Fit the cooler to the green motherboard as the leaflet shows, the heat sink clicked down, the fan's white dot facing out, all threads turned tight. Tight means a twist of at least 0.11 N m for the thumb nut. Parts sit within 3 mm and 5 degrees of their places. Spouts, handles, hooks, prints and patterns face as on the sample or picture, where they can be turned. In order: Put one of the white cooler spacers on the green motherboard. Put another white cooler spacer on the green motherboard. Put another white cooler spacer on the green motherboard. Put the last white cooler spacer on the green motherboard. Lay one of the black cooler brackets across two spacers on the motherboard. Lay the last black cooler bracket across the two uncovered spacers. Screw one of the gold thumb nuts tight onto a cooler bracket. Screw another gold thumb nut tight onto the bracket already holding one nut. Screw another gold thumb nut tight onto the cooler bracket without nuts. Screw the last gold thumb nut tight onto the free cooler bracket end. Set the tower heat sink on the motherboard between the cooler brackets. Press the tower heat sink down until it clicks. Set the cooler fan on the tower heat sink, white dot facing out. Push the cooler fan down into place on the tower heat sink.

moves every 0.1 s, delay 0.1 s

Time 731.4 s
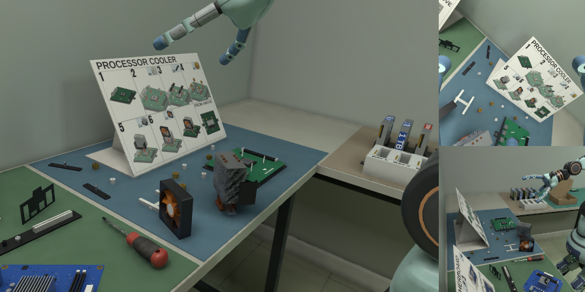C521 R488504399433549555550474583142t500418647i571541647m429541647e593450309

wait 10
B502498500
B506493500
B512485500
B518478499
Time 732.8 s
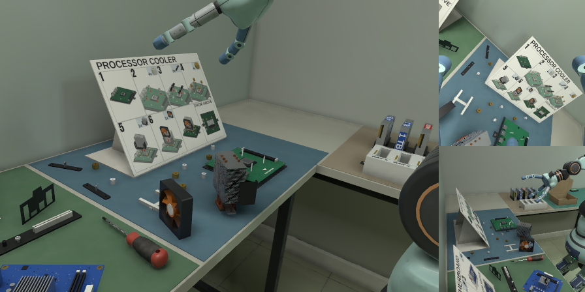C521 R488503402433549556550474583142t500418647i571541647m429541647e593450313

B523473499
B525470499
B527468500
B527468500
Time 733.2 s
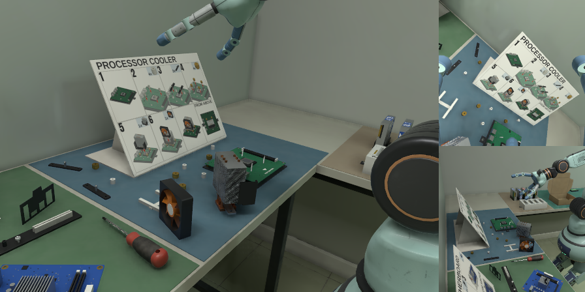C521 R487504420433549556550474583142t500418647i571541647m429541647e591450330

B526469499
B524472499
B520476499
B515482500
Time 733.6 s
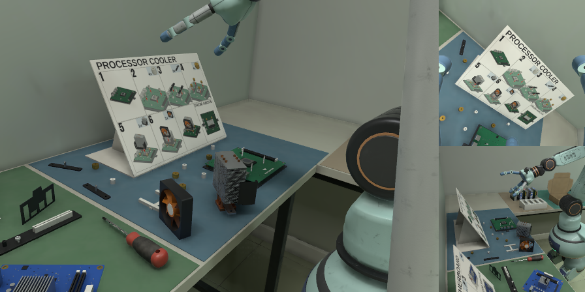C521 R485504437433549556550474583142t500418647i571541647m429541647e590450346

B509489500
hold
hold
hold
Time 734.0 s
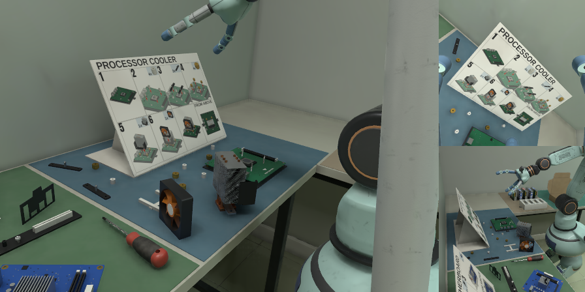C521 R485504440433549556550474583142t500418647i571541647m429541647e589450349

hold
hold
hold
hold
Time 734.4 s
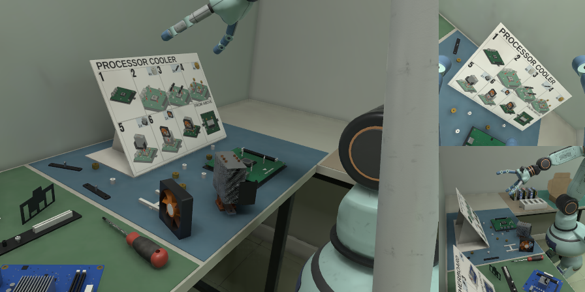C521 R485504440433549556550474583142t500418647i571541647m429541647e589450349

R499502501499500499500t500507500i494497500m506497500
R499505502499500498500t500512500i490494500m510494500
R498508503498500497500t500511500i490494500m510494500
R498510503497500497500t500509499i491495499m509495499
R497513505496500496500t500506500i491495500m509495500
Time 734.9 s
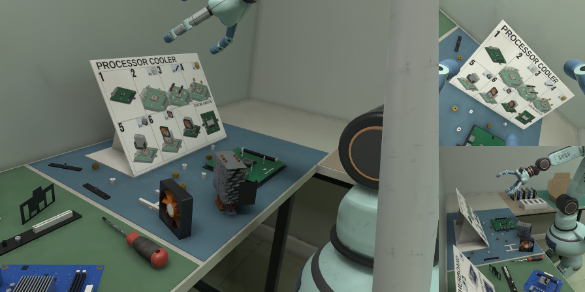C521 R485506441435553554549475583123t500430647i560535647m440535647e587448351

R497516506496500495500t500505500i490495500m510495500
R497518506495501494500t500505500i490494500m510494500
R497520506494501493500t500507500i490494500m510494500
R498522507494500492500t500508500i490494500m510494500
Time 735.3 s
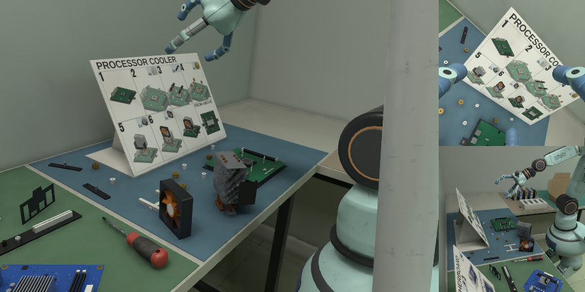C521 R483514443440562551548477585100t500438647i548528647m452528647e580446357

R498523507494500493500t500508500i490494500m510494500
R499523507494501493500t500508500i490494500m510494500
R500523507494501492500t500509500i490494500m510494500
R500523506494501492500t500509500i489494500m511494500
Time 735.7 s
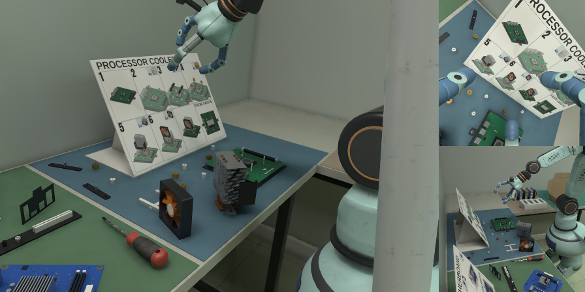C521 R483524446448573545546480587075t500448647i536521647m464521647e572445363

R501523506493501493500t500511500i489494500m511494500
R501523506493501493500t500512500i489494500m511494500
R502523505494501493500t500512500i489494500m511493500
R503523505494501493500t500513500i495497500m505497500
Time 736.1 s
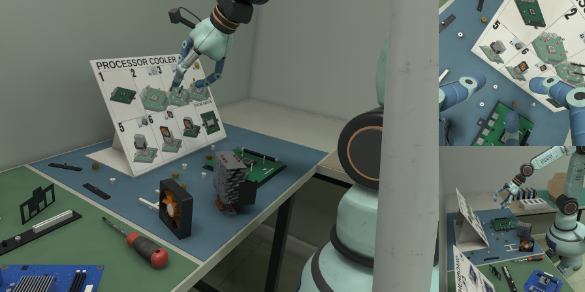C521 R484535449457582537545484588046t500462647i524514647m476514647e564444371

R504523505494501492500t500513500i495497500m505497500
R504523504494501492500t500513500
R504522504493501493500t500507497i488493495m512493495
R505522504493501493500t500504500i498499500m502499500
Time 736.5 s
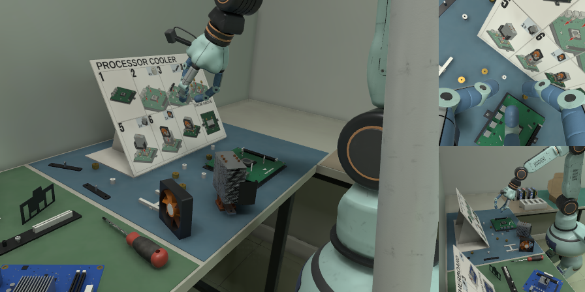C521 R486545450467590529545488589026t500478647i518510647m482510647e556445378

R505522503494501493500i501500500m499501500
R506523503494502492500t500501501
R507522503494502492500
R507522503494501493500
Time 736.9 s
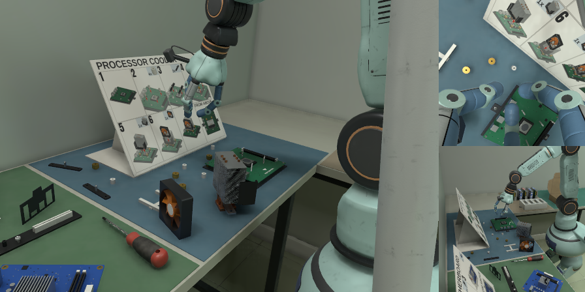C521 R488555451478595520546492589022t500480647i516509646m484510646e549447386

R507522502494501493500
R508522501493502493500
R508521501493502493500
R509522501494501493500
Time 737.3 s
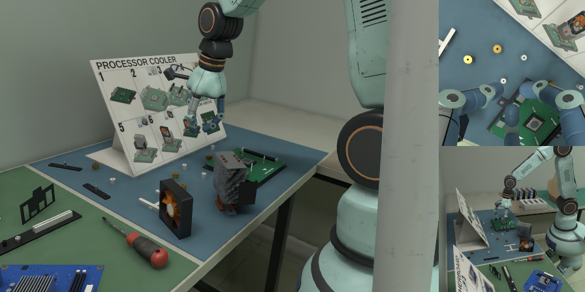C521 R492565452488599511547496588023t500481646i516509646m483510646e542451394

R509523501494501493500
R508524501495501494500
R506525500496501495500
R504523500498501497500
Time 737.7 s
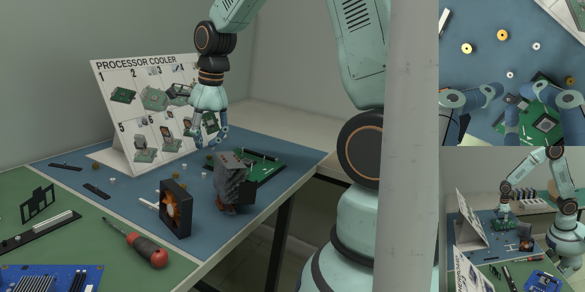C521 R496576452498600502548499588023t500481646i516509646m483510646e536455402

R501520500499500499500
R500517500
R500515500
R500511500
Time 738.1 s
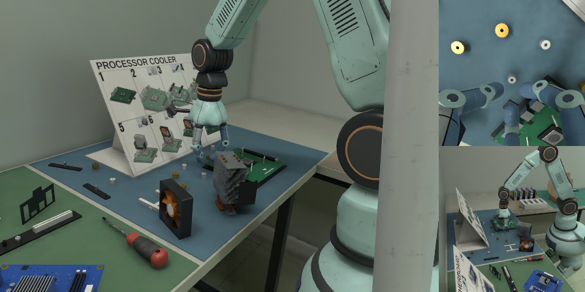C521 R497584452500600500548500588023t500481646i516509646m483510646e533458406

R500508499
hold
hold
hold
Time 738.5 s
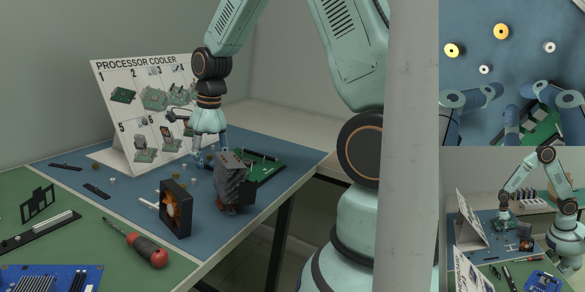C521 R497587452500600500548500588023t500481646i516509646m483510646e532459407

hold
R499500498500495500500
R497499495500489500500
R495500492500481500500
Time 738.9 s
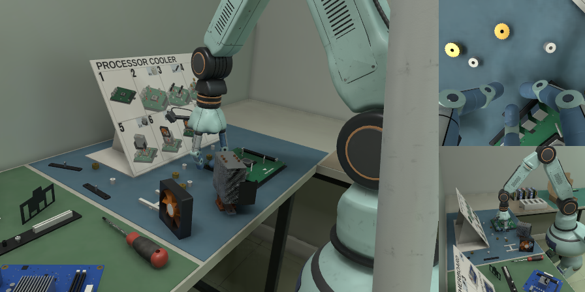C521 R496587451500600500543500590023t500481646i516509646m483510646e532459406

R493501489500473500500
R491503485500466500500
R491504483500463499500
R491504484500465499500
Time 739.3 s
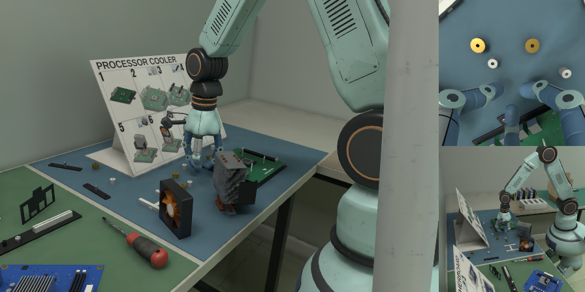C521 R493588446500600501501499600023t500481646i516509646m483510646e530459404

R492505486500470500500
R494505489500477500500
R496504492499485500500
R498502496499493500500
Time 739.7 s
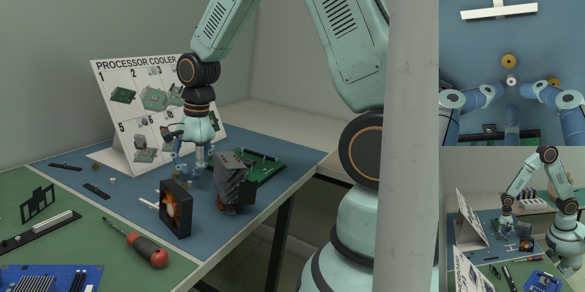C521 R490590440500600501461499592023t500481646i517509646m483510646e528459403

R499501499
hold
hold
R500505500
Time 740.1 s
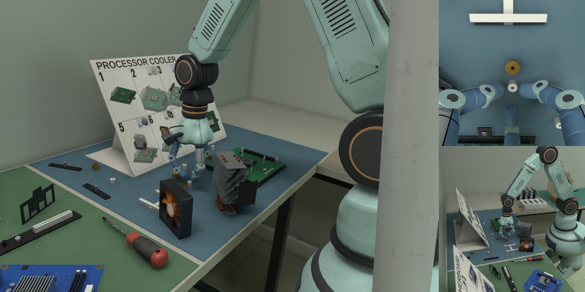C521 R489590439500600500457500590023t500481646i517509646m483510646e528459403

R500510500
R499512500
R499511499501500500500
R500507499
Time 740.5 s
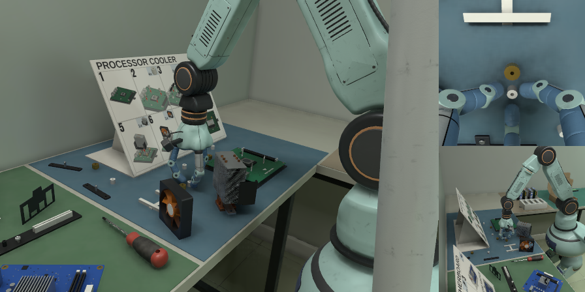C521 R489595439500600501458499591022t500481646i516509646m483510646e525461405

hold
hold
R500502500t500504501i497498501m504498501
hold
Rt500505500i496498500m504497500
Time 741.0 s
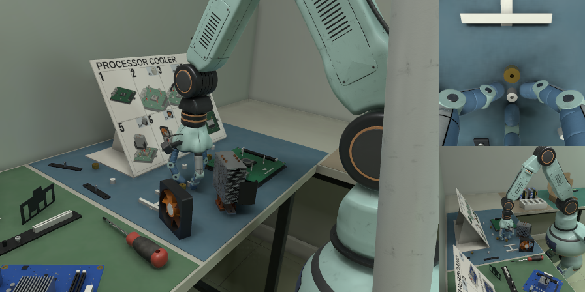C521 R489595439500600501458499591020t500482647i516509647m485509647e526461405

Rt500506500i495497500m505497500
Rt500505500i495497500m505497500
Rt500505500i495497500m505497500
Rt500501499i499500499
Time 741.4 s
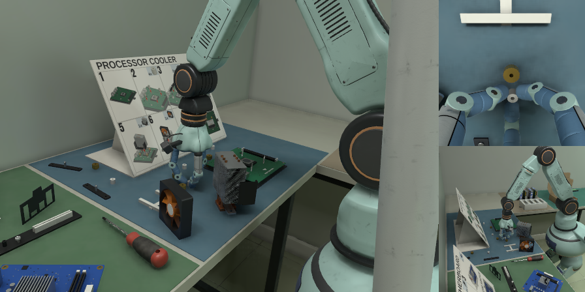C521 R489595439500600501458499591010t500488647i512507647m489507648e526461405

Rt500504498i495497497m506497497
hold
Rt500504498m505498497
hold
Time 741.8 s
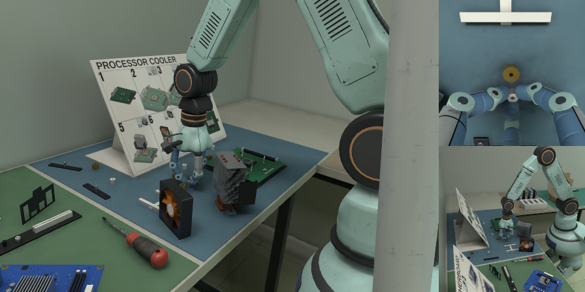C521 R489595440500600502458499591008t500489647i511507647m490506647e526461405

hold
R501495501
R504487503
R511479512500498500500
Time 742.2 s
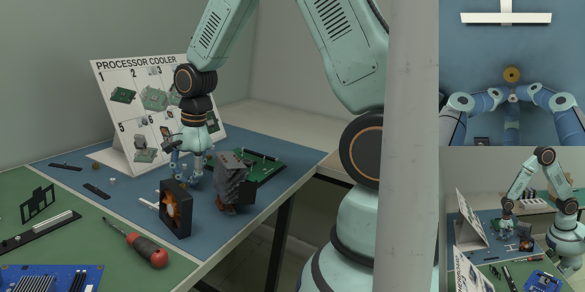C521 R489593440500600501458499591008t500489646i511507647m490506647e527460404

R518475522501496501500
R524473530506495505500
R528474533511495509500
R531483536513494509500
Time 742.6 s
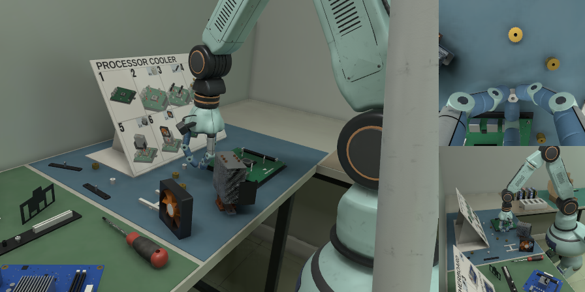C521 R498582450494600507452491587008t500489646i511507647m490506647e538454400

R532493538512494505500
R529502537504495498500
R525507533495496493500
R515512522488497490500
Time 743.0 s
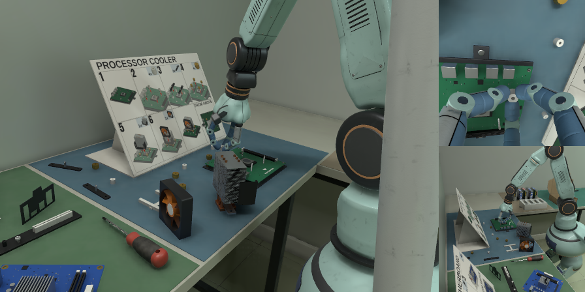C521 R511580466490598517446480582008t500489646i511507647m490506647e541455405

R507514511486498490500
R502510504491499494500
hold
hold
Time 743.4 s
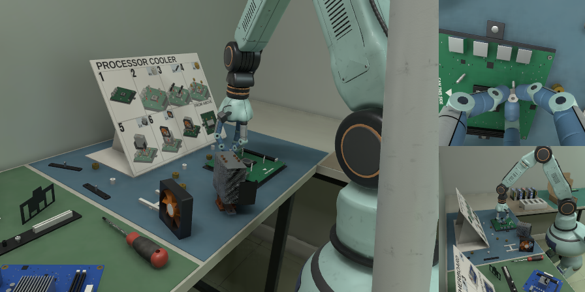C521 R515585470500600501443499582008t500489646i511507647m490506647e538460414

hold
R498501500
R498503500
R499504500
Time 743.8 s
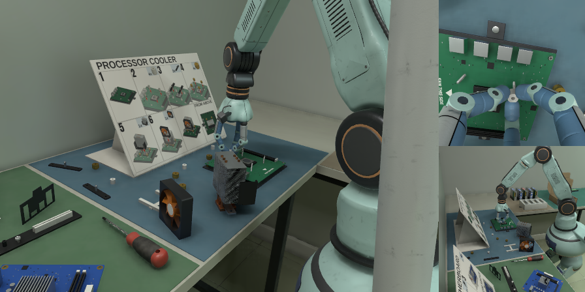C521 R514585470500600501443499582008t500489646i511507647m490506647e538460414

R499505500
R499507500
R500510500
R500513499
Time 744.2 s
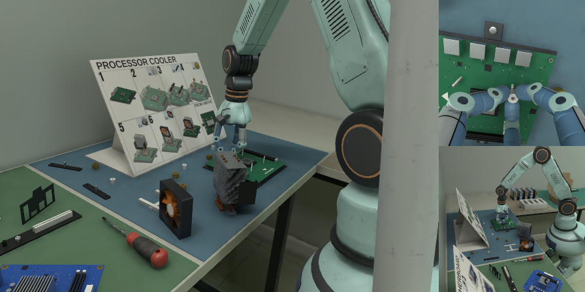C521 R514587470500600501443499582008t500489646i511507647m490506647e537461416

R500512499
R500507500
hold
hold
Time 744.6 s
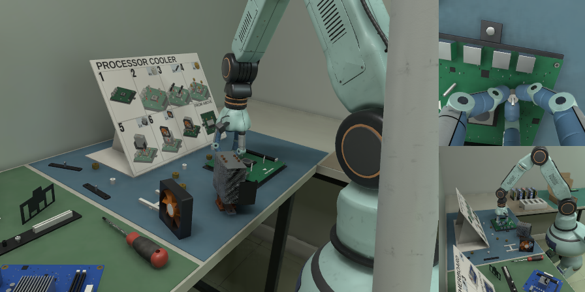C521 R514591470500600501443499582008t500489646i511507647m489506647e536463418

hold
Rt500501500i497498499m502499499
Rt500500499i499500500m501500500
Rt500498500i502501500m498501500
Rt500496500i504502500m496502500
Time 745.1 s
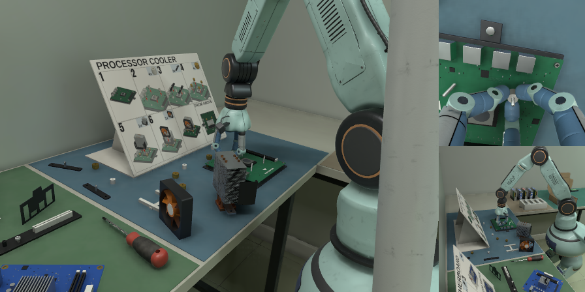C521 R514591470500600501443499582010t500488646i512507647m489507647e536463418

Rt500493500i506503499m494503499
Ri504502500
Rm497502500
hold
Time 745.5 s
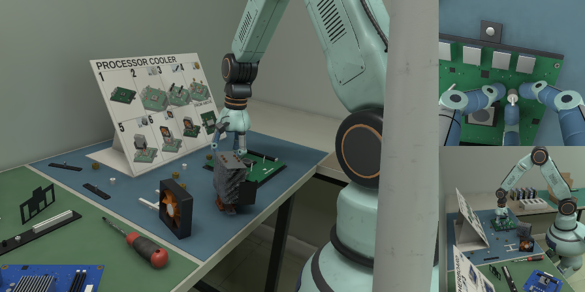C521 R514591470500600501443499582022t500481646i516510647m484509646e536463418

R500497500
R500490500
R496482499
R488475497
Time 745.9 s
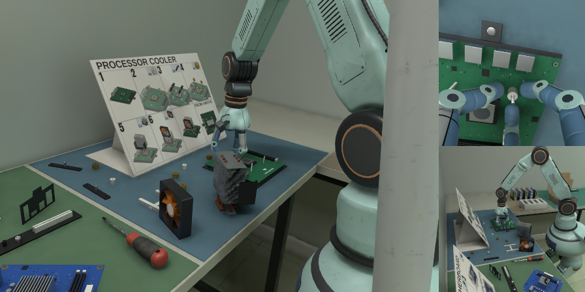C521 R514588470500600501443499582023t500481646i517510647m483510647e537461415

R477475494502500501500
R464481491506500504500
R457493489508500506500
R456506488507500507500
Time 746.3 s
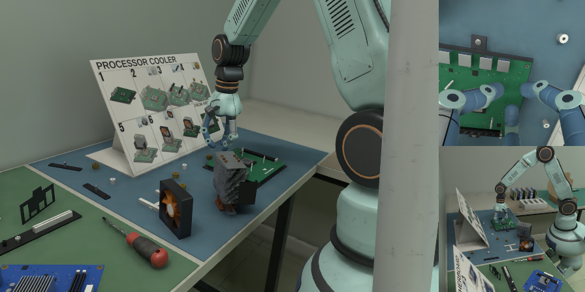C521 R502579467496600507443492582023t500481646i517510647m483510647e536458408

R458516489503500505500
R466521492497500500500
R475522496494500496500
R487519499492500493500
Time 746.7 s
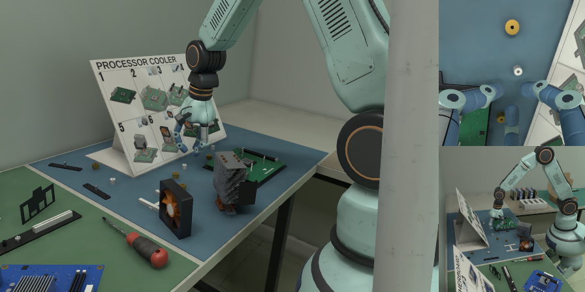C521 R485586464493599508443489582023t500481646i517510647m483510647e527464412

R497513500493500494500
R500506500
hold
hold
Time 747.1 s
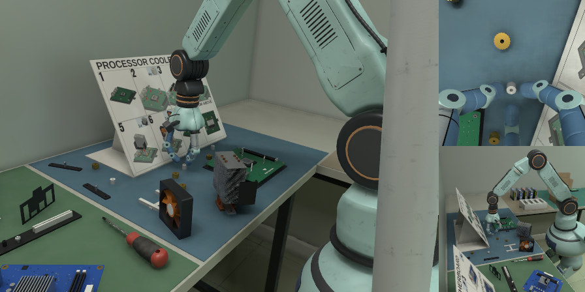C521 R483591463500600501443499582023t500481646i517510647m483510647e523468415

hold
R500504500
R500509500
R500511500
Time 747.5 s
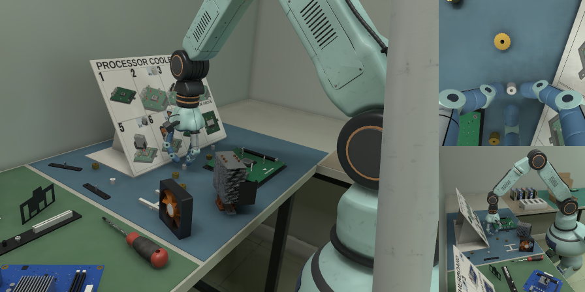C521 R483592463500600501443499582023t500481646i517510647m483510647e523469416

R500510500
R500506500
hold
R501502500
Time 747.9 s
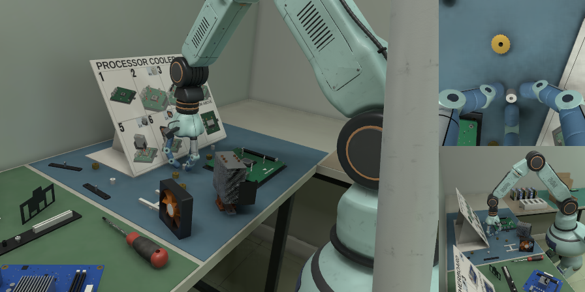C521 R483595463500600501443499582023t500481646i516509647m483510647e522470417

hold
Rt500504500i496498500m504497500
hold
Rt500504500m504497500
Rt500504500i496498500m505497500
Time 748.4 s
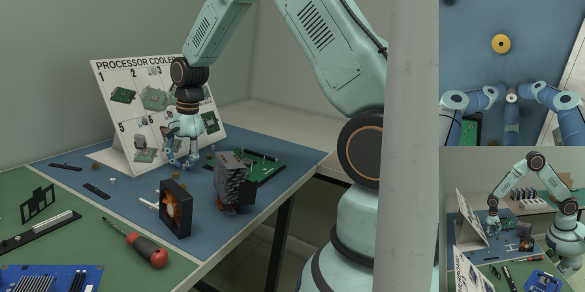C521 R483595464499600501443499582015t500485646i514508647m486508647e522470417

Rt500504500i496498500
Rt500504500i496498500m505497500
Ri495497500m505497500
Rt500502499i496498498m504498498
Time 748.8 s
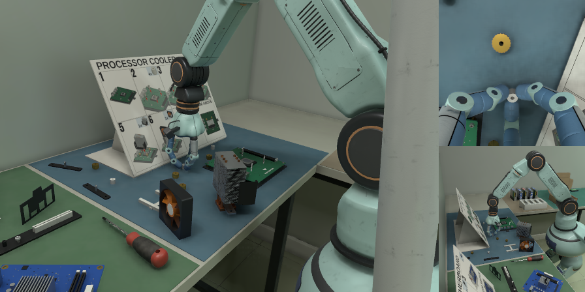C521 R483595464499600501443499582009t500488647i512507647m489506648e522470417

Rt500503498i495498497m505498497
Ri496498497m504498497
hold
hold
R501495500
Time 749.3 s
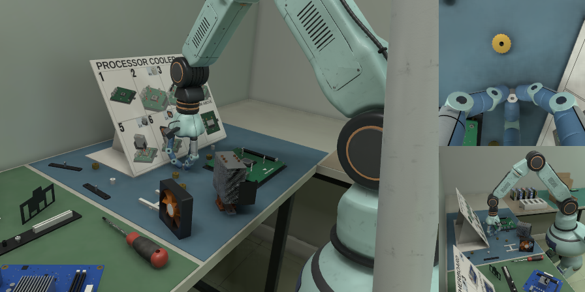C521 R483595463500600501443499582009t500488646i511507646m490506646e522470417

R504488500
R514482499500502500500
R525479498500503500500
R535475498505504504500
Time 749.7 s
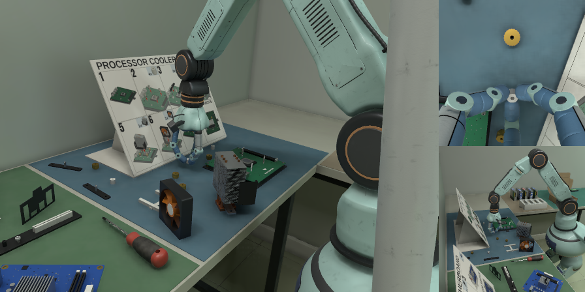C521 R489588463499600501445499583009t500488646i511507646m490506646e527464413

R540475497511504509500
R544479495515504511500
R547485495515505510500
R547494497510505505500
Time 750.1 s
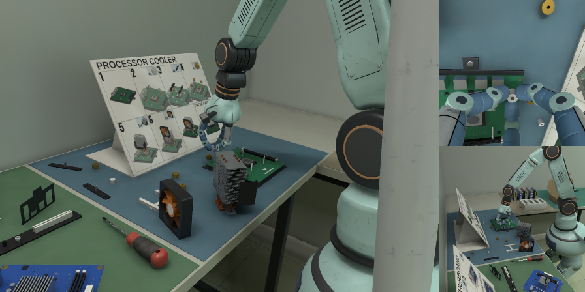C521 R508579461485597522453474584009t500488646i511507646m490506646e543452399

R547501498503505499500
R543506499493505494500
R536509500486504491500
R522512502483503490500
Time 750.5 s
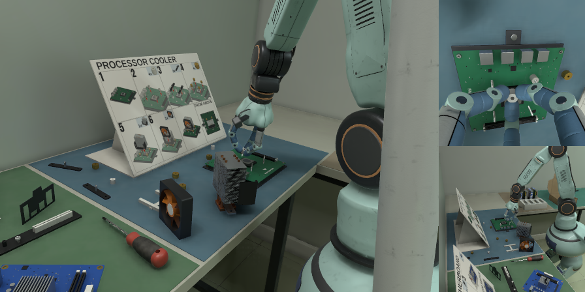C521 R526580460492598516457482589009t500488646i511507646m490506646e546451399

R509513502484502491500
R502509501490501494500
hold
hold
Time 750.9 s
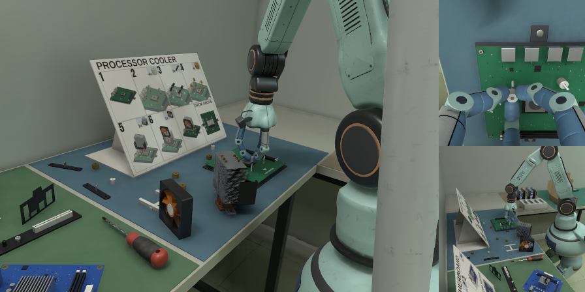C521 R529584460500600500458500591009t500488646i511507646m490506646e544455407

hold
R499502501
R498504501
R499505500
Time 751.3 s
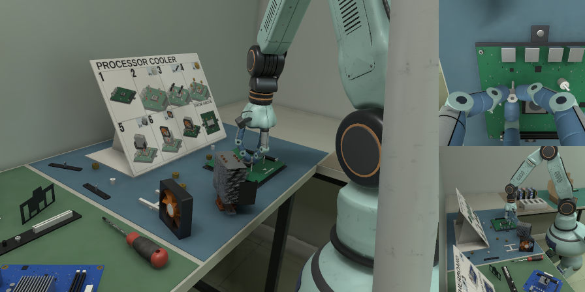C521 R529585460501600500458500591009t500488646i511507646m490506646e543455408

R500505500
R500507500
R500510500
R500512500
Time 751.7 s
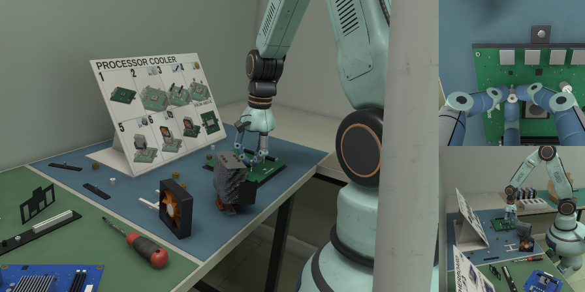C521 R529588460501600500458500591009t500488646i511507646m490506646e542456410

R500512500
R500507499
hold
R500500500
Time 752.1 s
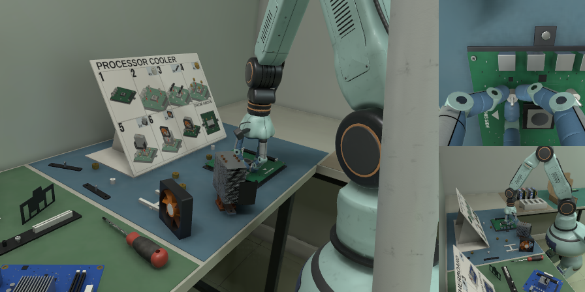C521 R529592460501600500458500591009t500488646i511507646m490506647e541458412

Ri497497498m503497498
Rt500502499i498497499m502498499
Rt500501500i499499500m501499500
Rt500499500i501501500m499501500
Rt500497500i502502500m497502500
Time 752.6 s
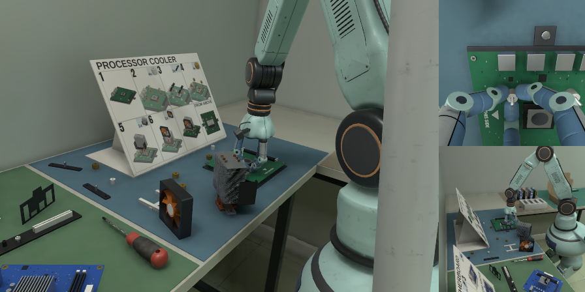C521 R529592460501600500458500591010t500488647i512507647m489506647e541458412

Rt500495500i504503500m496503500
Rt500494500i505503500m495503500
Ri503502500
hold
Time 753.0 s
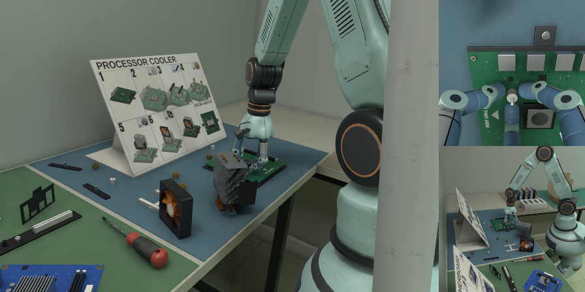C521 R529592460501600500458500591021t500481646i516510647m484509647e541458412

R500499500
R500493500
R499487501500499500500
R496480506500498500500
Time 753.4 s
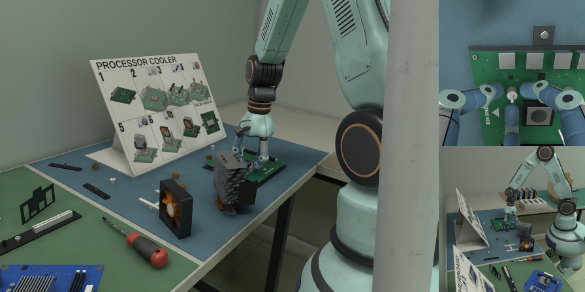C521 R529589460500600500458500591023t500481646i516510647m483510647e542456410

R492476513501496501500
R485479523506492503500
R479484531513489505500
R475488536518487507500
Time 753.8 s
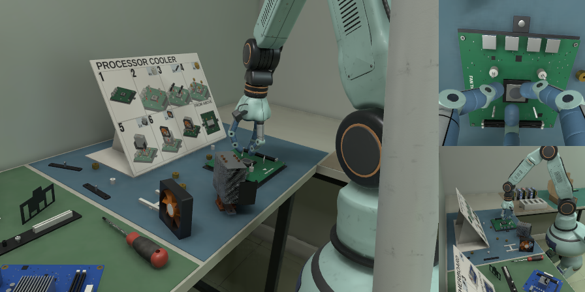C521 R522579470496599510448489585023t500481646i516510647m483510647e543455407

R475492537519487507500
R475500538516487505500
R476508538512487502500
R476515538504488498500
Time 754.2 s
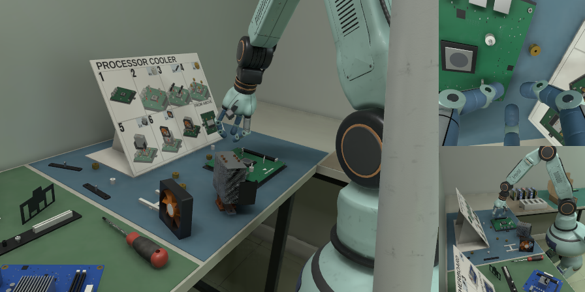C521 R512579488486594531434468568023t500481646i516510647m483510647e541458411

R476518537496488495500
R478519533489489492500
R482518528485491489500
R490516518484494490500
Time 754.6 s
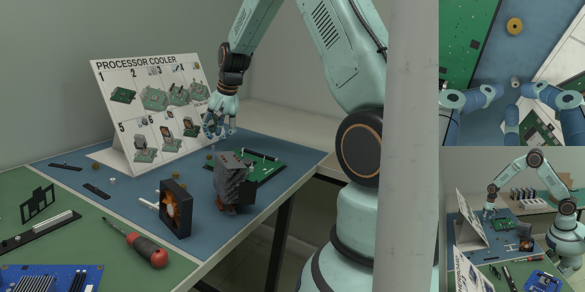C521 R503587502493599514421486559023t500481646i516510647m483510647e533472429

R496514508486496492500
R499508502492498495500
R500503500
hold
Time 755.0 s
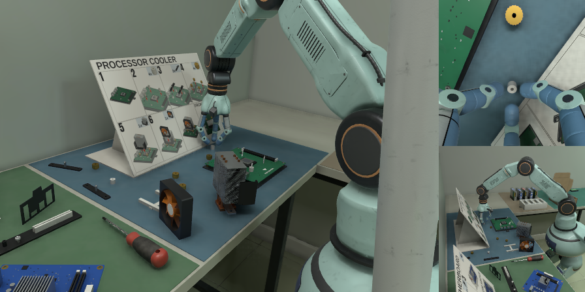C521 R502591503501600501418500557023t500481646i516510647m483510647e530481436

hold
R500504500
R500509499
R500511499499500501500
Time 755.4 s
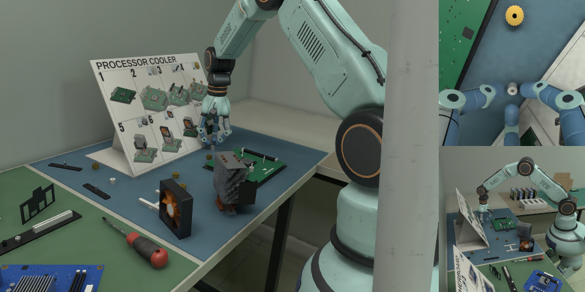C521 R502593503501600501418500558023t500481646i516510647m483510647e530482436

R500510500
R500506500500500500500
R500502500
hold
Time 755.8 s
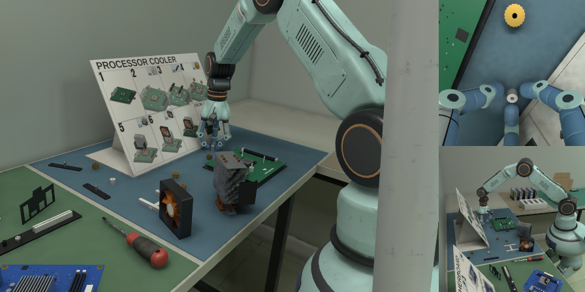C521 R502595503500600500418500557022t500481646i516510646m483509646e530483437

hold
Rt500505500i496497500m504498500
hold
Rt500505500m504498500
Rt500505500i496498500m504498500
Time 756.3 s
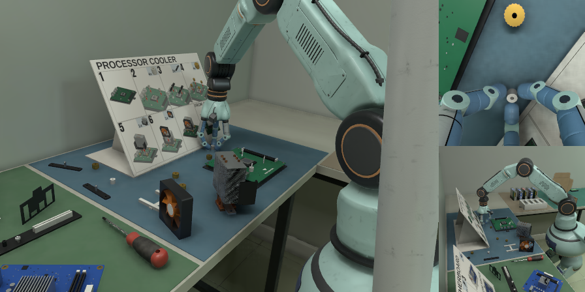C521 R502595503500600500418500557014t500486646i513507646m486508647e530483437

Rt500505500i496498500m504498500
Rt500505500i496498500m504498500
Rt500501500i499500500m501499500
Rt500503498i495497497m505497497
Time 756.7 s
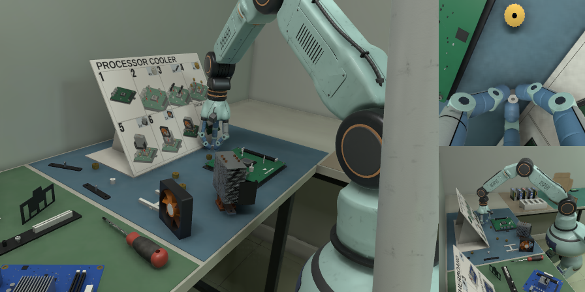C521 R502595503500600500418500557008t500489647i511506647m489506647e530483437

hold
hold
Ri496498498m504498498
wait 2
R501494499
R504487497500498500500
R514483489500494500500
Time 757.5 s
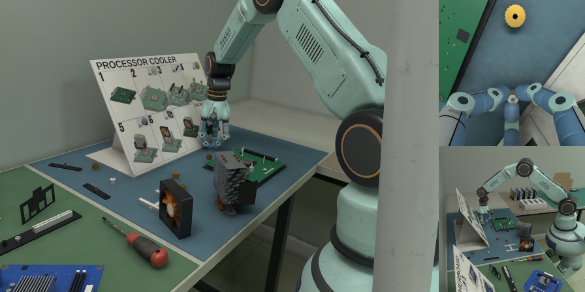C521 R502593503500600500418500557008t500489646i511506646m489506646e530481436

R524481481500490500500
R533480475500487500500
R537481472500486500500
R535485473500486499500
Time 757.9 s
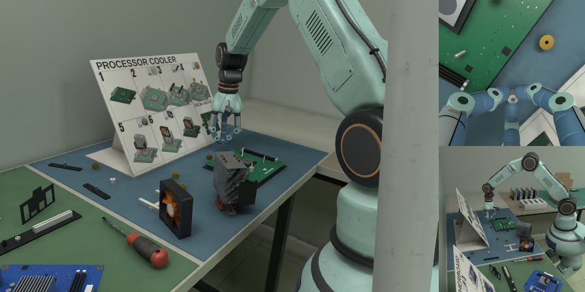C521 R514585494499600501410499543008t500489646i511506646m489506646e537468426

R530490477499487499500
R519500486499491499500
R509509494499494500500
R503508498
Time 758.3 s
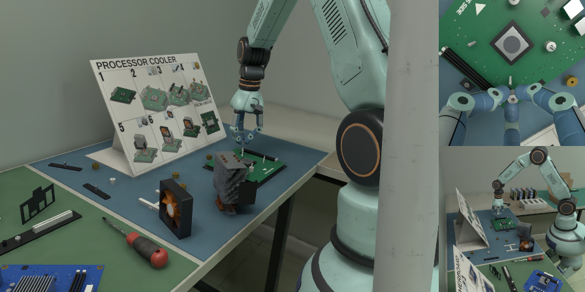C521 R524583485500600501404500528008t500489646i511506646m489506646e541464422

hold
hold
R499502500
R498504500501500499500
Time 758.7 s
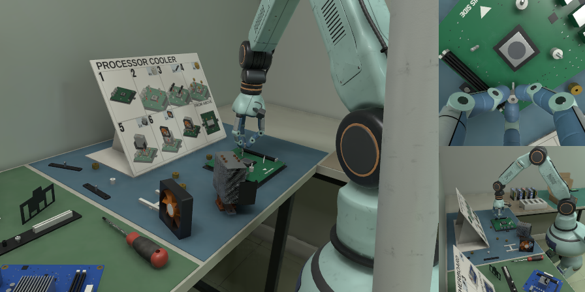C521 R525584485500600500404500526008t500489646i511506646m489506646e541464422

R499505500
R500505500500500500500
R500507500
R500510500
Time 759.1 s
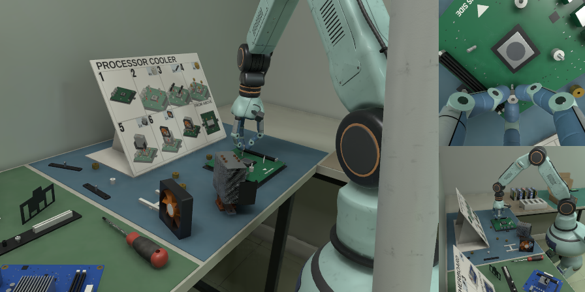C521 R524587485500600501403500526008t500489646i511506646m489506646e540465424

R500512500
R500512500
R500507500
hold
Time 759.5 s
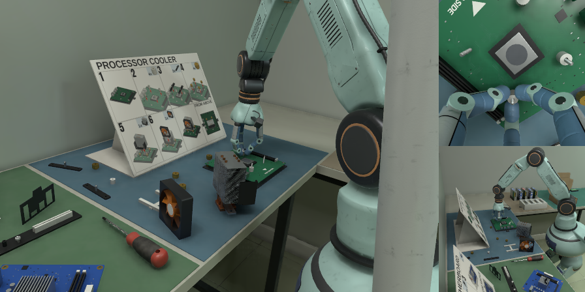C521 R525591485500600500403500526008t500489646i511506646m489506646e539467426

hold
Rt500502499i497498499m503499499
Rt500501500i499499500m501499500
Rt500499500i501501500m499500500
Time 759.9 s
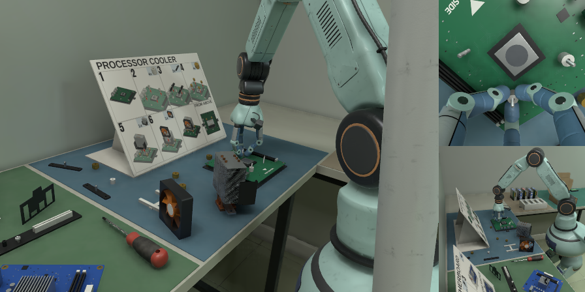C521 R524591485500600501403500526009t500489647i511506647m488507647e539467426

Rt500497500i503502500m497502500
Rt500495500i504503500m496503500
Rt500493500i505503500m495503500
Rt500495500m497502500
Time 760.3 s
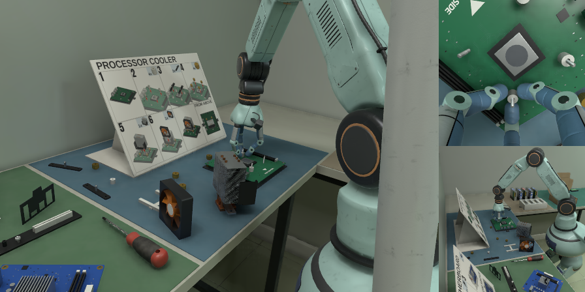C521 R524591485500600501403500526018t500483647i515509647m485509647e539467426

Ri502501500
R500499500
R500492500
R499485499
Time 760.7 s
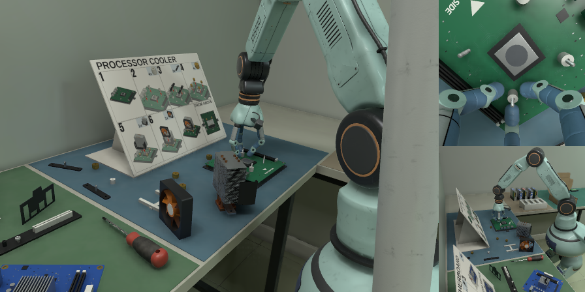C521 R524590485500600501403500526023t500481647i517510647m483510647e539466425

R492479493500498500500
R484478484500496500500
R474483474503494501500
R467489467505491503500
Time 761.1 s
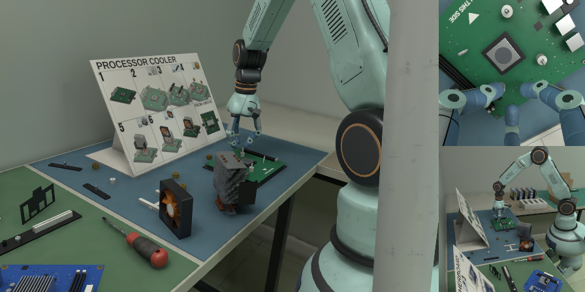C521 R518582479500600503402499521023t500481647i517510647m483510647e539461416

R464492464508490505500
R465493464509491507500
R464493463509491508500
R463493463508490508500
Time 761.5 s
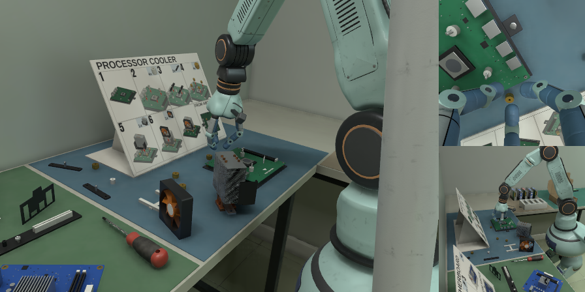C521 R501578463490598516401489506023t500481647i517510647m483510647e539454402

R463494466507490508500
R461496470505491507500
R457498473503491505500
R453499477502490504500
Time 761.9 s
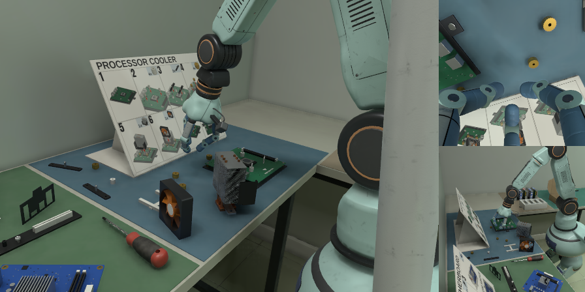C521 R483576450478595522403480490023t500481647i517510647m483510647e538452396

R453500480500490501500
R452501482498490499500
R450501482496491496500
R451502483495491494500
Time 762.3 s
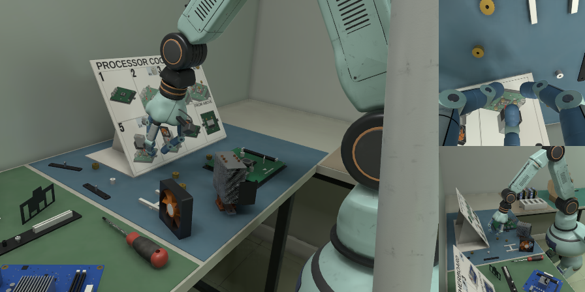C521 R462576442477596517405481477023t500481647i517510647m483510647e529457397

R452505483495490492500
R455510484495490490500
R468520489495491490500
R484530495495492490500
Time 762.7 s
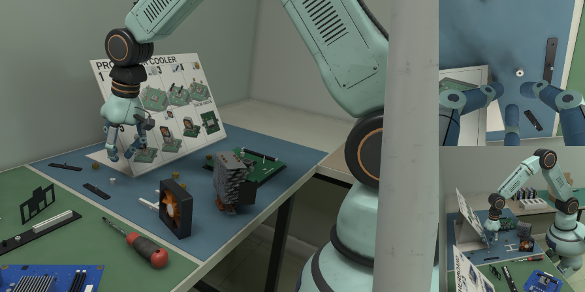C521 R443581435490599506407493464023t500481647i517510647m483510647e513468401

R494528499495494492500
R498520500496496494500
R501510501499499496500
R501503500500500499500
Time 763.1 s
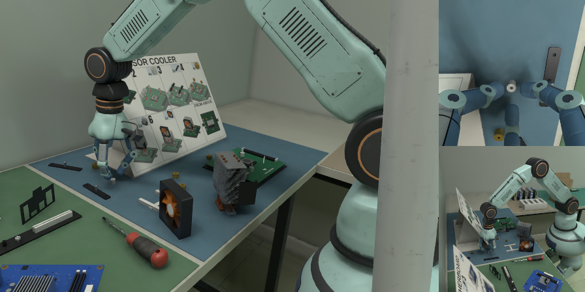C521 R442591435500600501409500458023t500481647i517510647m483510647e505476405

R500500500
hold
R500501500
R500504500
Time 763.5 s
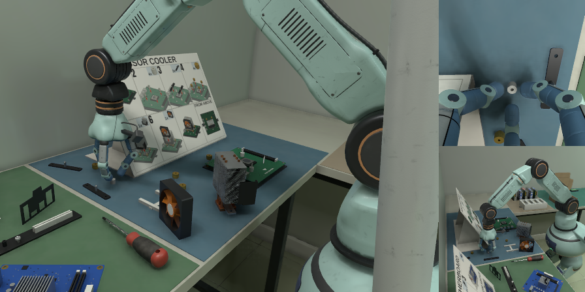C521 R442591435500600501409500458023t500481647i517510647m483510647e505476405

R501508500
R501510500
R501510500
R500506500
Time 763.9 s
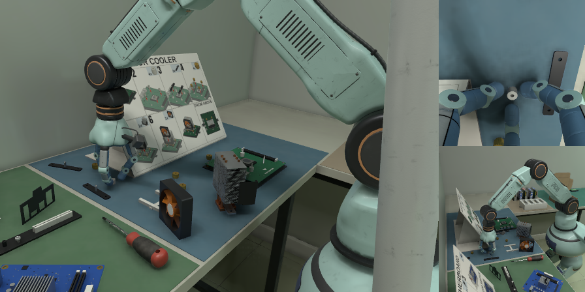C521 R442595435500600501409500458023t500481647i517510647m483510647e504478405

hold
hold
Rt500505500i496498500m504497500
hold
Rt500505500i496498500m504497500
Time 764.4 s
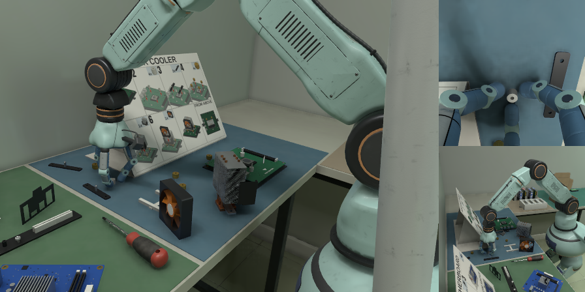C521 R442595435500600501409500458017t500484647i514508647m485508647e504478405

Rt500505500i496498500m505498500
Rt500505500i496498500m505498500
Rt500505500i496497500m505497500
Rt500502499i498499499m502499499
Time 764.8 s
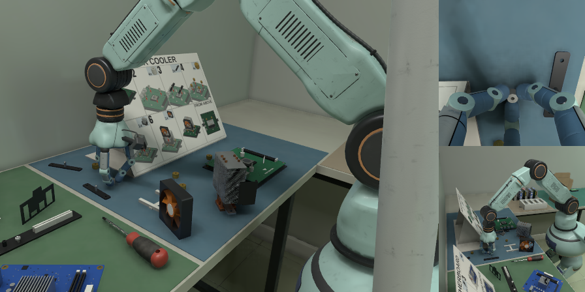C521 R442595435499600501409500458009t500489647i512507647m489507647e504478405

Rt500503498i495497497m505497497
hold
hold
Ri496498498
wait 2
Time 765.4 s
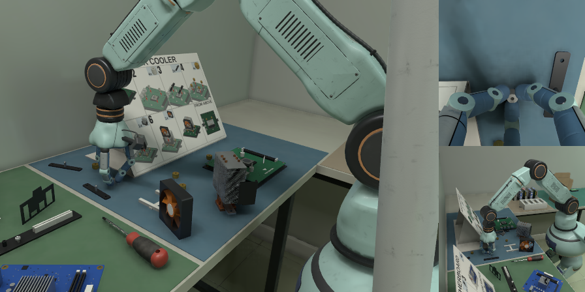C521 R442595435500600501409500458009t500489647i511506647m489506647e504478405

R500494500
R501484500
R505473501500501500500
R512468503500502500500
R528473507501502503500
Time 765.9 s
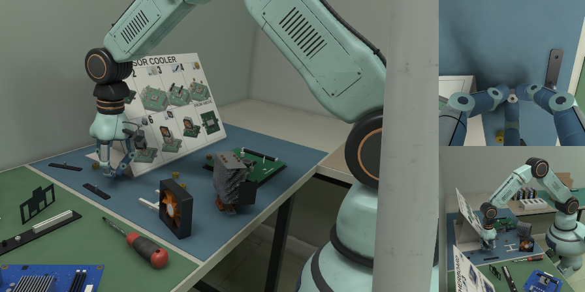C521 R444586435500600501409500459009t500489647i511507647m489506647e509472403

R544484510503502505500
R551490510505502507500
R552494510506502509500
R553495511507503509500
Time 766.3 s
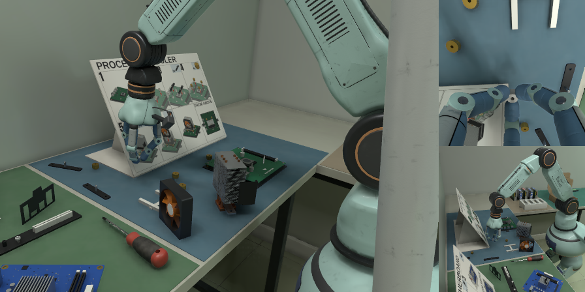C521 R463580439490599507408493462009t500489647i511507647m489506647e526459399

R552495511508503508500
R551496511508502506500
R552497513507502505500
R551498517506503502500
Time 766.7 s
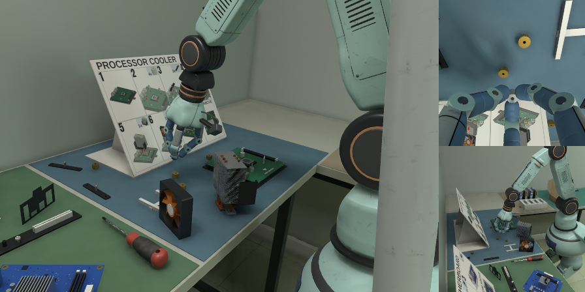C521 R485578444479596519408487464009t500489647i511507647m489506647e541451393

R548499521505503499500
R545502525503503497500
R545504530501503495500
R544504532498503493500
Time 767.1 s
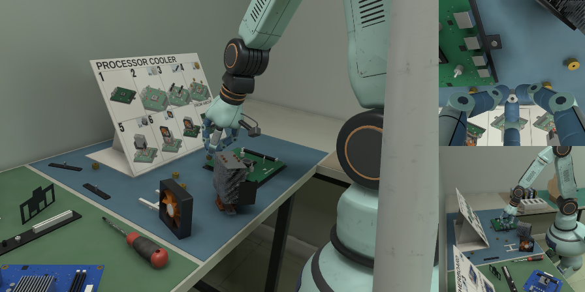C521 R506577453481595526406490468009t500489647i511507647m489506647e546449393

R544504532495503492500
R544504532492503492500
R543504532491503492500
R539505529490502492500
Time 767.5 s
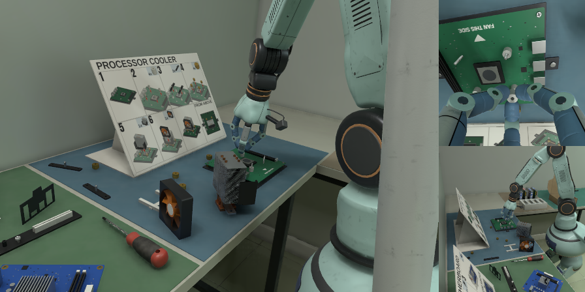C521 R526579467491598517404496472009t500489647i511507647m489506647e546452403

R534506525489502493500
R522510517490502495500
R510513508493501497500
R502509503496500498500
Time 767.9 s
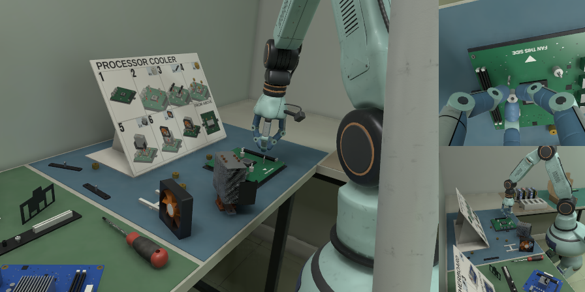C521 R539583475499600502403500475009t500489647i511507647m489506647e547458415

R500503500499500499500
hold
hold
R499502501
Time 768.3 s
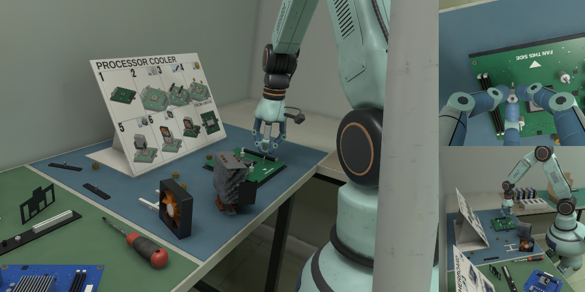C521 R540584475500600500403500475009t500489647i511507647m489506647e546458416

R499504501
R499504501
R499504500
R500507500
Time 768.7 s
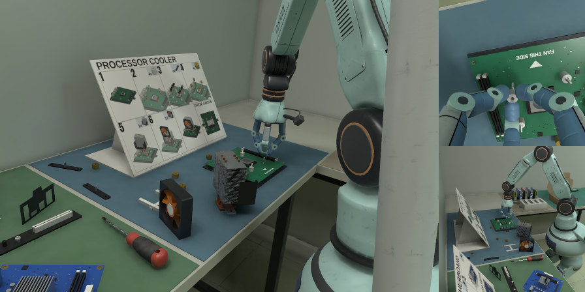C521 R539586475500600501403500475009t500489647i511507647m489506647e546459417

R500510500
R500512500
R500512500
R501507499
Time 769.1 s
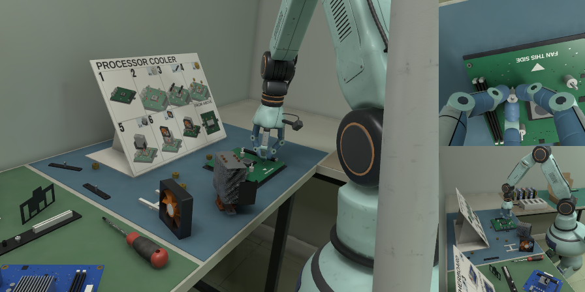C521 R539590475500600500403500475009t500489647i511507647m489506647e545461420

hold
R500500500
hold
Ri498498499m503498499
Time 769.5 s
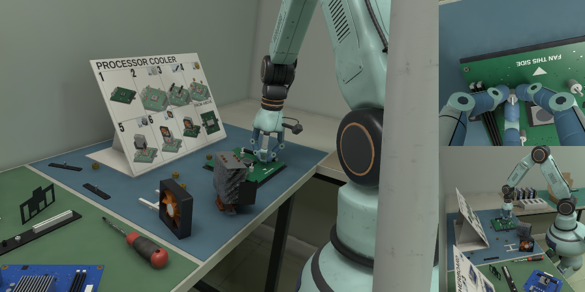C521 R539591475500600501403500475009t500489647i511507647m489506647e545461421

Rt500501500i499499500m501499500
Rt500499500i501501500m499501500
Rt500497500i503502500m497502500
Rt500495499i504502499m496502499
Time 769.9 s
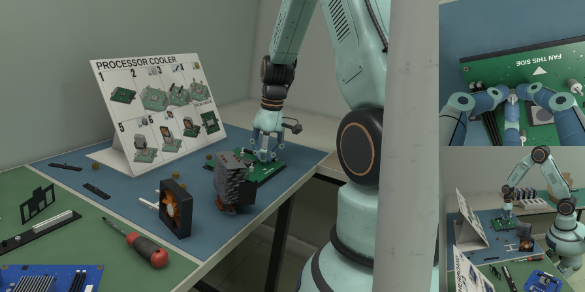C521 R539591475500600501403500475011t500488647i512507647m488507647e545461421

Rt500495500i503502500
Rt500497500i501501500
hold
R500499500
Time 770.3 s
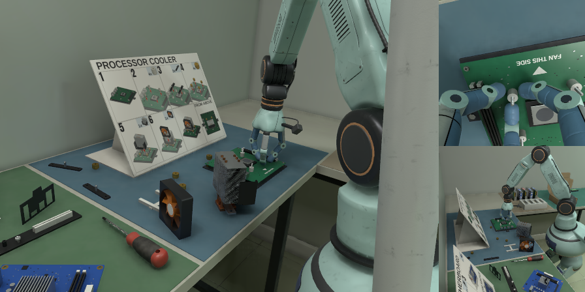C521 R539591475500600501403500475019t500483647i515509647m485509646e545461421

R500492500
R499484500
R496474498500498500500
R491469495500496500500
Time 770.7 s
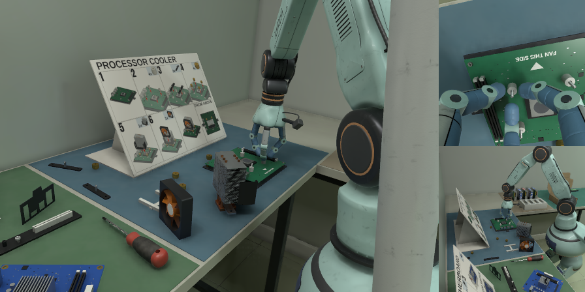C521 R538585475500600501404500474019t500483647i515509647m485509646e546458416

R476476487502494501500
R461486479504492502500
R454494475505491503500
R454498475506492504500
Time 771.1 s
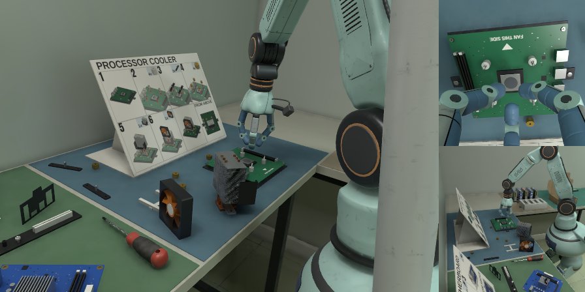C521 R523577467498600506407500463019t500483647i515509647m485509646e544454405

R455500475507492505500
R454500475507492506500
R454500475506492506500
R454500475504492506500
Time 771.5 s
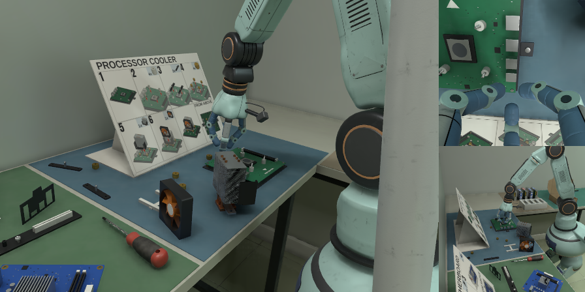C521 R503577457489598516412498452019t500483647i515509647m485509646e541452398

R454501476503492506500
R454502476502492505500
R454504476501491503500
R454506476499491502500
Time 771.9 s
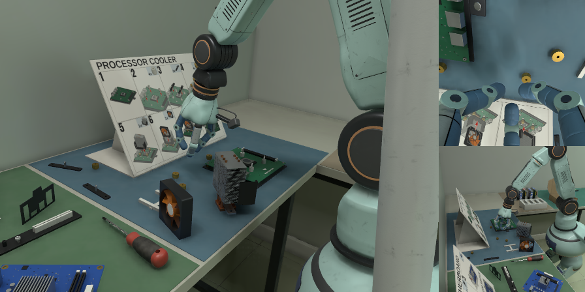C521 R482578447482597518419495441019t500483647i515509647m485509646e537453396

R453507476498492500500
R453508476497492498500
R453508476496492496500
R454508476496492495500
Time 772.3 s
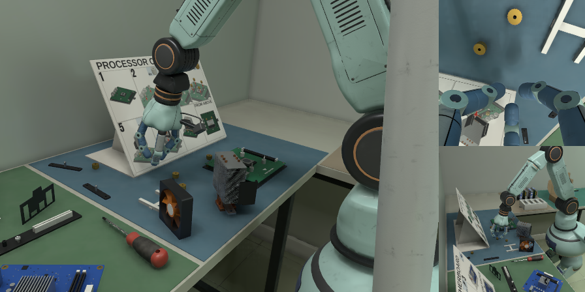C521 R462581437483598512427495432019t500483647i515509647m485509646e525459398

R454508476496491494500
R455508477496492493500
R458508480496493493500
R463508482496493493500
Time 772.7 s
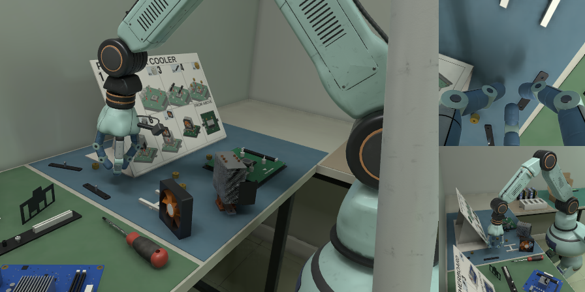C521 R442584427493600504435499424019t500483647i515509647m485509646e510469399

R477511489497495494500
R491514496498497496500
R498509499499499498500
hold
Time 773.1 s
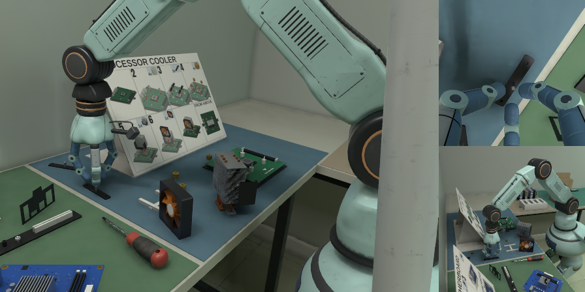C521 R436589424500600501439501421019t500483647i515509647m485509646e502476400

hold
hold
R500505500
R500510500
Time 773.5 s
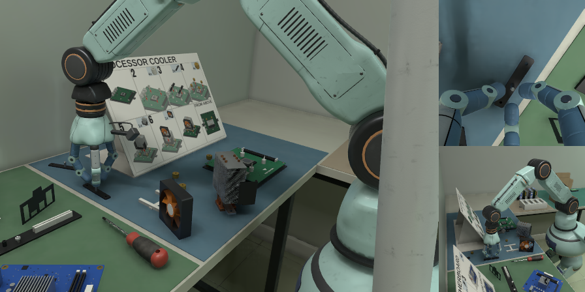C521 R436590424500600501439500421019t500483647i515509647m485509646e502477400

R500513500
R500512500
R500506500
hold
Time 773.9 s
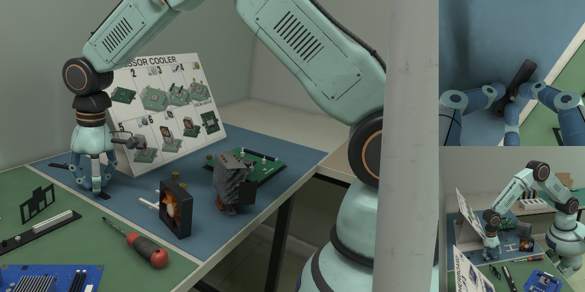C521 R436594424500600501439500421019t500483647i515509646m485509646e501479400

hold
R500501500t500505500i496498500m504498500
hold
Rt500505500i496497500
Rt500505500i496497500m504498500
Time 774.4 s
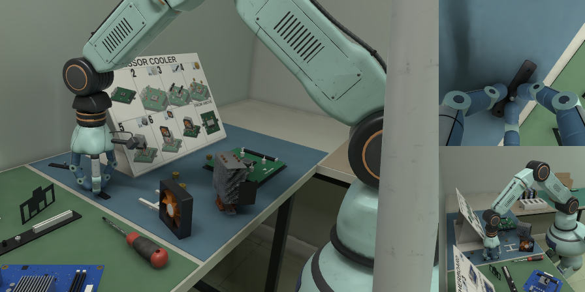C521 R436594423500600501439500421011t500487647i512507646m488507646e501479400

Rt500505500m504498500
Rt500505499i496498500m504498500
Rt500500499i496497500m504498500
Ri496497500m504498500
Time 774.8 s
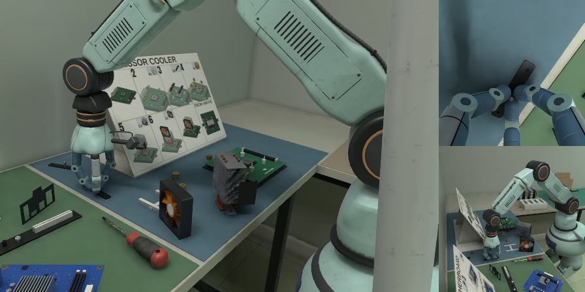C521 R436594423500600500439500421005t500490647i509506647m491505647e501479400

R500502500i495496500m499500500
Rt500504498i498498498m503498498
Rt500508497i495496496m508496496
Rm509496495
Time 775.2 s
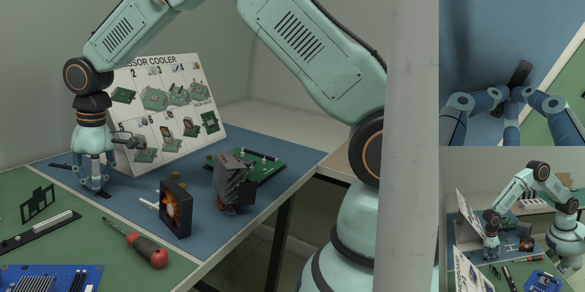C521 R436594423500600500439500421003t500489647i506504647m492504647e501479400

Rm507496496
hold
Rm506495496
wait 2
R501494500
R505487501
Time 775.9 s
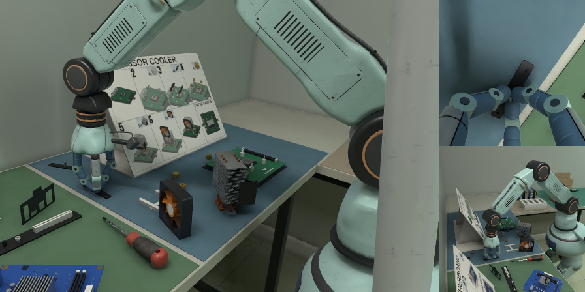C521 R436594423500600501439500421001t500490647i506504646m493505646e501478400

R517484505
R531485509m505494496
R541483512
R546483512499499500500
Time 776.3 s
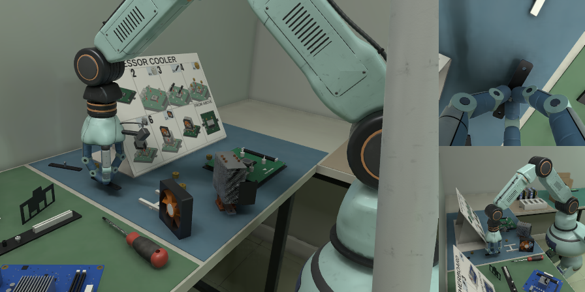C521 R446587426500600501439500421001t500490647i506504646m493504646e511469400

R547483512
R547483513
R546483513
R547484514
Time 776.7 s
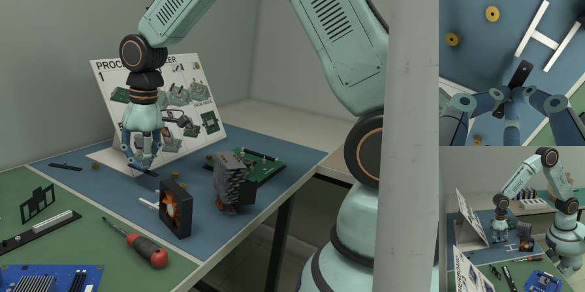C521 R467580431499600500440499420001t500490647i506504646m492504646e525459398

R547488517
R546492521
R543497527
R541502531
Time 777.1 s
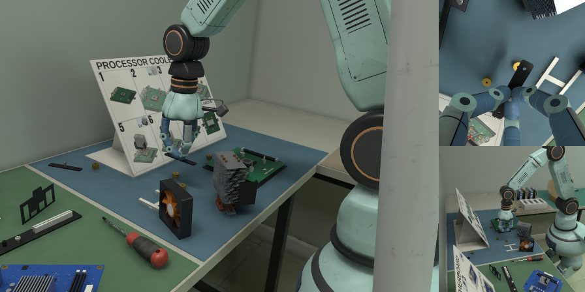C521 R487575439499600500440499420001t500490647i506504646m492504646e536453397

R540506532i496498498
R539506532
R540506533501499499500
R539507532
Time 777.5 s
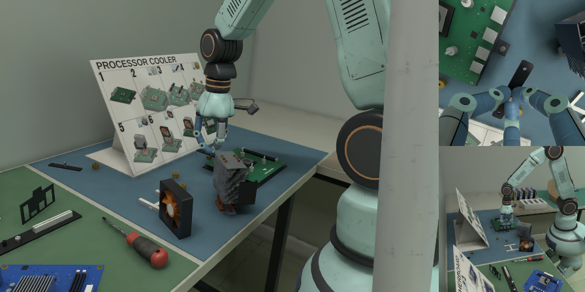C521 R505577453499600500440499420001t500490647i506504646m492504646e540454402

R536507530
R531507526500500500500
R519510515
R508513507
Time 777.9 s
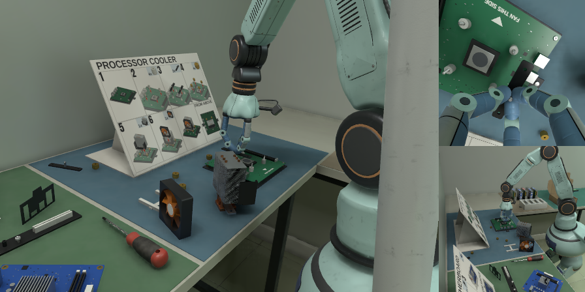C521 R520581464499600500440499420001t500490647i506505646m492504646e541456409

R501509502
R500503500
hold
hold
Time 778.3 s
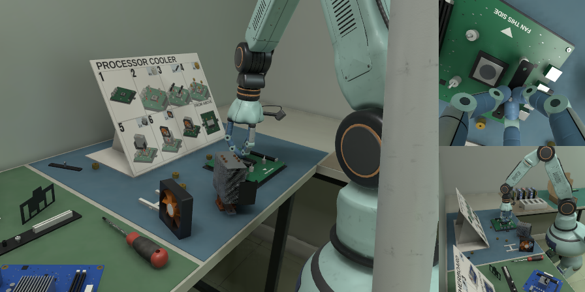C521 R521584465499600500440500420001t500490647i506505646m492504646e541457410

R499500500501501499500
R499501500502502499500
R500502500
R500503500
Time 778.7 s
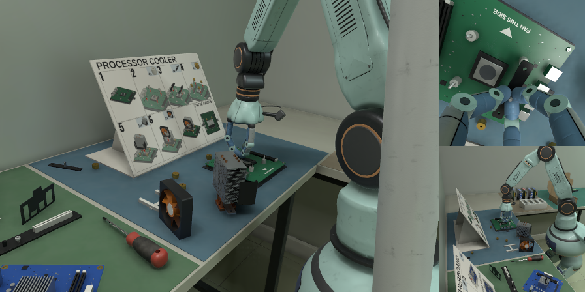C521 R521584465500600502439501421001t500490647i506505646m492504646e541457410

R500504500500500499500
R500505500t499507496i497498498m505493496
R500507500
R500509500
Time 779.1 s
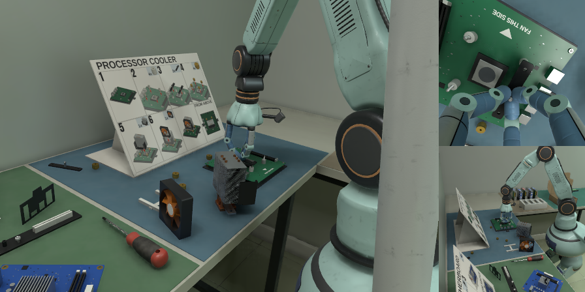C521 R521586465501600502439502421001t500490647i506505646m492504646e540458411

R500506500
hold
hold
hold
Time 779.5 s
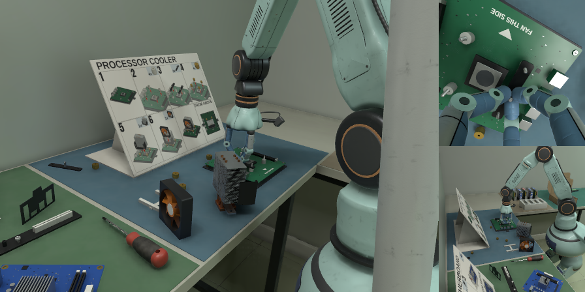C521 R521588465501600502439502421001t500490646i506505646m492504646e539458412

hold
Rt500503498i499499499m503497498
Rt500500501i499500500m501500500
Rt500498500i502501500m498501500
Rt500496500i504502500m496502500
Rt500493499i508504500m493503500
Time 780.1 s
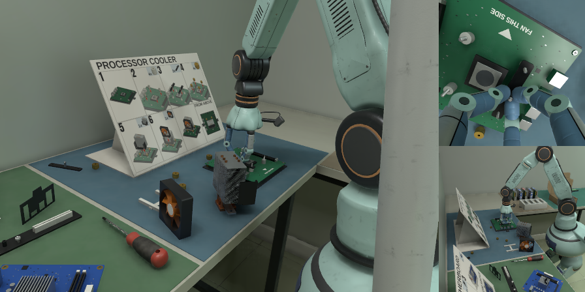C521 R521588465501600502439502421005t500488647i507505646m491505646e539458412

Rm493504500
Rt500497500
Rm497502501
R500496500i502500501m499501501
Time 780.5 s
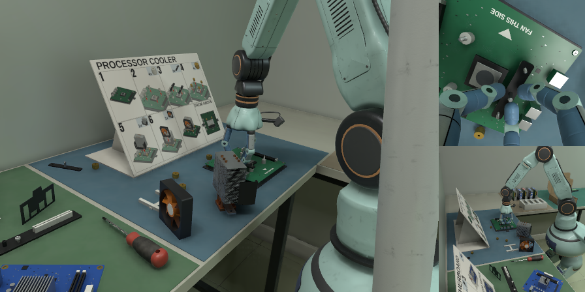C521 R521588465501600502439502421018t500482646i514509646m485508646e539458412

R500489500500501500500m500500501
R499479500
R499468499500502500500
R493465491500503500500
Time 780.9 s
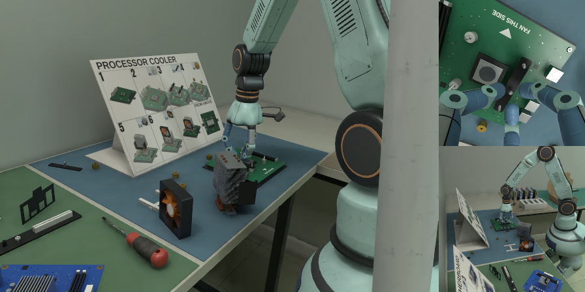C521 R521581465501600502438502421020t500482647i516509647m484509647e542455407

R483469478501504501500
R475475468502505502500
R471482462502505502500
R470486460502505503500
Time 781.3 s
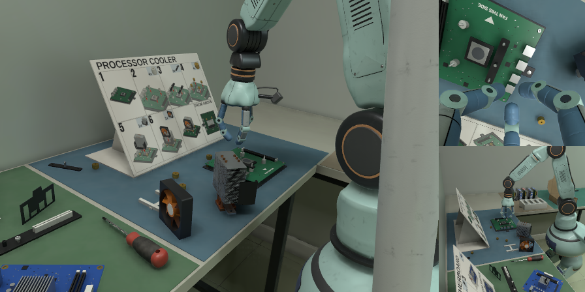C521 R513568455499600505433503426019t500482647i516509647m485509647e546449393

R469488460502505504500
R469488460501504504500
R470488461501504505500
R469488461501505506500
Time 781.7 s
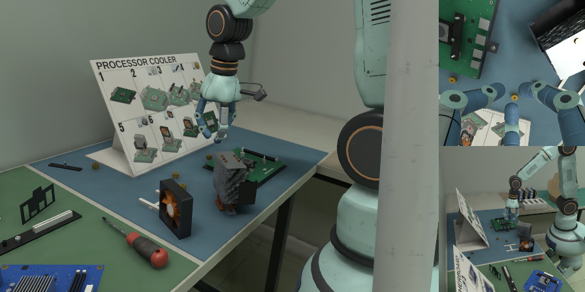C521 R499563437495600508428502431019t500482647i516509647m485509647e551447383

R469488460500505506500
R470488461499504505500
R469488461498504505500
R467489461498504505500
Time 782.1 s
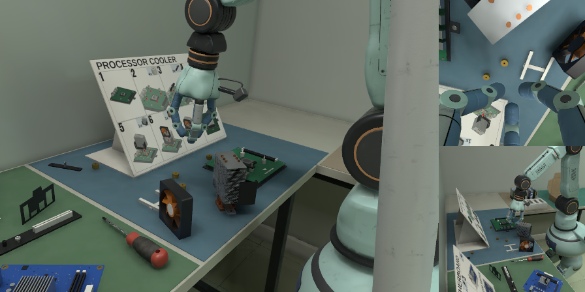C521 R485557420488599510423497436019t500482647i516509647m485509647e555446380

R466489463497504505500
R463495475497505504500
R458504495498505502500
R455512512498505501500
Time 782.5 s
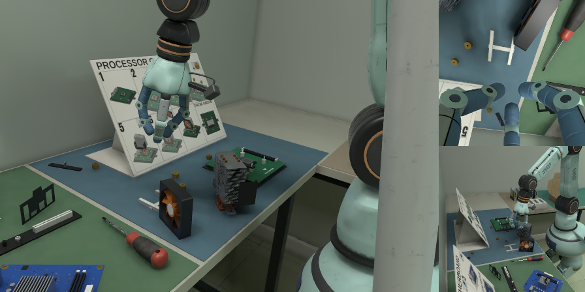C521 R469554408483598508419491442019t500482647i516509647m485509647e548447383

R457516522498505501500
R460517527499505500500
R460518529499505500500
R460518529499505499500
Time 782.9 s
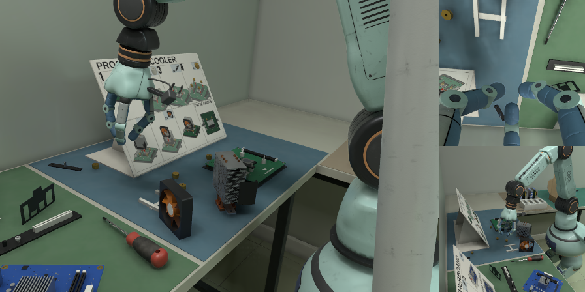C521 R451561418484598507415490449019t500482647i516509647m485509647e528455390

R460518530499504498500
R461518529499504498500
R461518529499505498500
R460518529499505497500
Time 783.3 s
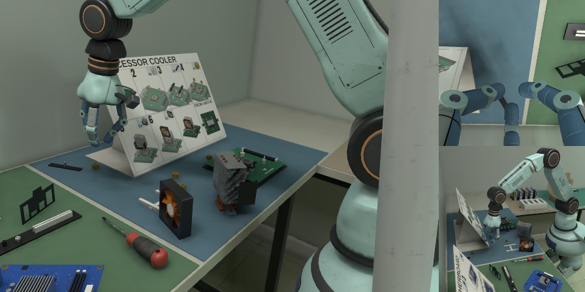C521 R434568431488599506411492455019t500482647i516509647m485509647e510469399

R460518529498505497500
R459519529498505497500
R459519529499504497500
R465521525499504497500
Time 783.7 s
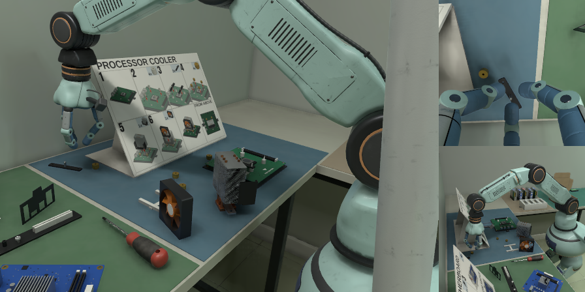C521 R416576444495600503408496462019t500482647i516509647m485509647e493494408

R474525519499505497500
R484525512499504498500
R493522505499502499500
R498514501
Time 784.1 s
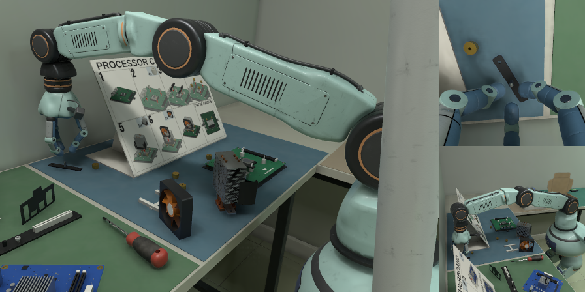C521 R407587451500600501405500468019t500482647i516509647m485509647e485519412

hold
R500501500500500500500
hold
hold
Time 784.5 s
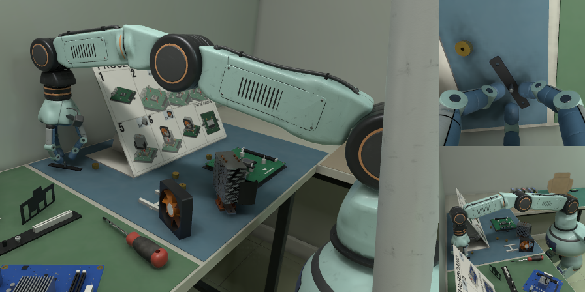C521 R407589451500600500405500468019t500482647i516509647m485509647e485521413

R500504500
R500509501
R500512501
R500511501
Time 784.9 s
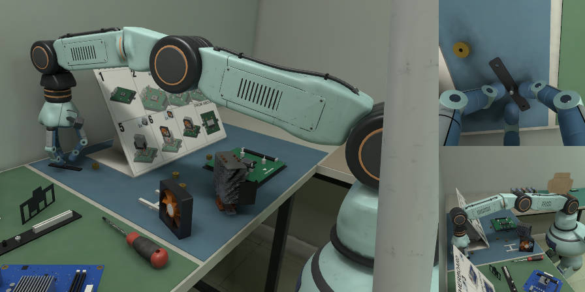C521 R407592451500600500405500468019t500482647i516509647m485509647e485522413

R500507500
hold
hold
Rt500505500i495497500m504498500
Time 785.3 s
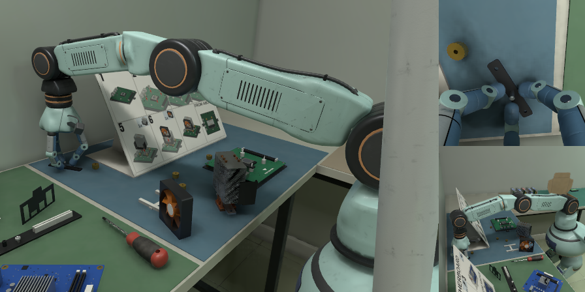C521 R407594451500600500405500468019t500482647i516509647m485508647e484522413

hold
Rt500505500i494497499m504498500
Rt500505500i494497499m504498500
Rt500505500i495497500m504498500
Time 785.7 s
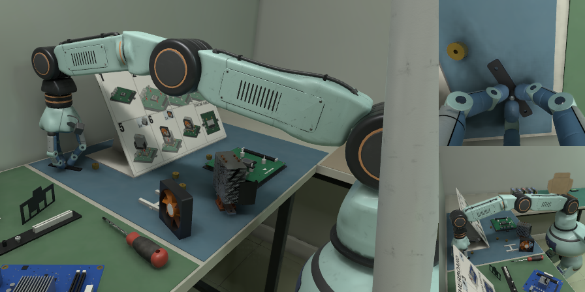C521 R407594451500600500405500468007t500489647i510505647m489506647e484522413

Rt500505500i498499500m504498500
Rt500499500i500500499m505497500
Rt500499500m505497500
Rt500503499i496497498m502499499
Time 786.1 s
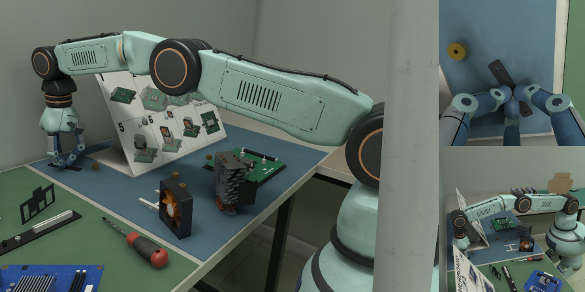C521 R407594451500600500405500468004t500490647i510506647m493504647e484522413

Rt500508497i492495496m504498497
Rt500509496i490495495m504498496
Rt500507497i491494495m505497496
Rt500506497i492494496
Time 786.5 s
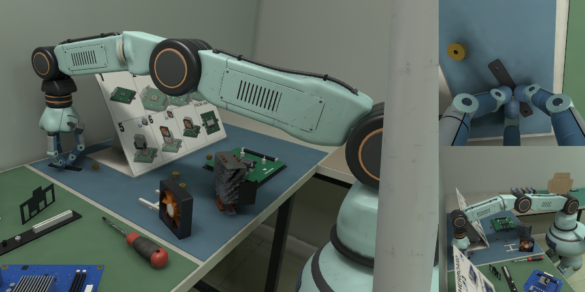C521 R407594451500600500405500468002t500492647i509506647m493504646e484522413

hold
hold
R500494500
R501485499500501500500
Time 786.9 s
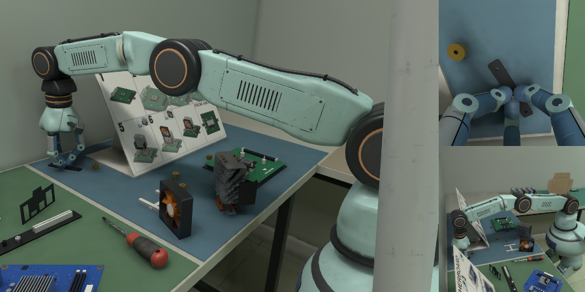C521 R407593451500600500405500468001t500492647i508506647m493504646e485522413

R508476495501502500500
R519471490500502500500
R532472484500503500500i492493495
R541478481500503500500
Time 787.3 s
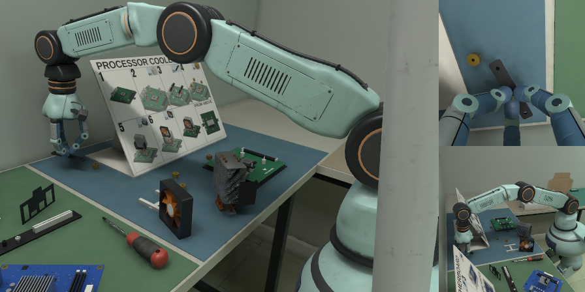C521 R415582447499600501404500471001t500492647i508506647m493504646e491499410

R545480478500503499500
R546481477499503499500
R545481478499503499500
R546481478500503499500
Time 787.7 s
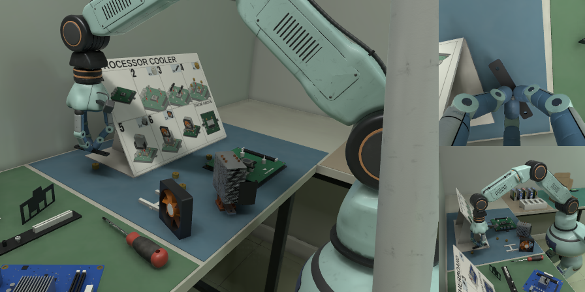C521 R434573437499600501403499476001t500492647i508506647m493504646e506474403

R546481478500503499500
R545481478499504499500
R544481478499504499500i493492495m505498498
R544481478499503498500
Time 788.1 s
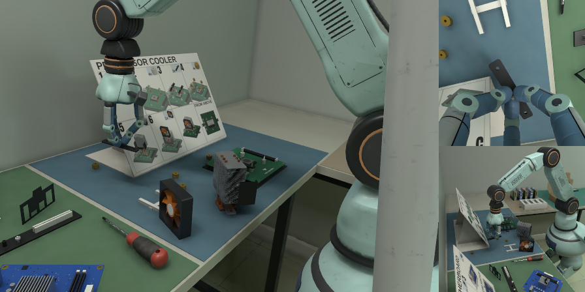C521 R454565426498600501402499481001t500492647i509505647m493504646e523459395

R544481479499503498500
R546481479500503499500
R546482482500503499500
R546485489499504498500
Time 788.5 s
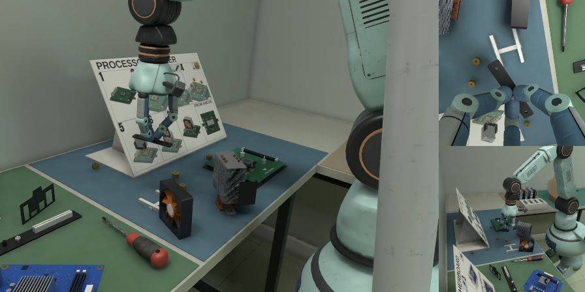C521 R474556417499600501401499486001t500492647i509505647m494504646e542449386

R544493508499504498500
R540501527499504499500
R534507538500504499500
R531510543500503499500
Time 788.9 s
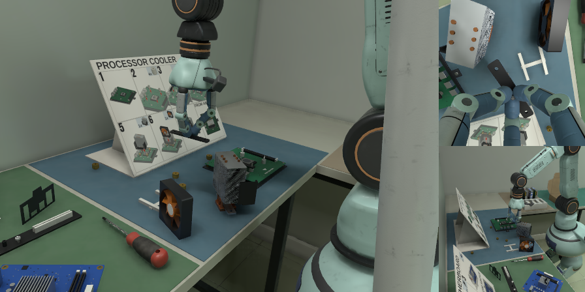C521 R492556426499600501400499492001t500492647i509505647m494504646e551446383

R530511544500503499500
R530510545500503499500
R530510544500503499500
R530511544501503499500t501507497i492493495m504498498
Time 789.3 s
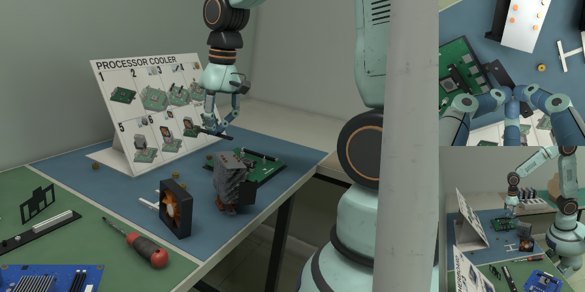C521 R505560444499600500400499496001t500492647i509505647m494504646e548448388

R530511544501503499500
R530511545501504499500
R530511545501504499500
R529511544500503499500
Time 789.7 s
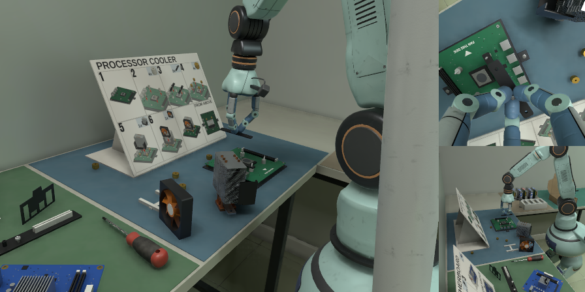C521 R519565463500600500400500502001t500492647i509505647m493504646e546451398

R529514544500503500500
R527518541501503500500
R520527529501503499500
R511534516501503499500
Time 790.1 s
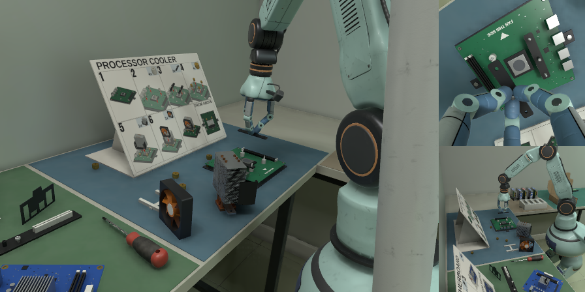C521 R531573479500600500400500506001t500492647i509505647m493504646e545457412

R503530506
R501522502500501500500
R500511500500501500500
R500503500
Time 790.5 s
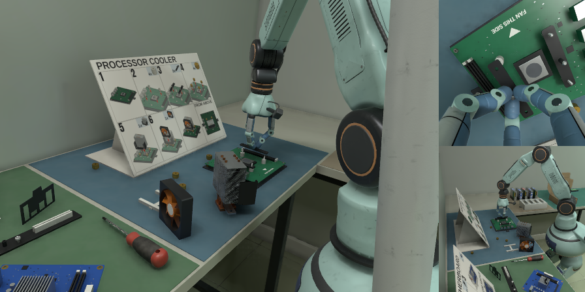C521 R532583481500600500400500509001t500492647i509505647m493504646e544461419

hold
hold
hold
R500501501499501500500
R500502501498501500500
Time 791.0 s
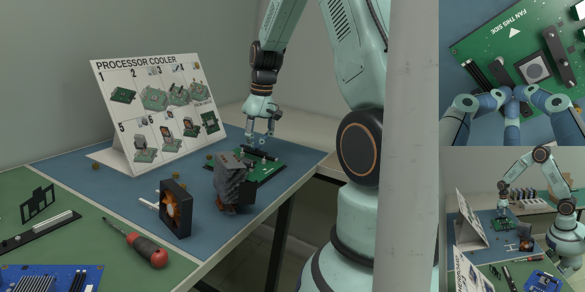C521 R532583481500600500400500509001t500492647i509505647m493504646e543461419

R500503501498500500500
R500503500498500500500
R500503500
R500504501
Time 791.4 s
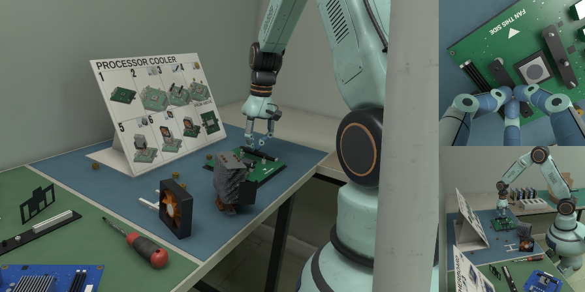C521 R532585481500600497400500510001t500492647i509505647m493504646e543462421

R500504500
R500506500t501507496m503497498
R500509500
R500507500
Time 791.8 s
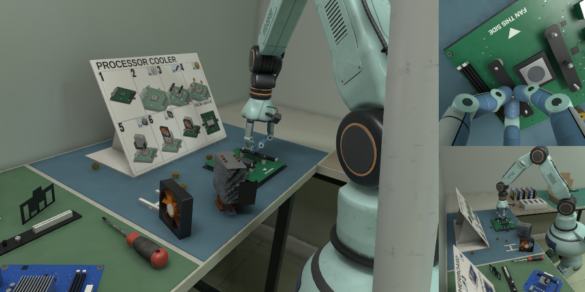C521 R532587481500600497400500510001t500492647i509505647m493504646e543463423

hold
hold
hold
hold
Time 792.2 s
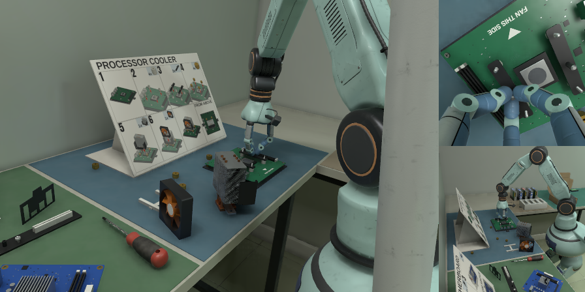C521 R532588481500600497400500510001t500492647i508505647m493504646e543464423

hold
hold
hold
hold
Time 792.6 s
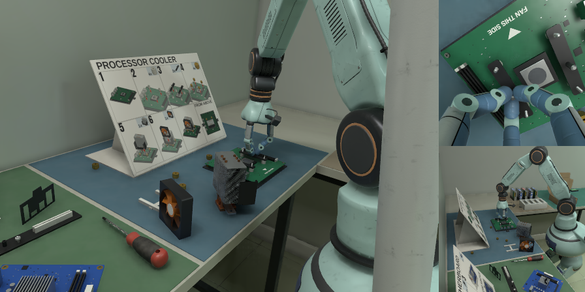C521 R532588481500600497400500510001t500492647i508505647m493504646e543464423

hold
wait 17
Rt501507497m504499498
hold
hold
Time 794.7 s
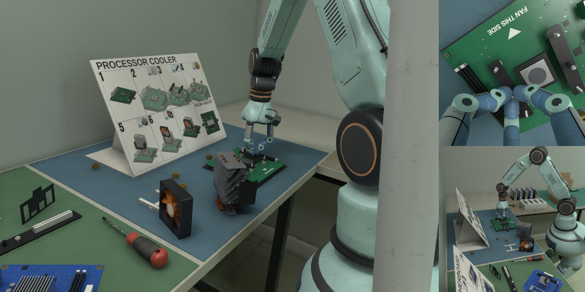C521 R532588481500600497400500510001t500492647i508505647m493504646e543464423

hold
Rt501506497i493493496
Rt500503498i497497498m502499499
Rt500499500i501500500m499500500
Rt500498500i502501500m498501500
Rt500496500i504502500m496502500
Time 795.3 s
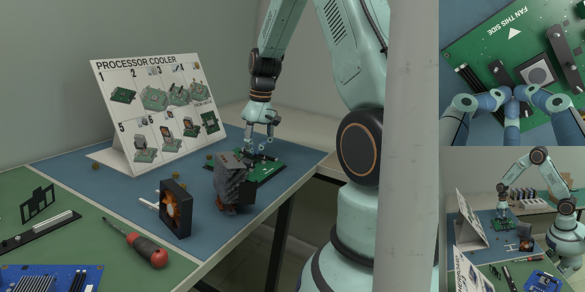C521 R532588481500600497400500510004t500491647i510506647m492505647e543464423

Rt500488500i510505499m489506500
Rt500485499m489506500
Rt500486499i506503499m490506500
Rt500495500i502502500m493504500
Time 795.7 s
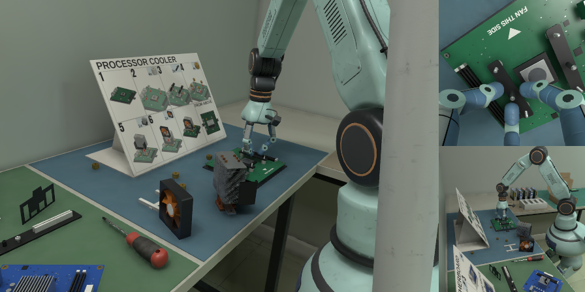C521 R532588481500600497400500510027t500476646i518510646m483510646e543464423

Rt500501501m495503501
Rt500504501
Rt500503500m501500500
Rm503499500
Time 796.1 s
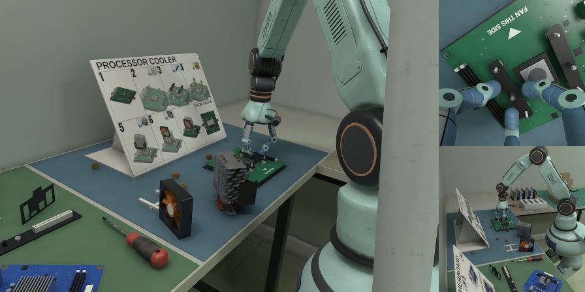C521 R532588481500600497400500510030t500478647i519511646m478513647e543464423

R500496500m503498500
R500489500
R494483500500498500500
R483479500500493500500
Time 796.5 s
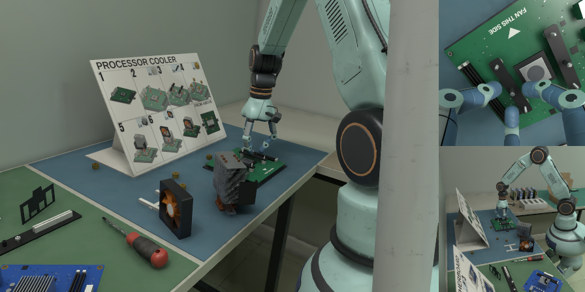C521 R531584481500600497400500508028t500478647i519511646m481511647e543462420

R471481501503488501500
R461486500509484502500
R456496500512481504500
R455509499512481504500
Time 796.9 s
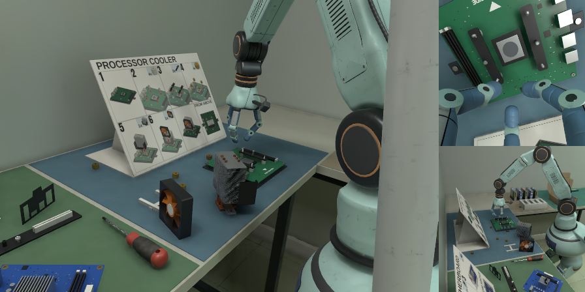C521 R515578482497600508401498485027t500478647i519511646m481511647e539460414

R460518501506483501500
R467521502497485496500
R477520502490488493500
R489517501487493491500
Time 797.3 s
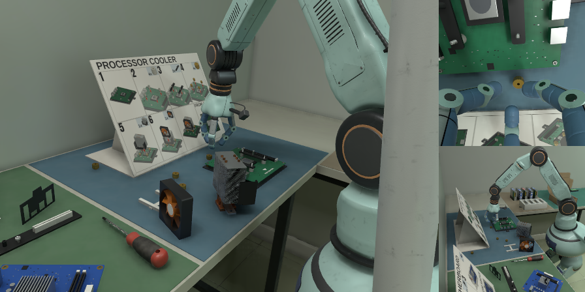C521 R500586482500600506407502463027t500478647i519511646m481511647e531467421

R497512501490497493500
R499505501495499497500
hold
R501500499
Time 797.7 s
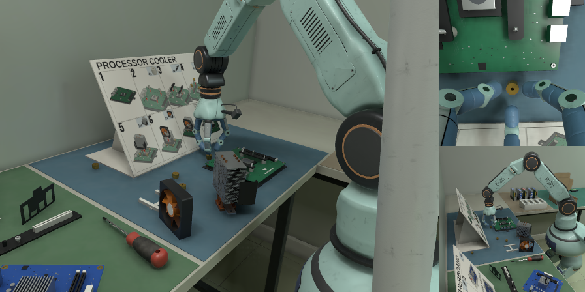C521 R499589482506600496408504460027t500478647i519511646m481511647e528472426

hold
R500504500
R500509500
R500512500
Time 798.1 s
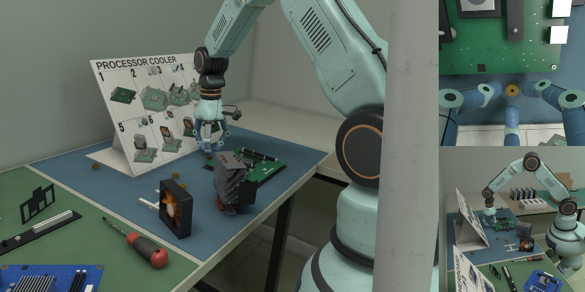C521 R500591482506600496408504460027t500478647i519511646m481511647e528473426

R500512500
R500509500
hold
R500501500
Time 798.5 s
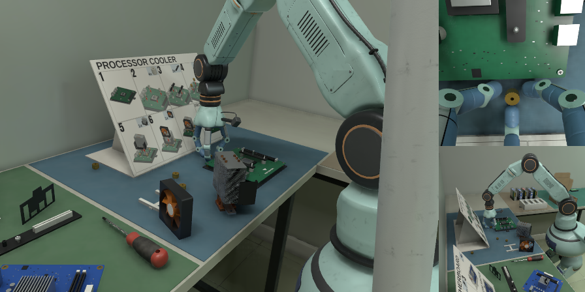C521 R500595482506600496408504460027t500478647i519511646m482510646e527475428

hold
Rt500501500i500499500
Rt500505500i496497500m504498500
hold
Rt500505500i496498500
Rt500505500i496498500m504498500
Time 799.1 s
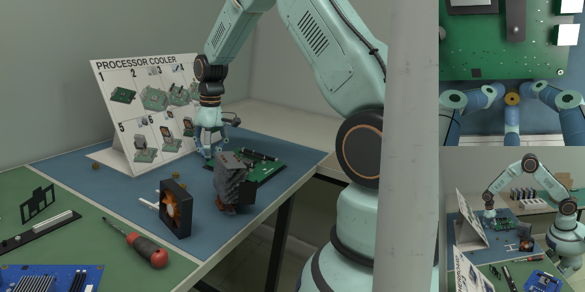C521 R500595482506600496408504460018t500483647i515509646m485509646e527475428

Rt500505500i496498500
Rt500505500i496498500m503498500
Rt500502499i498498499m502499499
Rt500503498i496497497m504498498
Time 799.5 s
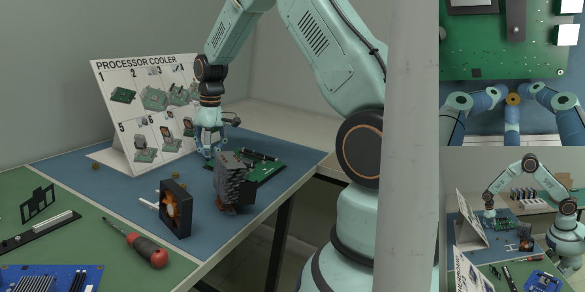C521 R500595482506600496408504460014t500487647i513508647m486508647e527475427

hold
hold
hold
R501493499500498500500
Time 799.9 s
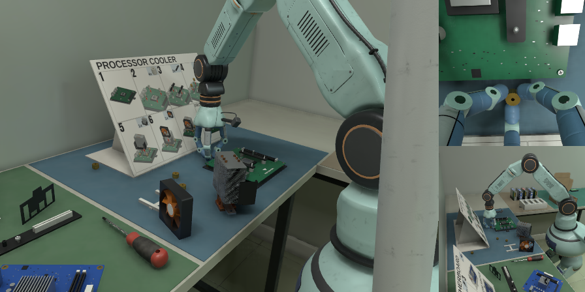C521 R500595482506600496408504460013t500486647i513508646m487508646e527475428

R503486498500494500500
R507484495500483500500
R512486491500470500500
R516486488500461500500
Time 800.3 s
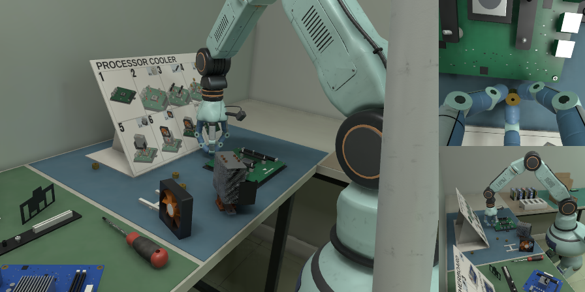C521 R503589480506600498422504438013t500486647i513508646m487508646e530470423

R517485486500457499500
R518486486500457499500
R518487486500457500500
R517490487499459500500
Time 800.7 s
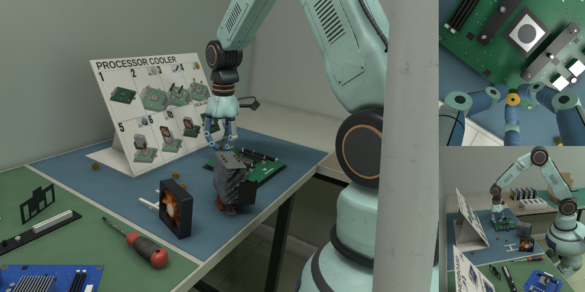C521 R510583474506600503476505403013t500486647i513508646m487508646e535461415

R513495490499465499500
R507503495500474499500
R502509498500483500500
R500508500500492500500
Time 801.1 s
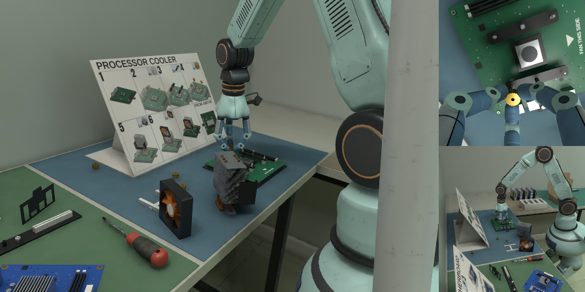C521 R514583471505600505517504402013t500486647i513508646m487508646e537459412

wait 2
R500499500500500500500
hold
R500500500
R500503499
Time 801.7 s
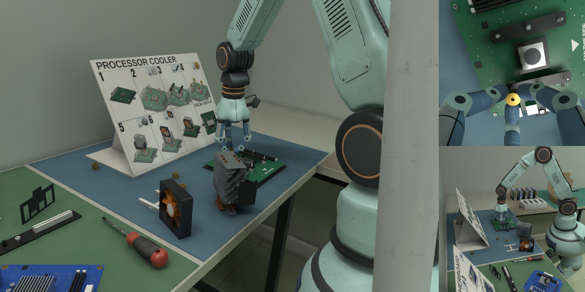C521 R514584471505600506519504402013t500486647i513508646m487508646e537460413

R499505499
R499505500
R500504500
R500505500
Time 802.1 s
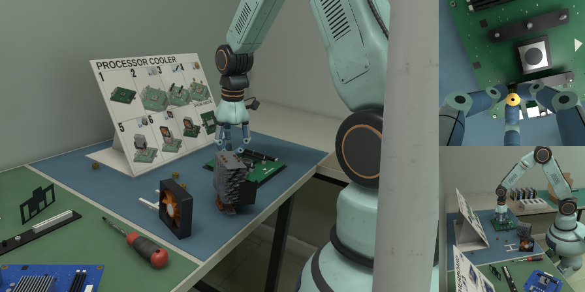C521 R514586471505600506519504402013t500486647i513508646m487508646e536460414

R500507500
hold
hold
hold
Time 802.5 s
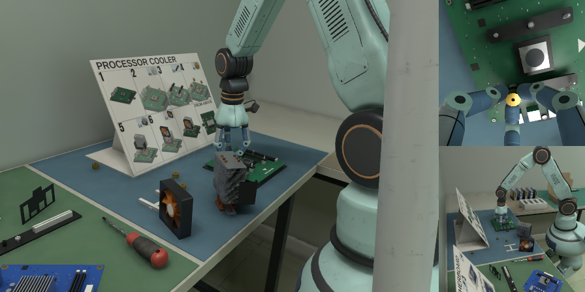C521 R514587471505600506519504402013t500487646i513508646m487508646e535461414

R501501500500523502500t500504498i495497498m505497498
R501501500500547504500t500505497i492496496m507496496
R501501500500554504500t500506497
R501501499500556504500
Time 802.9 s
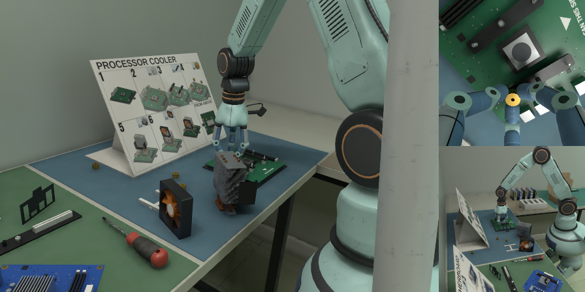C521 R514588471503600503464504407012t500487646i513507646m488507646e536461415

R500500499499555504500
R500500499498555503500i493497497
R500500499499555502500
R499500499500555501500
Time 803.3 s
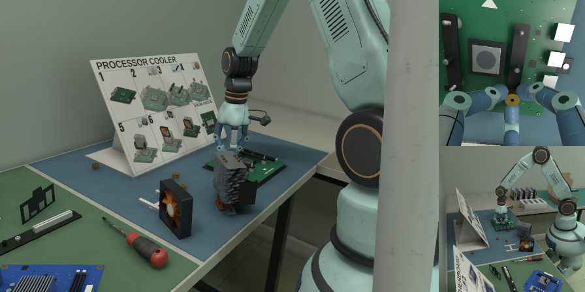C521 R514588471500600501406500465012t500486646i512507646m487507646e537461416

R499500500500556500500
R499500500500556500500
R499500500500556500500
R499500500500555500500
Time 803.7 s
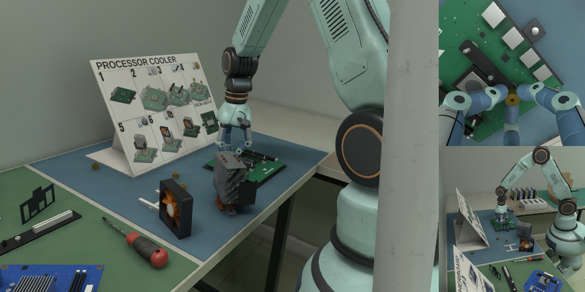C521 R514588470500600501412500547013t500487646i512507646m487507646e537461416

R499500500500556500500
R499500500500556501500
R500500500501555501500
R500500500501556500500
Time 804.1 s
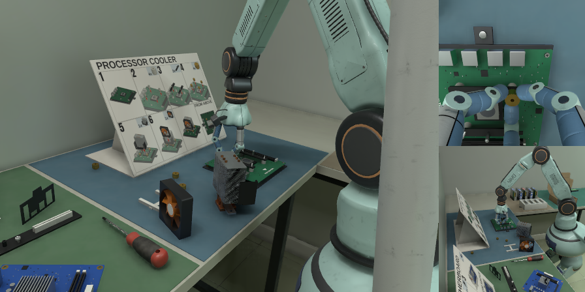C521 R514588470500600501478499597013t500487646i512508646m487507646e537461416

R500500500500555500500
R500500501500556500500
R500500501500556500500
R500500500500556500500
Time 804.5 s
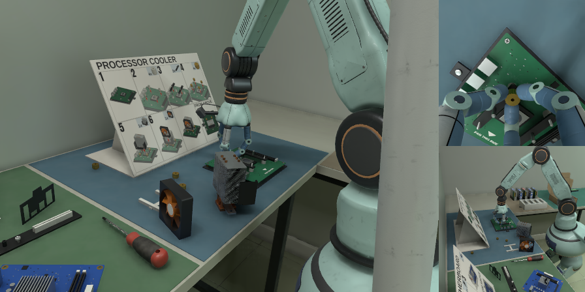C521 R514588470500600500558500582013t500487646i513507646m487507646e537461416

R500500500500555500500
R500500500500556500500
R501500500500557500500
R501500500501555500500
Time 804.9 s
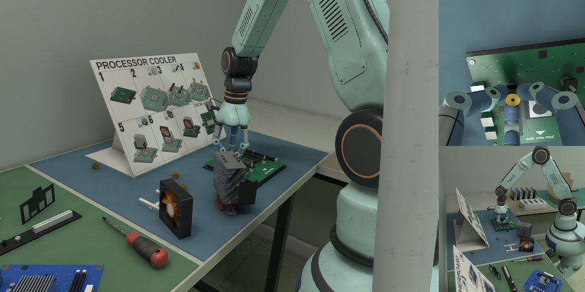C521 R514588471500600500600500510013t500487646i513507646m487507646e537461416

R501500500501555500500
R501500500500556500500
R501500500500555500500
R501500499500552500500
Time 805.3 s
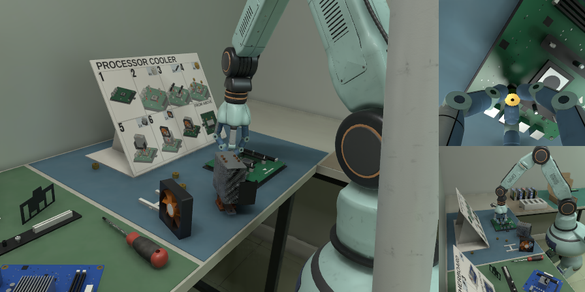C521 R514588471500600501574501433013t500487646i513507646m487507646e537461416

R500500499500532500500
R500500499500511500500
hold
Ri493496497m508498497
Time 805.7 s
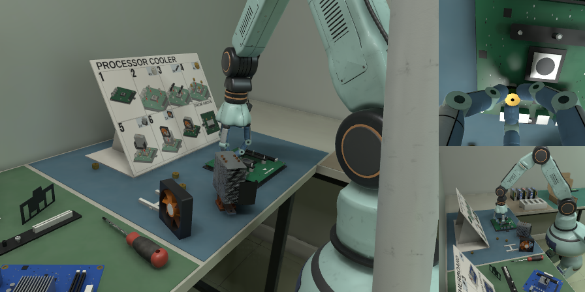C521 R514588471500600501551501414013t500486646i513507646m488507646e537461416

Rt500505498i495497498m506498498
Rt500502499i498499499m502499499
Rt500499500i501501500m499500500
Rt500497500i502502500m497502500
Rt500497500i502502500m497502500
hold
Rm500500499
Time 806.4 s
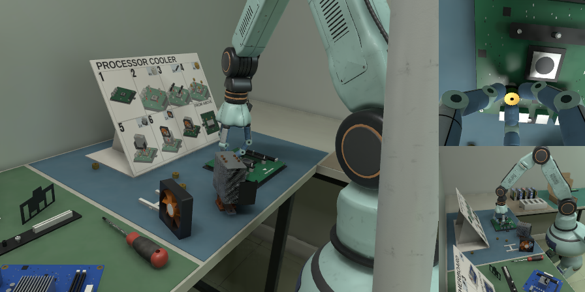C521 R514588470500600501551501414020t500483647i515509646m484509646e537461416

Rt500498500i501500500m499500500
R500500501499496500500
R500499500499476500500i501500500m499501501
R500498500500455500500m499501501
R500497500501447500500
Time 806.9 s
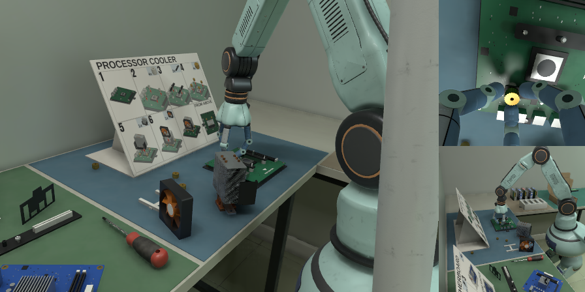C521 R514587470500600500571500430022t500481647i516509646m484509646e537461416

R500497500500445500500
R500498500500444500500
R500499501500445500500
R500500500500444500500
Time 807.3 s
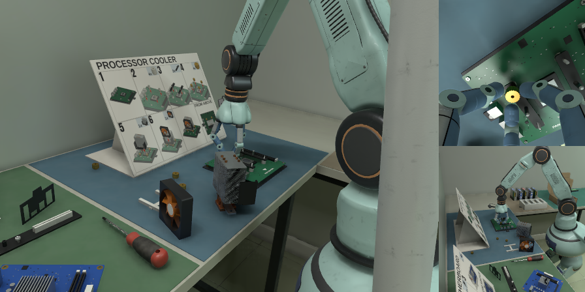C521 R514586470500600501600500506022t500481647i517509646m483510646e537461415

R500500500500443500500
R500500500500444500500
R501500500500445500500
R501500500500444500500
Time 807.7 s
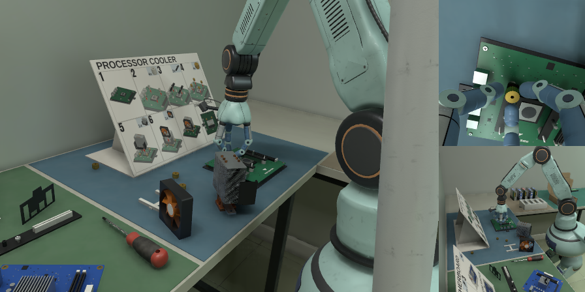C521 R514586470500600501561500579022t500481647i517509646m483510646e537461415

R500500500500445499500
R500500500500445499500
R500500500499443500500
R500500500499443500500
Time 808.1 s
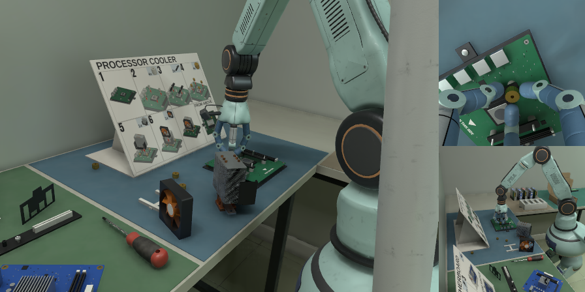C521 R514586470500600501481499598022t500481647i517509646m483510646e537461415

R500500500500445500500
R500500500500445500500
R500500500500444500500
R500500500500444500500
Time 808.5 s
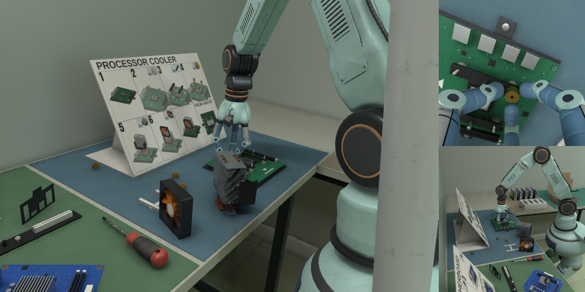C521 R514586470500600500414499550022t500481647i517509646m483510646e537461415

R500500500500445500500
R500500500500444500500
R500500500500444500500
R500500500500445500500
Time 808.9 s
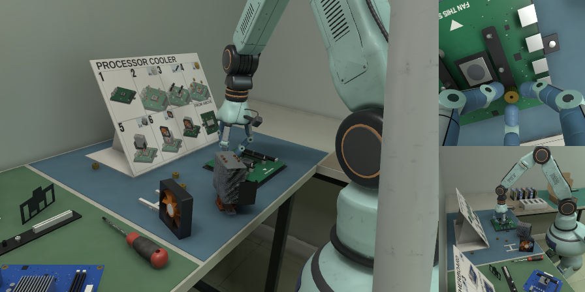C521 R514586470499600500405499467022t500481647i517509646m483510646e537461415

R500500500500445500500
R500501500500444500500
R500502500501444500500
R500502500501445500500
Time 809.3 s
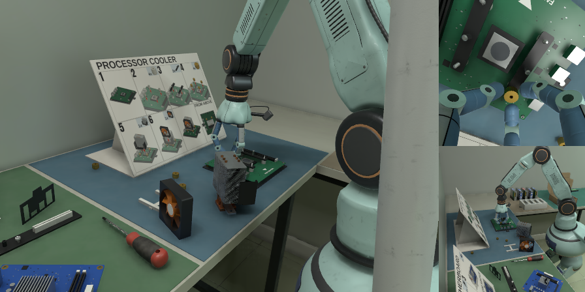C521 R514587470499600500462500408022t500481647i517509646m483510646e537461415

R500502500500449500500
R500502500500467500500
R500501500500489500500
R500500500
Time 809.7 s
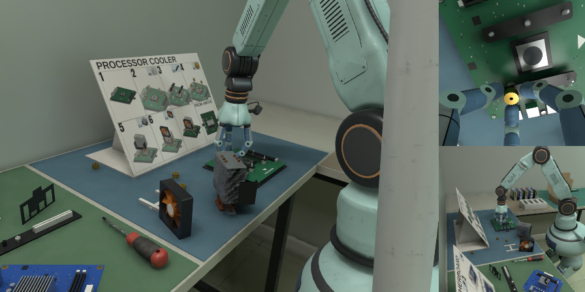C521 R514587470499600500521500402022t500481647i517509646m483510646e537461416

hold
Rt500505500i496498500m504498500
hold
Rt500505500i496498500m504498500
Rt500499500i496498500m504498500
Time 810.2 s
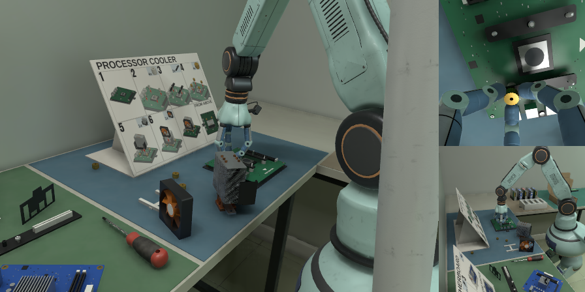C521 R514587471499600500521500402016t500484647i514508647m486508647e537461416

Rt500499500i500500499m504497500
Rt500504499i497498499m503499499
Rt500508497i493496496m506496496
Rt500508497i491495496m508496495
R500500500500504500500
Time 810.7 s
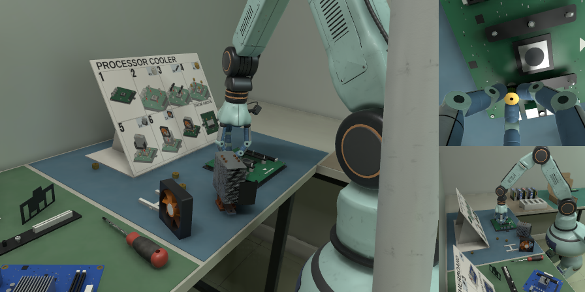C521 R514587471499600500520500402013t500485647i513507646m488507647e537461416

R500500500500523500500i492496496
R499500500500544500500
R499500500500554500500t500507497i491496496m507495496
R500500500500555500500t500508496i490495495m508494495
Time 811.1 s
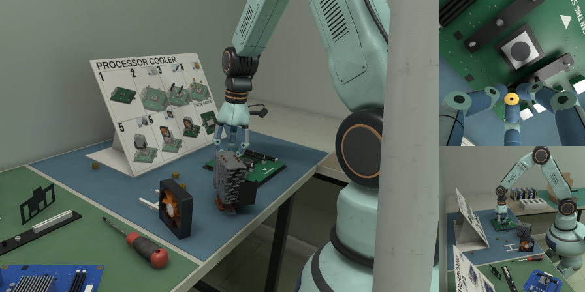C521 R514587471499600500465500406012t500486647i513507646m488507646e537461416

R500500500500556500500t500509496i489495494m509493495
R500499500500557500500i488495494m510493494
R499499500500556500500
R499500500500555500500
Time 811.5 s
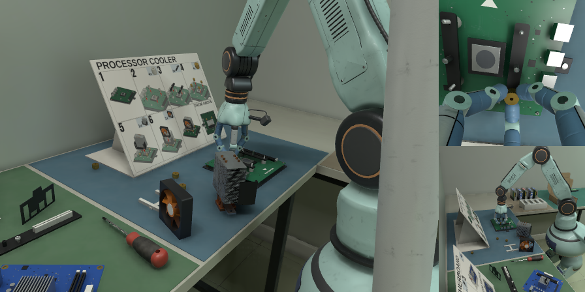C521 R514587471500600501407500464012t500486647i512507646m488507646e537461416

R500500500500556500500
R500499500500557500500
R500499500500557500500
R500500500500556500500
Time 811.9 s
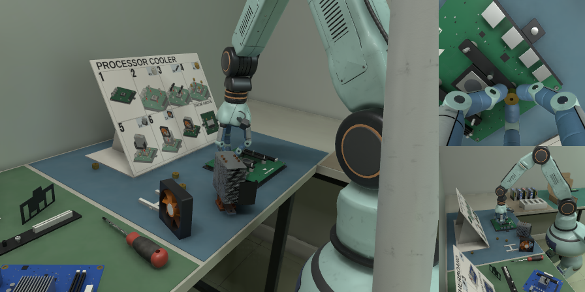C521 R514587471500600500412500547012t500486647i512507646m488507646e537461416

R500500500500555500500
R500499500500555500500
R500499500501556501500
R500499500501556501500
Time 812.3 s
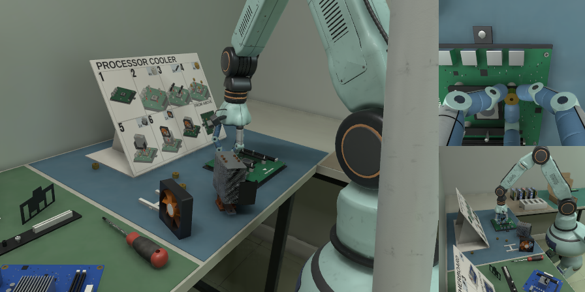C521 R514587471500600501477499597012t500486647i512507646m488507646e537461416

R500499500500556500500
R500500500500555500500
R500499500500556500500
R500499500500556500500m510494495
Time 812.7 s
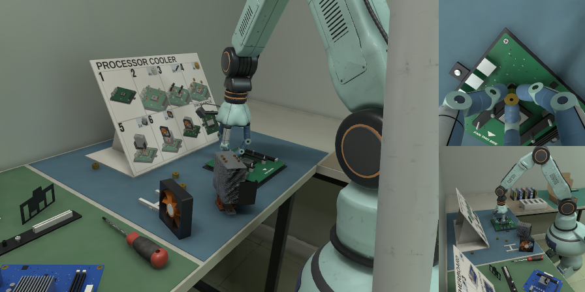C521 R514587471500600500558500581012t500486647i512508646m488507646e537461416

R500500500500555500500
R500499500501556500500
R500499500501556500500
R500499499500557500500
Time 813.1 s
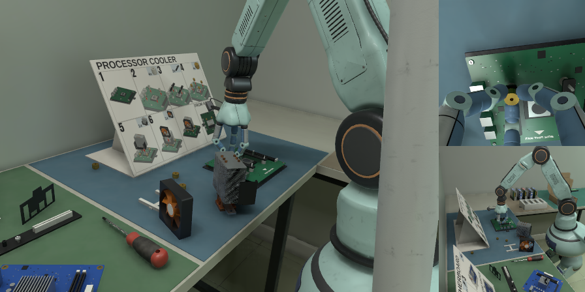C521 R514587471500600501600500510012t500486647i512508646m488508647e537461416

R500499499500556500500
R500500500500556500500
R499499500501555500500
R499499500501553500500
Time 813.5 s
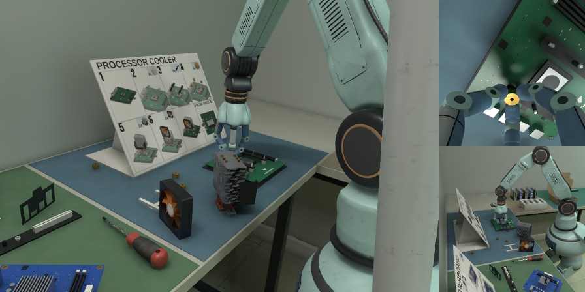C521 R514587471500600501573500432012t500486647i512508646m488508647e537461416

R500500500500532500500
R500499500500512500500
R499499500500502500500t500507496i489496494m508494495
Rt500506497i491497495m506495496
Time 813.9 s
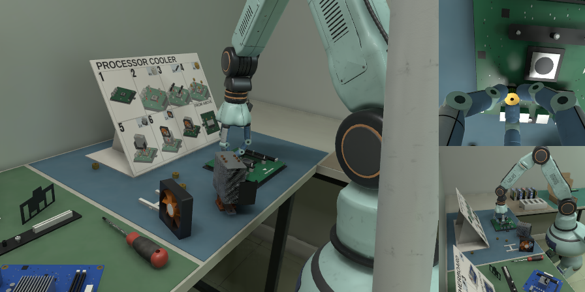C521 R514587471500600501550500413012t500486646i512508646m488508647e537461416

Rt500504498i493497496m505496497
Rt500502499i498499499m502499499
Rt500499500i501500500m499500500
Rt500497500i502501500m497501500
Rt500495500i503502500m496502500
hold
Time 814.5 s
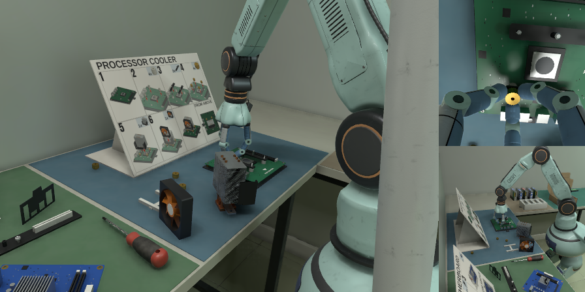C521 R514587471500600501550500414017t500484647i515509647m486509647e537461416

hold
Ri501500500
R501500499500496500500m499500500
R501499499500476500500
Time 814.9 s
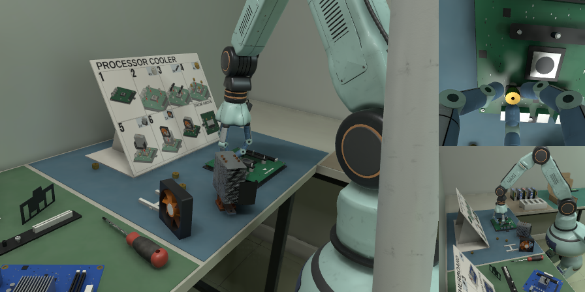C521 R514587471500600501552500415023t500481647i517510647m483510647e537461416

R500498500500455500500
R500497500500446500500
R500497500500444500500
R500499500499444500500
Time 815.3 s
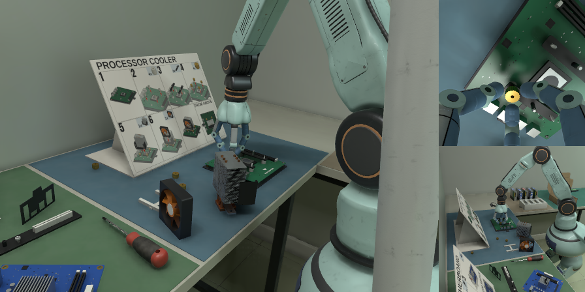C521 R514586471500600501597500474023t500481647i517510647m483510647e537461415

R500500500499444500500
R500500500500444500500
R500500500500444500500
R500500500500444500500
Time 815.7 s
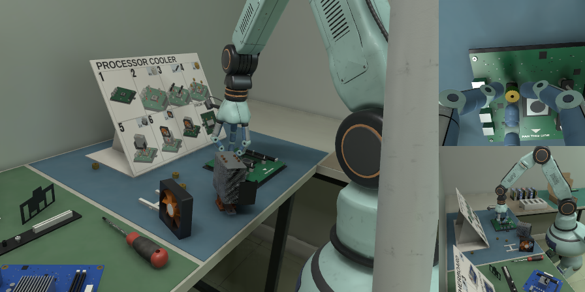C521 R514586470500600501583500556023t500481647i517510647m483510647e537461415

R500500500500444500500
R500500500500443500500
R500500500500444500500
R500500500500444500500
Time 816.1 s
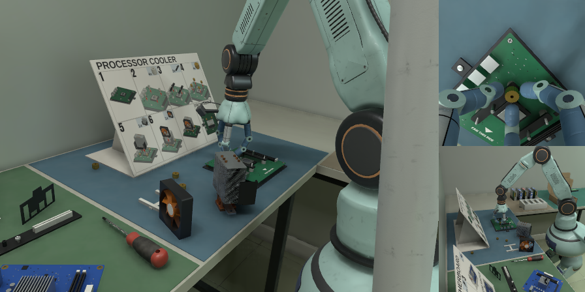C521 R514586470500600501513499599023t500481647i517510647m483510647e537461415

R500500500500444499500
R500500500500445499500
R500500500499444500500
R500500500499443500500
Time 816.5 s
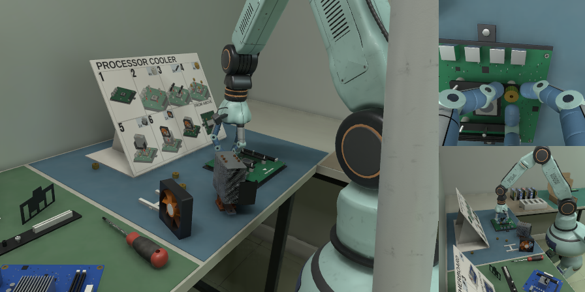C521 R514586470500600500434500575023t500481647i517510647m483510647e537461415

R500500500500444500500
R500500500500444500500
R500500500500444500500
R500500500500444500500
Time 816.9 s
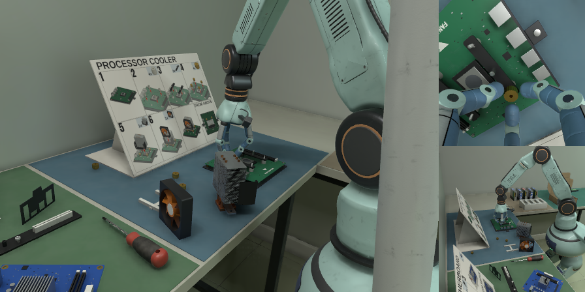C521 R514586470500600500400500499023t500481647i517510647m483510647e537461415

R500500500500444500500
R500500500500444499500
R500500500500445499500
R500501500500444500500
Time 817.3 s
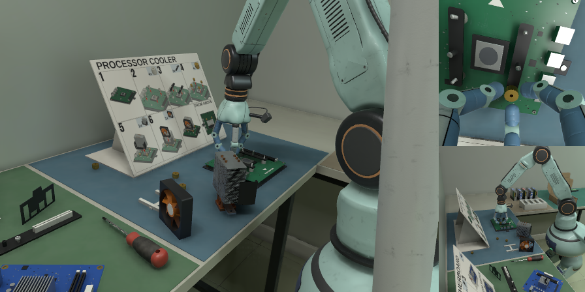C521 R514586471500600500435500424023t500481647i517510647m483510647e537461415

R500503500500444500500
R500503500500444500500
R500503500500448500500
R500501500500467500500
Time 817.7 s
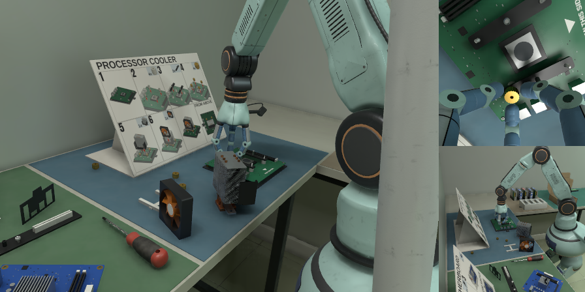C521 R514587471500600501512501401023t500481647i517510647m483510647e537461416

R500500500
hold
hold
R500500500500500500500t500505500i496497500m505497500
hold
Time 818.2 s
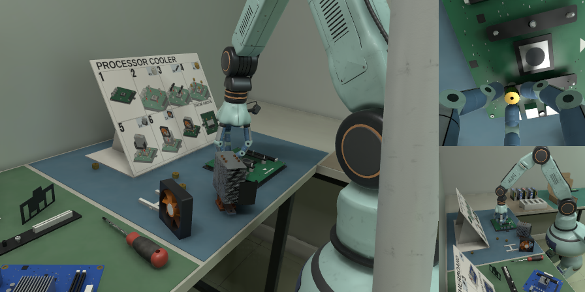C521 R514587471500600501522501402021t500482647i516510647m484510647e537461416

Rt500505500i496497500m505497500
Ri495497500m505497500
Ri498499499m502499499
Rt500505497i494496496m506496496
Rt500508496i490494494m510494494
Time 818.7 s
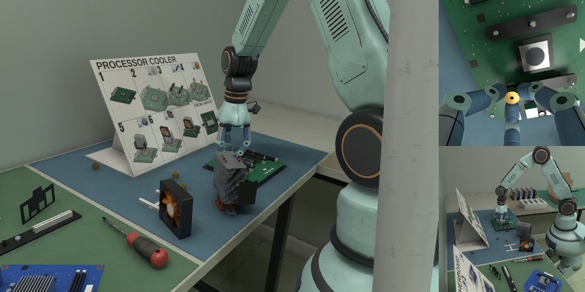C521 R514587470500600501522501402014t500485647i513508647m488507647e537461416

Rt500509495i489493493m511493493
R500500500500513500500
R500500501500535500500
R500499501500551500500i490494494
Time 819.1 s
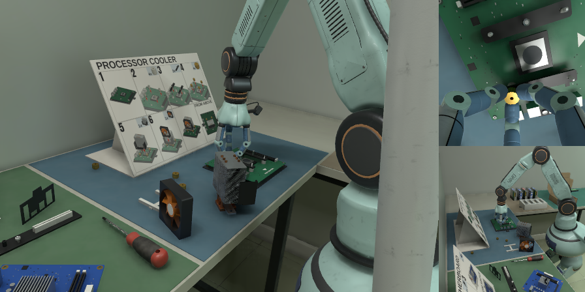C521 R514588471500600500497500400012t500486646i512507646m488507646e536461416

R500499500500555500500
R500500500500556500500
R501500500500556500500
R501499500500555500500
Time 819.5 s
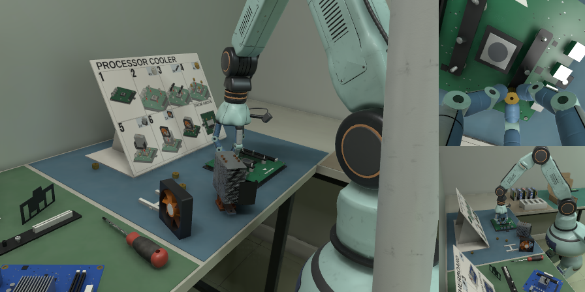C521 R514588471500600500423500436012t500486646i512507646m488507646e537461416

R500500500500555500500
R500500500500556500500
R500499499500556500500
R500500499500556500500
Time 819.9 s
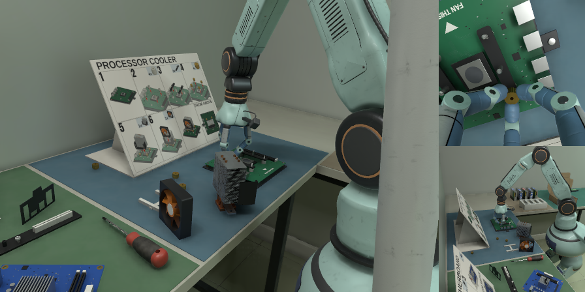C521 R514588471500600500401500516012t500486646i512507646m488507646e537461416

R500500499500556500500
R500499499500555500500
R500500500500556500500
R500500500500556500500
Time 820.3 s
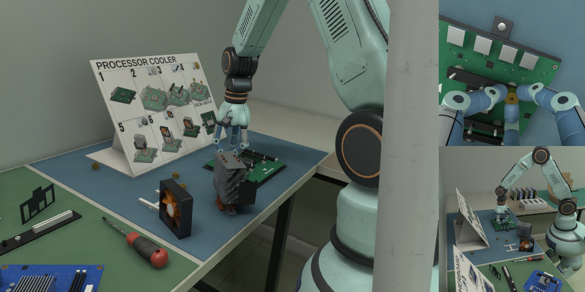C521 R514588471500600500447500585012t500486646i512507646m488507646e537462416

R500499499500555500500
R499500499500556500500
R499500500500556500500
R499500500501556500500
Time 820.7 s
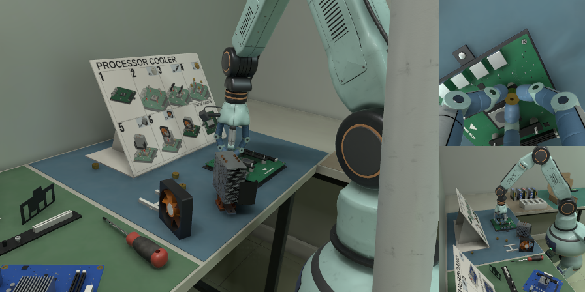C521 R514588471500600500529500596012t500486646i512508646m488507646e537462416

R499500500501555500500
R499500500500556500500i491493495
R499500500500556501500
R499500500500556500500
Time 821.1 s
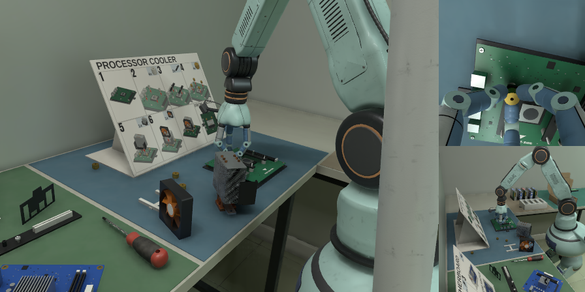C521 R514588471500600500591500542012t500486646i512508646m488507646e537461416

R500500500500556500500
R499500500501556500500
R499500500501557500500
R500500501500556500500
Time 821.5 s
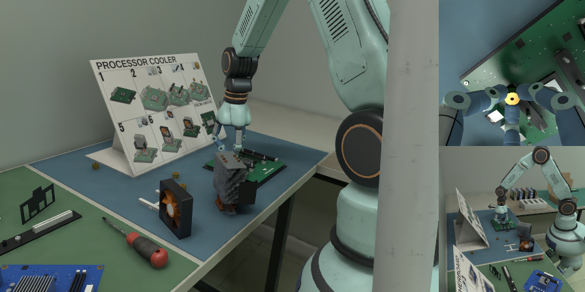C521 R514588470500600501591500459012t500486646i512507646m488507646e537461416

R500500501500556500500
R500500500500543500500
R500500500500520500500
R500500500500506500500
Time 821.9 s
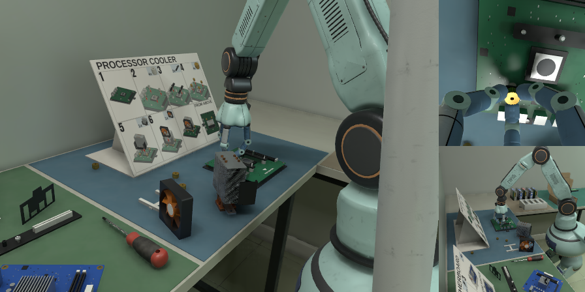C521 R514588470500600500552500415012t500486646i512507646m488507646e537461416

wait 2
Rt500504498i495496497m505497497
Rt500501500i499500500m501500500
Rt500498500i502501500m498501500
Rt500496500i504502500m496502500
Rt500494500i506503500m494503500
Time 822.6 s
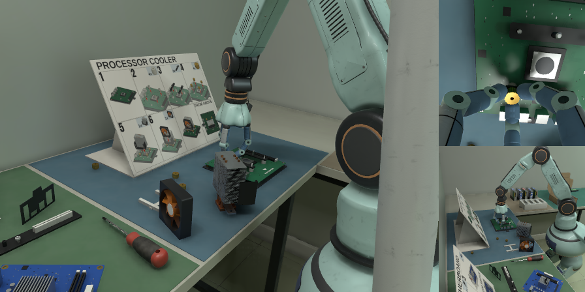C521 R514588470500600500551500414016t500484646i514508646m487508646e537461416

Rt500494500
Ri503502500
hold
R500499500500487500500
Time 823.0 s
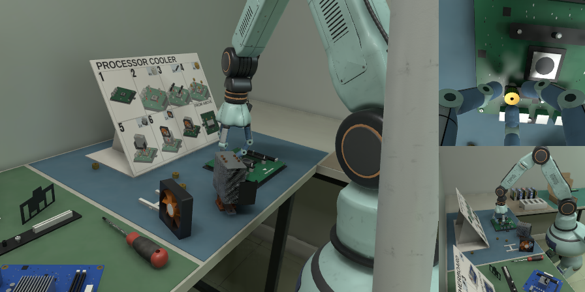C521 R514588470500600500551500414027t500478646i519511646m482511646e537461416

R500498500500464500500
R500497500500450500500
R500497500500446500500
R500498500500444500500
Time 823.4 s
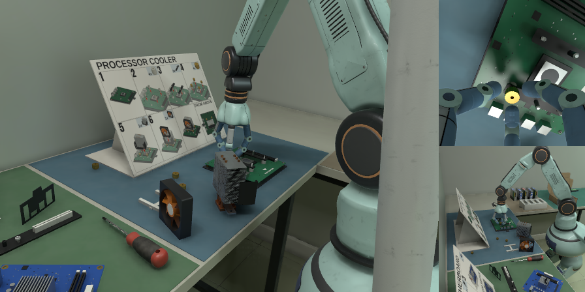C521 R514587470500600500589500455028t500478646i519511646m481511647e537461415

R500499500500444500500
R500500500500444500500
R501500500500444500500
R501500500500444500500
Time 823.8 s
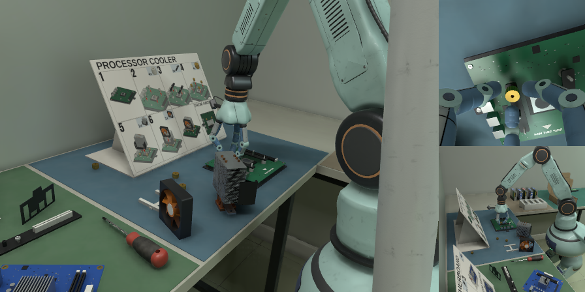C521 R514586470500600501593500537028t500478646i519511646m481511647e537461415

R501500500500444500500
R500500500499445500500
R500500500499445499500
R501501501500444500500
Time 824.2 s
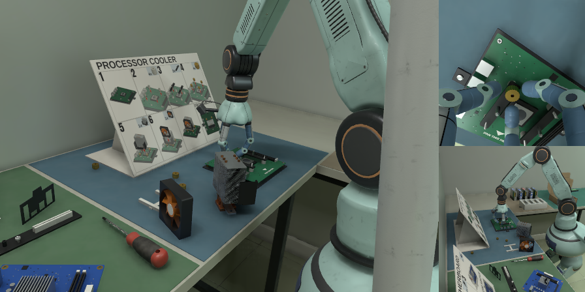C521 R514586470500600500534500594028t500478646i519511646m481511647e537461415

R500500501500444500500
R500500501500443500500
R500500501500443500500
R500500501500444500500
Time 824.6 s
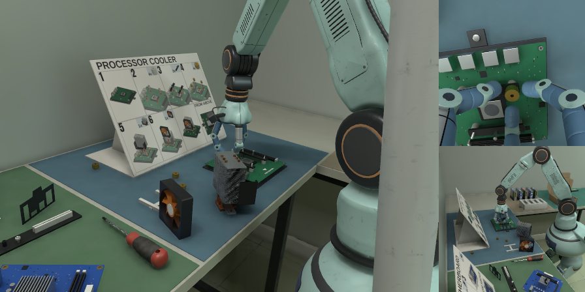C521 R514586471500600500451499587028t500478646i519511646m481511647e537461415

R499500501500445500500
R499500500500445500500
R499500500500444500500
R499500500500444500500
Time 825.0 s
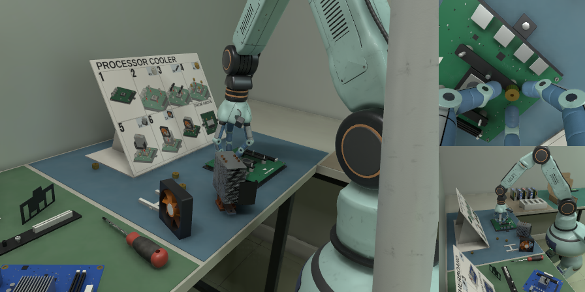C521 R514586471499600500402499521028t500478646i519511646m481511647e537461416

R499500500500444499500
R499500500500444499500
R499500500500444500500
R499501499500445500500
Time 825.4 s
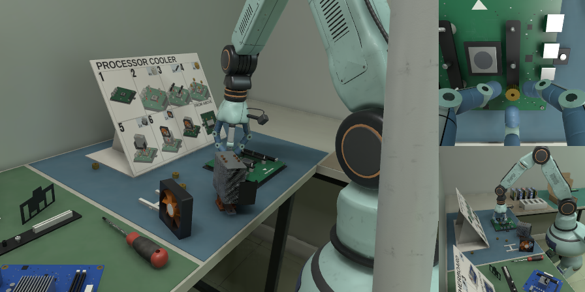C521 R513586471500600500420500440028t500478646i519511646m481511647e537461416

R499502499500445500500
R499502499500444500500
R499502498500444500500
R500502498500458500500
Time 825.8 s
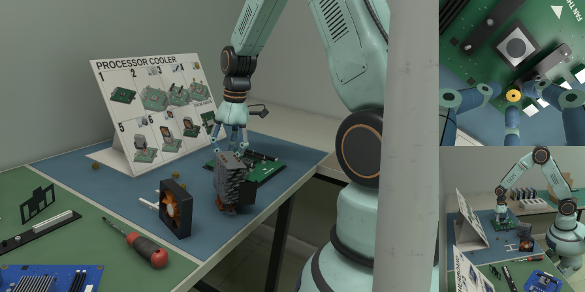C521 R513587471500600500492500400028t500478646i519511646m481511647e536461416

R500501500500479500500
hold
R500500500
hold
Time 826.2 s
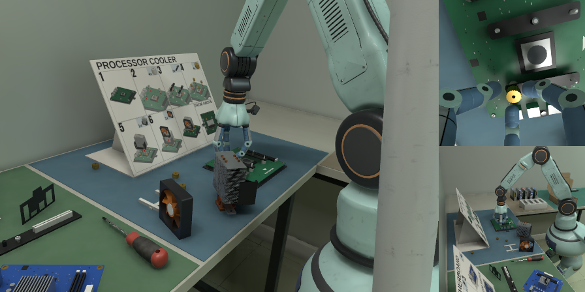C521 R513588470500600500521501402028t500478646i519511646m481511647e536462416

Rt500504500i496498500m504497500
hold
Rt500504500i496498500m504497500
Rt500504500i496497500m505498500
Rt500504501i500499500m505498500
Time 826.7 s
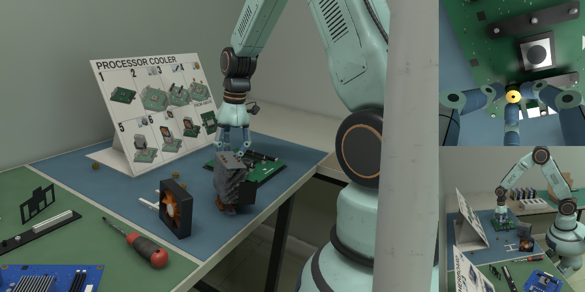C521 R513588470500600500521501402019t500483646i516509647m486508647e536461416

Rt500504501i501500500m505498500
Rt500502500m505497500
Rt500499500m505497500
Rt500505498i495497498m504497498
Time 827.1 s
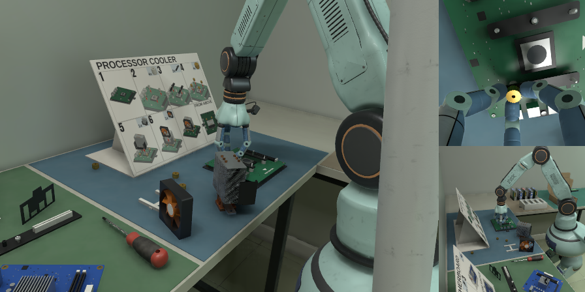C521 R513588470500600501521501402015t500485647i517510647m490506648e536461416

Rt500512495i486492493m512493492
Rt500515493i483490491m516491489
Rt500515492i481489489m518490487
R500500500500512500500t500516492i480488488m519489487
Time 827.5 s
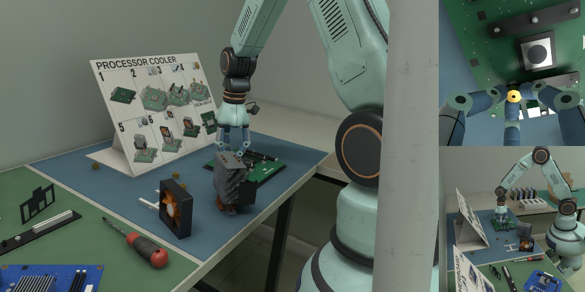C521 R513588470500600500521501402011t500487646i515509646m492505646e536462416

R500500501500532500500t500515492
R501500501500546500500m518490487
R501500501500550500500t500516491i480487487m519490486
R501500501500551500500t500519489i478485484m522489483
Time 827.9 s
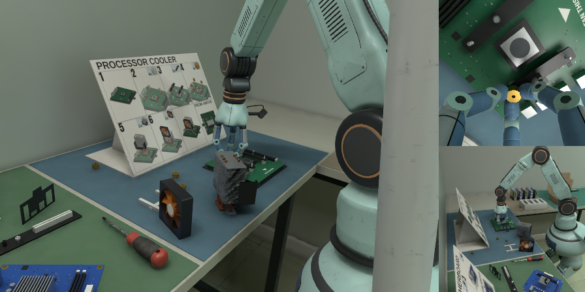C521 R513588471500600501461500408010t500487646i514509646m492504646e536462416

R501500500500552500500t500521488i475484482m524488481
R502499500500552500500t500522487i474483481m525487480
R502499500500551500500m525488481
R502499499500551500500
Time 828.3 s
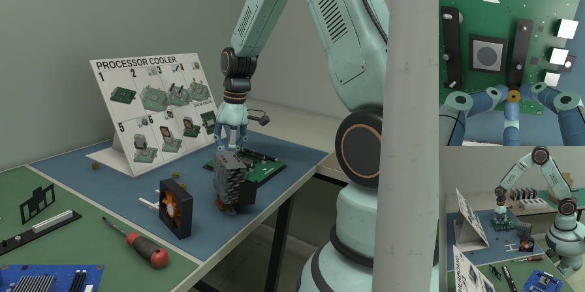C521 R513588472500600501407500463009t500487646i513510646m492504646e536462416

R502499499500551500500
R502499498500552500500i480480483
R502499498500551501500
R501499497500550501500i482478483
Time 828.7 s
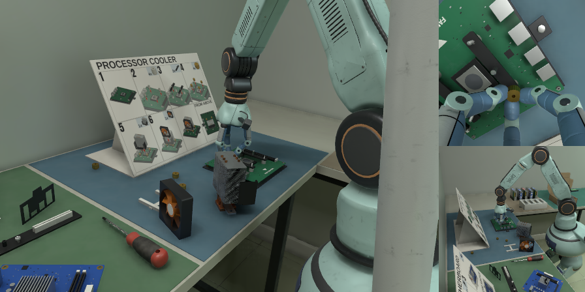C521 R514588472500600501408499538008t500487646i510512645m493504646e537462416

R501499497500551500500
R500499497499552500500
R500499497500552500500t499522486i482477483
R500499497500551500500
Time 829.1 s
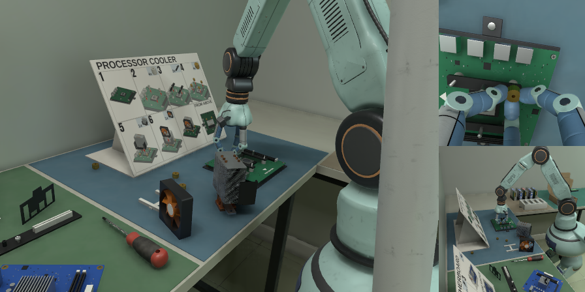C521 R515588471500600500461500592008t500487646i510511645m493504645e537462416

R499499497500551501500
R498499497500551501500t499522487i483476483
R498499497500552500500
R497499498500551500500
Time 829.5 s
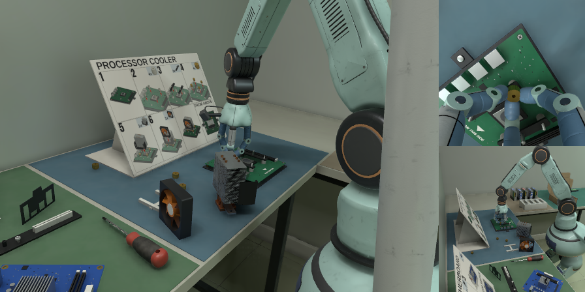C521 R515588470500600500538500592008t500488646i511511645m493505645e537461416

R497499498501551500500t499522487i483475483m524488482
R497499499501544500500
R497499500500533500500t499522486i482474482
R497499500500527500500
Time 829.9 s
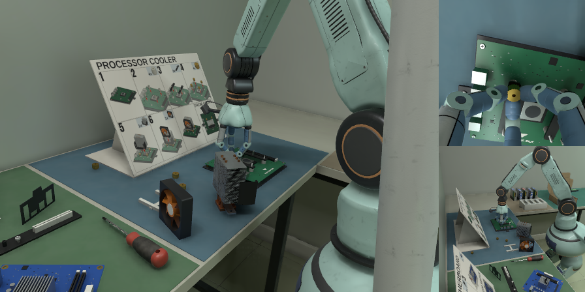C521 R515588469500600500586500550008t500488646i513510646m494505645e537461416

R497499501500525500500t499522486m522488483
R497499501501524501500
R497499501501523501500
R497499502500524500500t499522486m520487484
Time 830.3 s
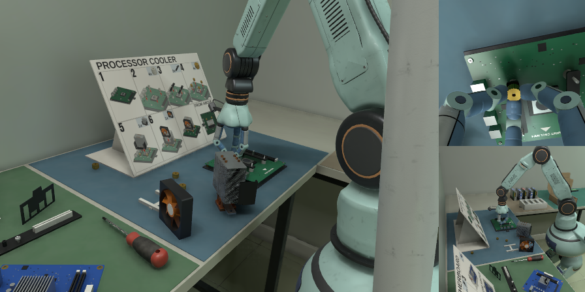C521 R515588469500600500599500515008t500488646i514509646m495506645e537461415

R497499502500524500500
R497499502501524500500
R498499503501524500500
R498499503500524500500
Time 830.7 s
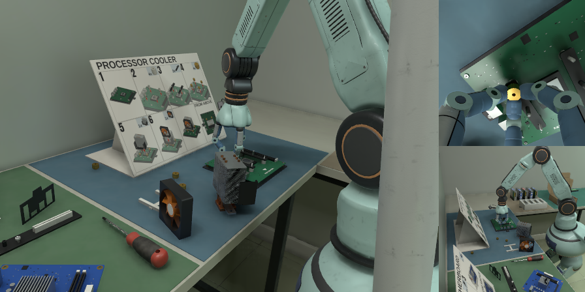C521 R514588469500600500598500479008t500488646i514509646m495505645e536461415

R498499503500524500500t499522486m519487485
R499499503501523500500
R499499503501524500500
R499499503500524501500
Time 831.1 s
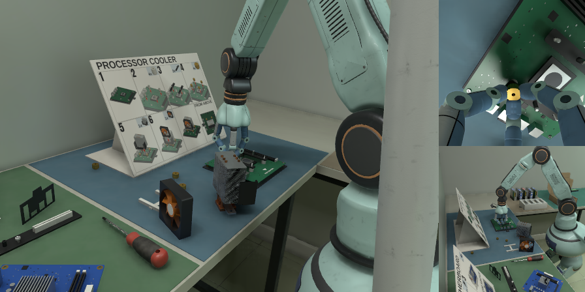C521 R513588469500600500583500445008t500487646i514508646m495505645e536461415

R499499504500524501500t499523486i478477481m518487486
R500499504501524500500
R500499503501524500500
R501499503500518500500
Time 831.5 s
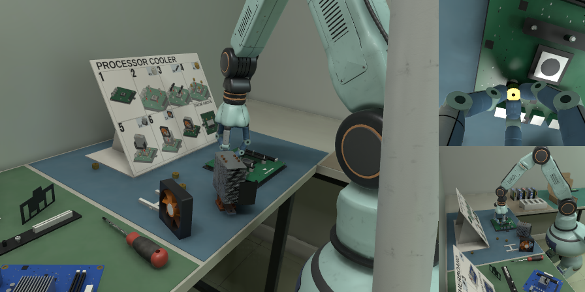C521 R513588469500600500558501418008t500487646i514508646m495505645e536461415

R501499503500508500500
hold
hold
R502499503500500500500t499518490i481485487m513490490
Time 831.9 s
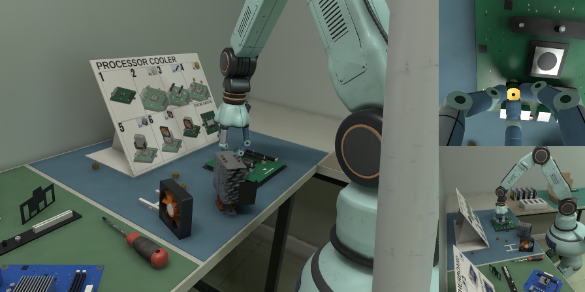C521 R513588469500600500551500414008t500487646i514508646m495505645e536461416

Rt500506497i494493496m505496497
Rt500499500i501500500m499500500
Rt500497500i504500500m498501500
Rt500496500i505501500m497502499
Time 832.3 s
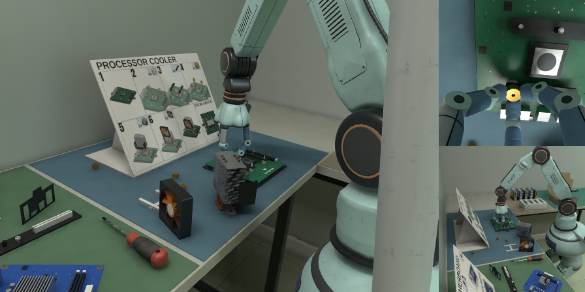C521 R513588470500600500551500414014t500484647i515510646m492507647e536461416

Rt500493499i508503500m489506499
Rt500493499i505502500m488506499
Rt500496500i500500501m490504500
Rt500499501m496501501
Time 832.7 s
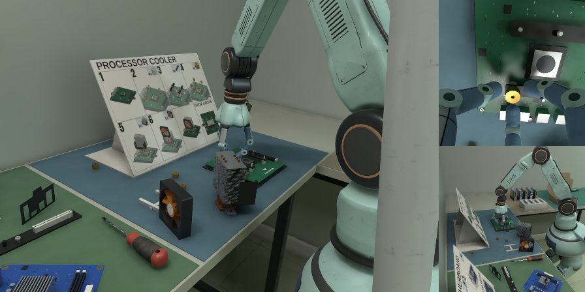C521 R513588470500600500551500414030t500477646i521512646m481512645e536461416

Rm500499501
hold
hold
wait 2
R500500500500496500500
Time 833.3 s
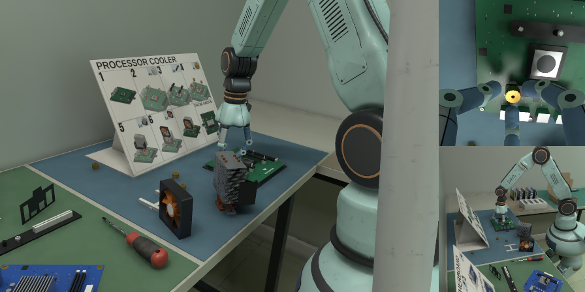C521 R513588470500600500551500414029t500477647i519511647m481511646e536461416

R500499499500477500500
R500497499500457500500
R501497499500449500500
R502498499500447500500
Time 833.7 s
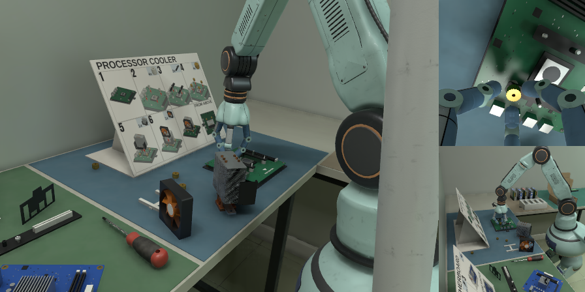C521 R513587470500600500588500452029t500477647i519511647m481511646e537461415

R502499500500446500500
R501499500500447500500
R501500500500446500500
R502500500500447500500
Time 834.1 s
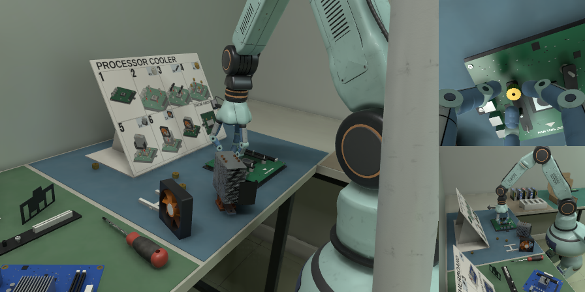C521 R514586470500600501595500532029t500477647i519511647m481511646e537461415

R502500501500447500500
R501500501500446500500
R501501502500446500500
R501500502500446500500
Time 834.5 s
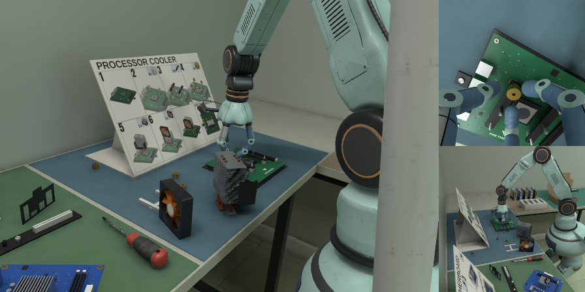C521 R515586470500600501542499591028t500477647i519511647m481511646e537461415

R500500502500447500500
R500500501500447500500
R500500501500446499500
R499500501500447499500
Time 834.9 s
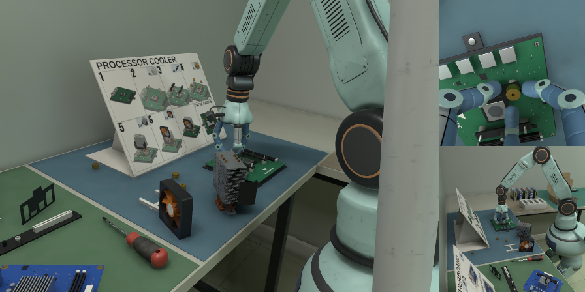C521 R515586471500600501463499593028t500477647i519511647m481511646e537461415

R499500501500446500500
R499500501500447500500
R499501501500447500500
R498502501500446500500
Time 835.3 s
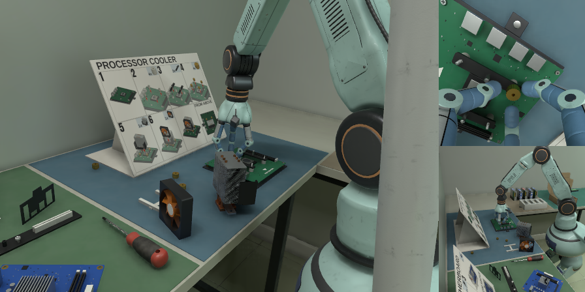C521 R514587471499600501407499536028t500477647i519511647m481511646e537461416

R498503501500447500500
R498503500500450499500
R499502500500468499500
R500500500500489500500
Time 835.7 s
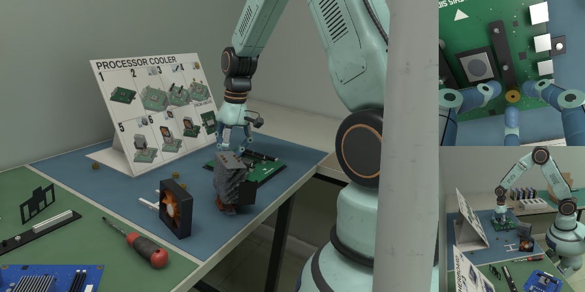C521 R514588471500600500404500470028t500477647i519511647m481511646e536462416

hold
hold
Rt500505500i495497500m504498500
hold
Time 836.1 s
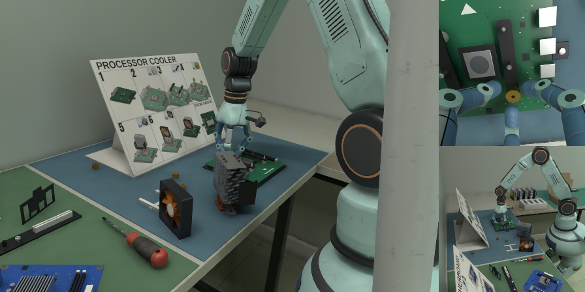C521 R514588471500600500405500470026t500479647i518510647m482511646e536462416

Rt500506500i495497500m504498500
Rt500506500i495497499m504498500
Rt500505500i499499499m504498500
Rm504497500
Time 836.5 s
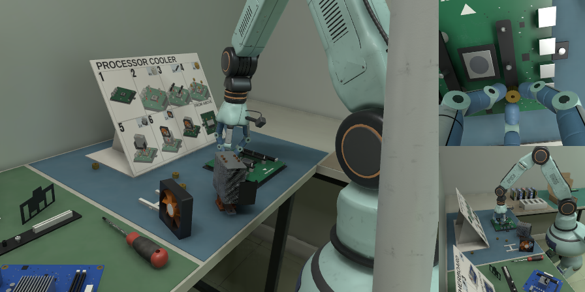C521 R514588471500600500405500470016t500485647i515509647m487508647e536462416

Rt500500499m504497500
Rm504497500
Rt500503499i498499499m501500499
Rt500511496i488493494m510494494
Rt500518492i480488488m518490488
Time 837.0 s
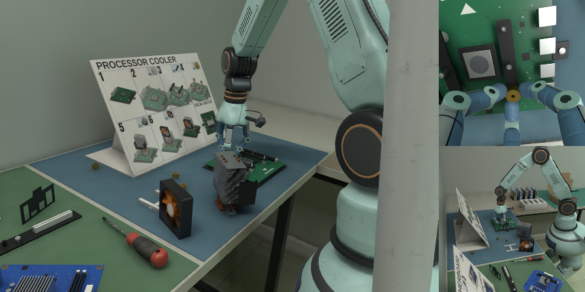C521 R514588471500600501405500470013t500486647i515509647m490506646e536462416

Rt500517491i480488487m519489487
Ri480487487
Rt500517490i479486486m520490486
Rt500518490
Ri478486485m521490486
R500500499500501500500t500520488i476484482m523489483
R500500499500511500500t500522487i474483480m525488481
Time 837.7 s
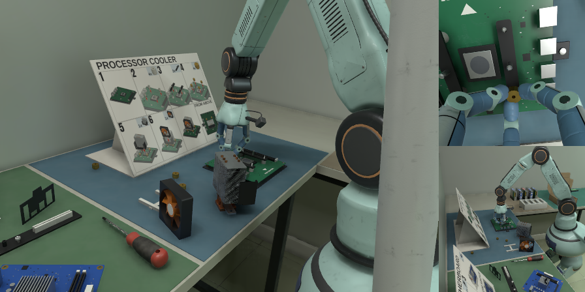C521 R514588471500600501405500470010t500488646i514509646m491504646e536462416

R500499500500521500500
R500499500500525500500
R500499499500526500500m524487482
R501499499500527500500
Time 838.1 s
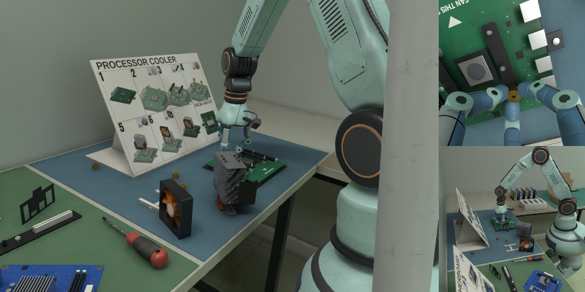C521 R514588472500600501400500500010t500488646i515506646m492506645e536462416

R501499499500527500500i471487481m522486483
R501499499500526500500
R500499498500526501500
R500499498500527501500
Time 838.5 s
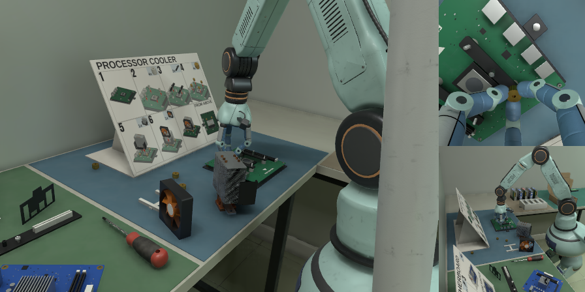C521 R514588472500600500408500538010t500488646i516506646m493506645e537462416

R500499499500525500500i470487480m522485483
R500499499500515500500
R499499499500505500500
hold
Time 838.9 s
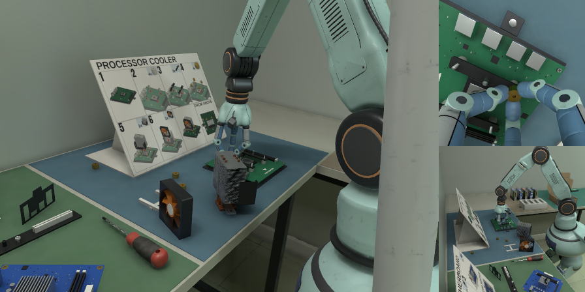C521 R515588471500600500422499563010t500488646i516507646m493506645e537462416

hold
R499499499500508500500t501521487i470488480m521484482
R499499499500515500500
R499499499500517500500
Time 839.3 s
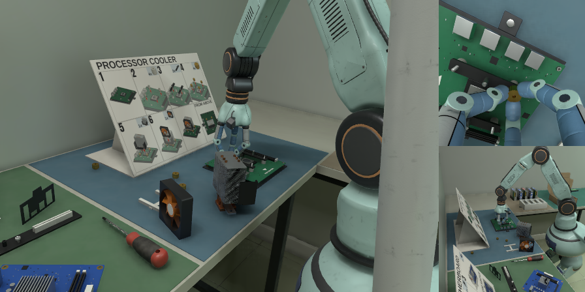C521 R515588471500600500427500569010t500488646i515507646m492506645e537462416

R499499499500517500500
R499499499500517500500
R499499499500518500500
R499499499500518500500
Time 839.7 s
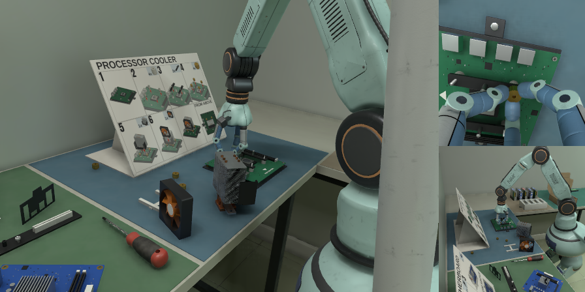C521 R515588471500600500447500585010t500488646i515507646m492506645e537462416

R499499499500518500500t501521488i469488480
R499499499500517500500t501521488i469489480
R499499500501518500500t501521488
R499499500501518500500t501520488m521483483
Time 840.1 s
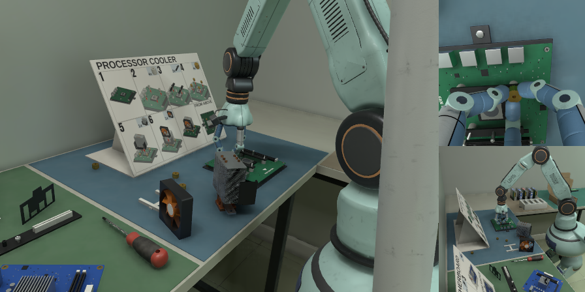C521 R515588471500600500470500596010t500489646i516507646m492506645e537461416

R499499500500517501500t501520488
R499499500500518501500t502520488
R499499500500517500500t502521487i468490479
R499499500500510500500t502521487
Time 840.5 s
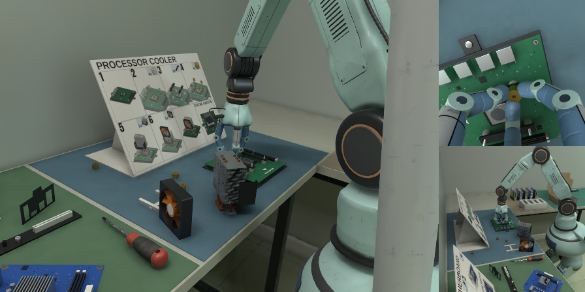C521 R515588471500600500496500600010t500488646i516507646m492506645e537461416

R499499500500504500500t502520487m520483483
Rt502520488i467491479
Rt502520488
Rt501515492i476490486m516487488
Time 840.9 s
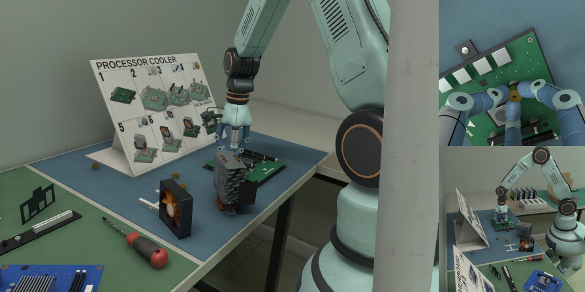C521 R515588470500600500501500600010t500489646i516507646m493506645e537461416

Rt500505497i490497496m506495496
Rt500499500i501501500m499500500
Rt500497500i502502500m497501500
Rt500496500i503503500m496502500
Rt500491500i505505500m490504500
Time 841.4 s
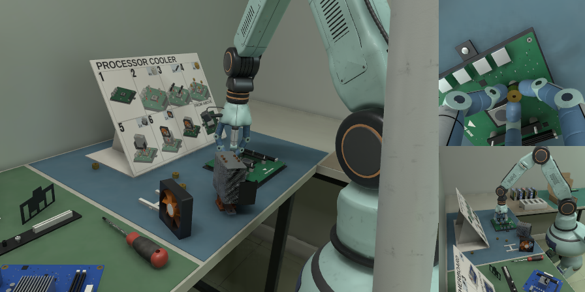C521 R515588470500600500502500600017t500485646i519508647m490508646e537461416

Rt500491500i502504500m490504501
Rt500495500i499502500m493502501
Rt500499500i498500500
Rt500501500
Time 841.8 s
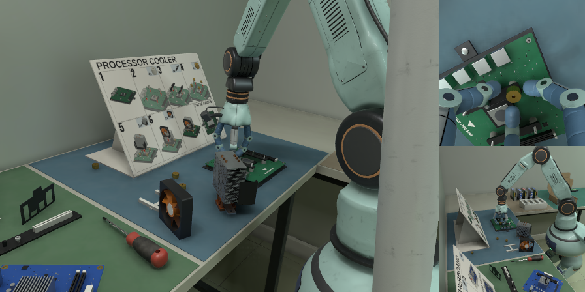C521 R515588471500600500502500600029t500478646i520511647m481511646e537461416

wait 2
R499493500500499500500i499500500
R497488499500496500500
R491490494500485500500
R485495490501473500500
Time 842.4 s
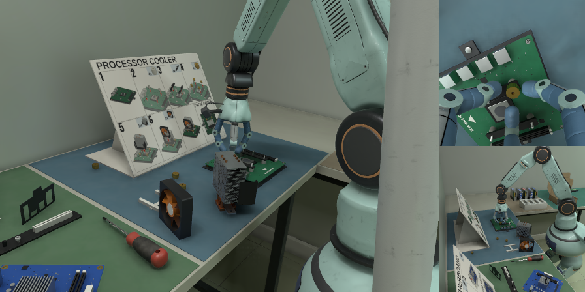C521 R513584469500600500492500600028t500478646i519511647m481511646e537460413

R479498487502465501500
R477499484503460501500
R477499483505458502500
R477499484507459503500
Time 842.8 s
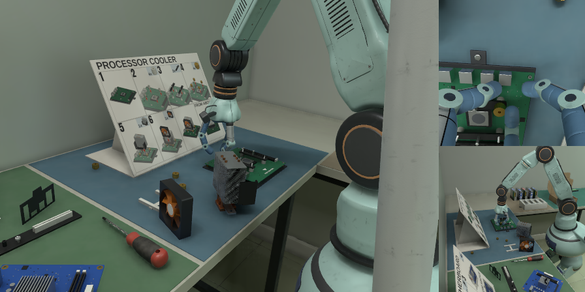C521 R503583463497600505438494578028t500478646i519511647m481511646e535458409

R477500484506458502500
R476502484506457500500
R475503484505458499500
R475503484503458497500
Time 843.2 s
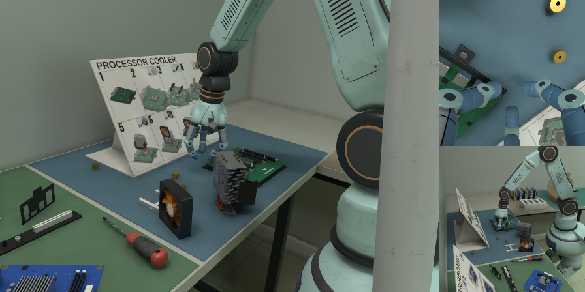C521 R492584457491599511404489525028t500478646i519511647m481511646e533457405

R476503485501458496500
R477503486499459495500
R479504487498464494500
R481505489497469494500
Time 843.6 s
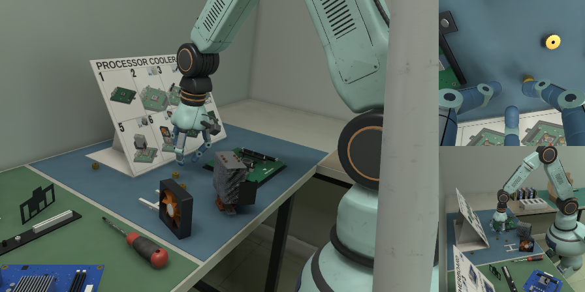C521 R482585450494600506407497464028t500478646i519511647m481511646e528460405

R489510493496481495500
R495512497497492496500
R499508500498498498500
hold
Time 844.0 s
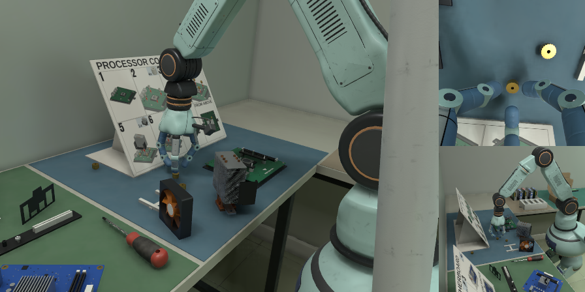C521 R479589448500600500415500448028t500478646i519511647m481511646e523464408

hold
hold
R500505500
R500510500
R499512500
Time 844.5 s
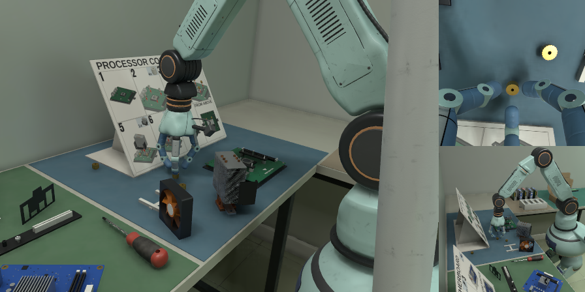C521 R479591448500600500415500448028t500478646i519511647m481511646e522465409

R500512500
R500507500
hold
hold
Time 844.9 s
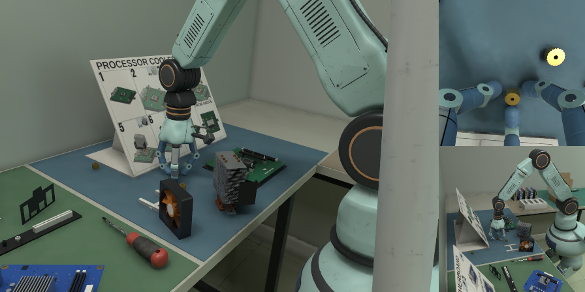C521 R479595448500600500415500448028t500478646i519511647m481511646e521466410

Rt500505500i495497500m504498500
hold
Rt500505500i495497500m504497500
Rt500505500i495497500m504497500
Rt500505500i495497500m504497500
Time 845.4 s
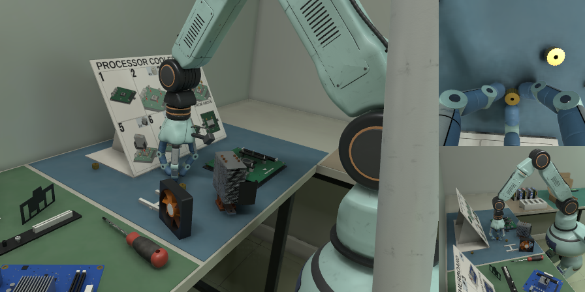C521 R479595448500600500415500448018t500483646i514508647m485509647e521466410

Rt500505500i495497500m505498500
Rt500502499i496498498m503499498
Rt500503498i495497496m505498497
hold
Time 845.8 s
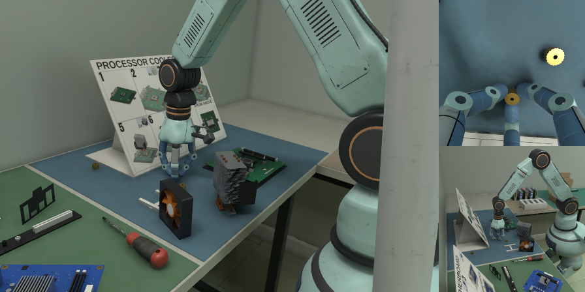C521 R479595448500600500415500448014t500485647i512507648m486508647e521466410

Rm504498498
Ri495497498
hold
hold
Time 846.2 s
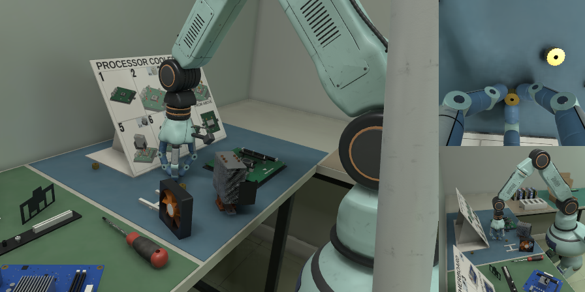C521 R479595448500600500415500448014t500486647i512507647m487508647e521466410

R501493500500499500500
R505485501500497500500
R517480505500490500500
R530478508501482501500
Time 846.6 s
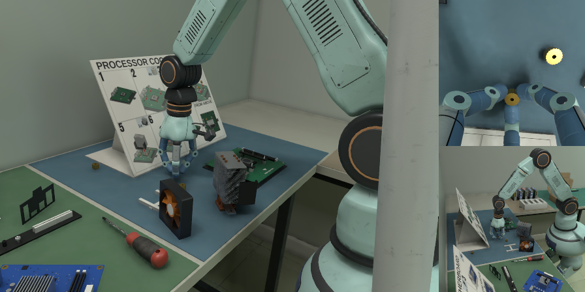C521 R481590449500600500417500444013t500486647i512507647m487508647e525463408

R538476509507476504500
R543475510512473507500
R547479510516472507500
R547486510518472505500
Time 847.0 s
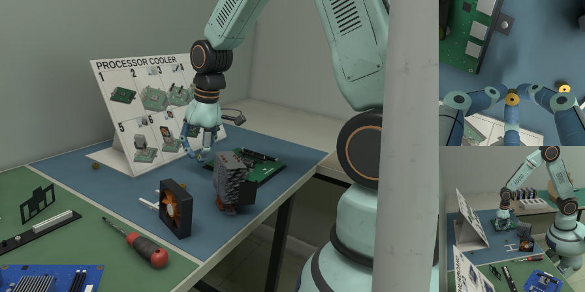C521 R498580453490599512442504419013t500486647i512507647m487508647e540452398

R549494511515472499500
R549502513509473492500
R546507514499474488500
R539509513490477486500
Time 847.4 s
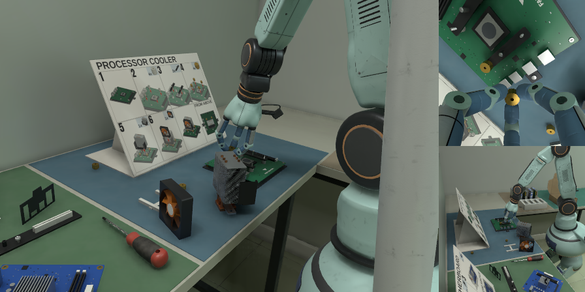C521 R519578458486596524480521404013t500486647i512507647m487508647e547450395

R525511509486483487500
R512514505485489489500
R504510502490494493500
hold
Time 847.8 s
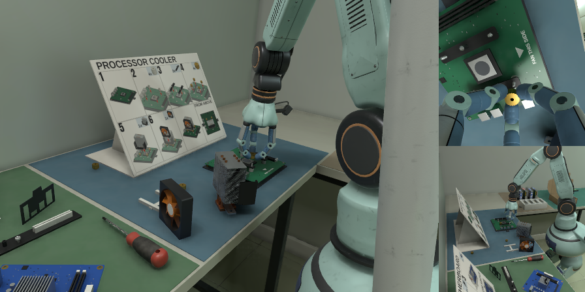C521 R529583460499600502505502400013t500486647i512507647m487508647e544454406

R499500500
hold
hold
hold
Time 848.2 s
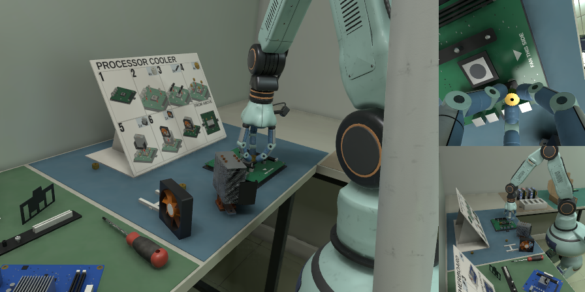C521 R529584461500600501505501400013t500486647i512507647m487508647e544454407

R500503500
R500505500499500500500
R500505500
R500505500
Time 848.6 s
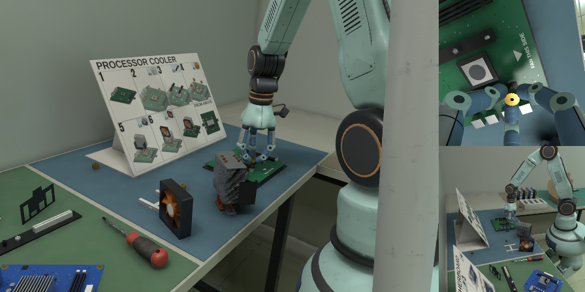C521 R529585461500600500506500400013t500486647i512507647m487508647e543455408

R500506500
R500507500
hold
hold
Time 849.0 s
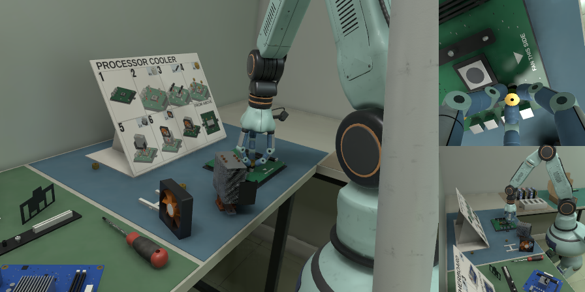C521 R529588461500600500505500400013t500486646i512507647m486508646e543456410

R500501500
hold
R500501500500504500500t500504498i494495497m505497498
R500501499500524500500t500506497i492494495m507495496
R500501499500545500500m508495496
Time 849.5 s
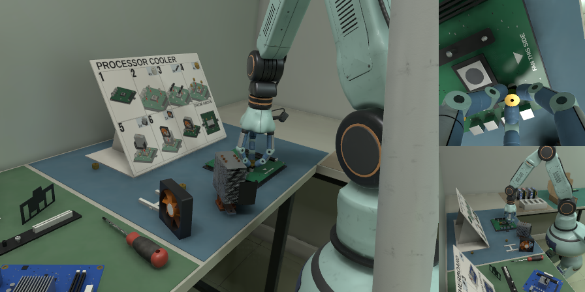C521 R529588461500600500498500400013t500486646i512507647m487507646e543456410

R500501499500554500500
R499501500500556500500m507496497
R499501500500556500500
R499500500500557500500
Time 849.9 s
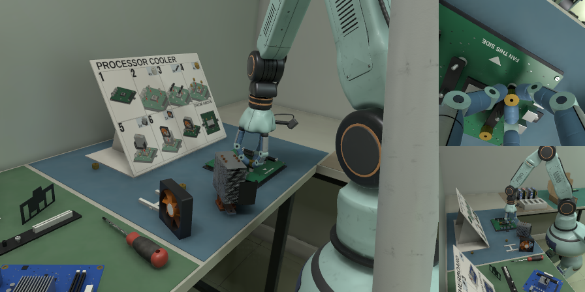C521 R529588460500600500427500432012t500486646i512506646m487507646e543456410

R499500500500556500500
R500501500500556500500
R500501500500556500500
R499500500500557500500
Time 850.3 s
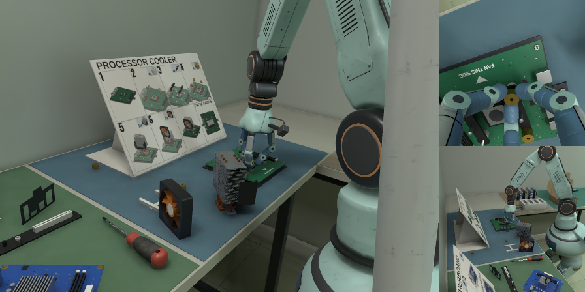C521 R529588460500600500401500510012t500486646i512506646m487507646e543456410

R499500500500556500500
R500501500500555500500
R500501500500556500500
R500500500500555500500
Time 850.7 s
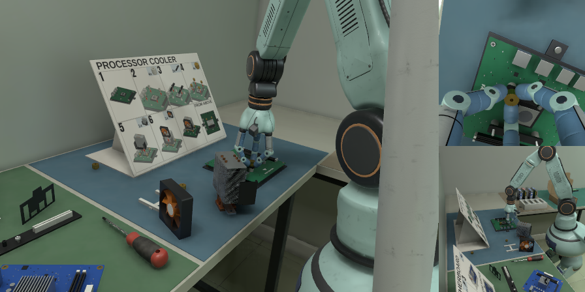C521 R529588460500600500442500582012t500486646i512506646m487507646e543456410

R500500500500556500500
R500501500500556500500
R500501500500555500500
R500500500500556500500
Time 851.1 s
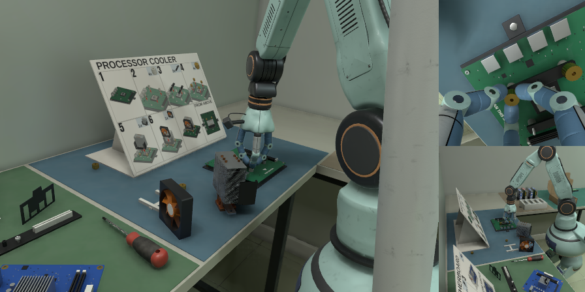C521 R529588460500600500523500597012t500486646i512506646m487507646e542456410

R500500500500557500500t500507497i491496496
R500501500501556500500
R500501499501555500500
R500500499500555500500
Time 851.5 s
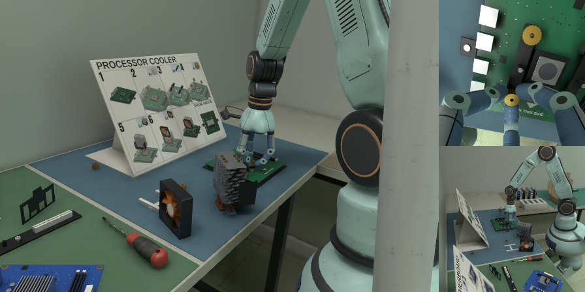C521 R529588460500600501588500547012t500486646i512507647m487507646e543456409

R500500500500555500500
R500501500500556500500
R500500500500556500500
R500500500500556500500
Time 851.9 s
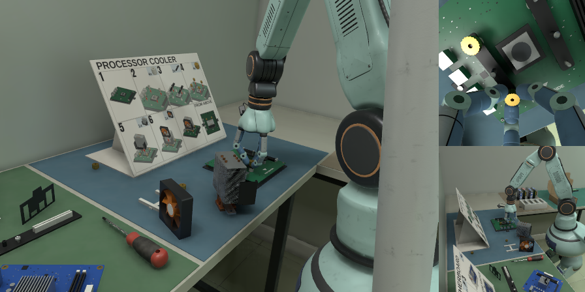C521 R529588460500600500593500465012t500486646i512507647m487507646e543456410

R500501499500555500500
R500500499500552500500
R500500500500532500500
R500501500500512500500
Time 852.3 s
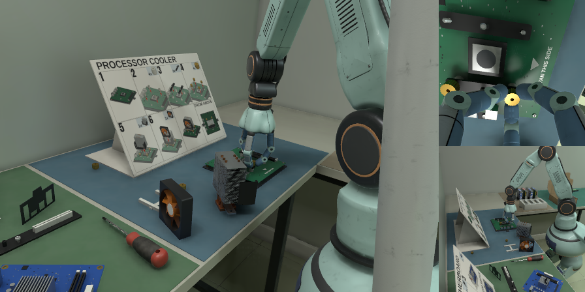C521 R529588460500600500542500409012t500486646i512507647m487507646e543456410

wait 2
Rt500505498i493497497m505497498
Rt500502499i498499499m502499499
Rt500499500i501500500m499501500
Rt500497500i503502500m497502500
Rt500496500i503502500m497502500
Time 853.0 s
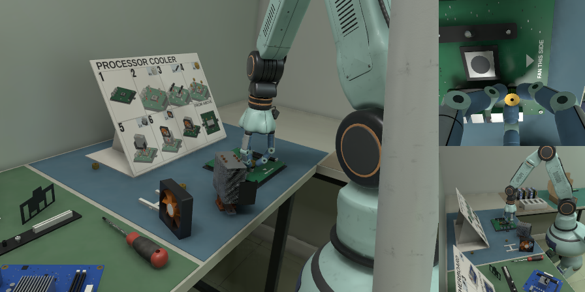C521 R529588460500600500538500408015t500485646i514507647m486507646e543456410

hold
Ri502502500
hold
R500499500500496500500m499501500
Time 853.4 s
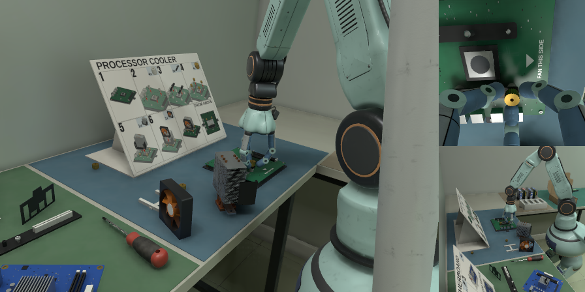C521 R529588460500600500538500408022t500481646i516510647m484509646e543456410

R500498500500476500500t500499500
R500497500500455500500
R500497500500447500500
R500498500500445500500
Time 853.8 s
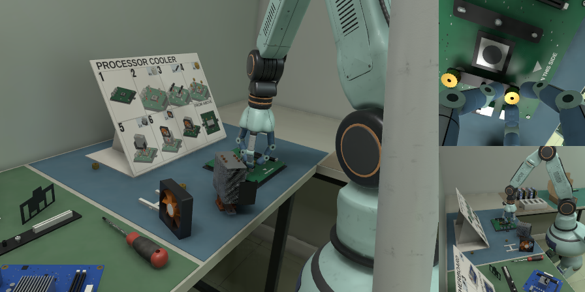C521 R529587460500600500581500442023t500480646i517510647m483510646e543456409

R500499500500444500500
R500499500500445500500
R500499500500445500500
R500500500500444500500
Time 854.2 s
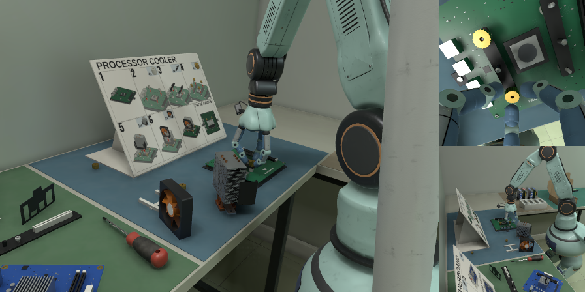C521 R529586460500600501597500523023t500480646i517510647m483510646e543455408

R500500500500444500500
R500500500500445500500
R500500500499444500500
R500500500499445500500
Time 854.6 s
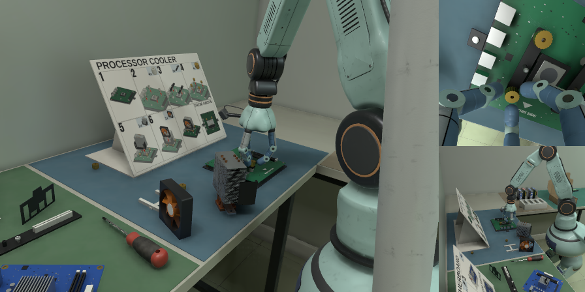C521 R529586460500600500547500588023t500480646i517510647m483510646e543455409

R500500500500444500500
R500500500500445500500
R500500500500445500500
R500500500500445500500
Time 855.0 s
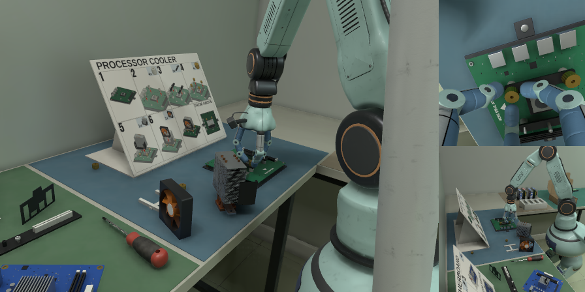C521 R529586460500600500465500594023t500480646i517510647m483510646e543455409

R500500500500444500500
R500500500500443500500
R500500500500444500500
R500500500500444500500
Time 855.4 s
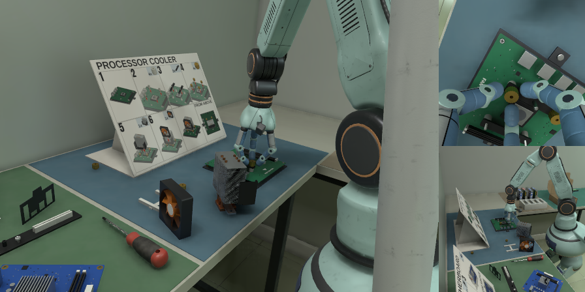C521 R529586460500600501406499535023t500480646i517510647m483510646e543455408

R500500500500444500500
R500500500500444500500
R500500500500444500500
R500500500500443500500
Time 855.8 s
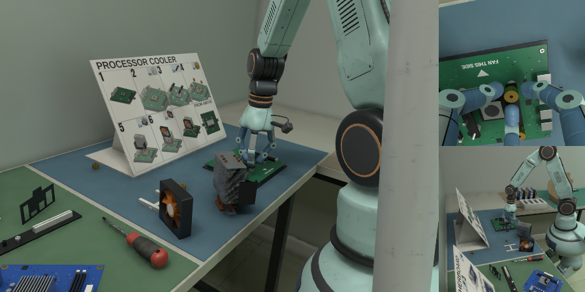C521 R529586460499600500412500452023t500480646i517510647m483510646e543455409

R500501500500445500500
R500502500500445500500
R500502500500444500500
R500502500500448500500
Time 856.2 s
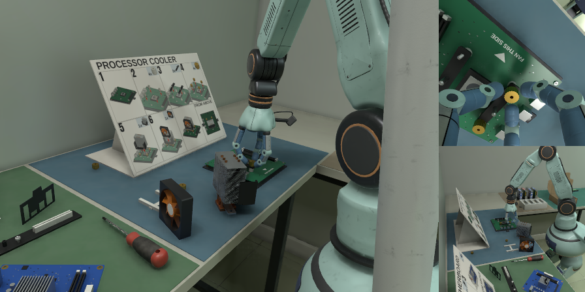C521 R529587460499600500478500403023t500480646i517510647m483510646e543456409

R500502500500468500500
R500501500501489500500
hold
hold
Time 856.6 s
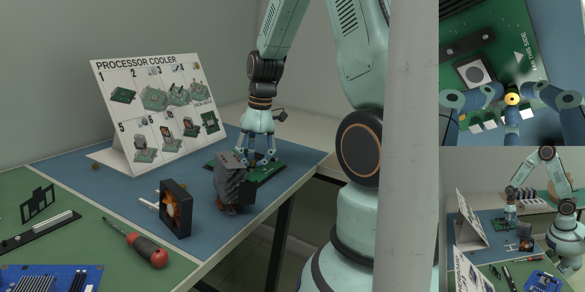C521 R529587460500600501506501400023t500480646i517510647m483510646e543456409

Rt500505500i495497500m504498500
hold
Rt500505500i495497500m504498500
Rt500505500i499499499m504498500
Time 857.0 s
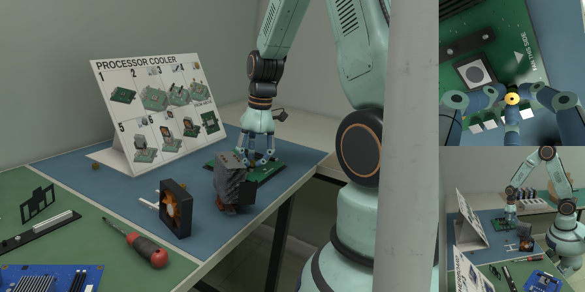C521 R529587460500600501506501400016t500484647i514508647m486508647e543456409

Rt500499500m504498500
Rt500501499i497498498m501499499
Rt500505498i492495497m504497497
Rt500508497i490494496m507496496
R500500500500504500500
R500500500500524500500m507496496
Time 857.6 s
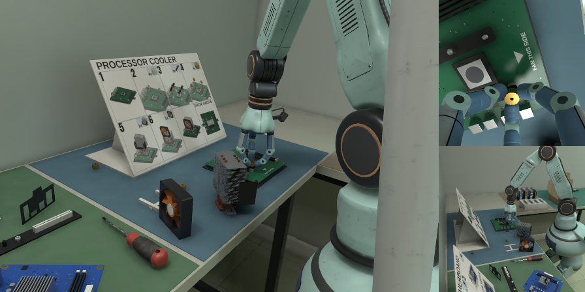C521 R529587460500600501505501400013t500486647i513507647m488507646e543456409

R499500500500544500500
R499500500499554500500t500507497i490494495m508495496
R500500500499555500500t500508496i489494494m508494495
R500500500500556500500t500509495i487494493m509494495
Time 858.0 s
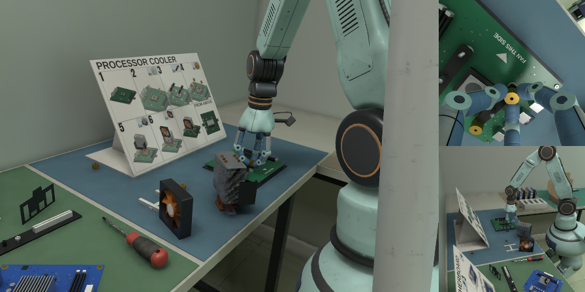C521 R529587460500600500443500418012t500486647i513507647m488507646e543456410

R500500500500556500500
R500500500500556500500
R500500500500556500500t500509496i488493494
R500499500500556500500
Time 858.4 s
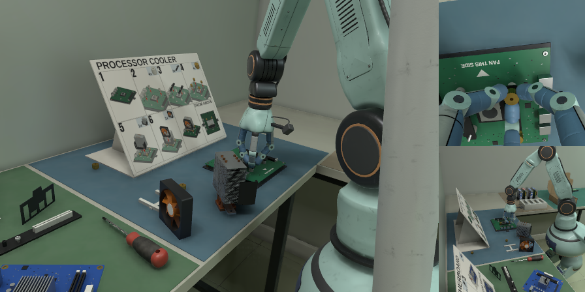C521 R529588460500600500401500489012t500486646i512507647m488507646e543456409

R500499500500556500500
R500500500500555500500
R500500500500556500500
R500500500500557500500
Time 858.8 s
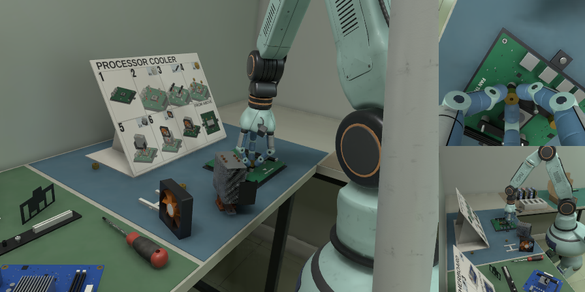C521 R529588460500600500425499567012t500486646i512507647m488507646e543456409

R500499500500557500500
R500499499500555500500
R500500499500556500500
R500500500500556500500
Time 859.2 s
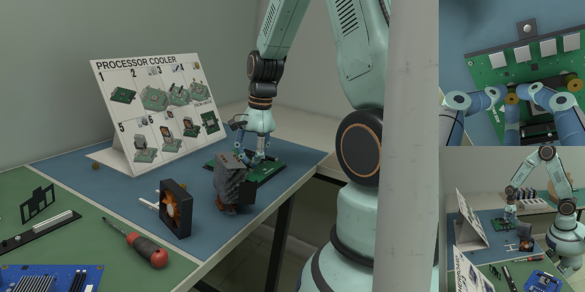C521 R529588460500600500501500600012t500486646i512507647m488507646e543456409

R500499500500556500500m510493494
R500499500500556500500
R500500500500555500500
R500500499500555500500
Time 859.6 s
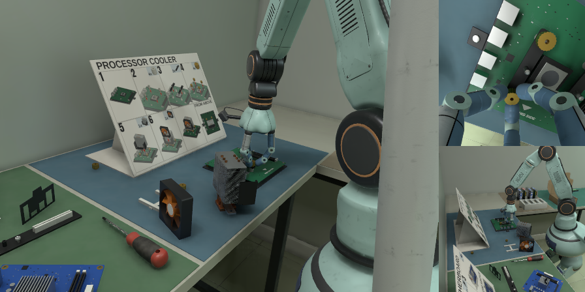C521 R529588460500600500576500565012t500486646i512507647m488507646e543456409

R500499499500557500500
R500499500500555500500
R499500500500556500500
R499500499500555500500
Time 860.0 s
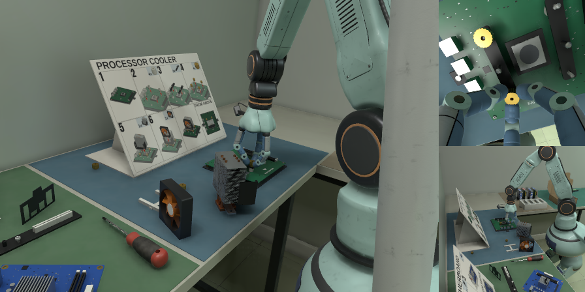C521 R529588460500600500599500485012t500486646i512507647m488507646e543456410

R500499499500555500500
R500499500500556500500
R499500500500553500500
R499499500500533500500
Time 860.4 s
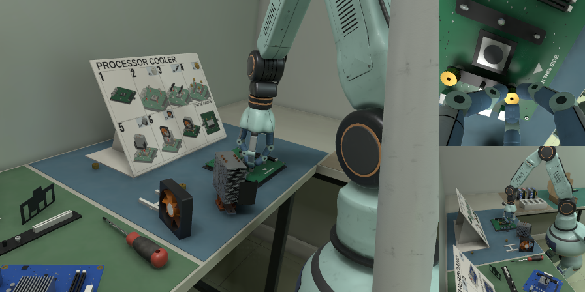C521 R529588460499600500555500416012t500486646i512507647m488507646e543456409

hold
hold
R500500500500500500500
Rt500507497i490495495m507494496
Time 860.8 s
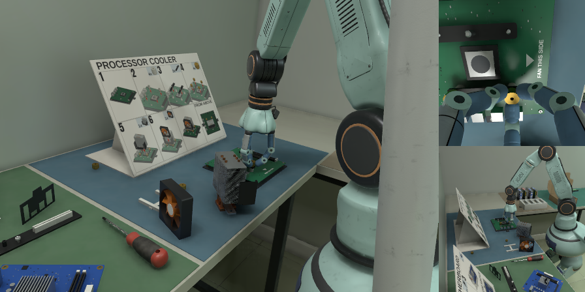C521 R529588460500600500538500408012t500486646i513507647m488507646e543456409

Rt500502499i497498499m502498499
Rt500499500i501501500m499501500
Rt500497500i503502500m497502500
Rt500496500i504502500m496502500
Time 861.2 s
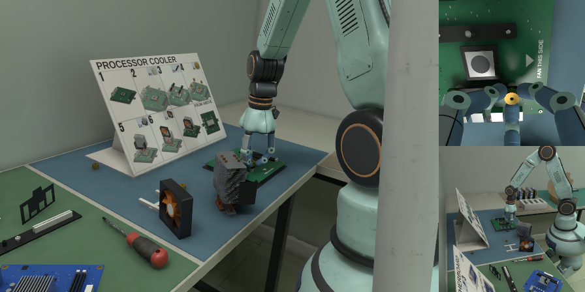C521 R529587460500600500538500408016t500484647i514508648m487508646e543456409

hold
Ri503502500m499501500
Ri501501499m499500500
R500499500500496500500
R500498500500476500500m499500500
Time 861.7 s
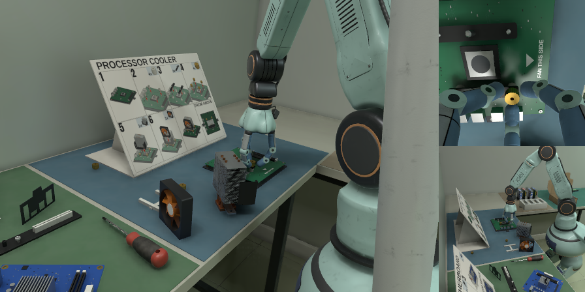C521 R529587460500600500539500408023t500481647i517510647m484509646e543456409

R500498500500455500500
R500498500500446500500
R500497500500444500500
R500498500500444500500
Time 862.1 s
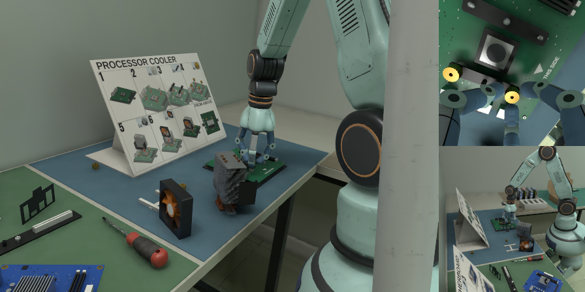C521 R529587460500600500587500451023t500481647i517510647m483509646e543455409

R500499499500444500500
R500500499500445500500
R500500500500444500500
R500500501500444500500
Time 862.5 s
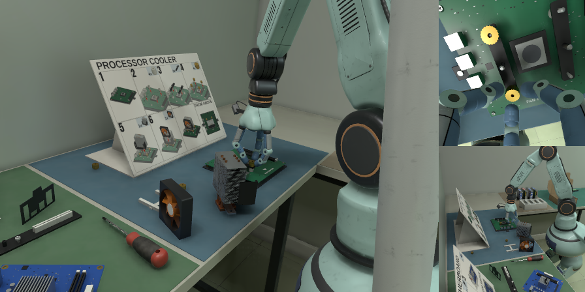C521 R529586460500600500594500533023t500481647i517510647m483509646e543455408

R500500500500444500500
R500500500499444500500
R500500500499444500500
R500500500500444500500
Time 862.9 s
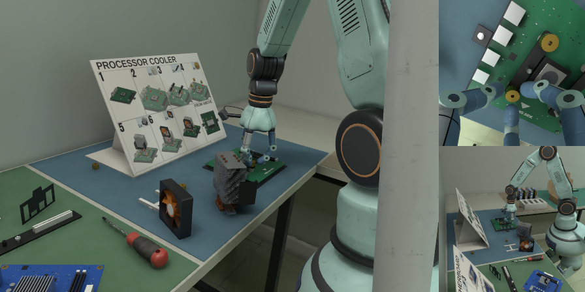C521 R529586460500600500538500593023t500481647i517510647m483509646e543455408

R500500500500444500500
R500500500500445500500
R500500500500444500500
R500500500500444500500
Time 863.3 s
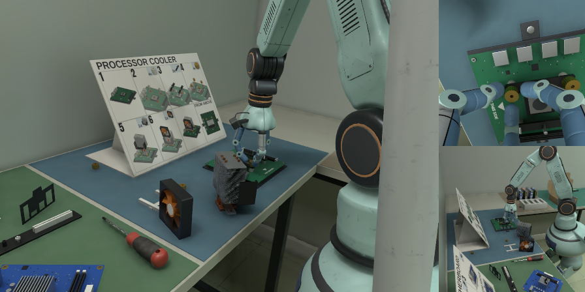C521 R529586460500600500455500589023t500481647i517510647m483509646e543455408

R500500500500444500500
R500500500500445500500
R500500500500444500500
R500500500500445500500
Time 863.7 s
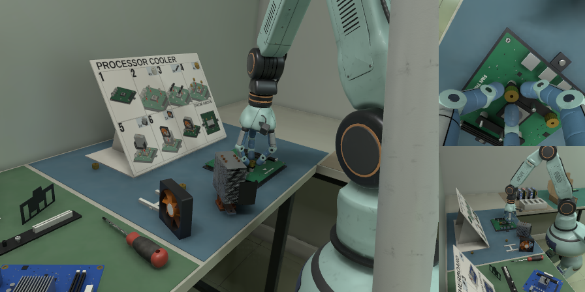C521 R529586460500600501403500524023t500481647i517510647m483509646e543455408

R500500500500445500500
R500500500500445500500
R500500500500444500500
R500502500500444500500
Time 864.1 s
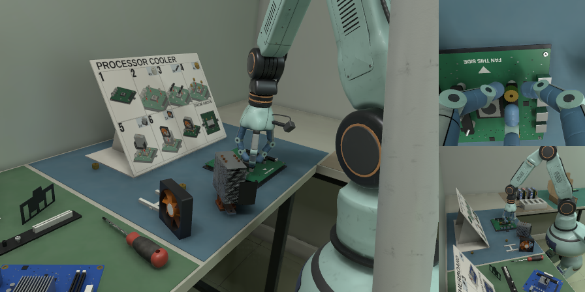C521 R529586460499600500417500444023t500481647i517510647m483509646e543455408

R500503500500444500500
R500503500500445500500
R500502500500449500500
R500501500500467500500
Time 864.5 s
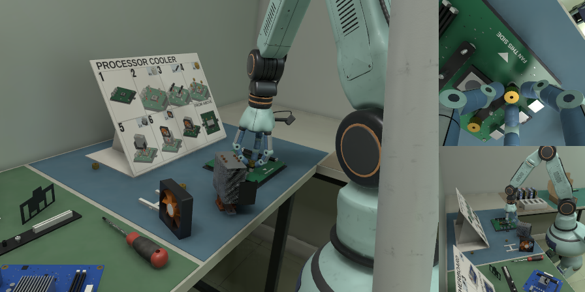C521 R529587460500600500487500401023t500481647i517510647m483509646e543456409

hold
hold
hold
Rt500505500i496497500m504498500
hold
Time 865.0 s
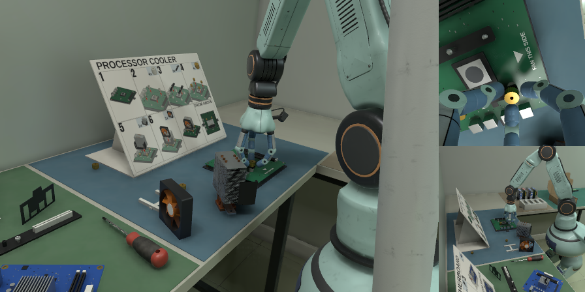C521 R529587460500600500506500400023t500481647i517510647m483509646e543456409

Rt500505500i496497500m504498500
Rt500501500i495498500m504498500
Ri495498500m504498500
Rt500504498i496498498m503498498
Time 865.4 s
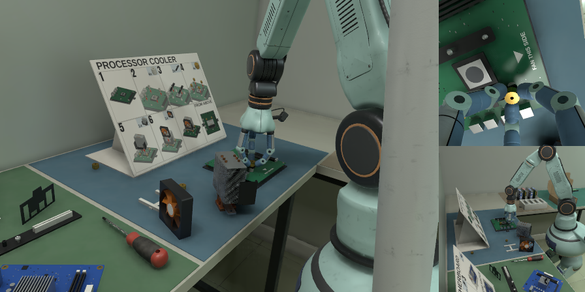C521 R529587460500600500506500400014t500485647i513507648m487507647e543456409

Rt500508496i493496495m507496495
Rt500511495i489494493m511494493
R500500500500512500500m510494494
R500500500500535500500
R500500500500551500500
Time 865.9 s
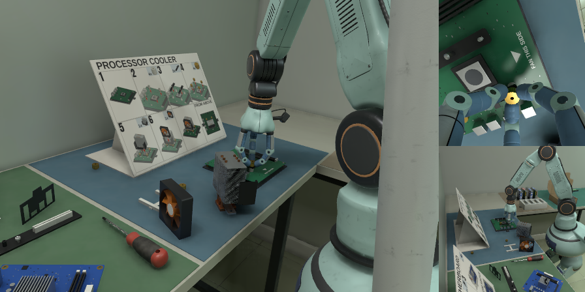C521 R529587460499600500481500402012t500486646i512507646m488507646e543456409

R500500499500555500500i490493494
R500500499500556499500
R500500500500556499500
R500500500500555500500
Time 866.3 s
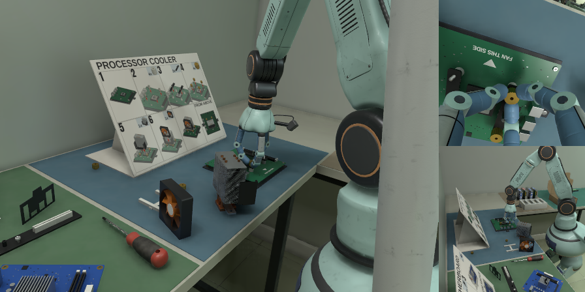C521 R529588460500600500414500449012t500486647i512507646m488507646e543456409

R500500499500556500500
R500500499500556500500
R499500499500556500500
R499500499500556500500
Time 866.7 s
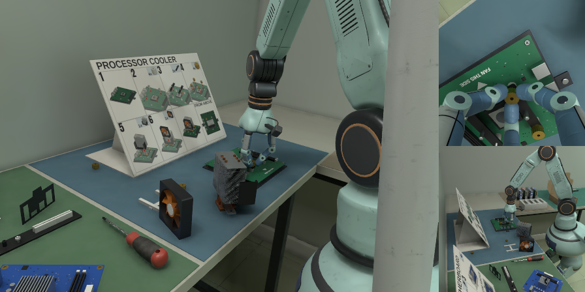C521 R529588460500600500405500530012t500486647i512507646m487507646e543456409

R500500499500556500500
R500500500500556500500
R499500500500557500500
R499500500501556500500
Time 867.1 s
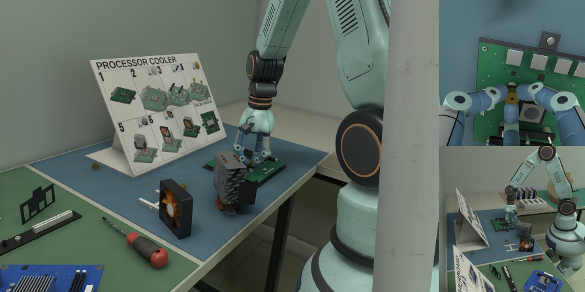C521 R529588460500600500461500592012t500486647i512507646m487507646e543456410

R499500500501555500500
R499500500500555500500
R499500500500556501500
R499500500501556500500
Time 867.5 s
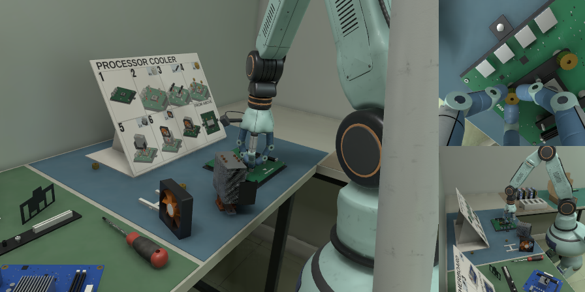C521 R529588460500600500543500590012t500487646i512507646m487507646e543456409

R500500500500555500500
R500500500500555500500
R499500500500556500500
R499500500501556500500
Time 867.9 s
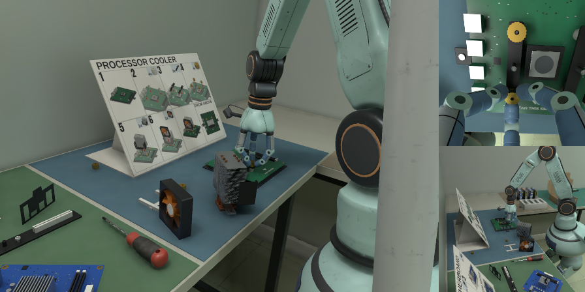C521 R529588460500600500596500528012t500487646i512507646m488507646e542456410

R500500500501557500500
R500500500500556500500
R500500500500555500500
R500500500500556500500
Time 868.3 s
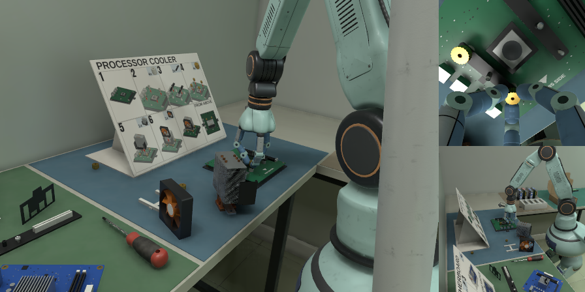C521 R529588460500600500584500446012t500487646i513507646m488507646e543456409

R500500500500556500500
R500501500500543500500
R500500500500521500500
R500500499
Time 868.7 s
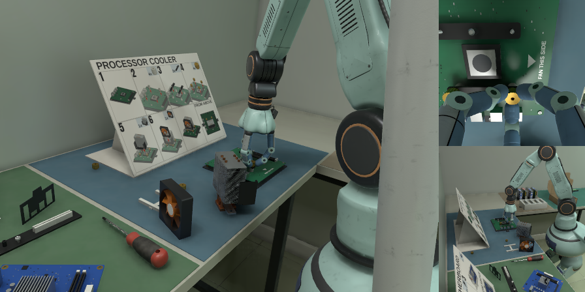C521 R529588460500600500538500408012t500487646i513507646m488507646e543456410

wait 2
Rt500504498i495496497m505497498
Rt500501500i499500500m500501500
Rt500498500i502501500m498501500
Rt500496500i503502500m496502500
hold
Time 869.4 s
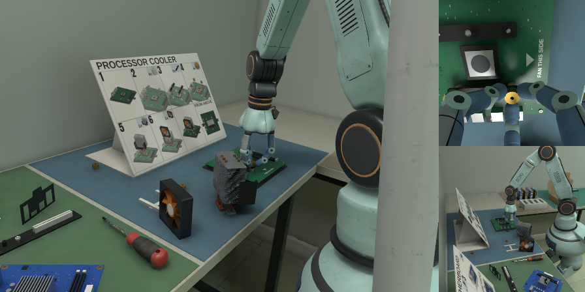C521 R529588460500600500538500408017t500484647i515508646m486508646e543456409

Rm499501500
Rt500498500i501501500m499500500
Rm499500501
R500499501500488500500m499501501
R500498501500466500500
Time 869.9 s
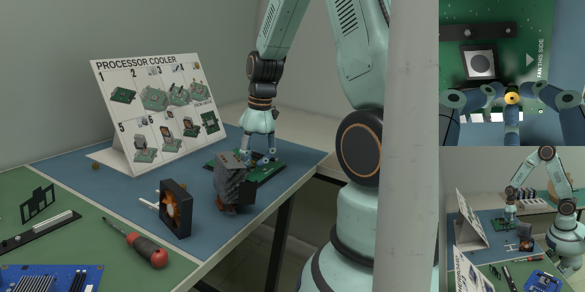C521 R529588460500600500544500410022t500481647i517509646m484509647e543456409

R500497500500451500500
R500497500500448500500
R500498500500447500500m499500500
R500499500500446500500
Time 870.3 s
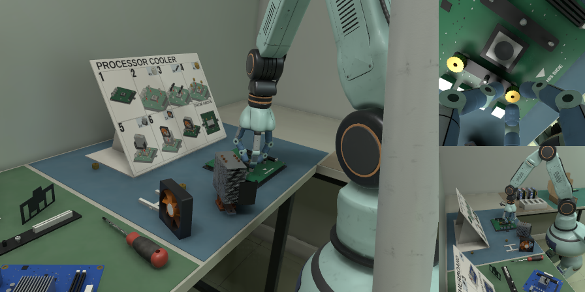C521 R529586460500600500594500466023t500480647i517509646m484510647e543456409

R500500499500446500500
R500500500500447500500
R500500500500446500500
R500500500500446500500
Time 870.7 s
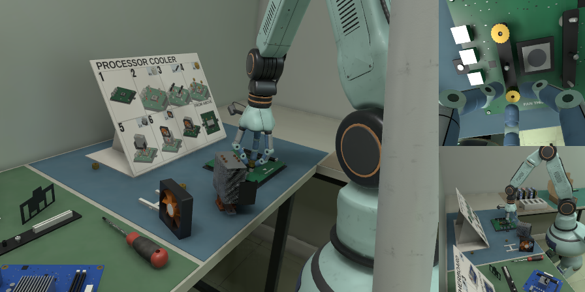C521 R529586460500600501589500546023t500480647i517509646m483510647e543455408

R500500500500447500500
R500500500500447500500
R500500500499446500500
R500500500499446500500
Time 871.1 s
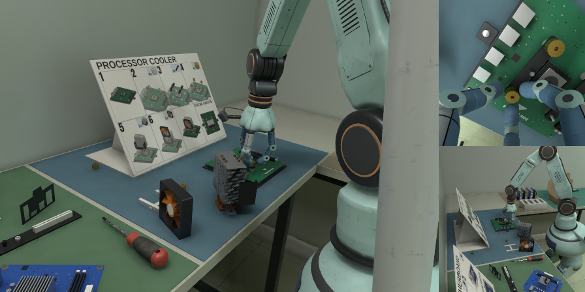C521 R529586460500600500528500596023t500480647i517509646m483510647e543455408

R500500500500446500500
R500500500500447500500
R500500500500446500500
R500500500500446500500
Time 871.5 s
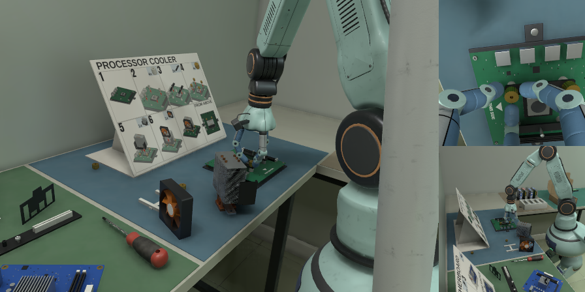C521 R529586460500600500449499586023t500480647i517509646m483510647e543455409

R500500500500447500500
R500500500500447500500
R500500500500446500500
R500500500500446500500
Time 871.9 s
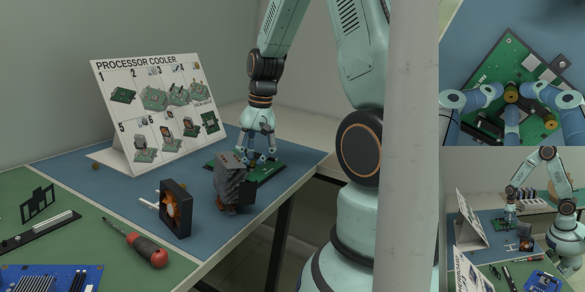C521 R529586460499600500402499521023t500480647i517509646m483510647e543455409

R500501500500447499500
R500502500500447499500
R500503500500447500500
R500503500500447500500
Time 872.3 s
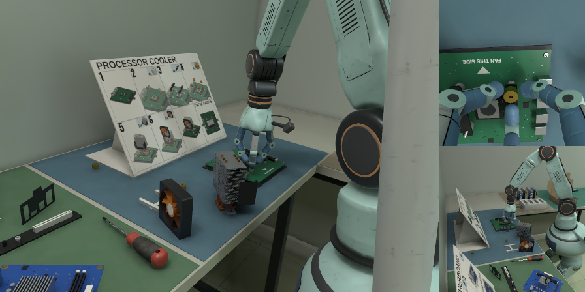C521 R529587460500600500417500444023t500480647i517509646m483510647e543456409

R500502500500459500500
R500501500500481500500
hold
hold
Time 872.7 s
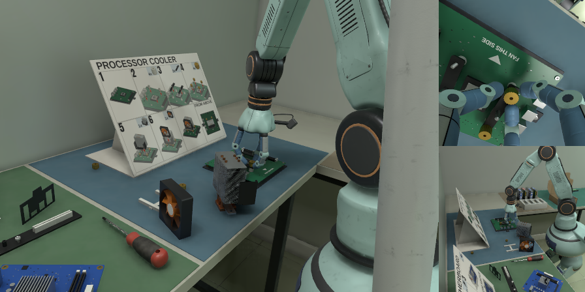C521 R529588460500600500444500417023t500480647i517509646m483510647e542456409

Rt500506500i496498500m505497500
R500500500500500500500
Rt500506500i496498500m505497500
Rt500500499i496498500m505497500
Rt500503498i499499499m502499499
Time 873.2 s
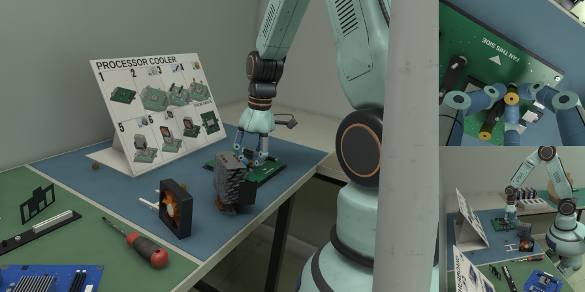C521 R529588460500600500444500417015t500484648i513508647m487507647e543456409

Rt500507497i495497497m505497497
Rt500510496i491495495m509495494
Rt500511495i489494494m511494493
R500500500500504500500m511494494
R500500500500522500500
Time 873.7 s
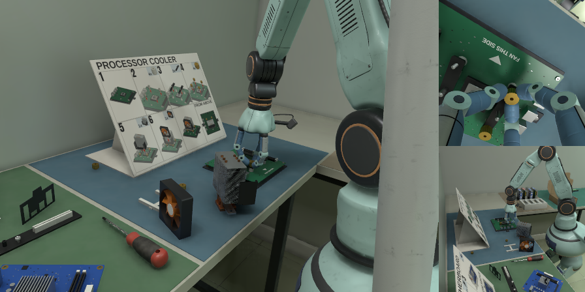C521 R529588460500600500442500419012t500485647i512507646m489507646e542456410

R500499500500542500500t500510496
R500499500500552500500
R500499500500553500500
R500499500500553500500
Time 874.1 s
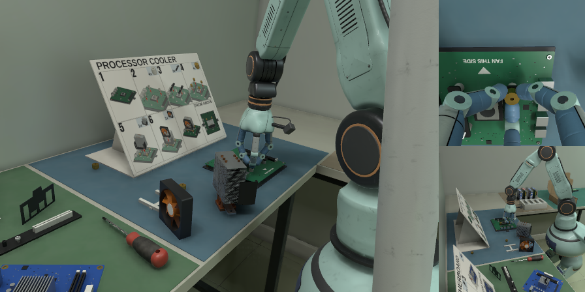C521 R529588460500600500403500478012t500486647i512507646m488507646e542456410

R500500500500553500500
R500499500500554500500
R499499500501553500500
R499499500501553500500
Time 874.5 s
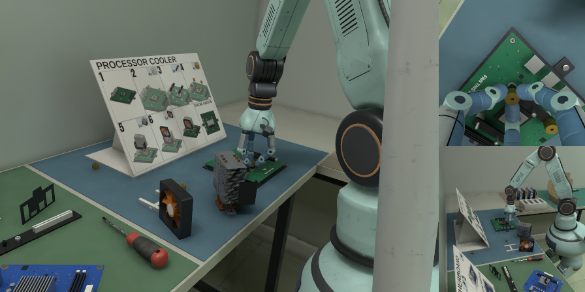C521 R529588460500600500417500555012t500486647i512507646m488507646e542456410

R500499500500553501500
R500499500500554501500m510492493
R499499500500553500500
R499499500500554500500
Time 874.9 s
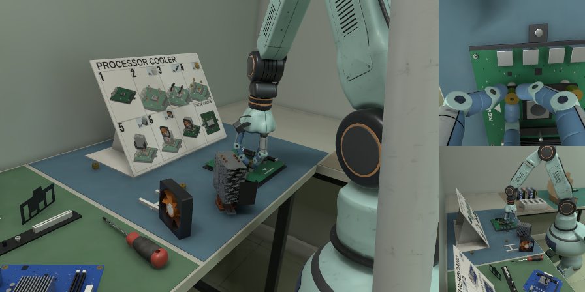C521 R529588460500600500483500599012t500486647i512507646m488507646e543456410

R500499500500553500500
R500499500500554500500
R500499500500553500500
R500499500501553500500
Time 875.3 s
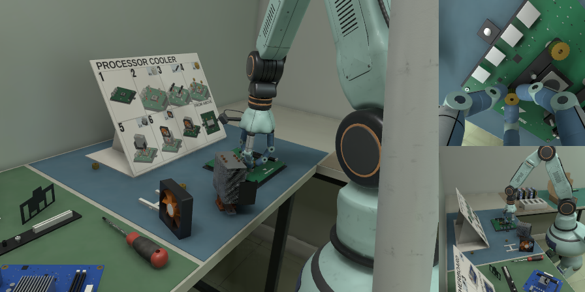C521 R529588460500600500560500580012t500486647i512507646m488507646e543456410

R500499500501553500500
R500499500500552500500
R500499500500554500500
R500498500500554500500
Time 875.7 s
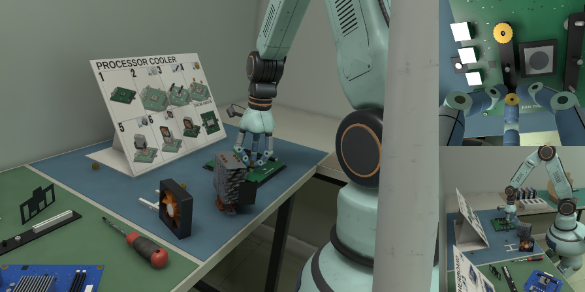C521 R529588460500600500599500512012t500486647i512507646m488507646e543456410

R500498500500553500500
R500499500500552500500
R500499500500553500500
R500498500500553500500
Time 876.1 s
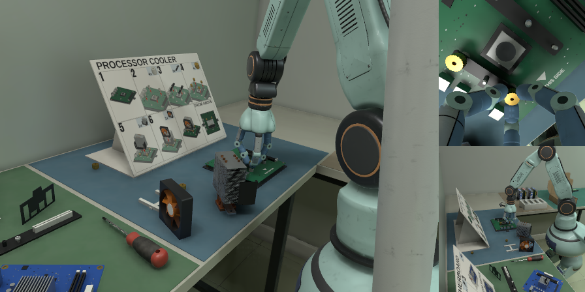C521 R529588460500600500577500437012t500486647i512507646m488507646e543456410

R500498500500550500500
R500499500500530500500
R500498500500511500500
hold
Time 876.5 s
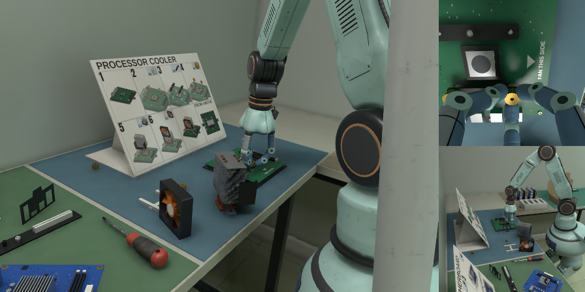C521 R529588460499600500539500408012t500486647i512507646m488507646e543456410

hold
Rt500507497i492496496m508495496
Rt500502499i497499499m503498499
Rt500499500i501500500m499500500
R500499500t500497500i503501500m497501500
Rt500495499i504502499m496502499
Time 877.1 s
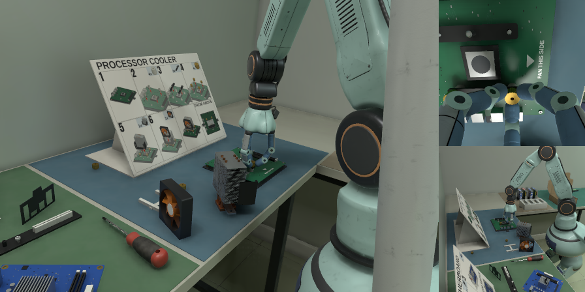C521 R529588461499600500539501408015t500484647i514508647m487508647e543456409

Rt500493499i506504499m494504499
Rt500495500i504503500m495503500
hold
R500500500500497500500
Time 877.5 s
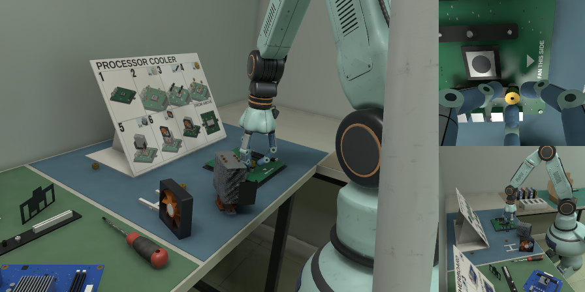C521 R529587461499600500539501408028t500478647i519511646m481511646e543456409

R500499500500479500500
R499498499500461500500
R499497499500453500500
R500497499500452500500
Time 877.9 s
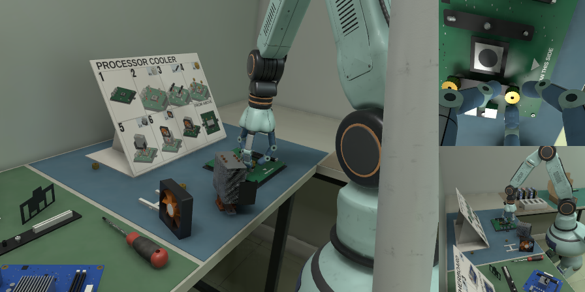C521 R528587460499600500572501430029t500478647i519511646m481511646e543456409

R501498500500451500500
R501500499500451500500
R500500499500451500500
R500500500500451500500
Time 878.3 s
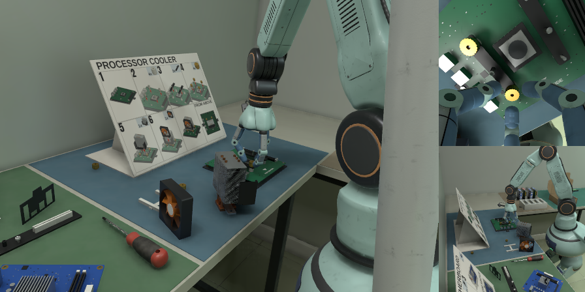C521 R529586460500600500600500498029t500478647i519511646m481511646e543455408

R501500500500452500500
R501500500500451500500
R501501500500451500500
R501502501500452500500
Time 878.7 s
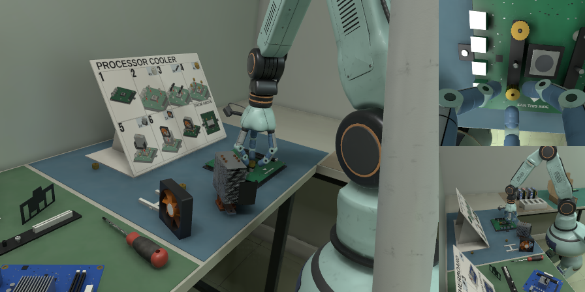C521 R529586460500600500575500566029t500478647i519511646m481511646e543455408

R501503501500451500500
R501503501500454500500
R501502501500473500500
R500501500500490500500
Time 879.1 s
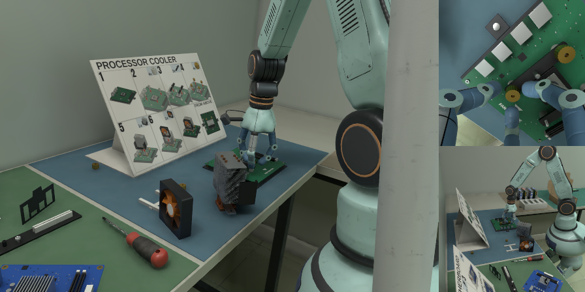C521 R529587460500600501517499598029t500478647i519511646m481511646e543456409

R500500500
hold
Rt500506500i496498500m504498500
hold
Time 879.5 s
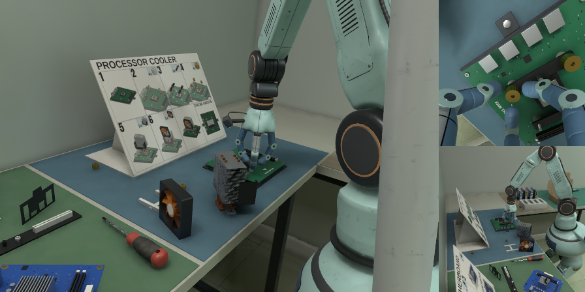C521 R530587460500600501514499599027t500479647i518511646m481511647e543456409

Rt500506500i496498500m504498500
Rt500506500i496497500m504497500
Rt500506500i496497500m504497500
Rt500501499i500499500m504497500
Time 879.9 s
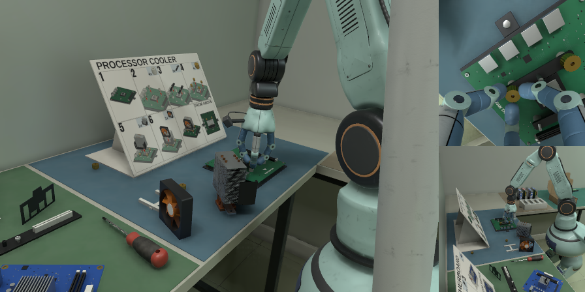C521 R529587460500600501514499599016t500486648i515509647m486508647e543456409

Rt500500499i501500500m505498500
Rm505498500
Rm503499500
Rt500510496i488493494m509495494
Rt500517491i478488487m518489487
Rt500517491i479488487m519489486
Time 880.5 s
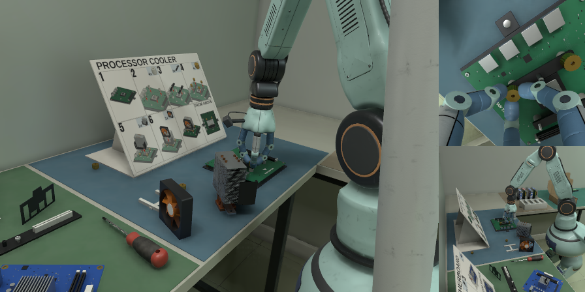C521 R530588460500600501514499599010t500487646i514508646m490505646e543456409

R500500500500503500500m518491488
R500499500500522500500t500515492
R499499499500541500500
R499499499500549500500
R499499499500550500500t500516491i479487486m519490487
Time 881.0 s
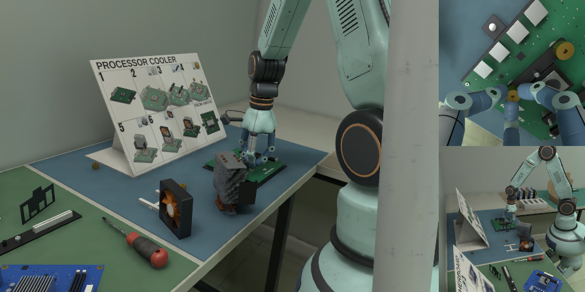C521 R529588460500600500553500585010t500487646i514508646m491505646e543456409

R500499500500537500500t500518490i476486484m521489485
R500499500500525500500t500515492i480488487m518491488
R500499500500519500500
R500499500500518500500t500517490i477488485m519489486
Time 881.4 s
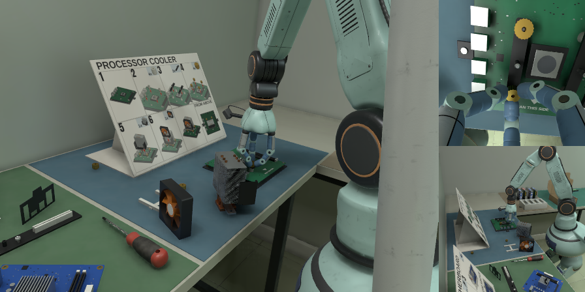C521 R529588460500600500588500548010t500487646i514507646m491505646e543456409

R499499500500518500500t500515492i479490488m516490489
R499499500500518500500t500517490i476489485m519488486
R500499500500518500500t500515492i479490487m516490489
R500499500500518500500
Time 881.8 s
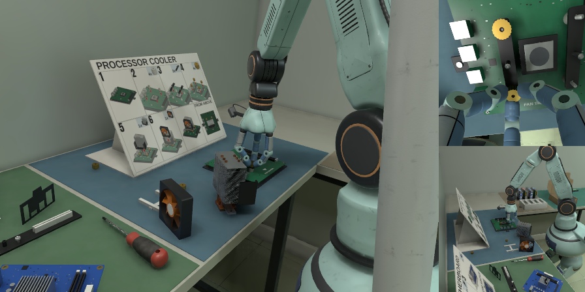C521 R529588460500600500598500522010t500487646i515507646m491505646e543456409

R499499500500518500500t500516491i477489486m517489488
R499499500500518500500t500518489i475488483m520488485
R500499501500518500500t500520488i472487481m522486483
R500499501500518500500t500521488i471486480m523485482
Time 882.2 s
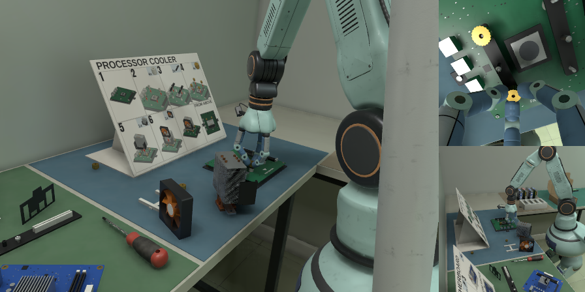C521 R529588459500600500600500495010t500487646i515507646m492506646e543456409

R500499500500518500500
R500499500501518500500
R500499501500518500500
R500499501500518500500
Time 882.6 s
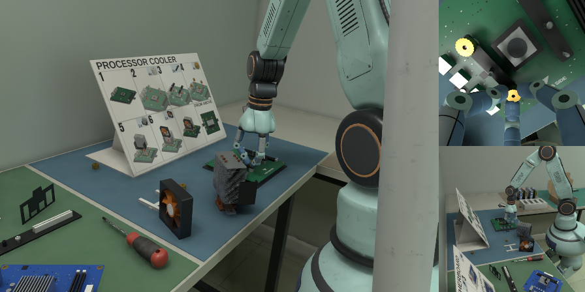C521 R529588459499600501595501468010t500487646i515507646m492505645e543456409

R500499501500518500500t501521488i470488480m522485482
R500499501500518500500
R500499501500519500500
R500499501500518500500
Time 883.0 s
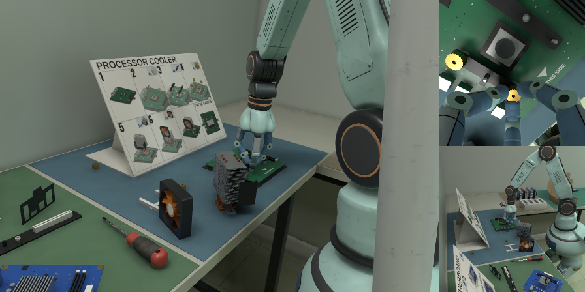C521 R528588460499600500582501443010t500488646i515506646m492506645e543456409

R500499501500518500500
R500499501500519500500
R500499501500519500500t501520488i469489480m521483482
R501499501500517500500
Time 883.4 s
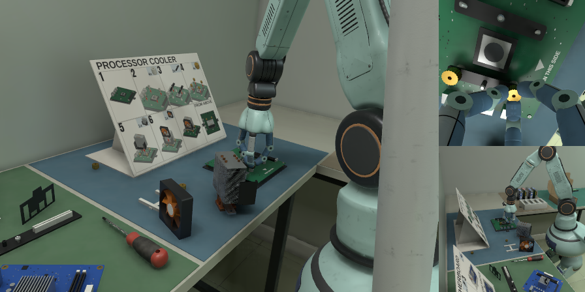C521 R528588460499600500563501423010t500488646i516506647m493507645e542456409

R501499501500511500500t501520488i468490479m520482482
Rt501520488i468491479
Rt501520488i467491479m520481482
Rt501520488
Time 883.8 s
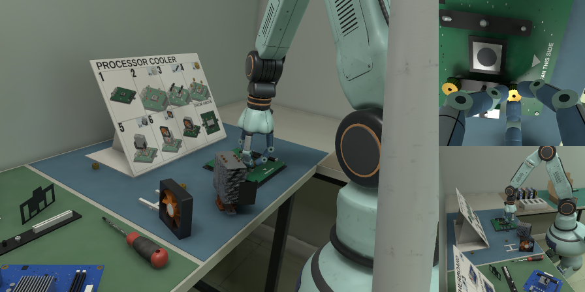C521 R528588460500600500553501415010t500488646i516506646m493507645e542456409

Rt501515492i476490486m516487488
Rt500505497i491497496m506495496
Rt500499500i501500500m499501500
Rt500497500i502502500m497501500
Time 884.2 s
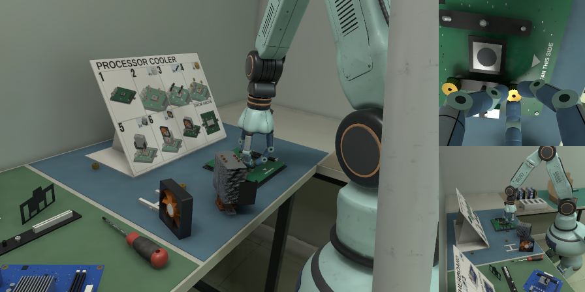C521 R528588460500600500553501415012t500487646i517506647m492507646e542456409

Rt500496500i504503500m496502500
Rt500492500i505505500m490504500
Ri502503500m491503500
Rt500496500i499502499
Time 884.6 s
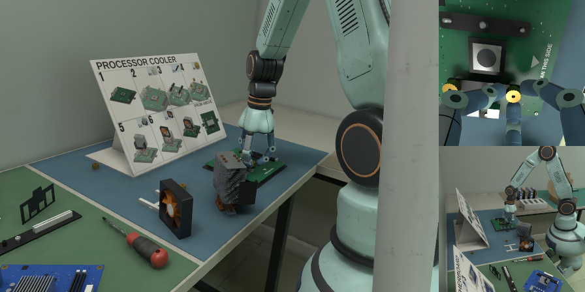C521 R528587460499600501553501415025t500480646i521510647m485510646e543456409

Ri498500500
Rm499500501
hold
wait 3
R500500500500496500500
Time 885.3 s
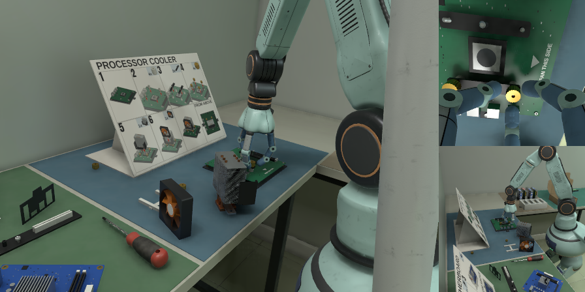C521 R528587460499600500553501415029t500478646i519511647m480512647e543456409

R500499499500477500500
R501498499500457500500
R501498499500448500500
R501499500500446500500
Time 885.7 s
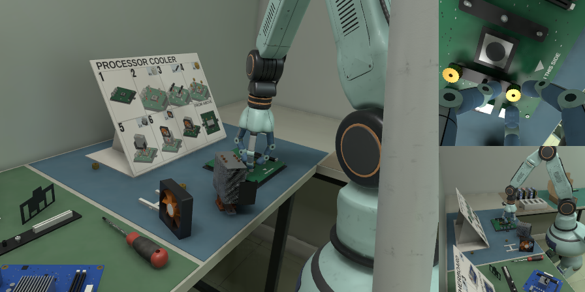C521 R528587460500600500584501446029t500478646i519511647m481511647e543455408

R501501500500445500500
R502502500500450500500
R501502500500469500500
hold
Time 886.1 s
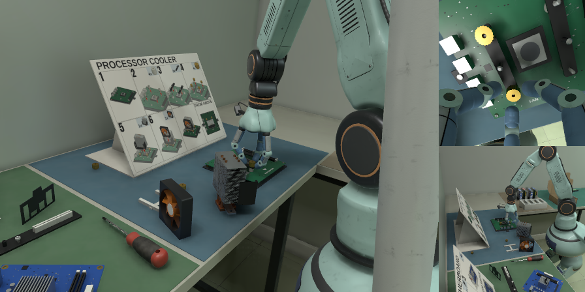C521 R529587460500600500598500518029t500478646i519511647m481511647e543456409

R500500500
R500500500500500500500
Rt500504501i495497500m505497500
hold
Rt500505500i495497500m505497500
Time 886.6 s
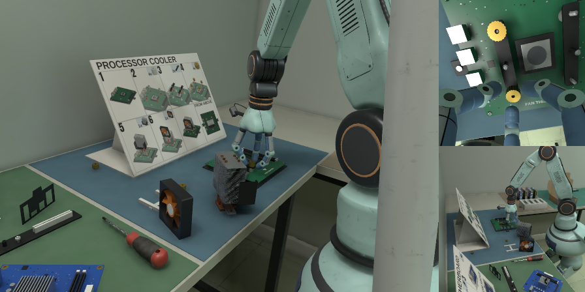C521 R529587460500600500597500522024t500480647i517510647m483510647e543456409

Rt500506499i495497499m505497499
Rt500506499i499500499m505497499
Rt500505500m505497500
Rt500499500
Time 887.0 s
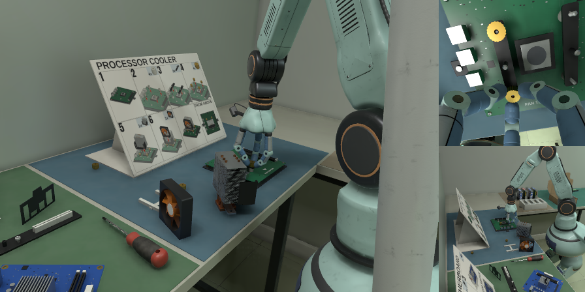C521 R529587460500600500597500522015t500486647i515509647m488507647e543456409

Rt500505498i492495497m505497497
Rt500513493i482489490m515491490
Rt500516491i478487487m518489486
hold
Rt500515492m518491488
Rt500515492i479487487m519492488
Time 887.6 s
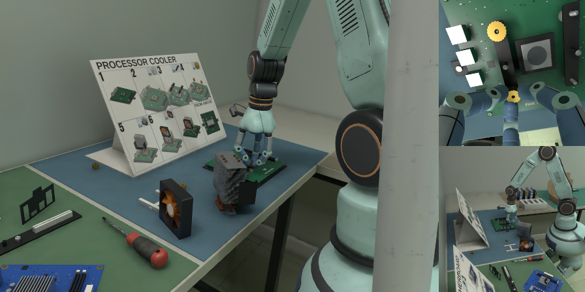C521 R529588460500600500597500522010t500487646i513508646m490505645e543456409

Rt500516491i479486486
R500499500500501500500m520492487
R500499500500507500500i478485485
R500499500500514500500t500517490m521491486
R500499500500518500500i477485484
R500499499500518500500t500518490i476486484
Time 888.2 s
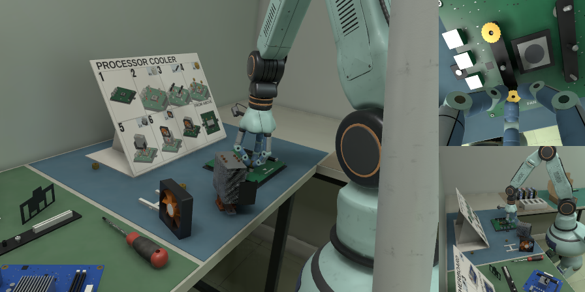C521 R529588460500600500600500508010t500487646i514507646m491506645e543456409

R500499500500517500500i474487483m521489485
R500499500500518500500
R500499500500518500500t500519489i471488482m520486485
R500499500500518500500t500520488i469489480m520485483
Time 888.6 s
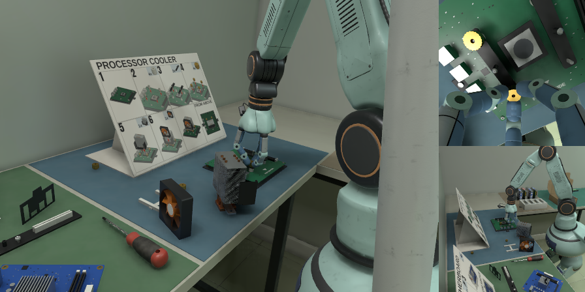C521 R529588459500600501598501481010t500488646i517504647m493507645e543456409

R500499501500518500500m519484484
R500500501500518500500i467491480m518484484
R501499501500518500500t501520488i466493480m517483485
R501499502500518500500t501520488m516482485
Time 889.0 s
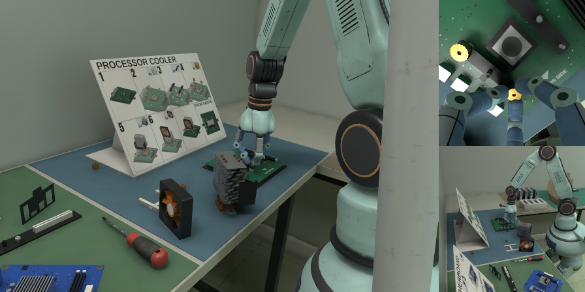C521 R528588459500600501590501455011t500488646i518502647m496508644e543456409

R501500501500518500500t501520488i465495479m515481485
R501500500500518500500t501520488i465496479m515478484
R500500499499518500500t501520488i466498480m516477483
R500500499499518500500t501520487i466499480m515475482
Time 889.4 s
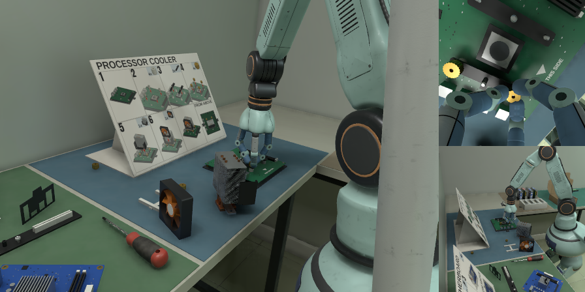C521 R528588460499600501575501433011t500488646i516500646m495511645e543456409

R501500499500518499500t502520488i465501480m514474482
R501499499500517499500t502520488i465502480m513472482
R501499499500511500500t502520488i465503480m513471482
Rt502520488i464504480
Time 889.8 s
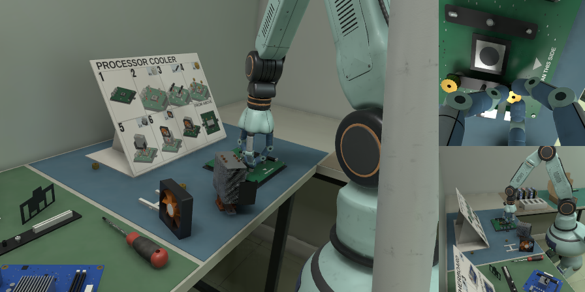C521 R528588460500600501556500417011t500488645i516500645m495511645e542456409

Rt502520488i464505480m513469481
Rt502520488m512469481
Rt502515492i471503486m511475486
Rt501505498i491499497m505493497
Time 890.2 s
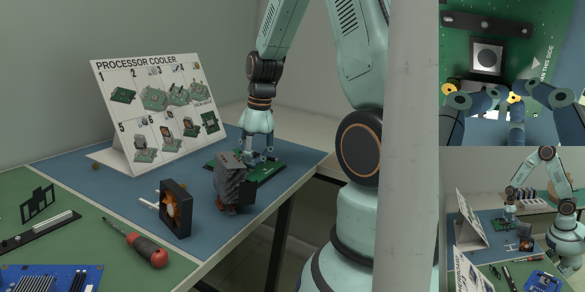C521 R528588460500600501555501416010t500488645i515500645m494511645e543456409

R500500498t500499500i501500500m500501500
Rt500497500i503501500m498502500
Rt500496500i503503500m495502500
Rt500493500i504507500m489502501
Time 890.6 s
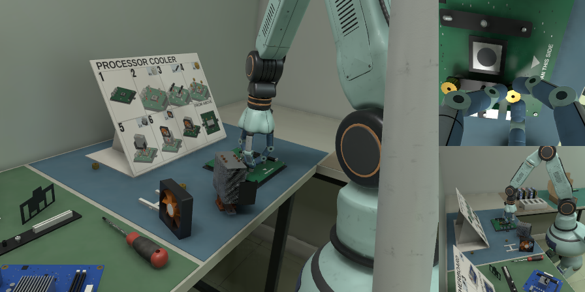C521 R528588460500600501555501416017t500484646i519500646m493513645e542456409

Rt500492500i504508500m490500501
Rt500496500i500508500m492499501
Ri498506501m496498501
hold
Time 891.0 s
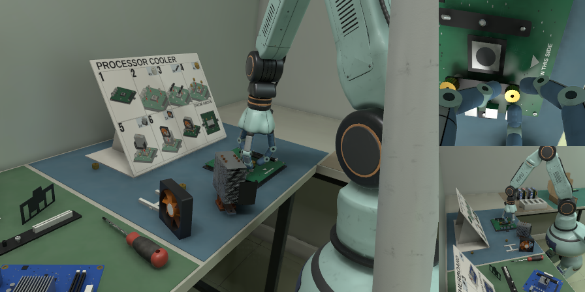C521 R528588460500600501555501416028t500477646i521509646m483512646e542456409

Rm499499500
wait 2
Rm499500500
R500499500500497500500
R500498500500483500500
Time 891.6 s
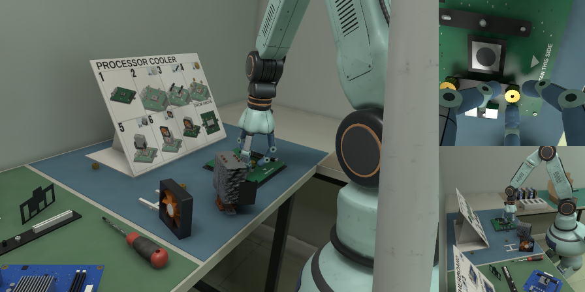C521 R528588460500600501556501417029t500478646i519511647m481511646e543456409

R501498499500467500500
R501499499500459500500
R501499500500457500500
R501501500500458500500
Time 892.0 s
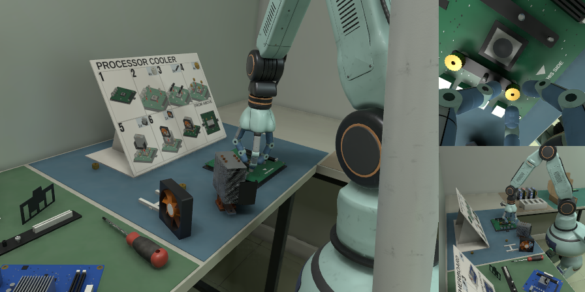C521 R529587459500600501592500460029t500478646i519511647m481511647e543455408

R501502500500461500500
R501502500499477500500
R500501499499491500500
R500500500500499500500
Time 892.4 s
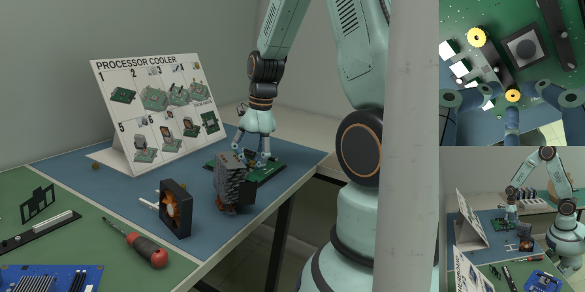C521 R529588459500600500600500497029t500478646i519511647m481511647e543456409

hold
hold
Rt500504500i495497500m504498500
hold
Rt500504500i495497500m504497500
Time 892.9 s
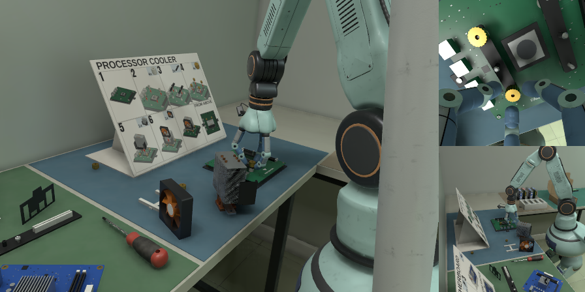C521 R529588459500600500600500496025t500480646i517510647m482510647e543456409

Rt500504500i495497499m504497500
Rt500504500i499500499m504497500
Rt500504500m505498500
Rt500499500m505498500
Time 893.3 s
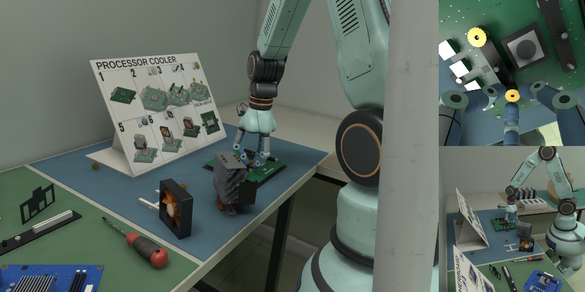C521 R529588460500600500600500496016t500484647i515509647m487507647e543456409

Rt500499500m505498500
Rm505497500
Rt500509497i490494495m510494494
Rt500515493i482489490m517490488
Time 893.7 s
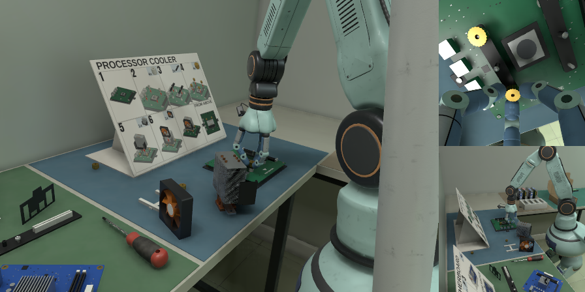C521 R529588459500600500600500496013t500485646i515509646m491505647e543456409

Rt500516492i480488488m519489485
Ri481489488
Rm518491487
hold
Rm518492488
R500499500500501500500
R500499500500507500500
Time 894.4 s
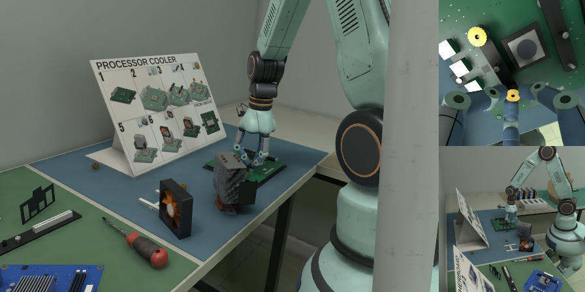C521 R529588459500600500600500496010t500486646i514509646m492504646e543456409

R499499500500514500500
R499499500500517500500
R499499501500518500500
R499499501500519500500
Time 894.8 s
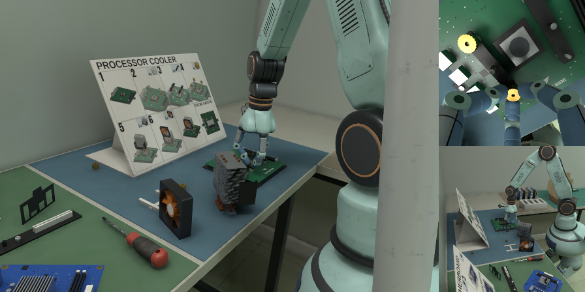C521 R529588459500600500596500473010t500487646i516507646m493506646e543456409

R499499501501519500500t500515492i477490486m517489487
R499499501501518500500t500516491i473490484m519486485
R500499501500518500500t500518489i470489481m520484483
R500499501500518500500t500519489i468490480m521483482
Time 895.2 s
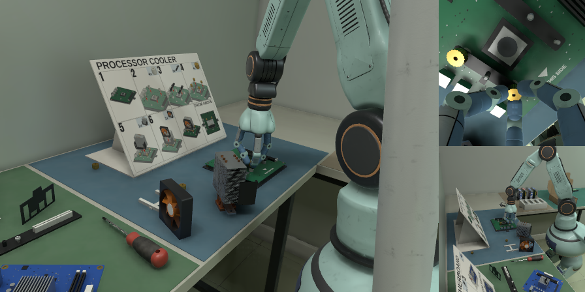C521 R528588459500600500585500447011t500487646i517505646m495507645e543456409

R500499502500518500500i468491480m519483482
R500499502500518500500t500519488m517482483
R500499504500518500500i472484480m515482485
R501499505501518500500t500518489i487483488m519486483
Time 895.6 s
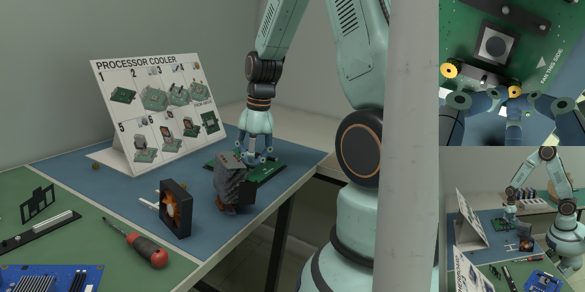C521 R527588459500600500568500427000t500491644i497507638m496497641e542456409

R504500503500518500500t500516490i492487491m520494486
R504500503500511500500
Rt500517490i492487491
Rt500495502i511497507m494509505
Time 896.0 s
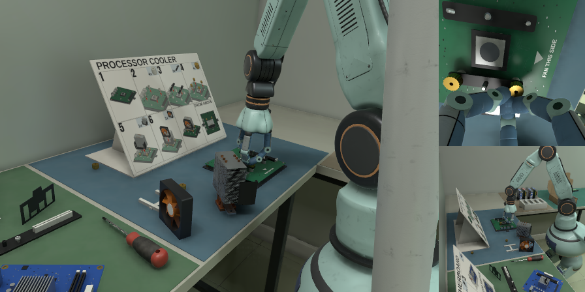C521 R527587459500600500555500416000t500490644i497508639m496497641e542456409

Rt500495502i511497508m495509505
Rt500493501i518503507m487511504
Rt500492500i522504506m488511503
Rt500494500i524505506m492508501
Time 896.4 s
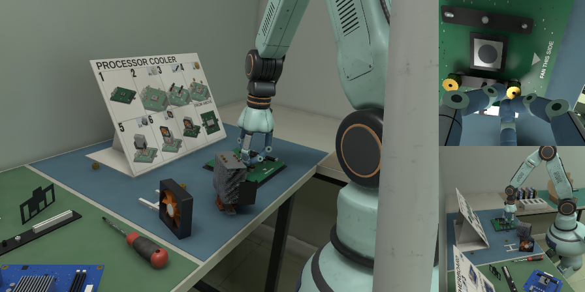C521 R528587459500600500555500416014t500481646i500510641m484505646e543456409

Ri525504507m497506501
Ri526503507
R501502501500500500500i515500503m500502500
R500500500i500499500
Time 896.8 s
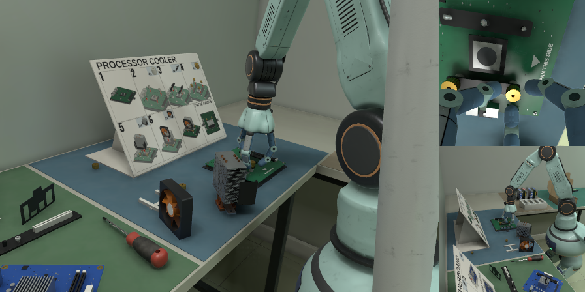C521 R528588460500600500555500416033t500478646i527513647m481511647e542456409

Ri493498499
hold
hold
hold
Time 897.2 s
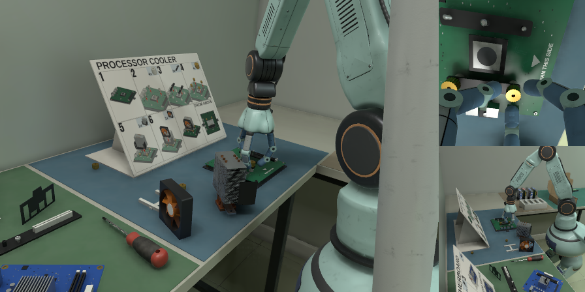C521 R528588460500600500555500416029t500478646i520511647m481511647e542456409

hold
R500500500500496500500i499500500
R501499499500478500500
R501498499500458500500
R501498499500449500500
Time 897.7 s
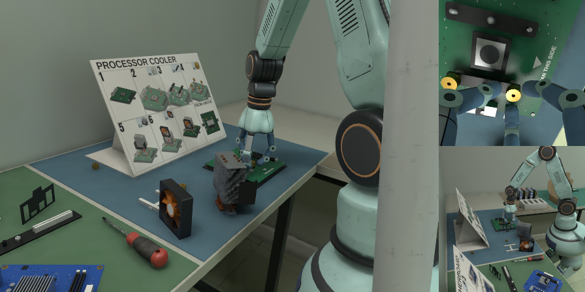C521 R528587460500600500573500431028t500478646i519511647m481511647e543456409

R501499500500446500500
R502501500500446500500
R502502500500451500500
R501502500500469500500
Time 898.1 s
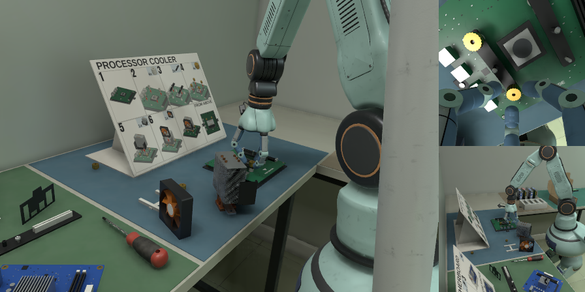C521 R529587459500600500600500505028t500478646i519511647m481511647e543456409

hold
hold
R500500500500500500500
Rt500505500i496497500m504498500
hold
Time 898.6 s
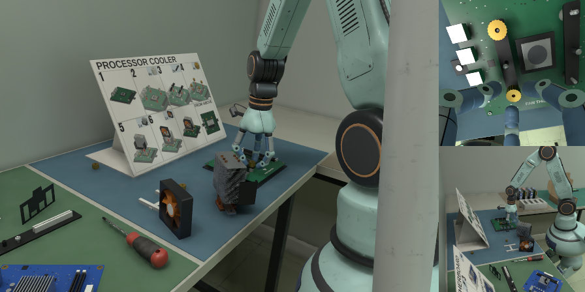C521 R529588459500600501597500523028t500478646i519511647m481511647e543456409

Rt500505500i496497500m505497500
Rt500505500i495498500m505497500
Rt500504500i500500499m505497500
Ri500500499m505497500
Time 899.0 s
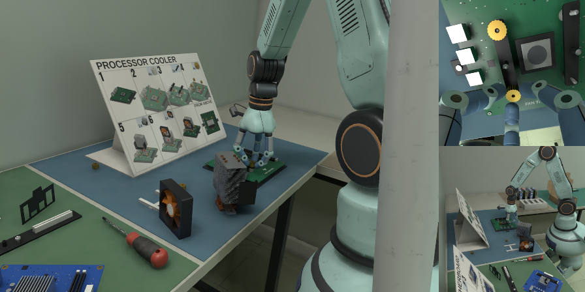C521 R529587460500600501597500523017t500485647i516509647m487508647e543456409

Rt500499500m505497500
Rm505497500
R500500500t500506497i493496497m506496496
Rt500515493i483491491m516491489
Ri483490490m516491488
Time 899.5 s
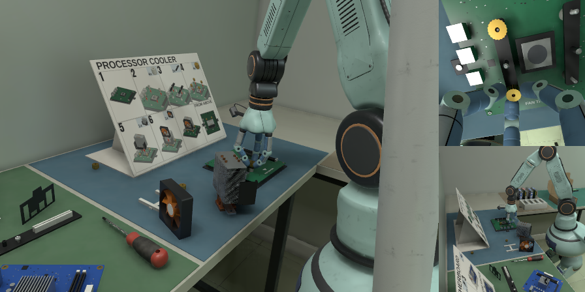C521 R529588459500600500597500523012t500486646i515509646m491505647e543456409

Rt500515493i482489490m517490488
Rt500516492i480487488m519488486
Rt500518490i478486485m521487484
R499499501500501500500t500520488i475484482m524486481
R499499501500508500500i474483481m524485480
R499499501500515500500t500520488
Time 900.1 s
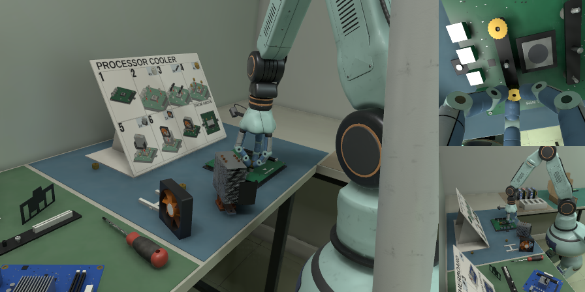C521 R529588459500600500598500518010t500488646i515509646m493505646e543456409

R499499501500517500500
R499499502500518500500
R499499502501519500500i473485482m523487482
R500499501501519500500
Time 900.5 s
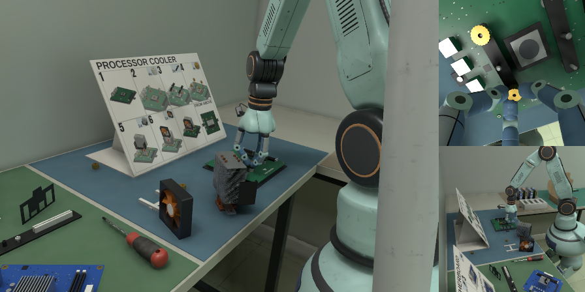C521 R529588459500600500600500492009t500488646i516507646m492503645e543456409

R500499501500518500500i472486481m524490483
R500499502500518500500
R500499502500518500500i470489481m522489483
R500499502500518500500
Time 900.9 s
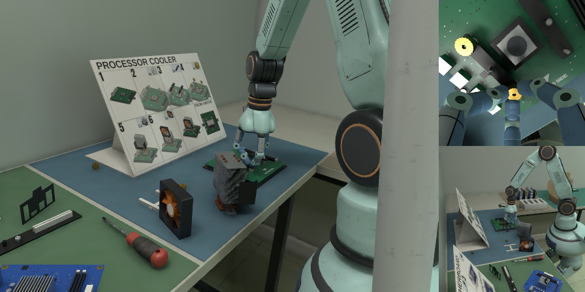C521 R528588459500600500594500466009t500488646i518505646m494505645e543456409

R500499502501519500500i468492480m521487483
R500499502501519500500m520486484
R501499502500518500500
R502499502500518500500i465495480m518483484
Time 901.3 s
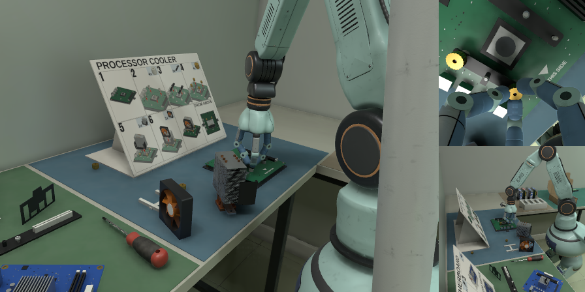C521 R528588459500600500581500442010t500489645i520503646m496507645e542456409

R502499502500519500500
R502499502500519500500t501518489i463498480m516482485
R502499503500520500500t501518489i462499479m516481484
R503499502501518500500
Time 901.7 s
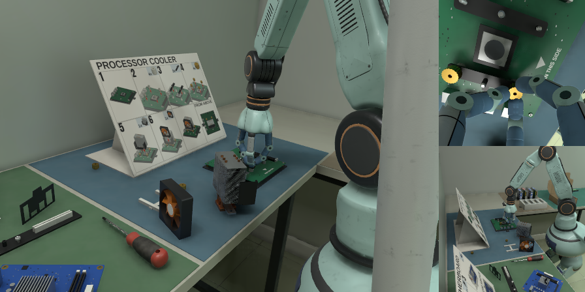C521 R527588459500600500563500422010t500490645i520502646m496508645e542456409

R503499502501512500500t501518489i461501478m516480484
Rt501518489m516479484
Rt502517490i460502478m515478484
Rt502517490
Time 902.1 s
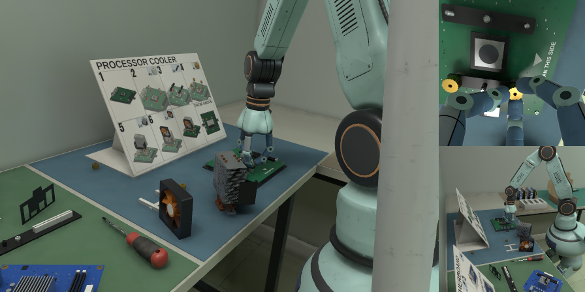C521 R527588459500600501555501417010t500489645i520503646m496507645e542456409

Rt501513493i468499484m515486488
Rt500505498i490498497m505494497
Rt500499500i501500500m500501500
Rt500497500i503502500m497501500
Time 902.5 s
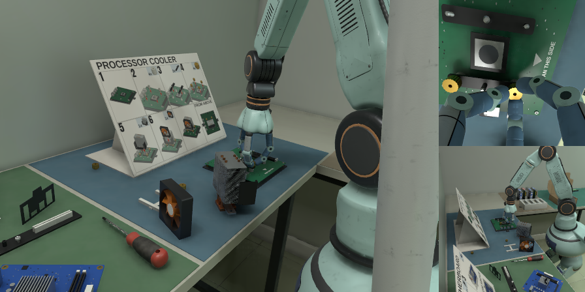C521 R527587459500600501555501417013t500488646i521502647m495508646e542456409

Rt500496499i504503499m496502499
Rt500493499i504508500m488504500
Rt500492500i500506500m486504500
Rt500494501i496504501m490502501
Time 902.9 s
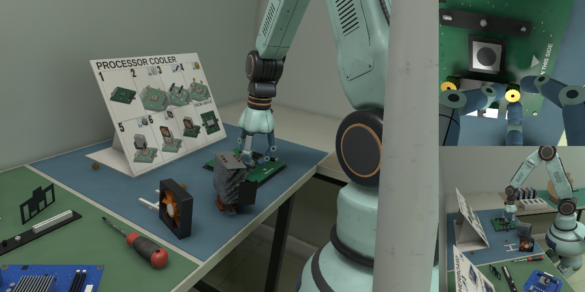C521 R528587460500600501555501416027t500480646i524509646m485512645e543456409

Rt500498501i496502500m496500501
hold
Ri498501500
Ri499500500
Rm500499500
R500499500
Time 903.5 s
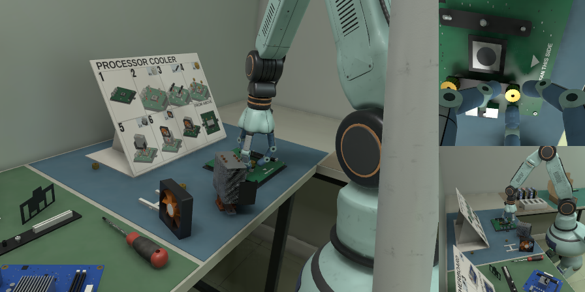C521 R528587460500600501554501416029t500478647i519511646m481512646e543456409

R500492500500497500500t500504498i495497498m505497498
R499485500500492500500t500501500i499500500m501500500
R497482499500481500500
R494483498500469500500
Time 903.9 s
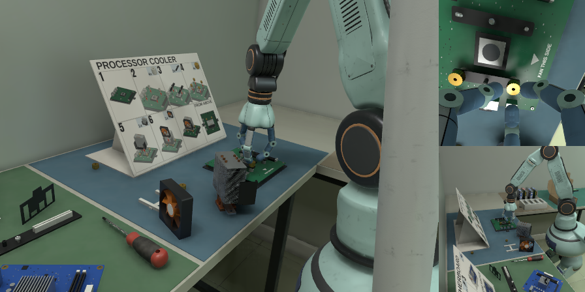C521 R528582460500600501566501425025t500479646i518510646m482510646e544454405

R486489497502460501500
R478496495504456501500
R474500494506454501500
R474501494507454502500
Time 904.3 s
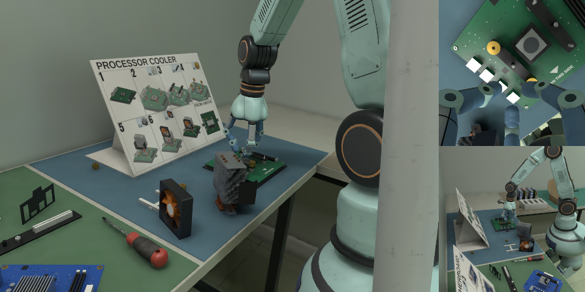C521 R519579458497600506598504481027t500478646i518511646m482511646e543452401

R473501494509453502500
R473502494510454501500
R473502493509455500500
R474502492509454498500
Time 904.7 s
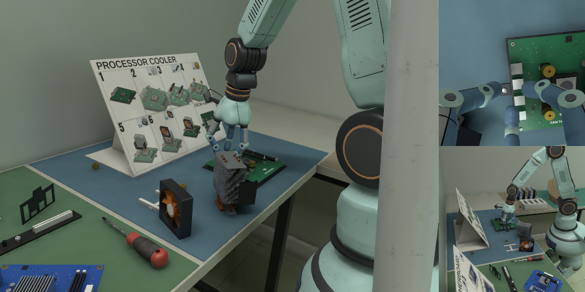C521 R507580456489598515587502549027t500478646i518511646m482511646e542452398

R476503488508454497500
R480504484507455496500
R482505481506455495500
R483505479504456493500
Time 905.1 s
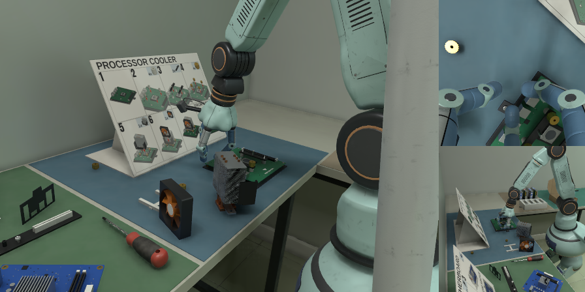C521 R497582449485597517534489593027t500478646i518511646m482511646e540452397

R483505479503455492500
R483505479501454491500
R484506478500455491500
R484506478499456491500
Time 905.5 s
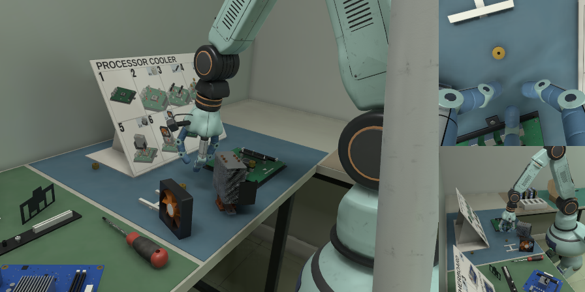C521 R490584440488599510466486593027t500478646i518511646m482511646e536454397

R485506481497458491500
R488507485496463492500
R493510491496472493500
R497511498497483495500
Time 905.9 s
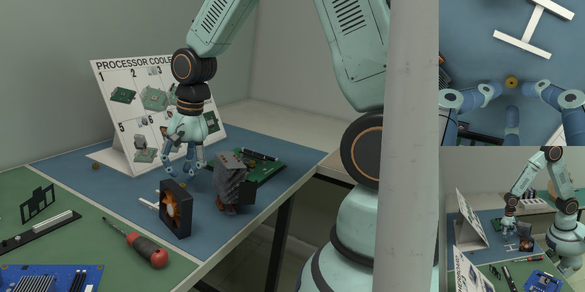C521 R485587433498600502421497561027t500479646i518511646m482511646e529457399

R499508500498492498500
hold
R501500500500500500500
hold
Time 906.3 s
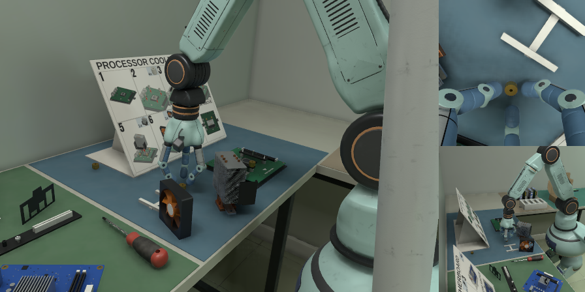C521 R484589433500600500416500555027t500479646i518511646m482511646e527459401

R500501500
R500505500
R501510501
R501512501501500500500
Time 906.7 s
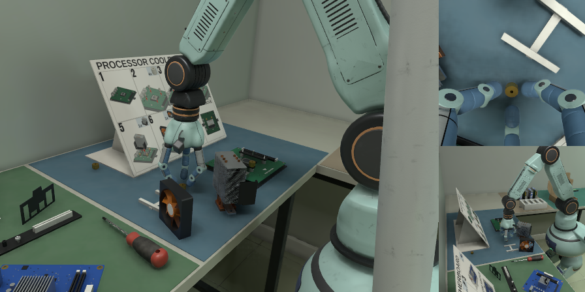C521 R485592433500600500416500555027t500479646i518511646m482511646e526460402

R501511501
R500507500
hold
hold
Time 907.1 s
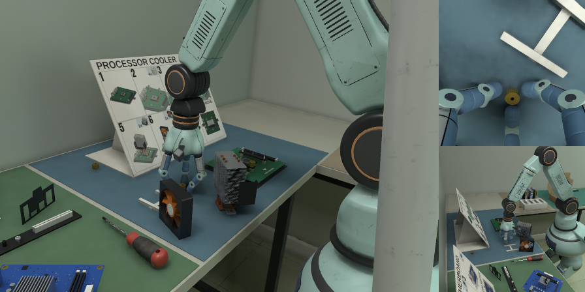C521 R485595433500600501416500555027t500479646i518511646m482511646e524461403

hold
Rt500505500i496498500m503498500
hold
Rt500505500i496498500m504498500
Rt500505500i496497500m504498500
Rt500505500i496497500m504498500
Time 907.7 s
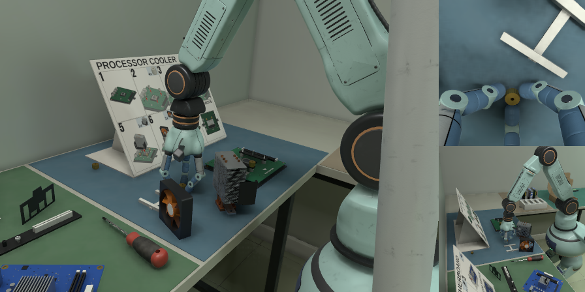C521 R485595433500600501416500555018t500484647i515509646m485509646e524461403

Rt500505500i496497500m504497500
Rt500502499i498499499m501499499
Rt500503498i495497497m504497497
hold
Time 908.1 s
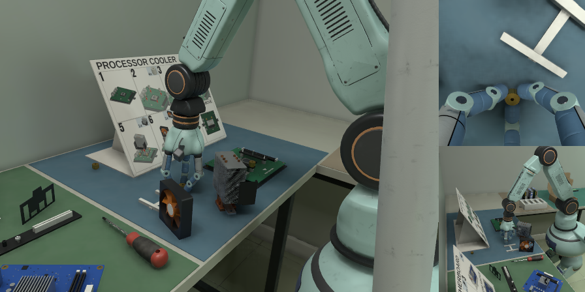C521 R485595433500600501416499555014t500486647i513508647m486508647e524461403

Ri496497498
hold
hold
R501493501500499500500
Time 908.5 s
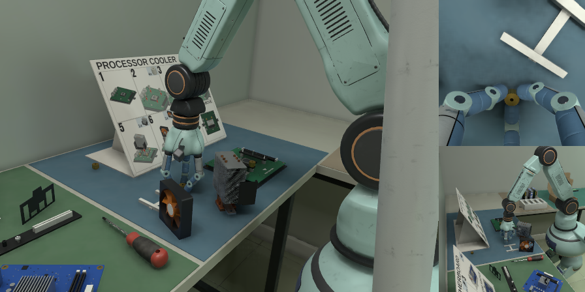C521 R485595433500600501416500555013t500486647i513508647m487508646e524461403

R502486504500496500500
R509483512500486500500
R516483521500474500500m503499499
R521481529504465503500
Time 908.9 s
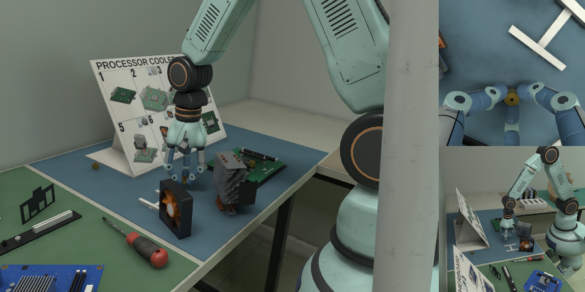C521 R488589437500600501409499541013t500486647i513508647m487508646e529458402

R525480533509460505500
R526480534513458505500
R525482532516460504500
R525485533517460501500
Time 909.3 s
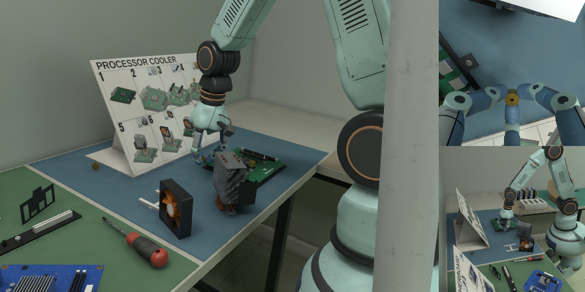C521 R498580451489599512402492482014t500486647i513508647m487508646e540452398

R526489534518460497500
R527496536515460493500
R528502538511460488500
R528506540506459485500
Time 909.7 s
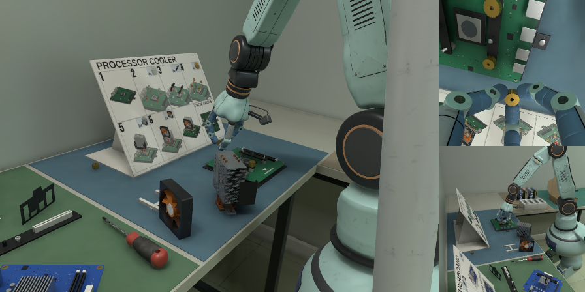C521 R510577467483595526430507429014t500486647i513508647m487508646e544452400

R527507539500459483500
R524507535494463484500
R520507530490467486500
R513509521488475489500
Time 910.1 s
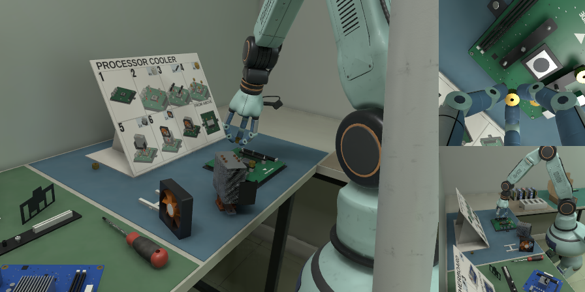C521 R522580482493599515484513402014t500486647i513508647m487508646e542459415

R505512509489485493500
R501509502493493497500
R500504500498498499500
hold
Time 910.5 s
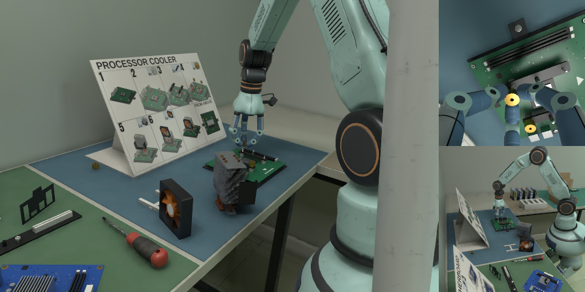C521 R525584486499600500505500400014t500486647i513508647m487508646e541464422

hold
R499502499
R498504499
R499505499
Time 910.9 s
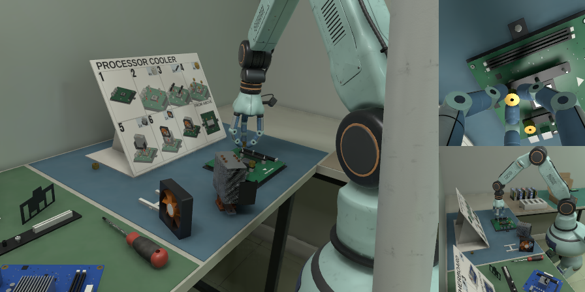C521 R524584486500600500505500400014t500486647i513508647m487508646e540464423

R500505500
R500506500
R500507500
hold
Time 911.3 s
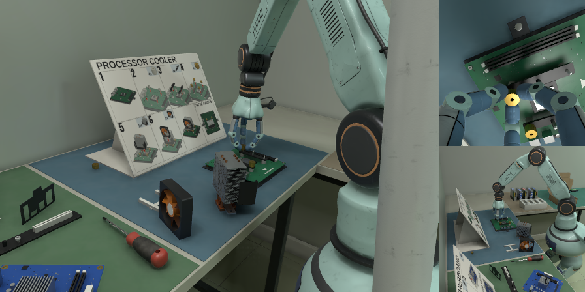C521 R524587485500600501505501400014t500486647i513508647m487508646e540465424

hold
hold
R500501500500524500500t500505498i495496497m504496498
R500501500500547500500t500507497i493494496m506495497
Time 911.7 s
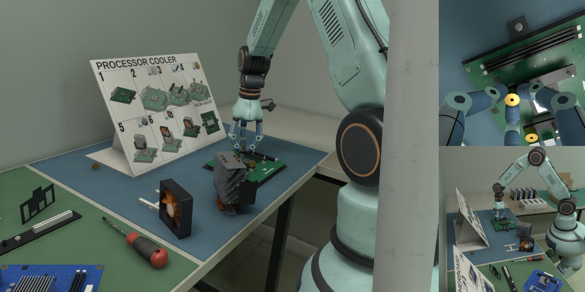C521 R524587486500600501490501400013t500486647i513507647m487508646e540465424

R499501500500555500500i492495496
R499501500500556500500
R499500500500556500500
R499500500500555500500
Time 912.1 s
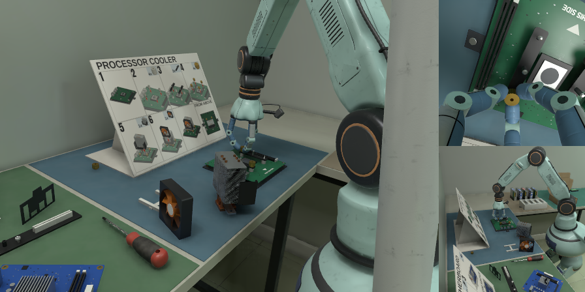C521 R524587485500600501419500441013t500486647i513507646m488508646e540465424

R499501500500555500500
R499501500500555500500
R500500500500556500500
R500500500500556500500
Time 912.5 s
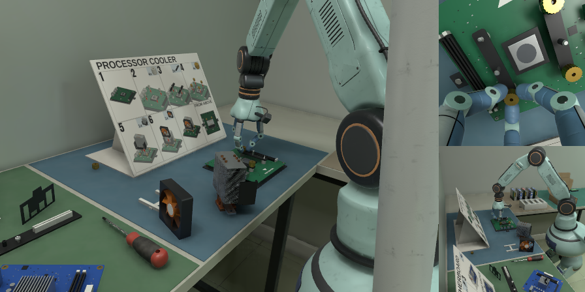C521 R524587485500600500402500522012t500486647i512507646m487507646e540465424

R499501500500556501500
R500501500500557501500
R500500500500555500500
R500500500500556500500
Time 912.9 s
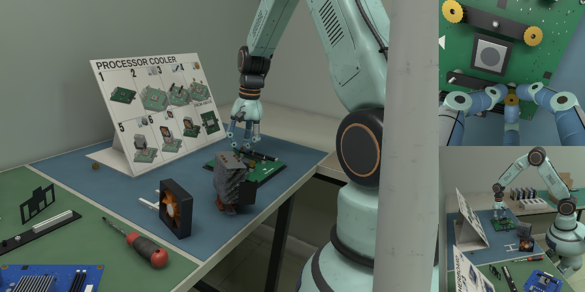C521 R524587485500600500452500588012t500486647i512507646m487507646e540465424

R500500500500555500500
R500500500500556500500
R500501500500556500500
R500500500500556500500
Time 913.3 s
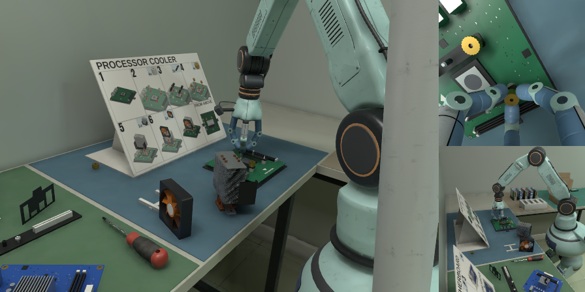C521 R524588485500600500534500594012t500486647i512507646m487508646e540466424

R500500500500555500500
R500500500500555500500
R500500500500556500500
R500500499501556500500
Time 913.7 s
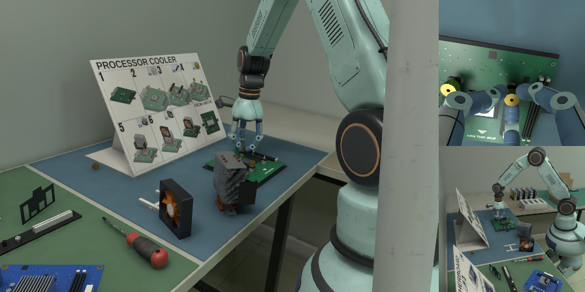C521 R524587486500600500593500537012t500486647i512507646m487508646e540466424

R500500499501555500500
R499500500500556500500
R500500500500556500500
R500500500500556500500
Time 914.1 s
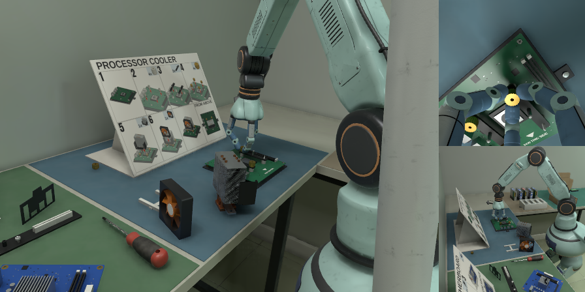C521 R524588486500600501590500456013t500486647i513507647m488508646e540465424

R499500499500556500500
R499500499500552500500
R499500500500532500500
R500500500500512500500
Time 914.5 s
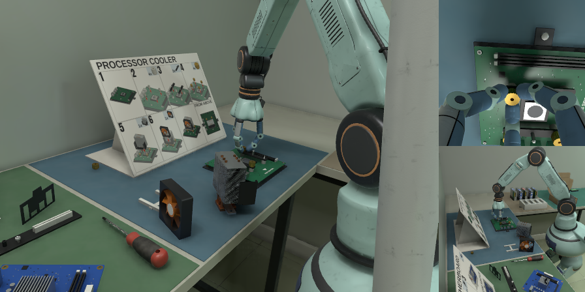C521 R524588485500600500539500408013t500486647i513507647m488508646e540465424

Rt500507496m504494497
hold
Rt500505498i494496497m503496498
Rt500502499i498499499m501499499
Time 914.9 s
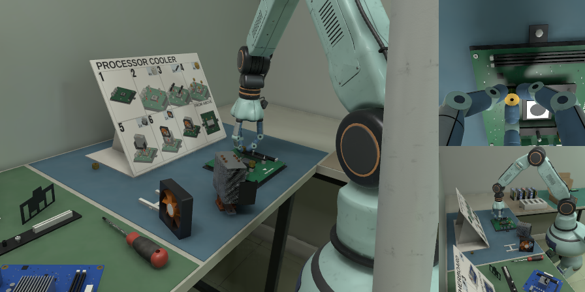C521 R524588485500600500538500408013t500486647i513507647m487507646e540465424

R499500500t500499500i501501500m499501500
Rt500497500i503502500m498502500
Rt500496500i504502500m496502500
Rm497502500
Rt500497500m499501500
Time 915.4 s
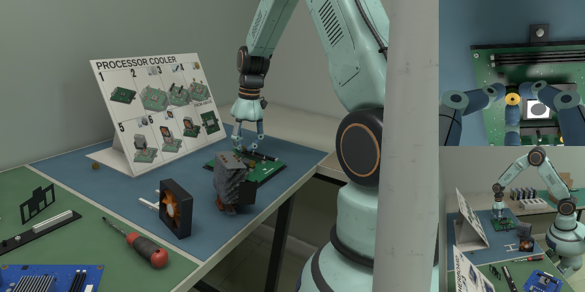C521 R524588485500600500538500408021t500482647i517509647m484510646e540465424

Rm499500500
R500500500500496500500t500499500
R500499500500477500500
R500498500500456500500
R500497500500446500500i499500500
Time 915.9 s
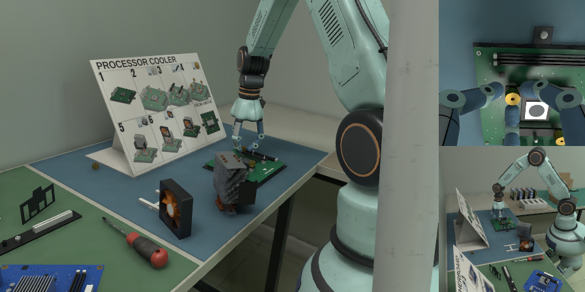C521 R524587485500600500560500420023t500480647i518510647m483510646e540465424

R500497500500444500500
R500498500500445500500
R500499500500445500500
R500500500500444500500
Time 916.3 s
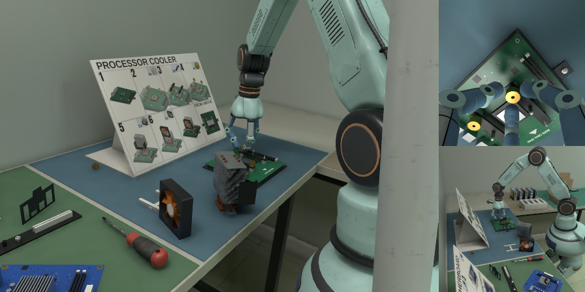C521 R524586485500600501600500492023t500480647i517510647m483510646e540465423

R500500500500445500500
R500500500500444500500
R500499500500444500500
R500499500499444500500
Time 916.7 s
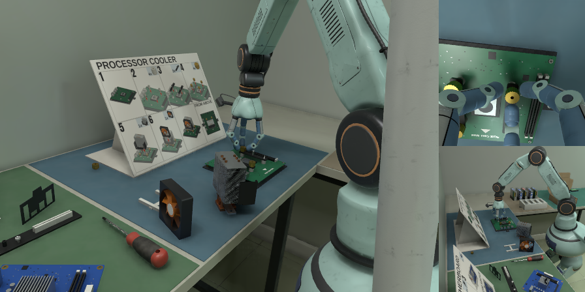C521 R524586485500600501572500570023t500480647i517510647m483510646e540465423

R501500500499445500500
R501500500500445500500
R500500500500444500500
R499500500500444500500
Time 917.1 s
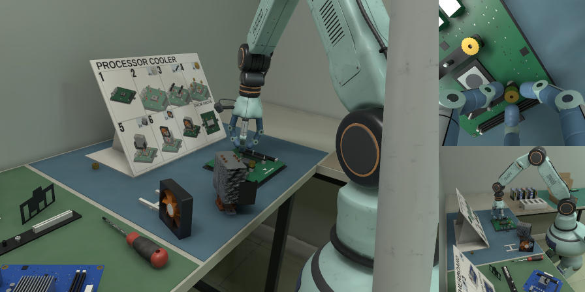C521 R524586485499600500495500600023t500480647i517510647m483510646e540465423

R500500500500445500500
R500500500500444500500
R500500500500445500500
R500500500500444500500
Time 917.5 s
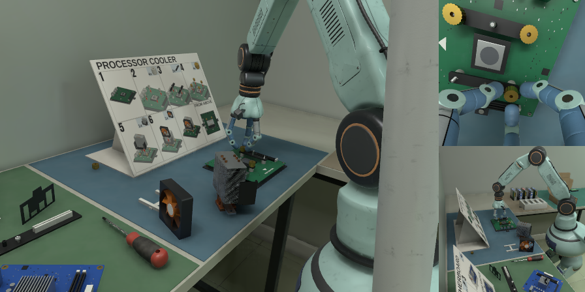C521 R524586485499600500422499563023t500480647i517510647m483510646e540465423

R500500500500444500500
R500500500500444500500
R500500500500445500500
R500499500500444500500
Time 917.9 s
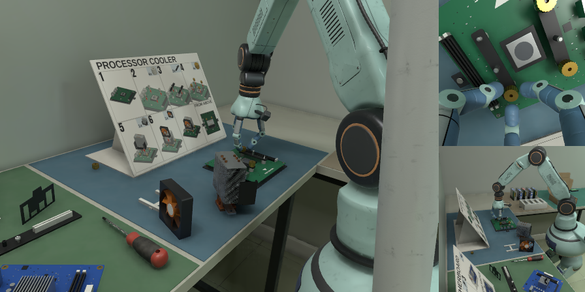C521 R524586485499600500401499483023t500480647i517510647m483510646e540465423

R500500500500444500500
R500501500501445500500
R500502500501444500500
R500502499500444500500
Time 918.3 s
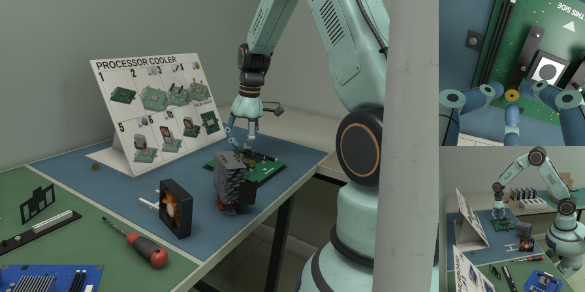C521 R524586486499600501448500415023t500480647i517510647m483510646e540465423

R500502500500448500500
R500502500500468500500
R500501500500489500500
R500500500500498500500
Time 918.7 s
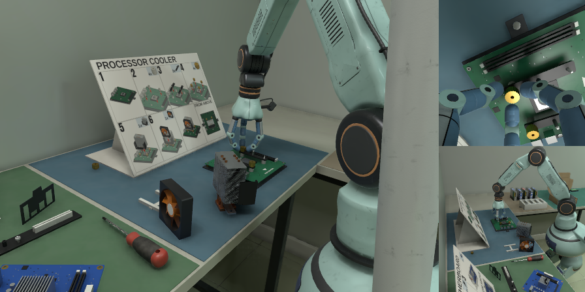C521 R524587485500600500506500400023t500480647i517510647m483510646e540465424

hold
Rt500505500i495497500m503498501
hold
Rt500505500i495497500m504498500
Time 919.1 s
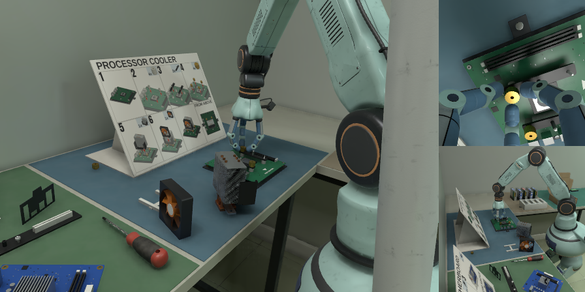C521 R524587485500600500506500400019t500483647i515509647m484509647e540465424

Rt500505500i499499500m505497500
Rt500500499i499499499m505497500
Rt500502499i497498498m501499499
Rt500505498i492495497m505497497
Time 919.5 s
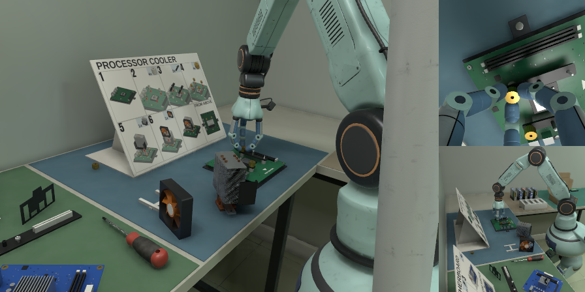C521 R524587485500600500506500400014t500484647i514508647m488507648e540465424

Rt500509497i489494495m508496495
R500500500500504500500
R500500500500524500500
R500500500500545500500i490493494
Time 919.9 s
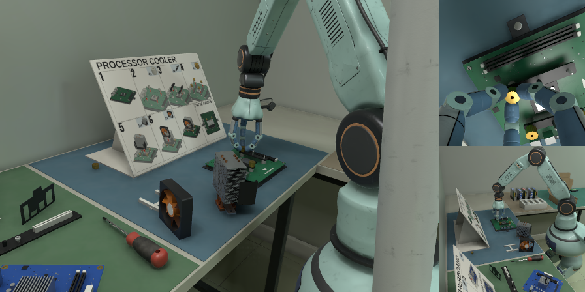C521 R524587485500600500490500400012t500486647i513508647m488507647e540465424

R500500500500553500500t500508496i489493494m509495495
R500500500500556500500t500509495i488492493m510495494
R500500500500556500500t500510495i487492493m511494494
R500500499500556500500
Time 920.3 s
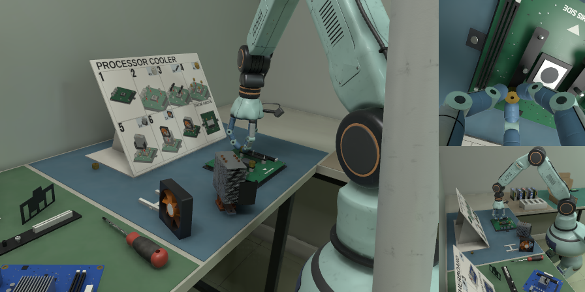C521 R524587486500600501420500440012t500486647i512507647m488506646e540465424

R500500499500555500500m511495494
R500500499500556500500
R500500500500557500500
R500500500500556500500
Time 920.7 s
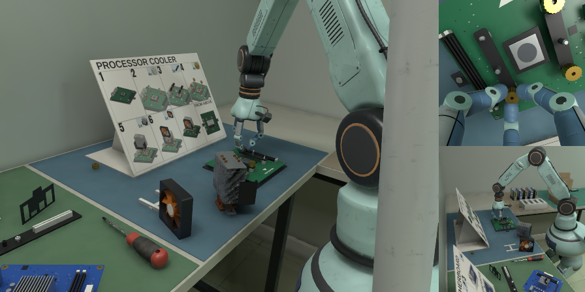C521 R524587486500600501402500520012t500486647i512507647m488506646e540465424

R500500499500556500500
R499500499500555500500
R499500500500556500500
R500500500500557500500
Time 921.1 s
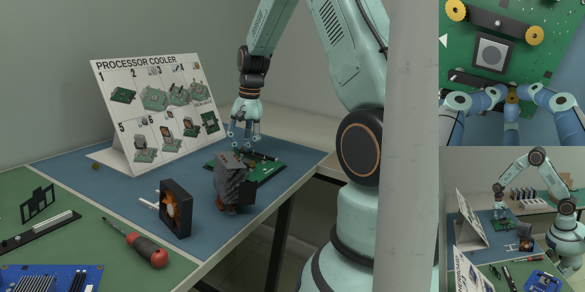C521 R524587485500600500451500587012t500486647i512507647m488506646e540465424

R500500500500556500500i489491494
R499500500501556500500
R499500500501556500500
R499500500500556501500
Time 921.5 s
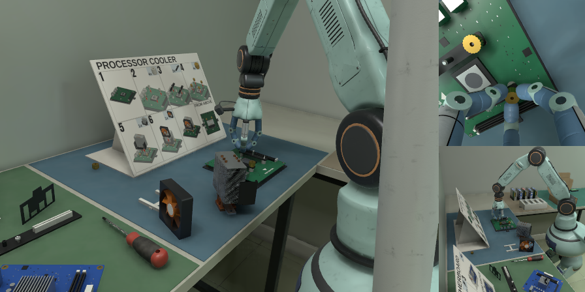C521 R524587485500600501532499595012t500486647i512507647m488506646e540465424

R499500500500557501500
R500500500500557500500
R500500500500556500500
R499501501501556500500
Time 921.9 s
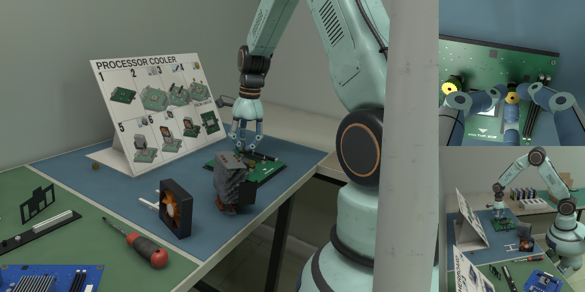C521 R524587485500600500593500537012t500486647i512507647m488507646e540465424

R500500501501555500500
R500500501500556500500
R500501501500556500500
R500500500500556500500
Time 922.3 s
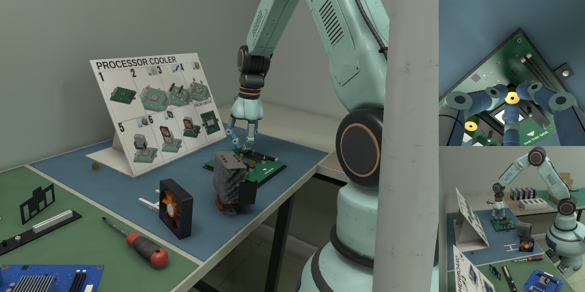C521 R524587485500600501589500455012t500486647i512507647m488507646e540465424

R500500500500556500500
R500501500500552500500
R500501500500532500500t500509496i488491492m512496494
R500500500500511500500
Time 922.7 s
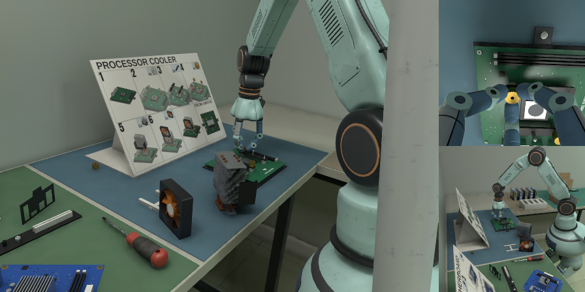C521 R524587485500600500539501408012t500486647i513507647m488507646e540465424

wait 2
Rt500507497i490494495m508496496
Rt500502499i497498499m503499499
Rt500499500i501500500m499501500
Rt500497500i503501500m497502500
Rt500495500i504502500m496503500
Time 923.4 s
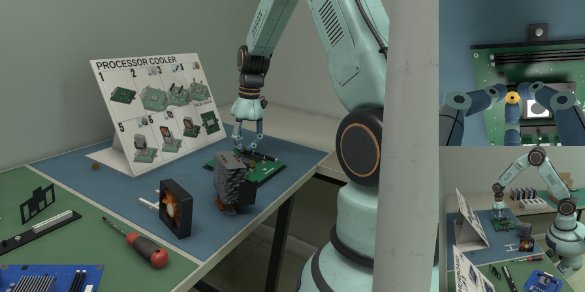C521 R524587485500600500537501407016t500484647i514508648m487508647e540465424

Rt500495500i504503499m496503500
Rt500497500i502502499m497501500
hold
R500500500500496500500
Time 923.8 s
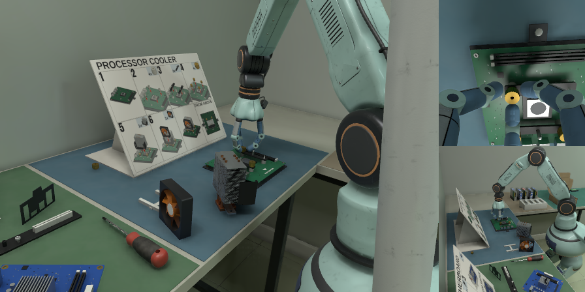C521 R524587485500600500537500407024t500480647i517510647m483510646e540465424

R500499500500476500500
R500498500500455500500
R500497500500446500500
R500497500500445500500
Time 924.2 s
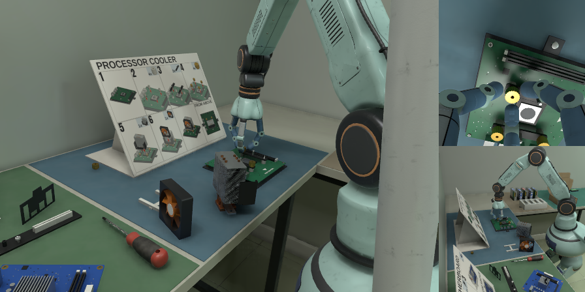C521 R524586485500600501582500442024t500480647i517510646m483510646e540465423

R500498500500445500500
R501500500500445500500
R501500500500444500500
R500500500500444500500
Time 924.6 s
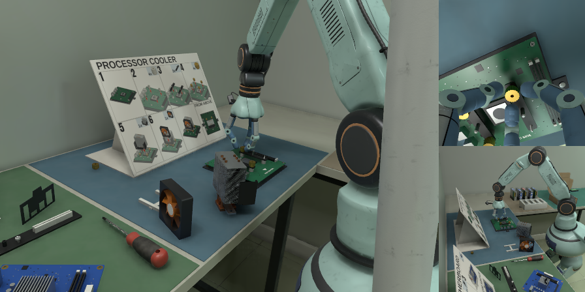C521 R524586485500600501597500523024t500480647i517510646m483510646e540465423

R500500500500444500500
R500500500500444500500
R500500500500445499500
R500500500500444499500
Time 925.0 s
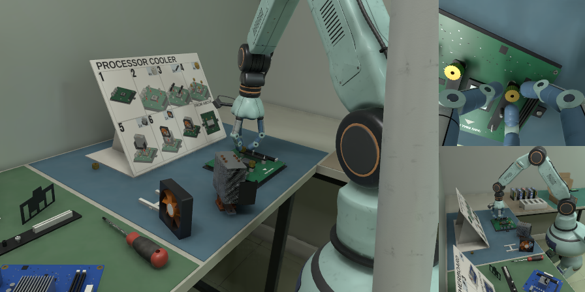C521 R524586485500600501548499588024t500480647i517510646m483510646e540465423

R499500501499443500500
R500500501499444500500
R500500500500445500500
R500500499500445500500
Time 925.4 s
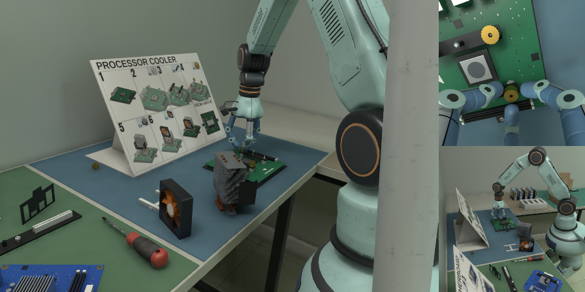C521 R524586486500600501464499593024t500480647i517510646m483510646e540465423

R500500499500444500500
R500500500500444500500
R500500501500444499500
R500500500500444499500
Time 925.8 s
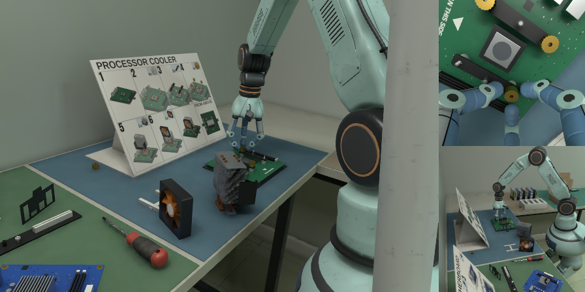C521 R524586485500600501406500535024t500480647i517510646m483510646e540465423

R500500500499443500500
R500500500499445500500
R500500500500444500500
R500500500500444500500
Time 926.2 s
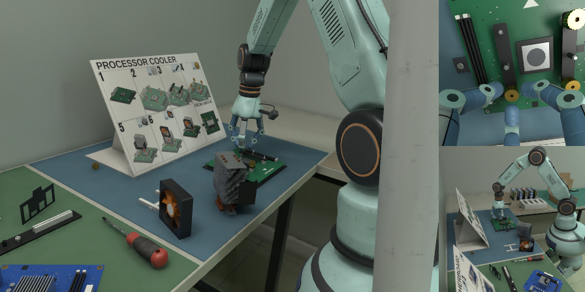C521 R524586485500600500412500453024t500480647i517510646m483510646e540465423

R500501500500443500500
R500503500500443500500
R500503500500444500500
R500503500500448500500
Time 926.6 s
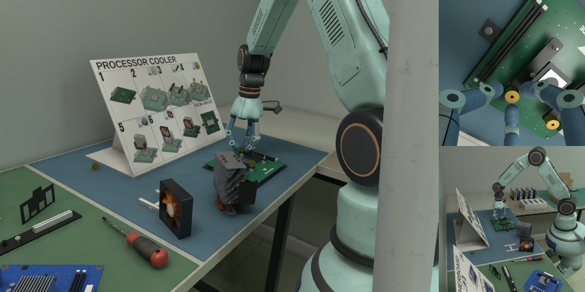C521 R524587485500600500478500403024t500480647i517510646m483510646e540465424

R500502500500467500500
hold
hold
R500500500500500500500
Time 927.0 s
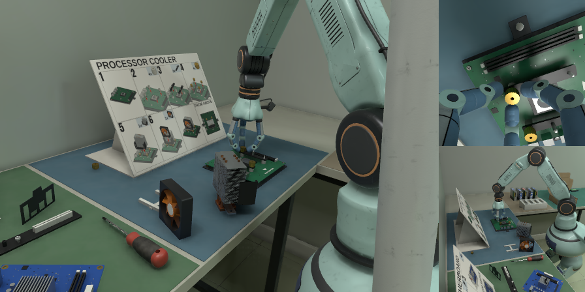C521 R524587485500600500507500400024t500480647i517510646m483510646e540465424

hold
Rt500506500i496498500m504498500
hold
Rt500506500i496498500m504498500
Rt500506500i496497500m504497500
Rt500501499i500499500m504497500
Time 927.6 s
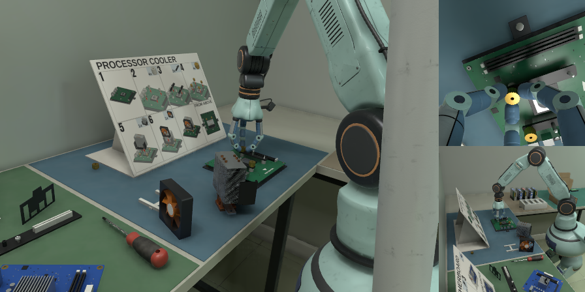C521 R524587486500600500507500400015t500486648i514508647m487508647e540465424

Rt500503498i497498498m502499498
Rt500507496i493496496m506496496
Rt500509496i491495495m507496495
R500499500500504500500t500508497i492496496
R500499499500524500500
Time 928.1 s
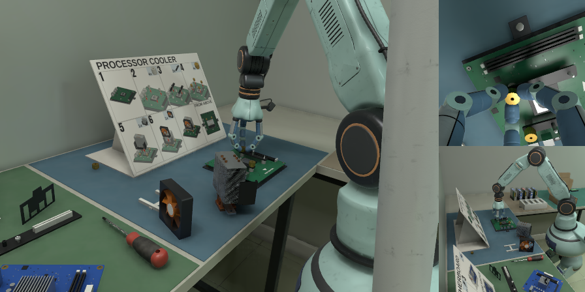C521 R524587486500600500504500400013t500487647i513508646m488507646e540465424

R500499499500544500500
R500499499500554500500m507495496
R500500499500556500500t500509496i491495496m508495496
R500500499500556500500t500510495i490495495m509494495
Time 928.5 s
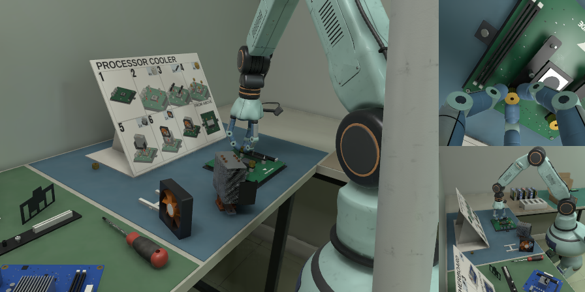C521 R524587485500600500436500424013t500486647i513507646m488507646e540465424

R500499500500557500500i490494495m510494495
R500499500500556500500i490495495
R499499500500556500500
R499499500500556500500
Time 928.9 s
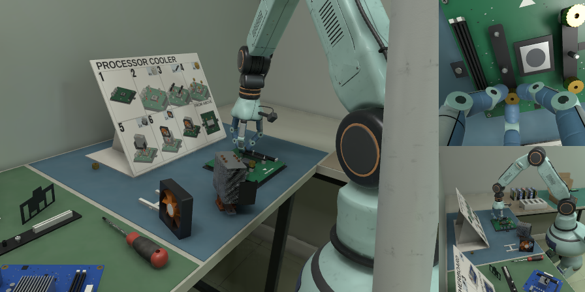C521 R524587485500600500400500499012t500487647i513507646m488507646e540465424

R499499500500556500500
R499499500501555500500
R500499500501556500500
R500499500500556500500
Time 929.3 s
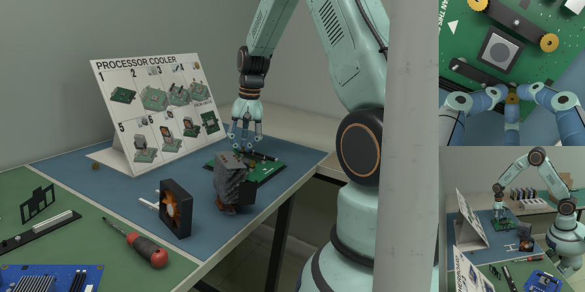C521 R524587485500600501433500574012t500487647i513507646m488507646e540465424

R499499500500557501500
R500499500500556501500
R500499500500556500500
R500499500500556500500
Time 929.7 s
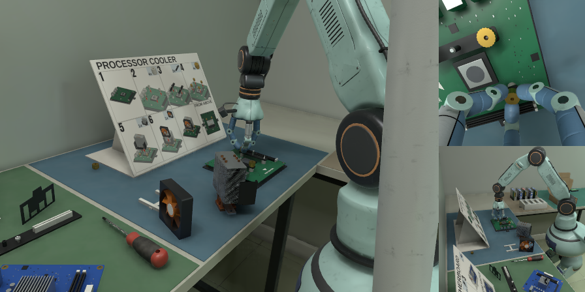C521 R524587485500600500512500599012t500487647i513508646m488507646e540465424

R500499500501556500500
R500499500500556500500
R500499500500555500500
R500499500500555500500
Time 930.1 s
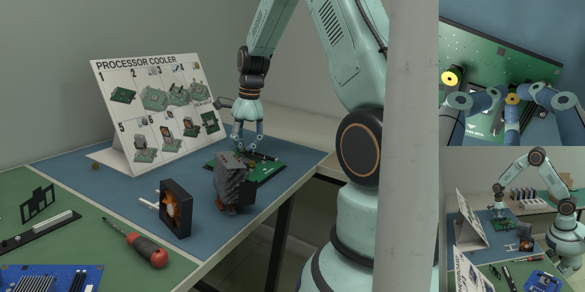C521 R524587485500600500582500557012t500487647i513508646m488507646e540465424

R500499500500556500500
R500499500500556500500m510493494
R500499500501556500500
R500499500501555500500
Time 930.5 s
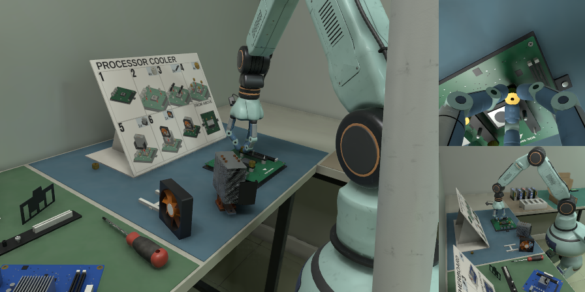C521 R524587485500600501597500475012t500487647i513508646m488507646e540465424

R500499499500556500500
R500499499500556500500
R500499500500552500500
R500499499500533500500
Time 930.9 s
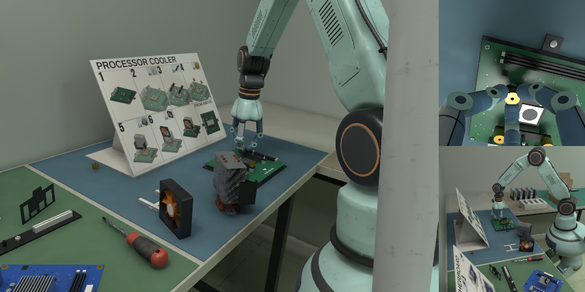C521 R524587486500600501547501412012t500487647i513507646m488507646e540465424

R500499499500511500500
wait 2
Rt500505498i495497497m505496497
Rt500501500i499500500m501500500
Rt500498500i502501500m498501500
Rt500496500i503502500m496502500
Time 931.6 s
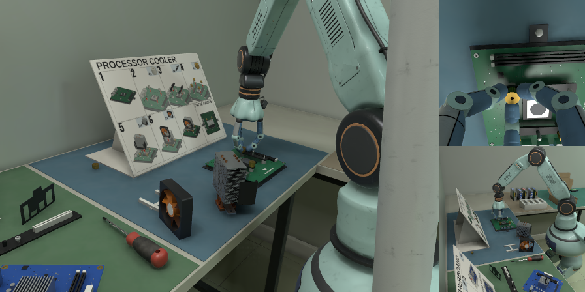C521 R524587485500600501538501408015t500485648i514508647m487508647e540465424

Rt500496499i503502499
hold
Ri501501500
Rt500499500
R500500500500488500500
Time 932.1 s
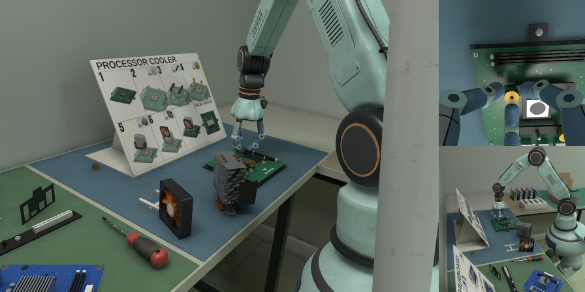C521 R524587485500600501538501408022t500481647i517510646m484509646e540465424

R500498500500466500500
R500497500500450500500
R500497500500446500500m499501500
R500498500500445500500
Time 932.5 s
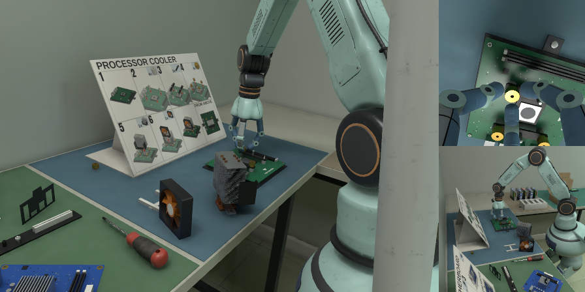C521 R524586485500600501581501441023t500480647i517510646m484509646e540465423

R500499501500445500500
R500500500500445500500
R500500500500447500500
R500500500500445500500
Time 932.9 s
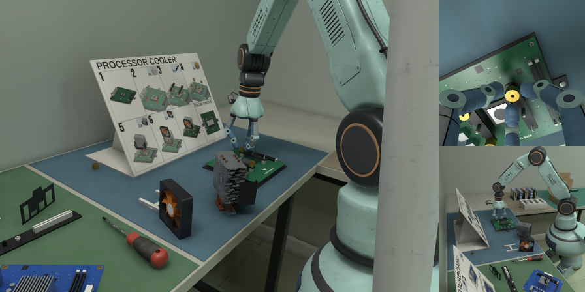C521 R524586485500600501598500520023t500480647i517510646m483510646e540465423

R500500500500446500500
R500500500500446499500
R500500500500445499500
R500500500499445500500
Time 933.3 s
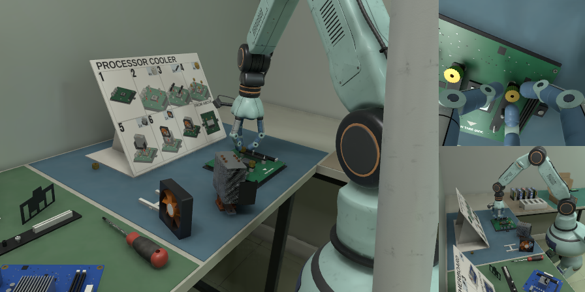C521 R524586485500600501552499586024t500480647i517510646m483510646e540465423

R501500500499445500500
R500500500500445500500
R500500500500445500500
R500500500500446500500
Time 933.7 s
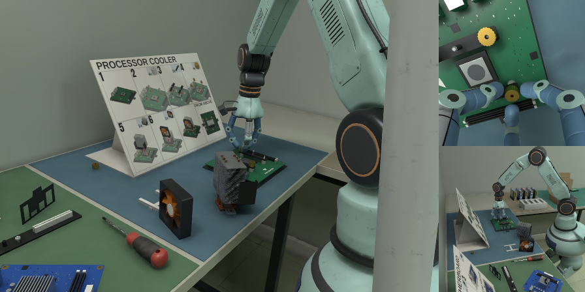C521 R524586485500600501471499596024t500480647i517510646m483510646e540465423

R500500500500446500500
R500500500500445500500
R500500500500445499500
R500500500500445499500
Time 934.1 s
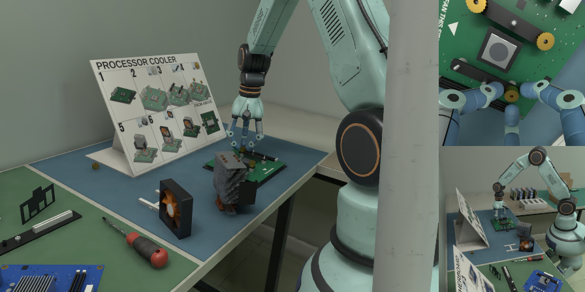C521 R524586485500600501410499543024t500480647i517510646m483510646e540465423

R500500500500446500500
R500501500500446500500
R500502500500445500500
R500502500500446500500
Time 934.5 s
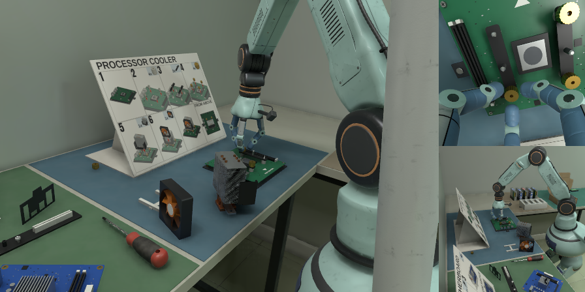C521 R524586485500600501408500462024t500480647i517510646m483510646e540465423

R500502500500445499500
R500502500500457499500
R500502500500479500500
R500501500
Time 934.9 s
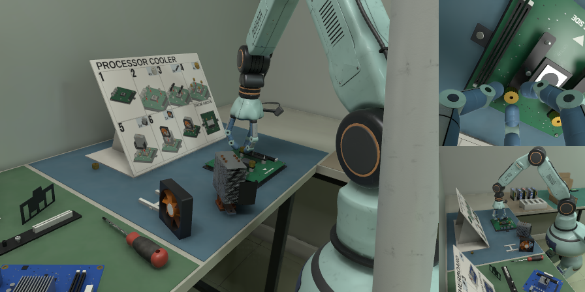C521 R524587485500600501453501412024t500480647i517510646m483510646e540465424

hold
hold
Rt500505500i496498500m504497500
hold
Rt500506500i496498500m504497500
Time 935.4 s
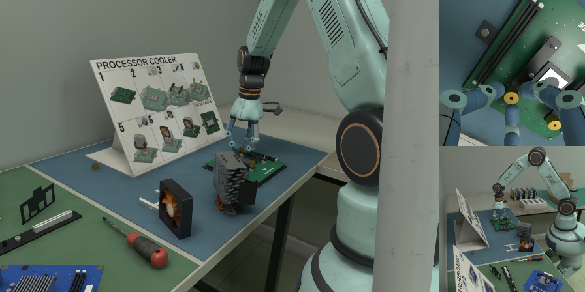C521 R524587485500600501454501411017t500484647i515509646m485508647e540465424

Rt500501500i496497500m504498500
Ri496497500m504498500
Rt500504499i498498499m503499499
Rt500508497i494497496m506496496
Rt500511495i490494494m510494494
R500500500500513500500i490494494m510494494
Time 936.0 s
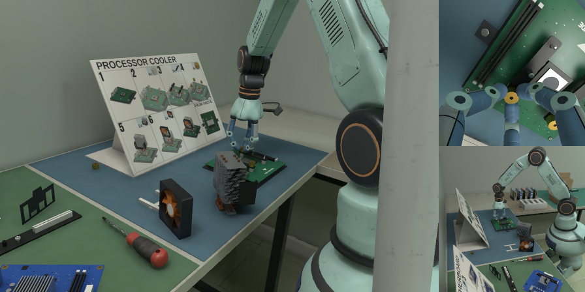C521 R524587485500600501454501411012t500486647i512508646m488507646e540465424

R500500500500535500500
R500500500500549500500
R499499500500554500500m509493494
R499499500500555500500
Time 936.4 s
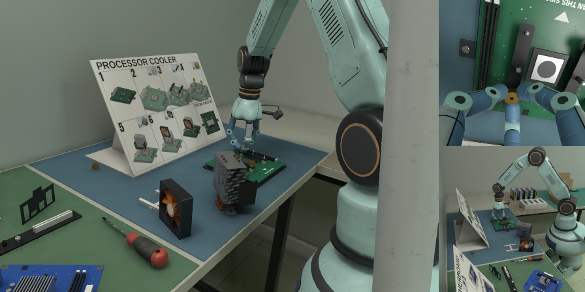C521 R524587485500600501410500457012t500486647i512507646m488507646e540465424

R500500500500555500500
R500499500500554500500
R500499500500555501500
R500499500500556501500
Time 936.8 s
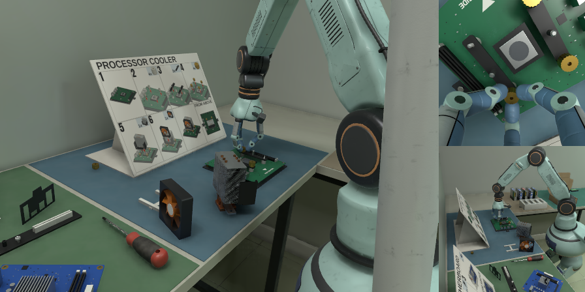C521 R524587485500600500408500539012t500486647i512507646m488507646e540465424

R500499500500554500500
R499500500500554500500
R499499500500555500500
R500499500500555500500
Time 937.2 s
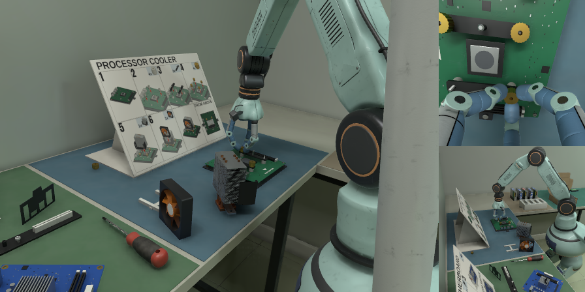C521 R524587486500600500467500594012t500486647i512507646m488507646e540466424

R500499500500555500500
R500499500500555500500
R499499500501555500500
R499499500501555500500
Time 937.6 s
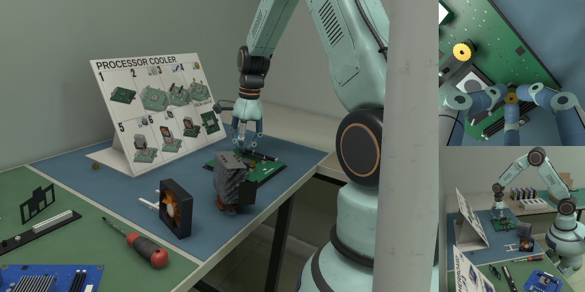C521 R524587486500600500548500588012t500486647i512508646m488507646e540465424

R500499500500554500500
R500499500500555500500i492493495m510492494
R499499500500555500500
R499499500500555500500
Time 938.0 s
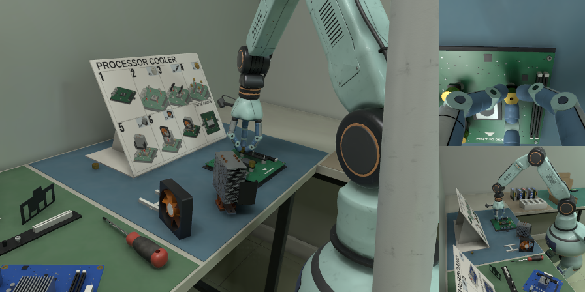C521 R524587485500600500597500524012t500487647i512508646m488507646e540466424

R500499500501554500500
R499499500501555500500
R499499500500556500500
R499499500500555500500
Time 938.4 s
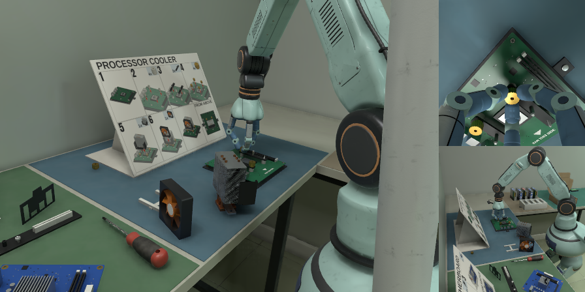C521 R524587485500600500583500444012t500487647i512508646m488508646e540465424

R499499500500555500500
R500499500500542500500
R500499501500520500500
Ri490493494m508491494
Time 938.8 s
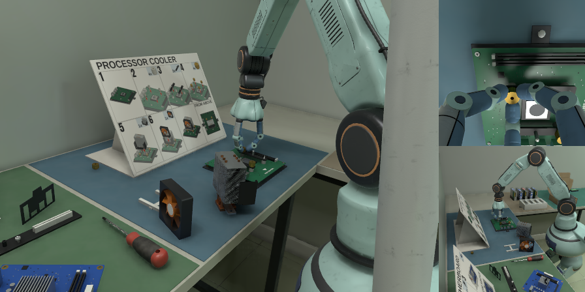C521 R524587485500600500538500408012t500487647i513507646m489508646e540466424

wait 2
Rt500505498i495497497m504495497
Rt500499500i500500501m501500500
Rt500498500i502501500m498501500
Rt500496500i503502500m497502500
R500500500t500493499i506503499m493502499
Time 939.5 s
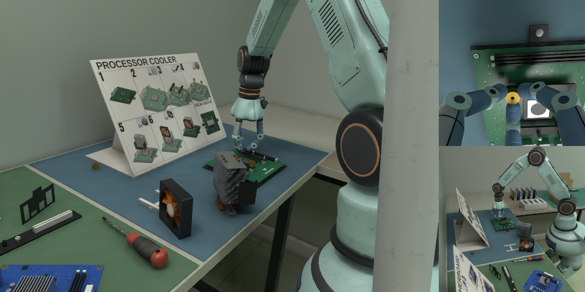C521 R524587486500600500538500407016t500485647i514509647m487509647e540465424

Rt500494500m494502500
Rt500496500i503501500
hold
R500500499500489500500
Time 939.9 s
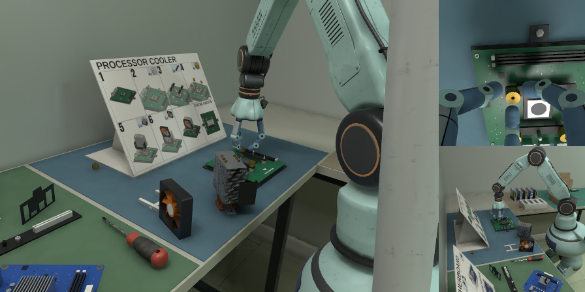C521 R524587486500600500538500407028t500478647i519511646m481511646e540465424

R500498499500469500500
R500497500500455500500
R500497500500452500500
R500498499500451500500
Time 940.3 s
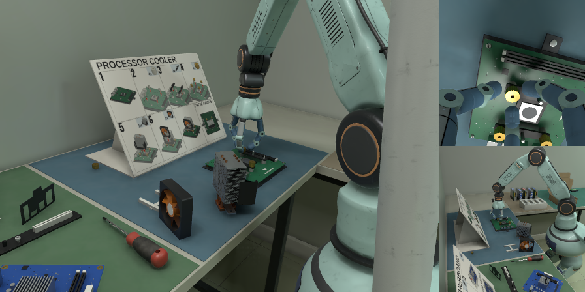C521 R524586485500600500577500436028t500478647i519511646m481512646e540465423

R500499499500451500500
R500500500500451500500
R500500500500451500500
R501500500500450500500
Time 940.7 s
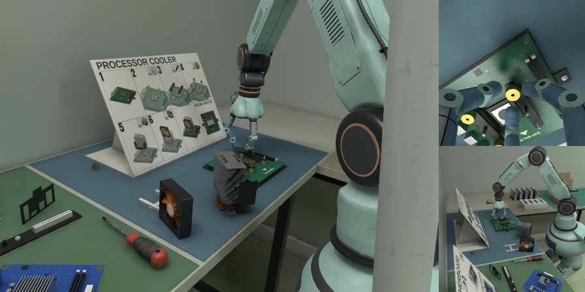C521 R524586485500600501600500506028t500478647i519511646m481512646e540465423

R501500500500450500500
R501500500500451500500
R501501500500452500500
R501503501499450500500
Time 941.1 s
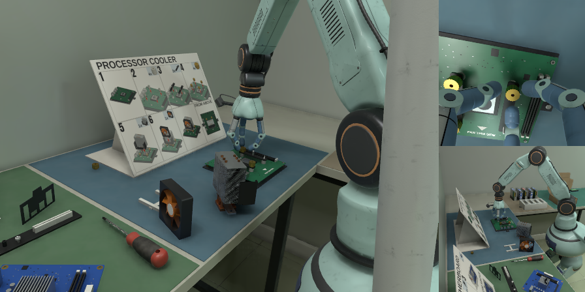C521 R524586485500600501569500572028t500478647i519511646m481512646e540465423

R501503501499451500500
R501502501500463500500
R501501500500482500500
hold
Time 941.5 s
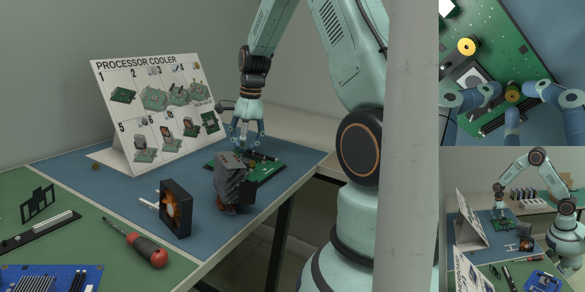C521 R525587485500600500514500599028t500478647i519511646m481512646e540465424

hold
Rt500505500i496498500m504497500
hold
Rt500505500i496498500
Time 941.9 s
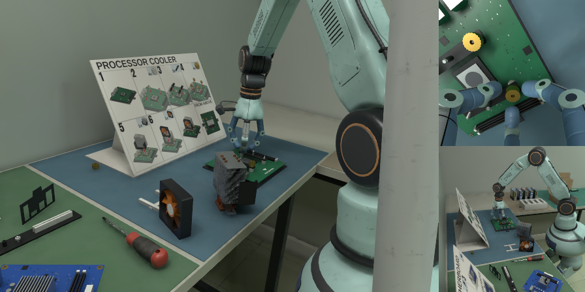C521 R525587485500600500513500599024t500481647i518510647m482510647e540465424

Rt500505500i496498500m504498500
Rt500505500i496498500m504498500
Rt500501500i500500499m504498500
Rt500499499i500500499m504497500
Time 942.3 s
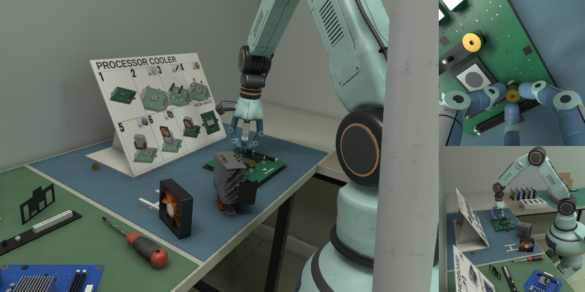C521 R525587485500600500513500599016t500485647i515509647m487508647e540465424

Rm504497500
Rm504497500
Rt500505498i495497498m505497497
Rt500511496i488493494m512494492
Rt500514494i484491491m515491489
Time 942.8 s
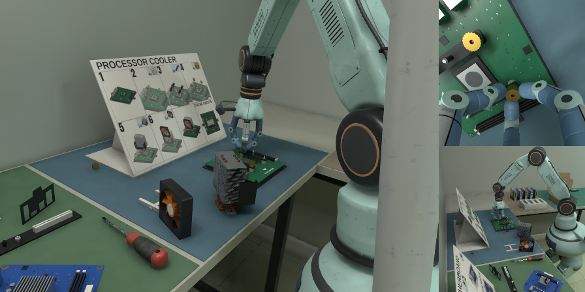C521 R525587485500600500513500599013t500485646i515509646m490506646e540465424

R499500500500503500500t500514493i482489489m517490488
R499500500500522500500t500515492i481489488m518489487
R499500499501542500500t500517491i479487487m520488486
R499500499501549500500t500519489i478485484m522487483
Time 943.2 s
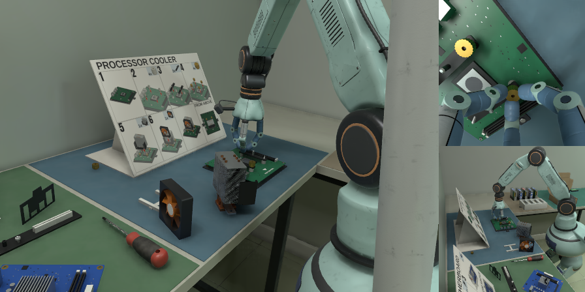C521 R525587485500600500544500590011t500486646i513509646m491505646e540465424

R499500499500549500500t500521488i476483482m524486481
R499500500500538500500t500520488
R498499500500526500500m522486482
R498499500501520500500
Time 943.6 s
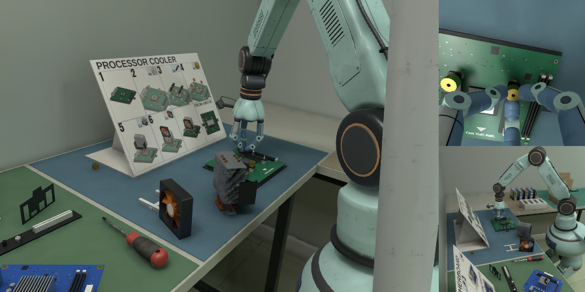C521 R525587484500600500585500552009t500487645i513510645m493505645e540465424

R499500501501519500500
R499499501500519500500
R498499501500519500500
R498500501500519500500
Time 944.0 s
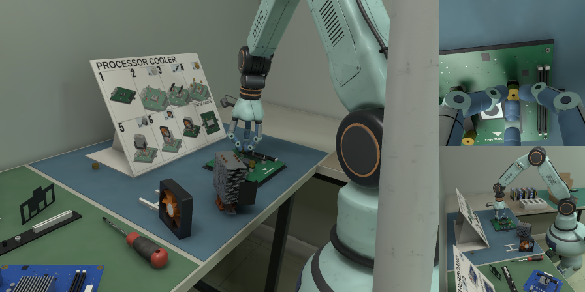C521 R525588484500600500597500526009t500487645i513510645m493505645e540465424

R499499501501518500500
R499499501501518500500i476481481m521486483
R499500502500519500500
R499500502500519500500
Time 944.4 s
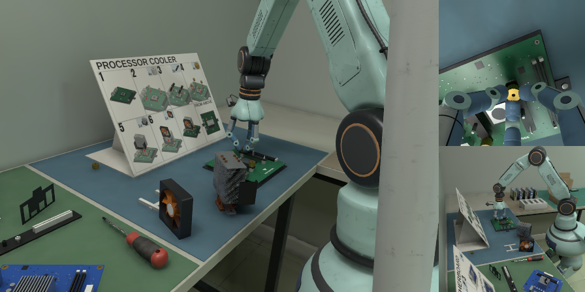C521 R524588484500600500600500499009t500487645i513509645m493506645e540465424

R499500502500519500500
R499500501500519500500
R499500501501519500500t500521488i475484482m519484484
R499500501501518500500
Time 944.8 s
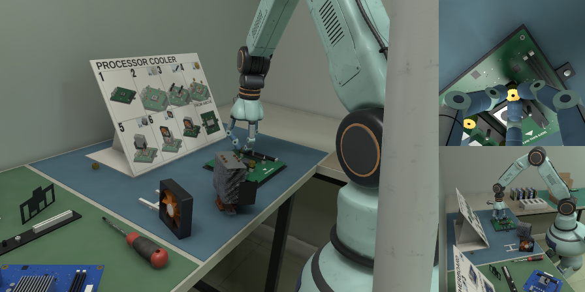C521 R524588484500600500596500472010t500487645i515506645m494508645e540465423

R499500502500518500500i474486482m517481485
R499500502500519500500
R499500502500519500500i472488482
R499500502500519500500
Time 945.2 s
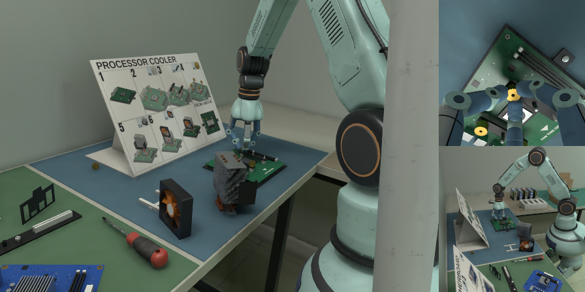C521 R524588484500600500585500447010t500487645i517504646m494507645e540465424

R499500502500519500500i470491482m516481485
R500500502501519500500
R500500502501519500500i469491481m518484485
R500500502500518500500m520488485
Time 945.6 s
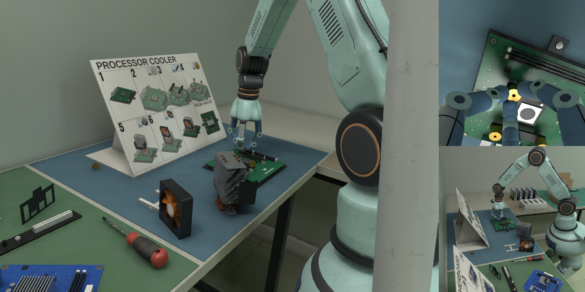C521 R523588485500600501567500426009t500488645i516506646m492502645e540465424

R500500502500517500500
R501500501500511500500
hold
hold
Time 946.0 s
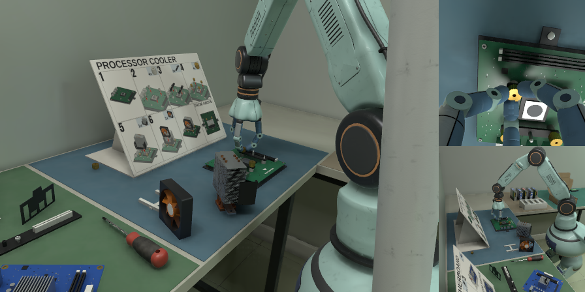C521 R523588485500600500554500416009t500488645i516506646m492504645e539465424

Rt501514492i476492486m515490490
Rt500505497i491497496m505496497
Rt500499500i501500500m499500500
Rt500497500i502502500m497501500
Rt500496500i504503500m496502500
Rt500493500i505505500m491506500
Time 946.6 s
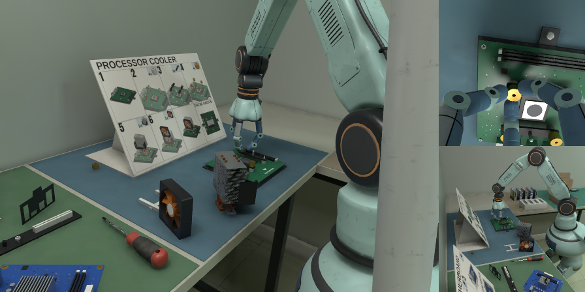C521 R523587485500600500554500416015t500485646i518507646m489505646e540465424

Rt500492501i502503501m490507501
Rt500495501i499502500m494504501
hold
Ri498500500
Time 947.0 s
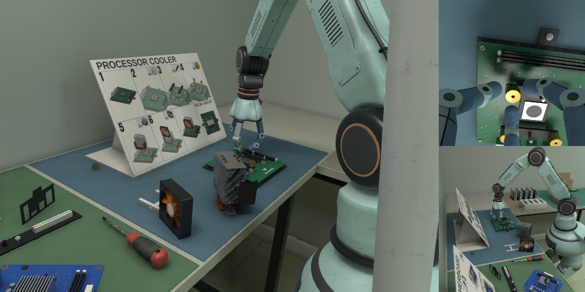C521 R524588485500600500554500416029t500478646i520511646m481511646e540465424

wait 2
R499493501500499500500t500502499i497499499m503499499
R499487501500497500500t500501500i499500500m501500500
R497489501500491500500
R494493501500485499500m499500501
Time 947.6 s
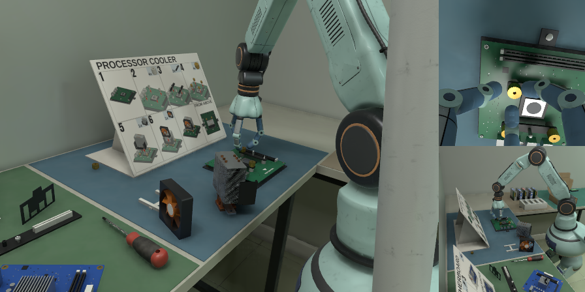C521 R523584485500600500557500418026t500479646i518511646m482510646e540464422

R490495499500482499500
R488496495500481499500
R487497492500482499500
R484498490499481499500
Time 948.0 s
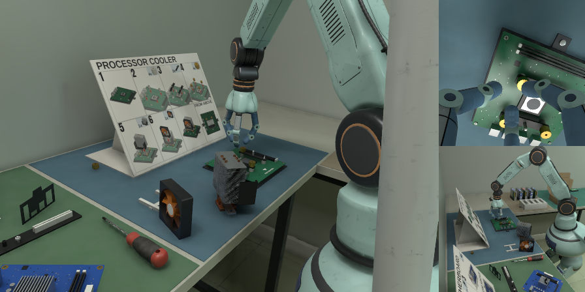C521 R519582484502600501577499437027t500478646i519511647m481511647e538463420

R480498487498476499500
R475497484498471498500
R470496479498465498500
R466496477497461497500
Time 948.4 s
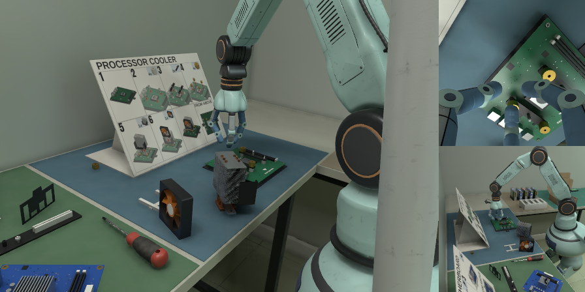C521 R509581478505600500596496472027t500478646i519511647m481511647e534463417

R464496476495459496500
R464496476495458496500
R464496476495458496500
R465497476494458495500
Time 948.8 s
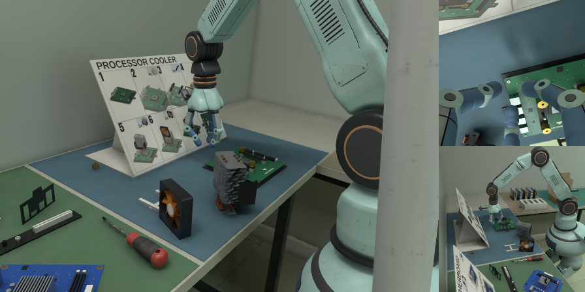C521 R493579467511599498593490535027t500478646i519511647m481511647e527464413

R466497477494459494500
R466497478494459494500
R466497479494460494500
R466498479494461494500
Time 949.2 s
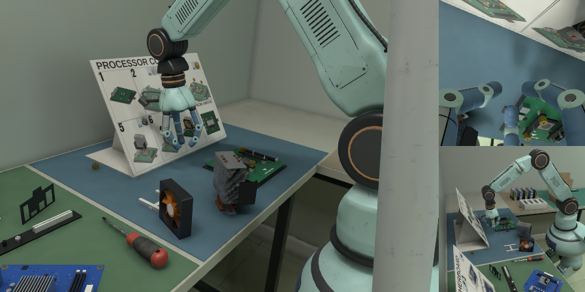C521 R478577458521598500553488584027t500478646i519511647m481511647e518468410

R471498481495466494500
R476498484496471495500
R482499488497478497500
R485499490497482497500
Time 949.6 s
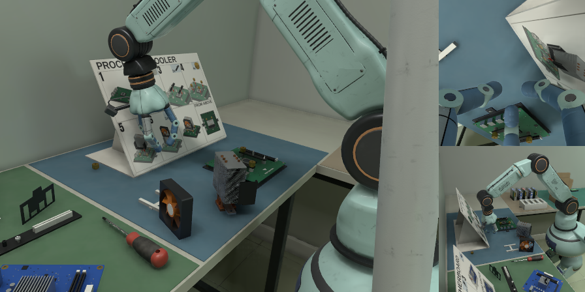C521 R466576450528596506506492600027t500478646i519511647m481511647e511472407

R486499491497483497500
R486500491497484497500
R486500491498484497500
R486500492498483497500
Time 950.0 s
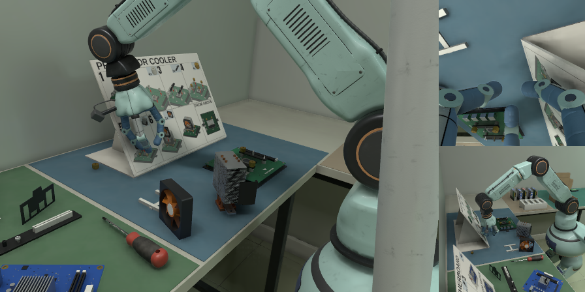C521 R460576446531595509480497598027t500478646i519511647m481511647e507475405

R485500491497483498500
R484501490497483498500
R481502489497481497500
R479503488497479497500
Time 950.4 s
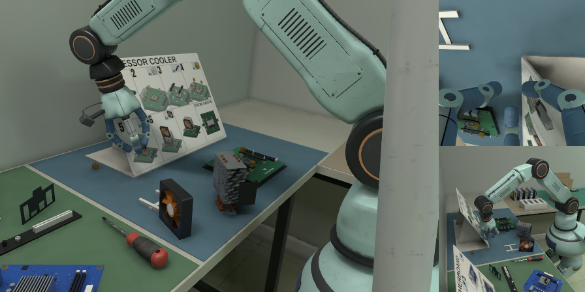C521 R453576443531594514454502589027t500478646i519511647m481511647e502478403

R478503488497480498500
R480502490497482499500
R482503492497483499500
R483504496497483500500
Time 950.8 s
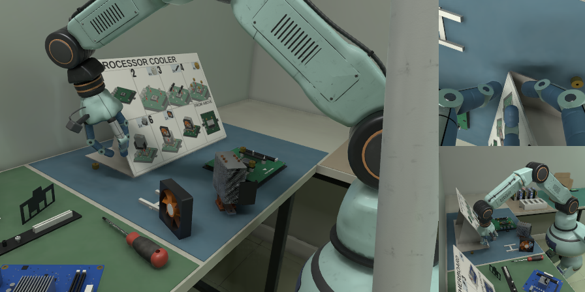C521 R443577438529594519430508571027t500478646i519511647m481511647e498482400

R485505500497483500500
R487505505498484500500
R487506510498484501500
R487509514497485502500
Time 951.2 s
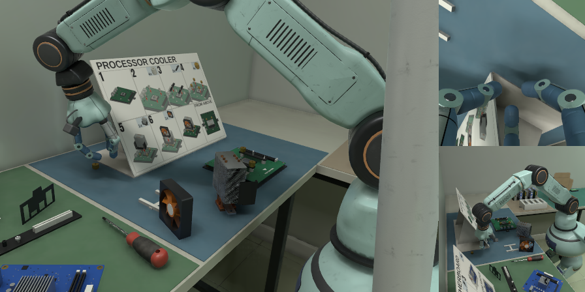C521 R436579439524595522415510551027t500478646i519511647m481511647e496485400

R485511520496486504500
R483512523497486506500
R484512521497488506500
R487510517498491505500
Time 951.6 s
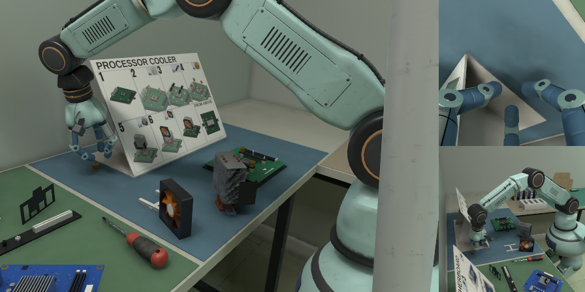C521 R430584448514597521405507531027t500478646i519511647m481511647e494490405

R490511512499493504500
R493510508499495503500
R497506503
R499502501
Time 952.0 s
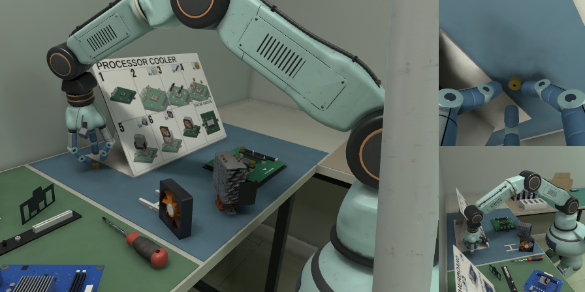C521 R426589453507598520402503522027t500478646i519511647m481511647e493493408

hold
hold
R501505499
R502510498
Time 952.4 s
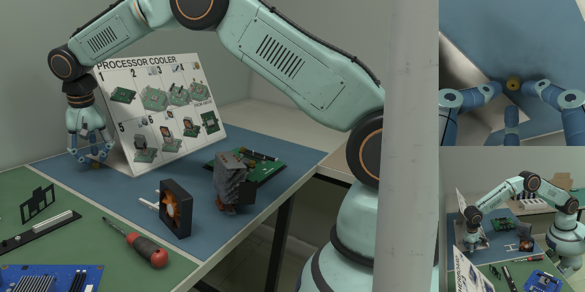C521 R426590453507598520402502522027t500478646i519511647m481511647e493493408

R502512499
R500511500
R500508500
hold
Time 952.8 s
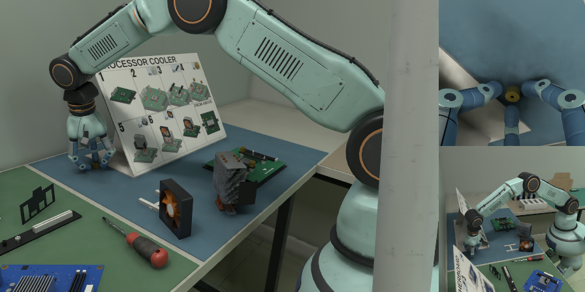C521 R426594452507598520402502522027t500478646i518510646m481511647e493494408

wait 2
Rt500505500i497498500m505497499
hold
Rt500505500i497498501m505497500
Rt500505500i497498501m504498500
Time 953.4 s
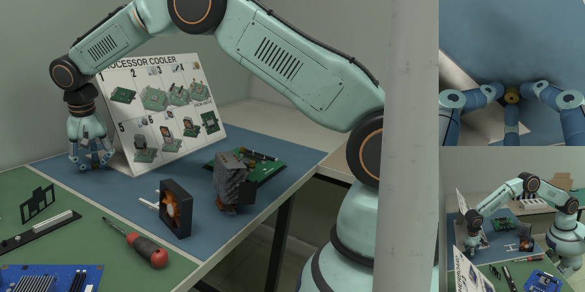C521 R426594452507598520402502522019t500483646i515509646m485508646e493494408

Rt500505500i497498501m504498500
Rt500501500i500499500m501500500
Rt500502498i496498498m505497497
hold
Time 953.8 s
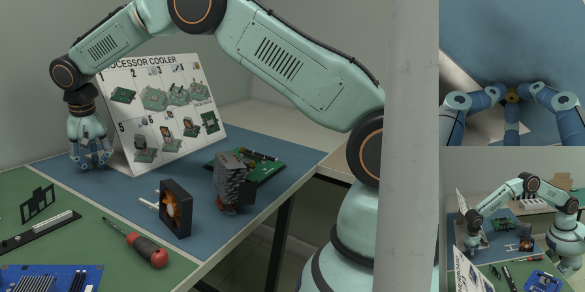C521 R426594452507598520402502522015t500485647i514508647m487508647e493494408

Rt500503498
hold
Rm503498499
Ri497498498
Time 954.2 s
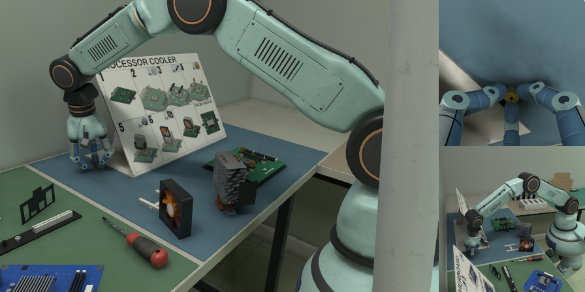C521 R426594452507598520402502522014t500485646i513508646m487507646e493494408

hold
R501496500
R501489499499500500500
R503485495498501500500
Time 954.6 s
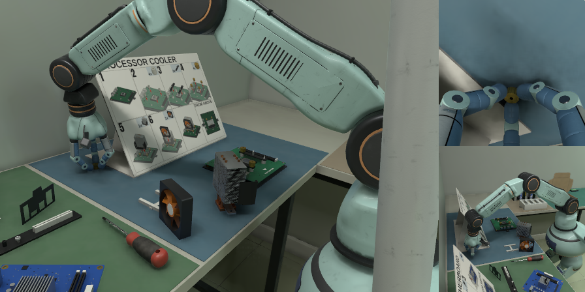C521 R426593452507598520402502522014t500485646i513508646m487507647e493493408

R507485489496502500500
R512481484494498499500
R516474480493491498500
R520468477492485498500
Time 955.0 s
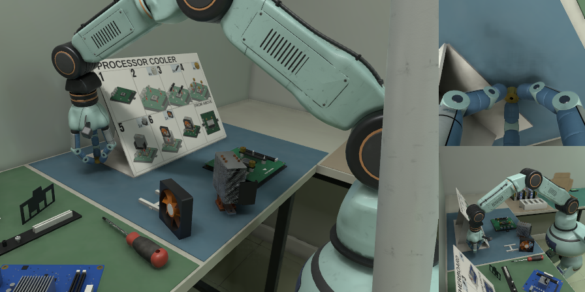C521 R430585447507599513402504519014t500485646i513508646m487507647e498484405

R524465475492481498500
R531468482493481499500
R541475497496483501500
R547485511498485502500
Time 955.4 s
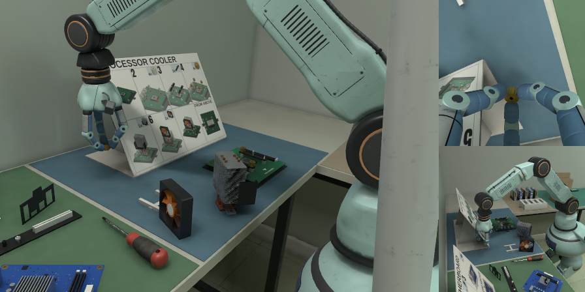C521 R442571438505600506400506492014t500485646i513508646m487507647e512469401

R549496518499487502500
R549504520501488501500
R550506520502488502500
R550506521502488502500
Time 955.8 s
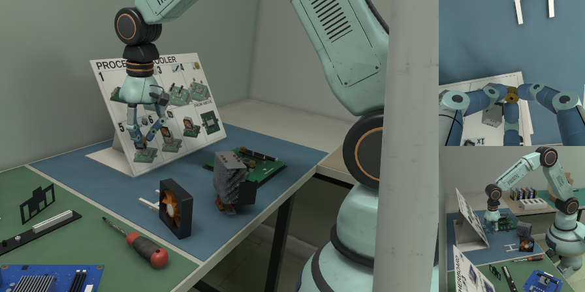C521 R464570445501600506404502472014t500485646i513508646m487507647e526459401

R550507521502488502500
R549507520502487502500
R549507520503487501500i498498499m504497498
R550507521503487501500
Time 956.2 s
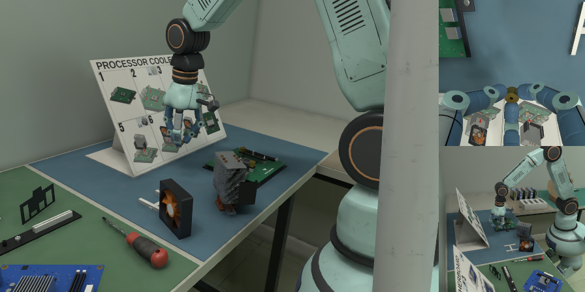C521 R486573454495599509411500454014t500485646i513508646m487507647e536454400

R549507521503488502500
R549506520503488501500
R549506520503487501500
R548507520503487501500
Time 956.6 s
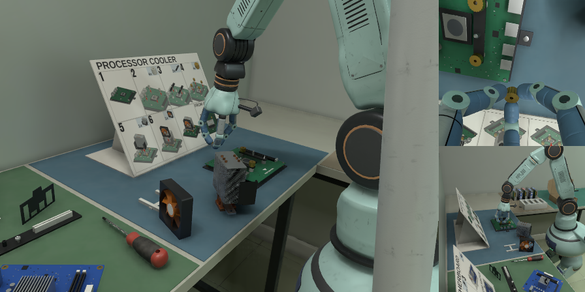C521 R508576462490599512421500438014t500485646i513508646m487507647e543453401

R548509520503487501500
R544508519503488500500
R537507516502490500500
R529506512502492500500
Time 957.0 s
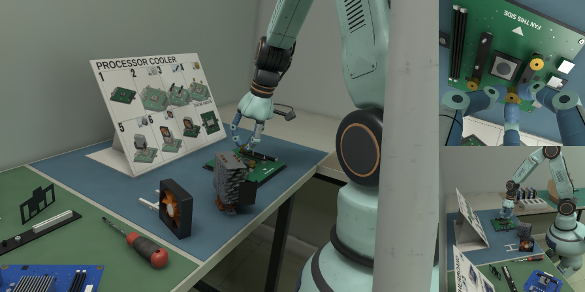C521 R528580471486598514433501425014t500485646i513508646m487507647e547453406

R524505510502494500500
R518506508501495500500
R513508506501496500500
R508507504501498499500
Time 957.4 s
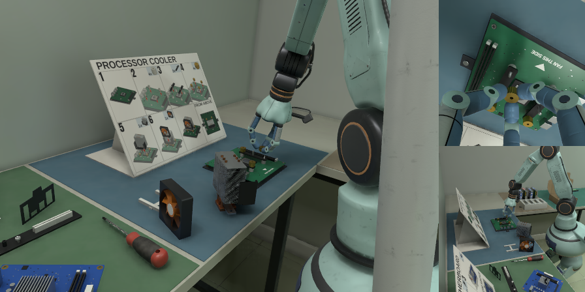C521 R538582475484598514441502420014t500485646i513508646m487507647e549455411

hold
hold
hold
R500502499
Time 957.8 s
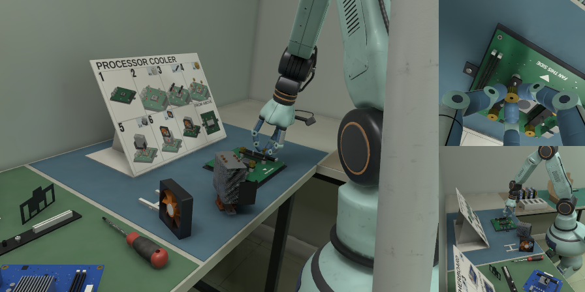C521 R539584475484598515441503419014t500485646i513508646m487507647e549455411

R500504499
R499505500
R499505500
R500506500
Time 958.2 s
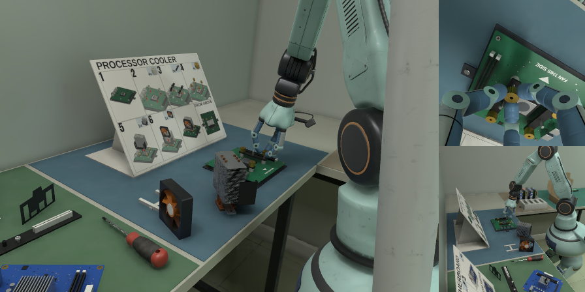C521 R539585475484598515441503419014t500485646i513508646m487507647e549456413

R500506500
R500504500
hold
hold
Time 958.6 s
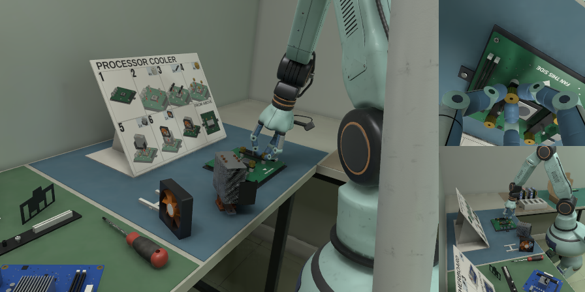C521 R539587475484598515441503419014t500485646i513507646m487507646e549456414

R499501500495520500500t500505498i494497497m507496496
R499501500490541500500t500506498i493496497m508495495
R499501501488550499500
R499501501489551498500m507495496
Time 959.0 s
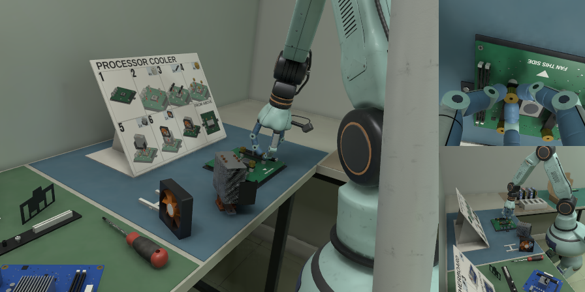C521 R539587475490599510410495456013t500485646i513507646m488507646e548457415

R499501500490553496500
R499501500492554495500
R500501500494556497500
R500501500497556499500
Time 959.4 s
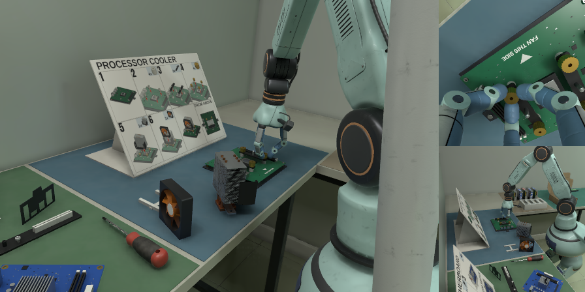C521 R539587475499600501407499536013t500485646i513507646m488507645e546459418

R500501499499555500500
R500501499500555500500
R500501499500555500500
R500501499500555500500
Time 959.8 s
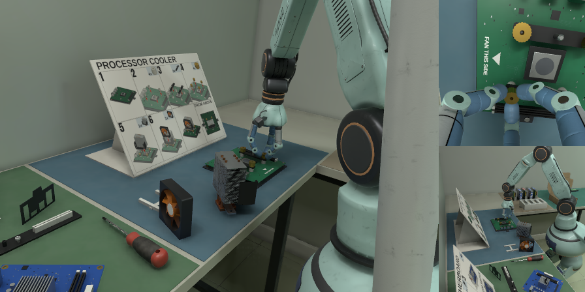C521 R539587475500600501464499593012t500486646i512507646m488507646e546460418

R500501499500555500500
R500501500500554501500
R499501500500556501500
R499501500500555500500
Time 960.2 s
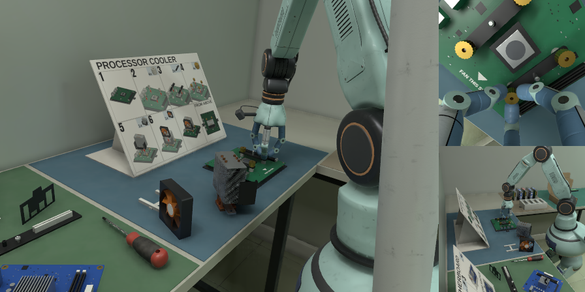C521 R539587475500600501545499590012t500486646i512508646m488507646e546460418

R499501500500555500500
R499501500500554501500i494495496m506494497
R500501500500555501500
R500501500500555500500
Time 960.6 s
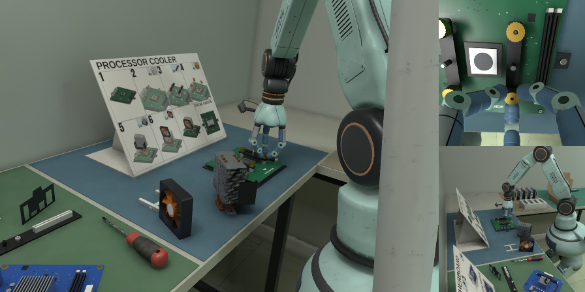C521 R539587475499600500596501527013t500486646i513508646m488507646e546460418

R499501500500555500500
R499501500500555500500
R500501500500555500500
R500501500500556500500
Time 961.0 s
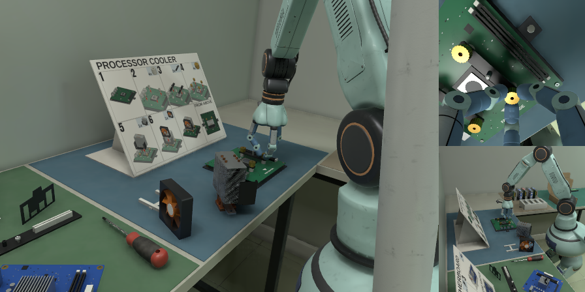C521 R539587475499600500585501448013t500486646i513507646m488507646e546460418

R500501501500556500500
R500501501500554500500
R500501500500539500500
R500501500500516500500
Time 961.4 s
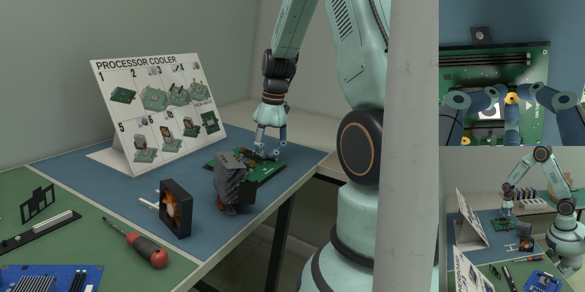C521 R539587475499600501527501404013t500486646i513507646m488507646e546460418

hold
hold
R500501500500500499500t500504498i495497497m503497498
Rt500501500i499499500m501499500
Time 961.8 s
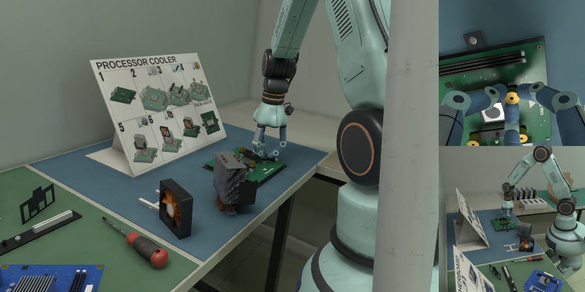C521 R539587475499600501524501403013t500486646i513507646m488507646e546460418

Rt500498500i501501500m499501500
Rt500496500i503502500m497502500
hold
hold
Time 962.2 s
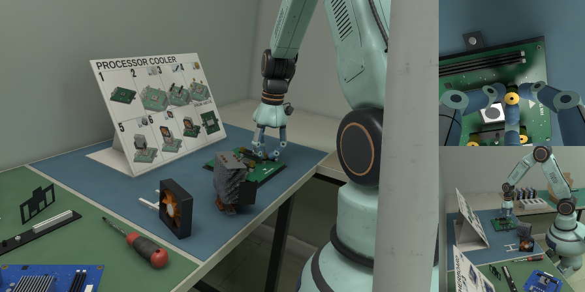C521 R539588475500600500524500403019t500482646i516509646m486508646e546460418

R500499500500493500500t500499500m498501500
R500498500500472500500t500499500m498501501
R500497501500453500500
R500497501500445500500
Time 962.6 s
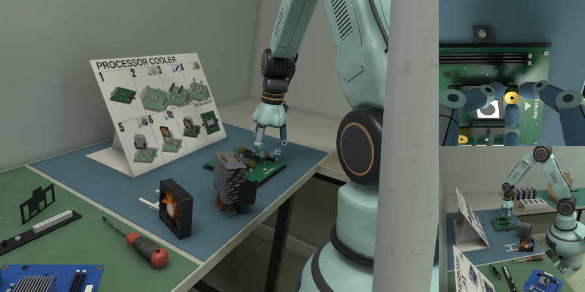C521 R539587475500600500559500420022t500481646i516509646m484509646e546459418

R500498500500444500500
R500499500500444500500
R500499500500445500500
R500499500500444500500
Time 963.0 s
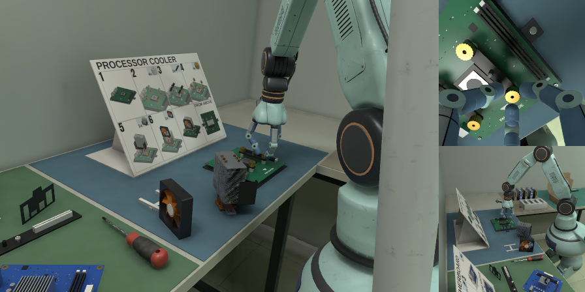C521 R539586475500600501600500491022t500481646i516509646m484510647e546459417

R500500500500444500500
R500500500500445500500
R500500500500444500500
R500500500500444500500
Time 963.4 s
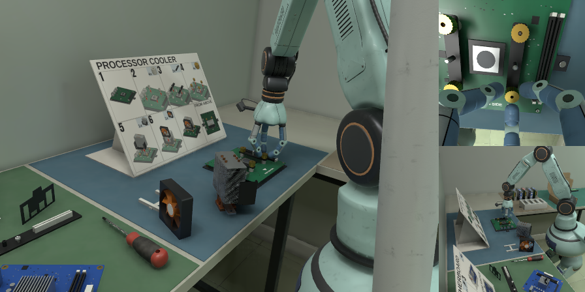C521 R539586475500600501572500569022t500481646i516509646m484510647e546459417

R500500500500445500500
R501500500500444500500
R501500500500444500500
R500500500500445500500
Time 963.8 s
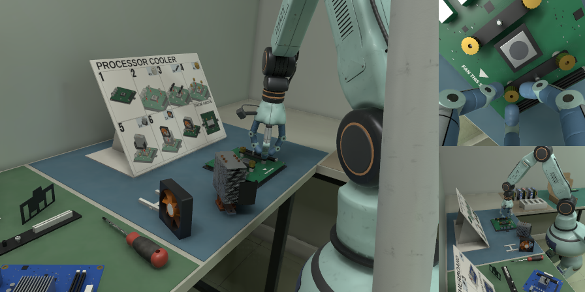C521 R539586475499600501497499600022t500481646i516509646m484510647e546459417

R499500500500444500500
R499500500500444499500
R500500500500445499500
R500500500500444500500
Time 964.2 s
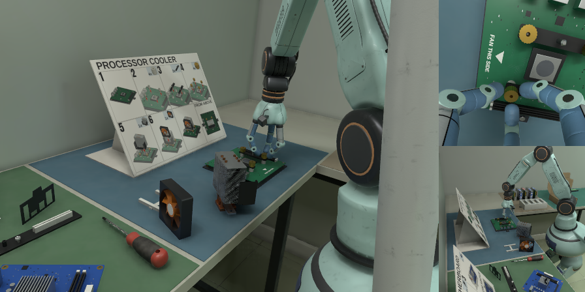C521 R539586475500600501422499563022t500481646i516509646m484510647e546459417

R500500500500445500500
R500500500500445500500
R500500500500444500500
R500500500500444500500
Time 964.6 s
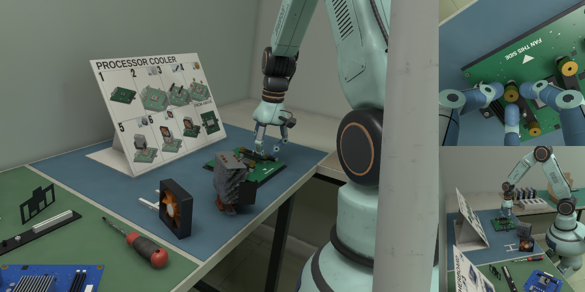C521 R539586475499600501401499484022t500481646i516509646m484510647e546459417

R500500500500444500500
R500501500500444500500
R500502500500445500500
R500503500501444500500
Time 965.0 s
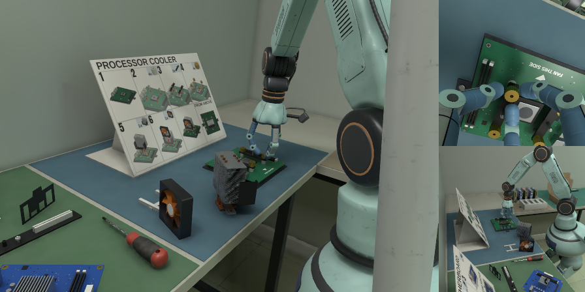C521 R539586475499600500447500415022t500481646i516509646m484510647e546459418

R500502500501451500500
R500501499500472500500
hold
hold
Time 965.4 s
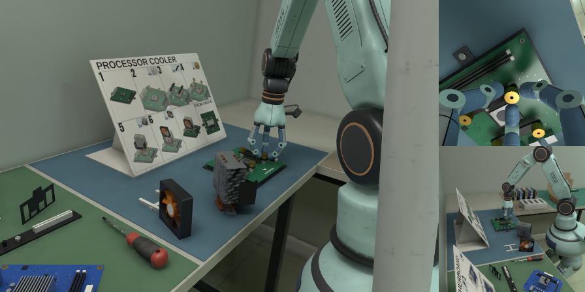C521 R539587475499600500490500400022t500481646i516509646m484510647e546459418

Rt500502500i499499500m502499500
Rt500505500i497498500m504497500
hold
Rt500505500i496498500m504497500
Rt500499500i496498500m505498500
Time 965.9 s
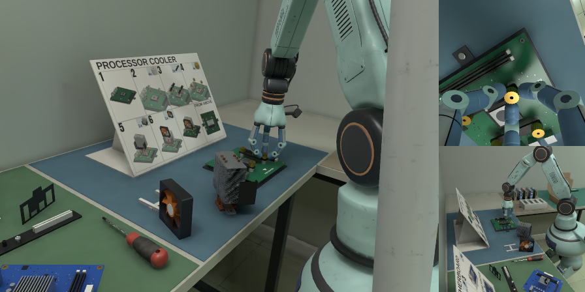C521 R539587475499600500490500401016t500484647i514508646m487507647e546459418

Rt500501499i499500500m501500499
Rt500505498i496498498m505497497
Rt500509496i492495495m509495494
R500500500500501500500t500510496i490494494m511494494
R500500500500517500500
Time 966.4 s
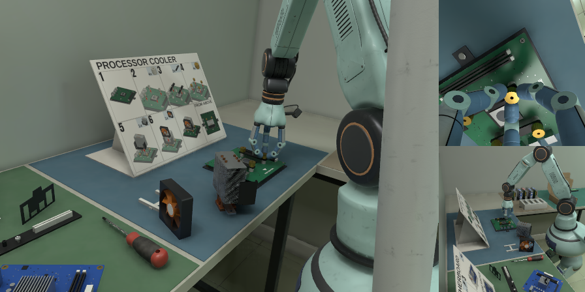C521 R539587475499600500489500401012t500485646i513507646m488506646e546459418

R500500500500539500500
R500500500500552500500
R500500500500555500500
R500500500500555500500
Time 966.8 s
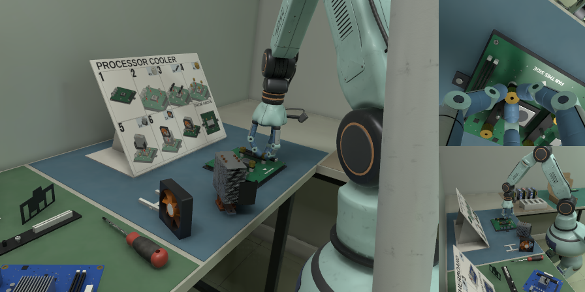C521 R539587475499600501427500431012t500486646i513507646m488506646e546460418

R500500500500556500500
R500500500500556500500
R500500500499555500500
R500500500499555500500
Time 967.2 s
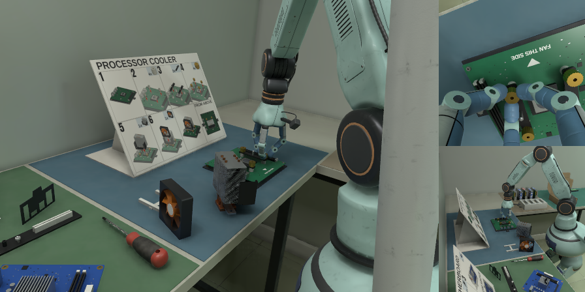C521 R539587475500600500400500509012t500486646i513507646m488506646e546460418

R500500500500556500500
R500500500500555500500
R500500500500556500500
R500500500500555500500
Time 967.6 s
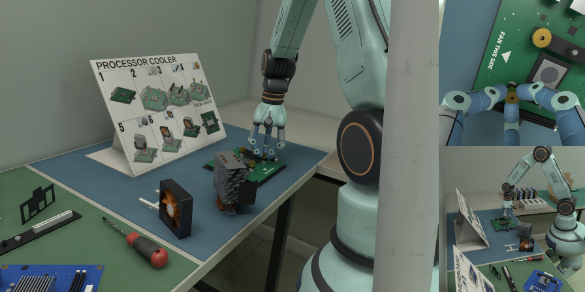C521 R539587475500600500441500581012t500486646i513507646m488506646e546460418

R499500500500556500500
R499500500500556500500
R499500500501555500500
R500500500501556500500
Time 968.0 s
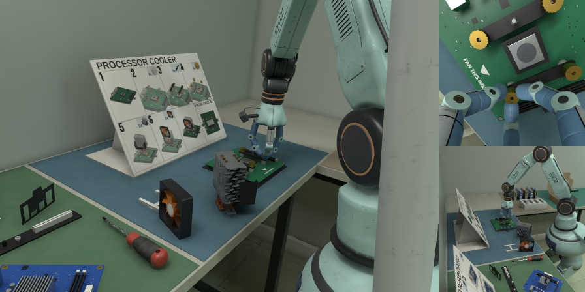C521 R539587475500600500521500598012t500486646i512507646m488506646e546460418

R500500500500556500500
R499500501500555500500
R499500501500556500500
R500500501501556500500
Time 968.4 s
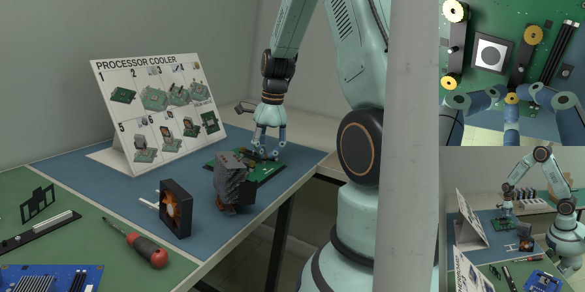C521 R539587475500600500587500548012t500486646i512507646m488507646e546460418

R500500501501557500500
R500500501500555500500
R500500501500555500500
R500500501501556500500
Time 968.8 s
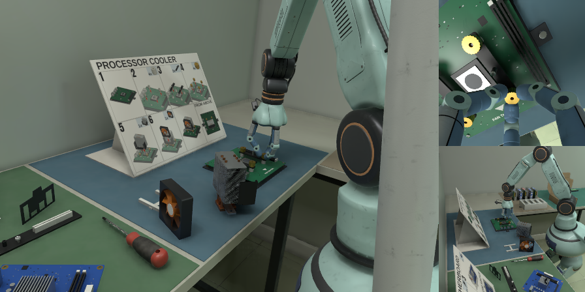C521 R539587475500600500594500465012t500486646i512507646m488507646e546460418

R500500500501555500500
R500501500500556500500
R500501501500556500500
R500500501500539500500
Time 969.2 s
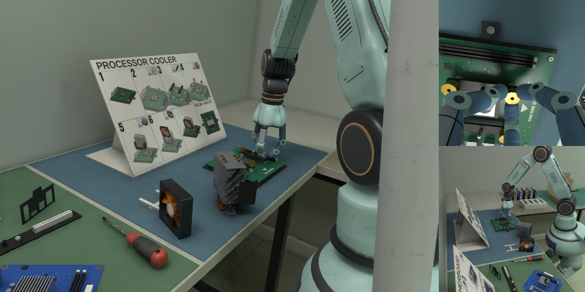C521 R539587475500600500537500407012t500486646i512507646m488507646e546460418

R500500500500516500500
R501500500500503500500
hold
Rt500507497i491494495m509494495
Rt500503499i496497498m504497498
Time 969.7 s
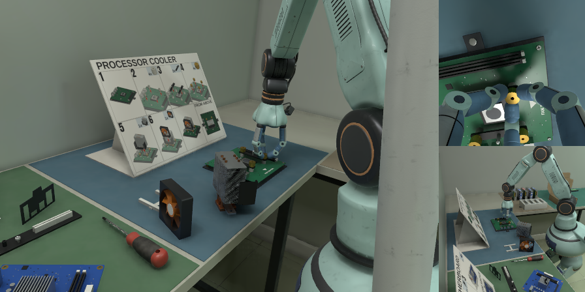C521 R539587475500600501523501403014t500485647i513508646m487507647e546460418

Rt500499500i501500500m500501500
Rt500498500i502501500m498502500
R500501500t500496500i504502500m497502500
hold
Ri501501500
Ri501500500m498501500
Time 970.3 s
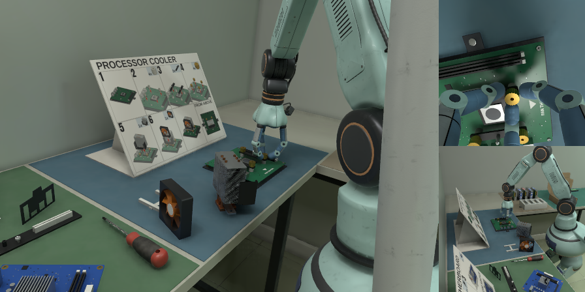C521 R539588475500600500523501403021t500481647i516509646m484509647e546460418

Rt500499500
R500499500500483500500
R500498500500460500500i500501501
R500497500500448500500
R500497500500444500500
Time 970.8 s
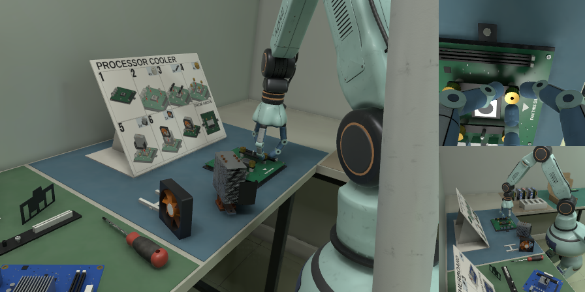C521 R539587475500600500566501425023t500481647i517510647m483510647e546459418

R500498500500443500500
R500499500500444500500
R500500500500444500500
R500500500500444500500
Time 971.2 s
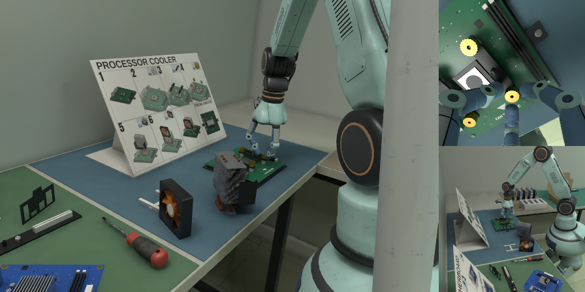C521 R539586475500600501600500501023t500480647i517510647m483510647e546459417

R500500500500444500500
R500500500500445500500
R500500500500445500500
R500500500500445500500
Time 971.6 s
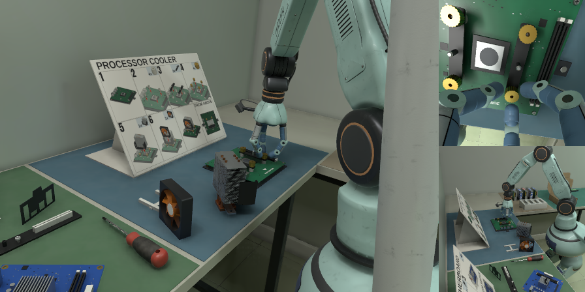C521 R539586475500600501565500576023t500480647i517510647m483510647e546459417

R500500500500445500500
R500500500500443500500
R500500500500444500500
R500500500500444499500
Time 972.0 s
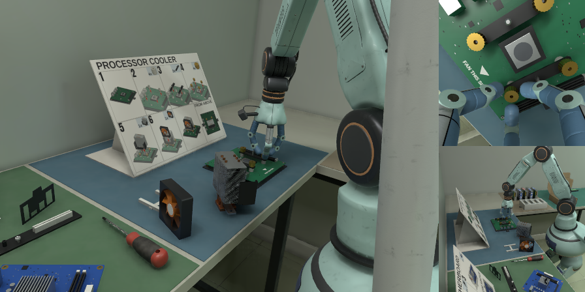C521 R539586475499600501485499599023t500480647i517510647m483510647e546459417

R500500500500445499500
R500500500500445500500
R500500500499444500500
R500500500500444500500
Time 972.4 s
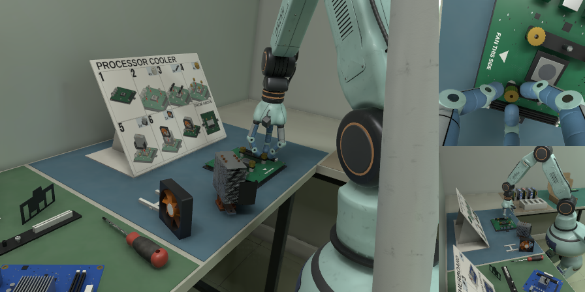C521 R539586475500600500417499555023t500480647i517510647m483510647e546459417

R500500500500443500500
R500500500500444500500
R500500500500444500500
R500500500500444499500
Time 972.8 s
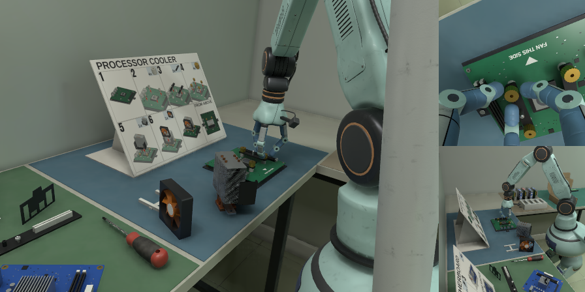C521 R539586475499600500404499473023t500480647i517510647m483510647e546459417

R500501500500443499500
R500502500500443500500
R500503500500444500500
R500503500500445500500
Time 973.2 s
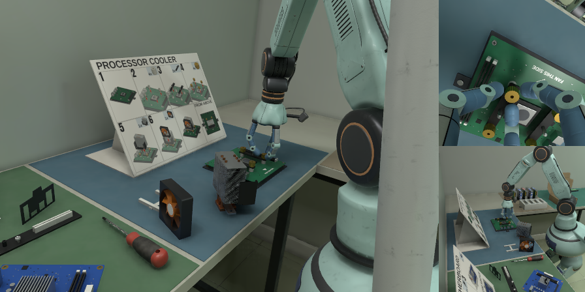C521 R539587475500600501457500410023t500480647i517510647m483510647e546460418

R500502500500461500500
R500500500500484500500
R500500500
hold
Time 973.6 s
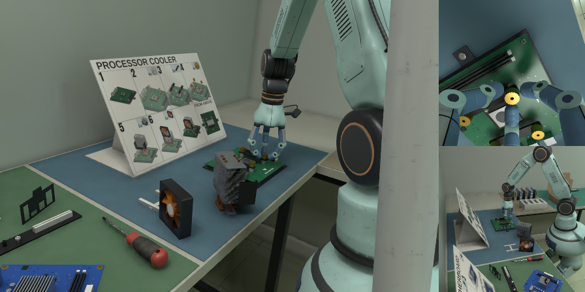C521 R539587475500600500492500400023t500480647i517510647m483510647e546460418

Rt500503500i497498500m502499500
Rt500506500i495497500m504498500
Ri495497500m504498500
Rt500506500i495496500m505497500
Rt500501500i499499499m505497500
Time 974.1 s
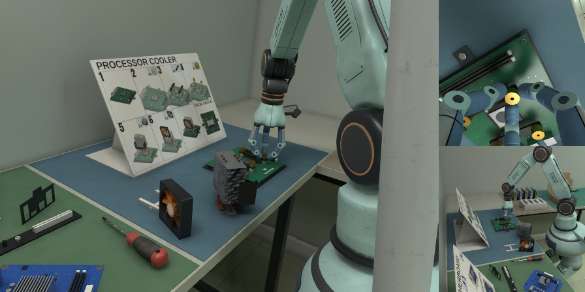C521 R539587475500600500491500400015t500485647i514508648m486508647e546460418

Rt500502499i496497498m502499499
Rt500506497i492495496m505497497
Rt500508496i489493494m508496495
R500500500500501500500
R500500500500517500500i490494495
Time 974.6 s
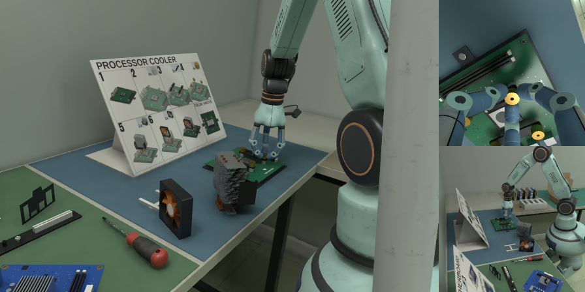C521 R539587475500600500491500400012t500486647i513508647m488507647e546460418

R500500500500540500500
R500500500500552500500m507495496
R500500500500554500500t500508496i489493494m508494495
R500500500500556500500t500509495i488493493m509493494
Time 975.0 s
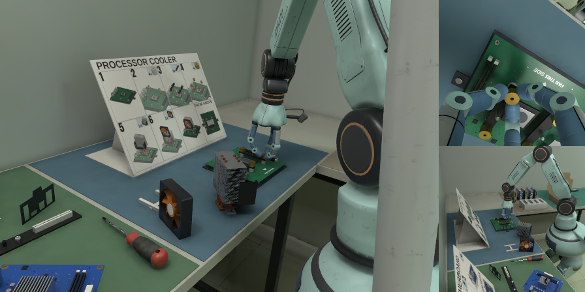C521 R539588475500600500429500430012t500486647i513508647m488507646e546460418

R500500500500556500500t500510495i487492493m510493494
R500500500500556500500
R500500500500556500500
R500500500500556500500
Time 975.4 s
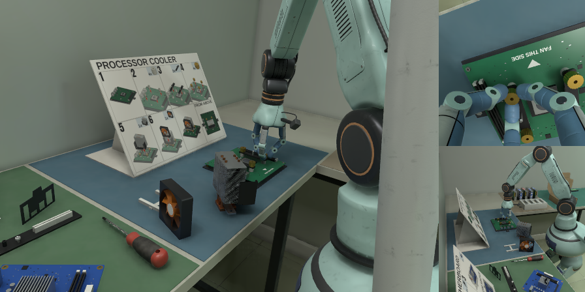C521 R539588475500600500400500508012t500486647i512507647m488507646e546460418

R500500500500556500500
R500500500500556500500
R500500500500556500500
R500500500500556500500
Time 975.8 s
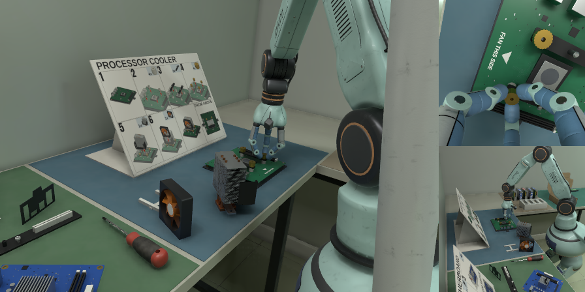C521 R539588475500600500440500580012t500486647i512507647m488507646e546460418

R500500500500556500500
R500500500500556500500
R500500500500556500500
R500500500501555500500
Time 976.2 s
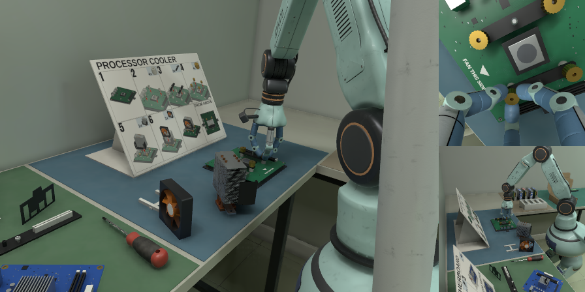C521 R539588475500600500520500598012t500486647i512507647m488507646e546460418

R500500500501556500500
R500500500500555500500
R500500500500556500500
R500500500500556500500
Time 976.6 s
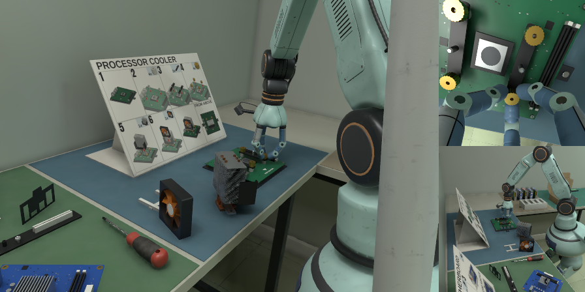C521 R539588475500600501587500549012t500486647i512507647m488507646e546460418

R500500500500556500500
R500500500500557500500
R500500500500556500500
R500500500500555500500
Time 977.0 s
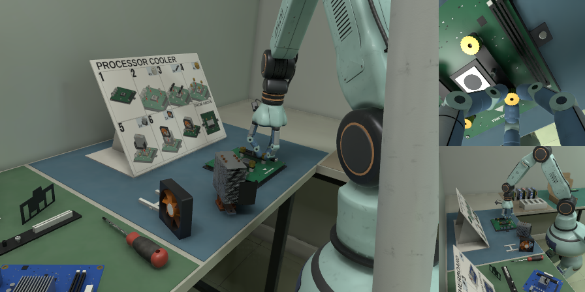C521 R539588475500600500594500467012t500486647i512507647m488507646e546460418

R500500500500556500500
R500500500500555500500
R500500500500555500500
R500500500500538500500
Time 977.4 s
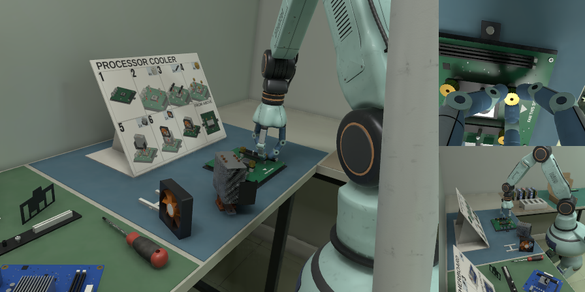C521 R539588475500600500538500407012t500486647i512507647m488507646e546460418

R500500500500516500500
Rt500507497i491494495m507494496
Ri492494496m506494496
R500500500500500500500t500506497i492495496
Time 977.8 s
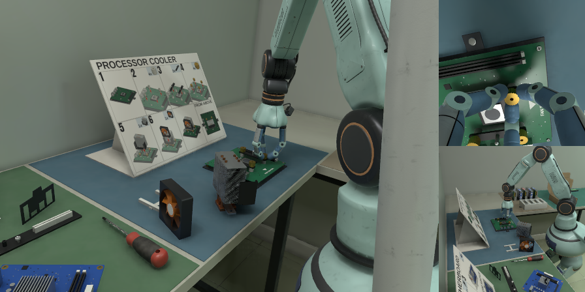C521 R539588475500600500524500403012t500486647i512507647m488507646e546460418

Rt500503499i496498499m503498499
Rt500499500i501500500m500501500
Rt500498500i502501500m498502500
Rt500496499i504502499m497502499
Rt500496500m497502500
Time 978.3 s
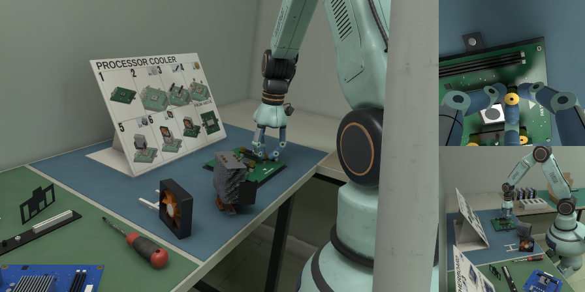C521 R539588475500600500524500403017t500483647i514509647m486508646e546460418

Rt500497500i503502500
Ri502501500
hold
R500499500500483500500
R500498500500460500500
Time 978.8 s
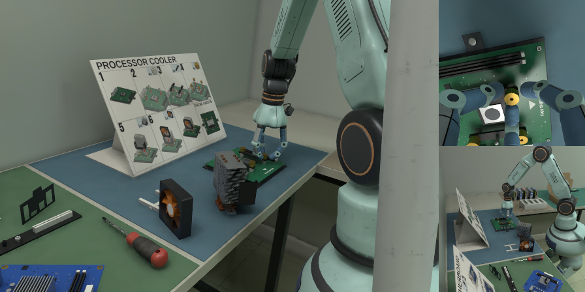C521 R539588475500600500527500404023t500481647i517510647m484509647e546460418

R500497500500448500500
R500497500500444500500
R500498500500444500500
R500500500500445500500
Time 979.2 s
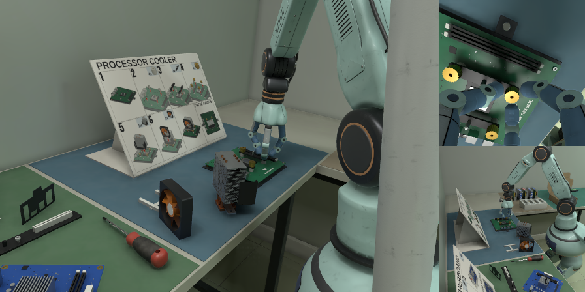C521 R539587475500600500587500451023t500480647i517510647m484510647e546459418

R500500500500444500500
R500500500500444500500
R500500500500444500500
R500500500500445500500
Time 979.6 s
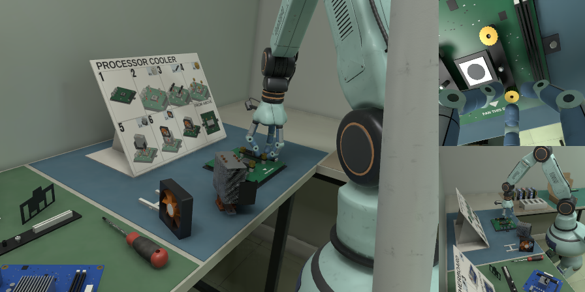C521 R539587475500600500594500533023t500480647i517510647m484510647e546459418

R500500500500444500500
R500500500500444500500
R500500500500445500500
R500500500500445500500
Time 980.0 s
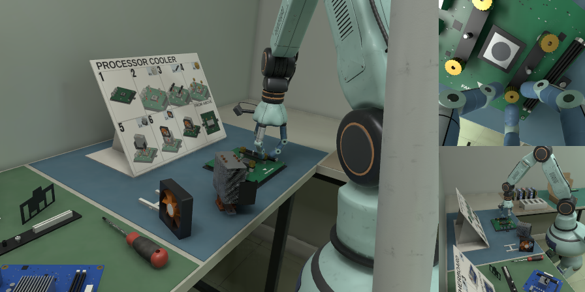C521 R539587475500600501538499593023t500480647i517510647m484510647e546459417

R500500500500444500500
R500500500500444500500
R500500500500445500500
R500500500500444500500
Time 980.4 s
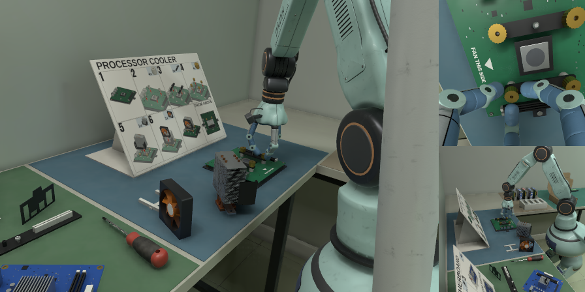C521 R539587475499600501455499589023t500480647i517510647m484510647e546459417

R500500500500445499500
R500500500500445499500
R500500500500443500500
R500500500500445500500
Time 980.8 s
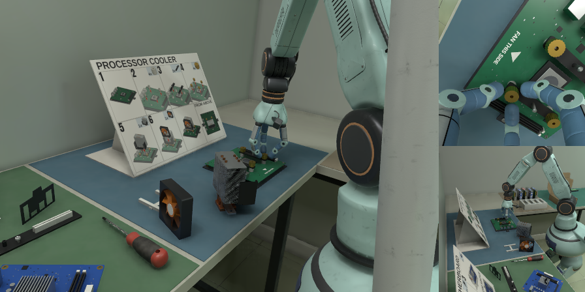C521 R539587475500600501403500526023t500480647i517510647m484510647e546459417

R500500500500444500500
R500500500500444500500
R500501500500444499500
R500502500500444499500
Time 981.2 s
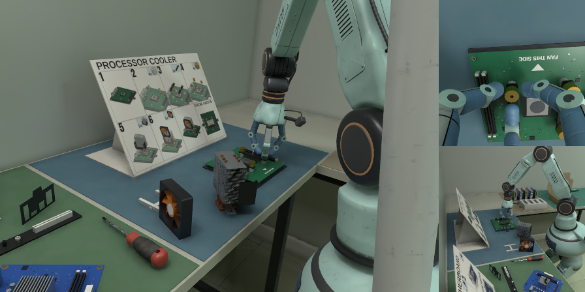C521 R539587475499600501417500445023t500480647i517510647m484510647e546459418

R500503500500443500500
R500503500500445500500
R500502500500461500500
R500501500500485500500
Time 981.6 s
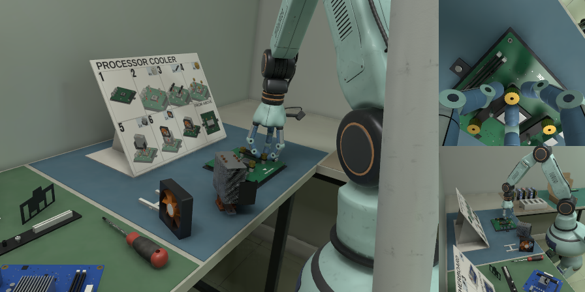C521 R539588475500600500484500401023t500480647i517510647m484510647e546460418

hold
hold
Rt500505500i495497500m504497500
R500500500500500500500
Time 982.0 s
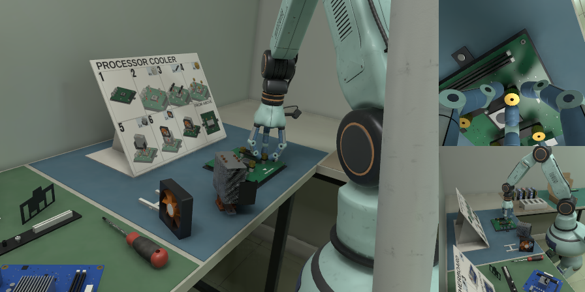C521 R539588475500600501490500400021t500482647i517510647m484509647e546460418

Rt500505500i495497500m505497500
Rt500505500i495497500m505498500
Rt500502499i498499499m502499499
R500500500t500504497i494496496m506497496
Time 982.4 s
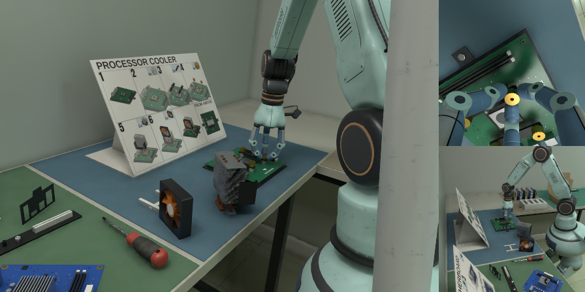C521 R539588475500600500490500400014t500485647i513508647m487507647e546460418

Rt500508496i490494494m510494494
Rt500509496i489494494m511494494
R500499500500507500500t500506497i492495496m508496496
R500499500500528500500
R500499500500547500500
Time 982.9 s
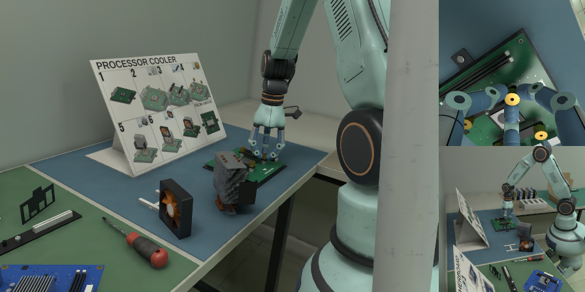C521 R539588475500600500472500404012t500486646i513507647m488507646e546460418

R500499500500554500500t500507497i491495495m508495495
R500499500500556500500i490495495m510495495
R500499500500556500500t500508496i489494494m511494494
R500499499500556500500t500509496
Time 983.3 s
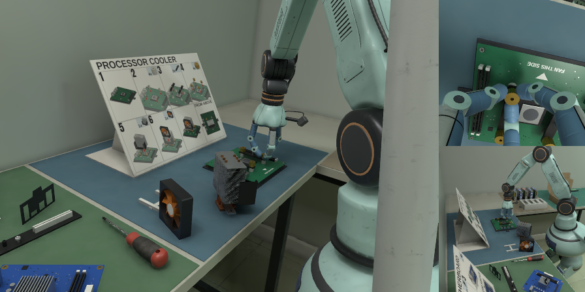C521 R539588475500600500410500457012t500486646i513507647m488506646e546460418

R500499499500555500500
R500499500500555500500i489494494
R500499500500556500500
R500499499500556500500
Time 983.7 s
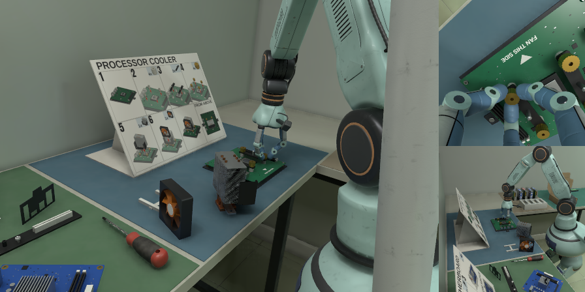C521 R539588475500600500408500540012t500486646i512507647m488506646e546460418

R500499499500555500500
R499499500500556500500
R499499500500556500500
R500499500500555500500
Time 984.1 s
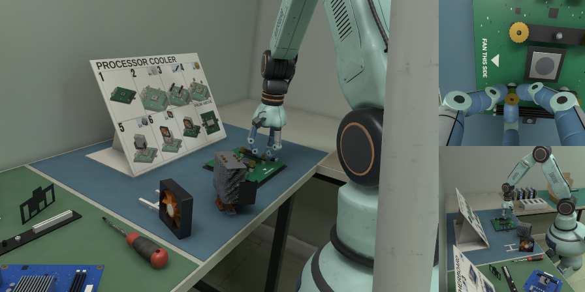C521 R539588475500600500469500595012t500486646i512507647m488506646e545460419

R500499500501556500500
R499498500501556500500
R499498500500555501500
R500499500500556501500
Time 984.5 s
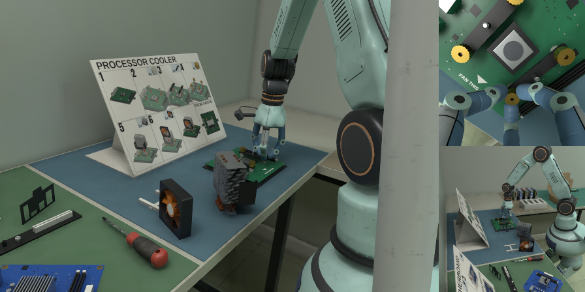C521 R539588475500600500550500587012t500486646i512507647m487506647e546460418

R500499500500556500500
R499498500500555500500
R500498500500556500500
R500498500500556500500
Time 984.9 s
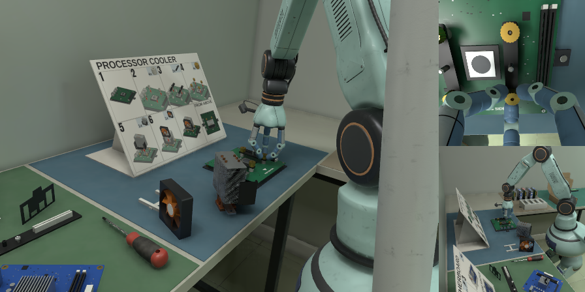C521 R539588475500600500598500519012t500486646i512507647m488506646e546460418

R500498500500556500500
R500498500500555500500
R500498500500556500500
R500498500500556500500
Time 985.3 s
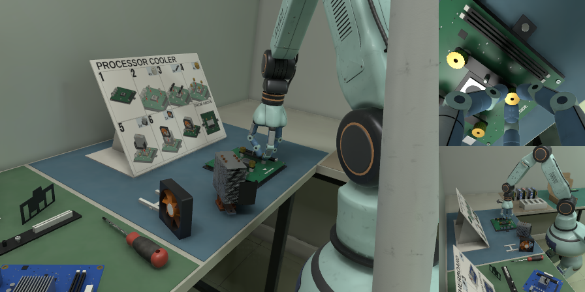C521 R539588475499600500579501439012t500486646i512507647m488507646e546460418

R500498500500555500500
R500498500500549500500
R500498500500528499500
R500498500500508499500
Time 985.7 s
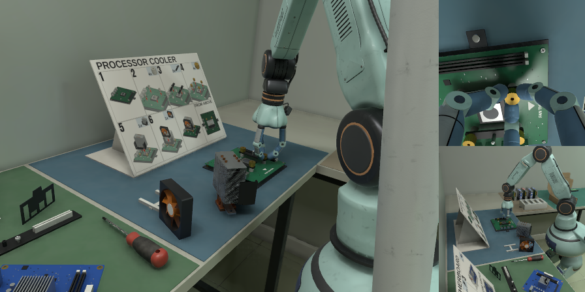C521 R539588475500600500525500403012t500486646i512507647m488507646e546460418

R500498500500501500500
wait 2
Rt500505498i492496496m507496497
Rt500501499i498499499m502499499
Rt500498500i501501500m499501500
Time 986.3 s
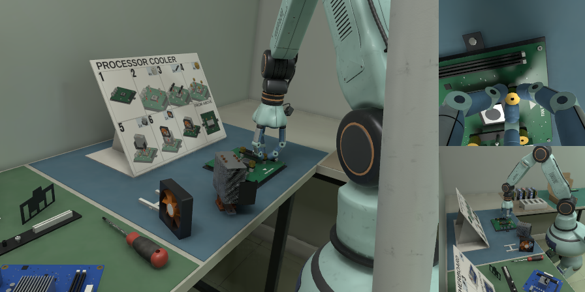C521 R539588475500600500524500403013t500486647i513507647m488507647e546460418

Rt500497500i503502500m497502500
Rt500494500i505503500m494503500
Rt500494500i506503500m494503500
Ri504502500m496502500
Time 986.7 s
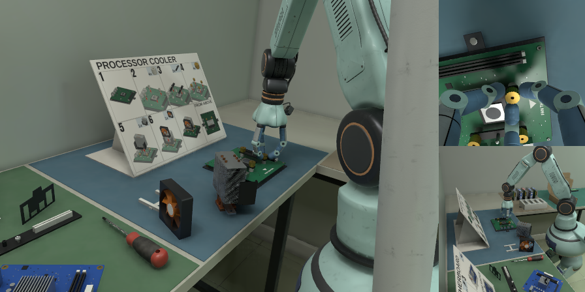C521 R539587475500600500524501403024t500480647i518510647m483510647e546460418

hold
R500500499500493500500
R500499499500473500500
R500498500500455500500
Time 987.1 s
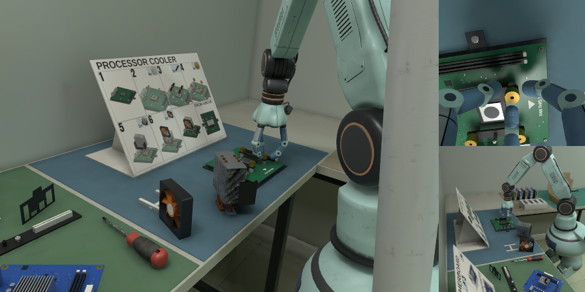C521 R539587475500600500542501409028t500478647i519511647m481511647e546460418

R500497500500448500500
R500497499500446500500
R500499499500446500500
R500500499500446500500
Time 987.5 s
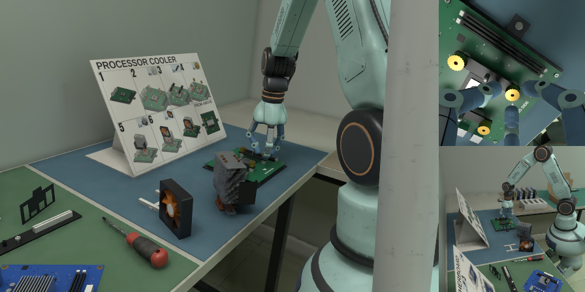C521 R539586475500600501595500467028t500478647i519511647m481511647e546459417

R501500499500446500500
R501500500500447500500
R501500500500447500500
R501500500500446500500
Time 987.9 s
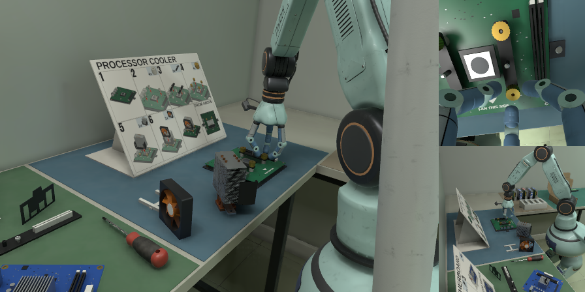C521 R539586475500600501588500547028t500478647i520511647m481511647e546459417

R501501500500446500500
R501502501500445500500
R501503501500446500500
R501503501500453500500
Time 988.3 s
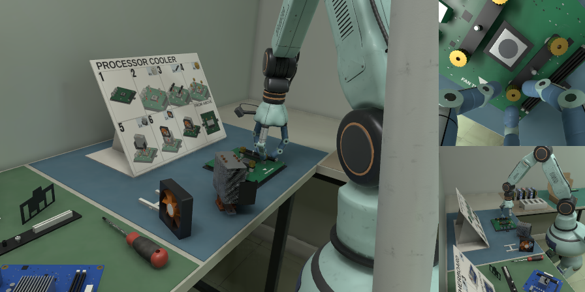C521 R540587475500600501526499597028t500478647i520511647m481511647e546459418

R500502501500474500500
R500500501500492500500
R500500500
hold
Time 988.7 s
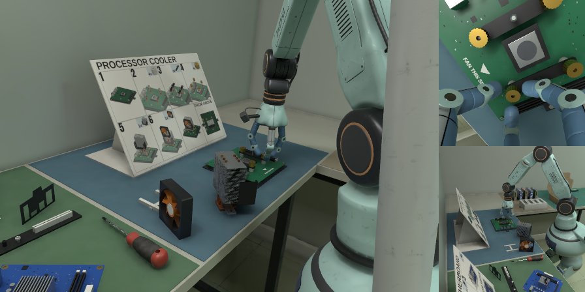C521 R540587475499600501503499600028t500478647i519511647m481511647e546460418

hold
Rt500503500i497498500m503499500
Rt500505500i495497500m505497500
Rt500505500i495497500m505497500
Rt500505500i494497500m505497500
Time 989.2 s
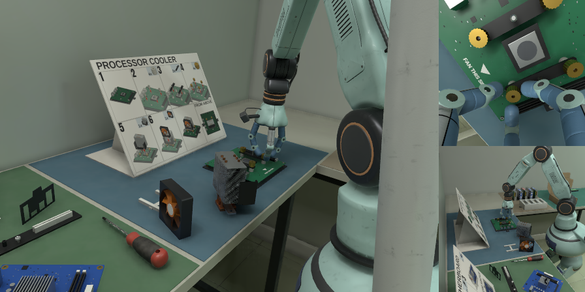C521 R540587475499600501503499600021t500482647i516509647m484509647e546460418

Rt500505500i499499499m505497499
Rt500505500m505497500
Rt500500499m505497500
Rt500503499i496498499m502499499
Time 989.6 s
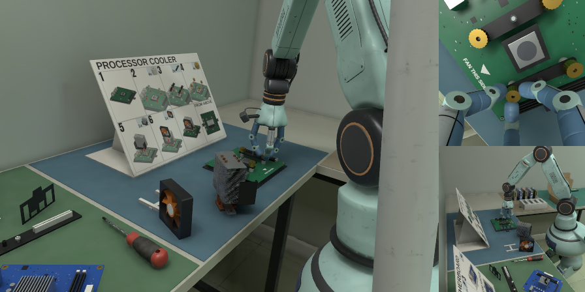C521 R540587475499600501503499600015t500486647i516509647m489506647e546460418

Rt500511494i485491492m512493492
Rt500518491i478487487m519489486
hold
R500499500500513500500
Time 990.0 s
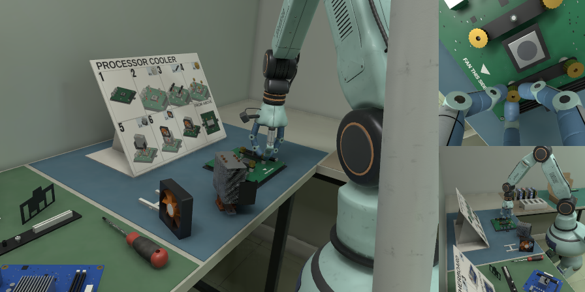C521 R540588475499600501503499600011t500487646i514509647m491505646e546460418

R500499499500532500500
R500499499500543500500i480486487m517491488
R499499499500545500500
R499499499500545500500
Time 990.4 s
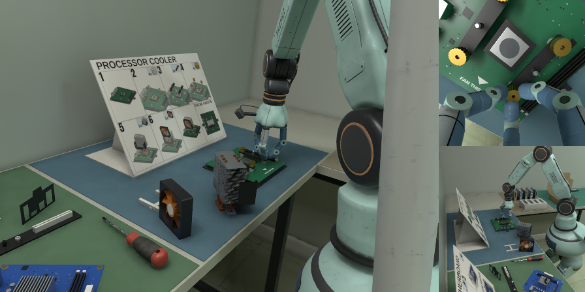C521 R540588475500600501557500582011t500487646i514509647m491505646e546459418

R499499499500546500500
R499499500500538500500
R500499500500526500500i478487486m516487488
R500499500500519500500t500518491i475489485m517485487
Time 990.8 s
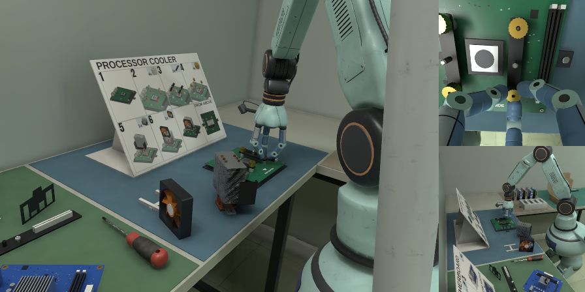C521 R540588474500600500592500540011t500487646i516505647m493508645e546459418

R499499500500518500500t500519489i472489483m518484485
R499499500500518500500t500521488i470489481m519482483
R499499501500518500500t500521487i468489479m520481482
R499499501500518500500
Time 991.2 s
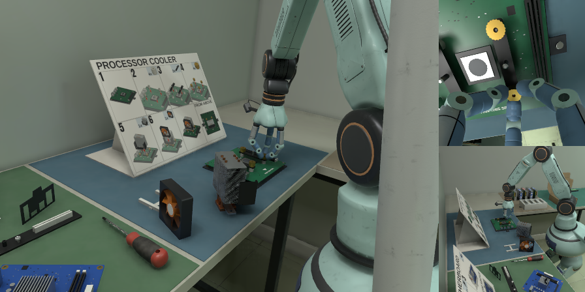C521 R539588474500600500599500513010t500488646i516505647m492504645e546459418

R500499501500518500500i468489480m521486483
R500499501500518500500t501520488
R500499501500518500500
R500499501500518500500
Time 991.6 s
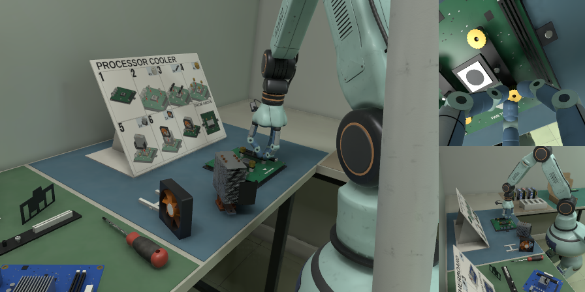C521 R539588474499600500599501486009t500488646i516506647m491503645e546459418

R500499501500518500500
R500499501500518500500t501520488i468489479m522488483
R501499501500518500500
R501499501500518499500
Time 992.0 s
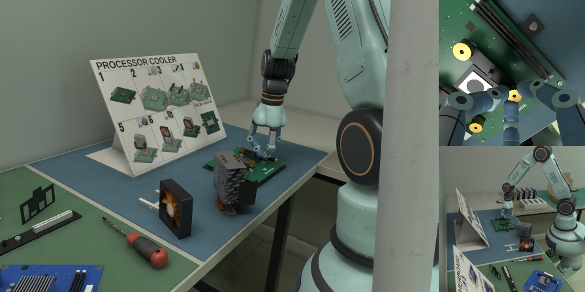C521 R538588474499600500591501460009t500489646i516506647m492504645e546460418

R501499501500518499500
R501499501500518500500
R501499501500518500500t501520488i467491479
R501499501500518500500t501520488
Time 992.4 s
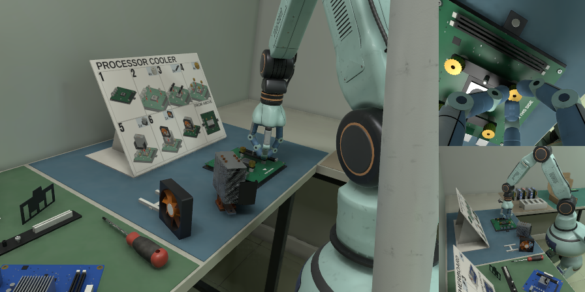C521 R538588474500600500577500437009t500489646i517505647m492505645e545460418

R501499501500519500500t501519488
R501499500500519500500t501519488i466492478
R501499500500518500500t502519488i465493478
R502499500500518500500t502519488
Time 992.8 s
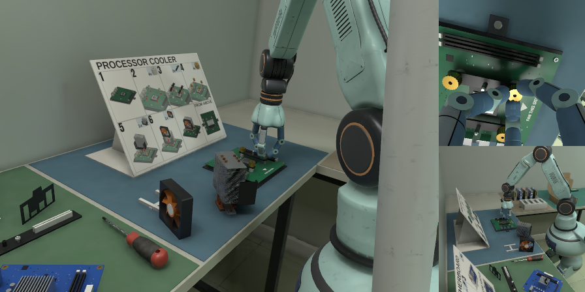C521 R538588475500600500557500418009t500489645i517505647m493506645e545460418

R502499500500518500500t502519489i464494478m520484484
R502499500500513500500t502519489
Rt502519489i464495478
Rt502519489i463495478
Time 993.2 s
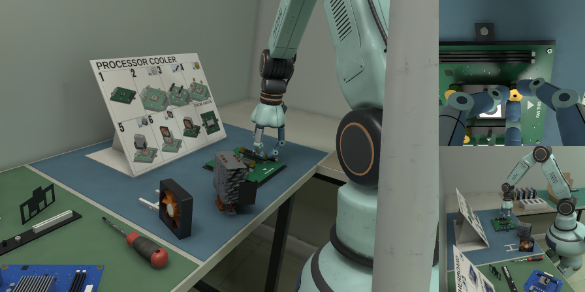C521 R538588475500600500541501409009t500489646i517505647m493506645e545460418

Rt502518488
Rt502517490i466492479m519486485
Rt501508496i485495493m509493494
Rt500499500i501500500m499500500
Rt500498500i502502500m498501500
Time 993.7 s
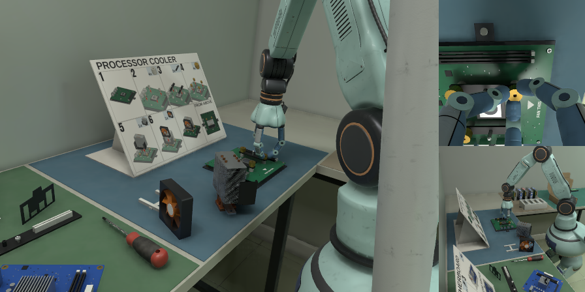C521 R538587475500600500541501409012t500488646i519504647m492507645e545460418

Rt500496500i503503500m496502500
Rt500492499i504506499m491504500
Rt500491500i502505500m490504501
Ri499503500m493503501
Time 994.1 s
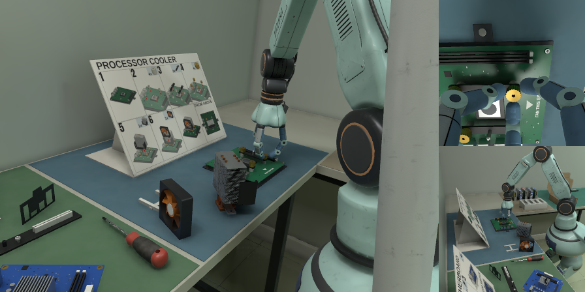C521 R538587475500600500541501409026t500480646i522509646m484510646e545460418

Rt500498501m497501501
Ri498501500
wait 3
R500500500500497500500
R500499500500483500500
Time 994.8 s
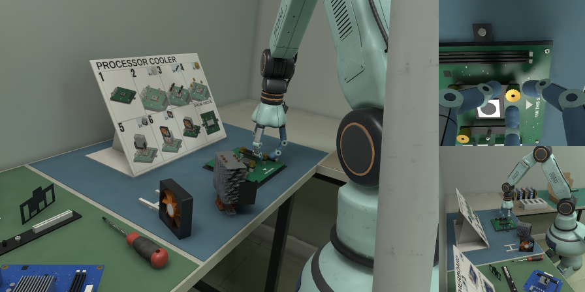C521 R538587475500600500541500409029t500478647i520511647m481511647e545460418

R500498499500467500500
R501498499500459500500
R501500499500458500500
R501501500500458500500
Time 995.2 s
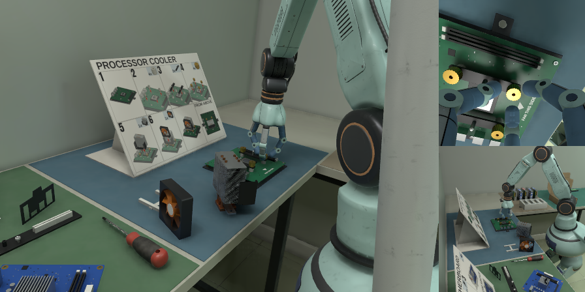C521 R538587474500600500580500439029t500478647i520511647m481511647e546459417

R501502500500460500500
R501501500500475500500
R501501500500492500500
R500500500
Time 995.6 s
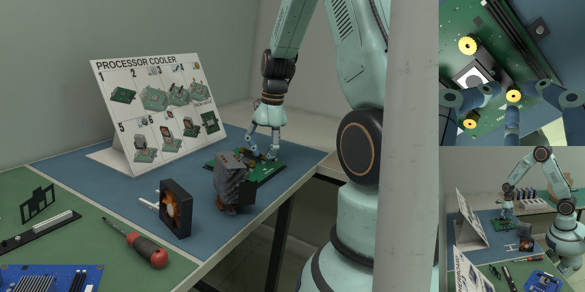C521 R539587474500600500598500481029t500478647i520511647m481511647e546459418

hold
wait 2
Rt500505500i495497500m504497500
hold
Rt500505500i495497500m504497500
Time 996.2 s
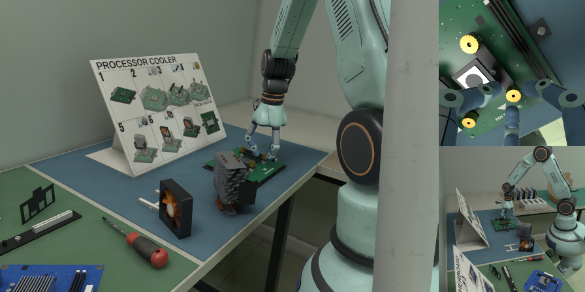C521 R539587474500600500598500481024t500480647i518510647m483510647e546459418

Rt500505500i495497500m505497500
Rt500505500i499500500m505497500
Rt500505500i500500499m505497500
Rt500500499m505497500
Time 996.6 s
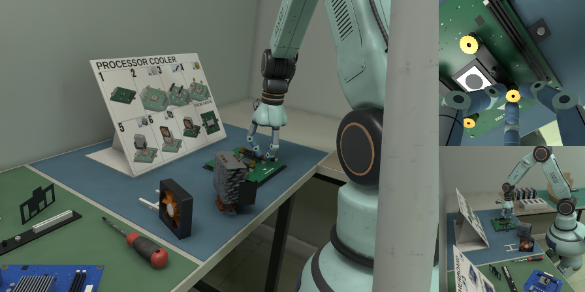C521 R539587475500600500598500481015t500485647i515509648m488507647e546459418

Rt500502499i498499499m501499499
Rt500510495i487492494m511494493
Rt500518491i478487487m519489486
Rt500520489i475486484m523487483
hold
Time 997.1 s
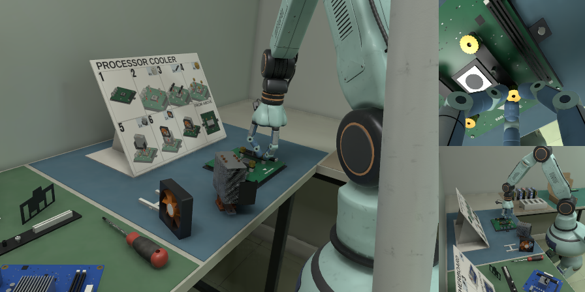C521 R539587474500600500598500481010t500488646i515508646m491505646e546459418

Rt500520488i474485482m523487483
Rt500522487i472484480m525486481
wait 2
R501500500500504500500
R500500500500512500500
R500499500500517500500
R500500500500518500500
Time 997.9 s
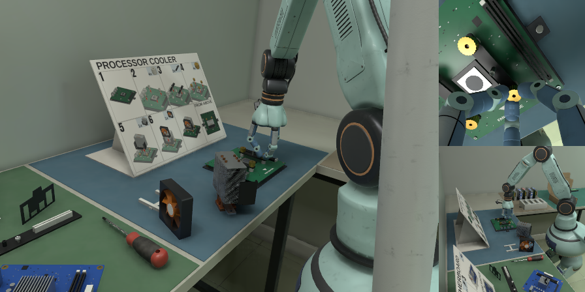C521 R539587474500600500595500470010t500488646i516507646m492506646e545459418

R500500501500518500500i470487480m523485481
R500500501500519500500
R501500501500518500500i468490480m521483482
R501500501500518500500
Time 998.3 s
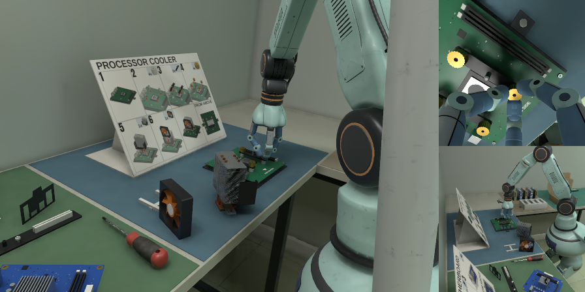C521 R538588474500600500584500446010t500488646i518504646m494508645e545459418

R501500501500519500500t501521487i466492480m519481482
R501500501500519500500
R501500501500519500500t501521487i465494480m518478482
R500500501500518500500
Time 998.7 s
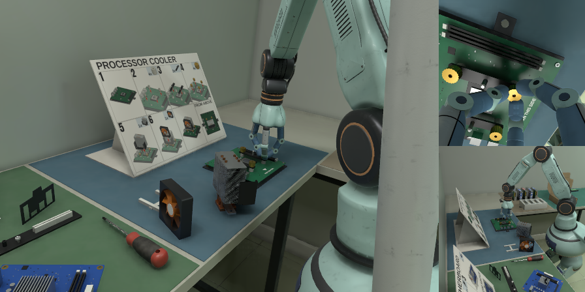C521 R538588474500600501566501425011t500488646i516506646m495509645e545460418

R500500501500518500500t501522487i467491479m517476482
R500500501500519500500t501522487
R501500500500515500500t501521487i467492480m516475482
R501500500t502521487i466493479
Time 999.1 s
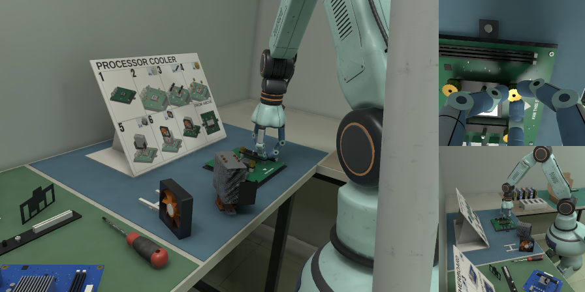C521 R538588475500600501544501410009t500489646i517505647m493505645e545460418

Rt502521488i465494479m520483483
Rt502521488
Rt502521488
Rt501511494i483494491m511491492
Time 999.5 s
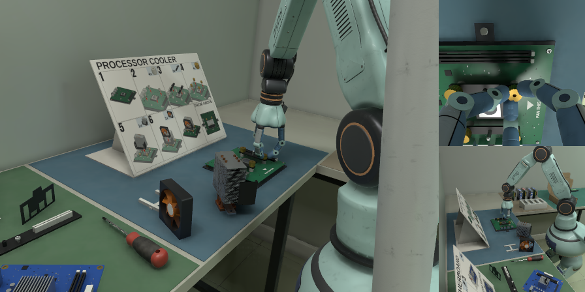C521 R538588475500600501542501409009t500489646i516506647m492503645e545460418

Rt500499500i500499500m500499500
Rt500498500i502501500m498501500
Rt500496500i502503500m496501500
Rt500492500i505506500m491505500
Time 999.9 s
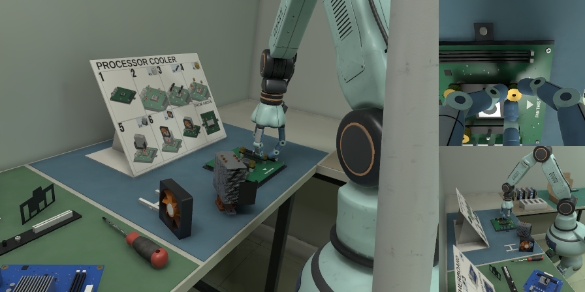C521 R538587475500600501541501409015t500485647i519506647m489505646e545460418

Rt500491500i504506500m490506501
R500500500500501500500t500494500i500503500m493505501
Rt500498500i498501500m497503501
hold
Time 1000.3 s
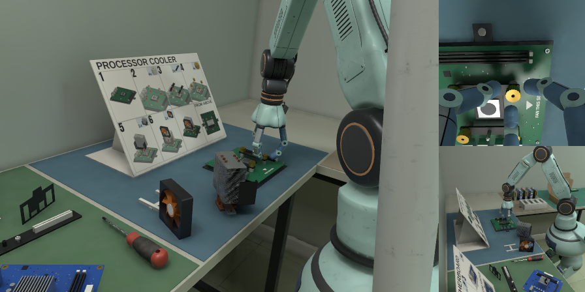C521 R538588475500600501541501409030t500477647i521511647m481510647e545460418

Ri498500500
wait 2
R500494500
R500486500500498500500
R499480501500490500500
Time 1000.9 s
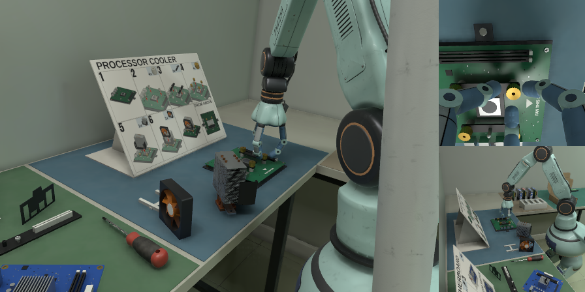C521 R538585475500600501542501409029t500477647i519511647m481511647e546458416

R496478503500480500500
R488486508499470500500
R480497513499463500500
R475505517500461500500
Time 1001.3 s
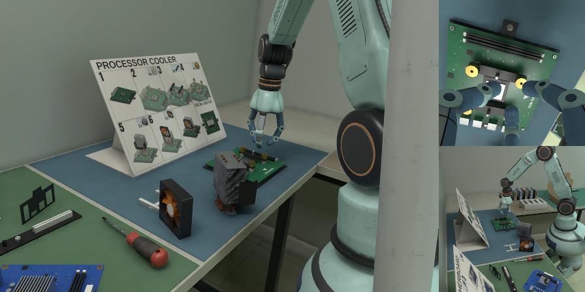C521 R533579478500600500575500434029t500477647i519511647m481511647e545458415

R474510518500461500500
R479513513500466500500
R487515508500472500500
R494514503501480501500
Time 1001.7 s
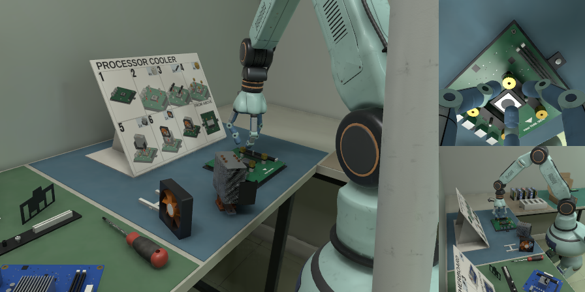C521 R524584484500600500598499481029t500477647i519511647m481511647e541464422

R499513501501488501500
R500507500500495500500
R500502500
hold
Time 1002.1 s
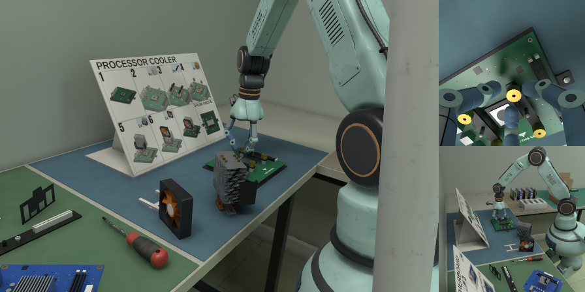C521 R524587484500600500600500492029t500477647i519511647m481511647e540465424

hold
Rt500505500i495497500m505498500
hold
Rt500505500i495497500m505497500
Rt500505500i499499500m505497500
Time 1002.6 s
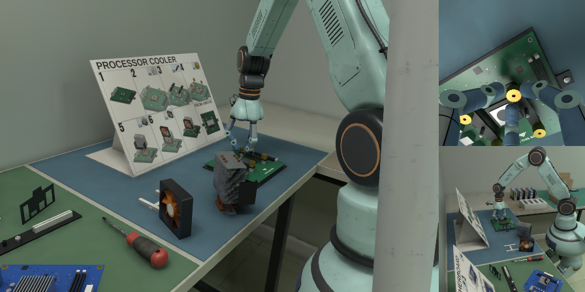C521 R524587484500600500600500492020t500482647i516510647m485509647e540465424

Rt500505500i499499499m505497500
Rt500505500m505497500
Rt500501500m505497500
Rm505497499
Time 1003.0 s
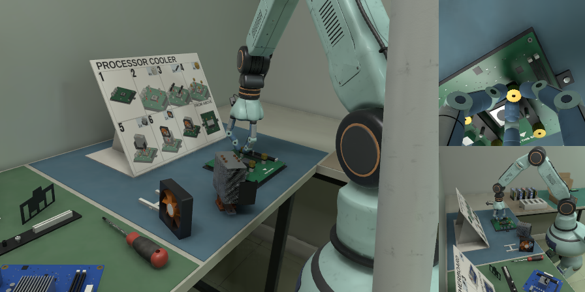C521 R524587484500600500600500492014t500486647i516510647m490506647e540465424

Rt500505498i494496497m505497497
Rt500514493i484490491m514492490
Rt500518490i478488487m519489486
Rt500517491
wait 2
Ri479488488
hold
R500500501500504500500
R500500501500510500500
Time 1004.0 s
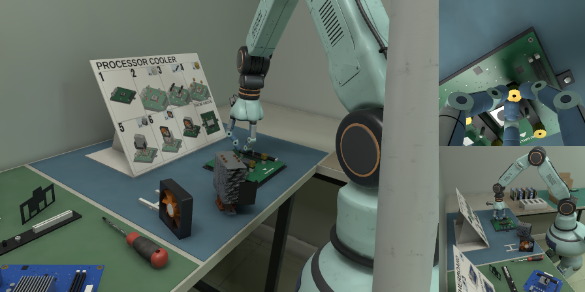C521 R524588484500600500600500491010t500488646i515509647m492504646e540465424

R500499501500515500500i478487486m520490486
R500499501500516500500t500519490i475486484m522488484
R500500501501517500500t500521487i472486481m524486481
R500500501501517500500t500522487i470486480m524484480
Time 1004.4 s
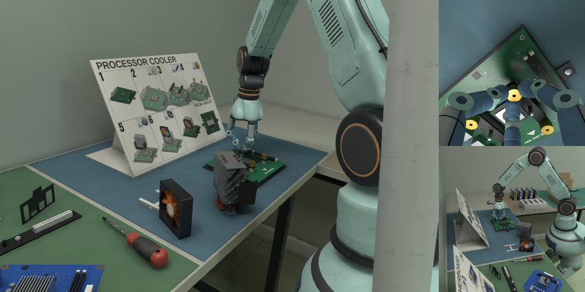C521 R524588484500600500596500470010t500488646i517507647m493506646e540465424

R501499502500517500500i470488480
R501499502500517500500i468489480m522483481
R501499502500517500500
R501499502500517500500t501521487i467491480m521482481
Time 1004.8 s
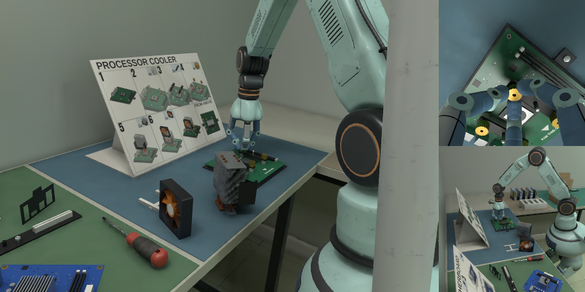C521 R523588484500600500585500448010t500488646i518505647m494507646e540465424

R501499502500518500500
R501499502501518500500
R502499503501517500500t501521487i467489479m519481482
R502499503500517500500t501521487i473483480
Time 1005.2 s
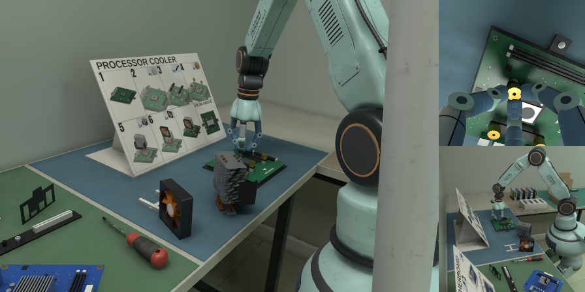C521 R523588484500600500570500428008t500488646i513511646m496506645e540465424

R502499503500514500500
hold
hold
Rt501522487i474482480m518482483
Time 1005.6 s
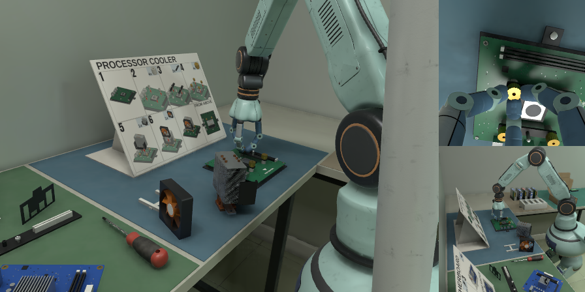C521 R523588484500600500559500419008t500488646i513510646m495506645e540465424

hold
Rt501512494i486490492m510491493
Rt500500499i499500500m501500500
Rt500498500i501501500m498501500
Rt500496500i503502500m497501500
Rt500493499i507503499m490504499
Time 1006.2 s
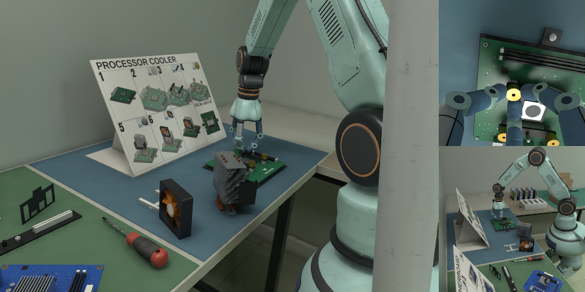C521 R524587485500600500558501419015t500484647i515512647m491509647e540465424

Rt500492499i507502500m488504499
Rt500495500i502499500m489503500
Rm495501501
Ri499498500
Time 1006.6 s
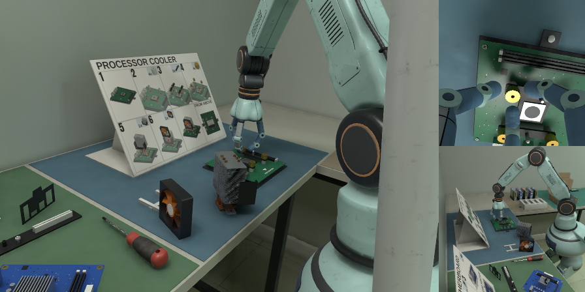C521 R524587485500600500558500419030t500477646i519512646m480512646e540465424

hold
hold
R500494500
R499487499500498500500
R496484493500490500500
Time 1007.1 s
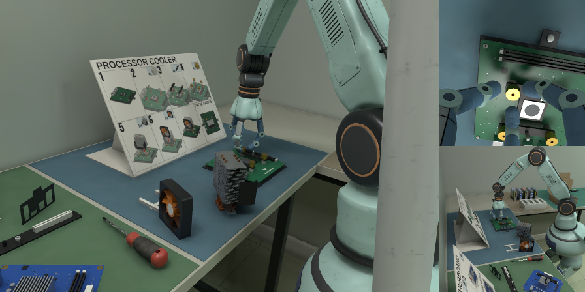C521 R524585485500600500559501419029t500477647i519511646m481512647e540464422

R492484486500479500500
R488487481500469500500
R486491477500463500500
R485495475500461500500
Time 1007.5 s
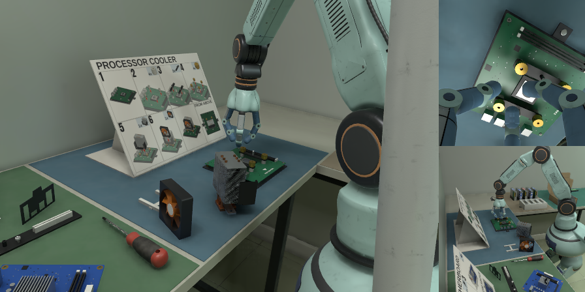C521 R519579477500600501587501451029t500477647i519511646m481512647e540459415

R485499476499463500500
R490511484499474500500
R495521492500487500500
R498522497500495500500
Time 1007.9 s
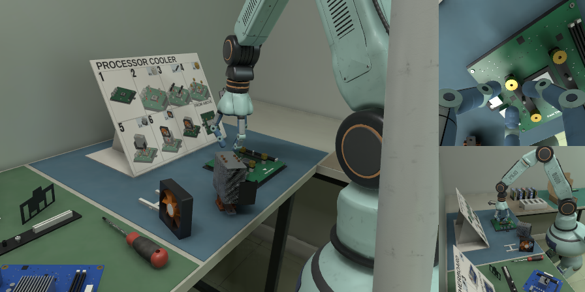C521 R514583470500600501599500490029t500477647i519511646m481512647e538459413

R499515500
R500508500
hold
hold
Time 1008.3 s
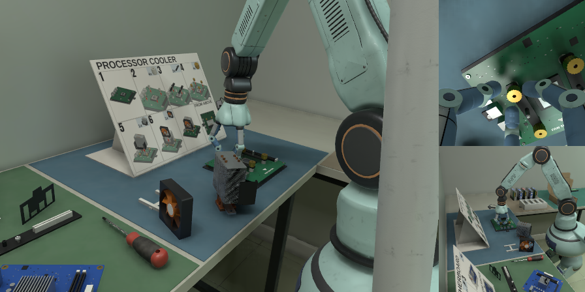C521 R514588470500600501600500491029t500477647i519511646m481512647e537461415

hold
Rt500505500i496497500m504497500
hold
Rt500505500i496497500m504497500
Rt500505500i500500499m504497500
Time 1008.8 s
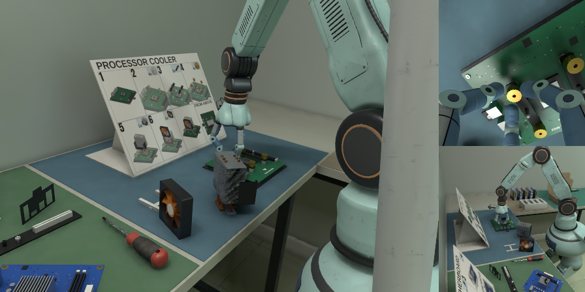C521 R514588470500600501600500490021t500482647i517510647m484509647e537461415

Rt500505500i500500499m504498500
Rt500505500m505498500
Rt500501500m505498500
Rt500499500m505497500
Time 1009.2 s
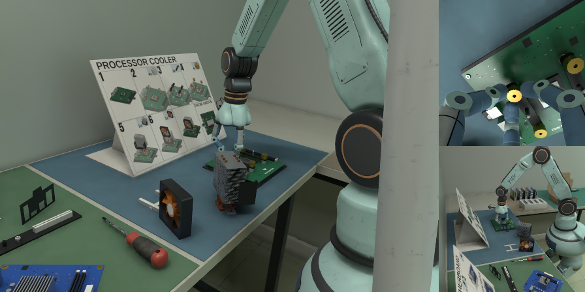C521 R514588470500600501600500490015t500486647i517510646m489507647e537461415

Rm505497499
Rt500506498i495497498m505497497
Rt500514494i486492493m514492491
Rt500518491i480489489m519489486
Rt500516491i481489489m519489486
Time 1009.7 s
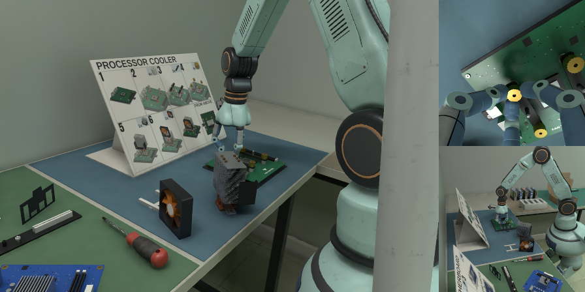C521 R514588469500600501600500491011t500488646i516510646m492505646e537461415

Rt500517490i479487486m521488484
Rt500519488i477485484m523487482
Rt500520487i475483482m524486480
R500499501500504500500t500520488i476483483
R500499502500510500500m524486481
R500499502500515500500m523486482
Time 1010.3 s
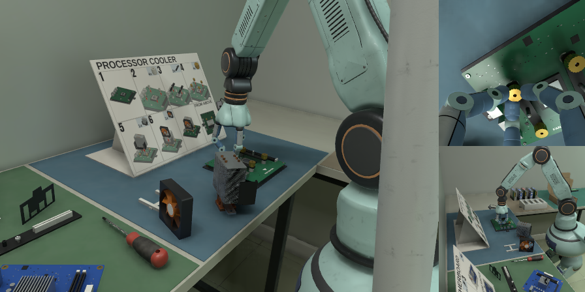C521 R514588469500600500599500486009t500489646i515510645m493505645e536461415

R500499502500517500500
R500499503500517500500
R501499503501517500500m522488483
R501499503501517500500
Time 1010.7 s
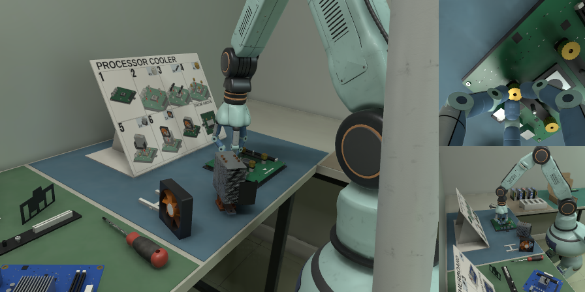C521 R513588469500600500593500463008t500489646i517508646m494502644e536461415

R501499503500517500500i473486482m521491485
R501499503500517500500
R502499503500517500500i471488482m520489485
R502499503500517500500
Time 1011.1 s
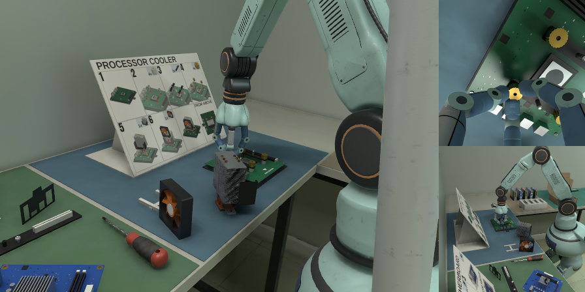C521 R513588469500600500581500441009t500489646i518506646m495505645e536461415

R502499503500517500500i469489481m520487484
R502499503501517500500
R502499502501517500500i468492481m519486484
R503499502500513500500
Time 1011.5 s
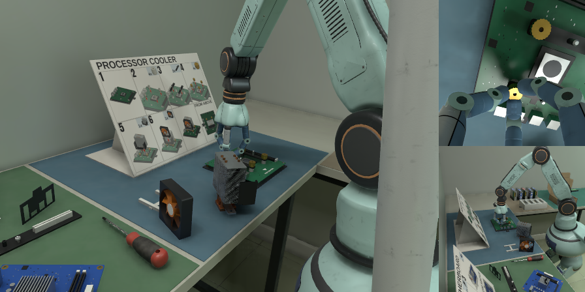C521 R513588469500600500564500423009t500489646i519505646m496506645e536461415

R503499502500507500500t501519488i467494481m518484484
hold
Rt501519488i466496481m517482484
hold
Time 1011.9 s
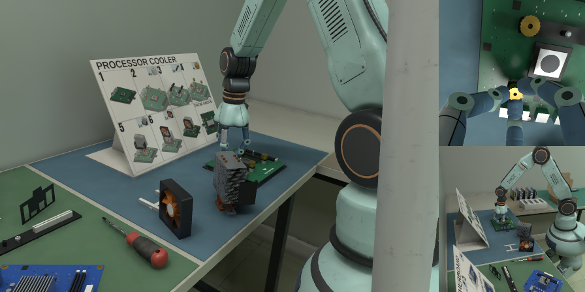C521 R512588470499600500557500418009t500490645i520504646m496507645e536461416

Rt501510495i481496492m509491493
Rt500499500i500499500m501500500
Rt500498500i502501500m498501500
Rt500497500i503503500m497502500
Rt500493500i505506500m490505500
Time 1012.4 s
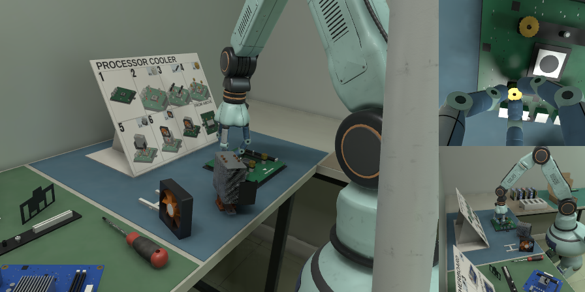C521 R513587470499600500557501418015t500486646i521504646m493508646e536461415

Rt500492499i503506500m487504500
Rt500492500i498504501m489502501
Rt500497500i495502501m495500501
hold
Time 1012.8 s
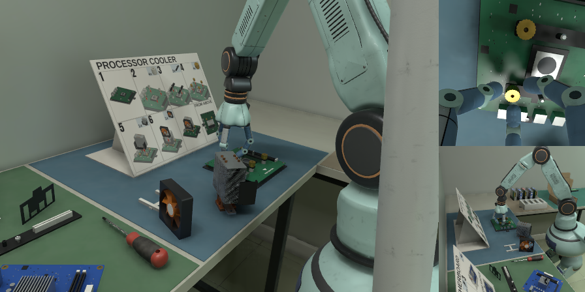C521 R513587470500600500557500418031t500477646i523511647m482512646e537461416

hold
hold
hold
R500493500500499500500t500488500i511507499m489506500
R501486498500495500500t500476500i521512499m478512500
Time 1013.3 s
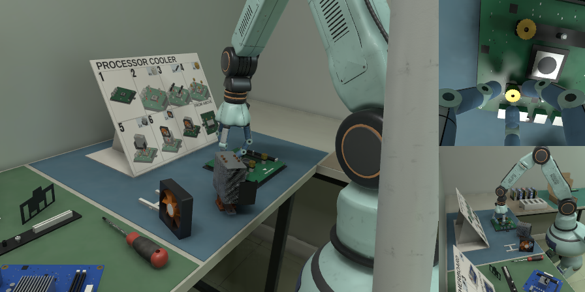C521 R513587470500600500557500418029t500477646i520511647m481512647e537461415

R503485494500483500500t500467500i530517500m470517500
R506487489500470499500t500465500i532518500m468518500
R507487486501462499500i522513500
R508486485502458500500
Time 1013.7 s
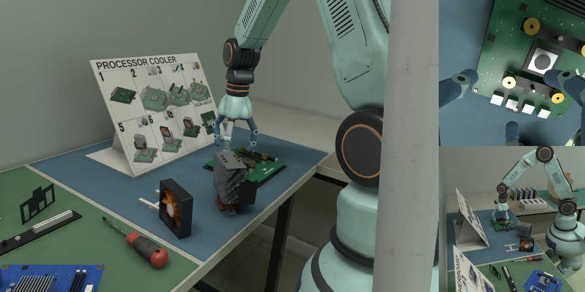C521 R515581467500600501581500441106t500438647i553530648m448530648e540456408

R508486484504456500500t500497500
R508485484505455500500
R509485484506455499500
R509486484507456498500
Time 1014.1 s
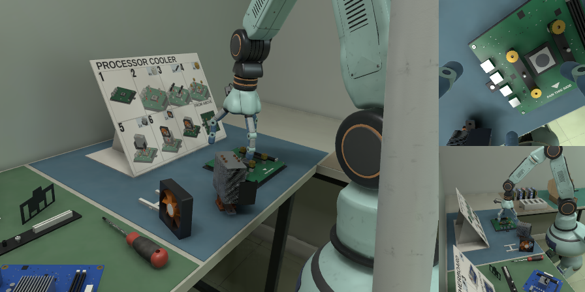C521 R518574460498600508600502504121t500431647i559534647m441534647e545450397

R508486484508457498500
R508486484508457497500
R509486484507456495500
R508487485506457494500
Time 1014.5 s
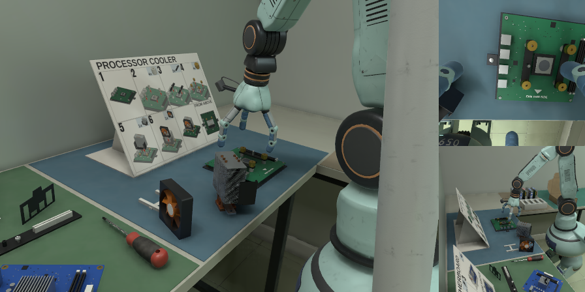C521 R522568453494598518576493565121t500431647i559534647m441534647e552446383

R507487485506456494500
R506488484505457493500
R503491482504457493500
R499494481503457493500
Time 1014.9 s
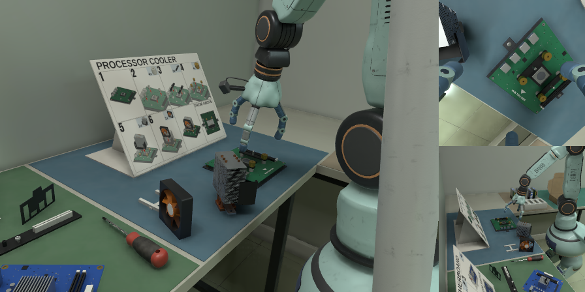C521 R525563445491597521518481596121t500431647i559534647m441534647e559445372

R496496480502457493500
R494497479501456493500
R494497479501456493500
R494498479500456494500
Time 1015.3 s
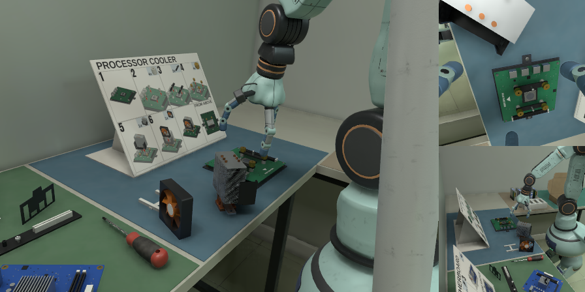C521 R523561436488598518453479586121t500431647i559534647m441534647e563445366

R494498479500456495500
R494497479499456495500
R494497479499456495500
R494498480499456496500
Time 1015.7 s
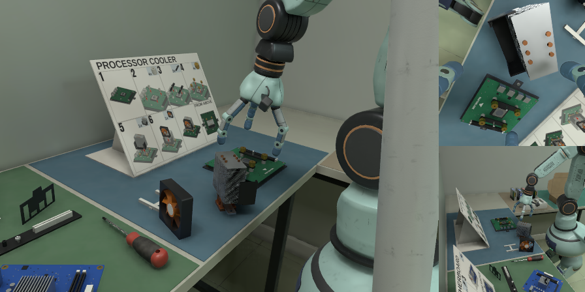C521 R520560427487599509408485537121t500431647i559534647m441534647e566445364

R495500484498461497500
R496502488497465497500
R497507493497474497500
R499510498498484498500
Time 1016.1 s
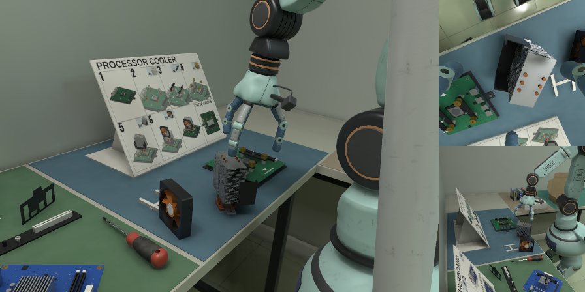C521 R518560420490599500402490482121t500431647i559534647m441534647e565444367

R500507500499492499500
hold
hold
R500506501500499500500
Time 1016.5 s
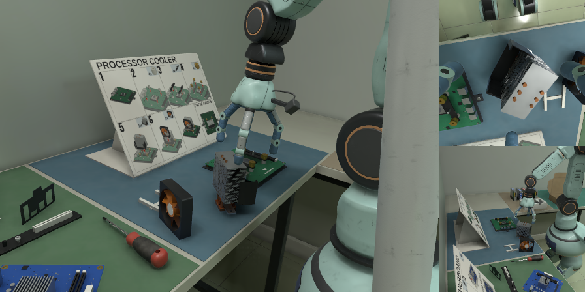C521 R518563420491600498404491472121t500431647i559534647m441534647e564444369

R500512501
R500515501
R500516500
R500515500
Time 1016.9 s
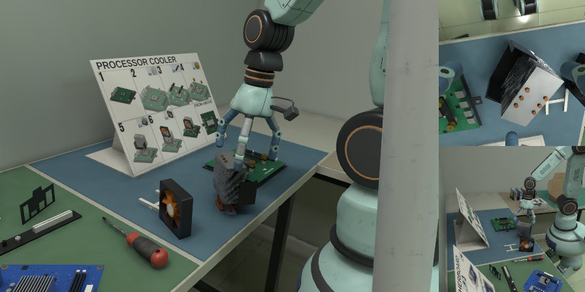C521 R518568420492600497405491471121t500431647i559534647m441534647e560445373

R500512500
R501507500
hold
R500500500
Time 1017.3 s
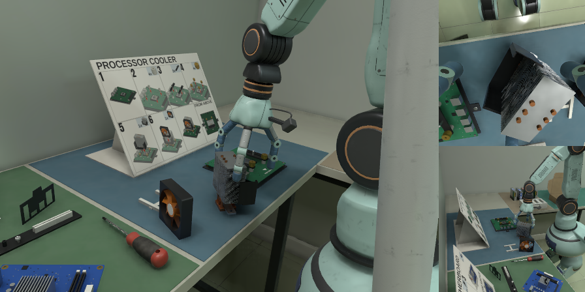C521 R518572420491600497405491471121t500431647i559534647m441534647e558445376

hold
Rt500506500i497498500m504498500
hold
Ri496498500
Ri496498500m504498500
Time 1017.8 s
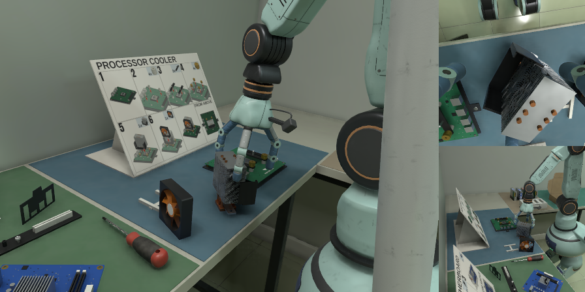C521 R518572420491600498405491471112t500437647i556532647m444533647e558445376

Ri496498500m504498500
Rt500501500i496498500m504498500
Rt500503500i496498500m504498500
Rt500503500i496498500m504497500
Rt500503500i501500500m504497500
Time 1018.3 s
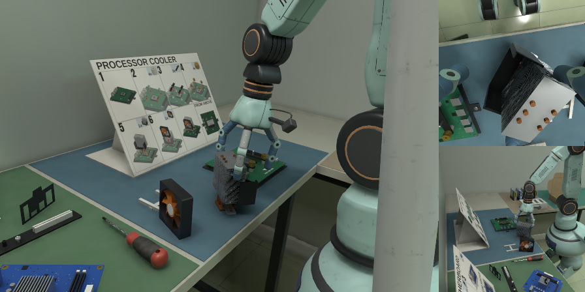C521 R518572420491600498405491471104t500439647i552530647m449530647e558445376

Rt500503500i501500500m500499500
Rt500503500m499500500
Rt500503500
Rt500501500i497499500m503499500
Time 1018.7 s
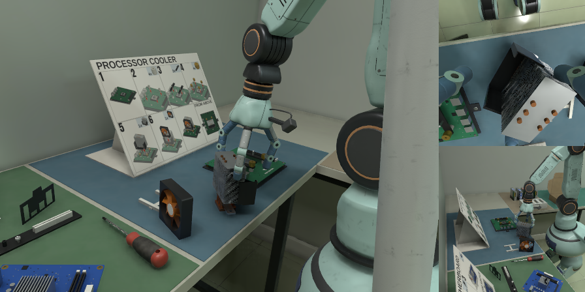C521 R518572420491600498405491471101t500443647i552530647m449529647e558445376

Rt500503500i492496500m508496500
Rt500507500i488493500m513493500
hold
Ri489495500
hold
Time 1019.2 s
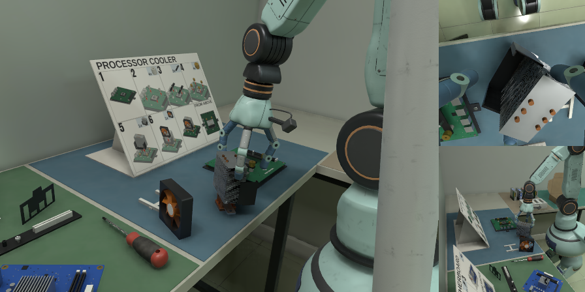C521 R518572420491600498405491471092t500450647i551526647m452525647e558445376

hold
hold
hold
hold
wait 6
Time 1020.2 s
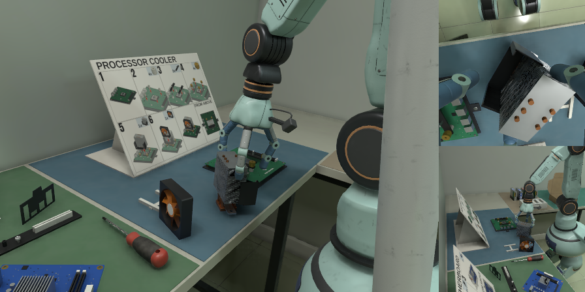C521 R518572420491600498405491471092t500450647i551526647m452525647e558445376

hold
hold
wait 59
R500492500
R501484503500501500500
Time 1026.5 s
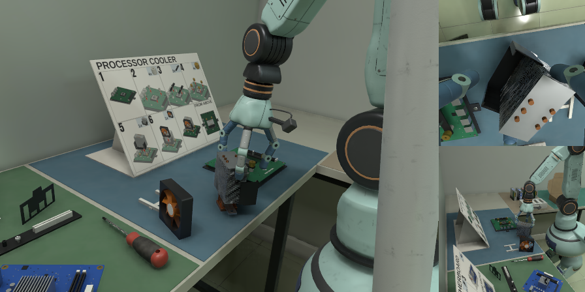C521 R518572420492600497405491471092t500450647i551526647m452525647e559445375

R504479514500507500500
R507477527500515500500
R509475537500520500500
R512474543500523500500
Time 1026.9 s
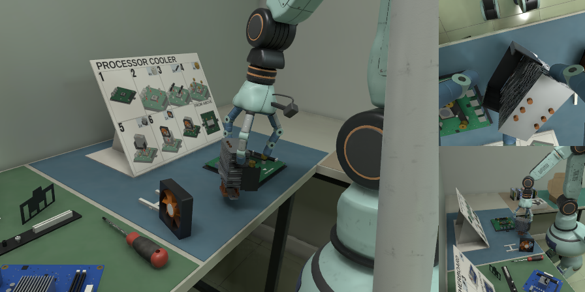C521 R520563428491600499401491486091t500450647i551525647m452524647e559445372

R513478546501524500500
R513485548501524500500
R513494550500525499500
R513502549500524499500
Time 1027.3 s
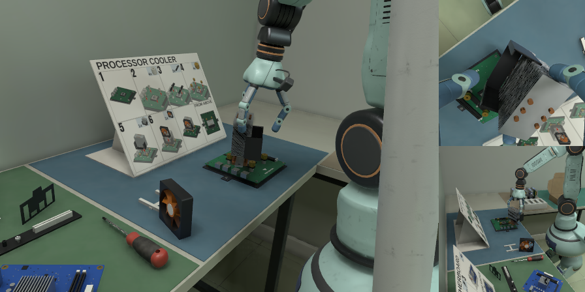C521 R526554449491600502403491522091t500450647i551525647m451524647e554446380

R512506545501521500500
R510508538501519500500
R507510526501514500500
R503510514501508500500
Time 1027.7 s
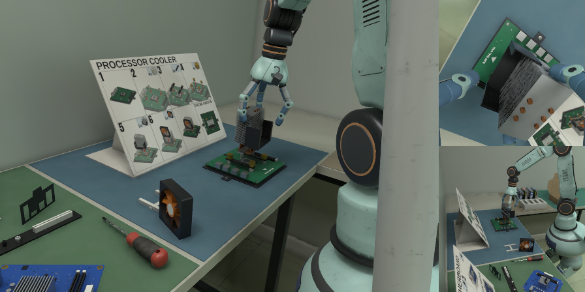C521 R532558467493600504415492551091t500450647i551525647m451524647e550449394

R501506504
R500501500501501500500
R500499499
hold
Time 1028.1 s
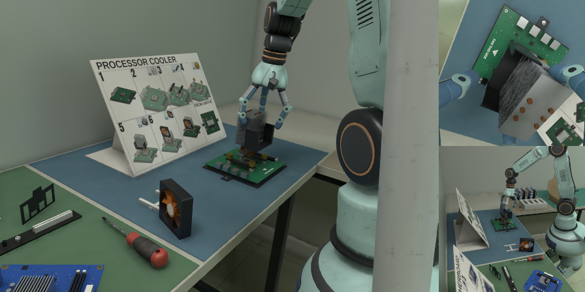C521 R532560469493600505417492556091t500450647i551525647m451524647e550449396

R500499500
hold
hold
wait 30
R500502500
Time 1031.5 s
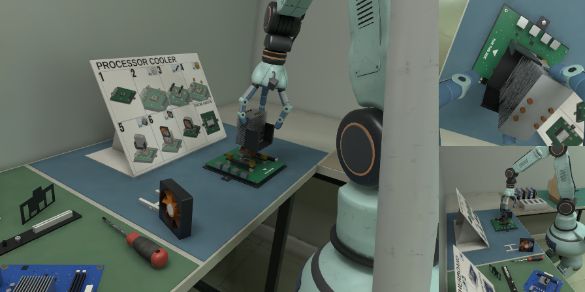C521 R532560469493600505417492555091t500450647i551525647m451524647e550449396

R499505500
R499505501
R500503501
R500503500
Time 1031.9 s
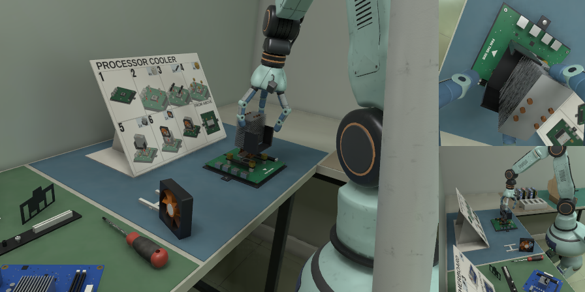C521 R532562470493600505417492555091t500450647i551525647m451524647e549450397

R500503499
R500504499
R500504500
R500505500
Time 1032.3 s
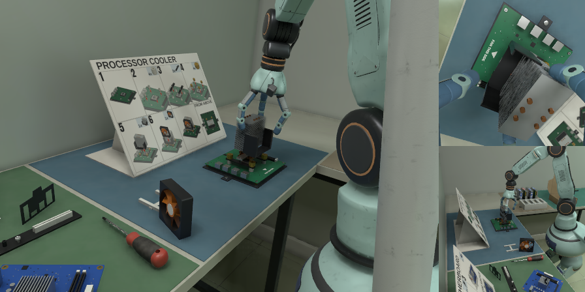C521 R532565469493600505417492555091t500450647i551525647m451524647e549450398

R501505500
hold
hold
hold
hold
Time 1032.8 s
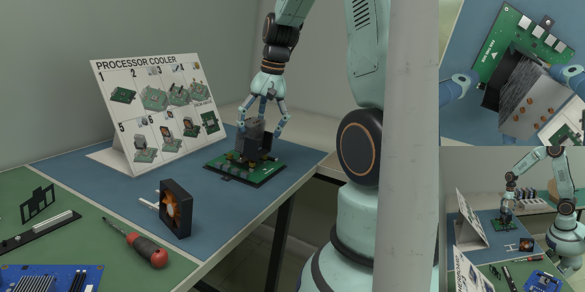C521 R532566470493600505417492555091t500450647i551525647m451524647e549450399

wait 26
R500497500m511498499
R500494500t500499500i491498500m509499499
R500489500t500495500i495501500m504502500
R500486500500500499500t500492500i499503500m499504500
R500486500t500493500i500504500m498505500
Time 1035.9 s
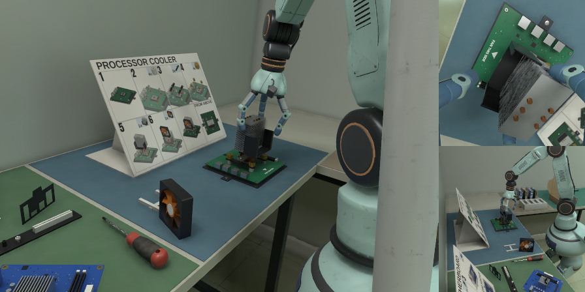C521 R532563470493600505417492556094t500447647i551526647m451525647e549450397

R500489500i499504500m499505500
R500494500499501500500m499503500
R500498500i500501500m500501500
hold
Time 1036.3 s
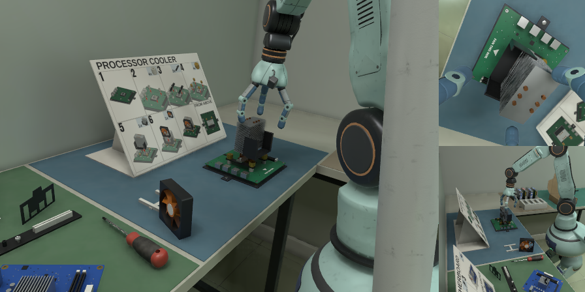C521 R532559469494600504418493556101t500442647i550530647m449530647e550449396

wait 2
Rt500506500i496497500m504497500
R499500500500500499500t500512500i490494500m509494500
Ri490494500m510494500
R499500500499500499500t500507500i490494500m510494500
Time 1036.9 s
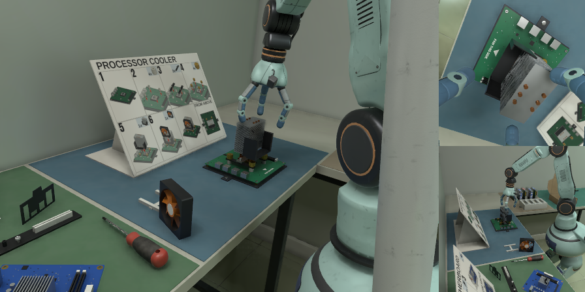C521 R532559469495600504418494556086t500450647i544526647m455526647e550449396

R499499501499500498500t500503500i496497500m504498500
R499499501499500498500t500504500i496497500m504497500
R499500500499500498500t500502499i497498499m504498499
Rt500511498i485492497m515491497
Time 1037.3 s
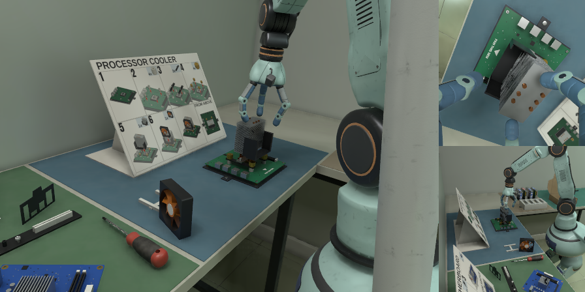C521 R532559470497600502417496556072t500456647i538522647m462522647e549450397

R499500500499501499500t500505499i495497499m505497499
R499500500499501499500t500500501i502501501m498501501
R499500501499500499500t500496501
Ri505503501
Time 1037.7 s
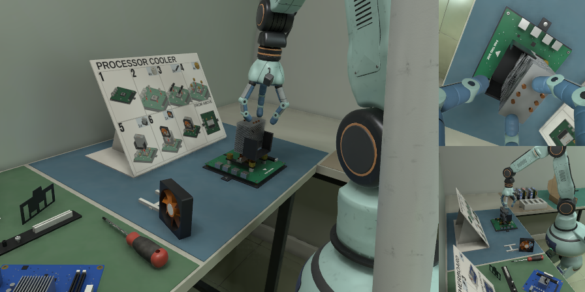C521 R531559470499600501418499557061t500460646i533519646m467519646e549450398

hold
hold
hold
R500503500
R500506499
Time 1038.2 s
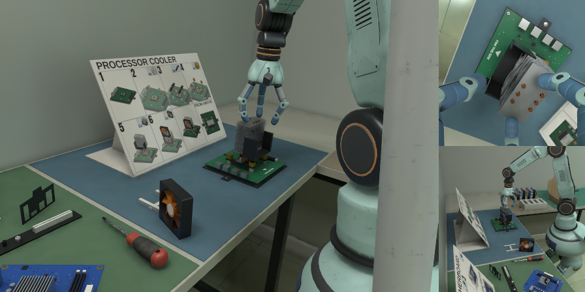C521 R531559470499600501418499557067t500458647i536521647m465520647e549450398

R500508499
R500508500
R500511500m499501500
R500513500
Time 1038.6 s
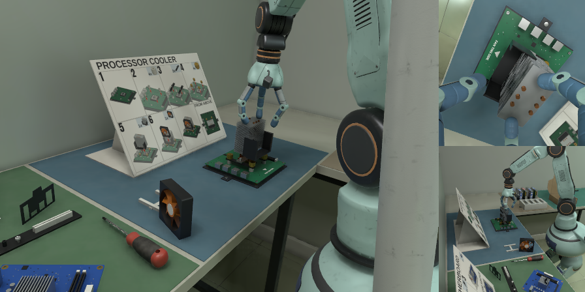C521 R531561470499600502418498557066t500458647i536520646m464520646e548450399

R500516500m499502501
R500518499
R501518499i500502503m499503502
Ri500503504m500504503
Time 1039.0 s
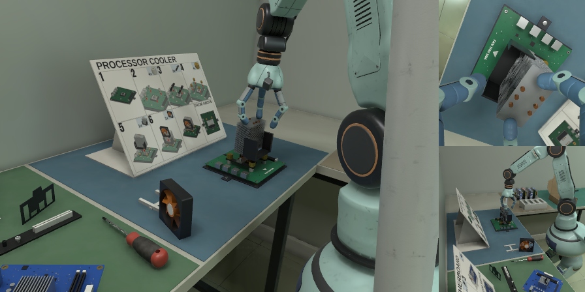C521 R531561470497600503418496557066t500458647i536519644m464519644e548450399

hold
Ri500504505m500505504
R501516499
R501511499m500506504
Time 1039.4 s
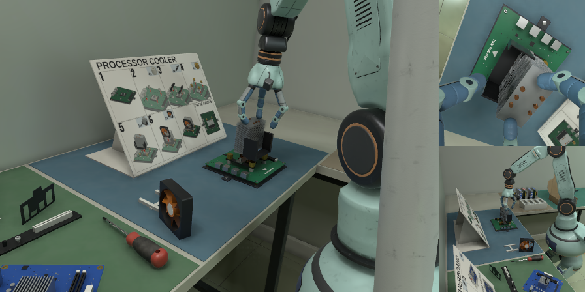C521 R531561470497600503418496557066t500458647i536519645m464519645e549450398

R500506500i500505504
R500500500498500497500m500506503
R500495500
R499495501i502503501m499504501
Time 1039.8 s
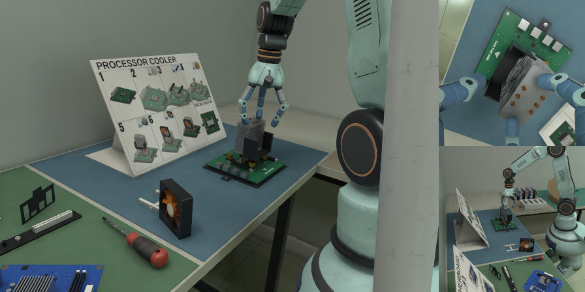C521 R531559470499600501418499557069t500458647i536524649m464525649e549450398

Ri500498498m500498498
Ri500497498m500496498
hold
R500499499t500495500i505502499m495501499
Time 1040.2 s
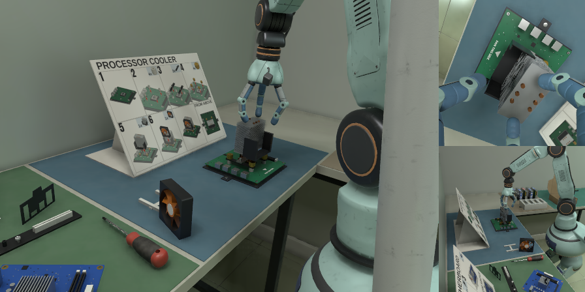C521 R531559470499600500418499557068t500458647i536521647m464522647e549450398

R500494498500501500500t500483500i515508499m485508499
R498489495500503500500t500474500i523513499m477513499
R493491482500511500500
R488497469500518500500
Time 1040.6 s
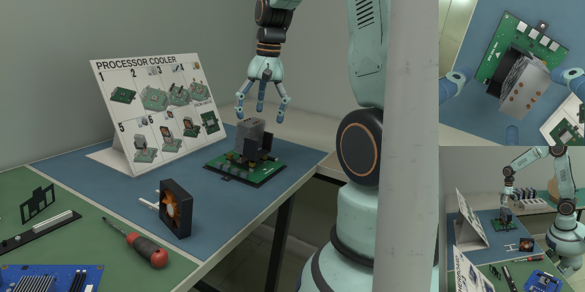C521 R530556466500600501423499563114t500435647i556532647m444533647e549449393

R485501459502523501500i504502500m496502500
R484502453504527504500
R484502452506528507500
R483502451506529509500
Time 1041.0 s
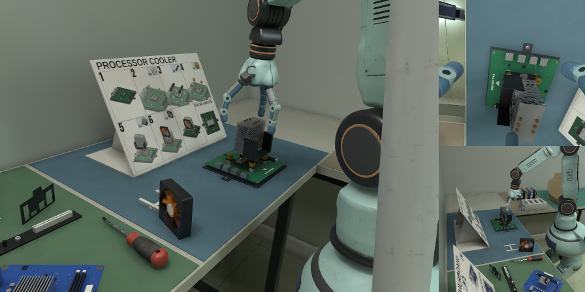C521 R522556447496600508452491587122t500432647i560535647m440535647e555445377

R482502451504528511500
R482502453502527512500
R479504456499528512500
R474506457496528512500
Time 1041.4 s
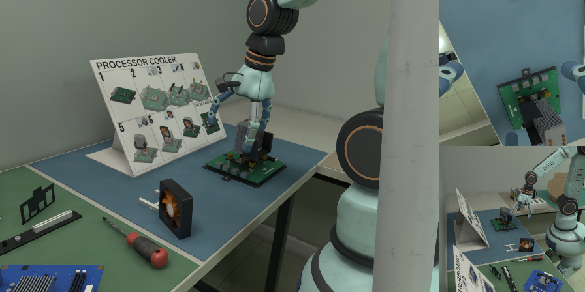C521 R513557426484597517496482598122t500432647i560535647m440535647e569445364

R469508461493527510500
R466509463490527508500
R464510464489527504500
R463510464488527501500
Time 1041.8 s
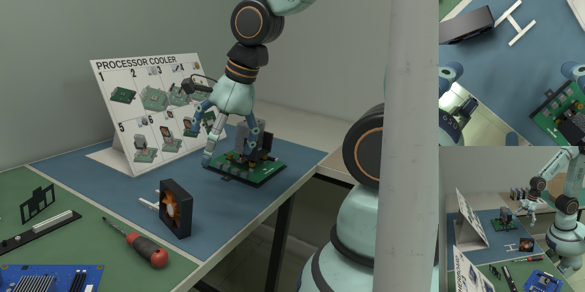C521 R499561410480597513537495593122t500432647i560535647m440535647e570444372

R463510464488528498500
R464510465489527495500
R466510468491525493500
R471510473493522492500
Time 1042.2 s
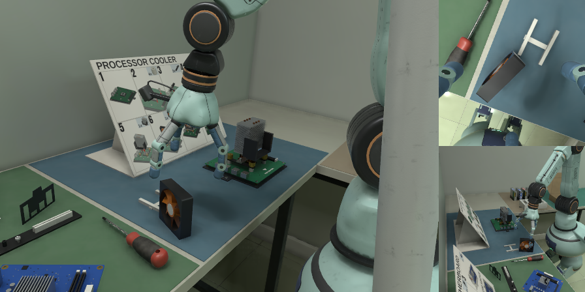C521 R483565395490599504571504571122t500432647i560535647m440535647e554446381

R482513483495517492500
R492514493497510493500
R498509499
R499503500499501499500
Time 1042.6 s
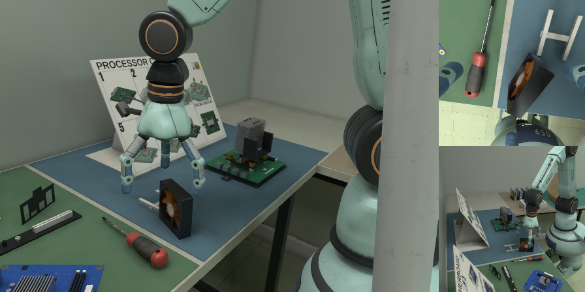C521 R479570390500600500582500557122t500432647i560535647m440535647e542449383

hold
hold
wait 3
R500507500501499501500
R501514499
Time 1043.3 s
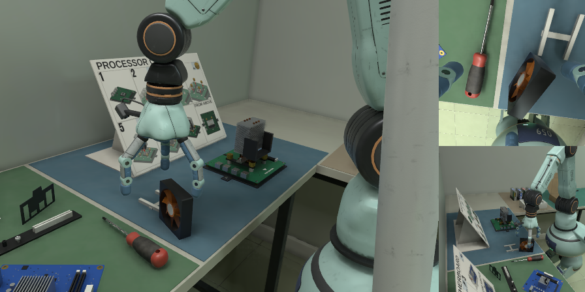C521 R478571390500600500582500557122t500432647i560535647m440535647e541449383

R500517499500499500500
R500515500
R500509500
hold
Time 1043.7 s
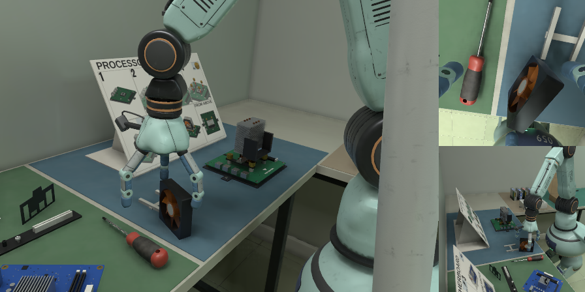C521 R479577390500600500581500558122t500432647i560535647m440535647e536450384

hold
hold
Rt500509500i496498500m504498500
hold
Rt500506500i496498500m504497500
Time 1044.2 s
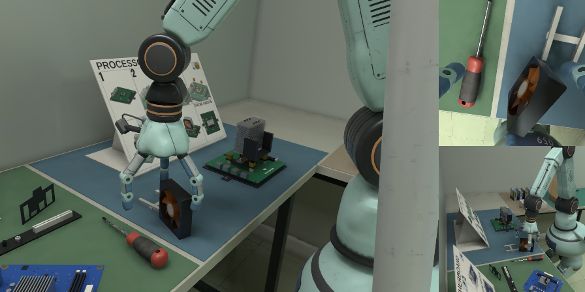C521 R479578390500600500581500558113t500438647i557533647m443533647e536450384

Rt500500499i496498500m504497500
Rt500499500i496497500m504497500
Ri496497500m504498500
Rt500502500i496497500m504498500
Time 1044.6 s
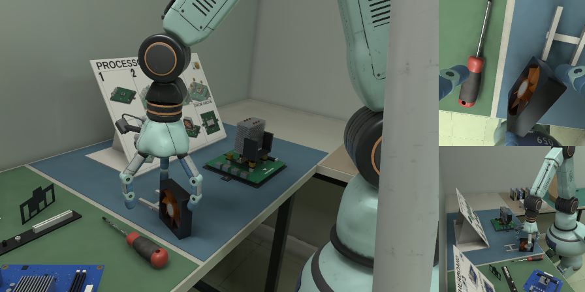C521 R479578390500600500581500558106t500439646i552530647m448530647e536450384

Rt500503500i496498500m505498500
Rt500504500i496498500m504498500
Rt500503500i500501500m501500500
Rt500503500i500501500m500501500
Rt500503500
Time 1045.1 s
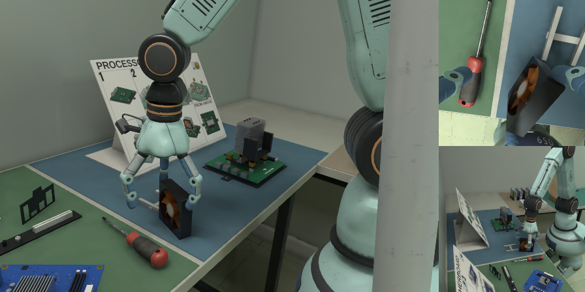C521 R479578390500600500581500558101t500443646i552530647m449529646e536450384

Rt500499500i498499500m502499500
Rt500502500i493496500m507496500
Rt500503500i491495500m509495500
Rt500505500i491495500m509495500
hold
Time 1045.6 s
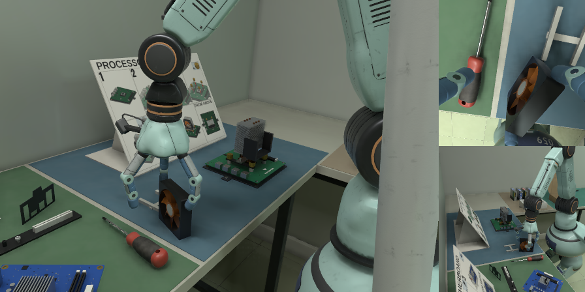C521 R479578390500600500581500558096t500446646i550527646m450527646e536450384

hold
hold
hold
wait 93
R500492501
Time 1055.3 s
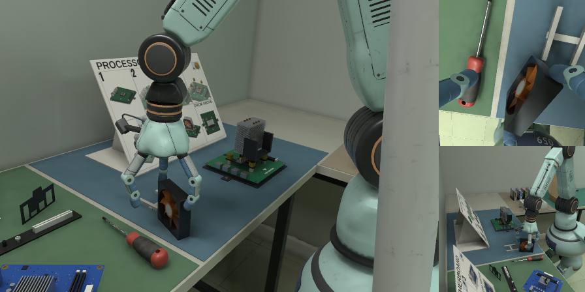C521 R479578390500600500581500558093t500449646i550526646m450526646e536450384

R502484503500499500500
R510481511500492500500
R519479521500485500500
R525478529500480500500
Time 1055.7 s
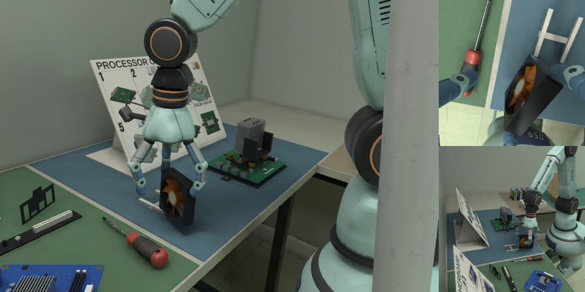C521 R483570395499600500574500567093t500449646i550526646m450525646e545448383

R529478533500477500500
R531478535501475499500
R531477536501475499500
R530477536501475499500
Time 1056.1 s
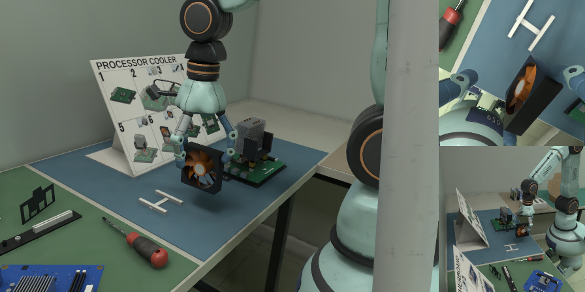C521 R497560410499600500545500589093t500449646i550526646m450525646e559445378

R530478536501475499500
R531478536501475499500
R531479536501475499500
R531481536501475499500
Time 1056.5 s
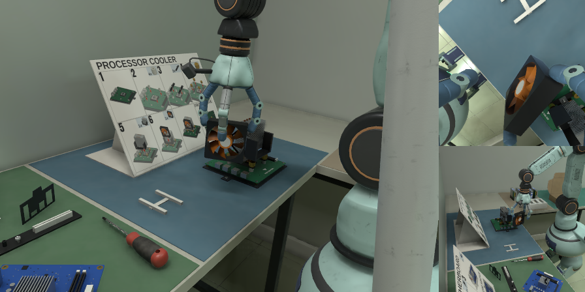C521 R511550425499600500508500600093t500449646i550526646m450525646e564444371

R531482538501475499500
R532483538501475499500
R533484538501475499500
R533485538500475499500
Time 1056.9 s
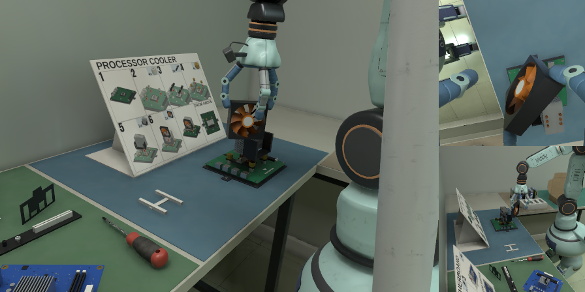C521 R525543441498600501470499595093t500449646i550526646m450525646e559445369

R532485538501475499500
R533486539501474499500
R531491537501474499500
R524506528501474499500
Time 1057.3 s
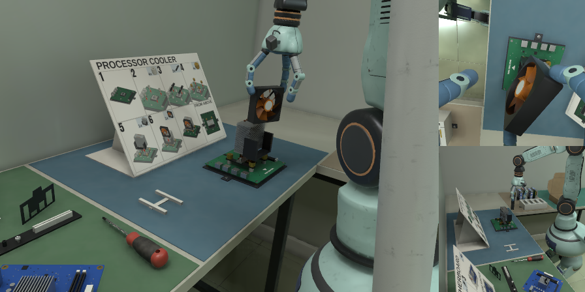C521 R539537457498600500436498577093t500449646i550526646m450525646e554445376

R513521516501478499500
R506524507500484499500
R502519503500490499500
R500510501
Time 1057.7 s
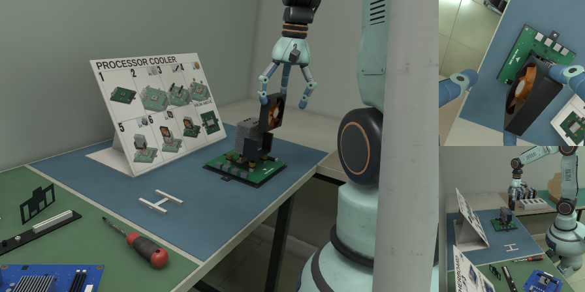C521 R543546461499600500418499558093t500449646i550526646m450525646e553446383

hold
hold
hold
hold
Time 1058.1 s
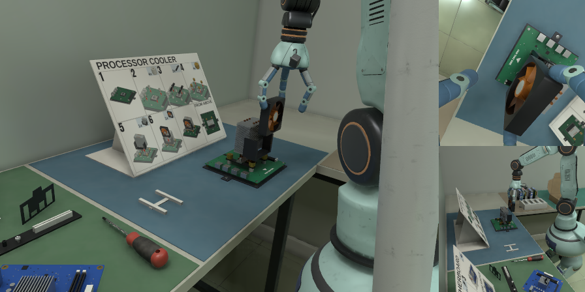C521 R543546461499600500418499557093t500449646i550526646m450525646e553446384

hold
hold
hold
hold
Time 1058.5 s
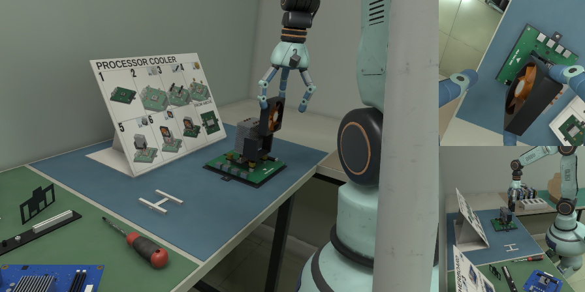C521 R543546461499600500418499557093t500449646i550526646m450525646e553446384

hold
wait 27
R495503503501500502500
R491505506502500503500
R491507506502500502500
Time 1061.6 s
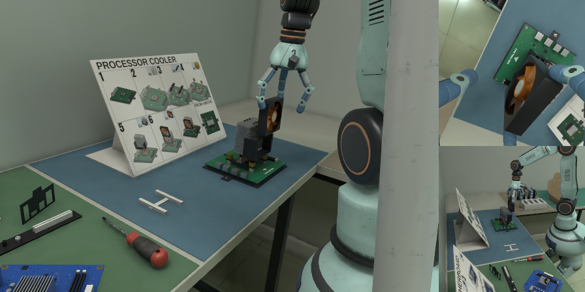C521 R541548463497600502418496557093t500449646i550526646m450525646e553446385

R493507505502500502500
R496506503
R498505502
R499505500
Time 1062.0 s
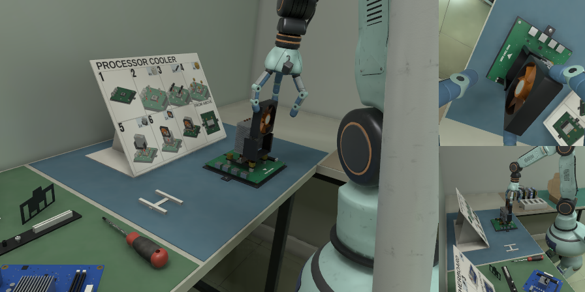C521 R539551464495600503418494557093t500449646i550526646m450525646e552447387

R500505500
R500503501500500499500
R499503501499500499500
R499503501499500498500
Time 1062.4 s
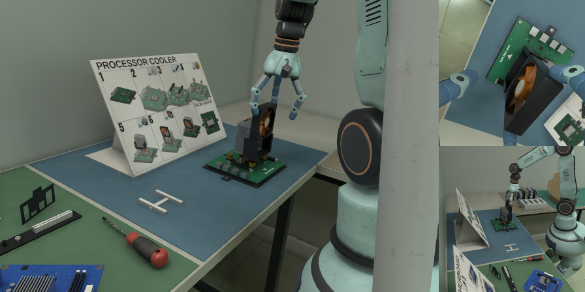C521 R539552465496600503418495557093t500449646i550526646m450525646e552447388

R499503501499500498500
hold
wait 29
R500500500
R500498500t500499500i493500500m507500500
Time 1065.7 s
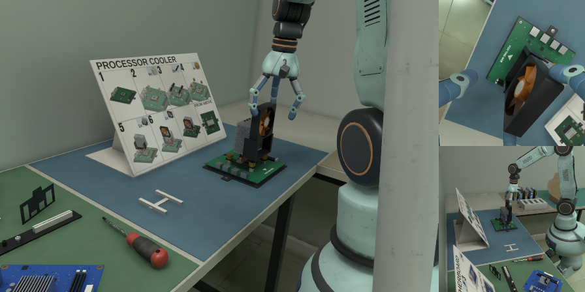C521 R538552465498600502418497557093t500449646i551525646m451525646e552447389

R500495500t500496500i496502500m503502500
R500491500t500493500i500504500m499504500
R500488500m499504500
R500488500i500503500m499503500
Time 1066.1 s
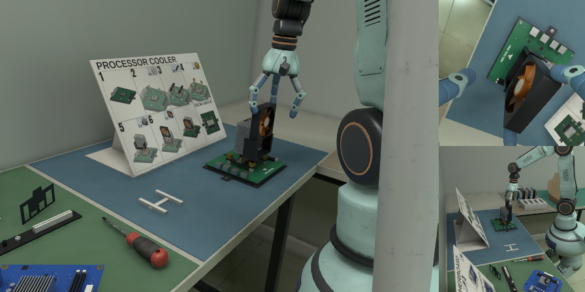C521 R538550465498600502418497557099t500444646i551528646m449528646e552447387

R500489500499500499500m500502500
R500492500m500501500
R500496500500500500500
hold
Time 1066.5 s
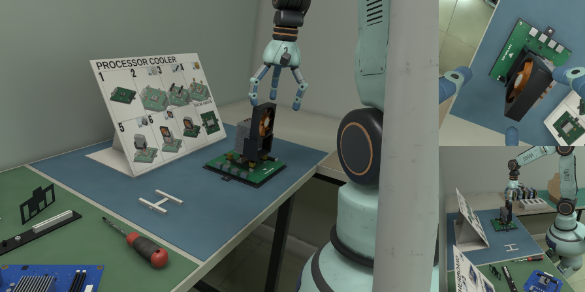C521 R538546465499600501418498557101t500442646i551530646m449530646e552447386

hold
hold
Rt500512500i489493500m511493500
hold
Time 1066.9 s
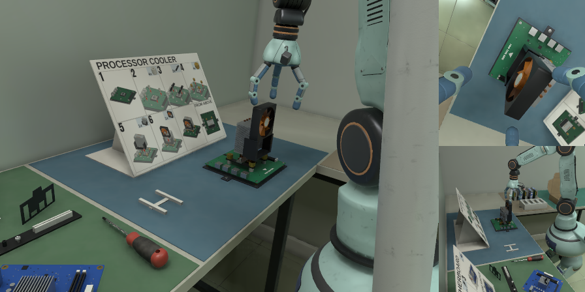C521 R539545465499600501418498557096t500444647i549528646m452528646e552447386

Ri489494500m510494500
Rt500504500i496497500
R499501501t500504500i496497500m504497500
R499501501499500499500t500504500i497498500m504498500
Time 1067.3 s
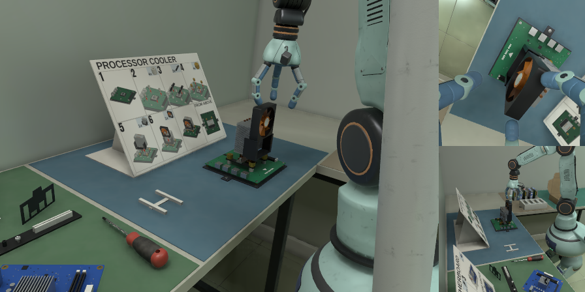C521 R538546465498600501418498557074t500455646i539522646m461522646e552447386

Ri496498500m504498500
Rt500511498i486492497m514492497
Rt500504499i494497499m505497499
Rt500499501i502502501m497502501
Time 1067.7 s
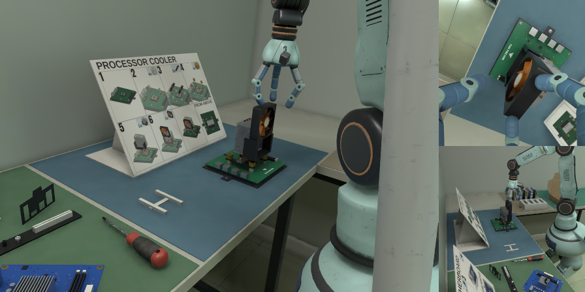C521 R538546465499600501418499557053t500463645i529517645m471517645e552447387

R499500500i507504502
Rt500497501m495503501
hold
hold
R501503500500499500500
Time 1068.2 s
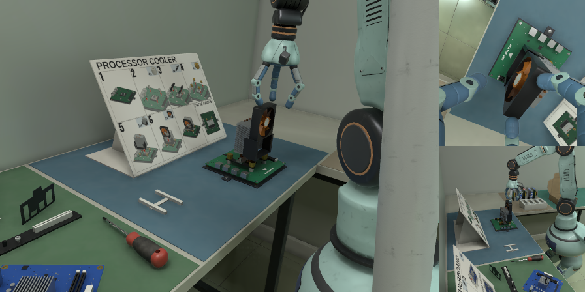C521 R538546465499600501418499557067t500459647i536520647m464521647e552447387

R501506500
R500507500
R500507500
R500510500
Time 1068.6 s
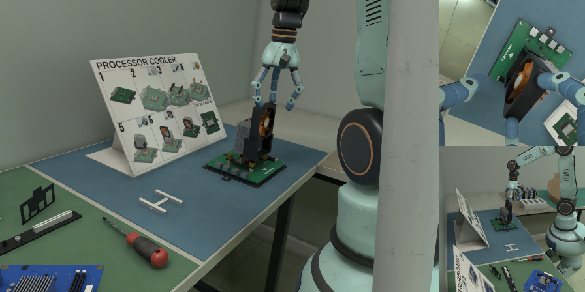C521 R538548465499600501418499557067t500459647i536520647m465521646e552447388

R500512500
R500514500i500501500m499500500
R500515500
R500515500
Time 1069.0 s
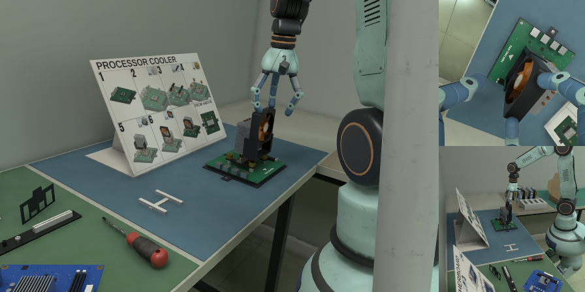C521 R538552465499600501418499557067t500459647i536520646m464520646e551448390

R500515500
R500515500m498501501
R500514500
R500512500500500499500
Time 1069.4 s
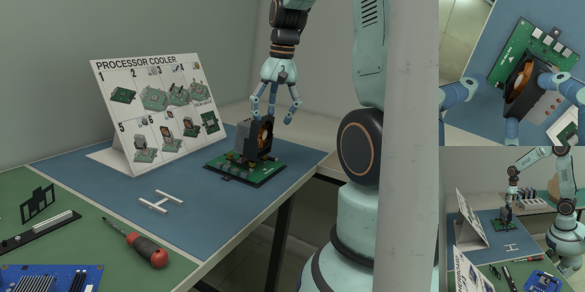C521 R538558465499600501418499557067t500459647i536521646m464521646e551448393

R500510500
R500509500
R500509500i499501501
hold
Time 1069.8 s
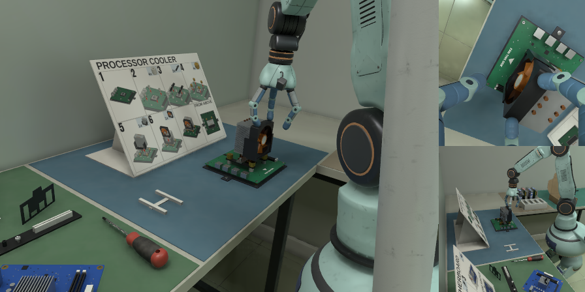C521 R538560465499600501417498556067t500459647i536521646m464520646e551449394

hold
R500503500t500494500i505504502m493505501
R500496500t500482500i517512501m481512501
R500486500t500475500i529518499m470518498
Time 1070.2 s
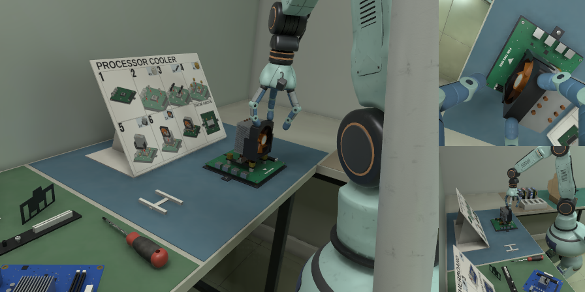C521 R538560465499600501417499556074t500455647i538522647m461523647e551448393

R500475500i522513498m481511498
R500469500501500500500i509504499m493504499
R500469499502500501500i500499500m502499500
R500469500502500501500i497498501
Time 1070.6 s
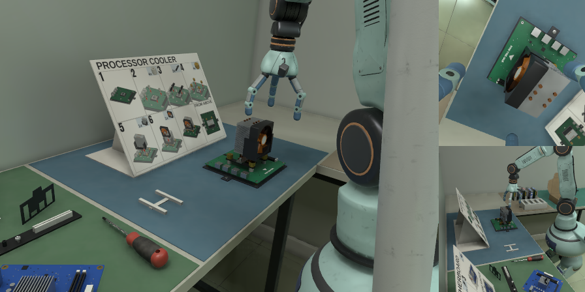C521 R538549465499600502417498556124t500433647i561536646m439536646e552447386

R500468500503500501500
R500469500503500501500i499499500
R501473499503500501500
R500479500503500501500
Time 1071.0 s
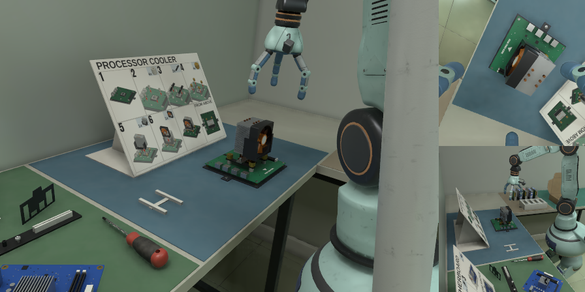C521 R538535465498600507418494556120t500432647i559534647m441534646e554446379

R500486500
R500493500
hold
R500500500
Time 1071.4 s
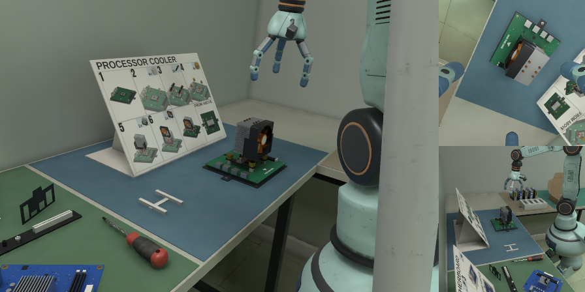C521 R538530465497600509418493556120t500432647i559534647m441534646e554445377

hold
hold
hold
hold
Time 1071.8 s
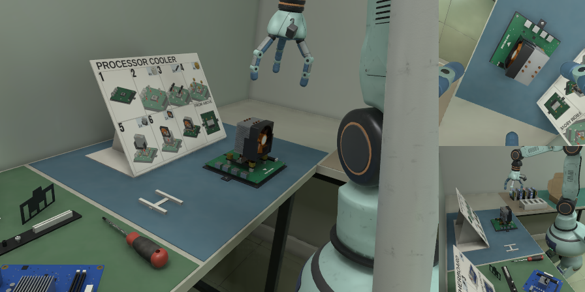C521 R538530465497600509418493556120t500432647i559534647m441534646e554445377

hold
hold
hold
hold
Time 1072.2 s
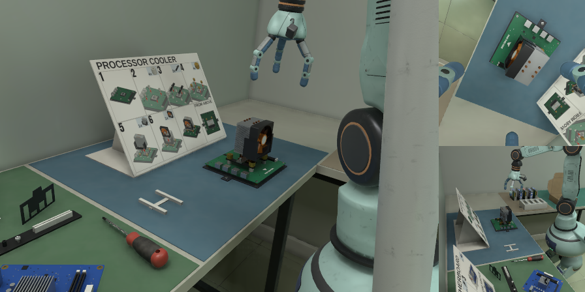C521 R538530465497600509418493556120t500432647i559534647m441534646e554445377

done
